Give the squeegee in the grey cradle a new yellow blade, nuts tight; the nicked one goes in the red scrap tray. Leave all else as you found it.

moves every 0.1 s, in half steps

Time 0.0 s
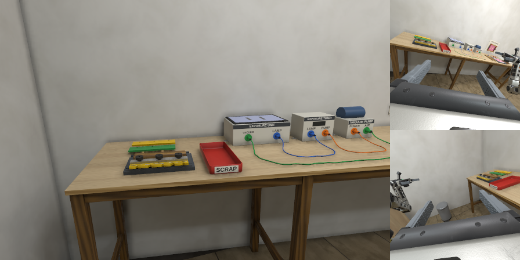C515 R619532343401507513513499599110e677592302 L494536267525507597596489476110e489603205

hold
R500498500 L500496500
R500490500e500490500 L500490500e500490500
R500478500e500478500 L500478500e502478500
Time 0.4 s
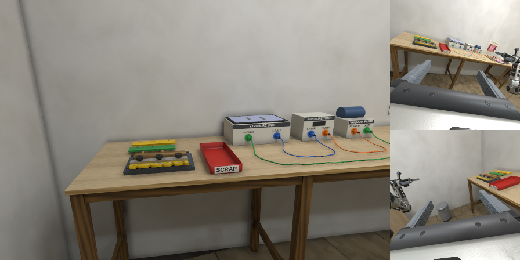C515 R619531343401507513513499599110e677591302 L494534267525507597596489476110e488602205

R500466500e500466498 L500468500e504468500
R500458500e500460500 L500460500e500460500
R500452500e502452504 L500452500e492452501
R500450500e503452506 L500448500e488450499
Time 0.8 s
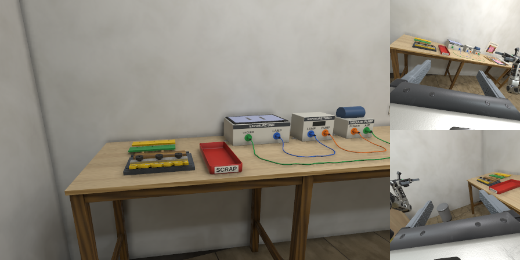C515 R619521343401507513513499599110e677582302 L494525267525507597596489476110e488593205

R500454500e500456502 L500454500e494454499
R500458500e500458500 L500460500e500460500
R500460500e500460500 L500460500e502460500
R500462500e500460498 L500460500e502462500
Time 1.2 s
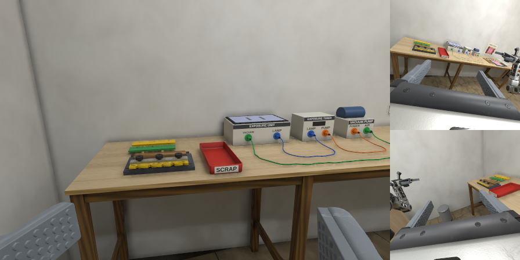C515 R619512343401507513513499599110e677573303 L494515267525507597596489476110e487584204

R500460500e500460498 L500460500e502460500
R500458500e500458500 L500458500e500458500
R500458500e500460500 L500460500e502460500
R500460500e500460500 L500460500e502460500
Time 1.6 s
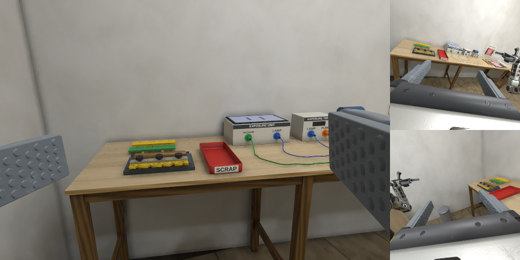C515 R619503343401507513513499599110e677564303 L494507267525507597596489476110e487575204

R500458500e500458500 L500458500e500458500
R500458500e500458500 L500458500e500458500
R500458500e500460500 L500458500e500460502
R500460500e500460498 L500460500e502460502
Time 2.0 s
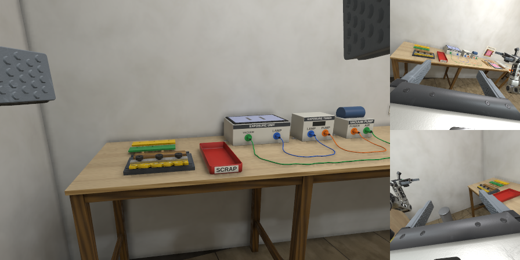C515 R619494343401507513513499599110e677555303 L494497267525507597596489476110e487566204

R500458500e500458500 L500458500e500458500
R500458500e500460500 L500460500e502460500
R500460500e498460500 L500460500e502460500
R500462500e498460498 L500462500e504460500
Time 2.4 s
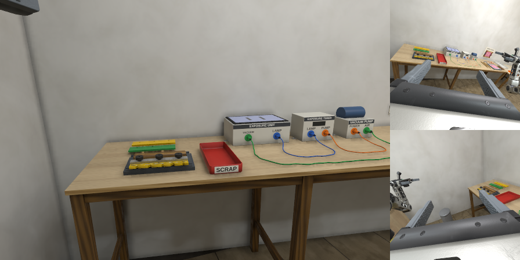C515 R619486343401507513513499599110e677546303 L494490267525507597596489476110e487557204

R500466500e498464496 L500466500e508464501
R500474500e497472494 L500474500e512472503
R500486500e498482496 L500484500e508484501
hold
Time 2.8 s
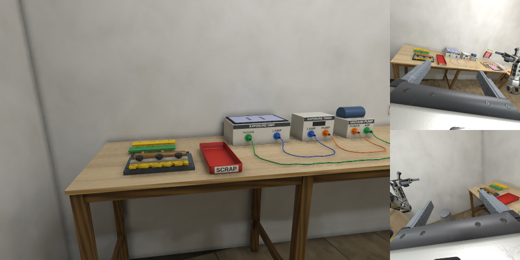C515 R619480343401507513513499599110e677540302 L494484267525507597596489476110e489551205

hold
R500498500
B502500500
B508500502
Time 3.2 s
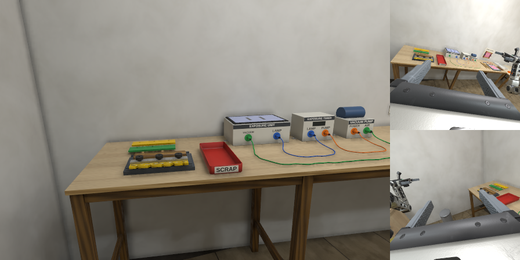C515 R618480343401507513513499599110e677540302 L494484267525507597596489476110e489551205

B515500503
B522500504
B528500505
B534500507
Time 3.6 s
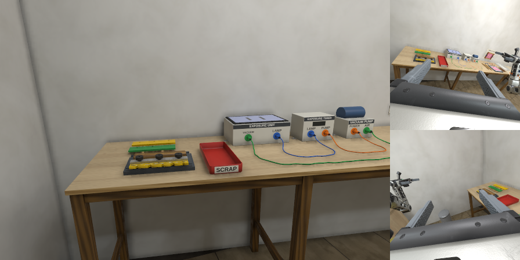C515 R613480353401507512512499599110e673540311 L490484275524507597597489477110e486551212

B540500508
B545501509
B550501510
B555501511
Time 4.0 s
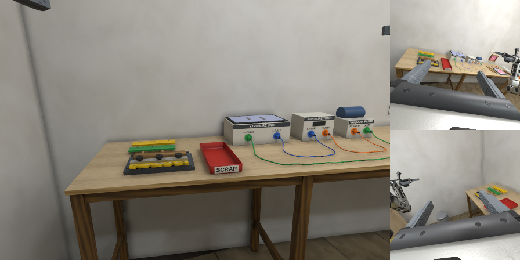C515 R603480373401507509509499600110e664540331 L482484291521507598597489480110e480551227

B560500512
B563500513
B566501513
B569501513
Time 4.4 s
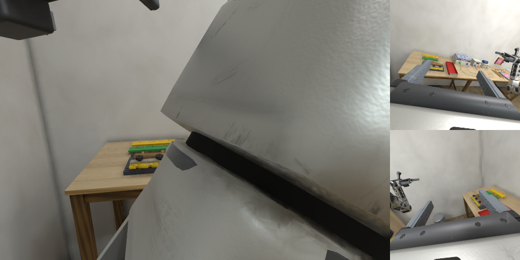C515 R588480399400507505505499600110e651540359 L470484313517507598598489484110e471551248

B571501514
B573501515
B573501515
B574501515
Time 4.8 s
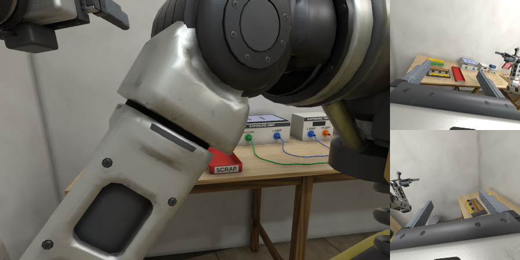C515 R569480429400507500500499600110e634540391 L456484338513507599599489488110e459551272

B573501514
B572501514
B570501514
B569501514
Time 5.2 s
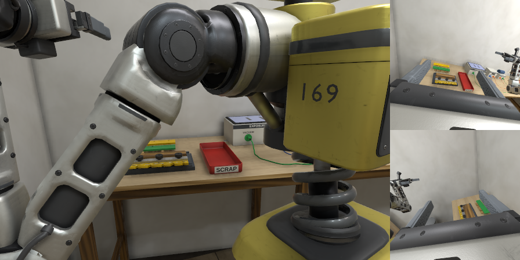C515 R550480457400507496496499600110e616540422 L440484361509507599599489492110e447551296

B566501513
B562501512
B558501512
B554500511
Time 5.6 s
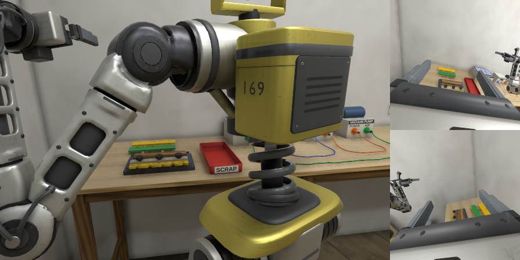C515 R532480480401507492492499600110e600540448 L426484380505507600599489496110e435551316

B550500510
B544500509
B539500508
B533500506
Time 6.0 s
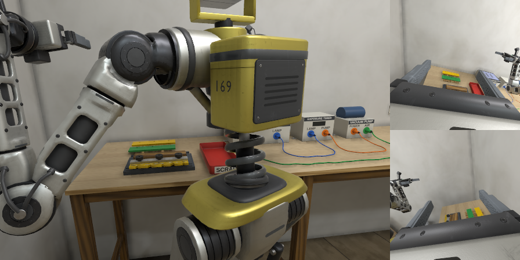C515 R520480496401507490490499599110e587540467 L416484393502507600599489498110e426551330

B526500505
B520500504
B513500503
B507500501
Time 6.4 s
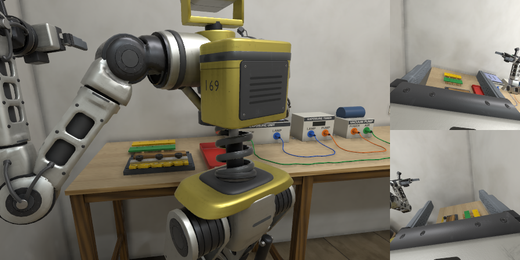C515 R514480502401507489489499599110e581540476 L412484399501507600599489500110e421551336

hold
hold
hold
hold
R498502500 L500500502500502502460
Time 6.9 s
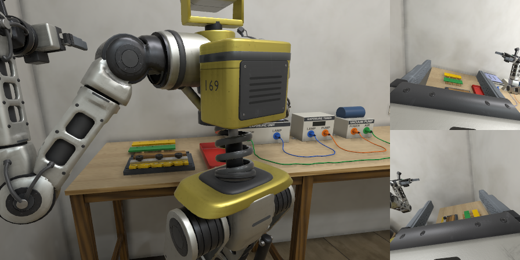C515 R514480502401507489489499599110e581540476 L412484399501507600599489499110e421551337

R488510499499500494500 L505500514501508508460
R476524498501500488500 L513498531504516518460
R458546498502500478500 L527498556505528534500
R441570493501500468500 L539500577507542550500
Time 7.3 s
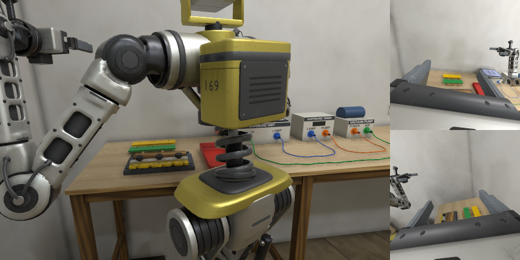C515 R509486502402516489489500599110e581539476 L415484405513506599599503487110e419551340

R435588490500502460500 L553502592510550561500
R439602488502502458500 L565504596514554567460
R452610484504500457500e500498502 L575508592516554569500
R464616481504500459500 L582514585517554571500
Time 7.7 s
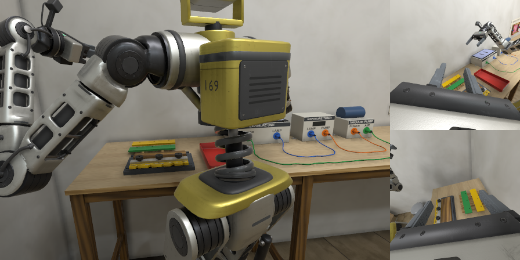C515 R496507499411545490490501599110e582537477 L428485425546513588575548454043e408544349

R476620478504500459500 L588524578519554571500e449454575
R488620477506498461500 L589532572521554570500e462460592
R500612476505498465500 L590542562520554568500e475466599
R508598475503498470500 L587552554518554569500e487468602
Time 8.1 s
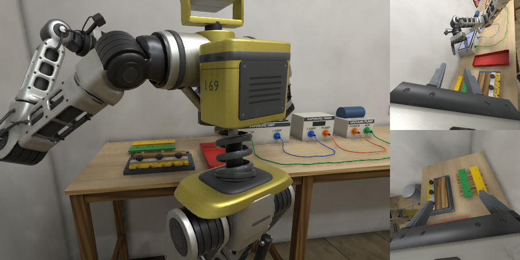C515 R493532494427568492489500599110e584539475 L447491441566532568519581444043e399535368

R508572481502498478500 L580564545519556571500e499474599
R507546487503498486500 L574574537519556571500
R503522494 L561588529518558569500
L544596520516560567500
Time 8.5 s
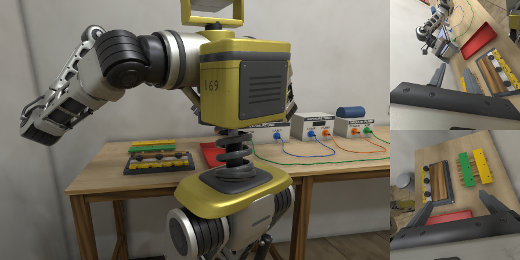C515 R494543491436576492488500599110e586540473 L462507450567559545455580461043e400530387

L525604512512560567500
L507610505508560566500
L486614499506560564500e495478516
L465612493502560562500e484468505
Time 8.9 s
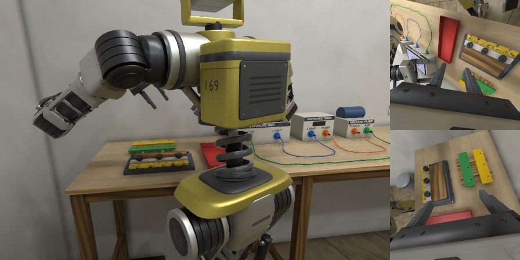C515 R494543491436576492488500599110e586540473 L465531451547585523413549496043e402527394

L440606485497558558500e475458492
L426596481493556553500e471450487
L420582477490550547500e470448485
L422568477490540541500e479460486
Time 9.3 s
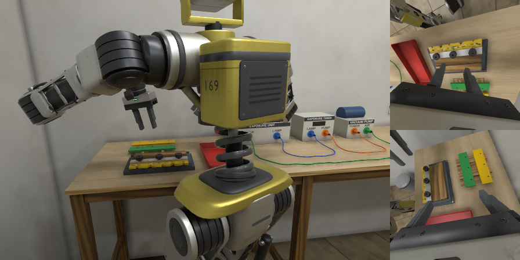C515 R494543491436576492488500599110e586540473 L450552447515599506407512533043e396517392

L440548481491528529500e487476489
L461530490494518519500e491482495
L482514496497510508500e496488498
hold
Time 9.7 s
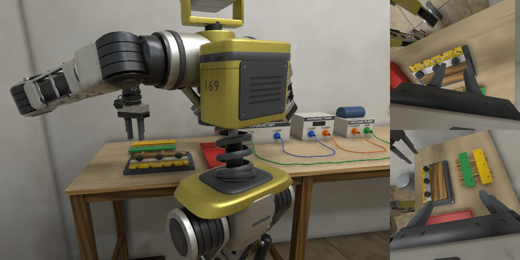C515 R494543491436576492488500599110e586540473 L441559445500600500412500547043e394513390

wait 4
L502500500
hold
hold
hold
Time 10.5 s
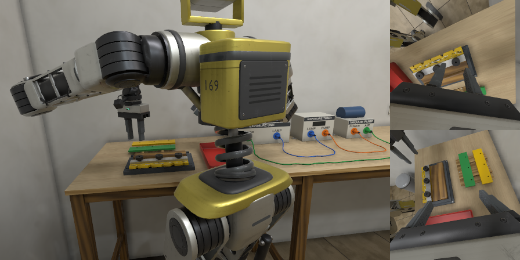C515 R494543491436576492488500599110e586540473 L441559444500600500412501547043e394513390

Re507490505
Re523468514
R502500500500500498500e534452517
Re534446517
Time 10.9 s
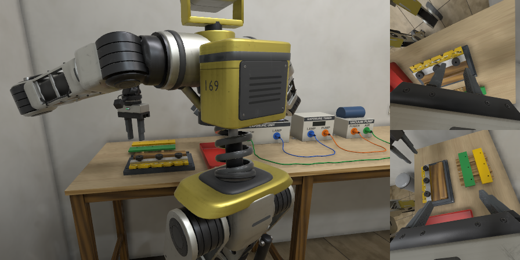C515 R494543491436577492488500599110e590534475 L441559445500600500412501547043e394513390

R500500500e530446515
Re523458512
hold
hold
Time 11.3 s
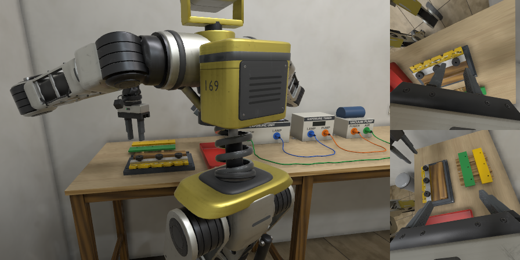C515 R494543491436577492488500599110e595526478 L441559444500600500412501547043e394513390

hold
hold
L500512502500498502500
L500526504
L501542508500496500500
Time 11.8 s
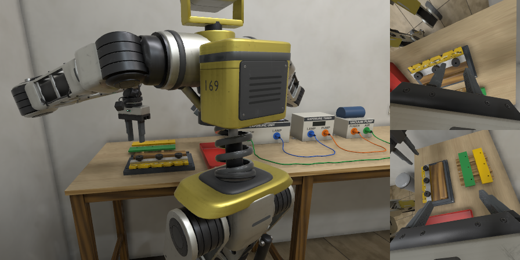C515 R494543491436577492488500599110e595526477 L441562445500600500411500547043e394514391

L501552512500494500500
L501558512500492500500
L501556512502494500500
L501550508502494500500
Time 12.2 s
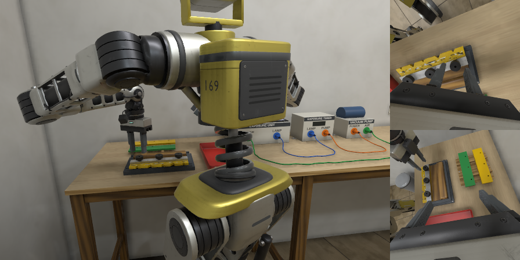C515 R494543491436577492488500599110e594526477 L441573447500600500409500542043e396519391

L500542504500494500500
L500530502
L500518502
hold
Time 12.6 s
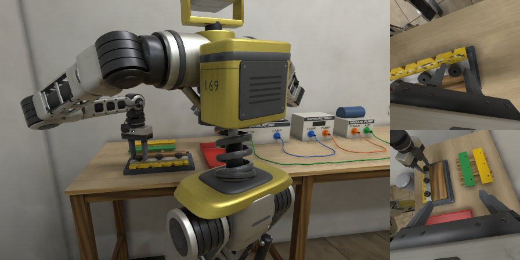C515 R494543491436577492488500599110e594526477 L441580448500600500408500540043e398522391

hold
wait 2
L498500500
hold
L498500500
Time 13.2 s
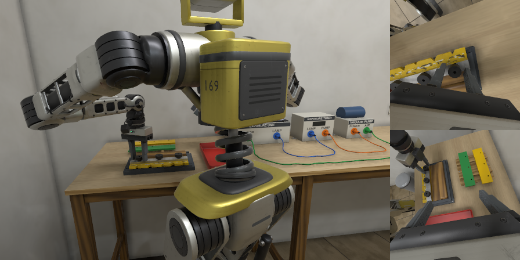C515 R494543491436577492488500599110e594526477 L441580448500600500408500540043e398522391

hold
hold
L500500500500498500460
L500500500500494500460
L500500500500476500469
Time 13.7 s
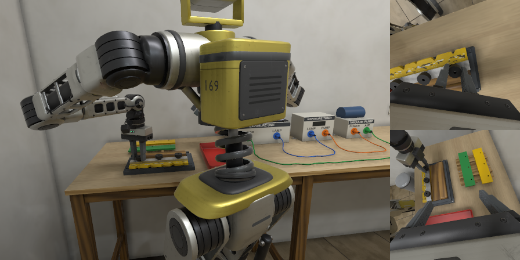C515 R494543491436577492488500599110e594526477 L441580448500600500407500536028e398522391

L500500500500450500500
L500500500500420500500
L500500500500398500500
L500500500500388500500
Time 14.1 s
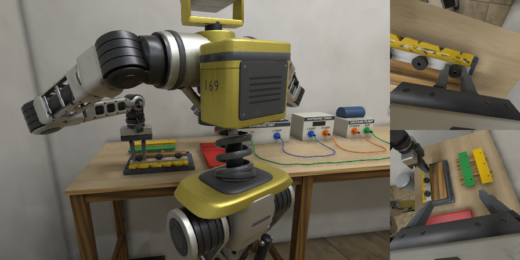C515 R494543491436577492488500599110e594526477 L441580448500600500403500475027e398525390

L500500500500384500500
L500500500500384500500e513530491
L498500500500384500500
L498500500500384500500
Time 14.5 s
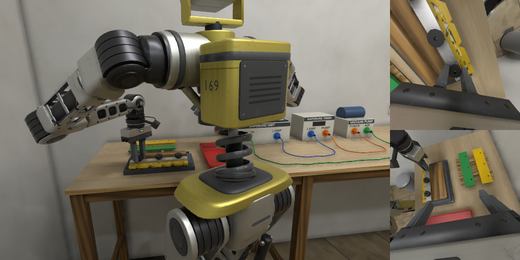C515 R494543491436577492488500599110e594526477 L441580448500600500455500411027e401531388

L500500500500384500500
L500500500500384500500
L500500500500384500500
L498500500500384500500
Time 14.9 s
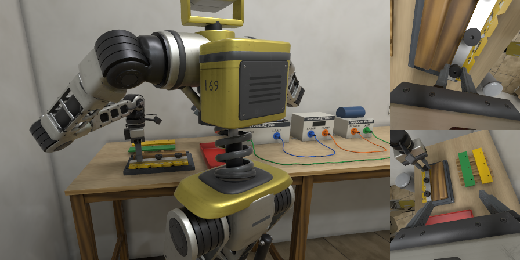C515 R494543491436577492488500599110e594526477 L441580448500600500538500408027e404536387

L498500500500384500500e508514495
L500500498500384500500e500500498
L500500498500384498500e500500498
L500500498500384498500e498498500
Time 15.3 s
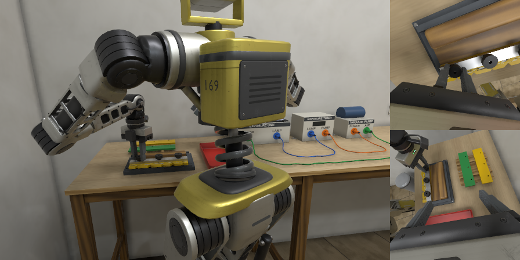C515 R494543491436577492488500599110e595526477 L441580448500600500591500458027e405537386

L500498500500384500500e500500500
L500498500498386500500e498498500
L500498500498386498500e498496502
L500498500500384498500e500500500
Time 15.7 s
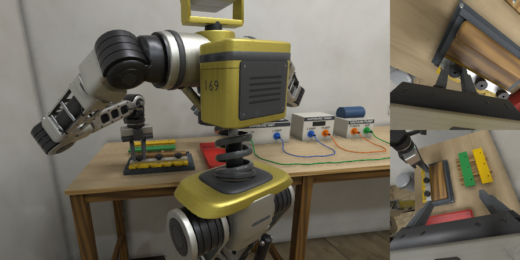C515 R494543491436577492488500599110e594526477 L441580448500600500586500550027e405537387

L500498500500384498500e498498500
L500498500500384498500
L500498500500384498500e502502498
L500498500500384498500e500500500
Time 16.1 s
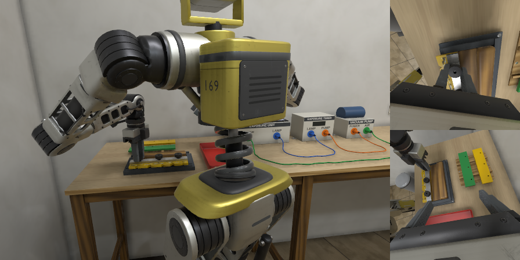C515 R494543491436577492488500599110e594526477 L441580448500600500519500598027e405538386

L500498500500384500500e498496500
L500498500500384500500
L500498500500392500500
L500498500500432500500
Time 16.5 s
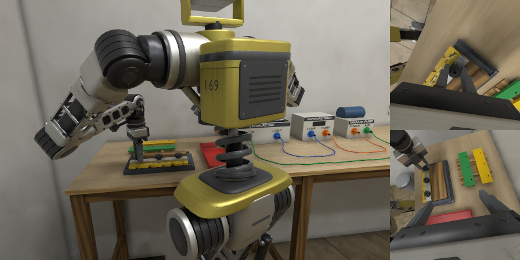C515 R494543491436577492488500599110e595526477 L441580448500600500449500586027e407540386

L500498500500474500500
hold
hold
L500498502500512500510
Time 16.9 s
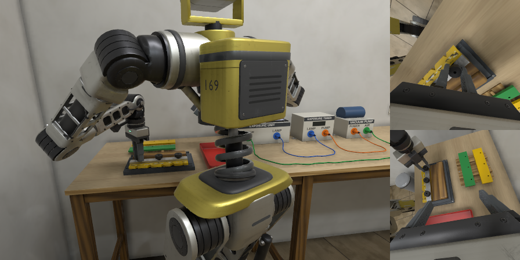C515 R494543491436577492488500599110e595526477 L441580448500600500440500580030e408541386

L500498502500530500500
L500500500500564500500
L500502498500598500500
L500500498500614500500
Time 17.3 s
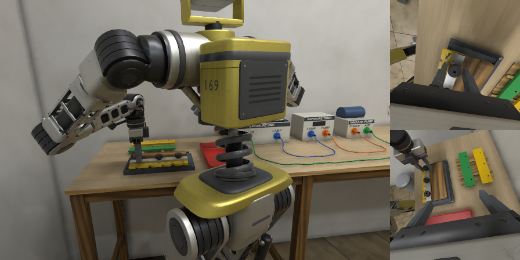C515 R494543491436577492488500599110e595526477 L441580448500600500479500598037e405537387

L500500498500616500500
L500500500500616500500
L500500500500616500500
L500500500500616500500
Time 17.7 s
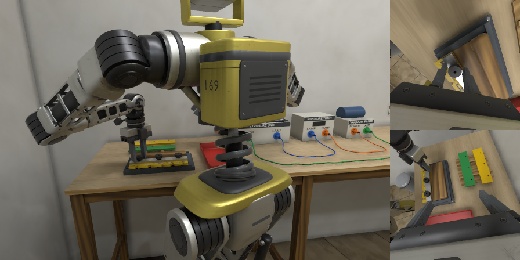C515 R494543491436577492488500599110e595526477 L441580448500600500569500573037e401531388

L500500500500616500500
L500500500502616500500
L500500500502616500500
L500500500500618500500
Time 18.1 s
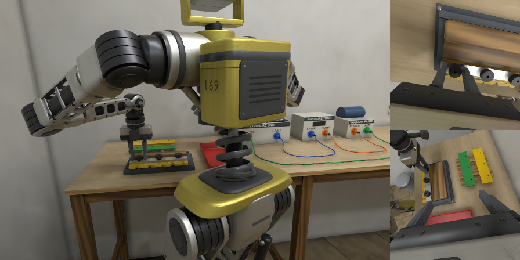C515 R494543491436577492488500599110e595526477 L441580448500600501600500495037e399526389

L500500500500618500500
L500500500500616500500
L502500500500616500500
L500500500500616500500
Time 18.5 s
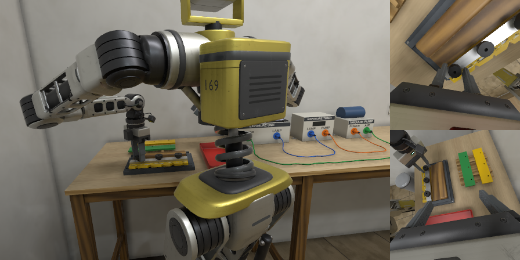C515 R494543491436577492488500599110e595526477 L441580448500600500561500421037e397522391

L500500500500616500500
L500500500500616500500
L500500500500616500500
L500500500500616500500
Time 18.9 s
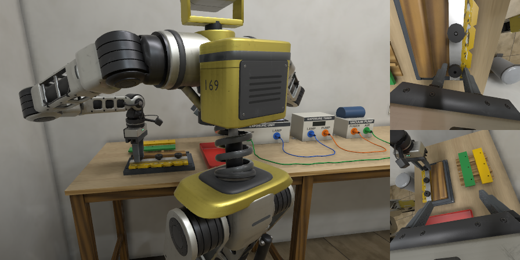C515 R494543491436577492488500599110e595526477 L441580448500600500480500402037e396517392

L500500500500618500500
L500500500500618500500
L500498500500616500500
L500500500500616500500
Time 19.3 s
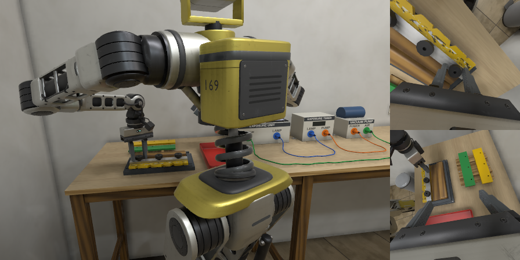C515 R494543491436577492488500599110e595526477 L441580448500600500413500451037e395513393

L500500500500616500500
L500500500500616500500
L500500500500610500500
L500500500500570500500
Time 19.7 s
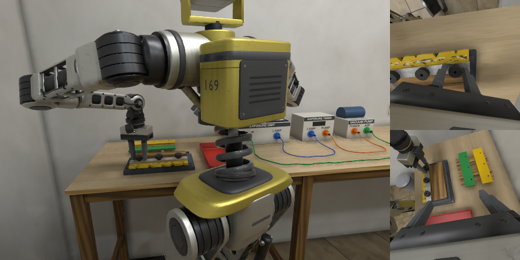C515 R494543491436577492488500599110e595526477 L441580448500600500404500529037e395510394

L500500500500526500500
hold
L500500500
L500500500500498500463
hold
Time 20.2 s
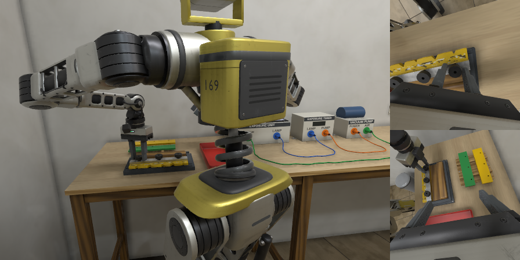C515 R494543491436577492488500599110e595526477 L441580448500600500406500533029e395510395

L500500500500494500500
L500500500500476500500
L500500500500452500500
L500500500500422500500
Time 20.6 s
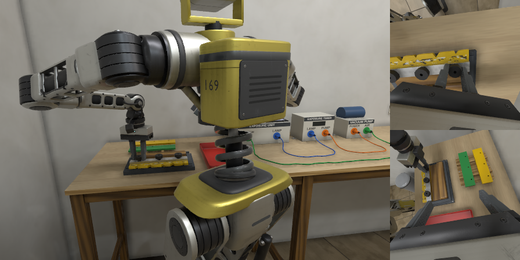C515 R494543491436577492488500599110e595526477 L441580448500600500401500516028e395510394

L500500500500400500500e500508496
L500500500500390500500
L500500500500386500500
L500500500500386500500
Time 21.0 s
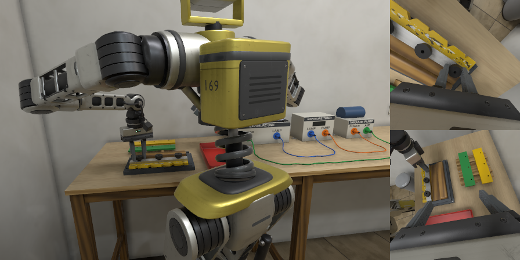C515 R494543491436577492488500599110e595526477 L441580448500600500419500442028e395513393

L500500500500388498500
L500500500500388498500
L500500500500386500500
L500500500500386500500
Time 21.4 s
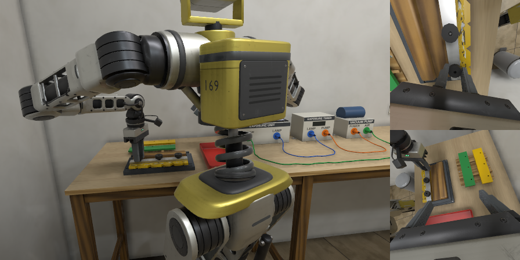C515 R494543491436577492488500599110e595526477 L441580448500600500489500401028e396517392

L500500500500388500500
L500500500500388500500
L500500500500386500500
L500500500500386498500
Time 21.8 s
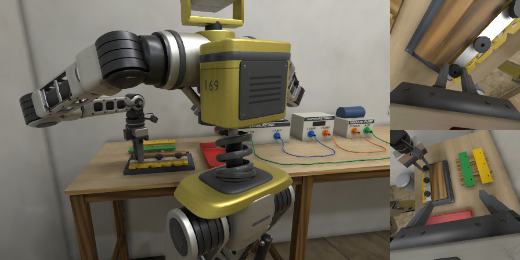C515 R494543491436577492488500599110e595526477 L441580448500600500558500418028e397521391

L500500500500388498500
L500498500500388500500
L500498500498386500500
L500498500498386498500
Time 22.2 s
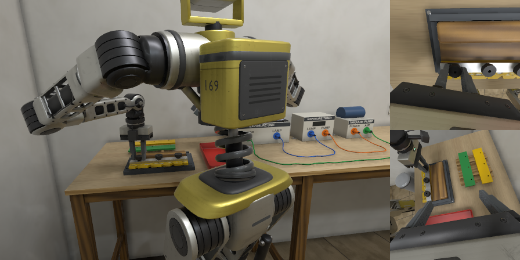C515 R494543491436577492488500599110e595526477 L441580448500600500600500498028e399526389

L500498500500388498500
L500498500500388500500
L500498500500386500500
L500498500500386498500
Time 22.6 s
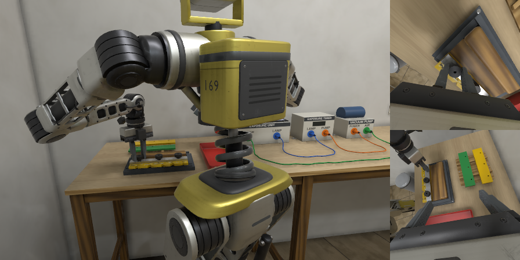C515 R494543491436577492488500599110e594526477 L441580448500600500568500573028e401531388

L500498500500388498500
L500498500500388500500e512520495
L500498500500388500500
L500498500500386500500
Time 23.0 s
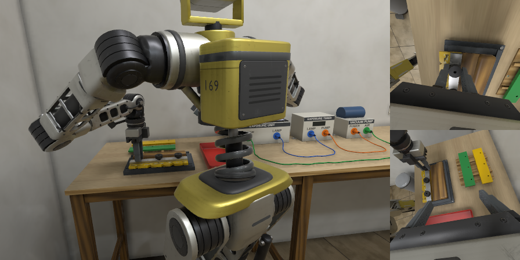C515 R494543491436577492488500599110e594526477 L441580448500600500503500600028e404536387

L500498500500394500500
L500498500500434500500
L500498500500476500500
hold
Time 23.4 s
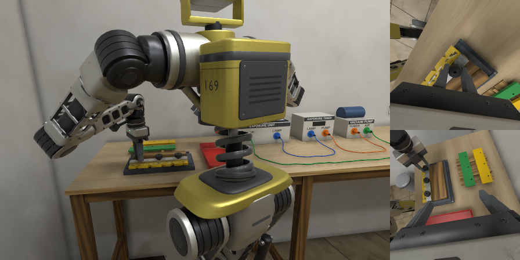C515 R494543491436577492488500599110e594526477 L441580448500600500445500583028e407540386

hold
L500498500500512500510
L500498500500528500509
L500500500500564500500
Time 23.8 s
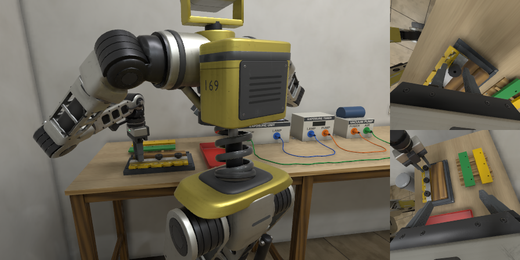C515 R494543491436577492488500599110e594526477 L441580448500600500453500588037e406539386

L500502500500596500500
L500502500500612500500
L500500500500616500500
L500500500500616500500
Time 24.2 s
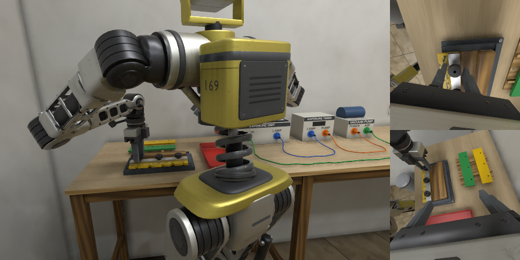C515 R494543491436577492488500599110e595526477 L441580448500600500528500596037e402533388

L500500500500616500500
L500500500500614500500
L500500500502614500500
L500500500502616500500
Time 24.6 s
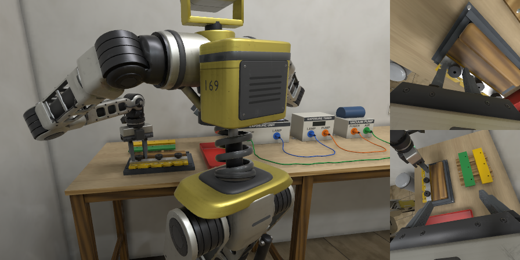C515 R494543491436577492488500599110e595526477 L441580448500600500585500552037e400528389

L500500500500616500500
L500498500500616500500
L500498500500616500500
L500500500500616500500
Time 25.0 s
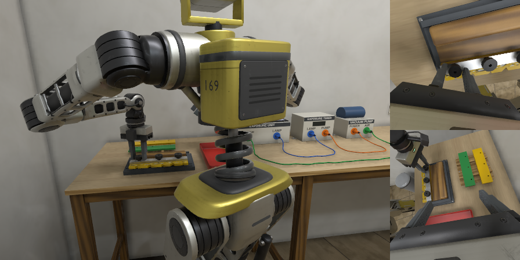C515 R494543491436577492488500599110e595526477 L441580448500600500595500469037e398523390

L500500500500614500500
L500500500500614500500
L500500500500616500500
L500500500500616500500
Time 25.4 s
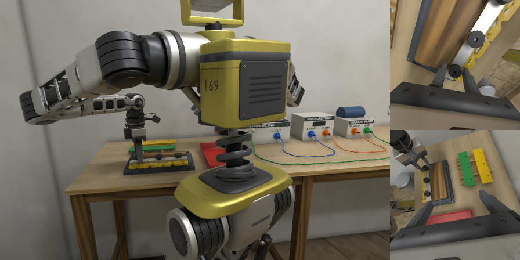C515 R494543491436577492488500599110e595526477 L441580448500600500529500404037e396519392

L500500500500616500500
L500500500500614500500
L500500500502614500500
L500500500500616500500
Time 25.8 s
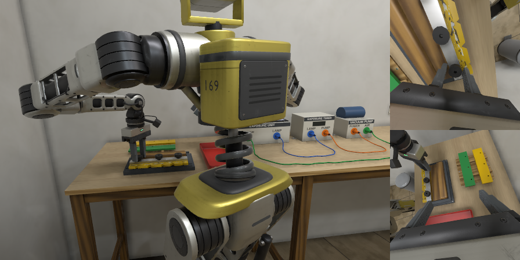C515 R494543491436577492488500599110e595526477 L441580448500600500457500410037e396515393

L500500500500616500500
L500500500500616500500
L500500500500616500500
L500498500500616500500
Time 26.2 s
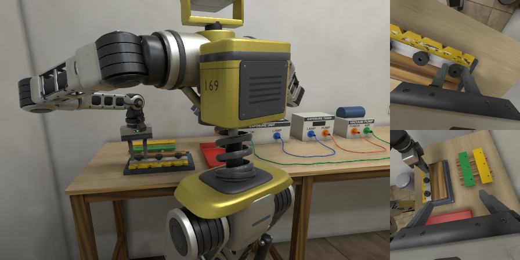C515 R494543491436577492488500599110e595526477 L441580448500600500401500484037e395511394

L500500500500608500500
L500500500500568500500
hold
L500500500500504500500
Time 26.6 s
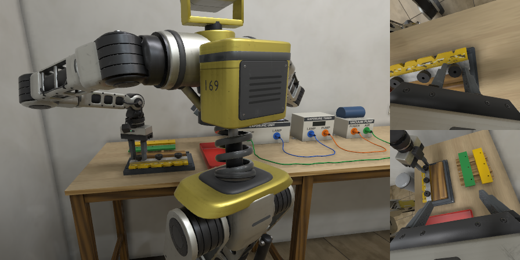C515 R494543491436577492488500599110e595526477 L441580448500600500406500535037e395509395

hold
hold
L500500500500498500463
L500500500500494500500
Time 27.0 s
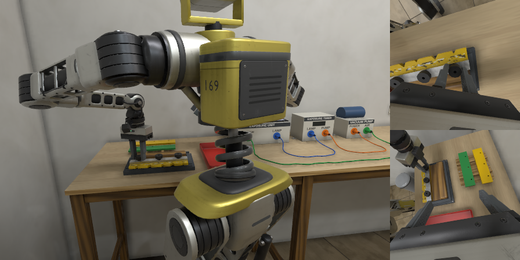C515 R494543491436577492488500599110e595526477 L441580448500600500406500534029e395509395

L500500500500474500500
L500500500500450500500
L500500500500422500500e500504498
L500500500500400500500
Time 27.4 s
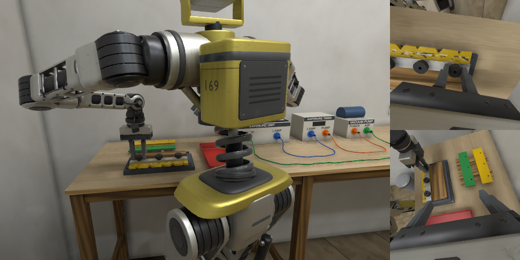C515 R494543491436577492488500599110e594526477 L441580448500600500400500491029e395510394

L500500500500390500500
L500500500500388500500
L500500500500386500500
L500500500500386500500
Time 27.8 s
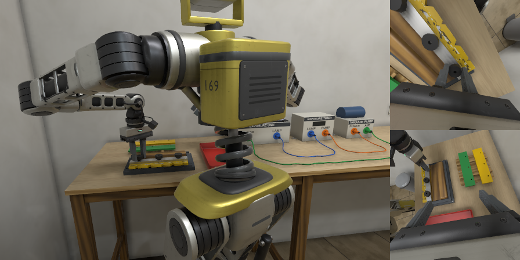C515 R494543491436577492488500599110e594526477 L441580448500600500432500427029e395514393

L500500500500386498500
L500500500500388498500
L500500500500388498500
L500500500500386500500
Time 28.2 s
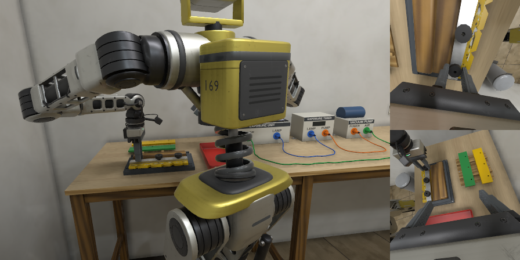C515 R494543491436577492488500599110e594526477 L441580448500600500519500402029e396518392

L500500500500386498500
L500500500500386498500
L500500500500386500500
L500500502498388500500
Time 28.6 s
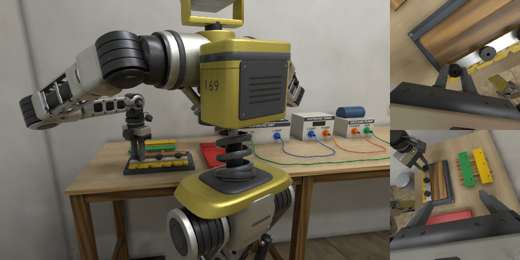C515 R494543491436577492488500599110e594526477 L441580448500600501586501448029e397522390

L500500502498388498500
L500500500500386498500
L500500500500386498500
L500500500500386498500
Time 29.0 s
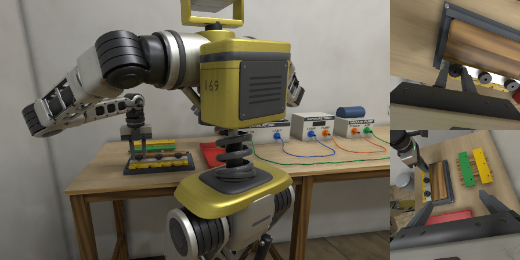C515 R494543491436577492488500599110e595526477 L441580448500600500596500529029e399527389

L500500500500388498500
L500500500500388498500
L500500500500386498500
L500502500500386498500
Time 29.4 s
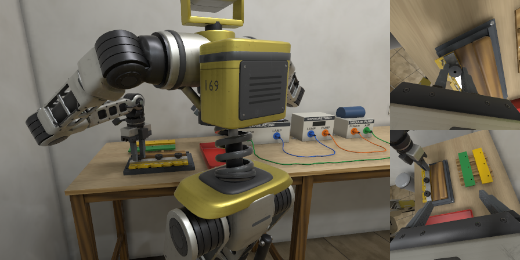C515 R494543491436577492488500599110e594526477 L441580448500600500543500590029e402532388

L500502500500386498500
L500502500500388500500e512520495
L500502500500388500500
L500502500500394500500
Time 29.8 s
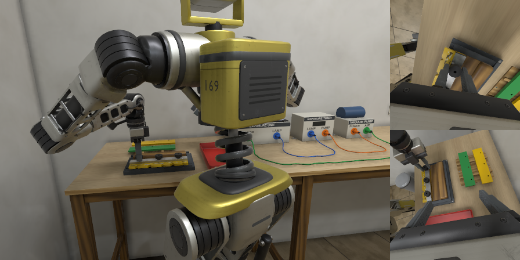C515 R494543491436577492488500599110e594526477 L441580448500600500462500593029e405537387

L500502500500432500500
hold
hold
L500502500500500500500
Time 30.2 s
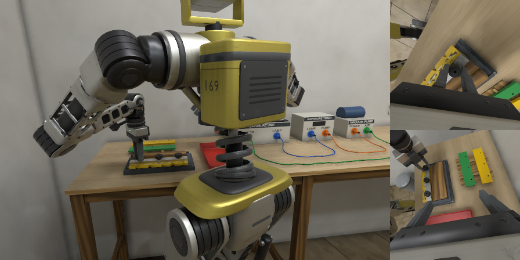C515 R494543491436577492488500599110e594526477 L441580448500600500445500583029e406539386

L500502500500502500510
L500502500500512500508
L500500500500528500500
L500500500500566500500
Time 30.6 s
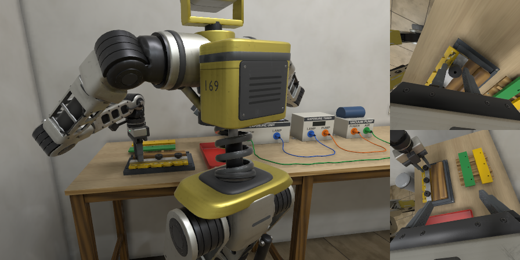C515 R494543491436577492488500599110e594526477 L441580448500600500458500591037e406538387

L500500500502600500500
L500500500500616500500
L500498500500620500500
L500498500500620500500
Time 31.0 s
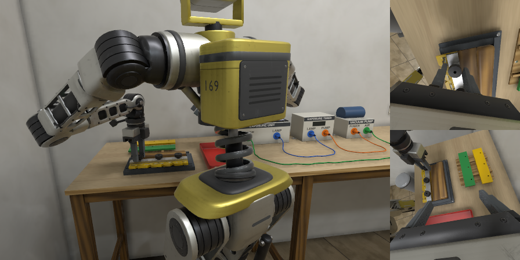C515 R494543491436577492488500599110e594526477 L441580448500600500541500591037e402533388

L500500500500620500500
L500500500500620500500
L500500500500620500500
L500500500502620500500
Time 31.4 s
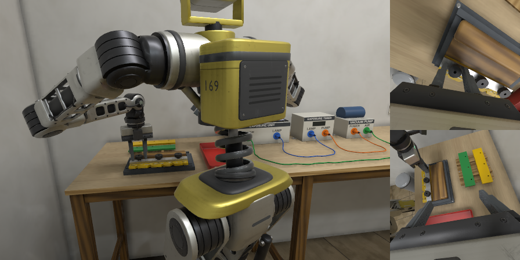C515 R494543491436577492488500599110e594526477 L441580448500600500597500526037e399527389

L500500500500620500500
L500500500500620500500
L500500500500612500500
L500500500500570500500
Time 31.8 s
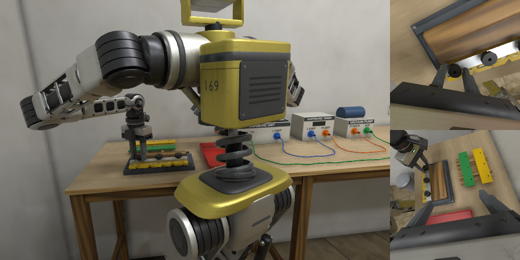C515 R494543491436577492488500599110e594526477 L441580448500600500585500447037e397522390

L500500500500526500500
hold
hold
L500500500500498500463
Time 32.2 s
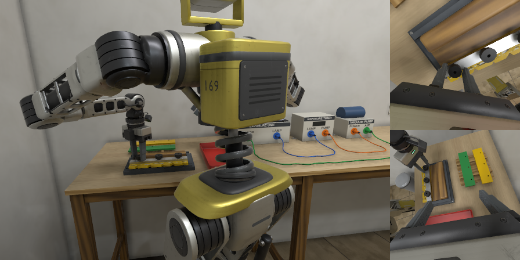C515 R494543491436577492488500599110e594526477 L441580448500600500582500443037e397522391

L500500500500494500500
L500500500500476500500
L500500500500452500500
L500500500500420500500
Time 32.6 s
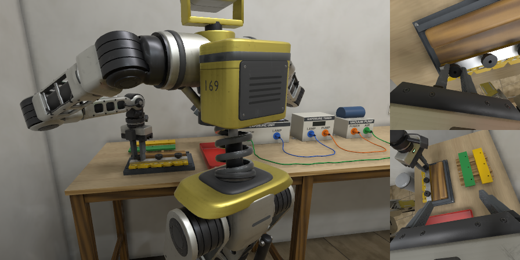C515 R494543491436577492488500599110e594526477 L441580448500600500594500466027e398523390

L500500500500396498500
L500500500500384498500
L500500500500382500500
L500500500500382498500
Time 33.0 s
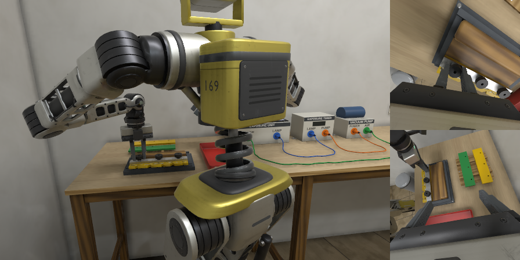C515 R494543491436577492488500599110e594526477 L441580448500600500588500547027e399527389

L500500500500382498500
L500500500500382498500
L500500500500382498500
L500500500500382498500
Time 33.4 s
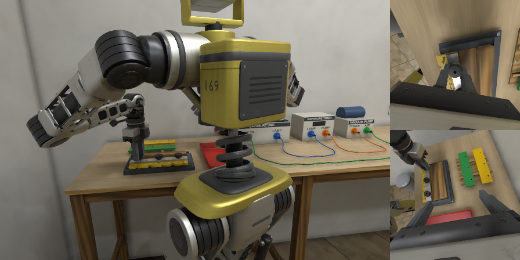C515 R494543491436577492488500599110e594526477 L441580448500600500520500598027e402533388

L500500500500384498500
L500500500500384500500
L500498500498390500500
L500490500498430500500
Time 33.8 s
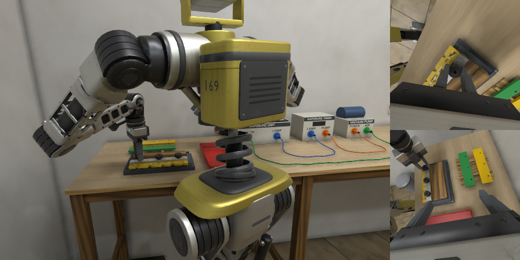C515 R494543491436577492488500599110e594526477 L441579448500600500449500586027e406539386

L500486500500474500500
L500488500
hold
hold
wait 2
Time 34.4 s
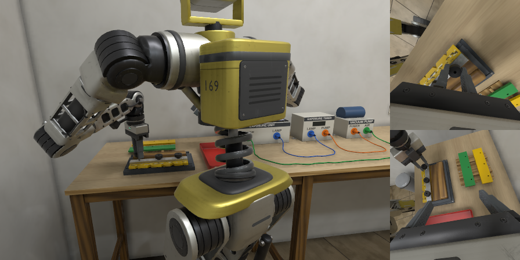C515 R494543491436577492488500599110e594526477 L441577448500600500440500580027e406539387

L500494500
L498488502500504500500
L491482507500518500500
L479480512500536500500
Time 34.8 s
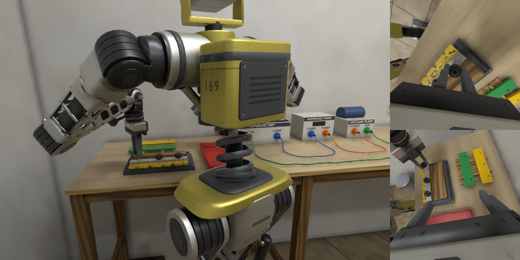C515 R494543491436577492488500599110e594526477 L440575449500600500444500583027e406538387

L464486521500562500500
L451494531500586500500
L443498535502598500500
L441498536502604500500
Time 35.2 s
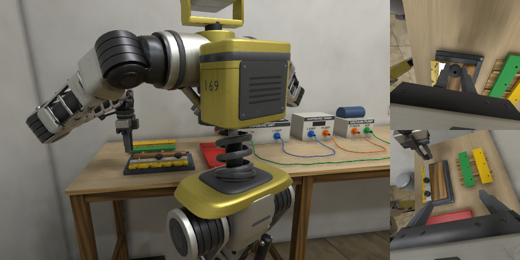C515 R494543491436577492488500599110e594526477 L429573455501600500508500600027e401531389

L441500536502606502500
L441502536502606502500
L445512533502604502500
L452524528500606500500
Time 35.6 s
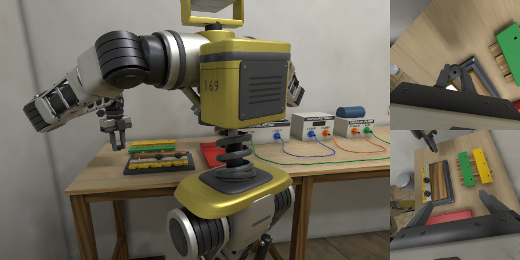C515 R494543491436577492488500599110e594526477 L416575462500600500575500566027e399524392

L464538523500606500500
L473548517502606500500
L483552510502604502500
L490550505502598502500
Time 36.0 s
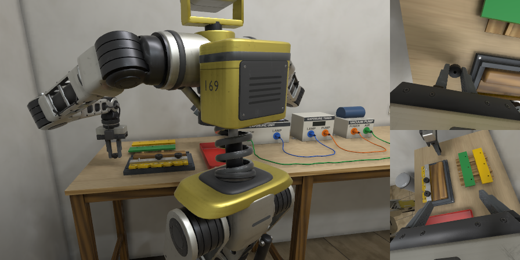C515 R494543491436577492488500599110e594526477 L411585466500600500600500495027e400523395

L496542504502578500500
L500532502500554500500
L502520500500530500500
L500512500
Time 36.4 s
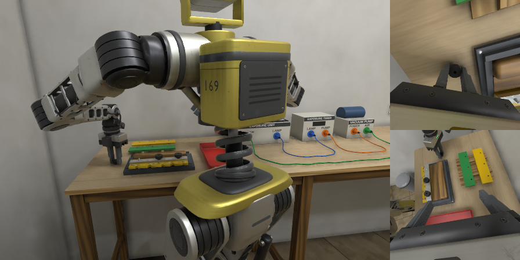C515 R494543491436577492488500599110e594526477 L411591466500600500592500461027e401524396

L500504498500502500500
hold
L500502500
hold
hold
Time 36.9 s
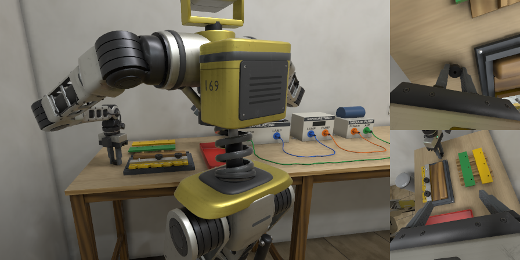C515 R494543491436577492488500599110e594526477 L411591466500600500592500461027e401524396

L500502500500500500516
hold
L500500500
hold
L500496500
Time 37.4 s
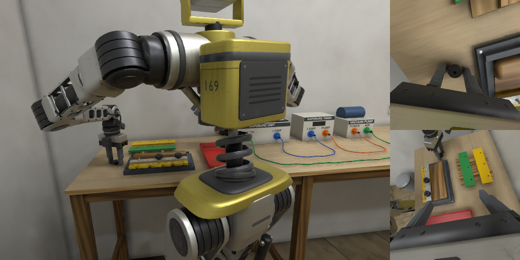C515 R494543491436577492488500599110e594526477 L411592466500600500592500461043e401524396

L500488500500504500500
L502474500500512500500
L508456497500536500500
L514442495500560500500
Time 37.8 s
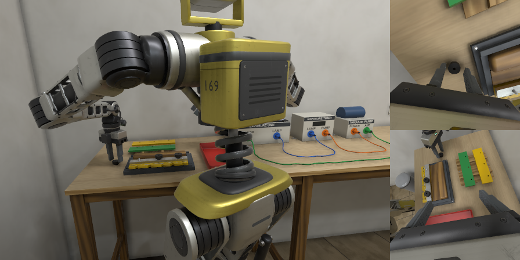C515 R494543491436577492488500599110e594526477 L412586466500600500586500450043e399522395

L523438492500586500500
L529442491500602500500
L539456486500608500500
L547472484500610500500
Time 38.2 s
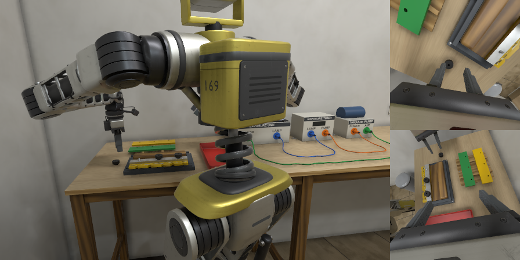C515 R494543491436577492488500599110e594526477 L418574464500600500533500406043e397516395

L556488481500612500500
L562496480500612500500
L566502478500610500500
L566502478500610500500
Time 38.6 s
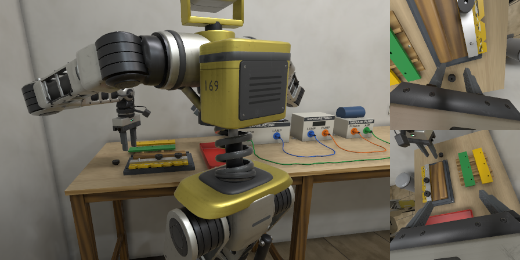C515 R494543491436577492488500599110e594526477 L431573459500600500453500412043e397514396

L568500480500610500500
L568500480500610500500
L566502478500610500500
L566502478500610500500
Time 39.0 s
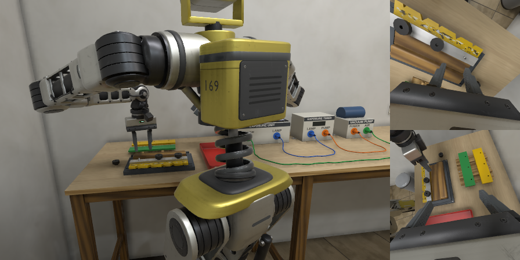C515 R494543491436577492488500599110e594526477 L446573455500600501403500474043e399513400

L562502478500606500500
L558502481500598500500
L545502486498576500500
L529500491498550500500
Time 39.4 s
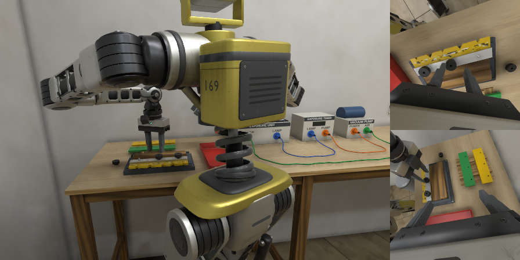C515 R494543491436577492488500599110e594526477 L458573451500600500410500543043e402512406

L514500495500524500500
hold
hold
hold
hold
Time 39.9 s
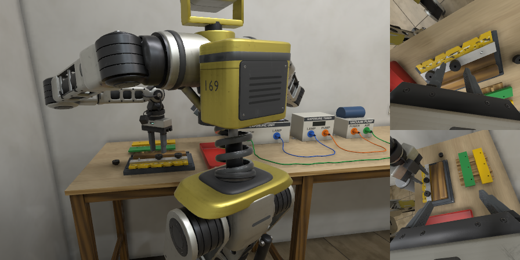C515 R494543491436577492488500599110e594526477 L460573450500600500415500552043e403512406

L500510502500504500500
L498520502500510500500
L500526500500516500500
L500528500500518500500
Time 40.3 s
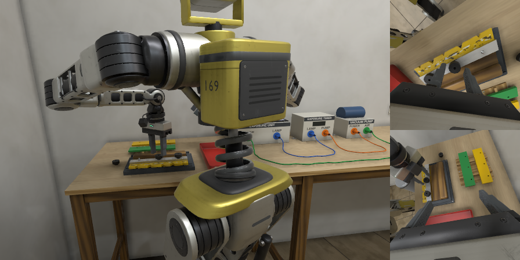C515 R494543491436577492488500599110e594526477 L459576450500600500417500556043e403513406

L500524500500512500500
L500516500
L500506500500502500500
hold
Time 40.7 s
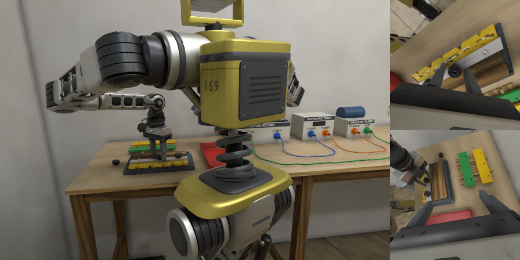C515 R494543491436577492488500599110e594526477 L459581450500600500422500562043e403514406

hold
L500500500500498500460
L500500500500494500460
L500500500500476500460
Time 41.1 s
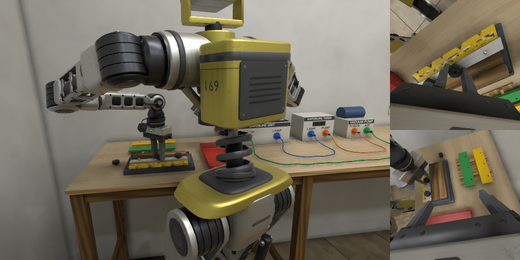C515 R494543491436577492488500599110e594526477 L460581450500600500421500562029e403515406

L498500500500450500500
L498500500500420500500
L500500500500398500500
L500500500500386500500
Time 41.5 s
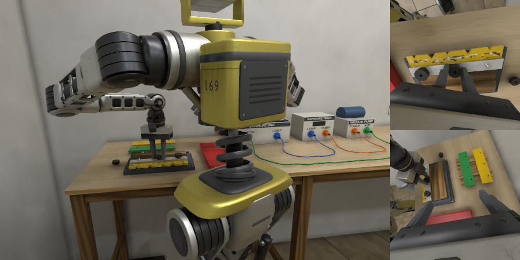C515 R494543491436577492488500599110e594526477 L460581450500600500403500522029e404517405

L500500500500384500500
L500500500500384498500
L500500500500384498500
L500500500500384498500
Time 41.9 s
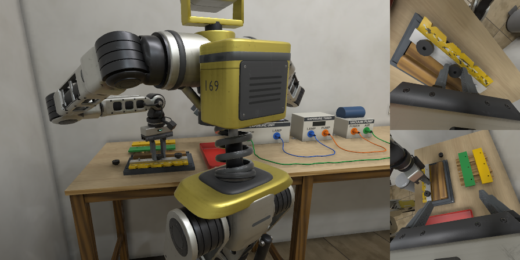C515 R494543491436577492488500599110e594526477 L459580450500600500426500433029e405522403

L500500500500384498500e509532487
L500500500500384498500
L500500500500384498500
L500500500500384498500
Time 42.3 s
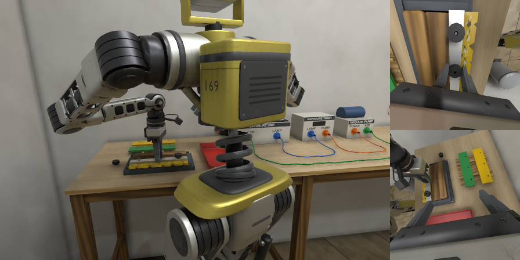C515 R494543491436577492488500599110e594526477 L459580450500600500492500400029e407529401

L500500500500384500500
L500500500498384500500e517534488
L500500500498386500500
L500500500498386498500e511518493
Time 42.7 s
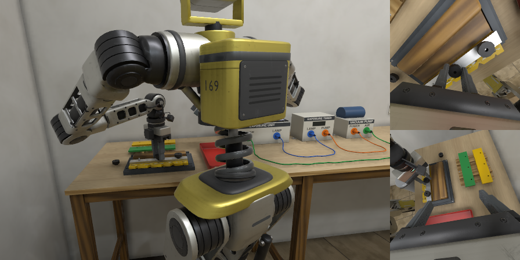C515 R494543491436577492488500599110e594526477 L460580450500600500577500436029e410536399

L500500500500384498500e506510495
L500500500500384498500e500500500
L500500500498384498500e500500500
L500500500498384498500e500500500
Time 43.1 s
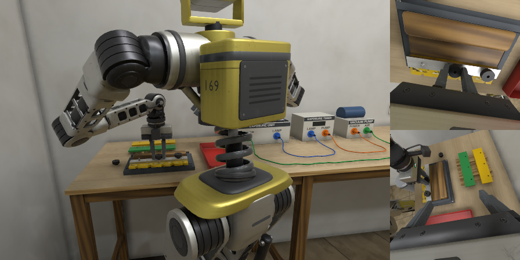C515 R494543491436577492488500599110e594526477 L460580450500600500599500516029e411536398

L500500500500384498500e500500500
L498500500500384498500e502504498
L498500500500384498500e500500498
L498500500500384500500e502502498
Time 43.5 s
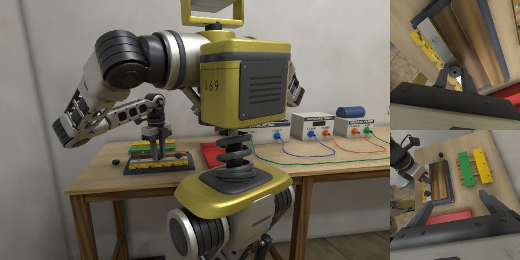C515 R494543491436577492488500599110e594526477 L460580450500600500553500585029e411537398

L498500500500384500500e500500500
L498498500500384500500
L498498500500392500500
L498500500500430500500
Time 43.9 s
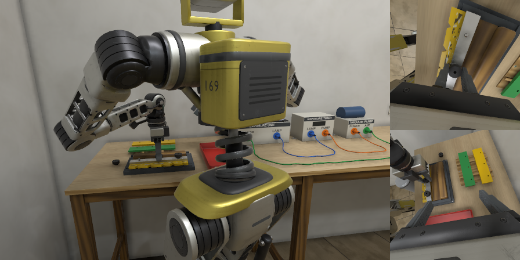C515 R494543491436577492488500599110e594526477 L460580450500600500473500596029e413540397

hold
hold
hold
L498500500500512500510
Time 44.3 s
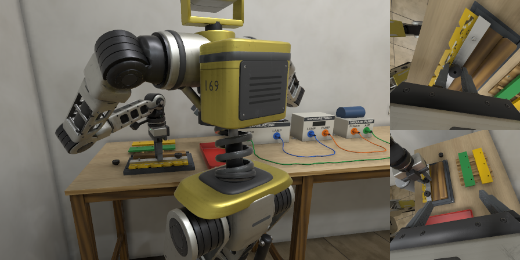C515 R494543491436577492488500599110e594526477 L460580450500600500462500592029e413541397

L498500500500530500508
L500500500500564500500
L502500500500596500500
L502500500500612500500
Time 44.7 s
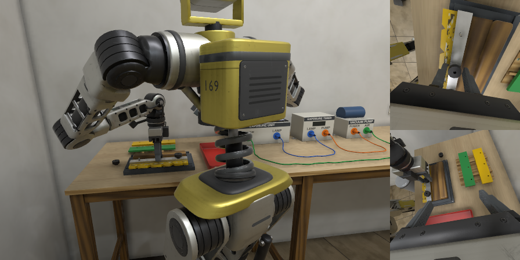C515 R494543491436577492488500599110e594526477 L459580450500600500505500600037e411537398

L500500500500616500500
L500500500500616500500
L500500500500616500500
L500500500500616500500
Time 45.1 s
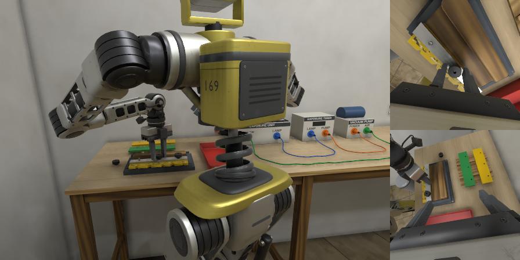C515 R494543491436577492488500599110e594526477 L459580450500600500572500570037e407530401

L500498500500616498500
L500498500500616498500
L500500500502616500500
L500500500502614500500
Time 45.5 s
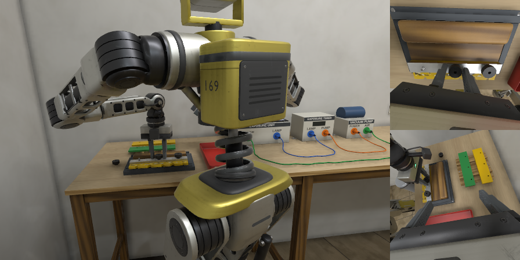C515 R494543491436577492488500599110e594526477 L459580450500600500598500481037e405524403

L500500500500614500500
L500500500500616500500
L500500500500616500500
L500500500502616500500
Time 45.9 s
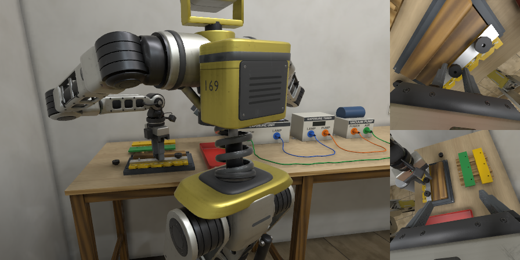C515 R494543491436577492488500599110e594526477 L459580450500600500550500414037e404519405

L500500500500616500500
L500500500500616500500
L500500500500616500500
L502500500500616500500
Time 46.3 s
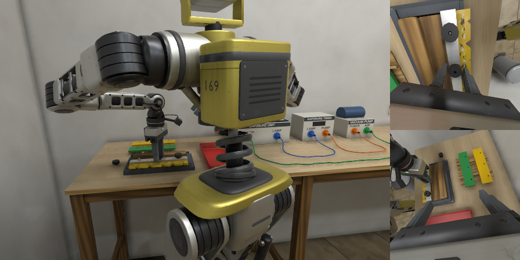C515 R494543491436577492488500599110e594526477 L459580450500600500468500405037e403514406

L500498500500616500500
L500500500500616500500
L500500500500614500500
L500500500500614500500
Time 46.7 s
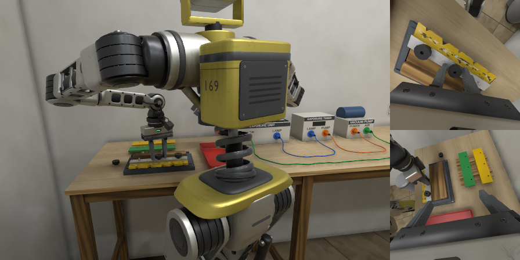C515 R494543491436577492488500599110e594526477 L459580450500600500407500462037e403509408

L500500500500616500500e501472510
L500500500500616500500
L500500500500608500500
L500500500500568498500
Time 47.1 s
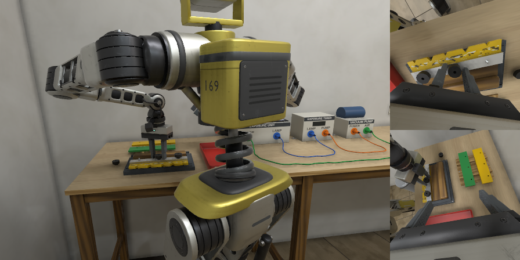C515 R494543491436577492488500599110e594526477 L459580450500600500406500535037e403505410

L500500500500526500500
hold
L500500500500500500500
hold
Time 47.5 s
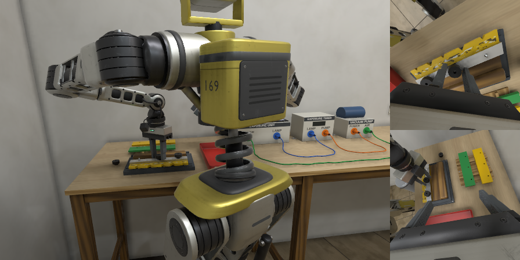C515 R494543491436577492488500599110e594526477 L459580450500600500415500553037e403504410

L500500500500500500463
L500500500500498500500
L500500502500494500500
L500500502500474500500
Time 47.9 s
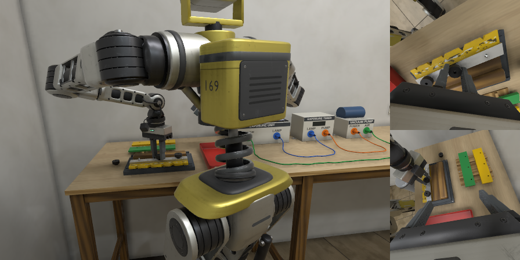C515 R494543491436577492488500599110e594526477 L459580450500600500415500552028e403504410

L500500502500452500500
L500500500500422500500
L500500500500400500500
L500500500500390500500
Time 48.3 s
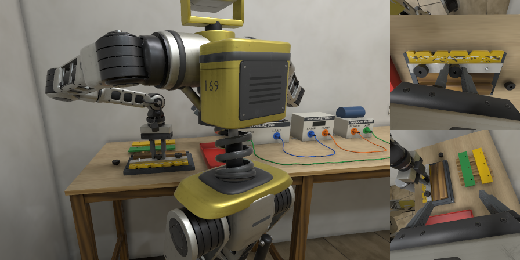C515 R494543491436577492488500599110e594526477 L460580450500600500401500511028e403507409

L498500500500388500500
L498500500500388500500
L498498500500388500500
L498498500498386500500
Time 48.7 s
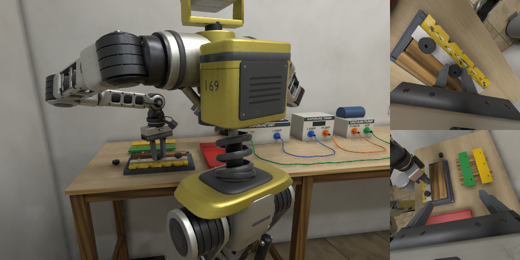C515 R494543491436577492488500599110e595526477 L460580450500600500431500428028e403511407

L498498500498386500500
L498500500500388500500
L498500500500388500500
L498498500498388500500
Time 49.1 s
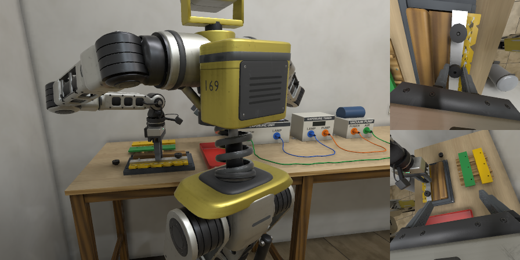C515 R494543491436577492488500599110e594526477 L460580450500600501507501400028e403516406

L498498500498386498500
L498498500498386498500
L498500500498388500500
L498500500498388500500
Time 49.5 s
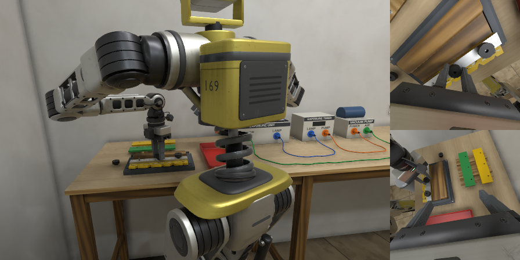C515 R494543491436577492488500599110e594526477 L460580450500600500579500438028e404521404

L498500500500388500500
L500500498500388500500
L500498500498386498500
L500498500498386498500
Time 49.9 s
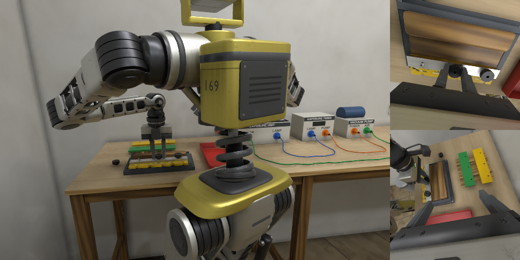C515 R494543491436577492488500599110e594526477 L459580450500600501600500506028e406526402

L500498500500388500500
L500498500500388500500
L500498500500388500500
L500498500500388500500
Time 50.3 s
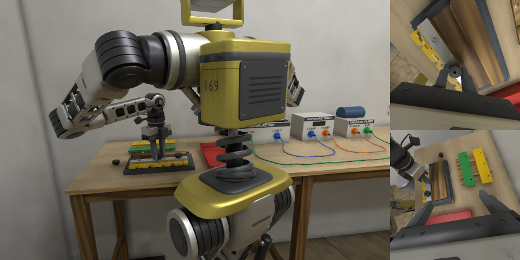C515 R494543491436577492488500599110e594526477 L459580450500600500554500584028e408532400

L500498500500388500500
L500498500500388500500
L500498500500396500500
L500498500500434498500
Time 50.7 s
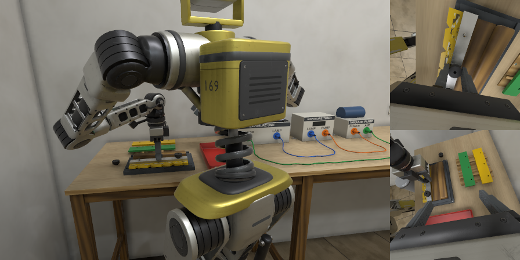C515 R494543491436577492488500599110e594526477 L459580450500600500477500597028e412539398

L500498500500474498500
hold
hold
L500498500500512500510
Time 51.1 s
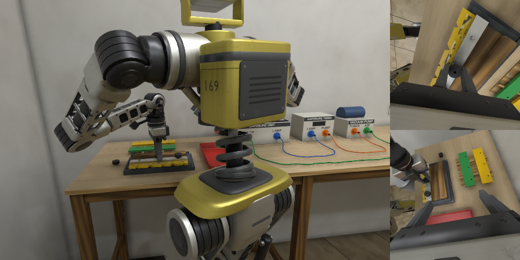C515 R494543491436577492488500599110e594526477 L459580450500600500466500594028e413540397

L500498500500530500509
L500500500500564500500
L500502500500596500500
L500500500500612500500
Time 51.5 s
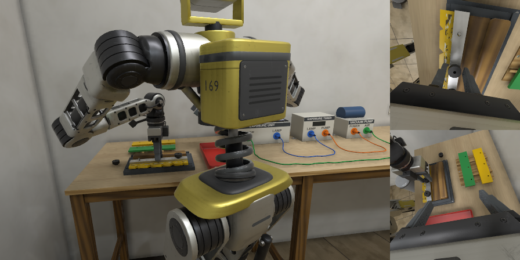C515 R494543491436577492488500599110e594526477 L459580450500600500509499600037e410536398

L500500500500616500500
L500500498500616500500
L500500498500614500500
L500500500500614500500
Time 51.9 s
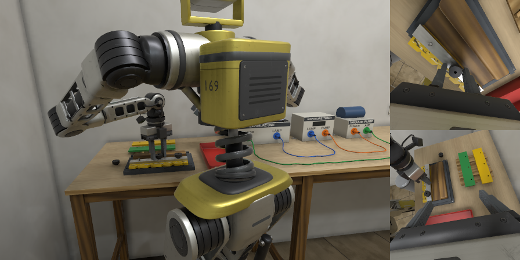C515 R494543491436577492488500599110e594526477 L459580450500600500581500559037e407529401

L500500500502614500500
L500500500502616500500
L500500500500616500500
L500498500500614500500
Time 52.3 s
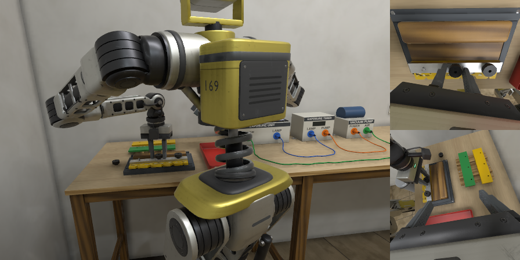C515 R494543491436577492488500599110e594526477 L459580450500600500597500478037e405523403

L500498500500614500500
L500500500500616500500
L500500500500616500500
L500500502502614500500
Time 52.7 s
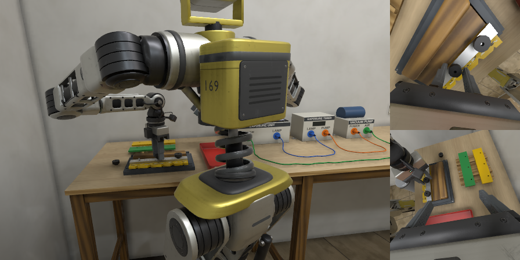C515 R494543491436577492488500599110e594526477 L459580450500600500547500412037e404518405

L502500500502614500500
L502500500500616500500
L500500500500616500500
L500500500500614500500
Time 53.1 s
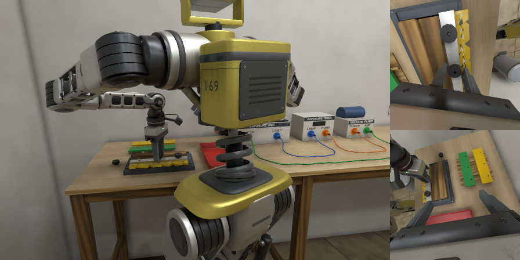C515 R494543491436577492488500599110e594526477 L460580450500600500465500406037e403513407

L500500500500614500500
L500500500500616500500
L500500500500616500500
L498500500500614500500
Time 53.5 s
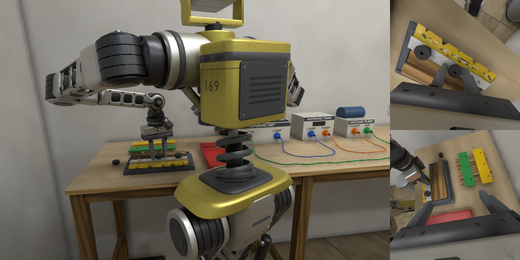C515 R494543491436577492488500599110e594526477 L459580450500600500411500455037e403509408

L500500500500614500500e501476508
L500500500500616500500
L500500500500608500500
L500500500500568500500
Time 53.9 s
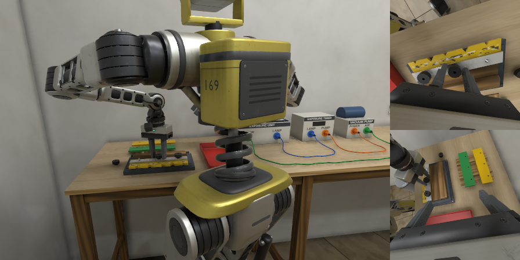C515 R494543491436577492488500599110e595526477 L459580450500600500407500537037e403505410

hold
hold
hold
L500500500500498500463
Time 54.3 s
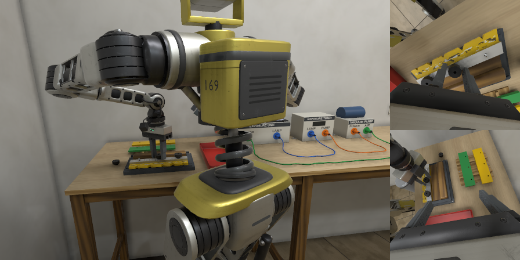C515 R494543491436577492488500599110e595526477 L459580450500600500416500554037e403504410

L500500500500494500500
L500500500500476500500
L500500500500452500500
L500500500500422500500
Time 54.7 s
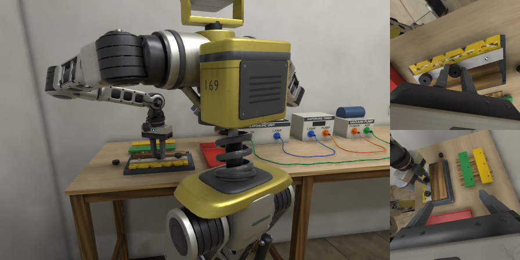C515 R494543491436577492488500599110e595526477 L459580450500600500408500538027e403505409

L500500500500400500500
L500500500500390500500
L500500500500388500500
L500500500498386500500
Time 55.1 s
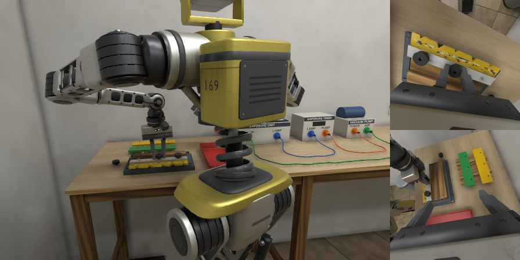C515 R494543491436577492488500599110e595526477 L460580450500600501407500462027e403509408

L500500500498386500500
L498500500500388500500
L498500500500388500500
L498500500498386500500
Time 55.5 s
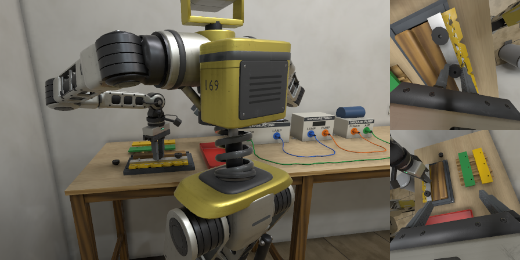C515 R494543491436577492488500599110e595526477 L460580450500600500465500406027e403513406

L498498500498386500500
L498498500498386500500
L500500500498388500500
L500500500500388498500e501516494
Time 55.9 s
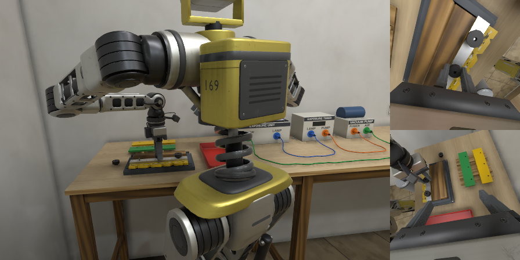C515 R494543491436577492488500599110e595526477 L460580450500600500546500411027e404518405

L500500500500386498500
L498498500498386498500
L500498500498388498500
L500500500498388500500
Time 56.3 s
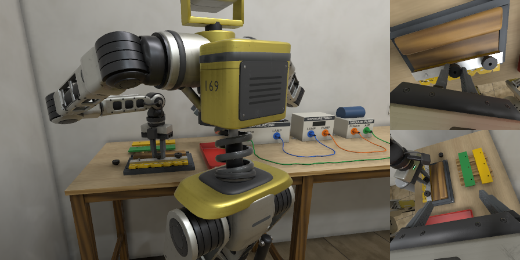C515 R494543491436577492488500599110e594526478 L459580450500600500597500475027e405522403

L500500500500386498500
L500498500500386498500
L500498500500388498500
L500498500500388498500
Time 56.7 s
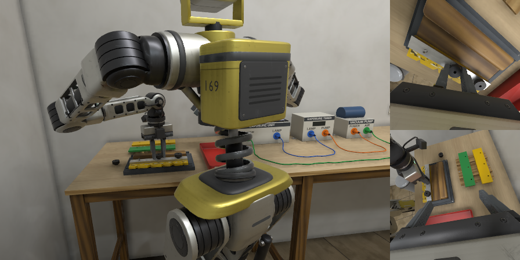C515 R494543491436577492488500599110e594526478 L459580450500600500584500555027e407528401

L500498500500388498500
L500498500500388500500
L500498500500386500500
L500498500500386498500
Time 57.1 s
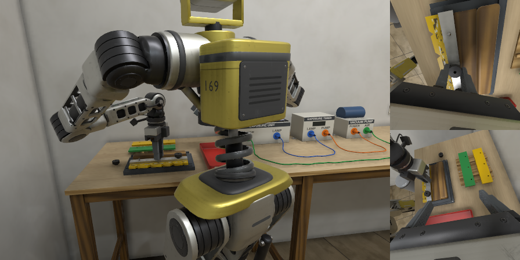C515 R494543491436577492488500599110e594526478 L459580450500600500526500597027e409534399

L500498500500396498500
L500498500500434500500
L500498500500474500500
hold
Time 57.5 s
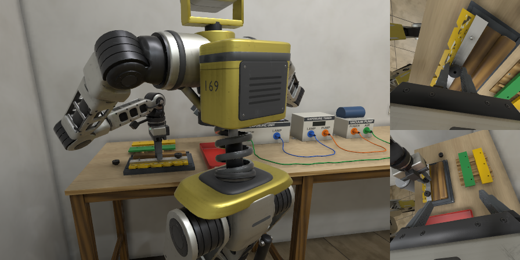C515 R494543491436577492488500599110e594526478 L459580450500600500465500594027e412539398

hold
L500498500500512500510
L500498500500530500500
L500498500500560500500
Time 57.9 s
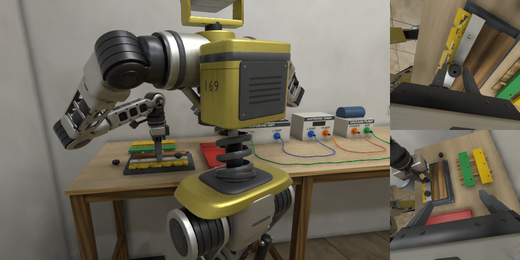C515 R494543491436577492488500599110e594526478 L459579450500600501475499597037e411538398

L500502498500588500500
L500502500500600500500
L500500500500604500500
L500500500500604500500
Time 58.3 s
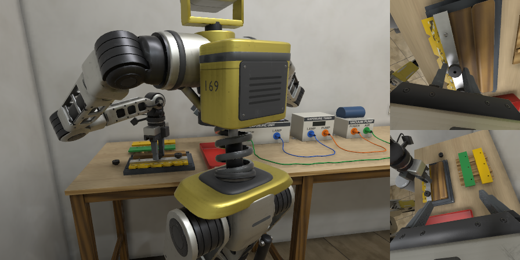C515 R494543491436577492488500599110e594526478 L459580450500600500543500590037e408532400

L500500498500604500500
L500500500500604500500
L500500500500604500500
L500500500500604500500
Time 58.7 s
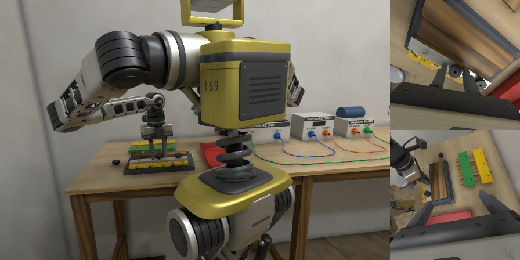C515 R494543491436577492488500599110e594526478 L459580450500600500594500535037e406526402

L500500500500604500500
L500498500500602500500
L500500500500602500500
L500500500500604500500
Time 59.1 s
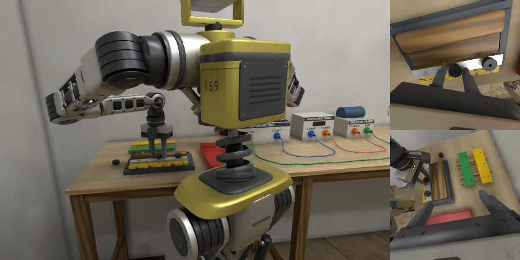C515 R494543491436577492488500599110e594526478 L459580450500600500592500461037e404521404

L500500500500598500500
L500500500500562500500
L502500500500522498500
hold
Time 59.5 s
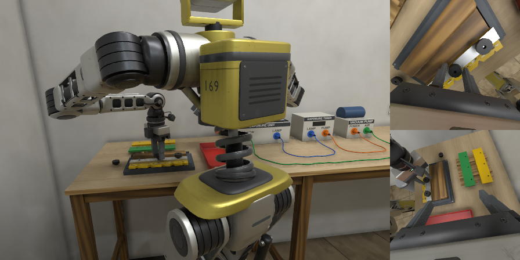C515 R494543491436577492488500599110e594526478 L459580450500600500564500423037e404519405

hold
L500500500500498500463
L500500500500494500500
L500500500500476500500
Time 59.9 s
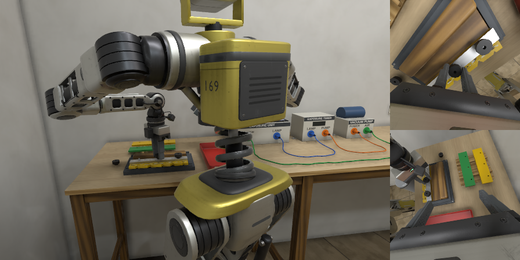C515 R494543491436577492488500599110e594526478 L459580450500600500566500424029e404519405

L500500500500452500500
L500500500500420500500
L500500500500394500500
L500500500500382500500
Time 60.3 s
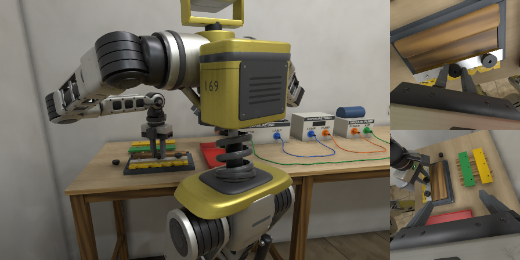C515 R494543491436577492488500599110e594526478 L460580450500600500595500470029e405522403

L500500500498382500500
L500500500498382500500
L500500500500380500500
L500500500500380500500
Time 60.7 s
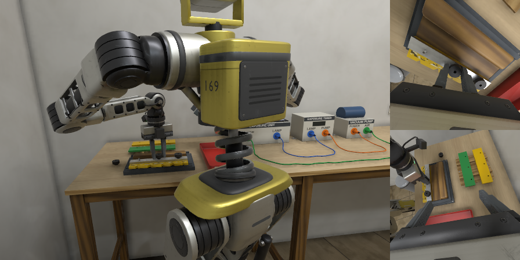C515 R494543491436577492488500599110e594526478 L460580450500600500584500554029e407528401

L500500500498380500500
L500500500498380500500
L498500500500382500500
L500500500500382500500
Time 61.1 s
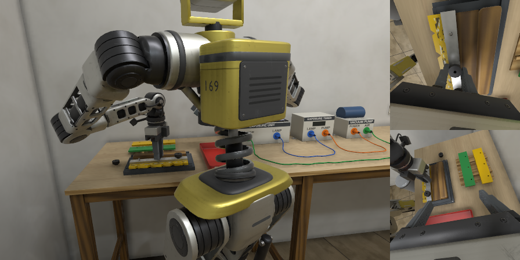C515 R494543491436577492488500599110e594526478 L459580450500600500522500597029e410535399

L500498500500388500500
L500492500500430500500e508510497
L500486500500474500500
L498488500
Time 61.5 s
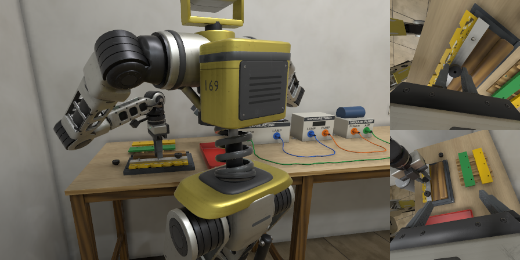C515 R494543491436577492488500599110e594526477 L459578450500600500459500591029e412538398

hold
hold
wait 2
L500494500
L498488500500504500500
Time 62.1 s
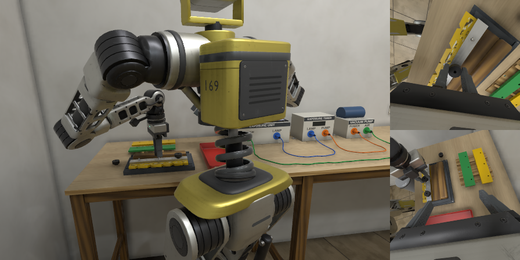C515 R494543491436577492488500599110e594526477 L459577450500600500459500591029e412538398

L488482501500518500500
L470482501500536500500
L448486503500562500500
L430492502500586500500
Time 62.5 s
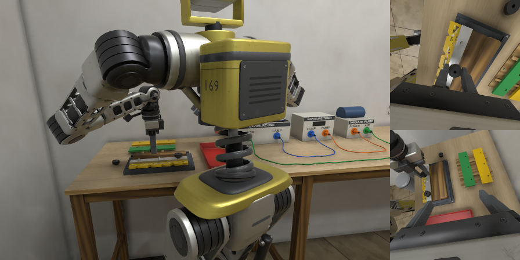C515 R494543491436577492488500599110e594526477 L455574450500600500478500598029e407533397

L418498504500598500500
L414500504500604500500
L416500504502606500500
L416500504502606500500
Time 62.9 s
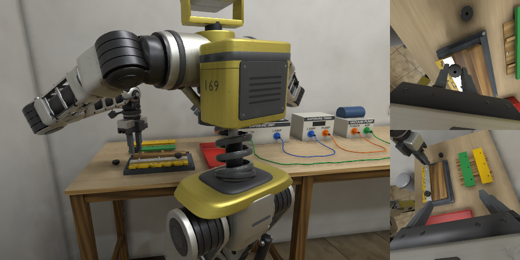C515 R494543491436577492488500599110e594526477 L437573451500600500548500588029e398524390

L418506504500604500500
L422514505500606502500
L432530504502606502500
L444544503502606500500
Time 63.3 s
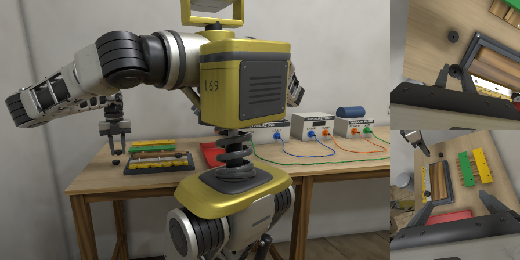C515 R494543491436577492488500599110e595526477 L420575452500600500596500529029e394519384

L460556500500604500500
L476558500500598502500
L490550501502578500500
L498538500502556500500
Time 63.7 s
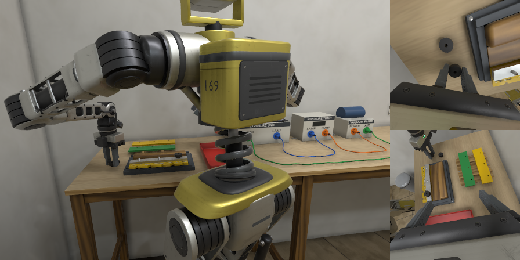C515 R494543491436577492488500599110e594526477 L413588452500600500588500453029e394521383

L500524500500530500500
L500512500500512500500
hold
hold
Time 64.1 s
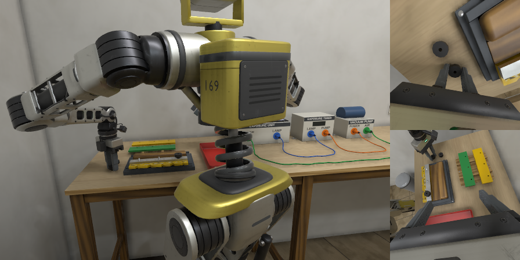C515 R494543491436577492488500599110e594526477 L413591452500600500581500441029e395521384

hold
hold
L500502500
hold
hold
L500502500500500500514
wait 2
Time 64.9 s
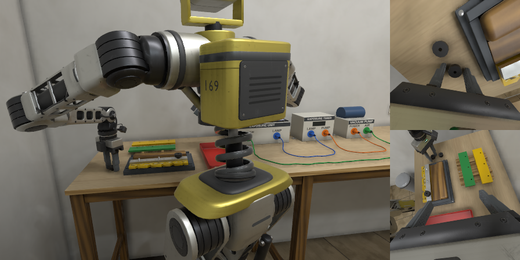C515 R494543491436577492488500599110e594526477 L412592452500600500581500441043e395522384

hold
L502494500500502500500
L504482500500506500500
L508462499500522500500
L518444500500546500500
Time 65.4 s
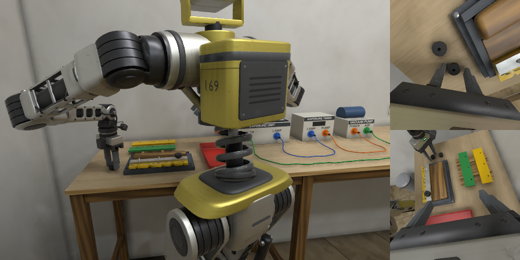C515 R494543491436577492488500599110e594526477 L414588452500600500576500435043e394520384

L530434501500572500500
L542436500500594500500
L554450499500606500500
L566468500500608500500
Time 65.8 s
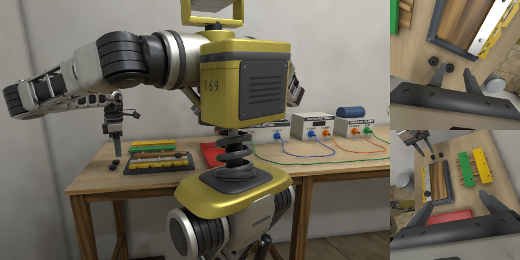C515 R494543491436577492488500599110e594526477 L420576452500600500532500405043e393514386

L576486499500608500500
L582496500500610500500
L586502500500610500500
L586502500500608500500
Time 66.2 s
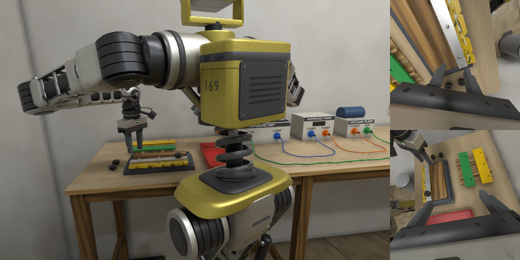C515 R494543491436577492488500599110e594526477 L439573452500600500444500417043e396513395

L586502500500608500500
L586500500500610500500
L584500500500610500500
L584502500500608498500
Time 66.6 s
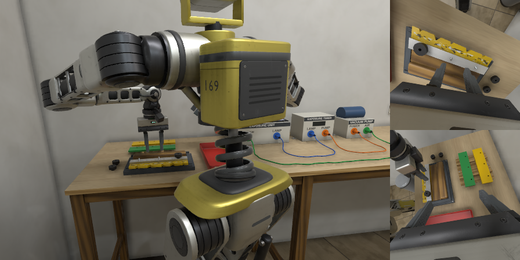C515 R494543491436577492488500599110e594526477 L458573452499600500401499484043e403513406

L584502500500606498500
L580500501500602500500
L566500500500586500500
L546502500500562500500
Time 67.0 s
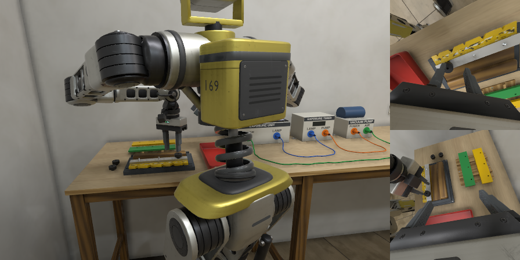C515 R494543491436577492488500599110e594526477 L475573452500600500416500554043e412511417

L526500500502536498500
L510500501
L502500500500502500500
L500500500
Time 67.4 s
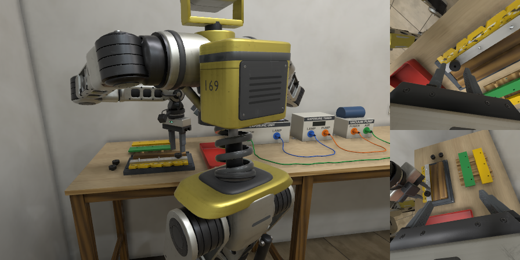C515 R494543491436577492488500599110e594526477 L478574452500600500426500567043e414511419

hold
hold
L500510502500504500500
L500520502500510500500
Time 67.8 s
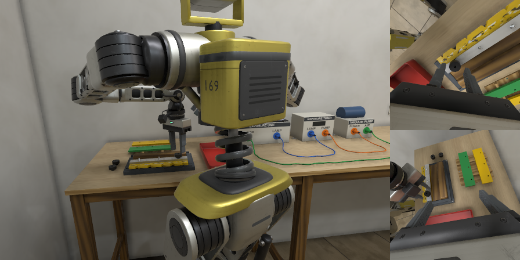C515 R494543491436577492488500599110e594526477 L478574452500600500426500567043e415511419

L500528502500514500500
L500528500500516500500
L500522500500512500500
L500514500500506500500
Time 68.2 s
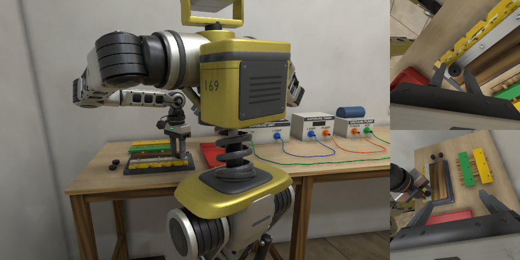C515 R494543491436577492488500599110e594526477 L478580453500600500434500575043e415513419

hold
L500502500
hold
hold
L500500500500498500460
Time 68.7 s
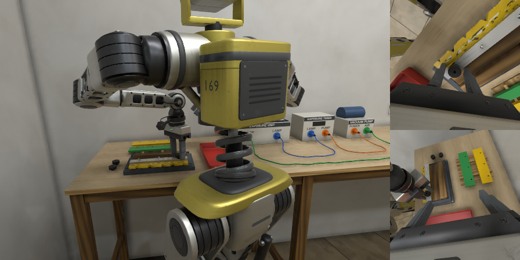C515 R494543491436577492488500599110e594526477 L478581453500600500434500575043e415514419

L500500500500494500460
L498500502500476500471
L498500500500450500500
L498500500500420500500
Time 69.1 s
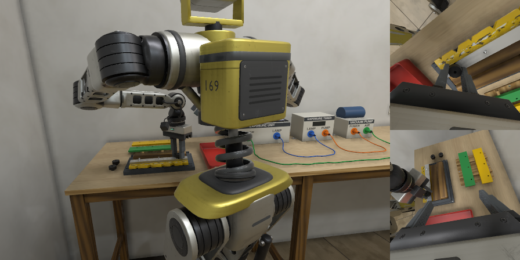C515 R494543491436577492488500599110e595526477 L478581453500600500417500556028e415515419

L498500500500398500500
L498500500500386500500
L500500500500384500500
L500500500500384500500
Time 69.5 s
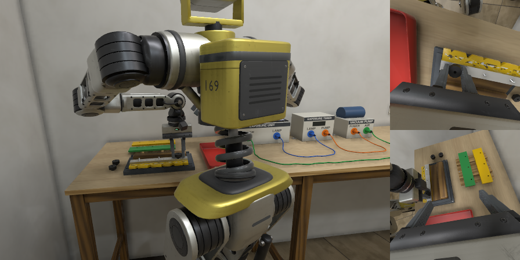C515 R494543491436577492488500599110e594526477 L478581453500600500403500477028e416519417

L500500500500384500500
L500500500500384500500e507534487
L500500500498384500500
L500500500498384500500
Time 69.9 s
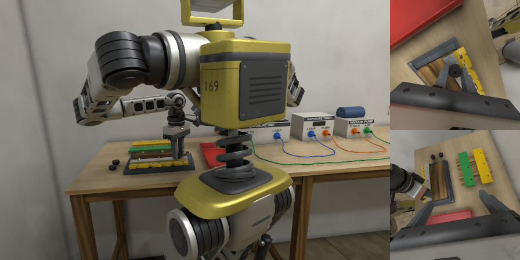C515 R494543491436577492488500599110e594526477 L478580453500600500454500411028e417526414

L500500500500384500500
L500500500500384500500
L500500502500384500500e514538483
L500500502500384498500
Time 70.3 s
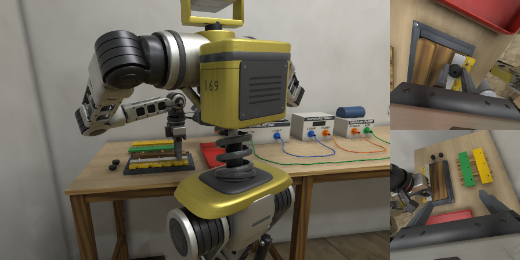C515 R494543491436577492488500599110e594526477 L478580453500600500527500404028e419533412

L500500502500384498500e511522489
L500500502498384500500e506508497
L500500502498384500500e500500502
L500500502500384498500e498500500
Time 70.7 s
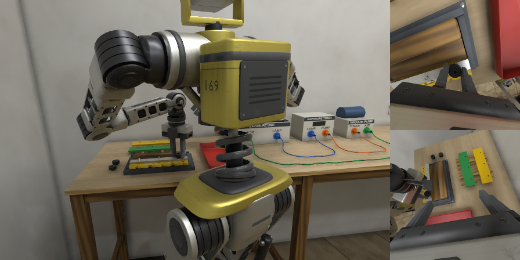C515 R494543491436577492488500599110e594526477 L478580452500600500594500467028e421536410

L500500502500384498500e500502498
L500500502500384500500e500500498
L498500502500384500500e498498500
L498500502500384500500e498498500
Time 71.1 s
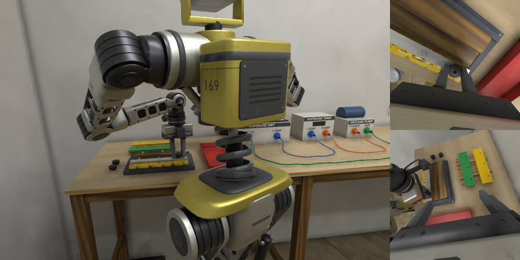C515 R494543491436577492488500599110e595526477 L478580452500600500587500550028e421536410

L498500502500384500500e498498500
L498500502500384500500e500500500
L498500502500384500500e498496502
L498500502500384500500
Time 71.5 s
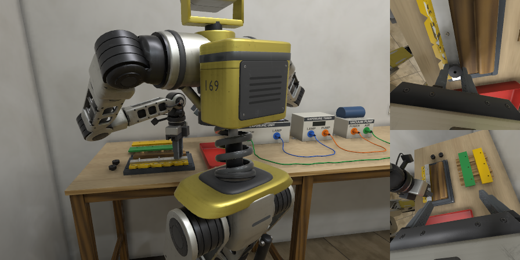C515 R494543491436577492488500599110e595526477 L478580453500600500519500598028e421536410

L498500502500392500500
L498500502500432500500
L498500500500474500500
hold
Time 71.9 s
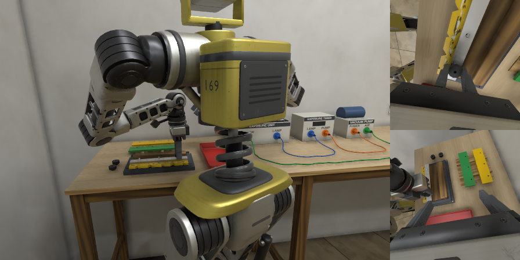C515 R494543491436577492488500599110e595526477 L478580453500600500478500598028e423540408

hold
L498500500500514500510
L498500500500530500509
L500500500500566500500
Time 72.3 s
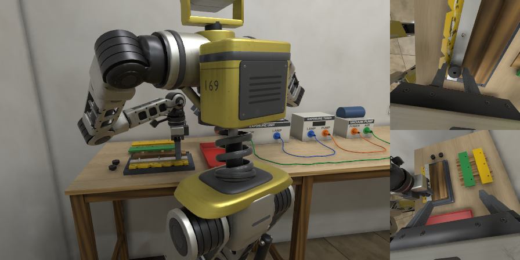C515 R494543491436577492488500599110e594526477 L478580453500600500493500600037e422539409

L502500500500598500500
L500500500500612500500
L498500500500616500500
L500500500500616500500
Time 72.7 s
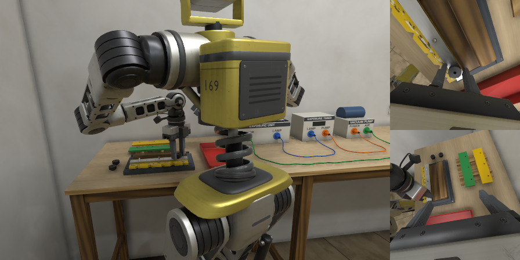C515 R494543491436577492488500599110e594526477 L478580453500600500569500572037e419532412

L500500500500616500500
L500500500500616500500
L500498500500616500500
L502498500500616500500
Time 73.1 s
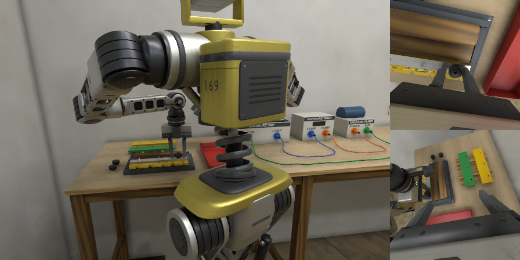C515 R494543491436577492488500599110e594526477 L478580453500600500600500495037e417525415

L502500500500616500500
L500500500500616500500
L500500500500616498500
L500500500500616498500
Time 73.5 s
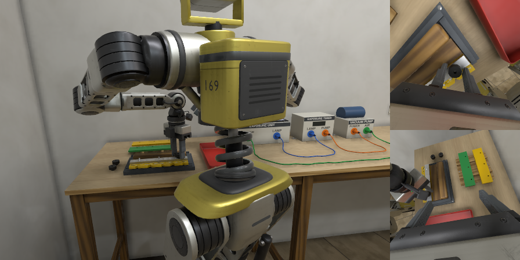C515 R494543491436577492488500599110e594526477 L478580453500600500562500421037e416518417

L498500500500616500500
L500500500500616500500
L500500500500616500500
L500500500500616500500
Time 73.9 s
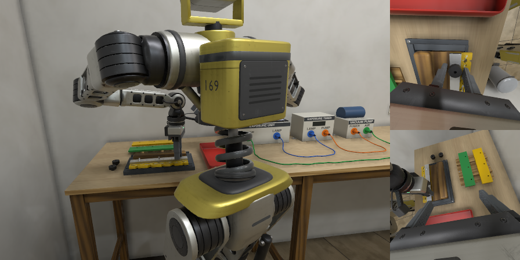C515 R494543491436577492488500599110e594526477 L478580453500600500481500402037e415513419

L500500500502616500500
L500500500500616500500
L500500500500616500500
L500500500500616500500
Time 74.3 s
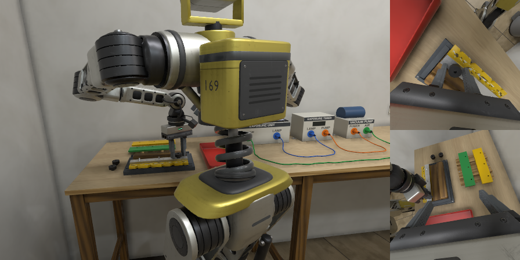C515 R494543491436577492488500599110e594526477 L478580453500600500413500450037e416508421

L500500498500616500500
L500498500500616500500
L500500500500616500500
L500500500500616500500
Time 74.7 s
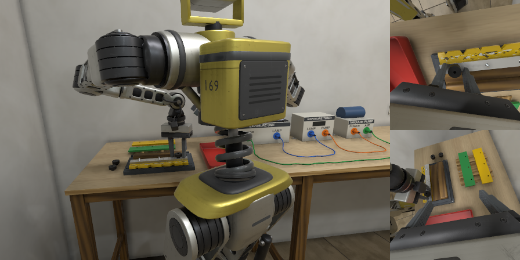C515 R494543491436577492488500599110e594526477 L478580453500600500403500523037e416504422

L500500500500608500500
L500500502500568500500
L500500500
L500500500500504500500
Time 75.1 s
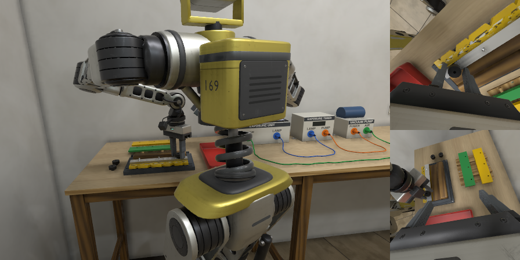C515 R494543491436577492488500599110e594526477 L478580453500600500427500568037e417502423

hold
L500500500
L500500500500498500463
hold
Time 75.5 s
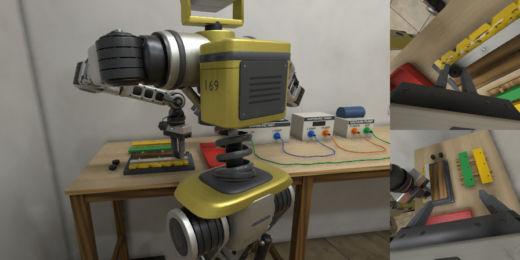C515 R494543491436577492488500599110e594526477 L478580453500600500427500568027e417502423

L498500500500494500500
L498500500500476500500
L498500500500452500500
L500500500500422500500
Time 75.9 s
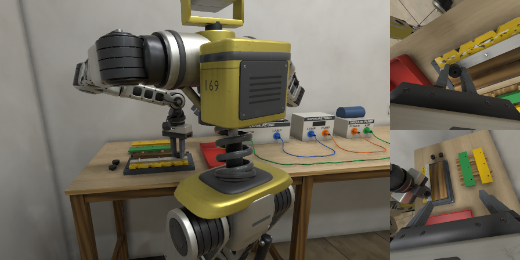C515 R494543491436577492488500599110e595526477 L478580453500600500412500548027e416503423

L500500500500398500500
L500500500500388500500
L500500500498388500500
L500500500498388500500
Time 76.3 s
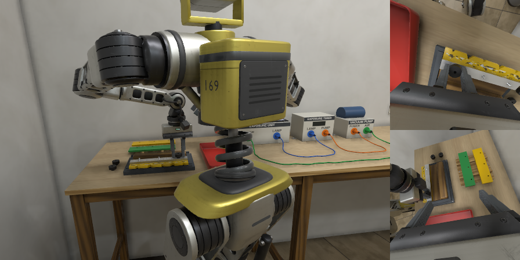C515 R494543491436577492488500599110e594526477 L478580453500600500405500469027e416506422

L500500500500388500500
L500500500500386500500
L500500500498386500500
L500500500498388500500
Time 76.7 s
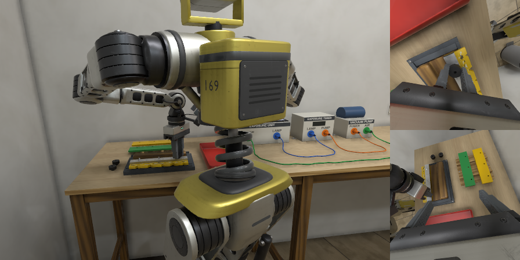C515 R494543491436577492488500599110e594526477 L478580453500600500450500413027e415510420

L500500500500388500500
L500500500500386498500
L500500500500386498500
L500500500500388498500
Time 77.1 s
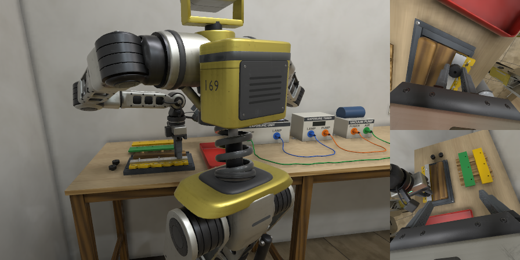C515 R494543491436577492488500599110e595526477 L478580453500600501540501408027e415515418

L500500500498388498500
L500500500498386498500
L500500500500386498500
L500500502500388498500
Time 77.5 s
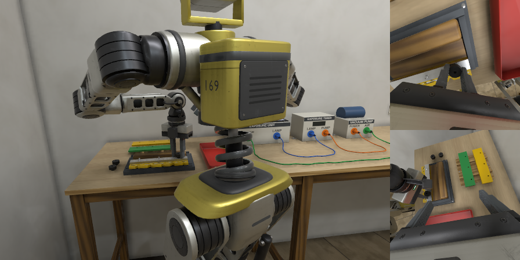C515 R494543491436577492488500599110e595526477 L478580453500600500591501459027e416521416

L500500502500388498500
L500500502500386498500
L500500502500386498500
L500500502500388498500
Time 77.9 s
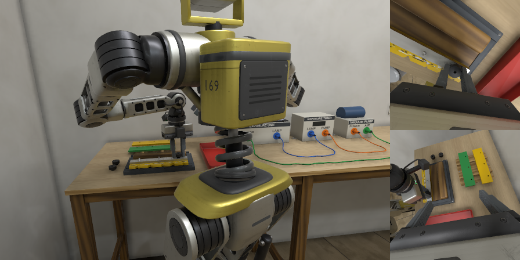C515 R494543491436577492488500599110e595526477 L478580453500600500587500549027e417527414

L498500502500388498500
L498498502500386500500
L498498502500386500500
L498498502500388500500
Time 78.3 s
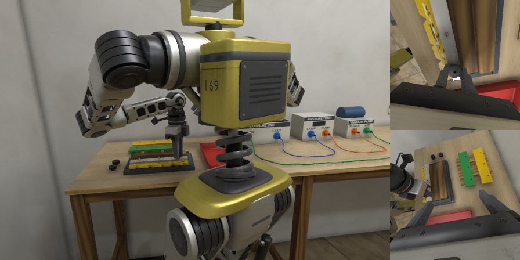C515 R494543491436577492488500599110e595526477 L478580453500600500532500595027e420534411

L498500502500396500500
L498500502500434500500
L498500500500474500500
hold
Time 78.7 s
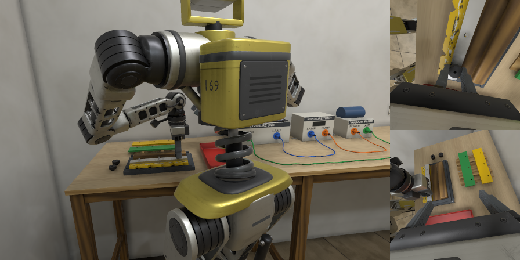C515 R494543491436577492488500599110e595526477 L478580453500600500482500598027e422538409

hold
L498500500500514500510
L498500500500530500500
L500498500500566500500
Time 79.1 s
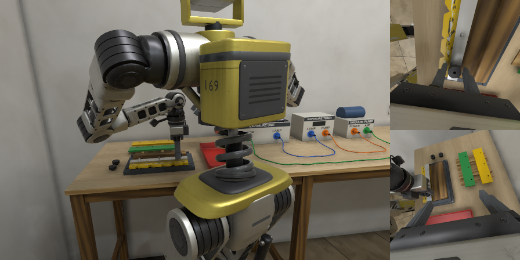C515 R494543491436577492488500599110e594526477 L478580453500600500497500600037e422537409

L502500500500598500500
L502500500500612500500
L500500500500614500500
L500500500500616500500
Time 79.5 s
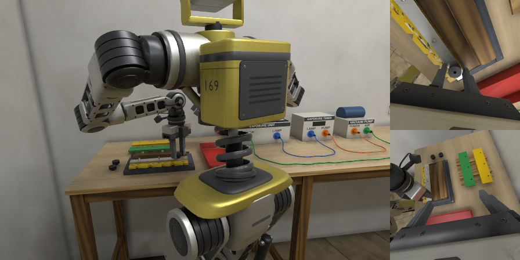C515 R494543491436577492488500599110e594526477 L478580453500600500572500570037e419531413

L500500500500616500500
L500500500500616500500
L500500500500616500500
L500500500500614500500
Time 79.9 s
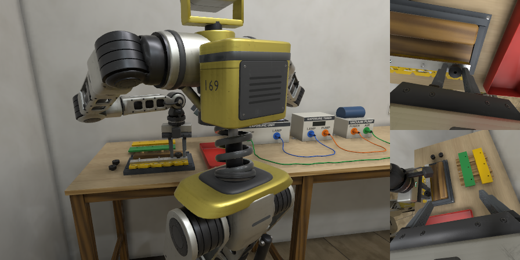C515 R494543491436577492488500599110e594526477 L478580453500600500600500492037e416524415

L500498500500614500500
L500498500500616498500
L500500500500616498500
L500500500500616500500
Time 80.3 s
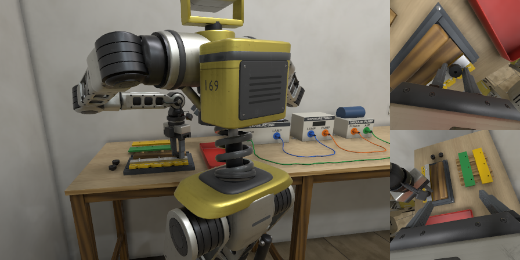C515 R494543491436577492488500599110e594526477 L478580453500600500568500426037e415518418

L500500500502616500500
L500500500500616500500
L500500500500614500500
L502500500500614500500
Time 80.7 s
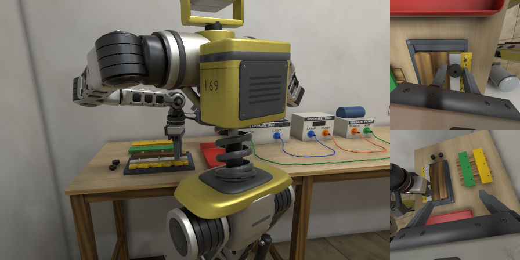C515 R494543491436577492488500599110e594526477 L478580453500600500479500402037e415512420

L500500500500616500500
L500500500500616500500
L500500500500616500500
L500500500500616500500
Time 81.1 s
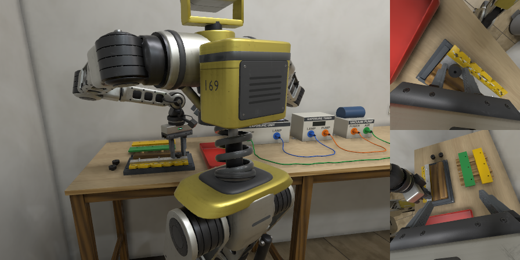C515 R494543491436577492488500599110e594526477 L478580453500600500412500452037e416508421

L500500500500614500500
L500500500500614500500
L500500500500616500500
L500498500500616500500
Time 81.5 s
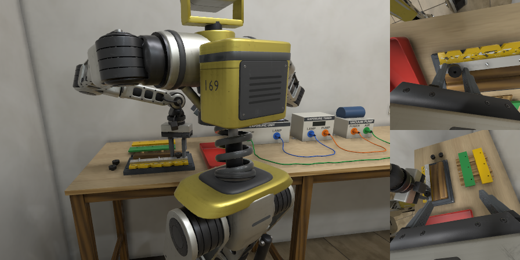C515 R494543491436577492488500599110e594526477 L478580453500600500406500535037e416504422

L500500500500608500500
L500500500500568500500
L500500500500526500500
hold
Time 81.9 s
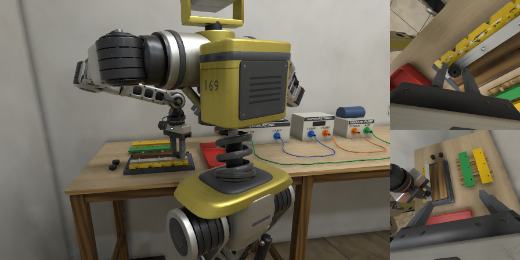C515 R494543491436577492488500599110e594526477 L478580453500600500428500569037e417501423

hold
L500500500500498500463
L500500500500494500500
L500500500500474500500
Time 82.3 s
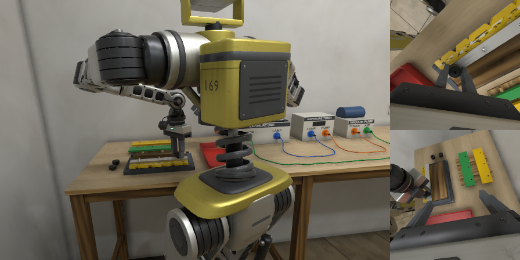C515 R494543491436577492488500599110e594526477 L478580453500600500425500567028e417502423

L500500500500450500500
L500500500500422500500
L500500500500400500500
L500500500500390500500
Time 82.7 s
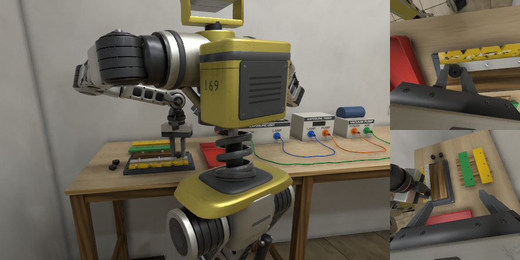C515 R494543491436577492488500599110e594526477 L478580453500600500401500511028e416504422

L500500500500388500500
L500500500500386500500
L500500500500386500500
L498500500500386500500
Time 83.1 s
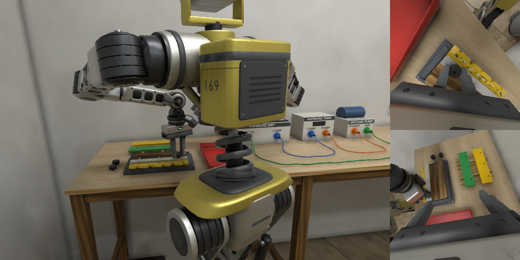C515 R494543491436577492488500599110e594526477 L478580453500600500425500434027e416508421

L498500500500386500500
L498500500500388500500
L500500502500388500500
L500500500500386500500
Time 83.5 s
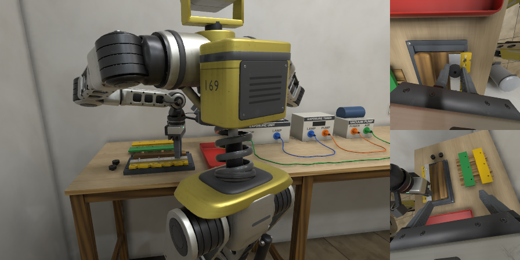C515 R494543491436577492488500599110e595526477 L478580453500600500498500400027e415512420

L498500500500386500500
L498500500500386498500
L498500500500386498500
L498500500500386500500
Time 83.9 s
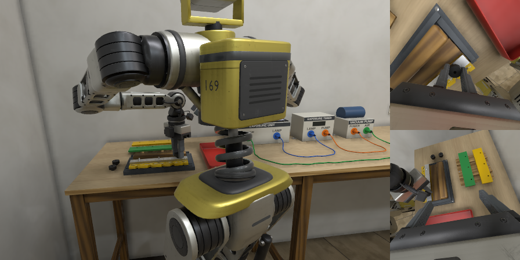C515 R494543491436577492488500599110e595526477 L478580453500600500573500432027e415518418

L500500500500388500500
L500500500500388500500
L500502500500386500500
L500502500500386500500
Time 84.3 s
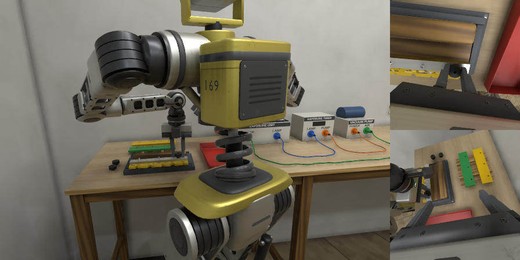C515 R494543491436577492488500599110e594526477 L478580453500600500600500498027e416523415

L500502500500388500500
L500502500500388498500
L500502502500386498500
L500502502500386498500
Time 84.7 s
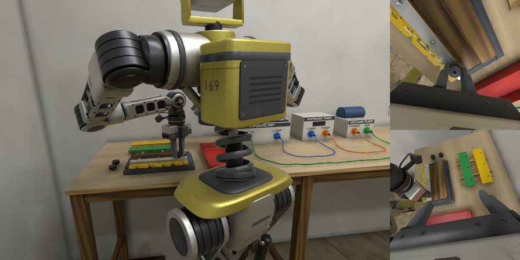C515 R494543491436577492488500599110e595526477 L478580453500600500560500580027e418530413

L500502502500388498500
L500502502500388498500
L500502502500394498500
L500502502500432498500
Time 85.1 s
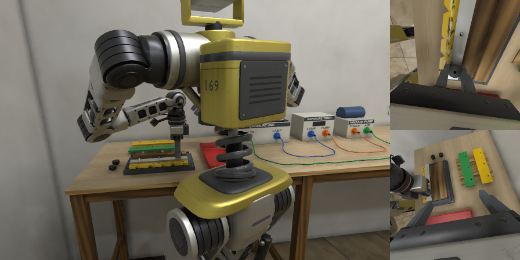C515 R494543491436577492488500599110e595526477 L478580453500600500487500599027e422537410

hold
L500502502500496500500
hold
hold
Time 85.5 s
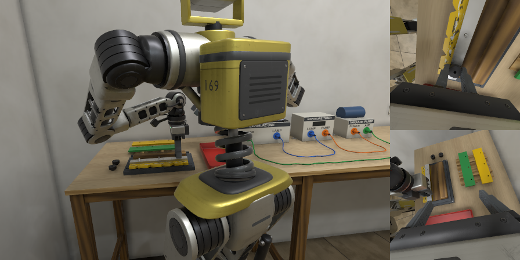C515 R494543491436577492488500599110e594526477 L478580453500600500482500598027e422538409

L500502502500512500510
L500502502500530500500
L500502500500568500500
L500500500500602500500
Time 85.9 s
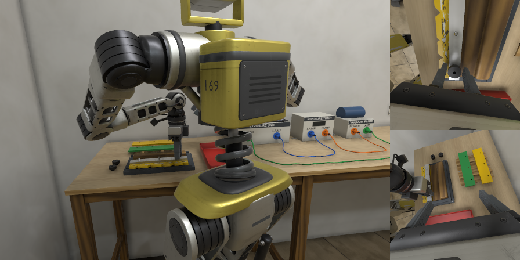C515 R494543491436577492488500599110e594526477 L478580453500600500517500598037e421536410

L500498500500616498500
L500500500500618498500
L502500500502620500500
L502500500502620500500
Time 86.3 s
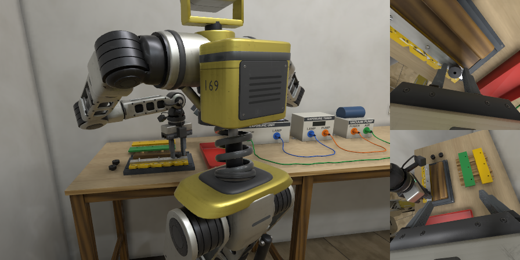C515 R494543491436577492488500599110e594526477 L478580453500600500581500559037e418528413

L500498500500620500500
L500500500500620500500
L500500500500620500500
L500500500500620500500
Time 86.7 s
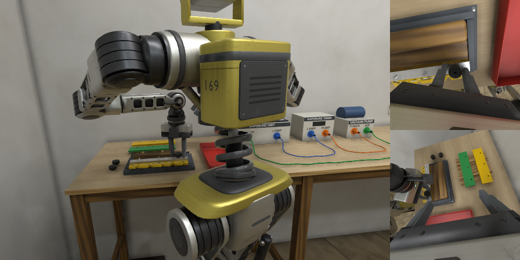C515 R494543491436577492488500599110e594526477 L478580453500600500593500464037e416521416

L500500500500620500500
L500500500500612500500
L500500500500570500500
L500500500500526500500
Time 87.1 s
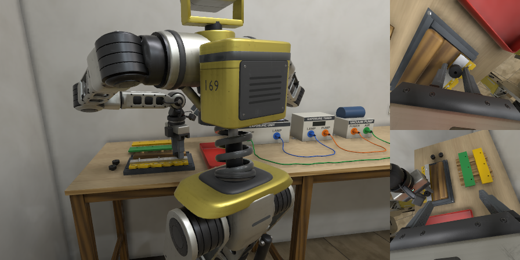C515 R494543491436577492488500599110e594526477 L478580453500600500554500416037e416516418

hold
hold
L500500500500498500463
L500500500500494500500
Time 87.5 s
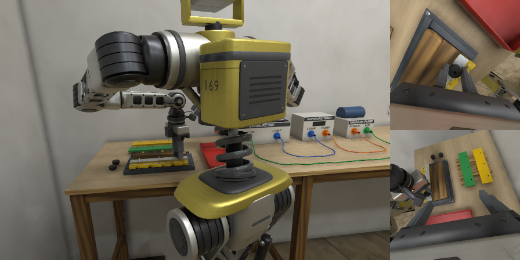C515 R494543491436577492488500599110e594526477 L478580453500600500553500415029e416516418

L500500500500474500500
L500500500500450500500
L500500500500420500500
L500500500500396500500
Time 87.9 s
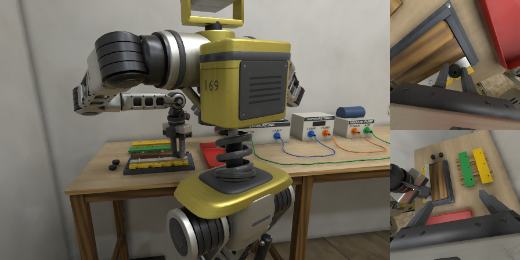C515 R494543491436577492488500599110e594526477 L478580453500600500585500447029e416519417

L500498500500386500500
L500498500500384500500
L500498502500382500500
L500498502500382500500
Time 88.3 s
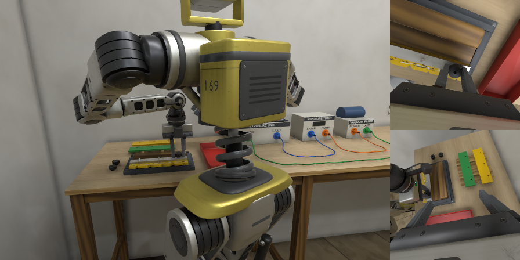C515 R494543491436577492488500599110e595526477 L478580453500600500595500530029e417525415

L500498502500382500500
L500498502500384500500
L500498500500384498500
L500498500500382498500
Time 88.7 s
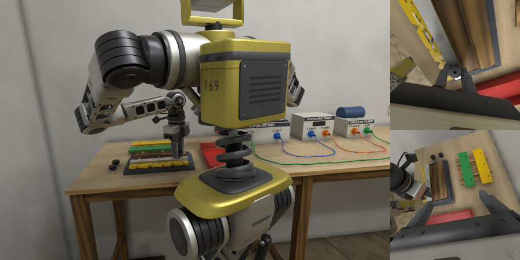C515 R494543491436577492488500599110e594526477 L478580453501600500539500592029e419532412

L498500500500382500500
L500500500498392502500
L500492500498432500500
L500486500500474500500
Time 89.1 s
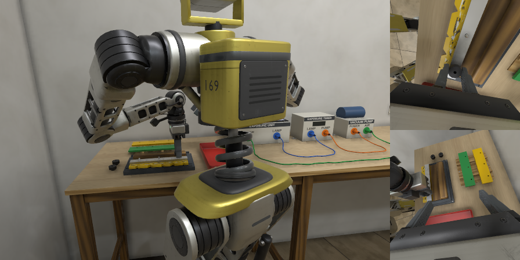C515 R494543491436577492488500599110e595526477 L478578453500600500478500597029e422538409

L500488500
hold
hold
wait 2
L500494500
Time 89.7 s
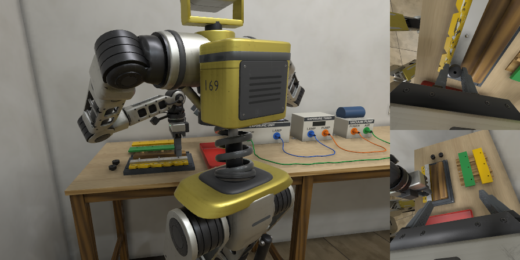C515 R494543491436577492488500599110e594526477 L478577453500600500477500597029e422537410

L496488498500502500500
L482482496500512500500
L461480494500524500500
L434486486500542500500
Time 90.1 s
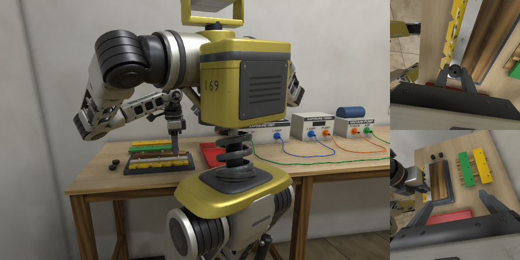C515 R494543491436577492488500599110e595526477 L474574452500600500486500599029e418535409

L412494480500558500500
L397498477500568500500
L394500478500570500500
L394502478500572500500
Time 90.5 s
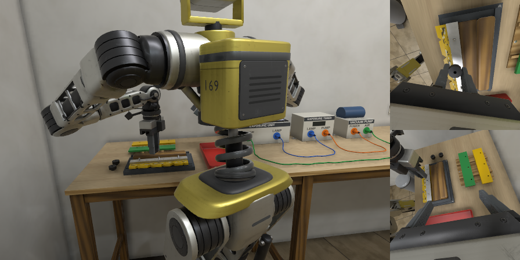C515 R494543491436577492488500599110e595526477 L456573448500600500526500597029e403528396

L394502478500572500500
L393502476500572502500
L395506477500572502500
L402522479500572500500
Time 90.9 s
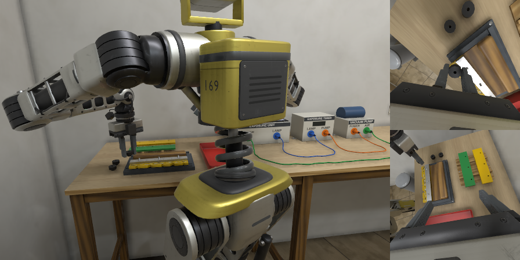C515 R494543491436577492488500599110e595526477 L431574442500600500576500565029e393520381

L412540482500572500500
L432558486502570500500
L455566490502568502500
L475560494500554502500e502506496
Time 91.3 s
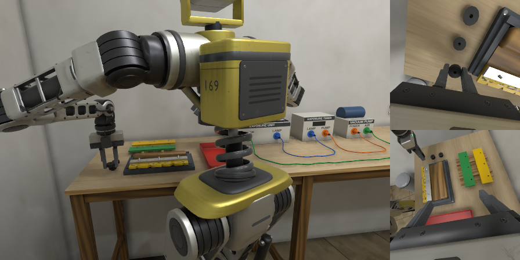C515 R494543491436577492488500599110e595526477 L416585439500600500598500520029e391519372

L490546497500538500500
L498526500500520500500
L502514500500508500500
hold
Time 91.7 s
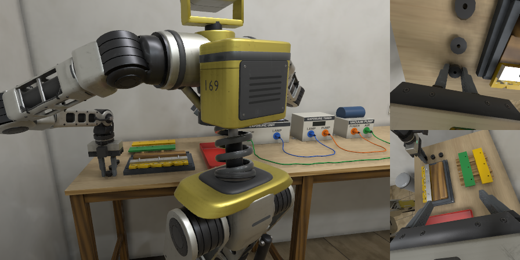C515 R494543491436577492488500599110e594526477 L414592438500600500600500501029e391520372

hold
L500500500500500500500
hold
hold
hold
L500500500500500500514
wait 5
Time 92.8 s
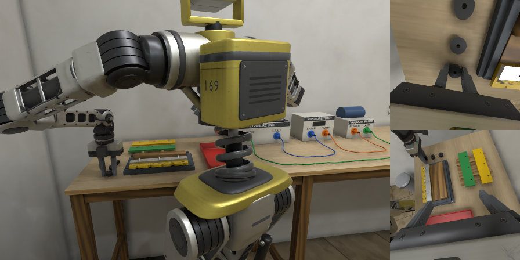C515 R494543491436577492488500599110e594526477 L414592438500600500600500501040e391520372

hold
hold
hold
L500492500
L502480502502500500500
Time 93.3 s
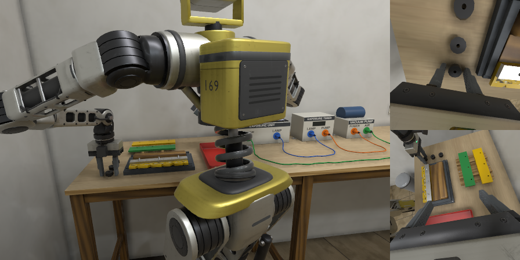C515 R494543491436577492488500599110e594526477 L414591438500600500600500501043e391520372

L509456505508512499500
L519434506514530499500
L539426514524550496500
L560432523531568491500
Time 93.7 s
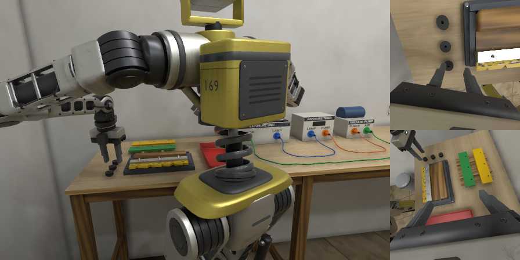C515 R494543491436577492488500599110e594526477 L421577441504599513596500474043e389515369

L583452529535580485500
L601472531534584481500
L613490528530584475500
L615498526527582469500
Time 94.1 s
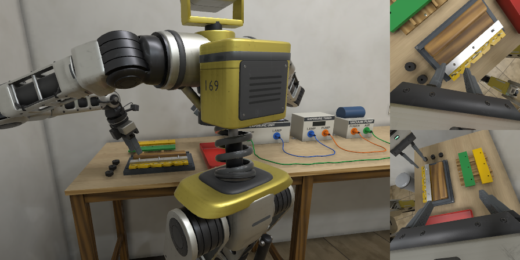C515 R494543491436577492488500599110e594526477 L439572446528593526569500428043e390516369

L605506523523580466500
L592512518517576466500
L569512512512560473500
L545510506506542479500
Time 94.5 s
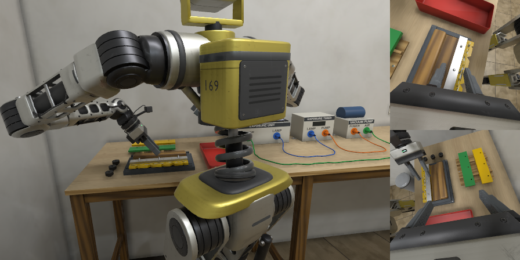C515 R494543491436577492488500599110e594526477 L460574451561578512519500402043e394524379

L520506500503522490500
L506504499502508496500
hold
hold
hold
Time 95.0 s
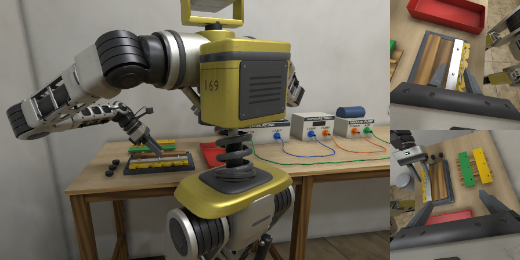C515 R494543491436577492488500599110e594526477 L462575451564576508512500401043e396526381

L500510498500500502497
L500520498
L500526500
L500526500500502500500
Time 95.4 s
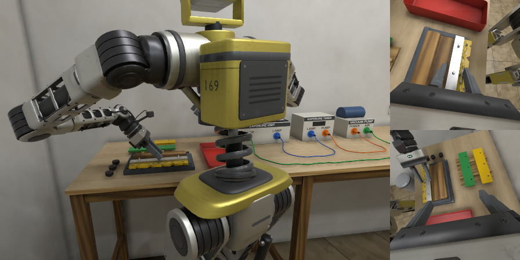C515 R494543491436577492488500599110e594526477 L462578450564577508512500401040e396527381

L500522500e502502504
L500516500
hold
hold
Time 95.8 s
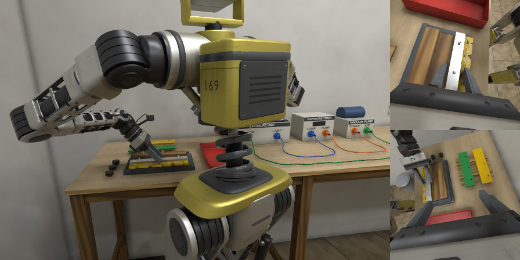C515 R494543491436577492488500599110e595526477 L462582450564577507511500401040e397528382

hold
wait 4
R500500500500500500460 L500498502500500500460
R500500500500500500460
R500500500500500500466 L500500500
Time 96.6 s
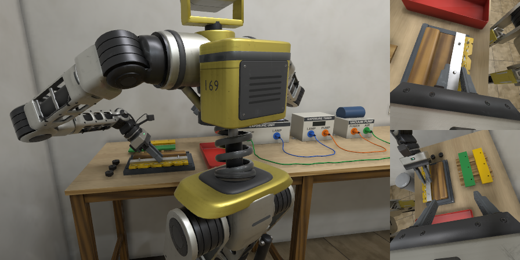C515 R494543491436577492488500599071e595526477 L462581450564577507511500401025e397528382

hold
L500496500
L500492500
L500484500
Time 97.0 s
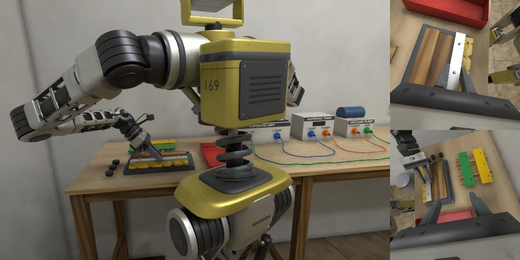C515 R494543491436577492488500599067e595526477 L462581450564577507511500401026e397527382

L500476500
R498502496 L498470500
R493506491 L494466499
R480514478 L482464496
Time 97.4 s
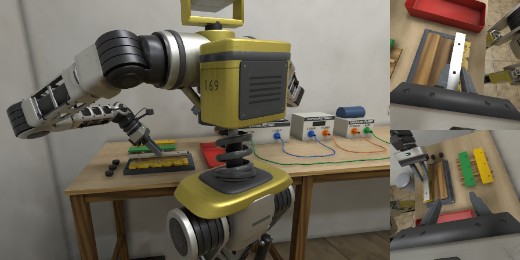C515 R494544490436577492488500599067e594526477 L461575450564577507511500401026e396525381

R462526459502500498500 L461460494
R446538441502500496500 L443462489
R435546430501500494500 L426464483
R429548424499500494500 L414468482
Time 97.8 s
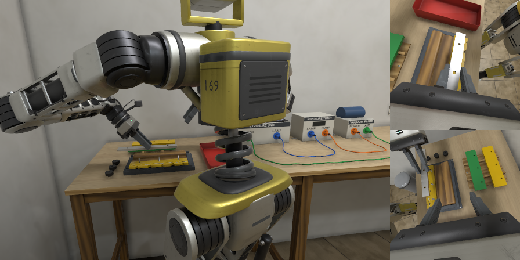C515 R483551479439579493488500599067e584534478 L450567448564577507511500401026e392520376

R429550422499500494500 L406476481
R431548424501500494500 L402486479
R431548426501500494500 L398490479
R435548430501502494500 L400492481
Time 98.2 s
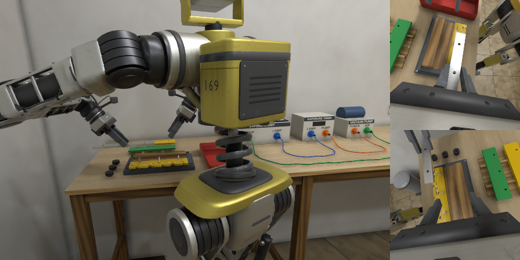C515 R470561464442581493488500599067e565545476 L432563444564576507511500401026e390515368

R442546435 L404492481
R449542442500500496500 L420492483
R453538448499500494500 L443494489
R464530459501500494500 L467498493
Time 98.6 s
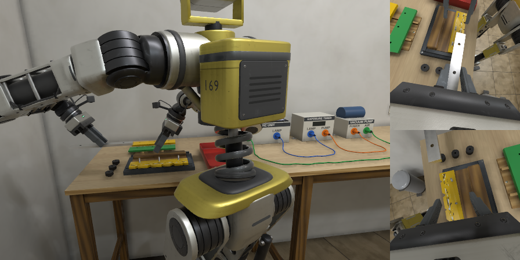C515 R456571450446584494488500599067e551552470 L412561440564576507511500401026e389513365

R475522472
R487512485
R495504492
hold
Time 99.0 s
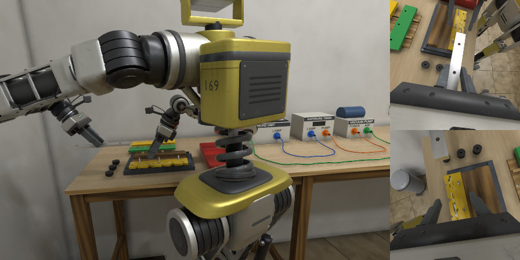C515 R453574445447584494488500599067e547553468 L410561439564577507511500401026e389513365

hold
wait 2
R494508501
R486518501
R476528500
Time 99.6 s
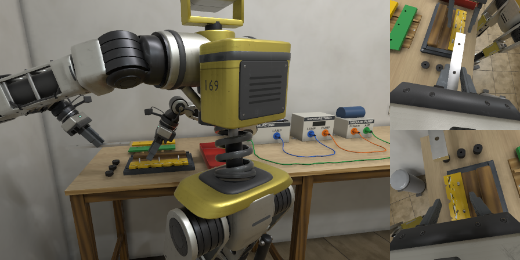C515 R451576446447584494488500599067e546554467 L410561439564577507511500401026e389513365

R472532499
R474530498
R480526500
R486518499
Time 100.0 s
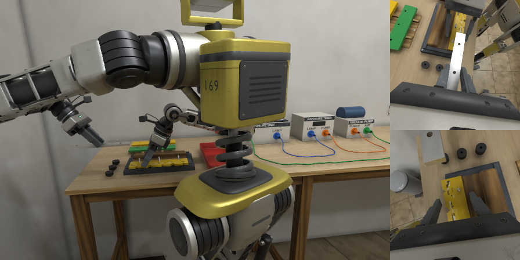C515 R446582445447585494488500599067e543554465 L410561439564577507511500401026e389513365

R492512499
hold
R500504498
R500504498498500498500
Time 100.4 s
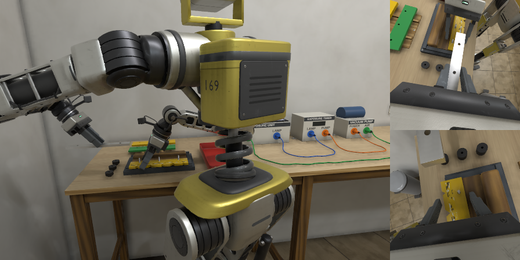C515 R445584445447584494488499599067e542555465 L410561439564577507511500401026e389513365

hold
hold
R500504500500500498460
R500504500500500498460
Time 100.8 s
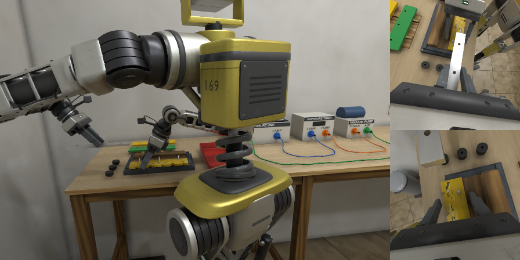C515 R445584445447585494488500599067e542555465 L410561439564577507511500401026e389513365

R502504498498500500460
R502504500498500500490
R502504500498500498490
R502498500498500498490
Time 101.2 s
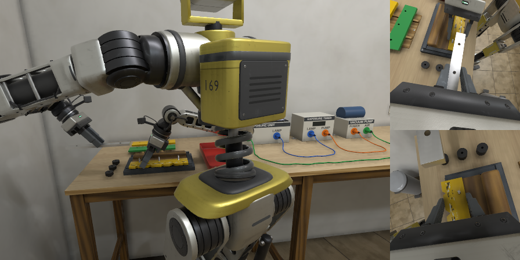C515 R445584445447585494488500599051e542555465 L410561439564577507511500401026e389513365

R502490500
R500478500
R500466500
R502460502
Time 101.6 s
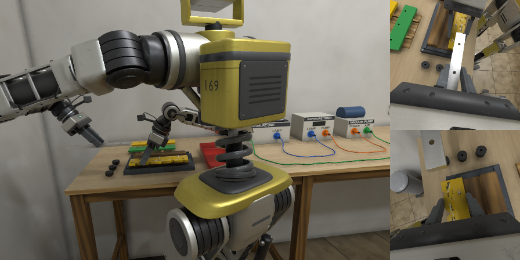C515 R445580445447585494488500599051e541554466 L410561439564577507511500401026e389513365

R509460507500506500500e496496502
R526466524500518500500e514502501
R548476542500530500500
R570484564500544500500
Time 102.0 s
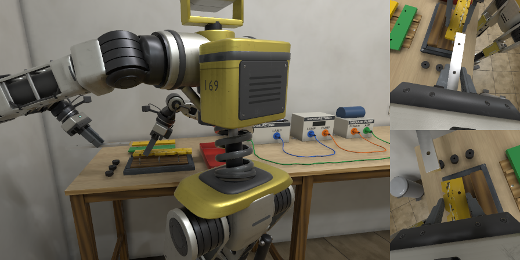C515 R449573449447585498497501600051e544554467 L410561439564577507511500401026e389513365

R585488576500556498500
R592490582502560498500
R594492582502560498500
R595498576500562500500e574492499
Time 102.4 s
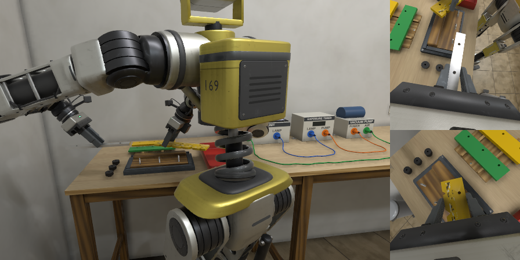C515 R469570467452585522542500591051e560554467 L410561439564577507511500401026e389513365

R597502569500562500500e576474517
R598510557500560498500e572468517
R597518547500560498500e568460518
R598524539500562500500e565442532
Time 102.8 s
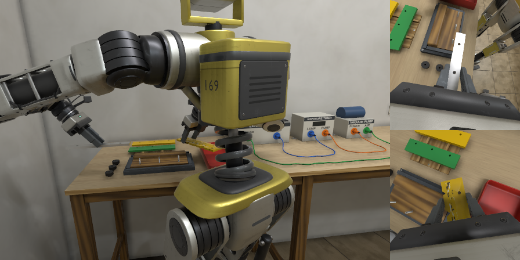C515 R487571479464585539574500568051e576548470 L410561439564577507511500401026e389513365

R598526537500560500500e560430541
R596524535500558498500e551438529
R587520530500554498500e542452516
R566516522500542500500e530470503
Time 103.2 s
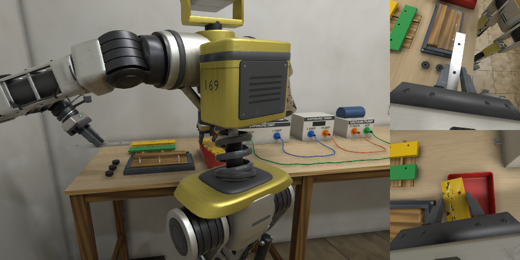C515 R510577487487585552597500526051e588535476 L410561439564577507511500401026e389513365

R543512514498528500500e520486498
R521506506498514500500
hold
hold
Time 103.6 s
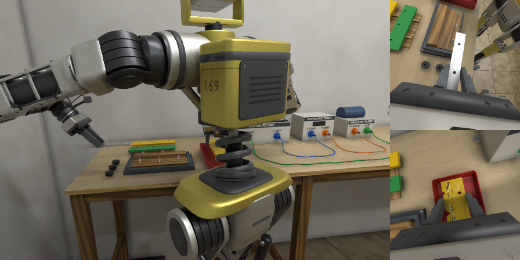C515 R516579489493585552599500513051e590533476 L410561439564577507511500401026e389513365

hold
hold
R502514500e497484512
R504532500e494468527
R504544502e485458536
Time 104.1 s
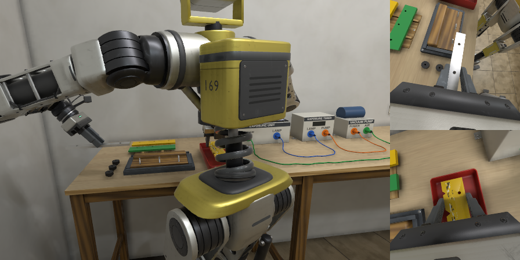C515 R516582489493585553599500513051e590530478 L410561439564577507511500401026e389513365

R504546500e476454540
R504534500498502500500e477466530
R504520500e485482515
Re493492507
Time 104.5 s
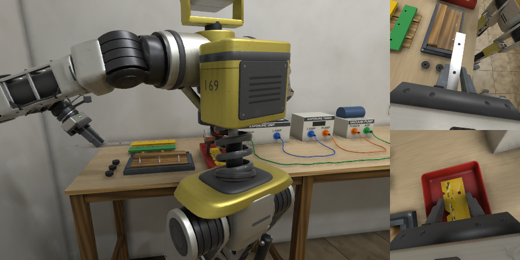C515 R517590489493585552599500512051e586523485 L410561439564577507511500401026e389513365

hold
hold
hold
R500502500500500500512
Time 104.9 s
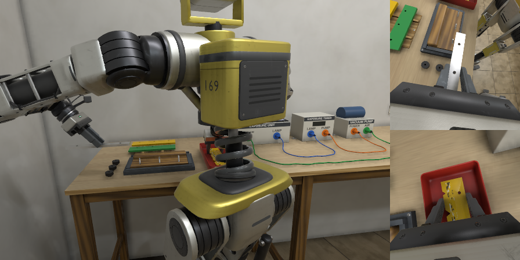C515 R517590489493585553599500512051e585522485 L410561439564577507511500401026e389513365

hold
hold
hold
R500496500498500500500
R498484502496500498500
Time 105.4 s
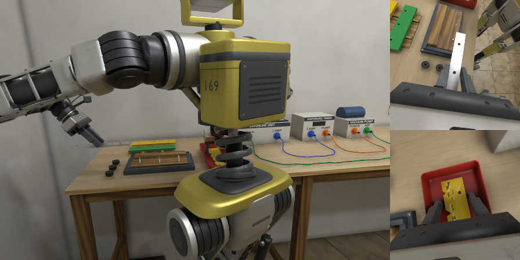C515 R517589489494585552599500512063e585522485 L410561439564577507511500401026e389513365

R487462509494498499500
R469438517
R444434529500488500500
R419446542504472502500
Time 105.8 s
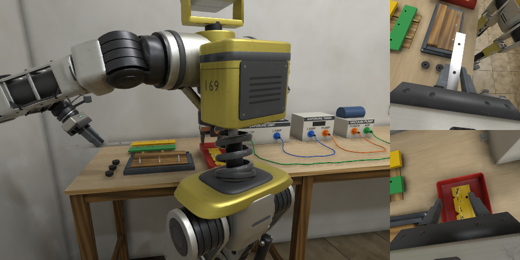C515 R512580492493586550599500514063e582519488 L410561439564577507511500401026e389513365

R398464552506454503500e456478524
R383480557508440503500
R377492558509432505500
R374496554509428505500
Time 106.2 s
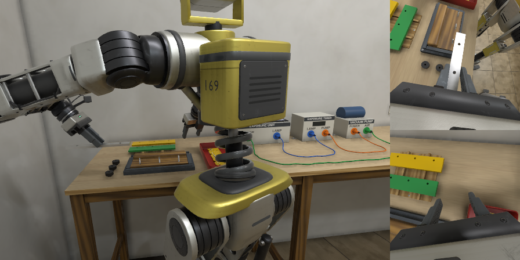C515 R490573503474584548588500548063e573515493 L410561439564577507511500401026e389513365

R376496554507428507500
R378500551505426508500e443482515
R392504544505432510500e439480514
R411506534505442510500e439476512
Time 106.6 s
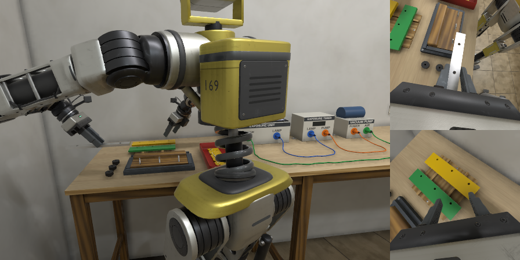C515 R464573514449581530551500586063e560512496 L410561439564577507511500401026e389513365

R428510529503450508500
R436512528503454506500
R442516525503456506500
R448518521503458506500
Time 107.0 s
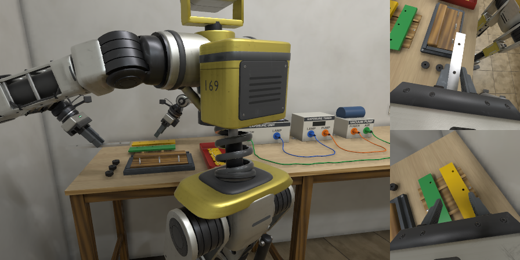C515 R448575520438577510517500599063e547512496 L410561439564577507511500401026e389513365

R453516516501460506500
R461514514501466506500
R475510508500478504500
R490504505502490502500
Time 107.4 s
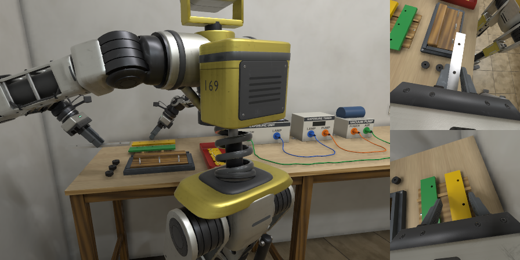C515 R438579523434575492489501599063e534519491 L410561439564577507511500401026e389513365

R498500502
hold
R500502500500500500500
hold
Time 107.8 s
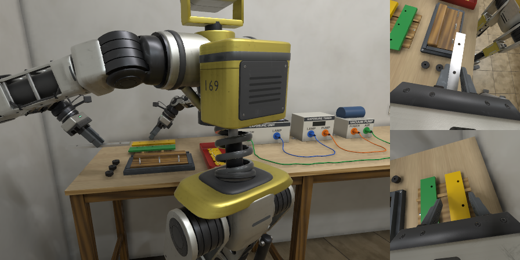C515 R438579524434574492488500599063e533519491 L410561439564577507511500401026e389513365

R500500500
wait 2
R504510502500500500504
R506522503
R506532501
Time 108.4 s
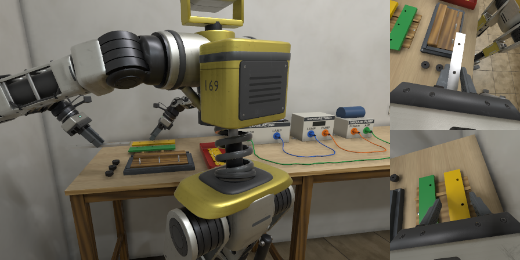C515 R439581524434574492488500599067e533520490 L410561439564577507511500401026e389513365

R504534502500502500500
R502528502
R502518502
R500508500
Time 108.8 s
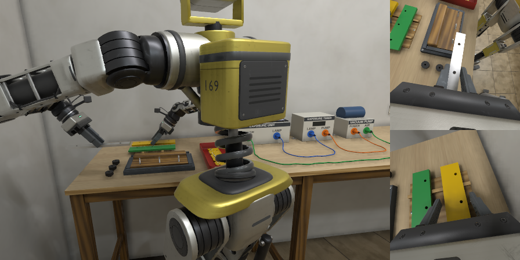C515 R439587524434574492489500599067e531523488 L410561439564577507511500401026e389513365

hold
hold
hold
R500500500500500500460
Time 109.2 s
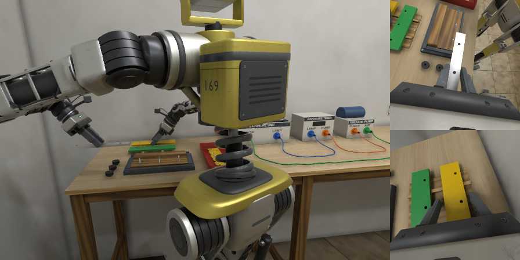C515 R439587524434574492489500599062e531524488 L410561439564577507511500401026e389513365

R500500500500500500460
R500500500500500500460
R500500500500500500490
R500496500500500500490
R500490498500500500490
R501476490
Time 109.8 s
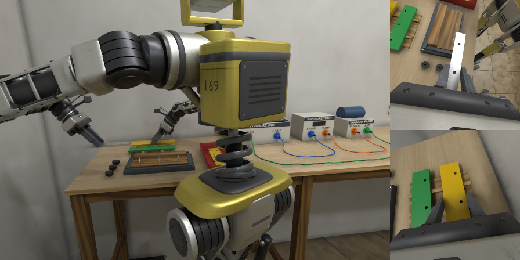C515 R439586524434574492489500599051e532523488 L410561439564577507511500401026e389513365

R506458475
R512448457
R518448434
R522458414
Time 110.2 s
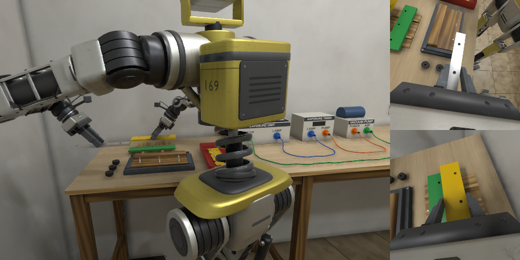C515 R441577515434574493489500599051e543517494 L410561439564577507511500401026e389513365

R523472399
R524488391498498500500
R526496389
R526498389498498500500
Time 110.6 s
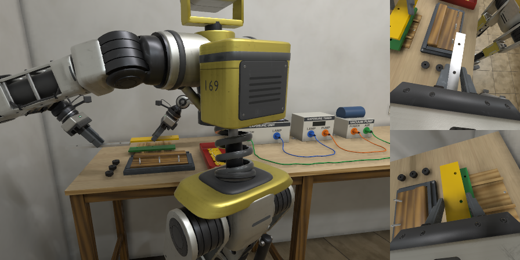C515 R447573493434574493489500599051e553511496 L410561439564577507511500401026e389513365

R526500389
R526502389
R526500389e509530491
R525500397e503532490
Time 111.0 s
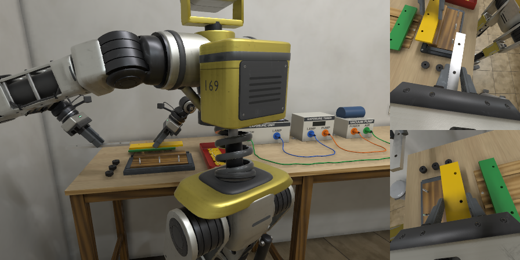C515 R453573470434574492488500599051e556515495 L410561439564577507511500401026e389513365

R523502403
R520504416
R516506432
R512508451
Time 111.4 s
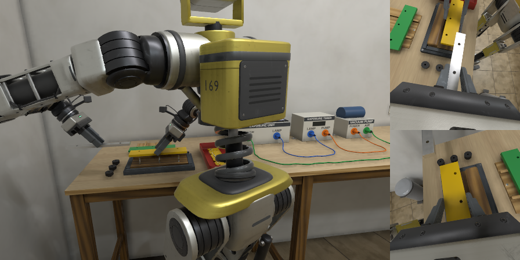C515 R457574453434574492488500599051e556524492 L410561439564577507511500401026e389513365

R509506467
R504504482
R501502492
hold
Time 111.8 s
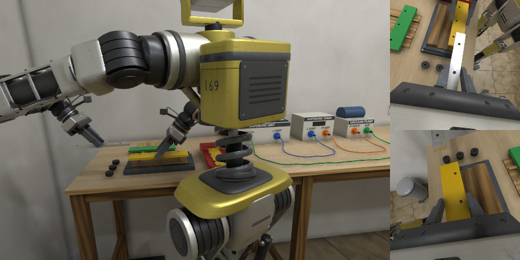C515 R458575447434574492488500599051e555527491 L410561439564577507511500401026e389513365

hold
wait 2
R500500500
R500504500
R500508498
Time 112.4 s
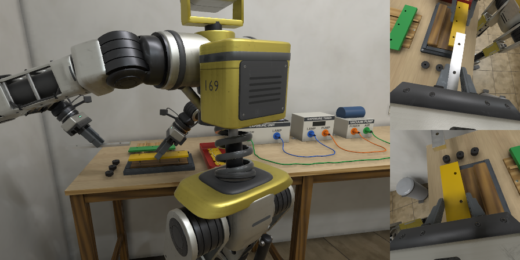C515 R458576447434574492488500599051e555527490 L410561439564577507511500401026e389513365

R500510498
R500510500e496500498
R500510502
R500512500
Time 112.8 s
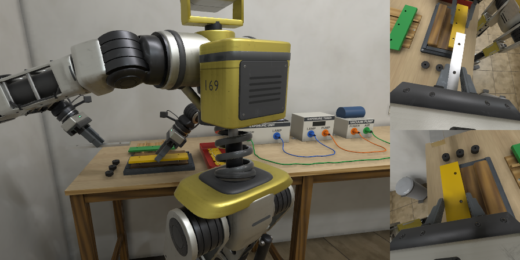C515 R458578447434574492488500599051e555528490 L410561439564577507511500401026e389513365

R500512500
R500512500
R500512500
R500512500
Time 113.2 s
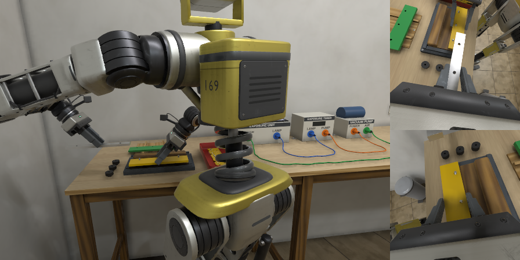C515 R458581447434574492488500599051e555529489 L410561439564577507511500401026e389513365

R500510500
R500510500
R500510500
R500510500
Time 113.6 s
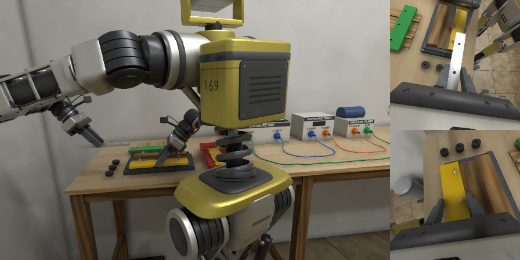C515 R458583447433574492488500599051e555530489 L410561439564577507511500401026e389513365

R502506500
R502506500
hold
hold
R500500500500500500500
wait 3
R500500500500500500515
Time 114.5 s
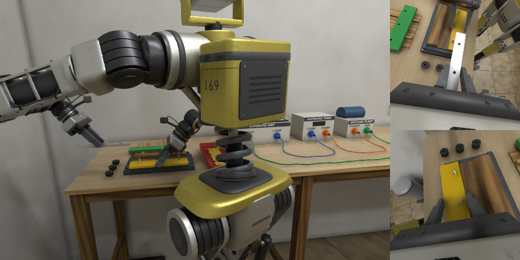C515 R458583447433574492488499599051e556531488 L410561439564577507511500401026e389513365

hold
hold
hold
R500498500
R500492500
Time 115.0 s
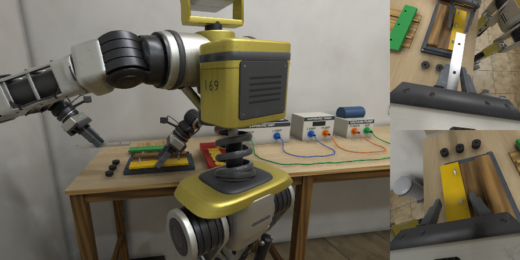C515 R458583447433574492488499599066e555531488 L410561439564577507511500401026e389513365

R502482502500500498500
R509466507
R516452521
R532448543 L504500502
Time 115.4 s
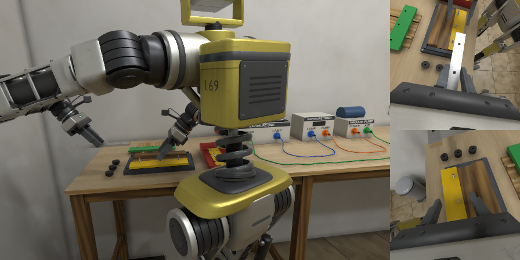C515 R460576449434575492488500599066e557526491 L410561439564577507511500401026e389513365

R546450562e566434520 L514502505
R557452575500500498500e580422515 L541508508
R562454581e587422504 L568516514
R564456582e590426492 L590522520
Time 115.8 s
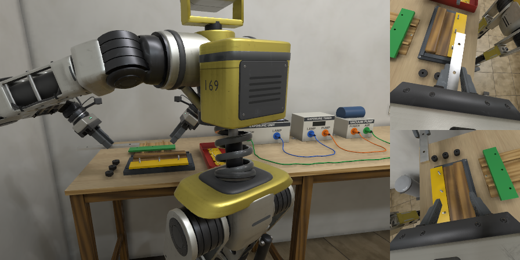C515 R473565466435575492488500599066e574511494 L421564442564577507511500401026e389515366

R564456584500500498500e585438480 L605522523
R564454584e578444473 L611524524
R564456582500500498500e569460468 L609526524500500498500
R562458581e559470466 L603524523
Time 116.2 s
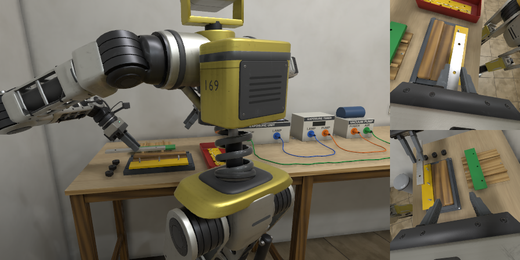C515 R487555484435576492488500599066e591499488 L444570447564576507511500401026e392520372

R555462571500498498500 L594524519
R541472552 L578524517
R527482534 L559522513
R511492515 L539516508
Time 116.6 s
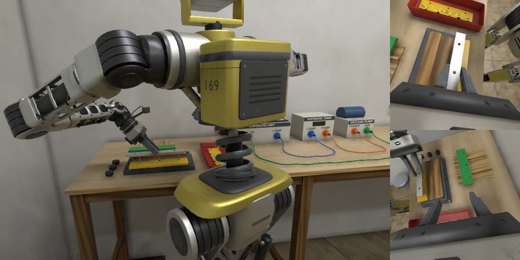C515 R494550494436576492487500599066e599496483 L458574450564576507511500401026e395525380

R502498504 L522510504
L508504501
hold
L500500500
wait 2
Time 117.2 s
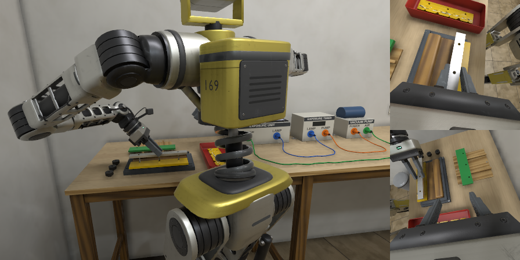C515 R495550495436576492487500599066e599496483 L461576451564576507511500401026e396526382

hold
L500500500
L502502498500502500500
L502506498
L502510498
L500512498
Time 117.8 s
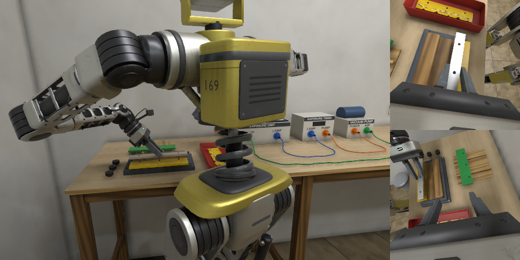C515 R495550495436576492487500599066e599496483 L462577451564576506510500401026e397527382

L500512498
L500512500
L500512500
L500510500
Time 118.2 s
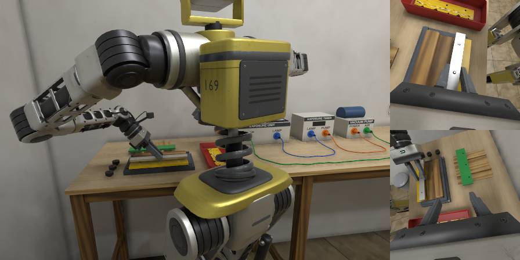C515 R495550495436576492487500599066e599496483 L462580450564576507510500401026e397528382

L500510500
L500510500
L500508500
L498504500
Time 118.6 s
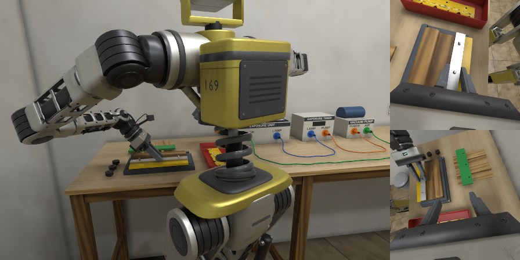C515 R495550495436576492487500599066e599496483 L462581450564576506510500401026e398529382

hold
hold
L500500500
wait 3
L500500500500500500517
hold
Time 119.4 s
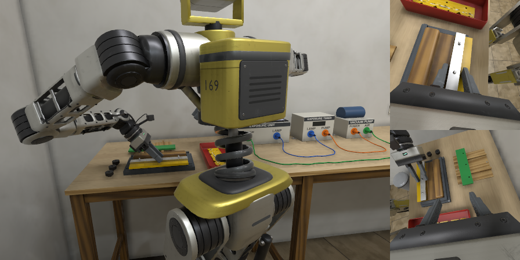C515 R495550495436576492487500599066e599496483 L462581450564576506510500401034e398529382

hold
hold
L500496500
L500488500
L496476500500496502500
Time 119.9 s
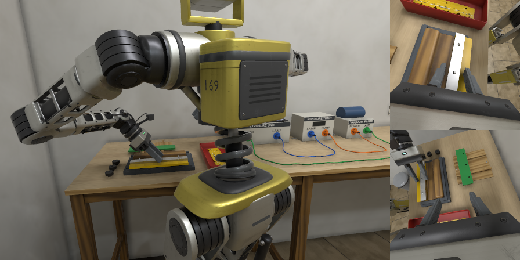C515 R495550495436576492487500599066e599496483 L462580450564576507510500401043e397528382

L488464499500488504500
L476460498497472510500
L455472496494448519500
L435486494488428525500
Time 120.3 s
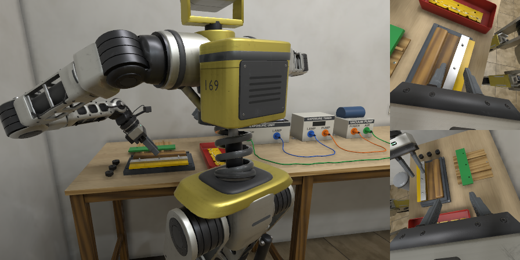C515 R495550495436576492487500599066e599496483 L456573450555581518531500405043e393523376

L423496489482414528500
L418498485478406528500
L418500481472404525500
L418502481468404519500
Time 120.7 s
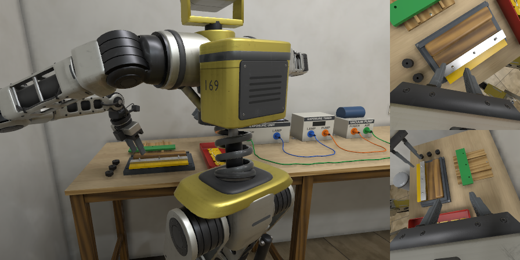C515 R495550495436576492487500599066e599496483 L439573447520593530583499445043e390518369

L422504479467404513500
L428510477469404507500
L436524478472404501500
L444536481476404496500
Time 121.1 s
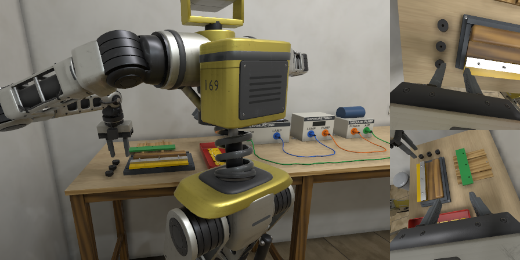C515 R495550495436576492487500599066e599496483 L424575442499599513599499513043e391518371

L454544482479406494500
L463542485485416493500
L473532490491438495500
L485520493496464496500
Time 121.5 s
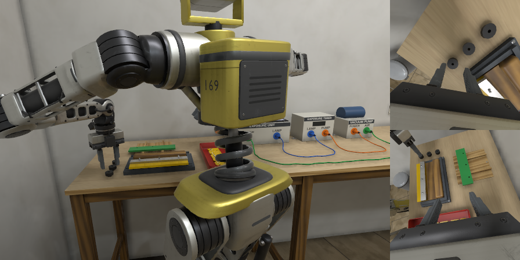C515 R495550495436576492487500599066e599496483 L415583439499600501574500567043e392522371

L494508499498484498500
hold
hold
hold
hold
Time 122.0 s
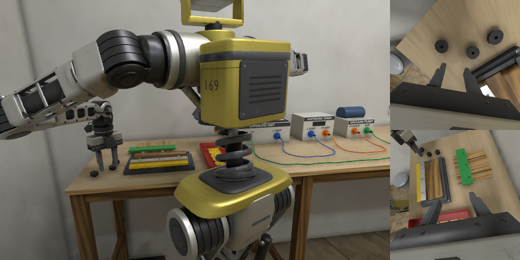C515 R495550495436576492487500599066e599496483 L414584439500600500569500572043e392522370

L490494499
L476490500
L458492500
L448500501
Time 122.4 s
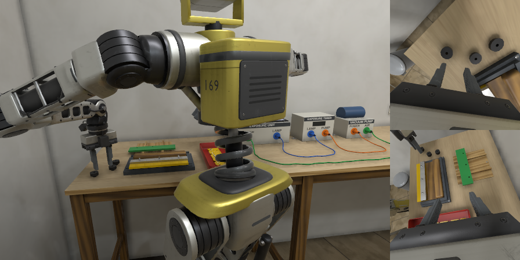C515 R495550495436576492487500599066e599496483 L410583439500600500570500572043e392521369

L452506500
L466510499
L484508499
hold
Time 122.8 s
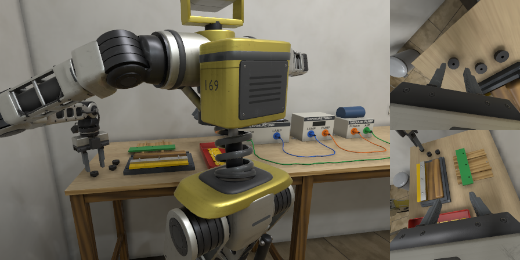C515 R495550495436576492487500599066e599496483 L402585439500600500570500572043e391520368

hold
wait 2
L498494500
L496488500
L494490501
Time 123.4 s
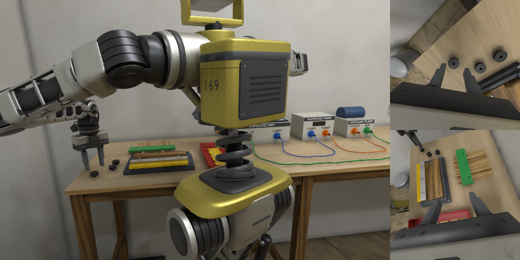C515 R495550495436576492487500599066e599496483 L402583439500600500570500572043e391520368

L494496501e496490500
L492504501
L494510501
hold
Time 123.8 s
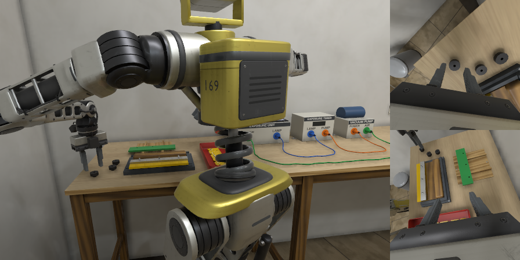C515 R495550495436576492487500599066e599496483 L400584439500600500570500572043e391519368

hold
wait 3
L498510500
L498520500
L500528498
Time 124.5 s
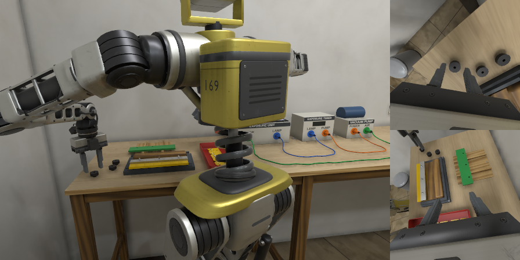C515 R495550495436576492487500599066e599496483 L400586439500600500570500572043e391520368

L500530500
L500524500
L500514500
L500506500
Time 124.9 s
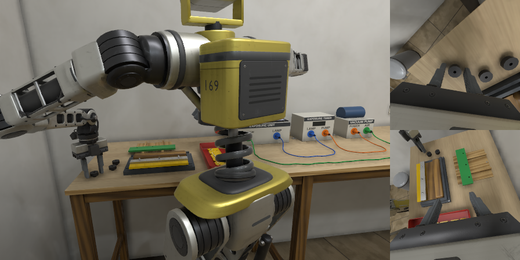C515 R495550495436576492487500599066e599496483 L400591439500600500570500572043e392522369

hold
hold
L500500500500500502460
L500500500500500502460
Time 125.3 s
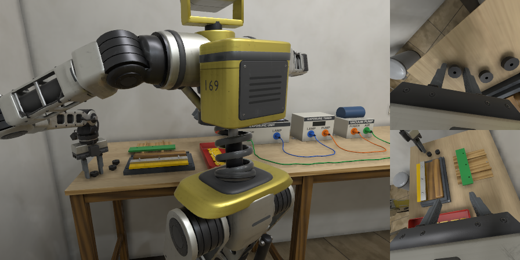C515 R495550495436576492487500599066e599496483 L400591439500600500570500572029e392522369

L500500500500500500471
hold
L500498500
L502490500
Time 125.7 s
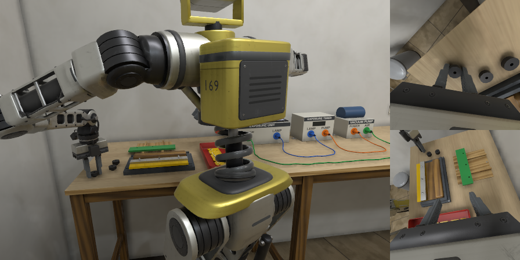C515 R495550495436576492487500599066e599496483 L400591439500600500570500572029e392522369

L504478500500496500500
L512456501500486500500
L524436504500474500500
L545432510500462500500
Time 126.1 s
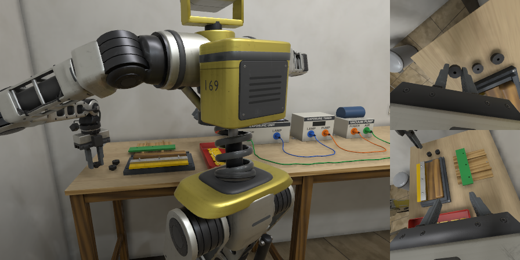C515 R495550495436576492487500599066e599496483 L404581439499600500559500581029e391519368

L563442512500450500500
L582462517500444500500
L594482519498444498500
L600494521498444498500
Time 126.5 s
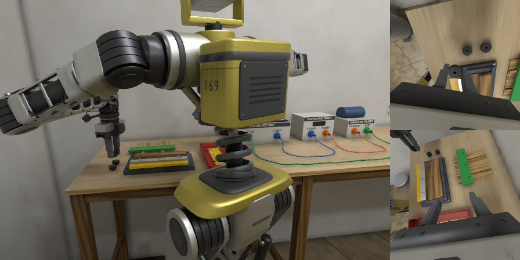C515 R495550495436576492487500599066e599496483 L422574443500600500523500597029e393521376

L603498523500442500500
L605502523500442500500
L604502521500444498500
L600502519500448498500
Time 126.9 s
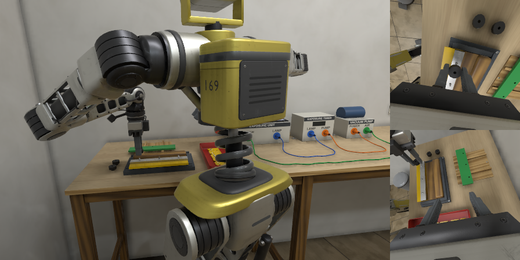C515 R495550495436576492487500599066e599496483 L442574447500600500486500599029e400529389

L594502519500454500500
L578504517500466500500
L561506512500480500500
L539506508
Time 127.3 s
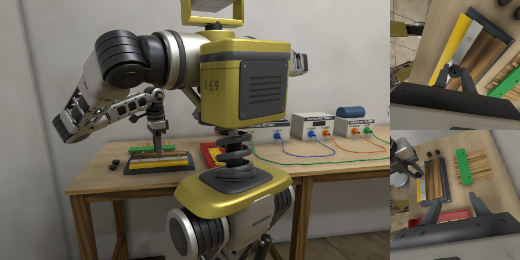C515 R495550495436576492487500599066e599496483 L459574451500600500462500592029e410534400

L522504504
hold
L502500500
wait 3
L498502500
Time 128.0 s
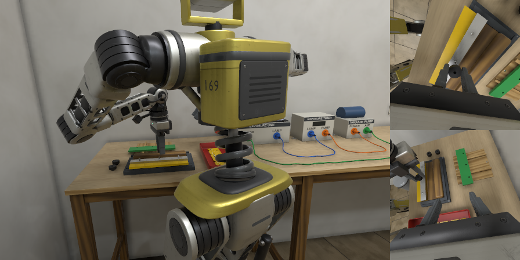C515 R495550495436576492487500599066e599496483 L462575452500600500461500592029e412535402

L496504498
L496506496
L494506497
L494506497
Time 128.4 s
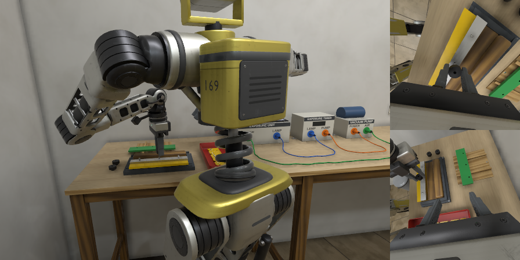C515 R495550495436576492487500599066e599496483 L461576451500600500461500592029e411535401

L494508497
L496510496
L496510498
L498510498500498500500
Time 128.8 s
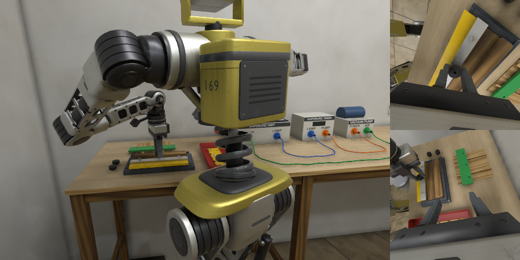C515 R495550495436576492487500599066e599496483 L460578450500600500461500592029e411536399

L498512500
L500514500
L500510500
hold
L500500500
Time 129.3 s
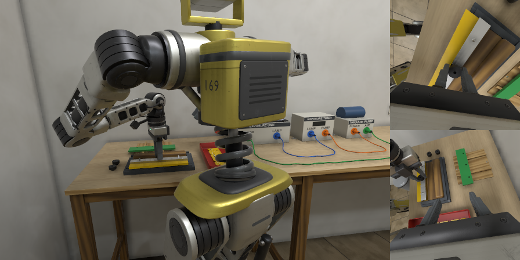C515 R495550495436576492487500599066e599496483 L459580450500600500461500592029e411537398

hold
hold
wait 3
L500500502500520500500
L500500502500544500500
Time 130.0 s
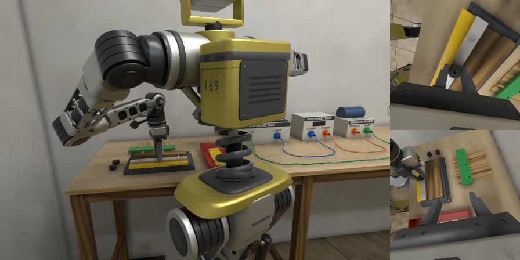C515 R495549495436576492487500599066e599496483 L459580450500600500470500595029e411536399

L500500502500576500500
L500500502500604500500
L500500502500616500500
L500500502500618500500
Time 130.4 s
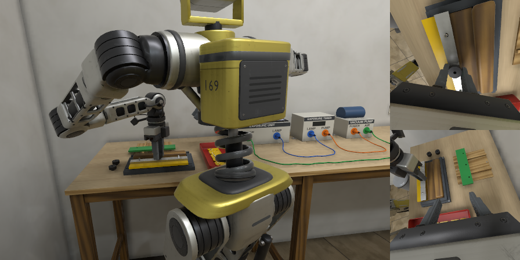C515 R495549495436576492487500599066e599496483 L459580451500600500543500590029e408531401

L500502502500620500500
L502502502500620500500
L502502502500618500500
L502502502500618500500
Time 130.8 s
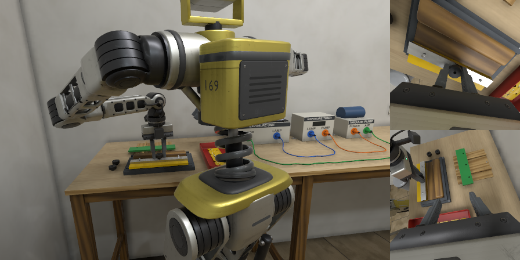C515 R495549495436576492487500599066e599496483 L460580451500600500594500535029e406525403

L502502502500620500500
L502502500500620500500
L502502500500620500500
L502502500500620500500
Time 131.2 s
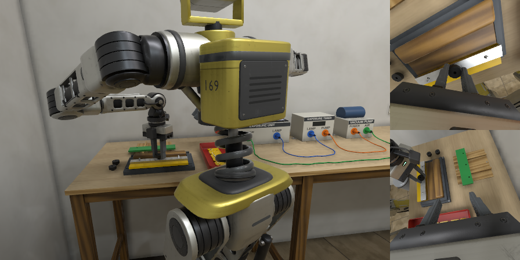C515 R495550495436576492487500599066e599496483 L460580451500600500580500440029e404519405

L502502500500620500500
L502502500500618500500
L502502500500618500500
L502502500500620500500
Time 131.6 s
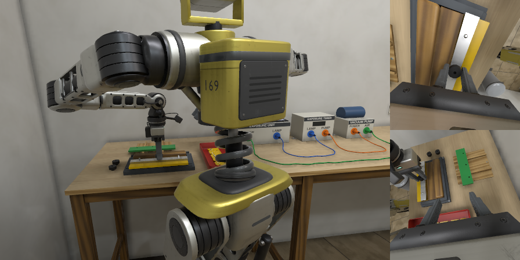C515 R495550495436576492487500599066e599496483 L460580450500600500517500401029e404514407

L502502500500620498500
L502502500500620498500
L502504500502620500500
L502504500502620500500
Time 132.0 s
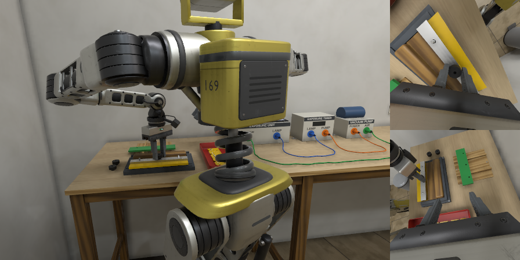C515 R495549495436576492487500599066e599496483 L460580450500600500426500432029e403510408

L502504500500620500500e501474510
L502504502500620500500
L502504502500620498500
L502504502500612498500
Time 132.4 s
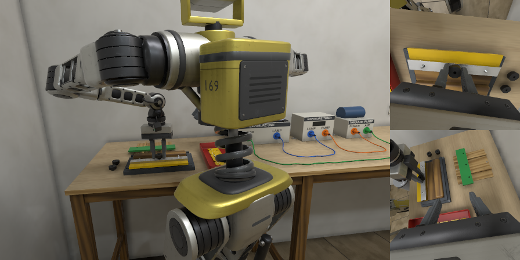C515 R495549495436576492487500599066e599496483 L460580450500600500401500513029e404504410

L502504502500570500500
L502504502500526498500
hold
hold
L500500500500500500500
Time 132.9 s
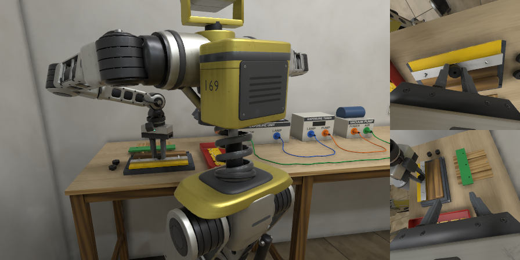C515 R495549495436576492487500599066e599496483 L460580450500600500406500534029e404503410

hold
hold
hold
L502502502500488500510
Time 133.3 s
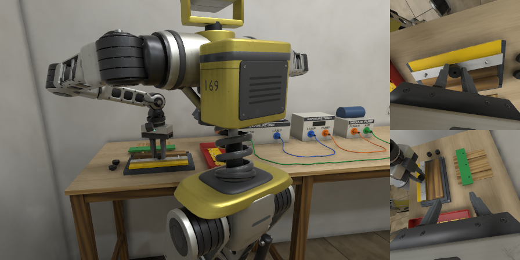C515 R495549495436576492487500599066e599496483 L460580450500600500406500533029e404503410

L502504502500470498508
L502504500500434498500
L500500500500400500500
L500500500500384502500
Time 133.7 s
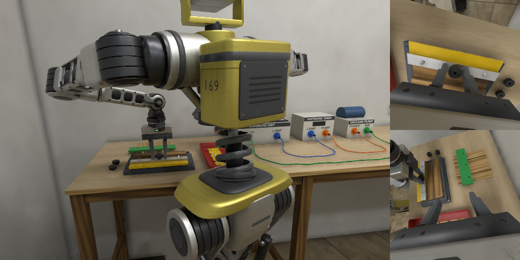C515 R495549495436576492487500599066e599496483 L460580450500600500402500478037e403506410

L500500500500382500500
L500500500500382500500
L500500500500380500500
L500500500500380500500
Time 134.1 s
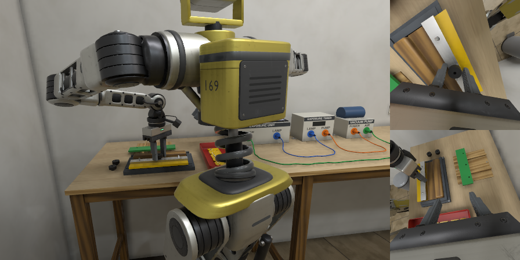C515 R495550495436576492487500599066e599496483 L460580450500600500454500411037e403510408

L500500500500382498500
L500500500500382498500
L500500500498380500500
L500500502498380500500
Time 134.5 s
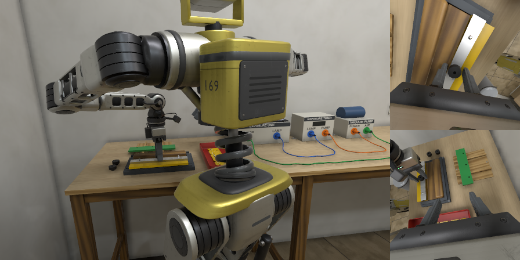C515 R495550495436576492487500599066e599496483 L460580450500600500540500408037e404515406

L500500502500382500500
L500502500500382500500
L500502500500382500500
L500500500500380500500e503520492
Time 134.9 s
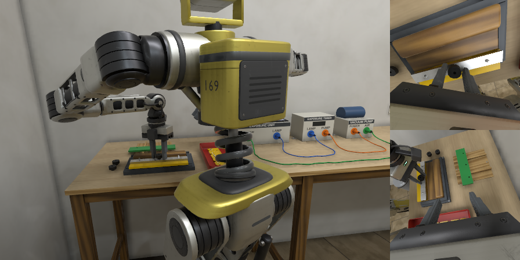C515 R495550495436576492487500599066e599496483 L460580450500600500592500461037e404521404

L500500500500380500500
L500500500498382500500
L500500500498382500500
L500500500500382500500
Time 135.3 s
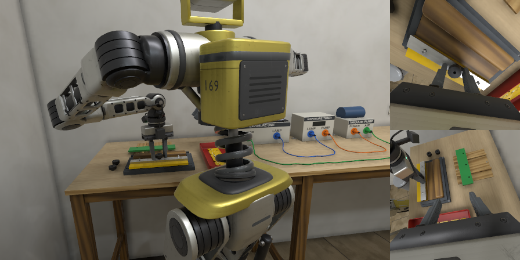C515 R495550495436576492487500599066e599496483 L460580450500600500583500556037e406526403

L500500500500382500500
L502500500500380500500
L502500502500380500500
L500500500498382500500
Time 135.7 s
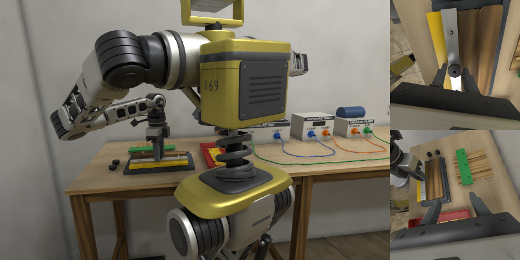C515 R495550495436576492487500599066e599496483 L460580451500600500510499599037e409532400

L498500500498390500500
L500500500500430500500
L502500500500474500500
L500500500500496500500
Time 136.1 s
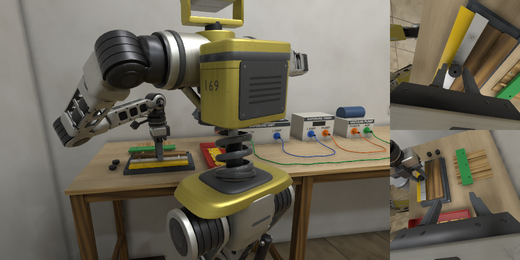C515 R495550495436576492487500599066e599496483 L460580451500600500468500595037e411537399

hold
L500500500500500500463
L500500500500502500500
L500500500500506500500
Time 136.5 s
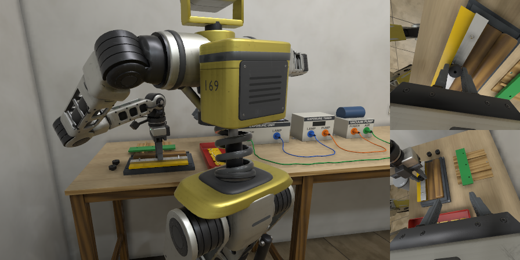C515 R495550495436576492487500599066e599496483 L460580450500600500468500595029e411537399

L500500500500526500500
L500500500500550500500
L500500500500578500500
L500500500502602500500
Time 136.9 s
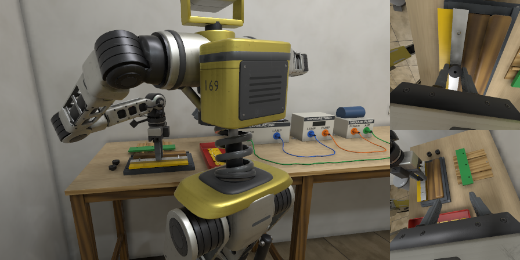C515 R495549495436576492487500599066e599496483 L460580450500600500513500599029e409534400

L500500502502614500500
L500500502502616500500
L500500502502616500500
L500502502502616500500
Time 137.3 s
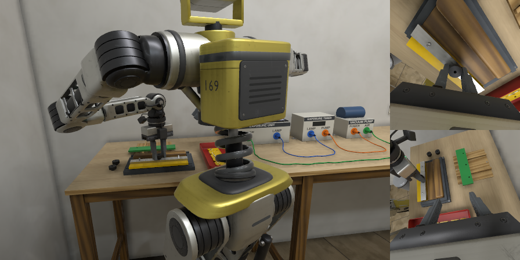C515 R495549495436576492487500599066e599496483 L460580450500600499583500555029e407527402

L500502504502616500500
L500502504502618500500
L502502504502618498500
L502502504502616498500
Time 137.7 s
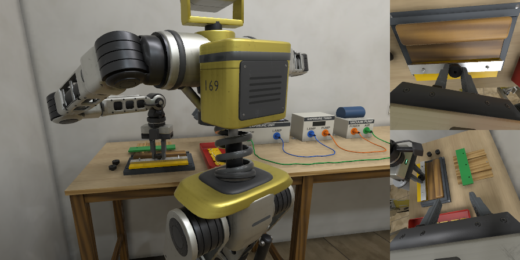C515 R495549495436576492487500599066e599496483 L460580450499600499596500473029e405522404

L502502504502616498500
L504502504502616498500e495470511
L504502504502618498500
L504502504502618498500
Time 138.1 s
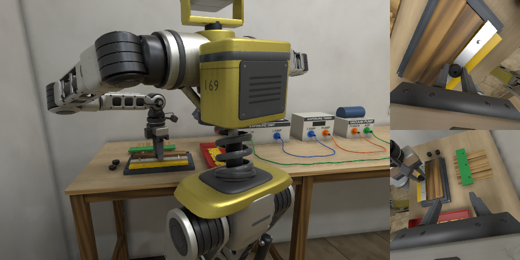C515 R495549495436576492487500599066e599496483 L459580450499600500542500409028e404515406

L504502502502616498500
L504502502500616498500
L504502502500618498500
L504502502500618498500
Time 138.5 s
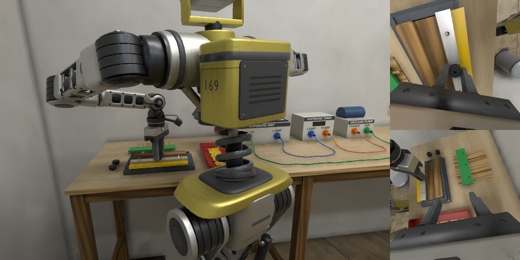C515 R495550495436576492487500599066e599496483 L459580451500600500459500409028e403511408

L504502500500616498500
L504502500500616500500
L504502500500618500500
L504502500500618500500
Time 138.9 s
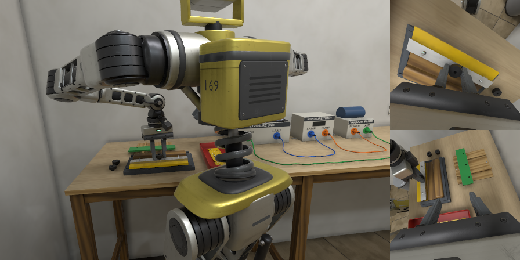C515 R495550495436576492487500599066e599496483 L460580451500600500404500472028e404507409

L504502500500616500500
L502502498500608500500
L502502498500570500500
hold
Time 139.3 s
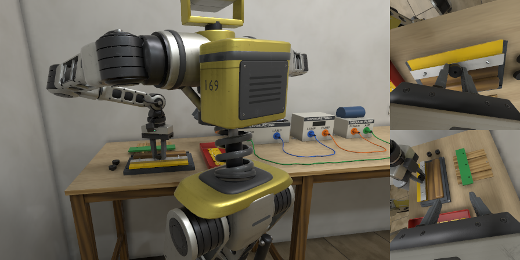C515 R495550495436576492487500599066e599496483 L460580451500600500406500534028e404504411

hold
L502502498500500500500
L502502498500498500510
L502502498500488500508
L500502500500472500500
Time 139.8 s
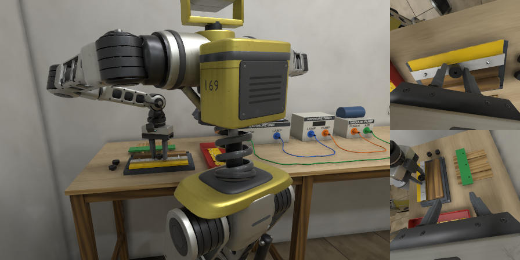C515 R495550495436576492487500599066e599496483 L460581450500600500406500533038e404504411

L498500502500436500500
L498498500500400500500
L500500500500384500500
L502500500500382500500
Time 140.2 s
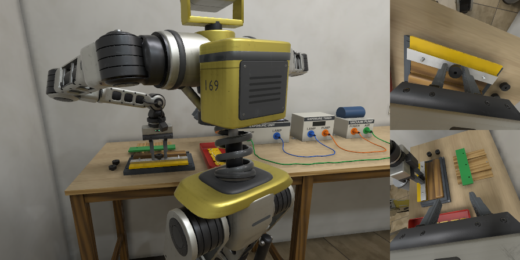C515 R495549495436576492487500599066e599496483 L460581451500600500405500468036e404507409

L500500500500380500500e499516494
L500500500500380500500
L500500500500380500500
L500500500500382500500
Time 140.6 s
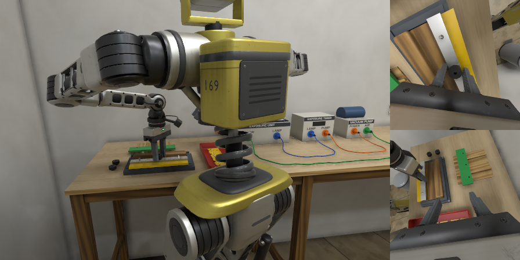C515 R495550495436576492487500599066e599496483 L460581451500600500464500407036e404511408

L500500500500382500500
L500500500500380498500
L500500500500380498500
L500500500498382500500
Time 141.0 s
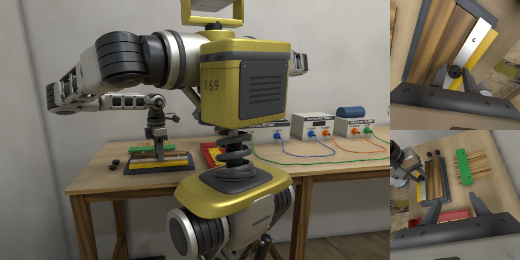C515 R495550495436576492487500599066e599496483 L460581451501600500549500413036e404516406

L500502500498382500500
L500502500500380500500
L500500500500380500500
L500500500500382500500e505520493
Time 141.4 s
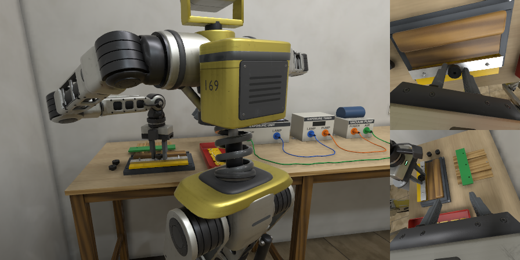C515 R495550495436576492487500599066e599496483 L460581451501600500598499482036e405522404

L500500500498382500500
L500500500498382500500
L500500500500382500500
L500500500500380500500
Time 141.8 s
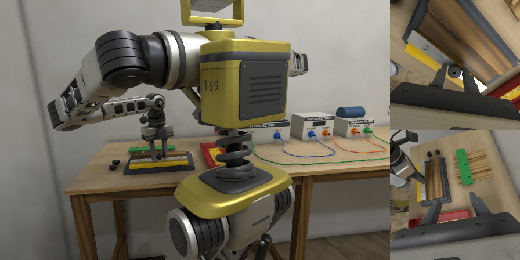C515 R495550495436576492487500599066e599496483 L460581451500600500577499564036e406527402

L500500500498380500500
L500500500498382500500
L500500500500382500500
L500500500500388500500
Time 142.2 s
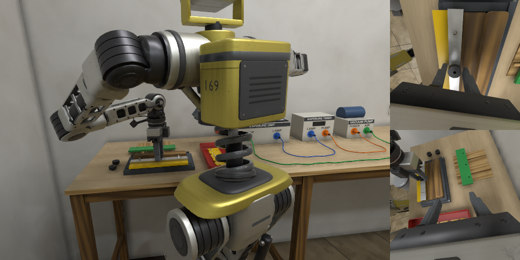C515 R495550495436576492487500599066e599496483 L460581451500600500499500600036e409534399

L500500500500430500500
L500502500500474500500
hold
hold
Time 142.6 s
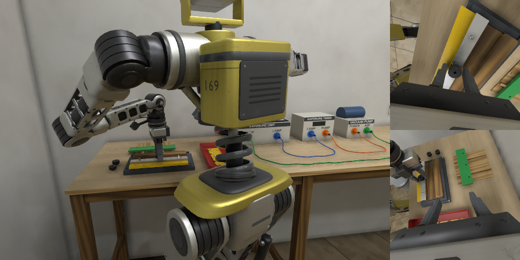C515 R495550495436576492487500599066e599496483 L460581451500600501468500595036e411536398

L500500500500502500463
L500498500500506500500
L500498500500526500500
L500498500500550500500
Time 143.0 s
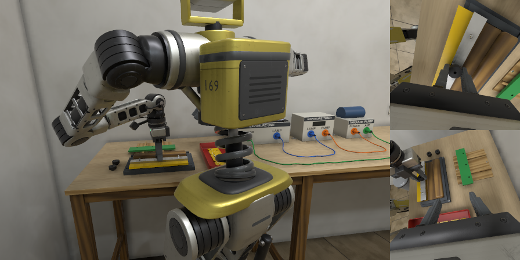C515 R495550495436576492487500599066e599496483 L460581450500600501476500597028e410536399

L500500500500580500500
L500500502500602502500
L500500502500612502500
L500500502500616500500
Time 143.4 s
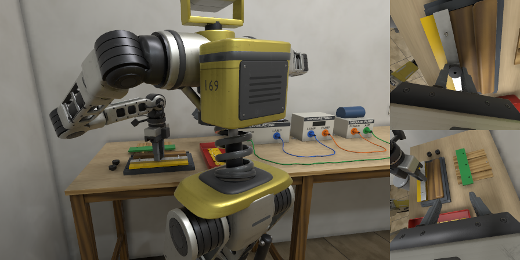C515 R495549495436576492487500599066e599496483 L460581450500600500543500590028e408530401

L500500502502618500500
L500500502502616500500
L500500502502616500500
L502500502500616500500
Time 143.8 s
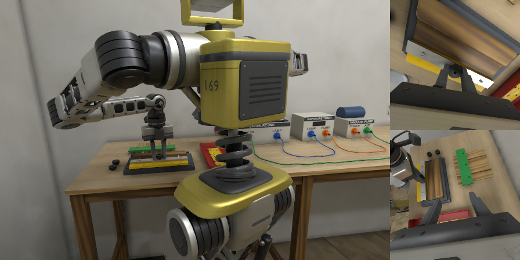C515 R495550495436576492487500599066e599496483 L460581450500600500597500526028e406524403

L502500502500616500500
L502500502500618498500
L502500502500618498500
L502500502502616498500
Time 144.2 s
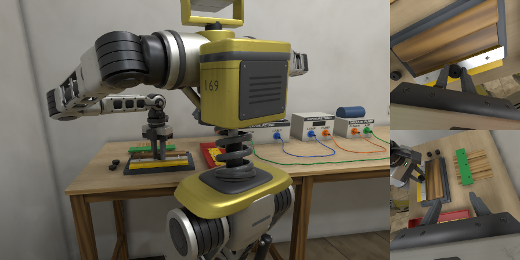C515 R495549495436576492487500599066e599496483 L460581450500600500582500443027e404519405

L502500502502616498500e495470511
L502500502500618498500
L502500502500618498500
L502500502500616498500
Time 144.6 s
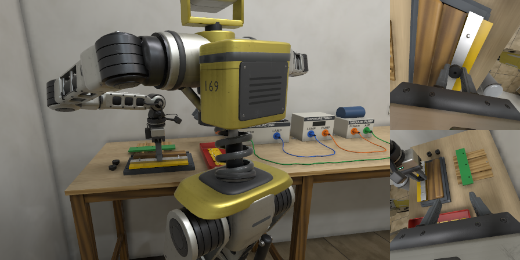C515 R495550495436576492487500599066e599496483 L460581450500600500511500401027e404513407

L502500502500616500500
L502500500500616500500
L502500500500616498500
L502500500500618500500
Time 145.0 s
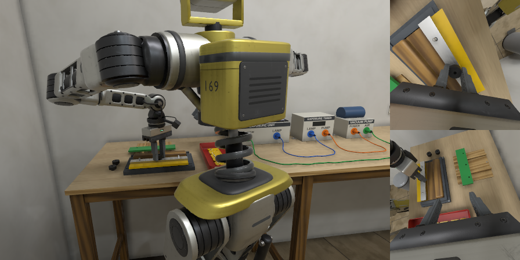C515 R495550495436576492487500599066e599496483 L460581450500600500432500427027e403509409

L502500502500618500500
L502500502500616500500
L502500500500616500500
L502500500500610500500
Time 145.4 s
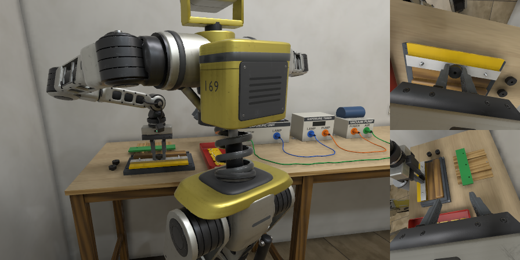C515 R495549495436576492487500599066e599496483 L460581450500600500400500493027e404505410

L502500500500570500500
hold
L500500500500504500500
hold
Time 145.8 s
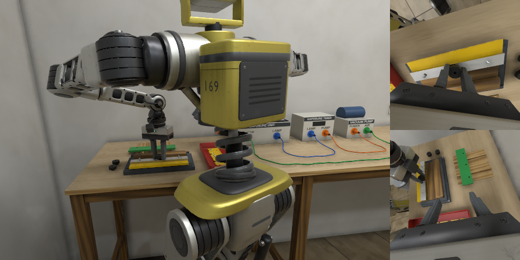C515 R495550495436576492487500599066e599496483 L460581450500600500406500534027e404504411

hold
L500500500500488500510
L500500500500470500500
L500500500500436500500
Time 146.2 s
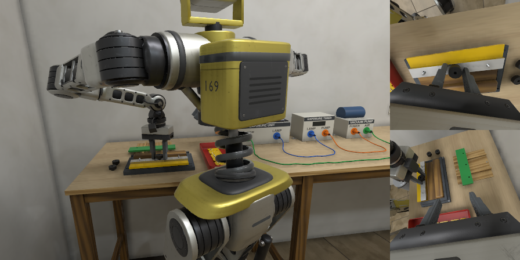C515 R495550495436576492487500599066e599496483 L460581450500600500402500519037e404504411

L500500500500406500500
L500500500500390500500
L500500500500386500500e497510494
L500500500500386500500
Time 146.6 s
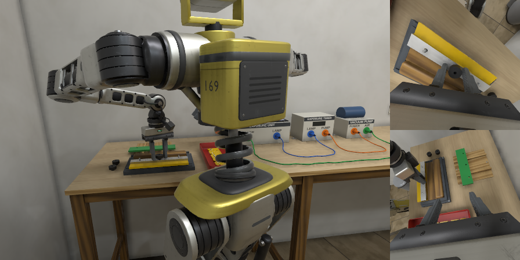C515 R495549495436576492487500599066e599496483 L460581451500600500418500443037e404507409

L500500500500386500500
L500500500500386500500
L500500500500386500500
L500500500500386500500
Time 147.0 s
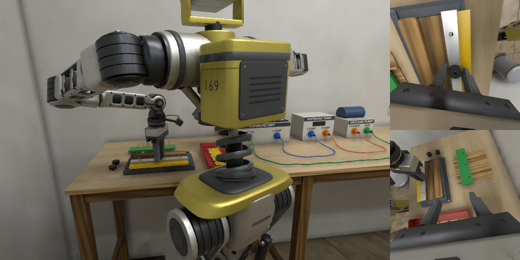C515 R495550495436576492487500599066e599496483 L460581450500600500488500401037e404511408

L500500500500386500500
L500500500500386500500
L500500500500386500500
L500500500500386500500
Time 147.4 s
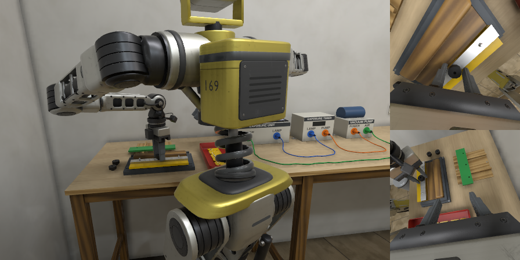C515 R495550495436576492487500599066e599496483 L460581450500600500566500425037e404516406

L500500500500386500500
L500500500500386500500
L500500500500394500500
L500502500500434500500
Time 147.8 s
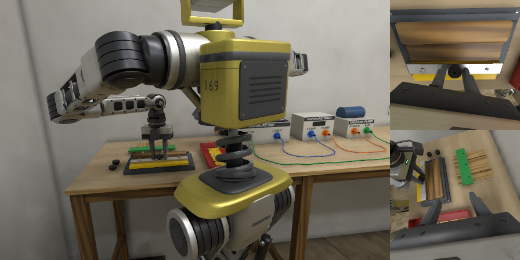C515 R495550495436576492487500599066e599496483 L460581450500600500600500494037e405522404

L500502500500476500500
L500500502500496500500
hold
L500500500500502500463
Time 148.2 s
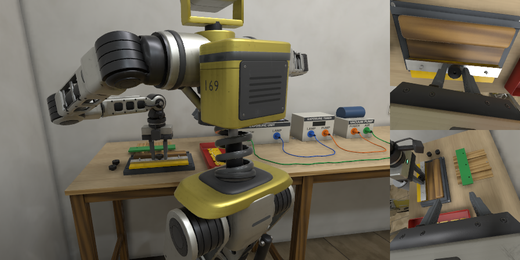C515 R495550495436576492487500599066e599496483 L460581451500600500600500498037e405522404

hold
L500500500500506500500
L500500500500524500500
L500500500500548500500
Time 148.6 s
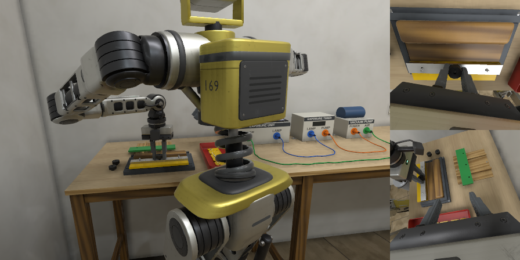C515 R495550495436576492487500599066e599496483 L460581451500600500599500486029e405522404

L500500500500576500500
L500500500500598500500
L500500500500608500500
L500500500500610500500
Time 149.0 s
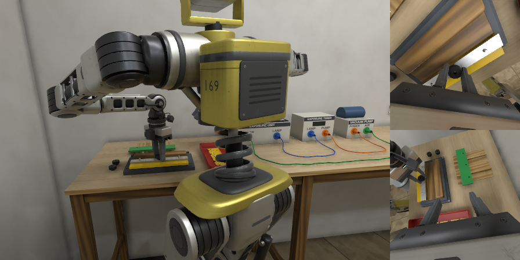C515 R495550495436576492487500599066e599496483 L460581450500600500566500424029e404518406

L500500500500610500500
L500500500500612498500
L500500500500612498500
L500500500500610500500e497472508
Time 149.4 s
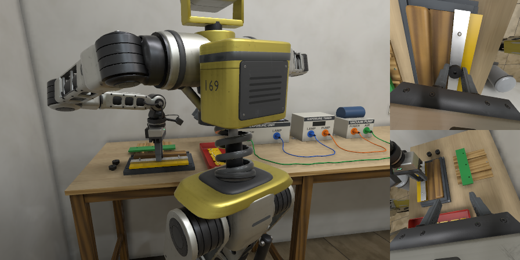C515 R495550495436576492487500599066e599496483 L460581450500600500490500401029e404513407

L500500500500610500500
L500500502500610500500
L500500500500610500500
L500500502500610500500
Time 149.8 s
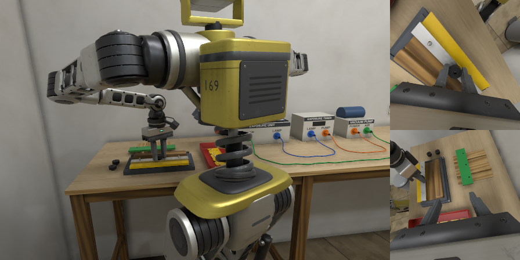C515 R495549495436576492487500599066e599496483 L460581450500600500428500431029e404508409

L500500502500610500500
L500500502500610500500
L500500502500612500500
L500500500500608498500
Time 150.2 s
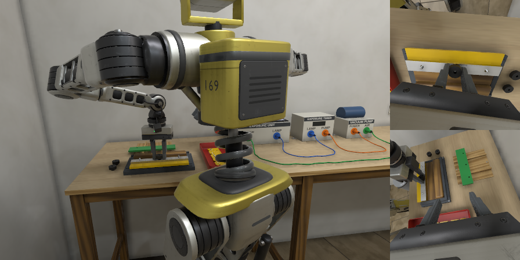C515 R495550495436576492487500599066e599496483 L460581451500600500401500515027e404505411

L500500498500590500500
L500500500502568500500
L500500502500538500500
hold
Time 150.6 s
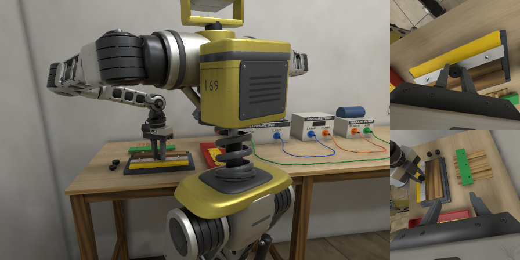C515 R495550495436576492487500599066e599496483 L460581450500600500414500551027e404503411

hold
L500500502500504500516
hold
hold
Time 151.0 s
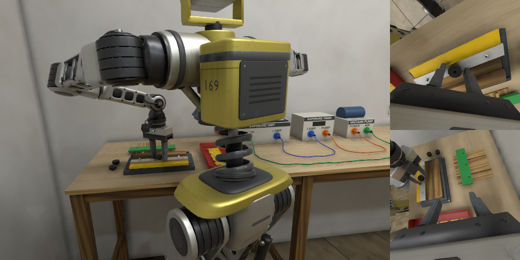C515 R495550495436576492487500599066e599496483 L460581451500600500415500552043e404503411

hold
L500498498
L500488498
L496478500500494500500
L482470502500478500500
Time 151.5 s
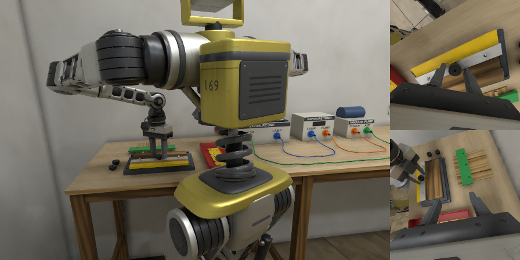C515 R495550495436576492487500599066e599496483 L460579451500600500414500551043e404501411

L464468501500456500500
L442476501500430500500
L424486503500408500500
L414494504500398500500e467494449
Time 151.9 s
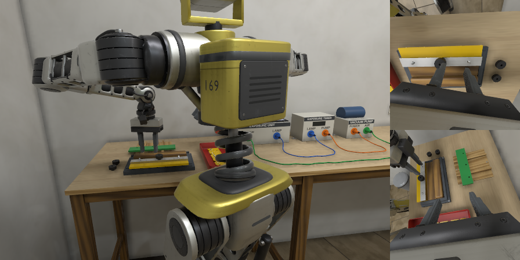C515 R495550495436576492487500599066e599496483 L448573451500600500400500505043e398499403

L412496504500394500500e471496450
L414498504500392500500e476496454
L416502504500394500500
L422514505500394500500
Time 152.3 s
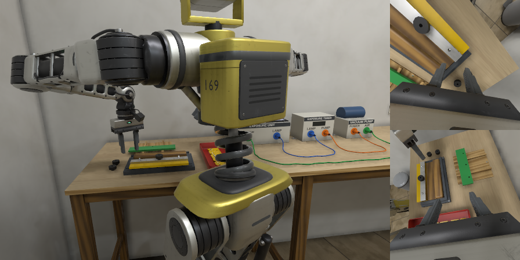C515 R495549495436576492487500599066e599496483 L430573452500600500426500433043e392498393

L430530502500394500500
L438542504500396500500
L448548503500404500500
L462540501500428500500
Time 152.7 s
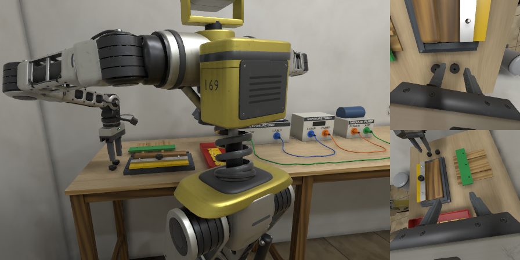C515 R495550495436576492487500599066e599496483 L417580452500600500485500401043e391503388

L476526500500454500500
L488512501500478500500
hold
hold
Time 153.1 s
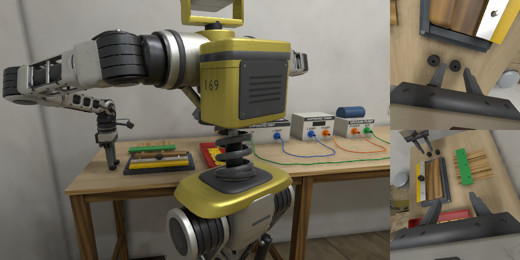C515 R495550495436576492487500599066e599496483 L413585452501600500515500401043e391505388

L500498500500500502500
hold
L500500500500500500500
hold
hold
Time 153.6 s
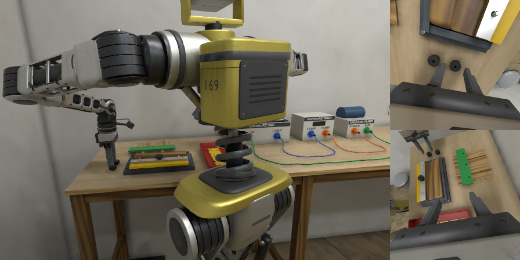C515 R495550495436576492487500599066e599496483 L413585452500600500515500401043e391505388

L500508500
L500518498
L500526498
L500528500
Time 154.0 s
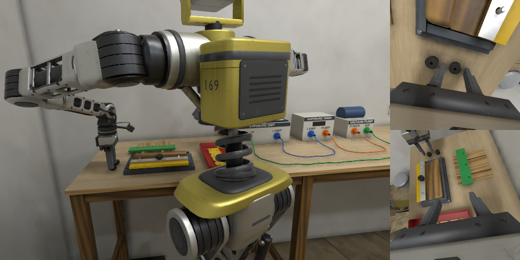C515 R495550495436576492487500599066e599496483 L412589452500600500515500401043e392507388

L500524500
L500514500
L500506500
hold
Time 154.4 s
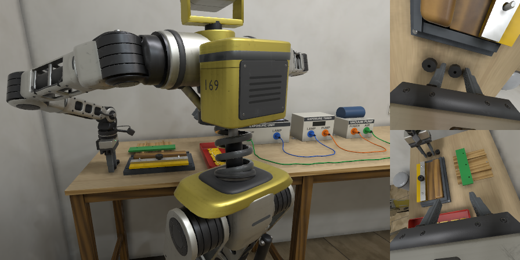C515 R495550495436576492487500599066e599496483 L413591452500600500515500401043e392509389

hold
hold
L500498500500500500460
L500498500500500500460
L500500500500500500469
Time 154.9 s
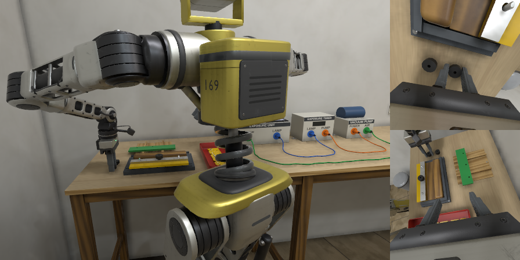C515 R495550495436576492487500599066e599496483 L413591452500600500515500401029e392509389

hold
L500494500
L502484500500496500500
L506468501500482500500e496482500
L516450501500460500500e494474499
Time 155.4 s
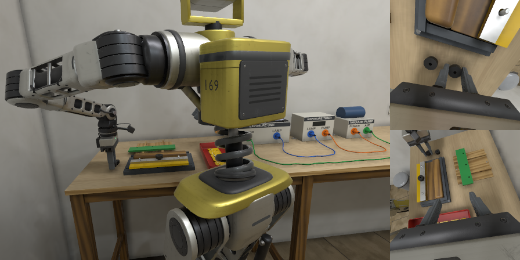C515 R495550495436576492487500599066e599496483 L413588452500600500520500402029e392507388

L528440499500436500500e496476500
L540438500500412500500e498478504
L552448499500396500500
L566466500498390498500
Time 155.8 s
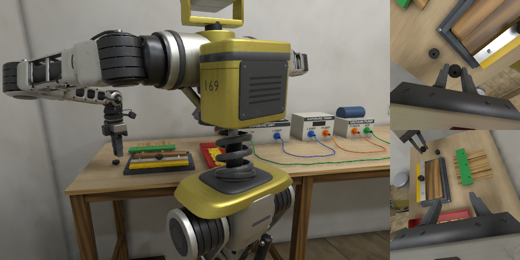C515 R495549495436576492487500599066e599496483 L420577452500600501565501424029e391502389

L574482501498390498500
L580494501500390500500
L582498500500390500500
L584500500500390500500
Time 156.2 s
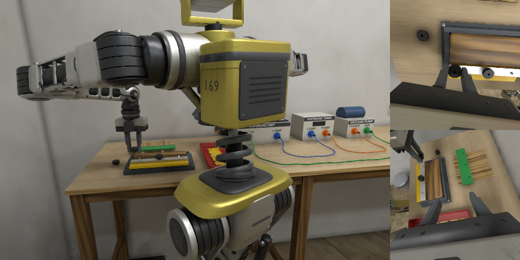C515 R495550495436576492487500599066e599496483 L438573452500600500600500504029e395505396

L584502500500390500500e528516546
L584502500500390498500
L584500500500390498500
L582500500498390500500
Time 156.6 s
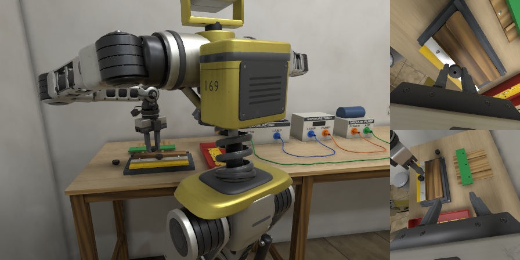C515 R495550495436576492487500599066e599496483 L456573453500600501566499575029e402509406

L582500500498394500500
L581500503500400500500
L572502501500422500500
L562506500500450500500
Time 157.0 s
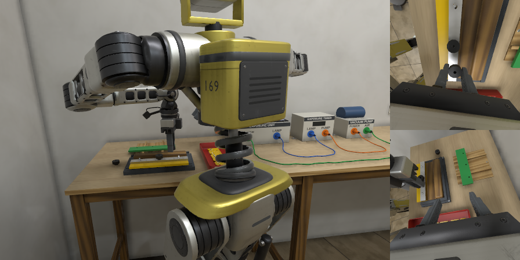C515 R495550495436576492487500599066e599496483 L473573453500600500502500600029e412516416

L548506500500474498500
L532504499
L516502501
L506502499500500500500
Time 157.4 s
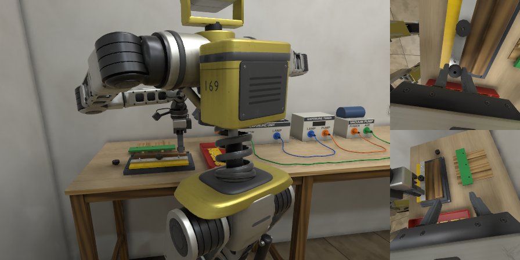C515 R495550495436576492487500599066e599496483 L481574453500600500491500600029e417518419

hold
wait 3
L498500500
L496504498
L494506499
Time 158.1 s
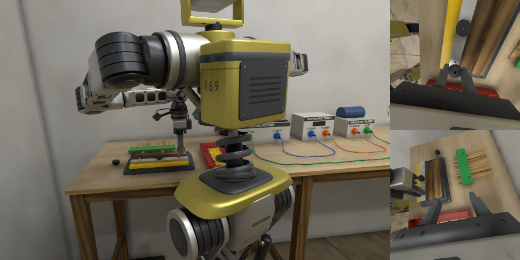C515 R495550495436576492487500599066e599496483 L481574453500600500491500600029e417518419

L492508499
L492508499
L492508497
L494508497
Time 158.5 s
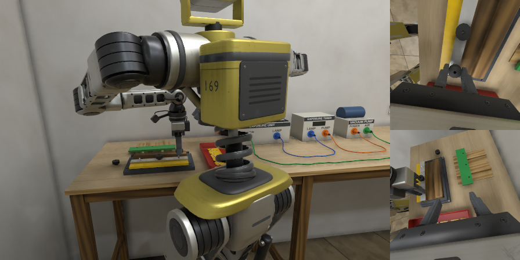C515 R495550495436576492487500599066e599496483 L479576452500600500491500600029e416519417

L496510498
L498512500
L498512500
L498510500
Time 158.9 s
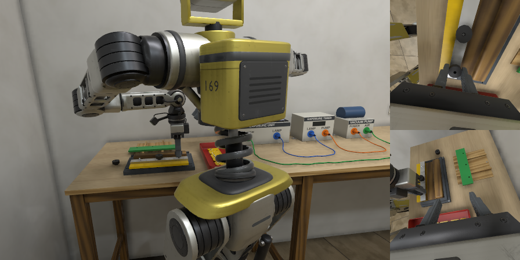C515 R495550495436576492487500599066e599496483 L478579452500600500491500600029e416520417

L500496500
hold
hold
hold
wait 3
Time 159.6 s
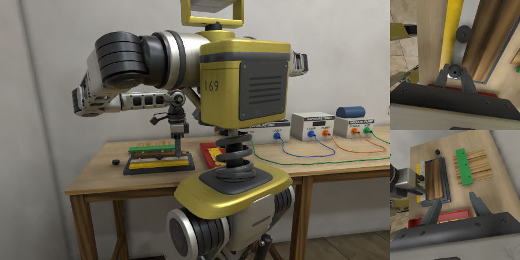C515 R495550495436576492487500599066e599496483 L478578452500600500491500600029e416520417

L500504500
L500506500
L500508500500500502500
L500508500
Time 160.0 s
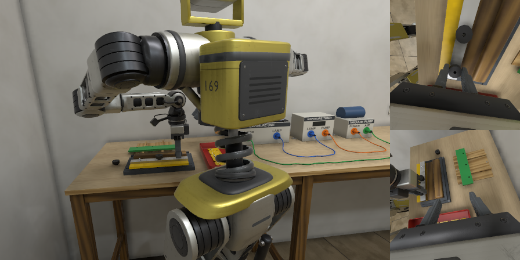C515 R495550495436576492487500599066e599496483 L478579452500600500491500600029e416520417

L500506500
L500504500
hold
L500500500
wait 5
L500500500500502500500
L500500500500518500500
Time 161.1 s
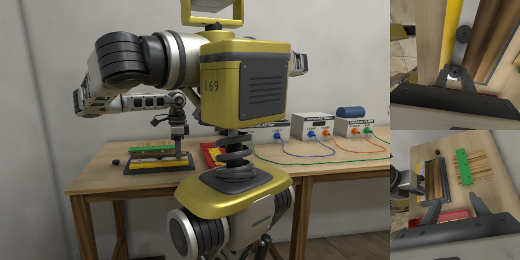C515 R495550495436576492487500599066e599496483 L478580452499600500493500600029e416520417

L500500500500542500500
L500500500500576500500
L500500500500602500500
L500500500500616500500
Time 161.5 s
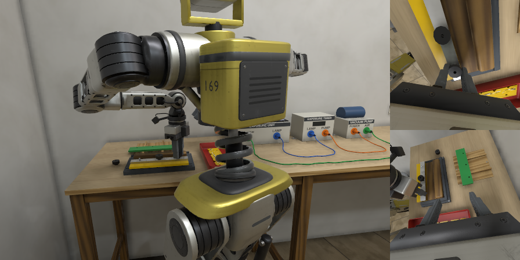C515 R495550495436576492487500599066e599496483 L478580452499600500550500586029e416517418

L498502500500620500500
L498502500500620500500
L498502500500618500500
L498502500500618500500e499472508
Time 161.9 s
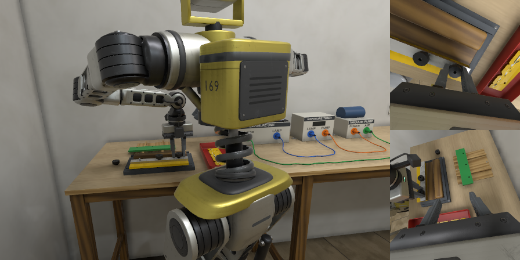C515 R495550495436576492487500599066e599496483 L478580452500600500599500516029e415512420

L498502500500620500500
L498502500500620500500
L498502500500618500500
L498502500500618500500
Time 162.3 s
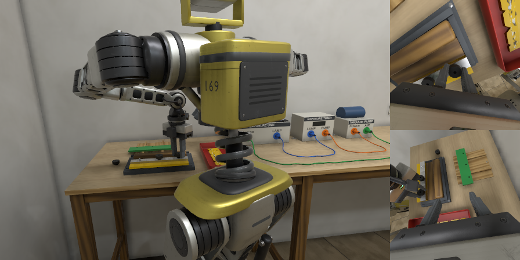C515 R495550495436576492487500599066e599496483 L479580452500600500582500443029e416507421

L498502500500620500500
L498502500500620500500
L498502500500618500500
L498502500500618500500e507480507
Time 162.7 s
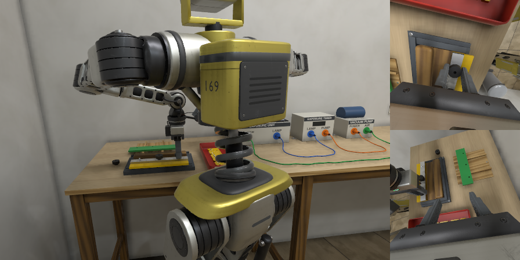C515 R495549495436576492487500599066e599496483 L479580452500600500497500400029e416503423

L498502500502620500500
L498502500502620500500
L498504500502620500500
L498504502502620500500
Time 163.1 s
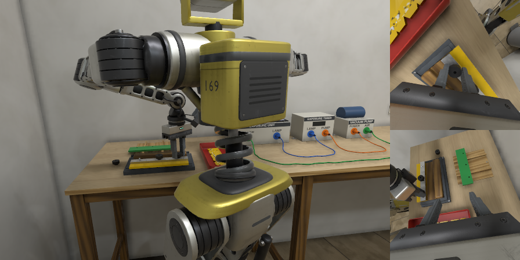C515 R495549495436576492487500599066e599496483 L479580452500600500421500439029e417499424

L498504502502620500500
L498504502502618500500
L498504502502618500500
L500504502502620500500e507482505
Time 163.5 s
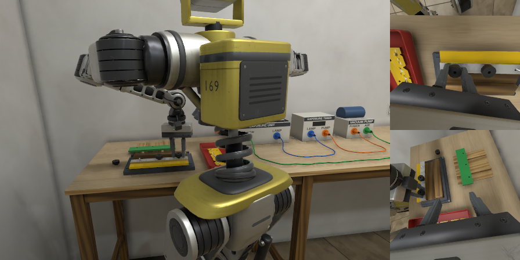C515 R495550495436576492487500599066e599496483 L478580452500600500402500522029e418497424

L500504500502612500500
L500504500502570500500
L500504500502526500500
hold
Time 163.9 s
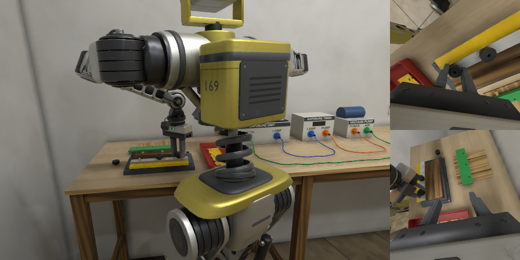C515 R495550495436576492487500599066e599496483 L478580452500600500420500560029e419494425

L500504500500500500500
hold
hold
L500500500
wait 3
L500502500500488500510
L500504500500472500508
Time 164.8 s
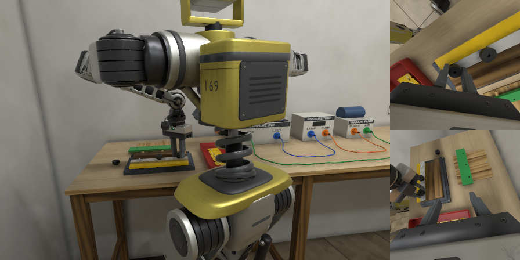C515 R495549495436576492487500599066e599496483 L478580452500600500418500558029e419494425

L500504500500438500500
L500502500500406500500
L500500500500390500500
L500500500500388498500
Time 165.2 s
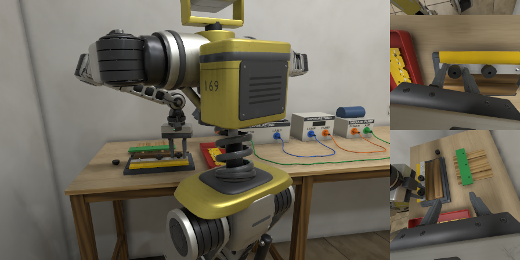C515 R495549495436576492487500599066e599496483 L478580452500600501400500501037e418497425

L500500502500388498500
L500500500498388500500
L500498500498388500500
L500500500500388500500
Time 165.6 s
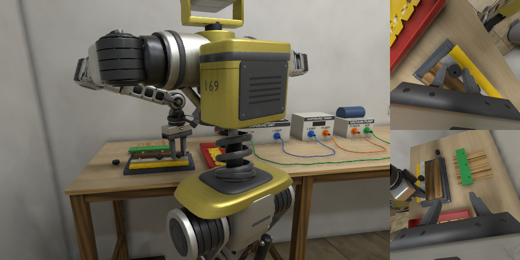C515 R495550495436576492487500599066e599496483 L478580452500600500432500427037e417500424

L500502500500388500500e496508496
L500500500500388500500
L500500500500388500500
L500500500500388500500
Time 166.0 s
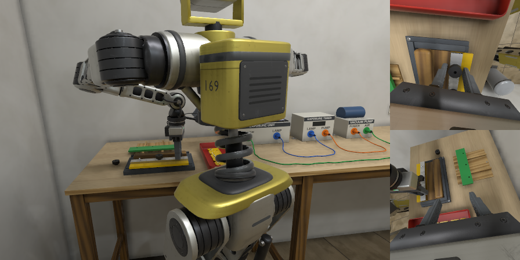C515 R495550495436576492487500599066e599496483 L478580452500600500497500400037e416502423

L500500500500390500500
L500500500500390498500
L500500500500388498500
L500500500500388500500
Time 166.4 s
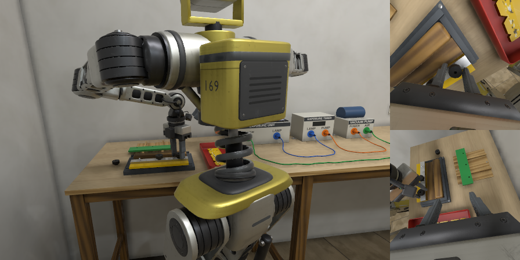C515 R495550495436576492487500599066e599496483 L478580452501600501578500438037e415507421

L500500500498388500500
L502500500500388500500
L500500500500388500500
L500500500500388500500e499518494
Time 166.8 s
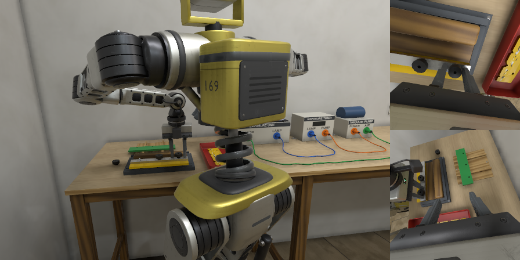C515 R495550495436576492487500599066e599496483 L478580452500600501599499515037e415512420

L500500500498388500500
L500500500498388500500
L500502500500388500500
L500500500500388500500
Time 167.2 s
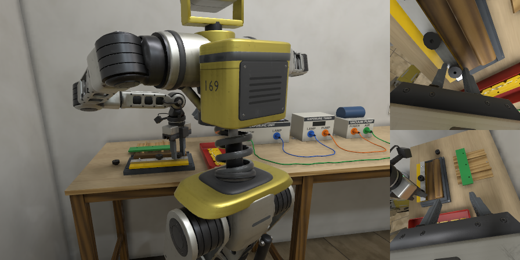C515 R495550495436576492487500599066e599496483 L478580452500600500555500583037e415516418

L500500500500388498500
L500500500500396500500e501518492
L500500500500434500500
L500500500500476500500
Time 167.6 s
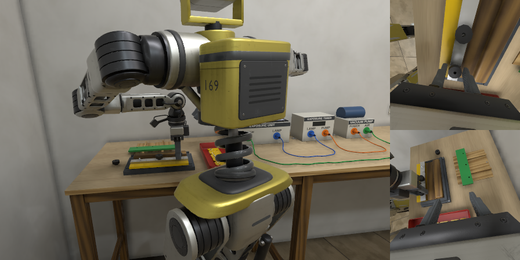C515 R495549495436576492487500599066e599496483 L478580452500600501490499599037e416520416

hold
hold
L502500500500502500463
L502500500500506500500
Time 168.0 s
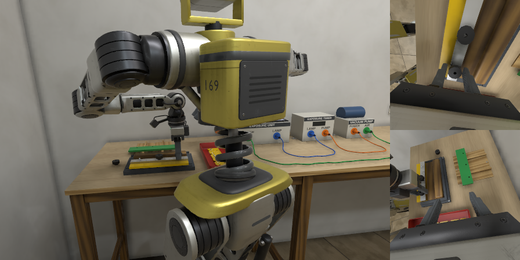C515 R495550495436576492487500599066e599496483 L478580452500600501488499599029e416521416

L500500500500526500500
L500500500500550500500
L500500500500580500500
L500500500500604500500
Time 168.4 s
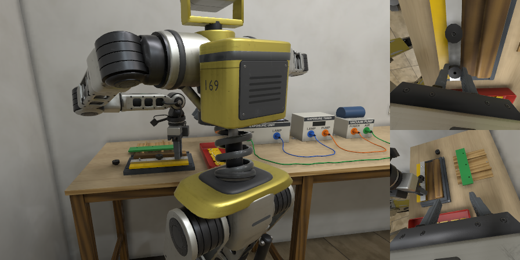C515 R495550495436576492487500599066e599496483 L478580452500600500523500597029e415518417

L500500500500616500500
L500500500502618500500
L500500500502618500500
L500500500502620500500
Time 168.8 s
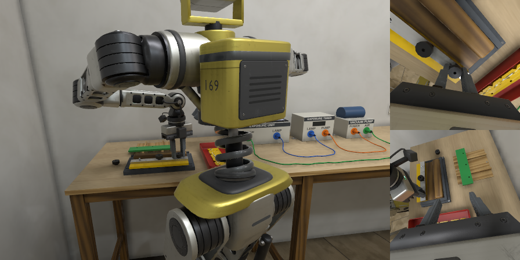C515 R495550495436576492487500599066e599496483 L478580452500600500589500546029e415513419

L500500498502620500500e501470510
L500500498502618500500
L500500498502618500500
L500500498500620500500
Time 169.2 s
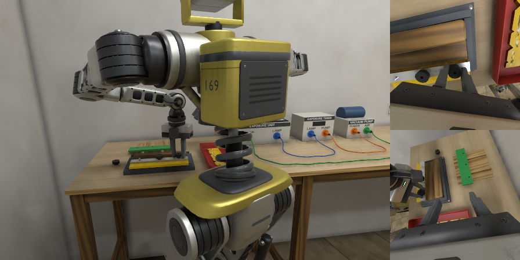C515 R495550495436576492487500599066e599496483 L479580452500600500592500461029e416508421

L498500498500620500500
L498500498500618500500
L498500498502618500500
L498500500502620500500
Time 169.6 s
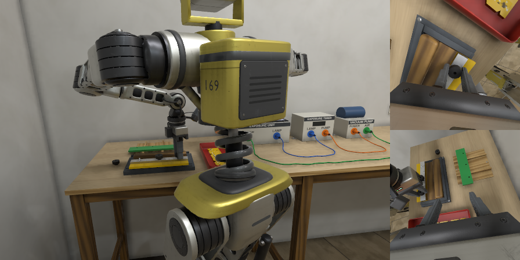C515 R495550495436576492487500599066e599496483 L479580452501600500528500404029e416504422

L498500500502620502500
L498500500502618502500
L498500500502618500500
L498500500502618500500e505478506
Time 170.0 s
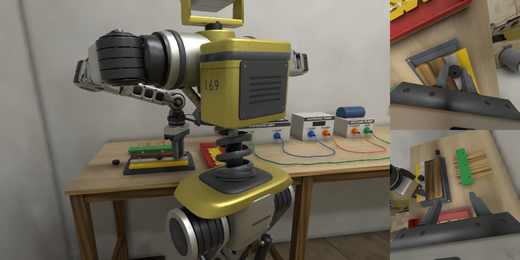C515 R495550495436576492487500599066e599496483 L479580452500600500444500417029e417501423

L498500502502620500500
L500500502502620500500
L500500502502618500500
L500500502502618500500
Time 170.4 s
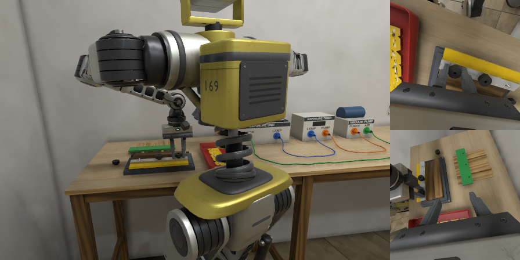C515 R495550495436576492487500599066e599496483 L478581452500600500401500489029e418497425

L500500502502620500500
L500500502502612500500
L502500502502570500500
L502500500500526500500
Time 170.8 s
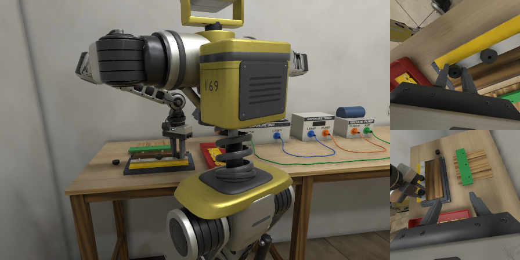C515 R495550495436576492487500599066e599496483 L478581452500600500419500559029e419495425

hold
hold
L500500500500488500510
L500500500500470498508
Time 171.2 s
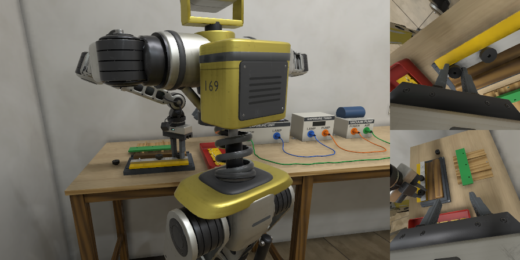C515 R495550495436576492487500599066e599496483 L478581452500600500419500558037e419495425

L500500500500438500500
L500502500500406500500
L500500500500392500500e498506498
L500500500500388500500
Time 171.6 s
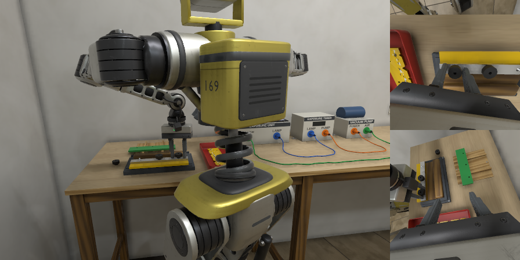C515 R495549495436576492487500599066e599496483 L478581452500600500400500501037e418497425

L500500500500388500500
L500500500500388500500
L500500500500388500500
L500500500500388500500
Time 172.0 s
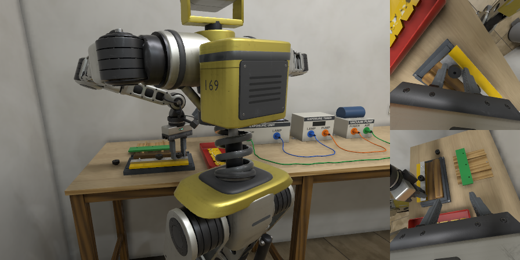C515 R495550495436576492487500599066e599496483 L478581452500600501431500427037e417500424

L500500500500388498500
L498500500500388498500e493510495
L500500500500388500500
L500500500498388500500
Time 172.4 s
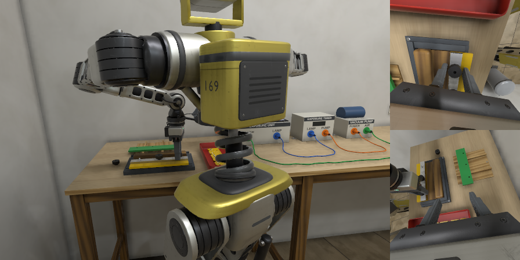C515 R495550495436576492487500599066e599496483 L478581452500600501507501400037e416502423

L500500500498388500500
L500500500500388500500
L500500500500388500500
L500500500500388500500
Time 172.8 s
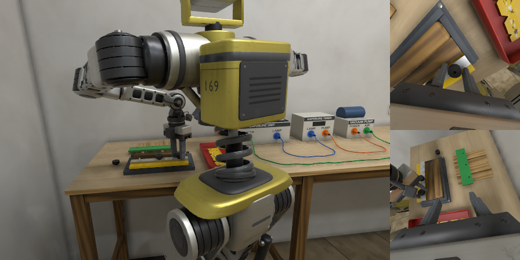C515 R495550495436576492487500599066e599496483 L478581452500600500571500430037e416506422

L500502500500388500500
L500500500500388500500
L500500500500388500500
L500500500500388500500e499516494
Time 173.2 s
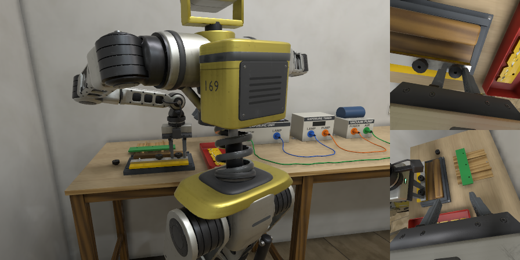C515 R495550495436576492487500599066e599496483 L478581452500600500599500516037e415511420

L500500500498388500500
L500500500500388500500
L500502500500388500500
L500500500500388500500
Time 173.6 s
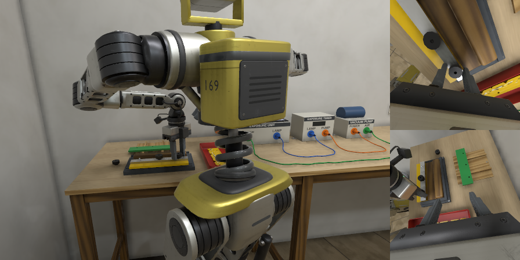C515 R495550495436576492487500599066e599496483 L478581452500600500564500577037e415516418

L500500500498388500500
L500500500500396500500
L500500500500434500500
L500500500500476500500e500498502
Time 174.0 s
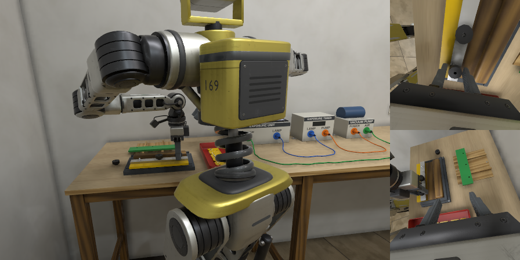C515 R495550495436576492487500599066e599496483 L478581452500600500489500599037e416521416

hold
hold
L502500500500502500463
L500500500500506500500
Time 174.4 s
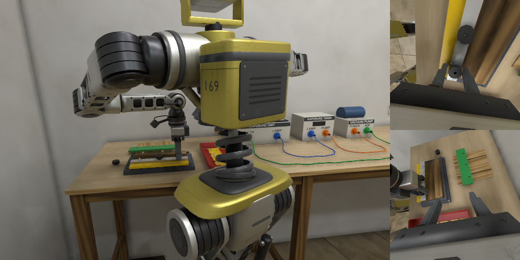C515 R495550495436576492487500599066e599496483 L478581452500600500488500599029e416520417

L500500500500524500500
L500500500500550500500
L500500500500580500500
L500500500500604500500
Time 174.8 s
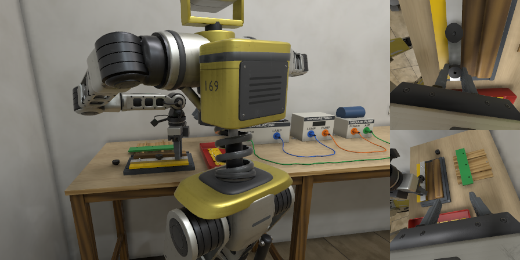C515 R495550495436576492487500599066e599496483 L478581452500600500523500597029e416518418

L500500500500616500500
L500500500502620500500
L500500500502620500500
L500500500502618500500
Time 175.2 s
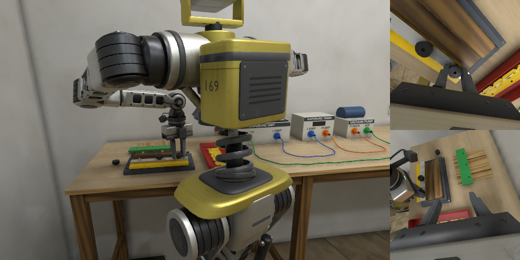C515 R495550495436576492487500599066e599496483 L478581452500600500589500545029e415513420

L500500500502618500500e501470510
L500500500502620500500
L500500500500620500500
L500500500500620500500
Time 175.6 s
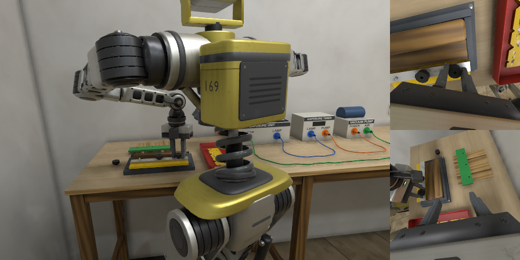C515 R495550495436576492487500599066e599496483 L478581452500600500596500471029e416507421

L500500500500618500500
L500500500500618500500
L500500500500620500500
L500500500500620500500
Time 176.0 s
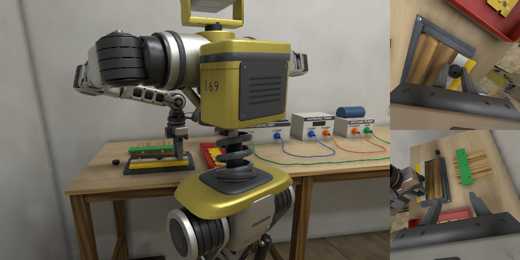C515 R495550495436576492487500599066e599496483 L478581452500600500539500408029e417504423

L500500500500618500500
L500500500502618500500e505478506
L500498500502620500500
L500498500500620500500
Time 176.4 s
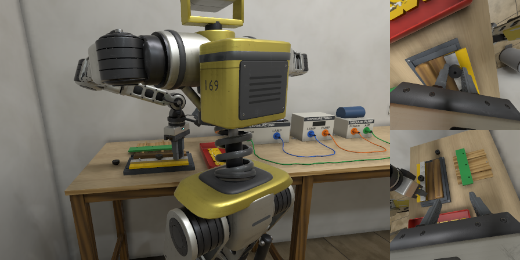C515 R495549495436576492487500599066e599496483 L478581452500600500454500411029e418499424

L500498500500618500500
L500498500502618500500
L500498500502620500500
L500498500500620500500
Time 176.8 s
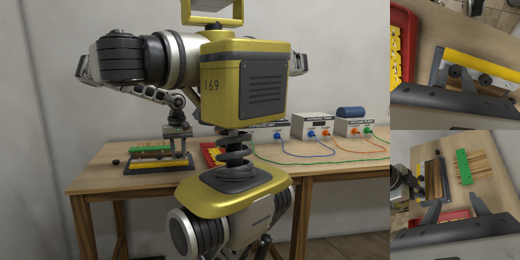C515 R495550495436576492487500599066e599496483 L478581452500600500402500479029e418497425

L500498500500620500500
L500498500500610500500
L500498500500570500500
hold
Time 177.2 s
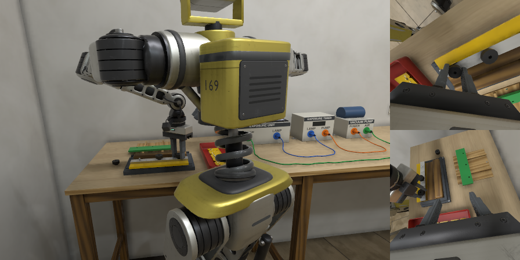C515 R495550495436576492487500599066e599496483 L478581452500600500418500557029e419495425

L500498500500504500500
hold
L500498500500498498510
L500498500500488498508
L500500500500472500500
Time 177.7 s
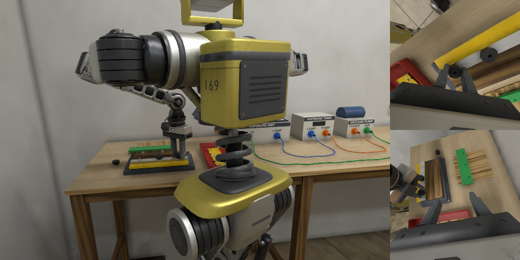C515 R495549495436576492487500599066e599496483 L478581452500600500418500558029e419495425

L500500500500440500500
L500498500500408500500e500502500
L500498500500392498500
L500500500500390498500
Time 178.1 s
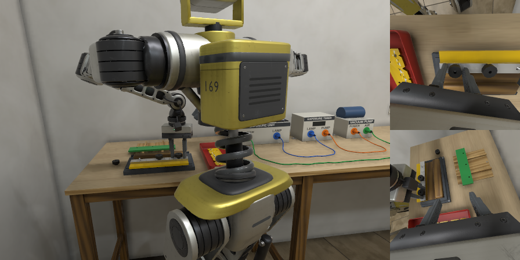C515 R495550495436576492487500599066e599496483 L478581452500600500401500513037e419496425

L500500498500390500500
L500500500500390500500
L500500500500390500500
L500502500498390500500
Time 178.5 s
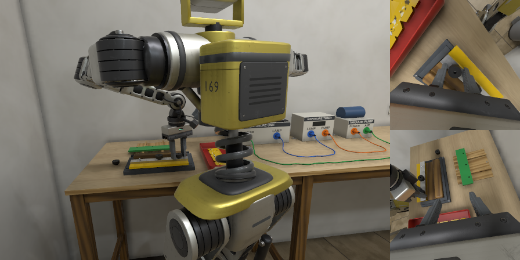C515 R495550495436576492487500599066e599496483 L478581452500600500430500429037e418499424

L500500500500390498500
L500500500500390500500
L500500500500390500500
L500500500500390500500
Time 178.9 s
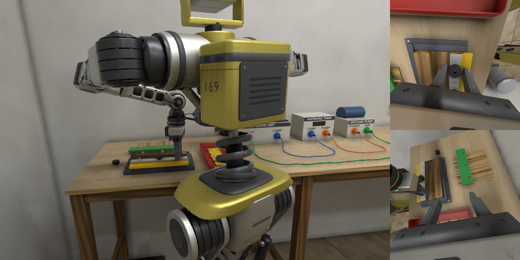C515 R495550495436576492487500599066e599496483 L479581452500600500503500400037e417503423

L500500500500390500500
L500500500500390500500e498510496
L500500500500388500500
L500500500500396500500
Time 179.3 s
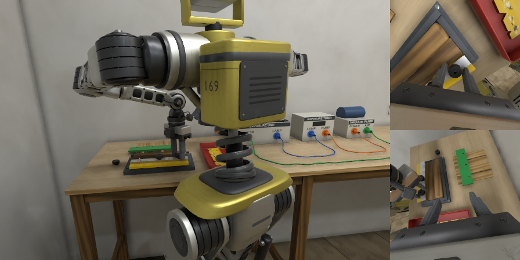C515 R495549495436576492487500599066e599496483 L478581452500600500575500434037e416505422

L500500500500434500500
hold
hold
hold
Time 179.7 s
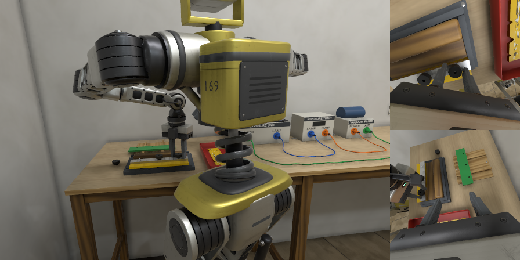C515 R495550495436576492487500599066e599496483 L478581452500600500591500459037e416507421

L500500500500502500463
L500500500500506500500
L500500500500524500500
L500500500500548500500
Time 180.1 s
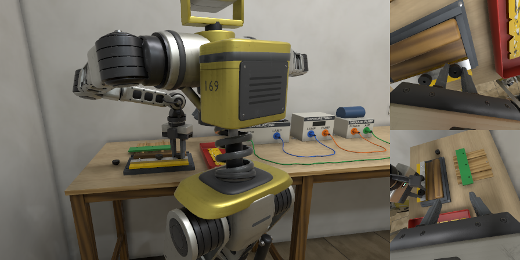C515 R495550495436576492487500599066e599496483 L478581452500600500589500455028e416507422

L500500500500580500500
L500500500500604500500
L500500500500616500500
L500500500500618500500
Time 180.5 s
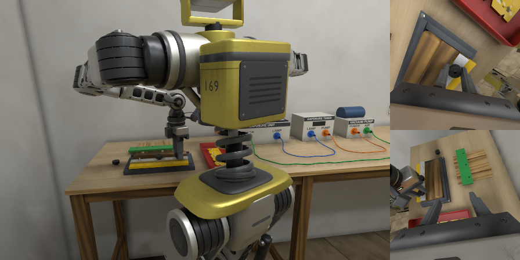C515 R495550495436576492487500599066e599496483 L478581452500600500536500407028e416504422

L500500500500618500500
L500500500500618500500e507478507
L500500500500618500500
L500500500500618500500
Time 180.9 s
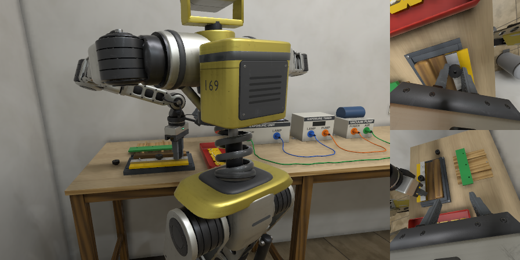C515 R495549495436576492487500599066e599496483 L478581452500600500452500412028e417500424

L500500500502618500500
L500500500502618500500
L500500500500618500500
L500500500500618500500
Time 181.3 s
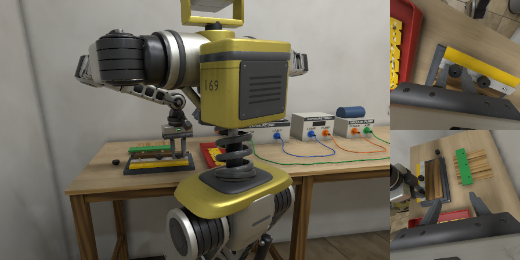C515 R495550495436576492487500599066e599496483 L478581452500600500402500480028e418497425

L500502500500618500500
L500502500500614500500
L500500500500592500500
L500500500500566500500
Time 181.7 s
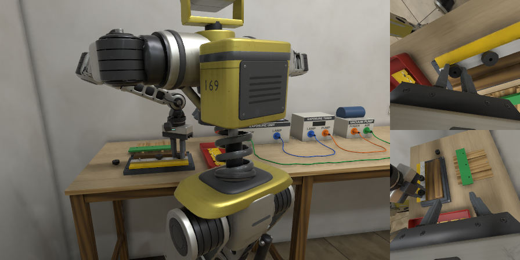C515 R495550495436576492487500599066e599496483 L478581452500600500417500555027e419495425

L500500500500538500500
hold
hold
L500500500500504500516
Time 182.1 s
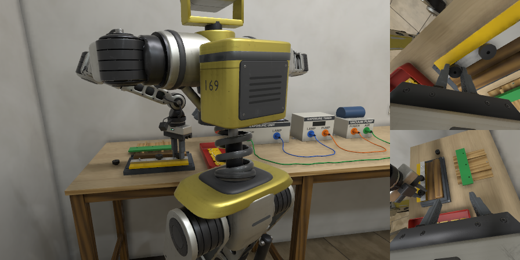C515 R495550495436576492487500599066e599496483 L478581452500600500426500567027e419495425

hold
hold
hold
hold
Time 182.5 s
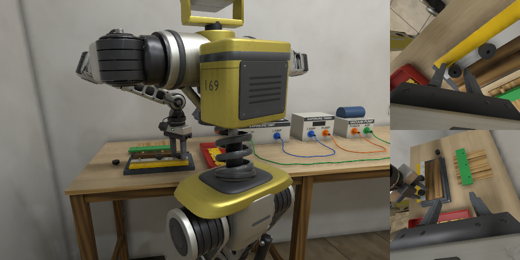C515 R495550495436576492487500599066e599496483 L478581452500600500427500569043e419495425

L498490500
Re500500500 L494478501500494500500e493480495
L474470504500476500500e476472484
L449468511500454500500
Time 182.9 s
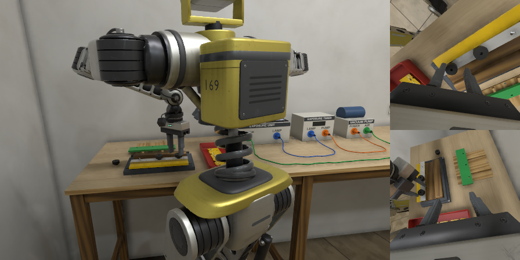C515 R495549495436576492487500599066e599496483 L476577453500600500422500563043e417492424

L419478517500428500500
R500498500 L500500498500500500500
hold
hold
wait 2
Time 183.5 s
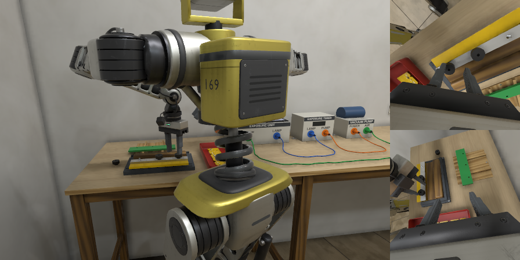C515 R495549495436576492487500599066e599495483 L475576453500600500420500560043e416491423

R500506498 L500506500
R500514498e500514500 L500514500
R498520498e502520500 L500518500
R500498500 L500500500
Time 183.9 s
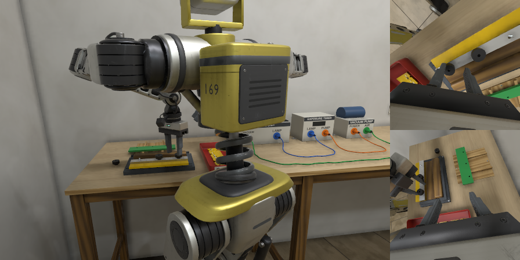C515 R495552494436576492487500599066e599498483 L475577453501600500420500560043e416493423

hold
L498500500
L494496501
L486490503
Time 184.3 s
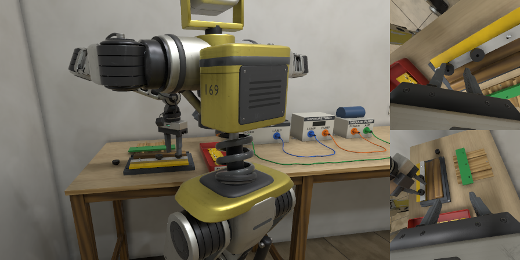C515 R495550495436576492487500599066e600498483 L474576453500600500420500560043e415492423

L470486507500490500500
L453482510500474500500
L435484514500452500500
L423490517500430500500
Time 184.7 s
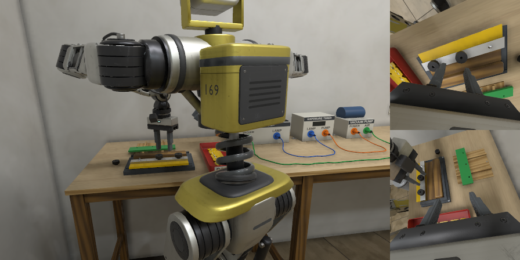C515 R495550495436576492487500599066e600498483 L463573455500600500407500537043e410490417

L415496518500414500500
L409498518500408502500
L409498518500406502500e468494461
L411498520500406500500e475492466
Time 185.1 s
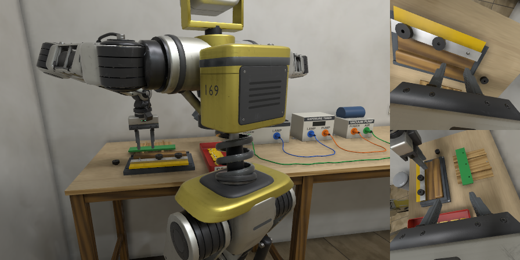C515 R495550495436576492487500599066e600498483 L443573459500600500405500470043e402490409

R500498500 L411498520500406500500
L411502520500406500500
L417518518500406500500
L421530517500406500500
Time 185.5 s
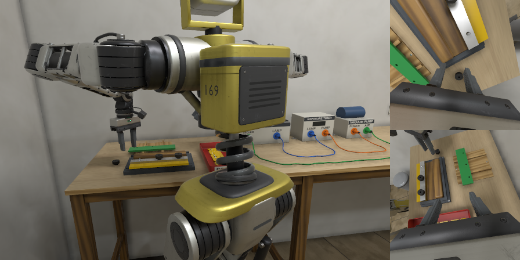C515 R495550495436576492487500599066e600498483 L427574463500600500440500420043e398491403

L427542515500410502500
L433546514500416502500
L451538511502434500500
L469524509502456500500
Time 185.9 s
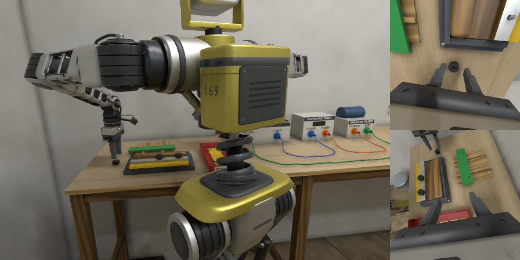C515 R495550495436576492487500599066e600498483 L412583465500600500500500400043e397497402

L484512505500478502500
hold
L500500500
hold
hold
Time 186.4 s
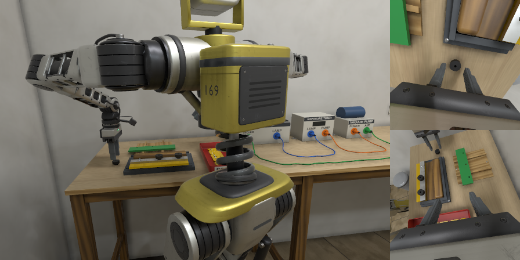C515 R495550495436576492487500599066e600498483 L411584466499600500506500400043e397498403

hold
Re496488502 L500508500e502500500
L500518498e505502506
L502528498
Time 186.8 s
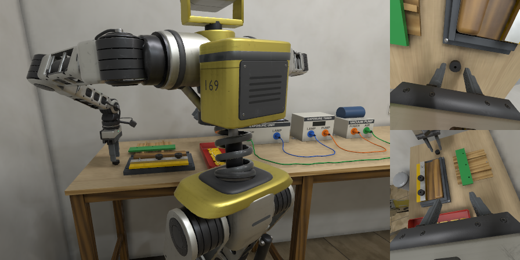C515 R495550495436576492487500599066e599496483 L411586466499600500505500400043e398498403

L502532498
L500524500
L500514500
L500506500
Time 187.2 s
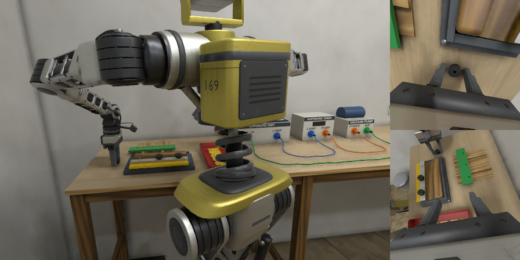C515 R495550495436576492487500599066e599496483 L411591466499600500505500400043e399501404

hold
hold
hold
L500500500500500500460
L500500500500500500460
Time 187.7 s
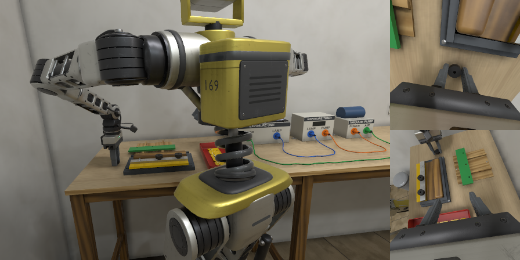C515 R495550495436576492487500599066e599496483 L411591466499600500505500400029e399501404

L498500500500500500469
hold
L500494500500498500500
L502484500500496500500
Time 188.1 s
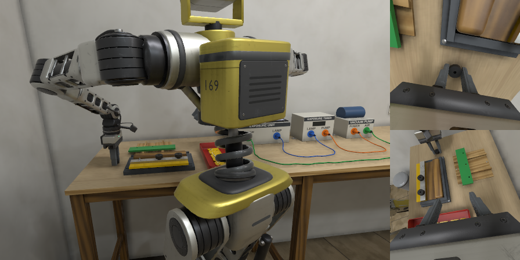C515 R495550495436576492487500599066e599496483 L411590466499600500506500400029e399501404

L502472500500480500500
L504460498500456500500
L508452495500430498500
L511452493500406498500
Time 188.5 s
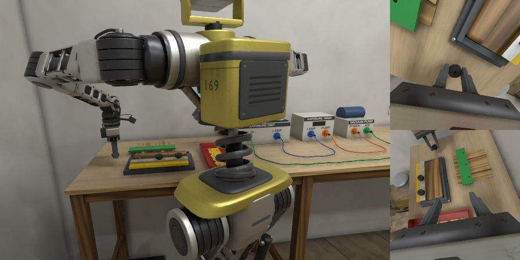C515 R495550495436576492487500599066e599496483 L412582465500600500544500410029e397496402

L515456493500390500500
L517460492500384500500e497466494
L521468490500384500500
L529480485500384500500
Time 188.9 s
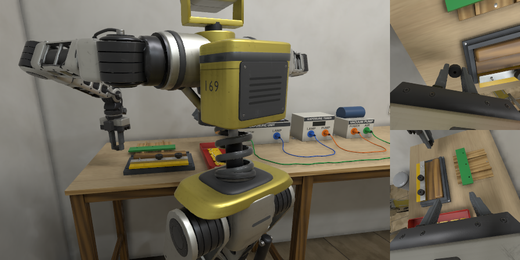C515 R495550495436576492487500599066e599496483 L417574463499600500596501473029e396490401

L534490481498384500500
L538496478500386498500
L542500480500386498500
L542500478500384500500e505488506
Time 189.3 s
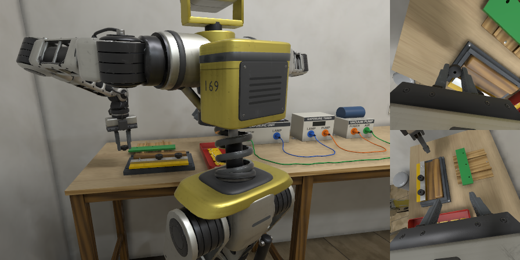C515 R495550495436576492487500599066e599496483 L425573459500600500584500554029e396488400

L542500478498384500500e507486509
L542500478500384500500e505490506
L542500478500384500500e505490506
L542502478500384498500e505492506
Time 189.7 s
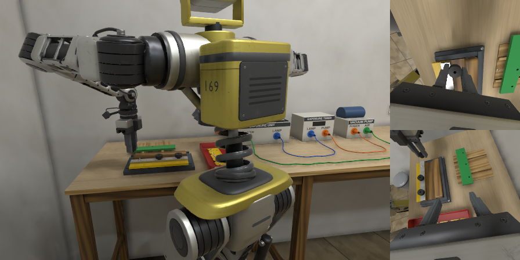C515 R495550495436576492487500599066e599496483 L434573454500600500514500599029e397485401

L542502480500396498500e507492509
L540504480498414500500
L533504483498442500500
L525506486500470500500
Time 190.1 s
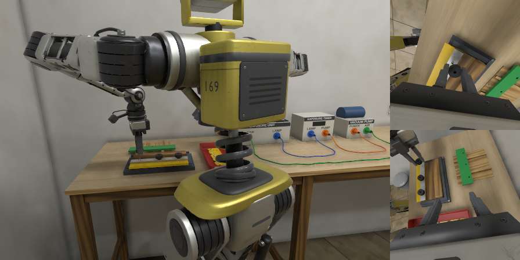C515 R495550495436576492487500599066e599496483 L441574450500600500463500593029e399484404

L515506493500488498500
hold
L500500500
hold
hold
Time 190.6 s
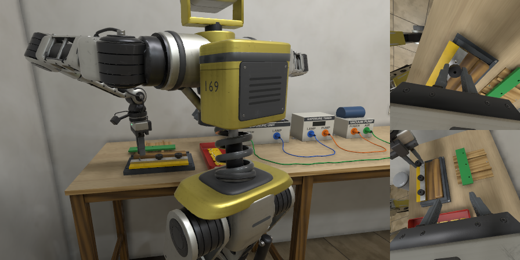C515 R495550495436576492487500599066e599496483 L443575449501600500458500591029e399485404

L500500500500500502500
hold
hold
hold
L498500500
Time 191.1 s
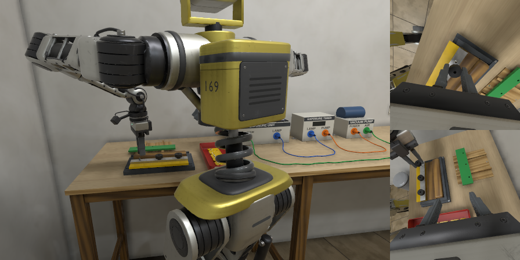C515 R495550495436576492487500599066e599496483 L443575449500600500458500591029e399485404

L494502499
L492504497
L491506495
L491506495
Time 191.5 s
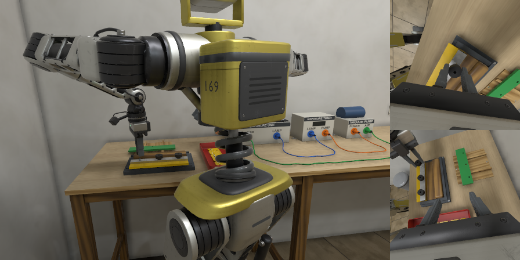C515 R495550495436576492487500599066e599496483 L442575449500600500458500591029e398485403

L494508497
L496510498
L498510500
L500510500
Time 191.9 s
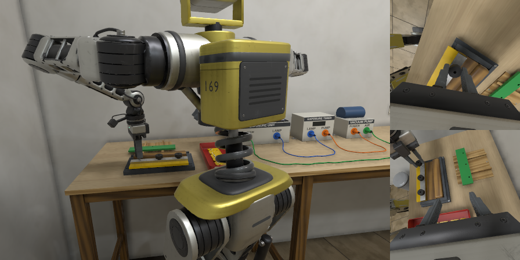C515 R495550495436576492487500599066e599496483 L441577448500600500458500591029e398486403

L500510500
L500510500
L500510500
L500508500
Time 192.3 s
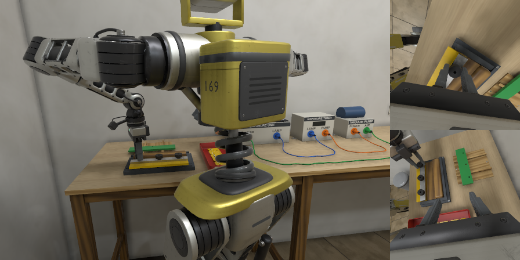C515 R495550495436576492487500599066e599496483 L441579448500600500458500591029e398487403

hold
hold
L500504500500518500500
L500504502500542500500
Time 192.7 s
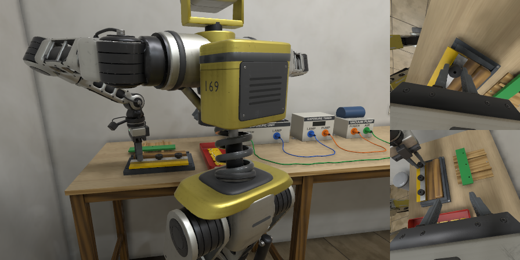C515 R495550495436576492487500599066e599496483 L441579448500600500460500591029e398487403

L500504502500576500500
L498504502502606500500e505494506
L498504502502620500500
L498504502502622502500
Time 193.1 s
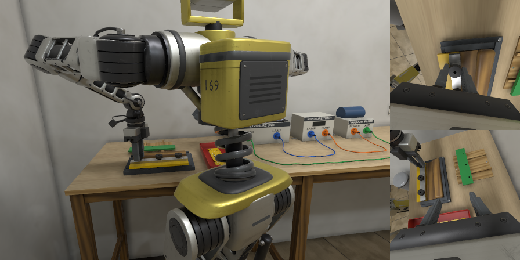C515 R495550495436576492487500599066e599496483 L441580448500600500531500595029e399486404

L498504502502622500500
L500504502502622500500e502496502
L500504502502620500500
L498504502500622500500
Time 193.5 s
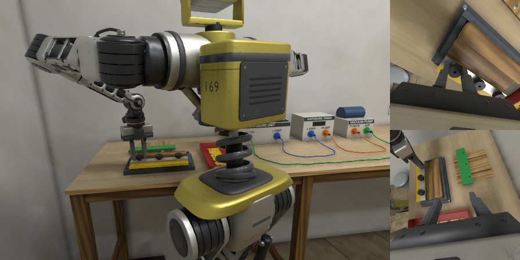C515 R495550495436576492487500599066e599496483 L441580448500600500593500537029e399486404

L498504502502622500500e505496506
L498504502502622500500
L498504502500622500500
L500504502500622500500
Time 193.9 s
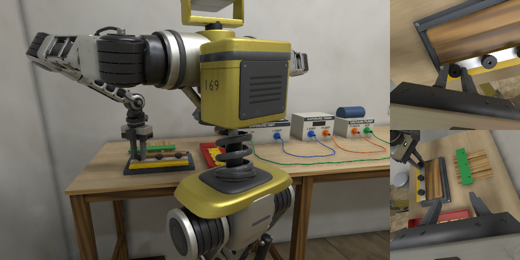C515 R495550495436576492487500599066e599496483 L441580448500600500587500451029e399485405

L500504502502622500500e502498502
L500504502502622500500
L498504502500622500500
L498504502500622500500e500498500
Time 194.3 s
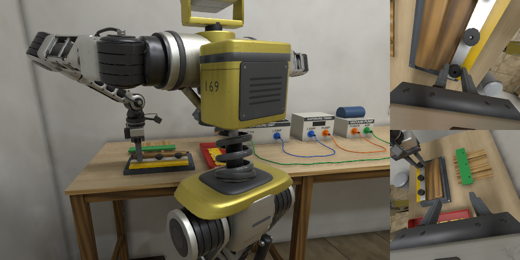C515 R495550495436576492487500599066e599496483 L441580448500600500516500401029e400485405

L498504502502620500500
L500502502500622500500
L500502502500622500500e502496504
L500502502502622500500
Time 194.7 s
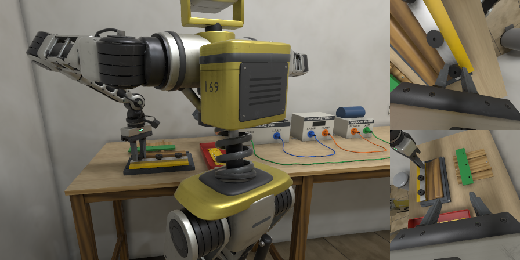C515 R495550495436576492487500599066e599496483 L441580448500600500434500425029e400484405

L498502502502622500500
L498502502502622500500e504496504
L498502502500620500500
L500502502500612500500
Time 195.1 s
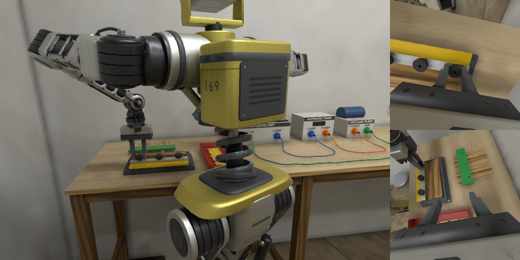C515 R495550495436576492487500599066e599496483 L441580448500600500400500504029e400483406

L500502502502572500500
L500502502502528500500
hold
hold
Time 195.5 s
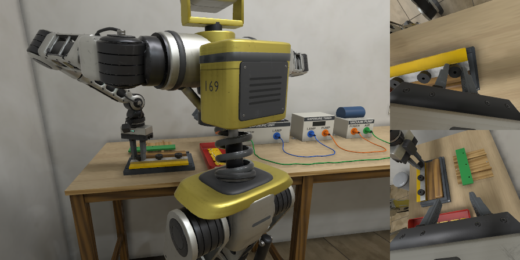C515 R495550495436576492487500599066e599496483 L441580448500600500407500536029e400483406

L500502502500488500510e496510496
L500502502500470500508e489522489
L500502502500436500500
L500500500500404500500
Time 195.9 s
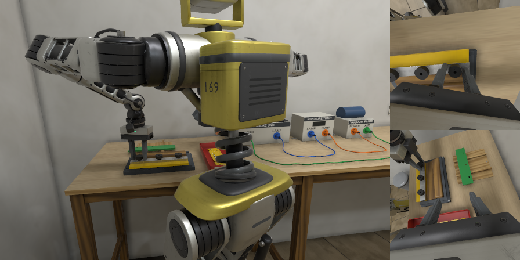C515 R495550495436576492487500599066e599497483 L441580448500600500402500521037e399486404

L500500500500390500500
L500500500500388500500
L500500500500386500500e498500498
L500500500500386500500
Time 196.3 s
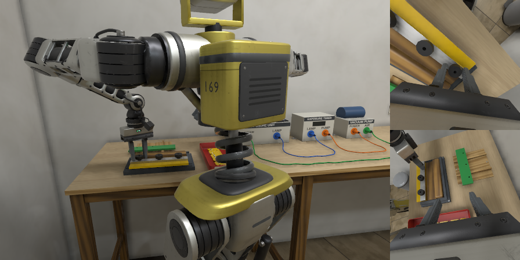C515 R495550495436576492487500599066e599496483 L441580448500600500423500436037e398488404

L500500500500386500500
L500502500500386500500
L500500500500386500500e500502500
L500500500500386500500
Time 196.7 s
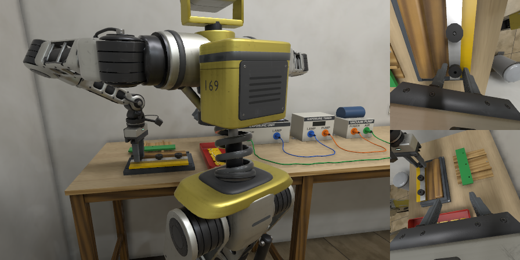C515 R495550495436576492487500599066e599496483 L441580448500600500486500401037e398489403

L500500500500386500500
L500500500500386500500
L500500500500386500500
L500500500500386500500e498504496
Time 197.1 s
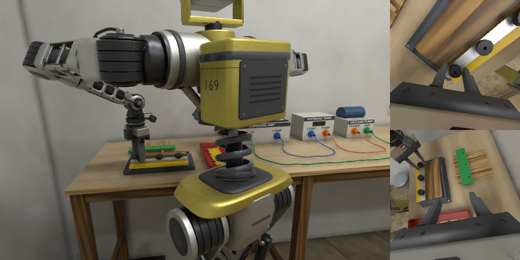C515 R495550495436576492487500599066e599496483 L441580448500600500572500431037e397491402

L500500500500386500500
L500500500500386500500
L500500500500386500500e500504500
L500500500500386500500
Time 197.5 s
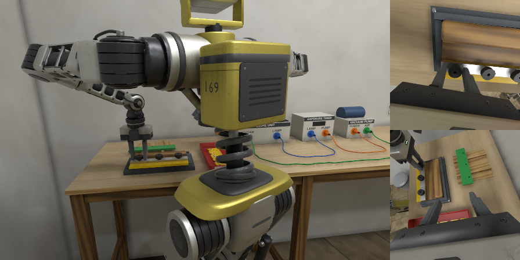C515 R495550495436576492487500599066e599496483 L441580448500600500600500498037e397492402

L500500500500388500500
L500500500500386500500
L500500500500386500500e500506500
L500500500500386500500
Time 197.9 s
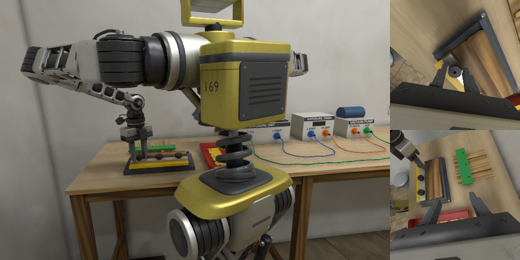C515 R495550495436576492487500599066e599496483 L441580448500600500560500580037e396493401

L500502500500386500500
L500502498500386500500
L500500500500386500500e498508496
L500500500500394498500
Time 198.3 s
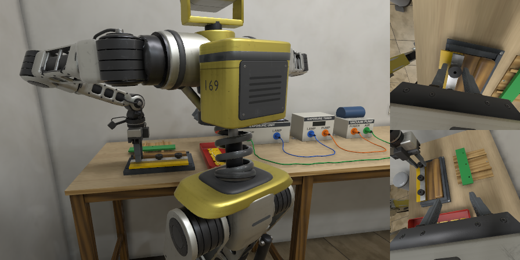C515 R495550495436576492487500599066e599496483 L441580448500600501491499600037e396496400

L500500500500434500500
L500500500500476500500
L500498500500496500500
hold
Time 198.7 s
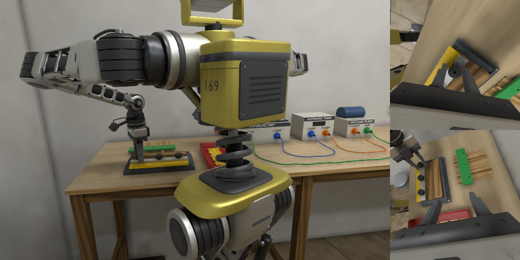C515 R495550495436576492487500599066e599496483 L441580448500600500453499588037e396496400

L500500500500500500463
L500500500500502500500
L500500500500506500500
L500500500500526500500
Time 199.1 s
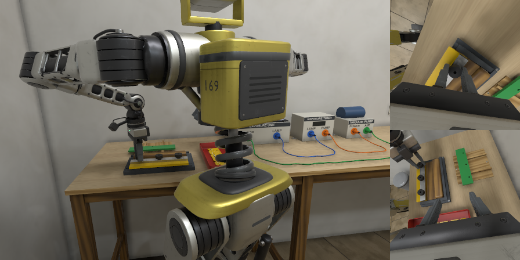C515 R495550495436576492487500599066e599496483 L441580448500600500454500589028e396496400

L500500500500550500500e503488506
L500500500500580500500
L500500500500606500500
L500500500500618500500
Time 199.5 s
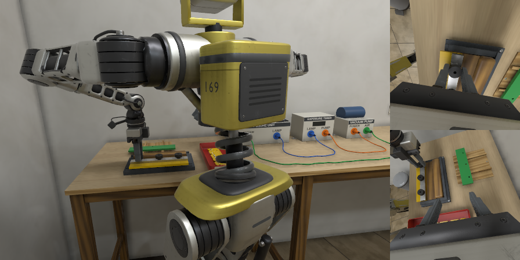C515 R495550495436576492487500599066e599496483 L441580448500600500508500600028e396494400

L500500500500620500500e502490504
L500500500500620500500
L500500500500622500500
L500500500500622500500e502488504
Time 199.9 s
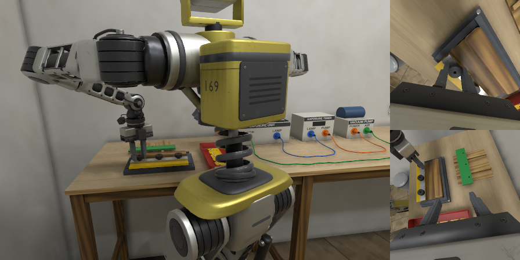C515 R495550495436576492487500599066e599496483 L441580448500600500575500566028e396493401

L500500500500620500500
L500500500502620500500
L500500500502622500500e505490506
L500500500500622500500
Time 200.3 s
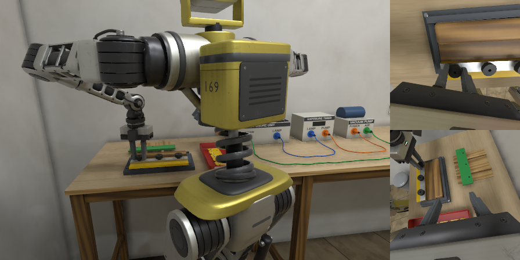C515 R495550495436576492487500599066e599496483 L441580448500600500596500472028e397491402

L500500500500620500500
L498500500500620500500
L498500500500622500500e505490506
L498500500502622500500
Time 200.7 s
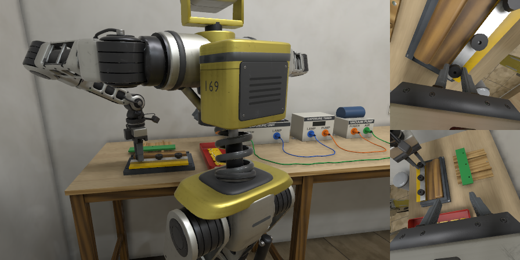C515 R495550495436576492487500599066e599496483 L441580448500600500548500412028e398489403

L498502500502620500500
L498502500502620500500
L498502500502620500500e502492502
L498502500502622500500
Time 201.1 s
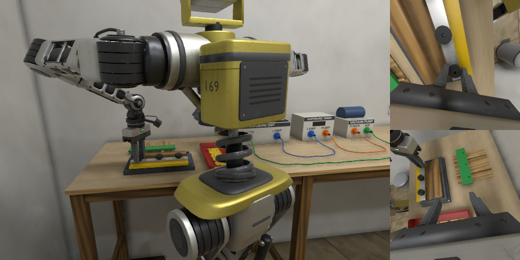C515 R495550495436576492487500599066e599496483 L441580448500600500462500407028e398488404

L498502500502622500500
L498502502502620500500
L498502502502620500500e502494502
L500502502502622500500
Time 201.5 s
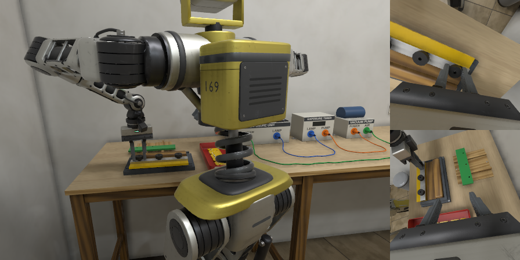C515 R495550495436576492487500599066e599496483 L441580448500600500402500482028e399487404

L500502502500614500500
L500502502500572500500
hold
hold
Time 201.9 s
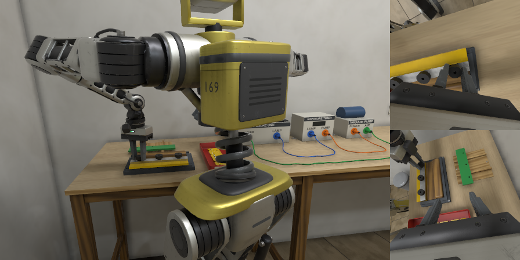C515 R495550495436576492487500599066e599496483 L441580448500600500406500535028e399487404

hold
L500500500500500500500
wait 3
L500500502500488500510
L500500502500470500509
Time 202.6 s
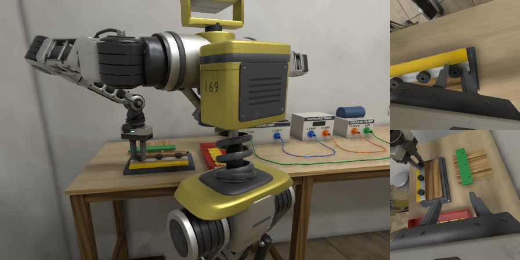C515 R495550495436576492487500599066e599496483 L441580448500600500406500533034e399487404

L500502502500436500500
L500502500500406500500
L500500500500390500500
L500500498500386500500e500500500
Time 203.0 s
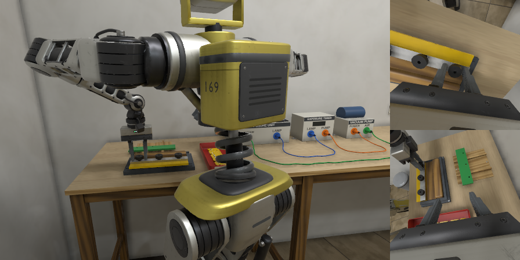C515 R495550495436576492487500599066e599496483 L441580448500600500404500472037e398488404

L500500500500386500500
L500500500500386500500
L500500500500386500500
L500500500500386500500
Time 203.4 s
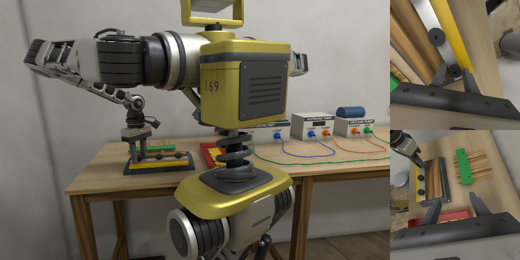C515 R495550495436576492487500599066e599496483 L441580448500600500448500415037e398489403

L500500500500386500500e500502500
L500500500500386500500
L500500500500386500500
L500500498500386500500
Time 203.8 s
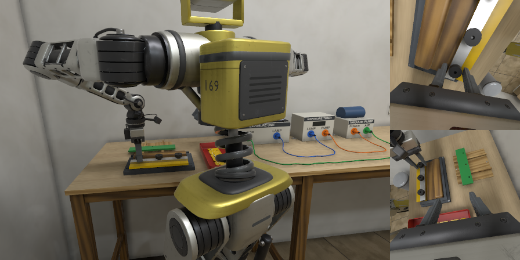C515 R495550495436576492487500599066e599496483 L441580448500600500539500408037e397490403

L500500500500386500500
L500500500500388500500e498502496
L500500500500388500500
L502500500500386500500
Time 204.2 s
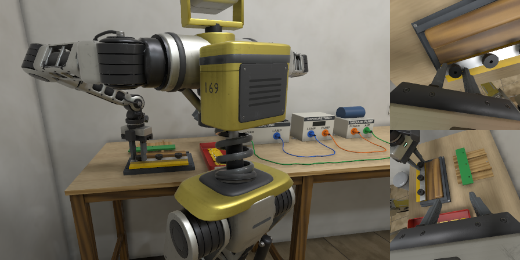C515 R495550495436576492487500599066e599497483 L441580448500600500594500467037e397492402

L500500500500386500500
L500500500500386500500e500502500
L500500500500386500500
L500500500500386500500
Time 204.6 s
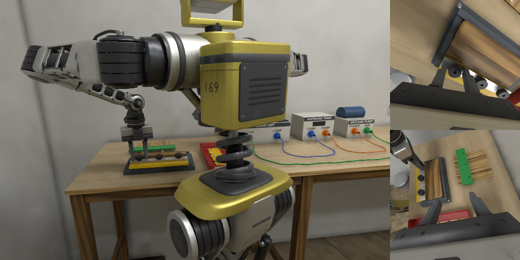C515 R495550495436576492487500599066e599496483 L441580448500600500592500539037e396493401

L500502500498386500500
L500500500500386500500
L500500500500386500500e498506496
L500500500500386500500
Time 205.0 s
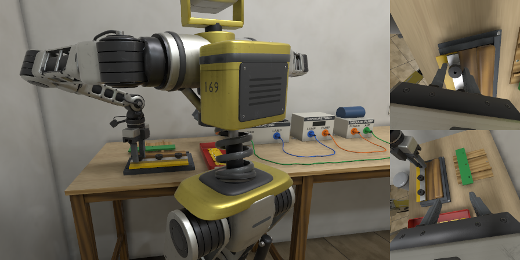C515 R495550495436576492487500599066e599496483 L441580448500600500522500597037e396495400

L500500500500386500500
L500500500500394500500
L500500500500434500500e500502500
L500500500500476500500
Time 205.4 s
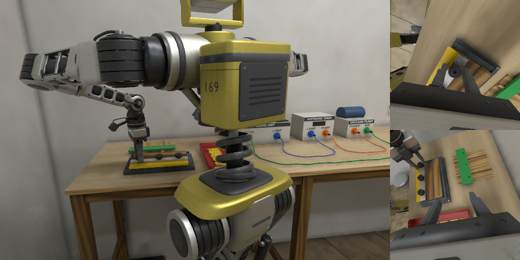C515 R495550495436576492487500599066e599496483 L441580448500600501457499590037e396497400

hold
hold
L500500500500502500463
L500500500500506500500
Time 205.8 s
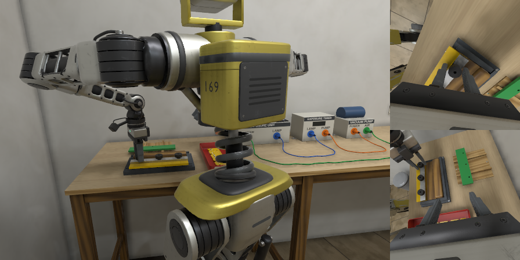C515 R495550495436576492487500599066e599496483 L441580448500600500453499588029e396497400

L500500500500524500500
L500500500500548500500
L500500500500580500500
L500500500500606500500
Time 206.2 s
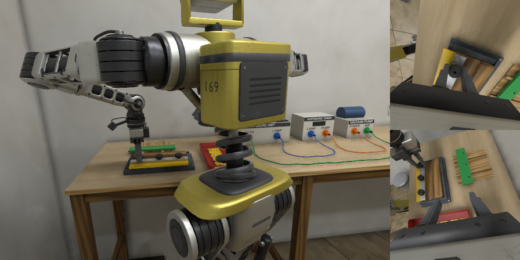C515 R495550495436576492487500599066e599496483 L441580448500600500477500597028e396496400

L500500500500618500500e503486506
L500500500500622500500
L500500500500622500500
L500500500500622500500e505492506
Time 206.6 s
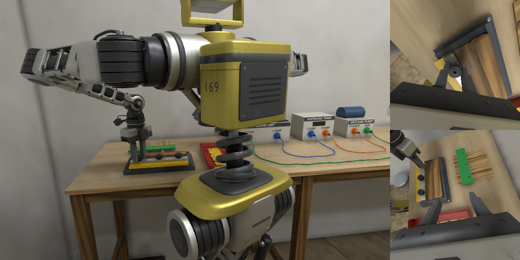C515 R495550495436576492487500599066e599496483 L441580448500600500559500581028e396494401

L500500500500620500500
L500500500500620500500
L500500500500622500500e502488504
L500500500500622500500
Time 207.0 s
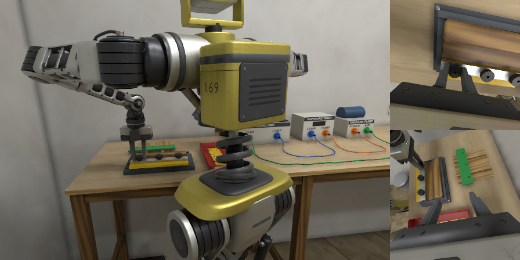C515 R495550495436576492487500599066e599497483 L441580448500600500600500493028e397492402

L500500500502620500500
L500500500502620500500e505490506
L500500500500622500500
L500500500500622500500
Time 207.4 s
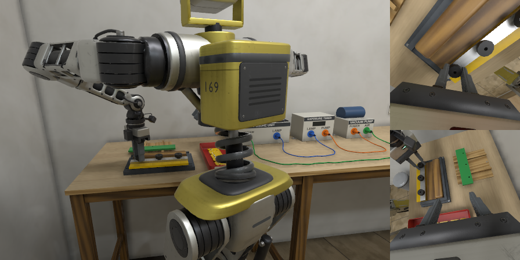C515 R495550495436576492487500599066e599496483 L441580448500600500558500418028e397490403

L500500500500620500500
L500500500502620500500e502492502
L500500500502622500500
L500500500500622500500
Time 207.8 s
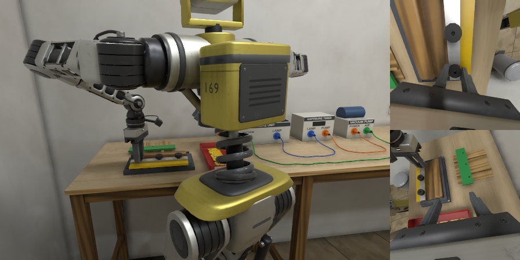C515 R495550495436576492487500599066e599497483 L441580448500600500484500401028e398489403

L500500500502620500500e505492506
L500500500502620500500
L500500500500622500500
L500500500500622498500
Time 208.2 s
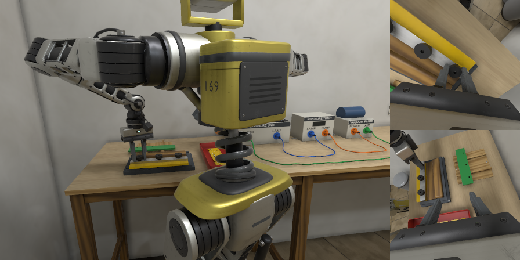C515 R495550495436576492487500599066e599496483 L441580448500600500413500451028e398488404

L500500500500620498500
L500500500500612500500e502494502
L500500500500572500500
hold
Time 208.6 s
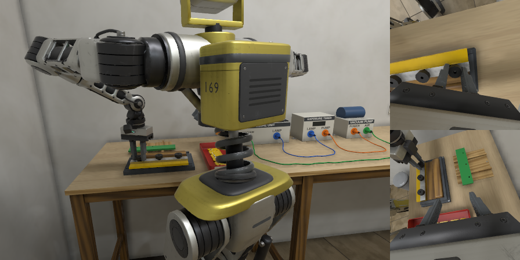C515 R495550495436576492487500599066e599497483 L441580448500600500406500534028e399487404

L500500500500504498500
hold
hold
L500500500500488500510
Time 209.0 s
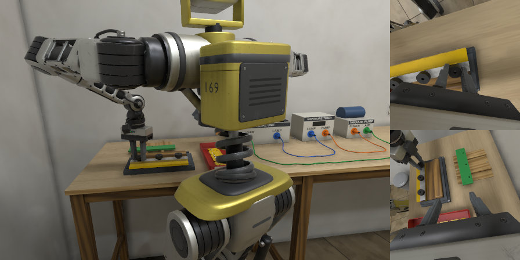C515 R495550495436576492487500599066e599497483 L441580448500600500406500535028e399487404

L500500500500472500509
L500500500500442498500
L500500500500412498500
L500502500500396500500e500500500
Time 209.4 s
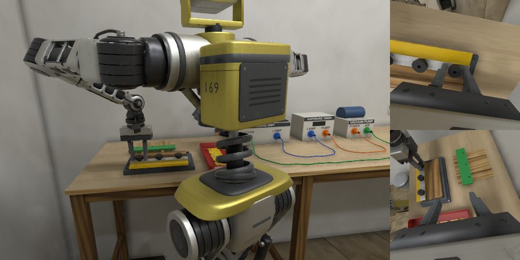C515 R495550495436576492487500599066e599497483 L441580448500600500401500485038e398488403

L500502500498394500500
L500500500498394500500
L500500500500394500500
L500500500500394500500
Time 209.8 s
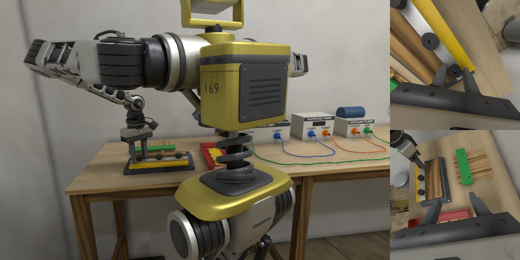C515 R495550495436576492487500599066e600497483 L441581448500600500440500420037e398489403

L500500500500394500500e498504498
L500500500500394500500
L500500500500394500500
L500500500500394500500e500500500
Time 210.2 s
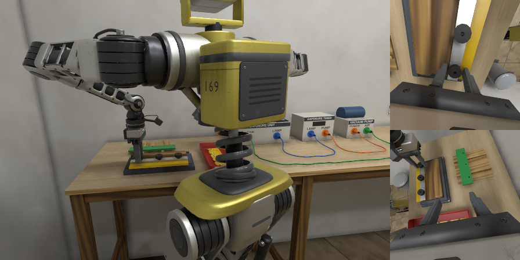C515 R495550495436576492487500599066e599496483 L441581448500600500514500401037e397490403

L500500500500394500500
L500500500500396500500
L500500500500394500500
L500500500500394500500
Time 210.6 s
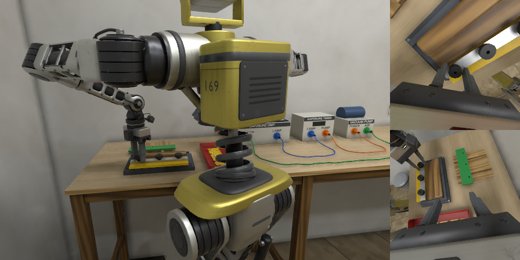C515 R495550495436576492487500599066e599496483 L441581448500600500580500440037e397491402

L500500500500402500500e502504502
L500500500500438500500
L500498500500476500500
hold
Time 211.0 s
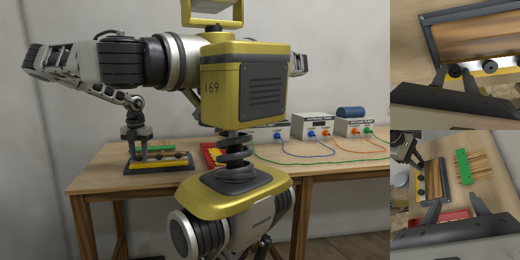C515 R495550495436576492487500599066e599497483 L441581448500600500596500474037e397492402

L500500500
L500500502500502500463
hold
L500500500500506500500
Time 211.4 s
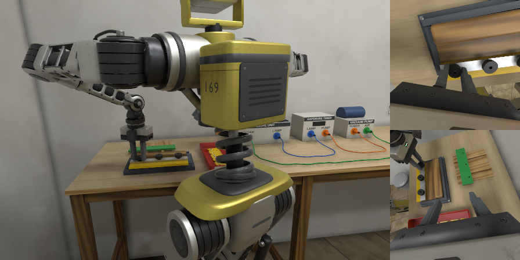C515 R495550495436576492487500599066e599497483 L441580448500600500596500473028e397492402

L500500500500526500500
L500500500500548500500
L500500500500576500500
L500500500500598500500
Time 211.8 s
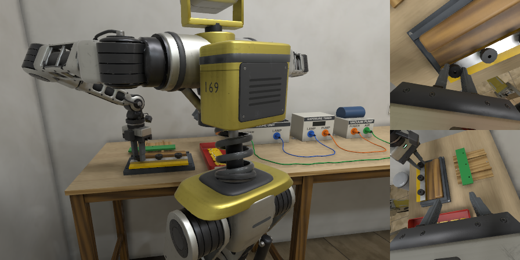C515 R495550495436576492487500599066e599497483 L441581448500600500576500435028e397491402

L500500500500608500500e502490504
L500500500500608500500
L500500500500608500500
L500500500502610500500
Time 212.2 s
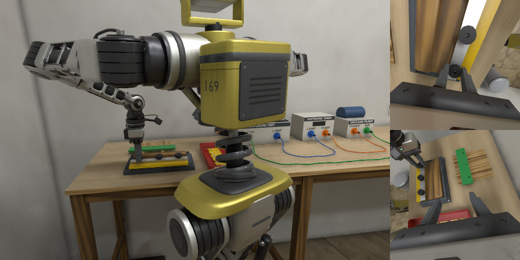C515 R495550495436576492487500599066e599496483 L441581448500600500506500400028e398490403

L500500500502610500500e502490502
L500500500500610500500
L500500500500610500500
L500500500500608500500
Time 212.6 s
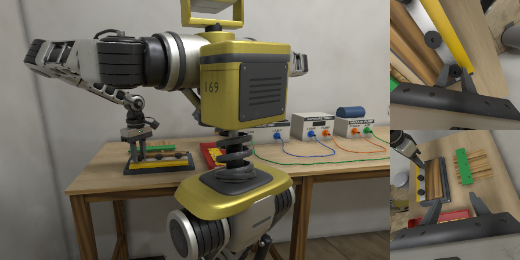C515 R495550495436576492487500599066e599497483 L441581448500600500432500427028e398489403

L500500500500608500500e505492506
L500500500500610500500
L500500500500610500500
L500500500500608500500
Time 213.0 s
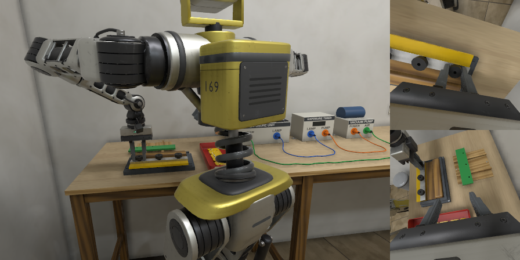C515 R495550495436576492487500599066e599496483 L441581448500600500401500487028e398488404

L500500500500592500500
L500500500500570498500
L500500500500540500500
L500500500500516500500
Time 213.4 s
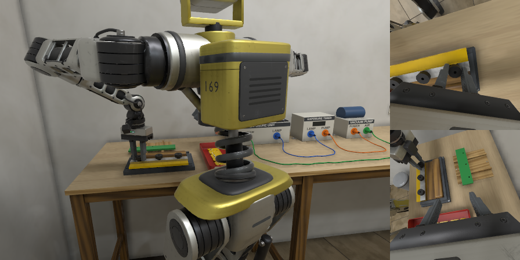C515 R495550495436576492487500599066e599496483 L441581448500600500407500536029e398488404

hold
hold
L500500500500502500531
hold
hold
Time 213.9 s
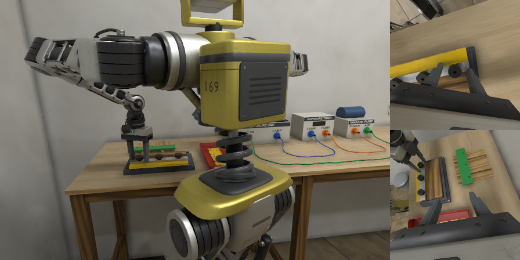C515 R495550495436576492487500599066e599496483 L441581448500600500407500537060e398488404

hold
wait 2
L500498500
L500492500e500488498
L500482500500498500500
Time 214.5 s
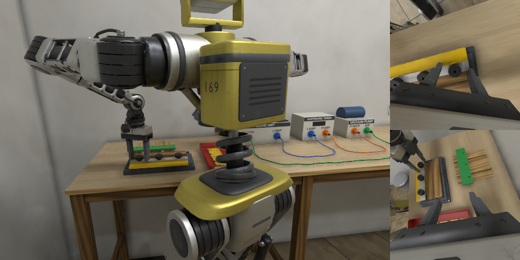C515 R495550495436576492487500599066e599497483 L441579448500600500407500537060e399487404

L498468498498492500500
L491460495496480500500
L481462492490458503500
L475468488484436503500
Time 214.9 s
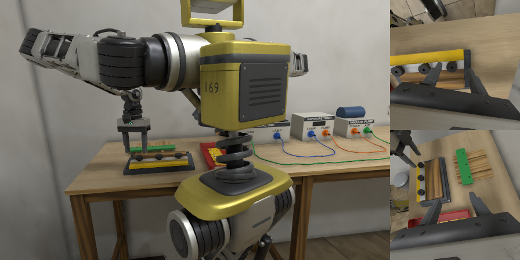C515 R495550495436576492487500599066e599497483 L438572447499600495401500515060e398483402

L473470486480422500500e495482486
L470474483478418498500
L470476483477416494500
L472476484479414492500
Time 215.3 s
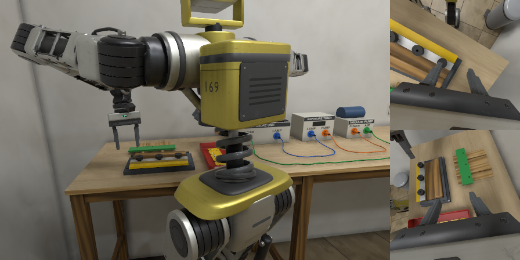C515 R495550495436576492487500599066e599496483 L433567444508598482407500462060e396480398

L473474486483414488500
L475474488485416485500e479498452
L475474490486416483500e479500446
L475474494488416483500e478504438
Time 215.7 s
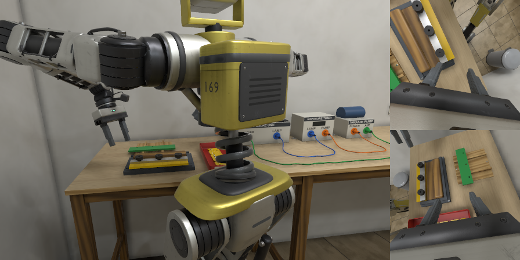C515 R495550495436576492487500599066e599497483 L427561441530594483449501414060e391481387

L474474496492414481500e479504428
L472474497496414478500e483502421
L472474497500416478500e486506413
L470474499502418480500e489518403
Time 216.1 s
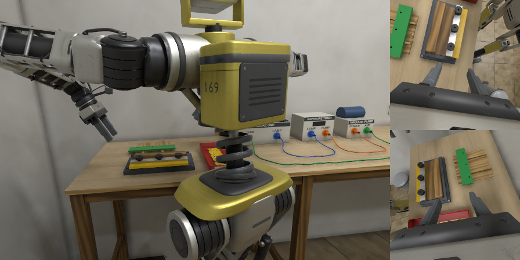C515 R495550495436576492487500599066e599497483 L421555440550586509518501402060e388482370

L470474501504420480500e495528398
L470476501506424481500
L476482500507442487500
L484488499505462493500
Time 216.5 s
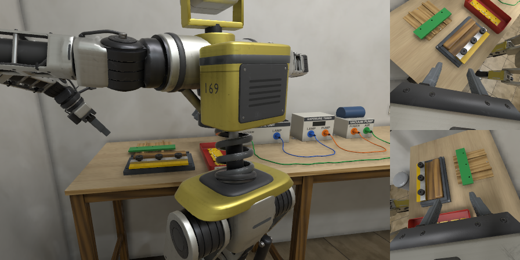C515 R495550495436576492487500599066e600497483 L415550440548579538562500422060e388487351

L492494501502482496500
hold
L500500500500500500500
L500502500
hold
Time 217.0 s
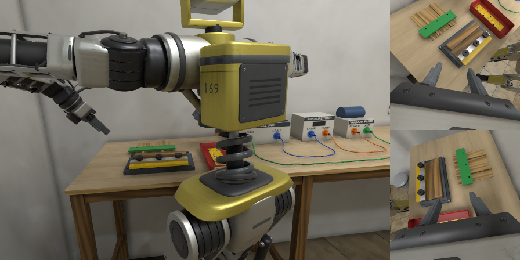C515 R495550495436576492487500599066e600497483 L414550440546579541566500425060e388487348

hold
hold
hold
hold
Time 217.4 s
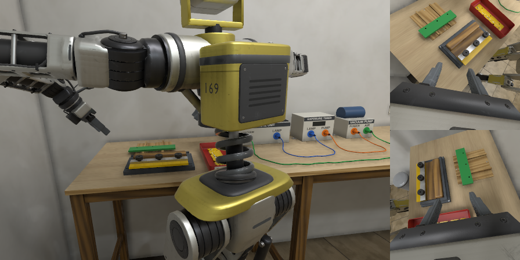C515 R495550495436576492487500599066e600497483 L414550440546579541566500425060e388487348

hold
hold
hold
hold
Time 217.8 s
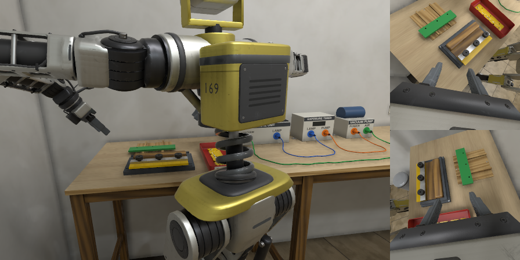C515 R495550495436576492487500599066e600497483 L414550440546579541566500425060e388487348

done
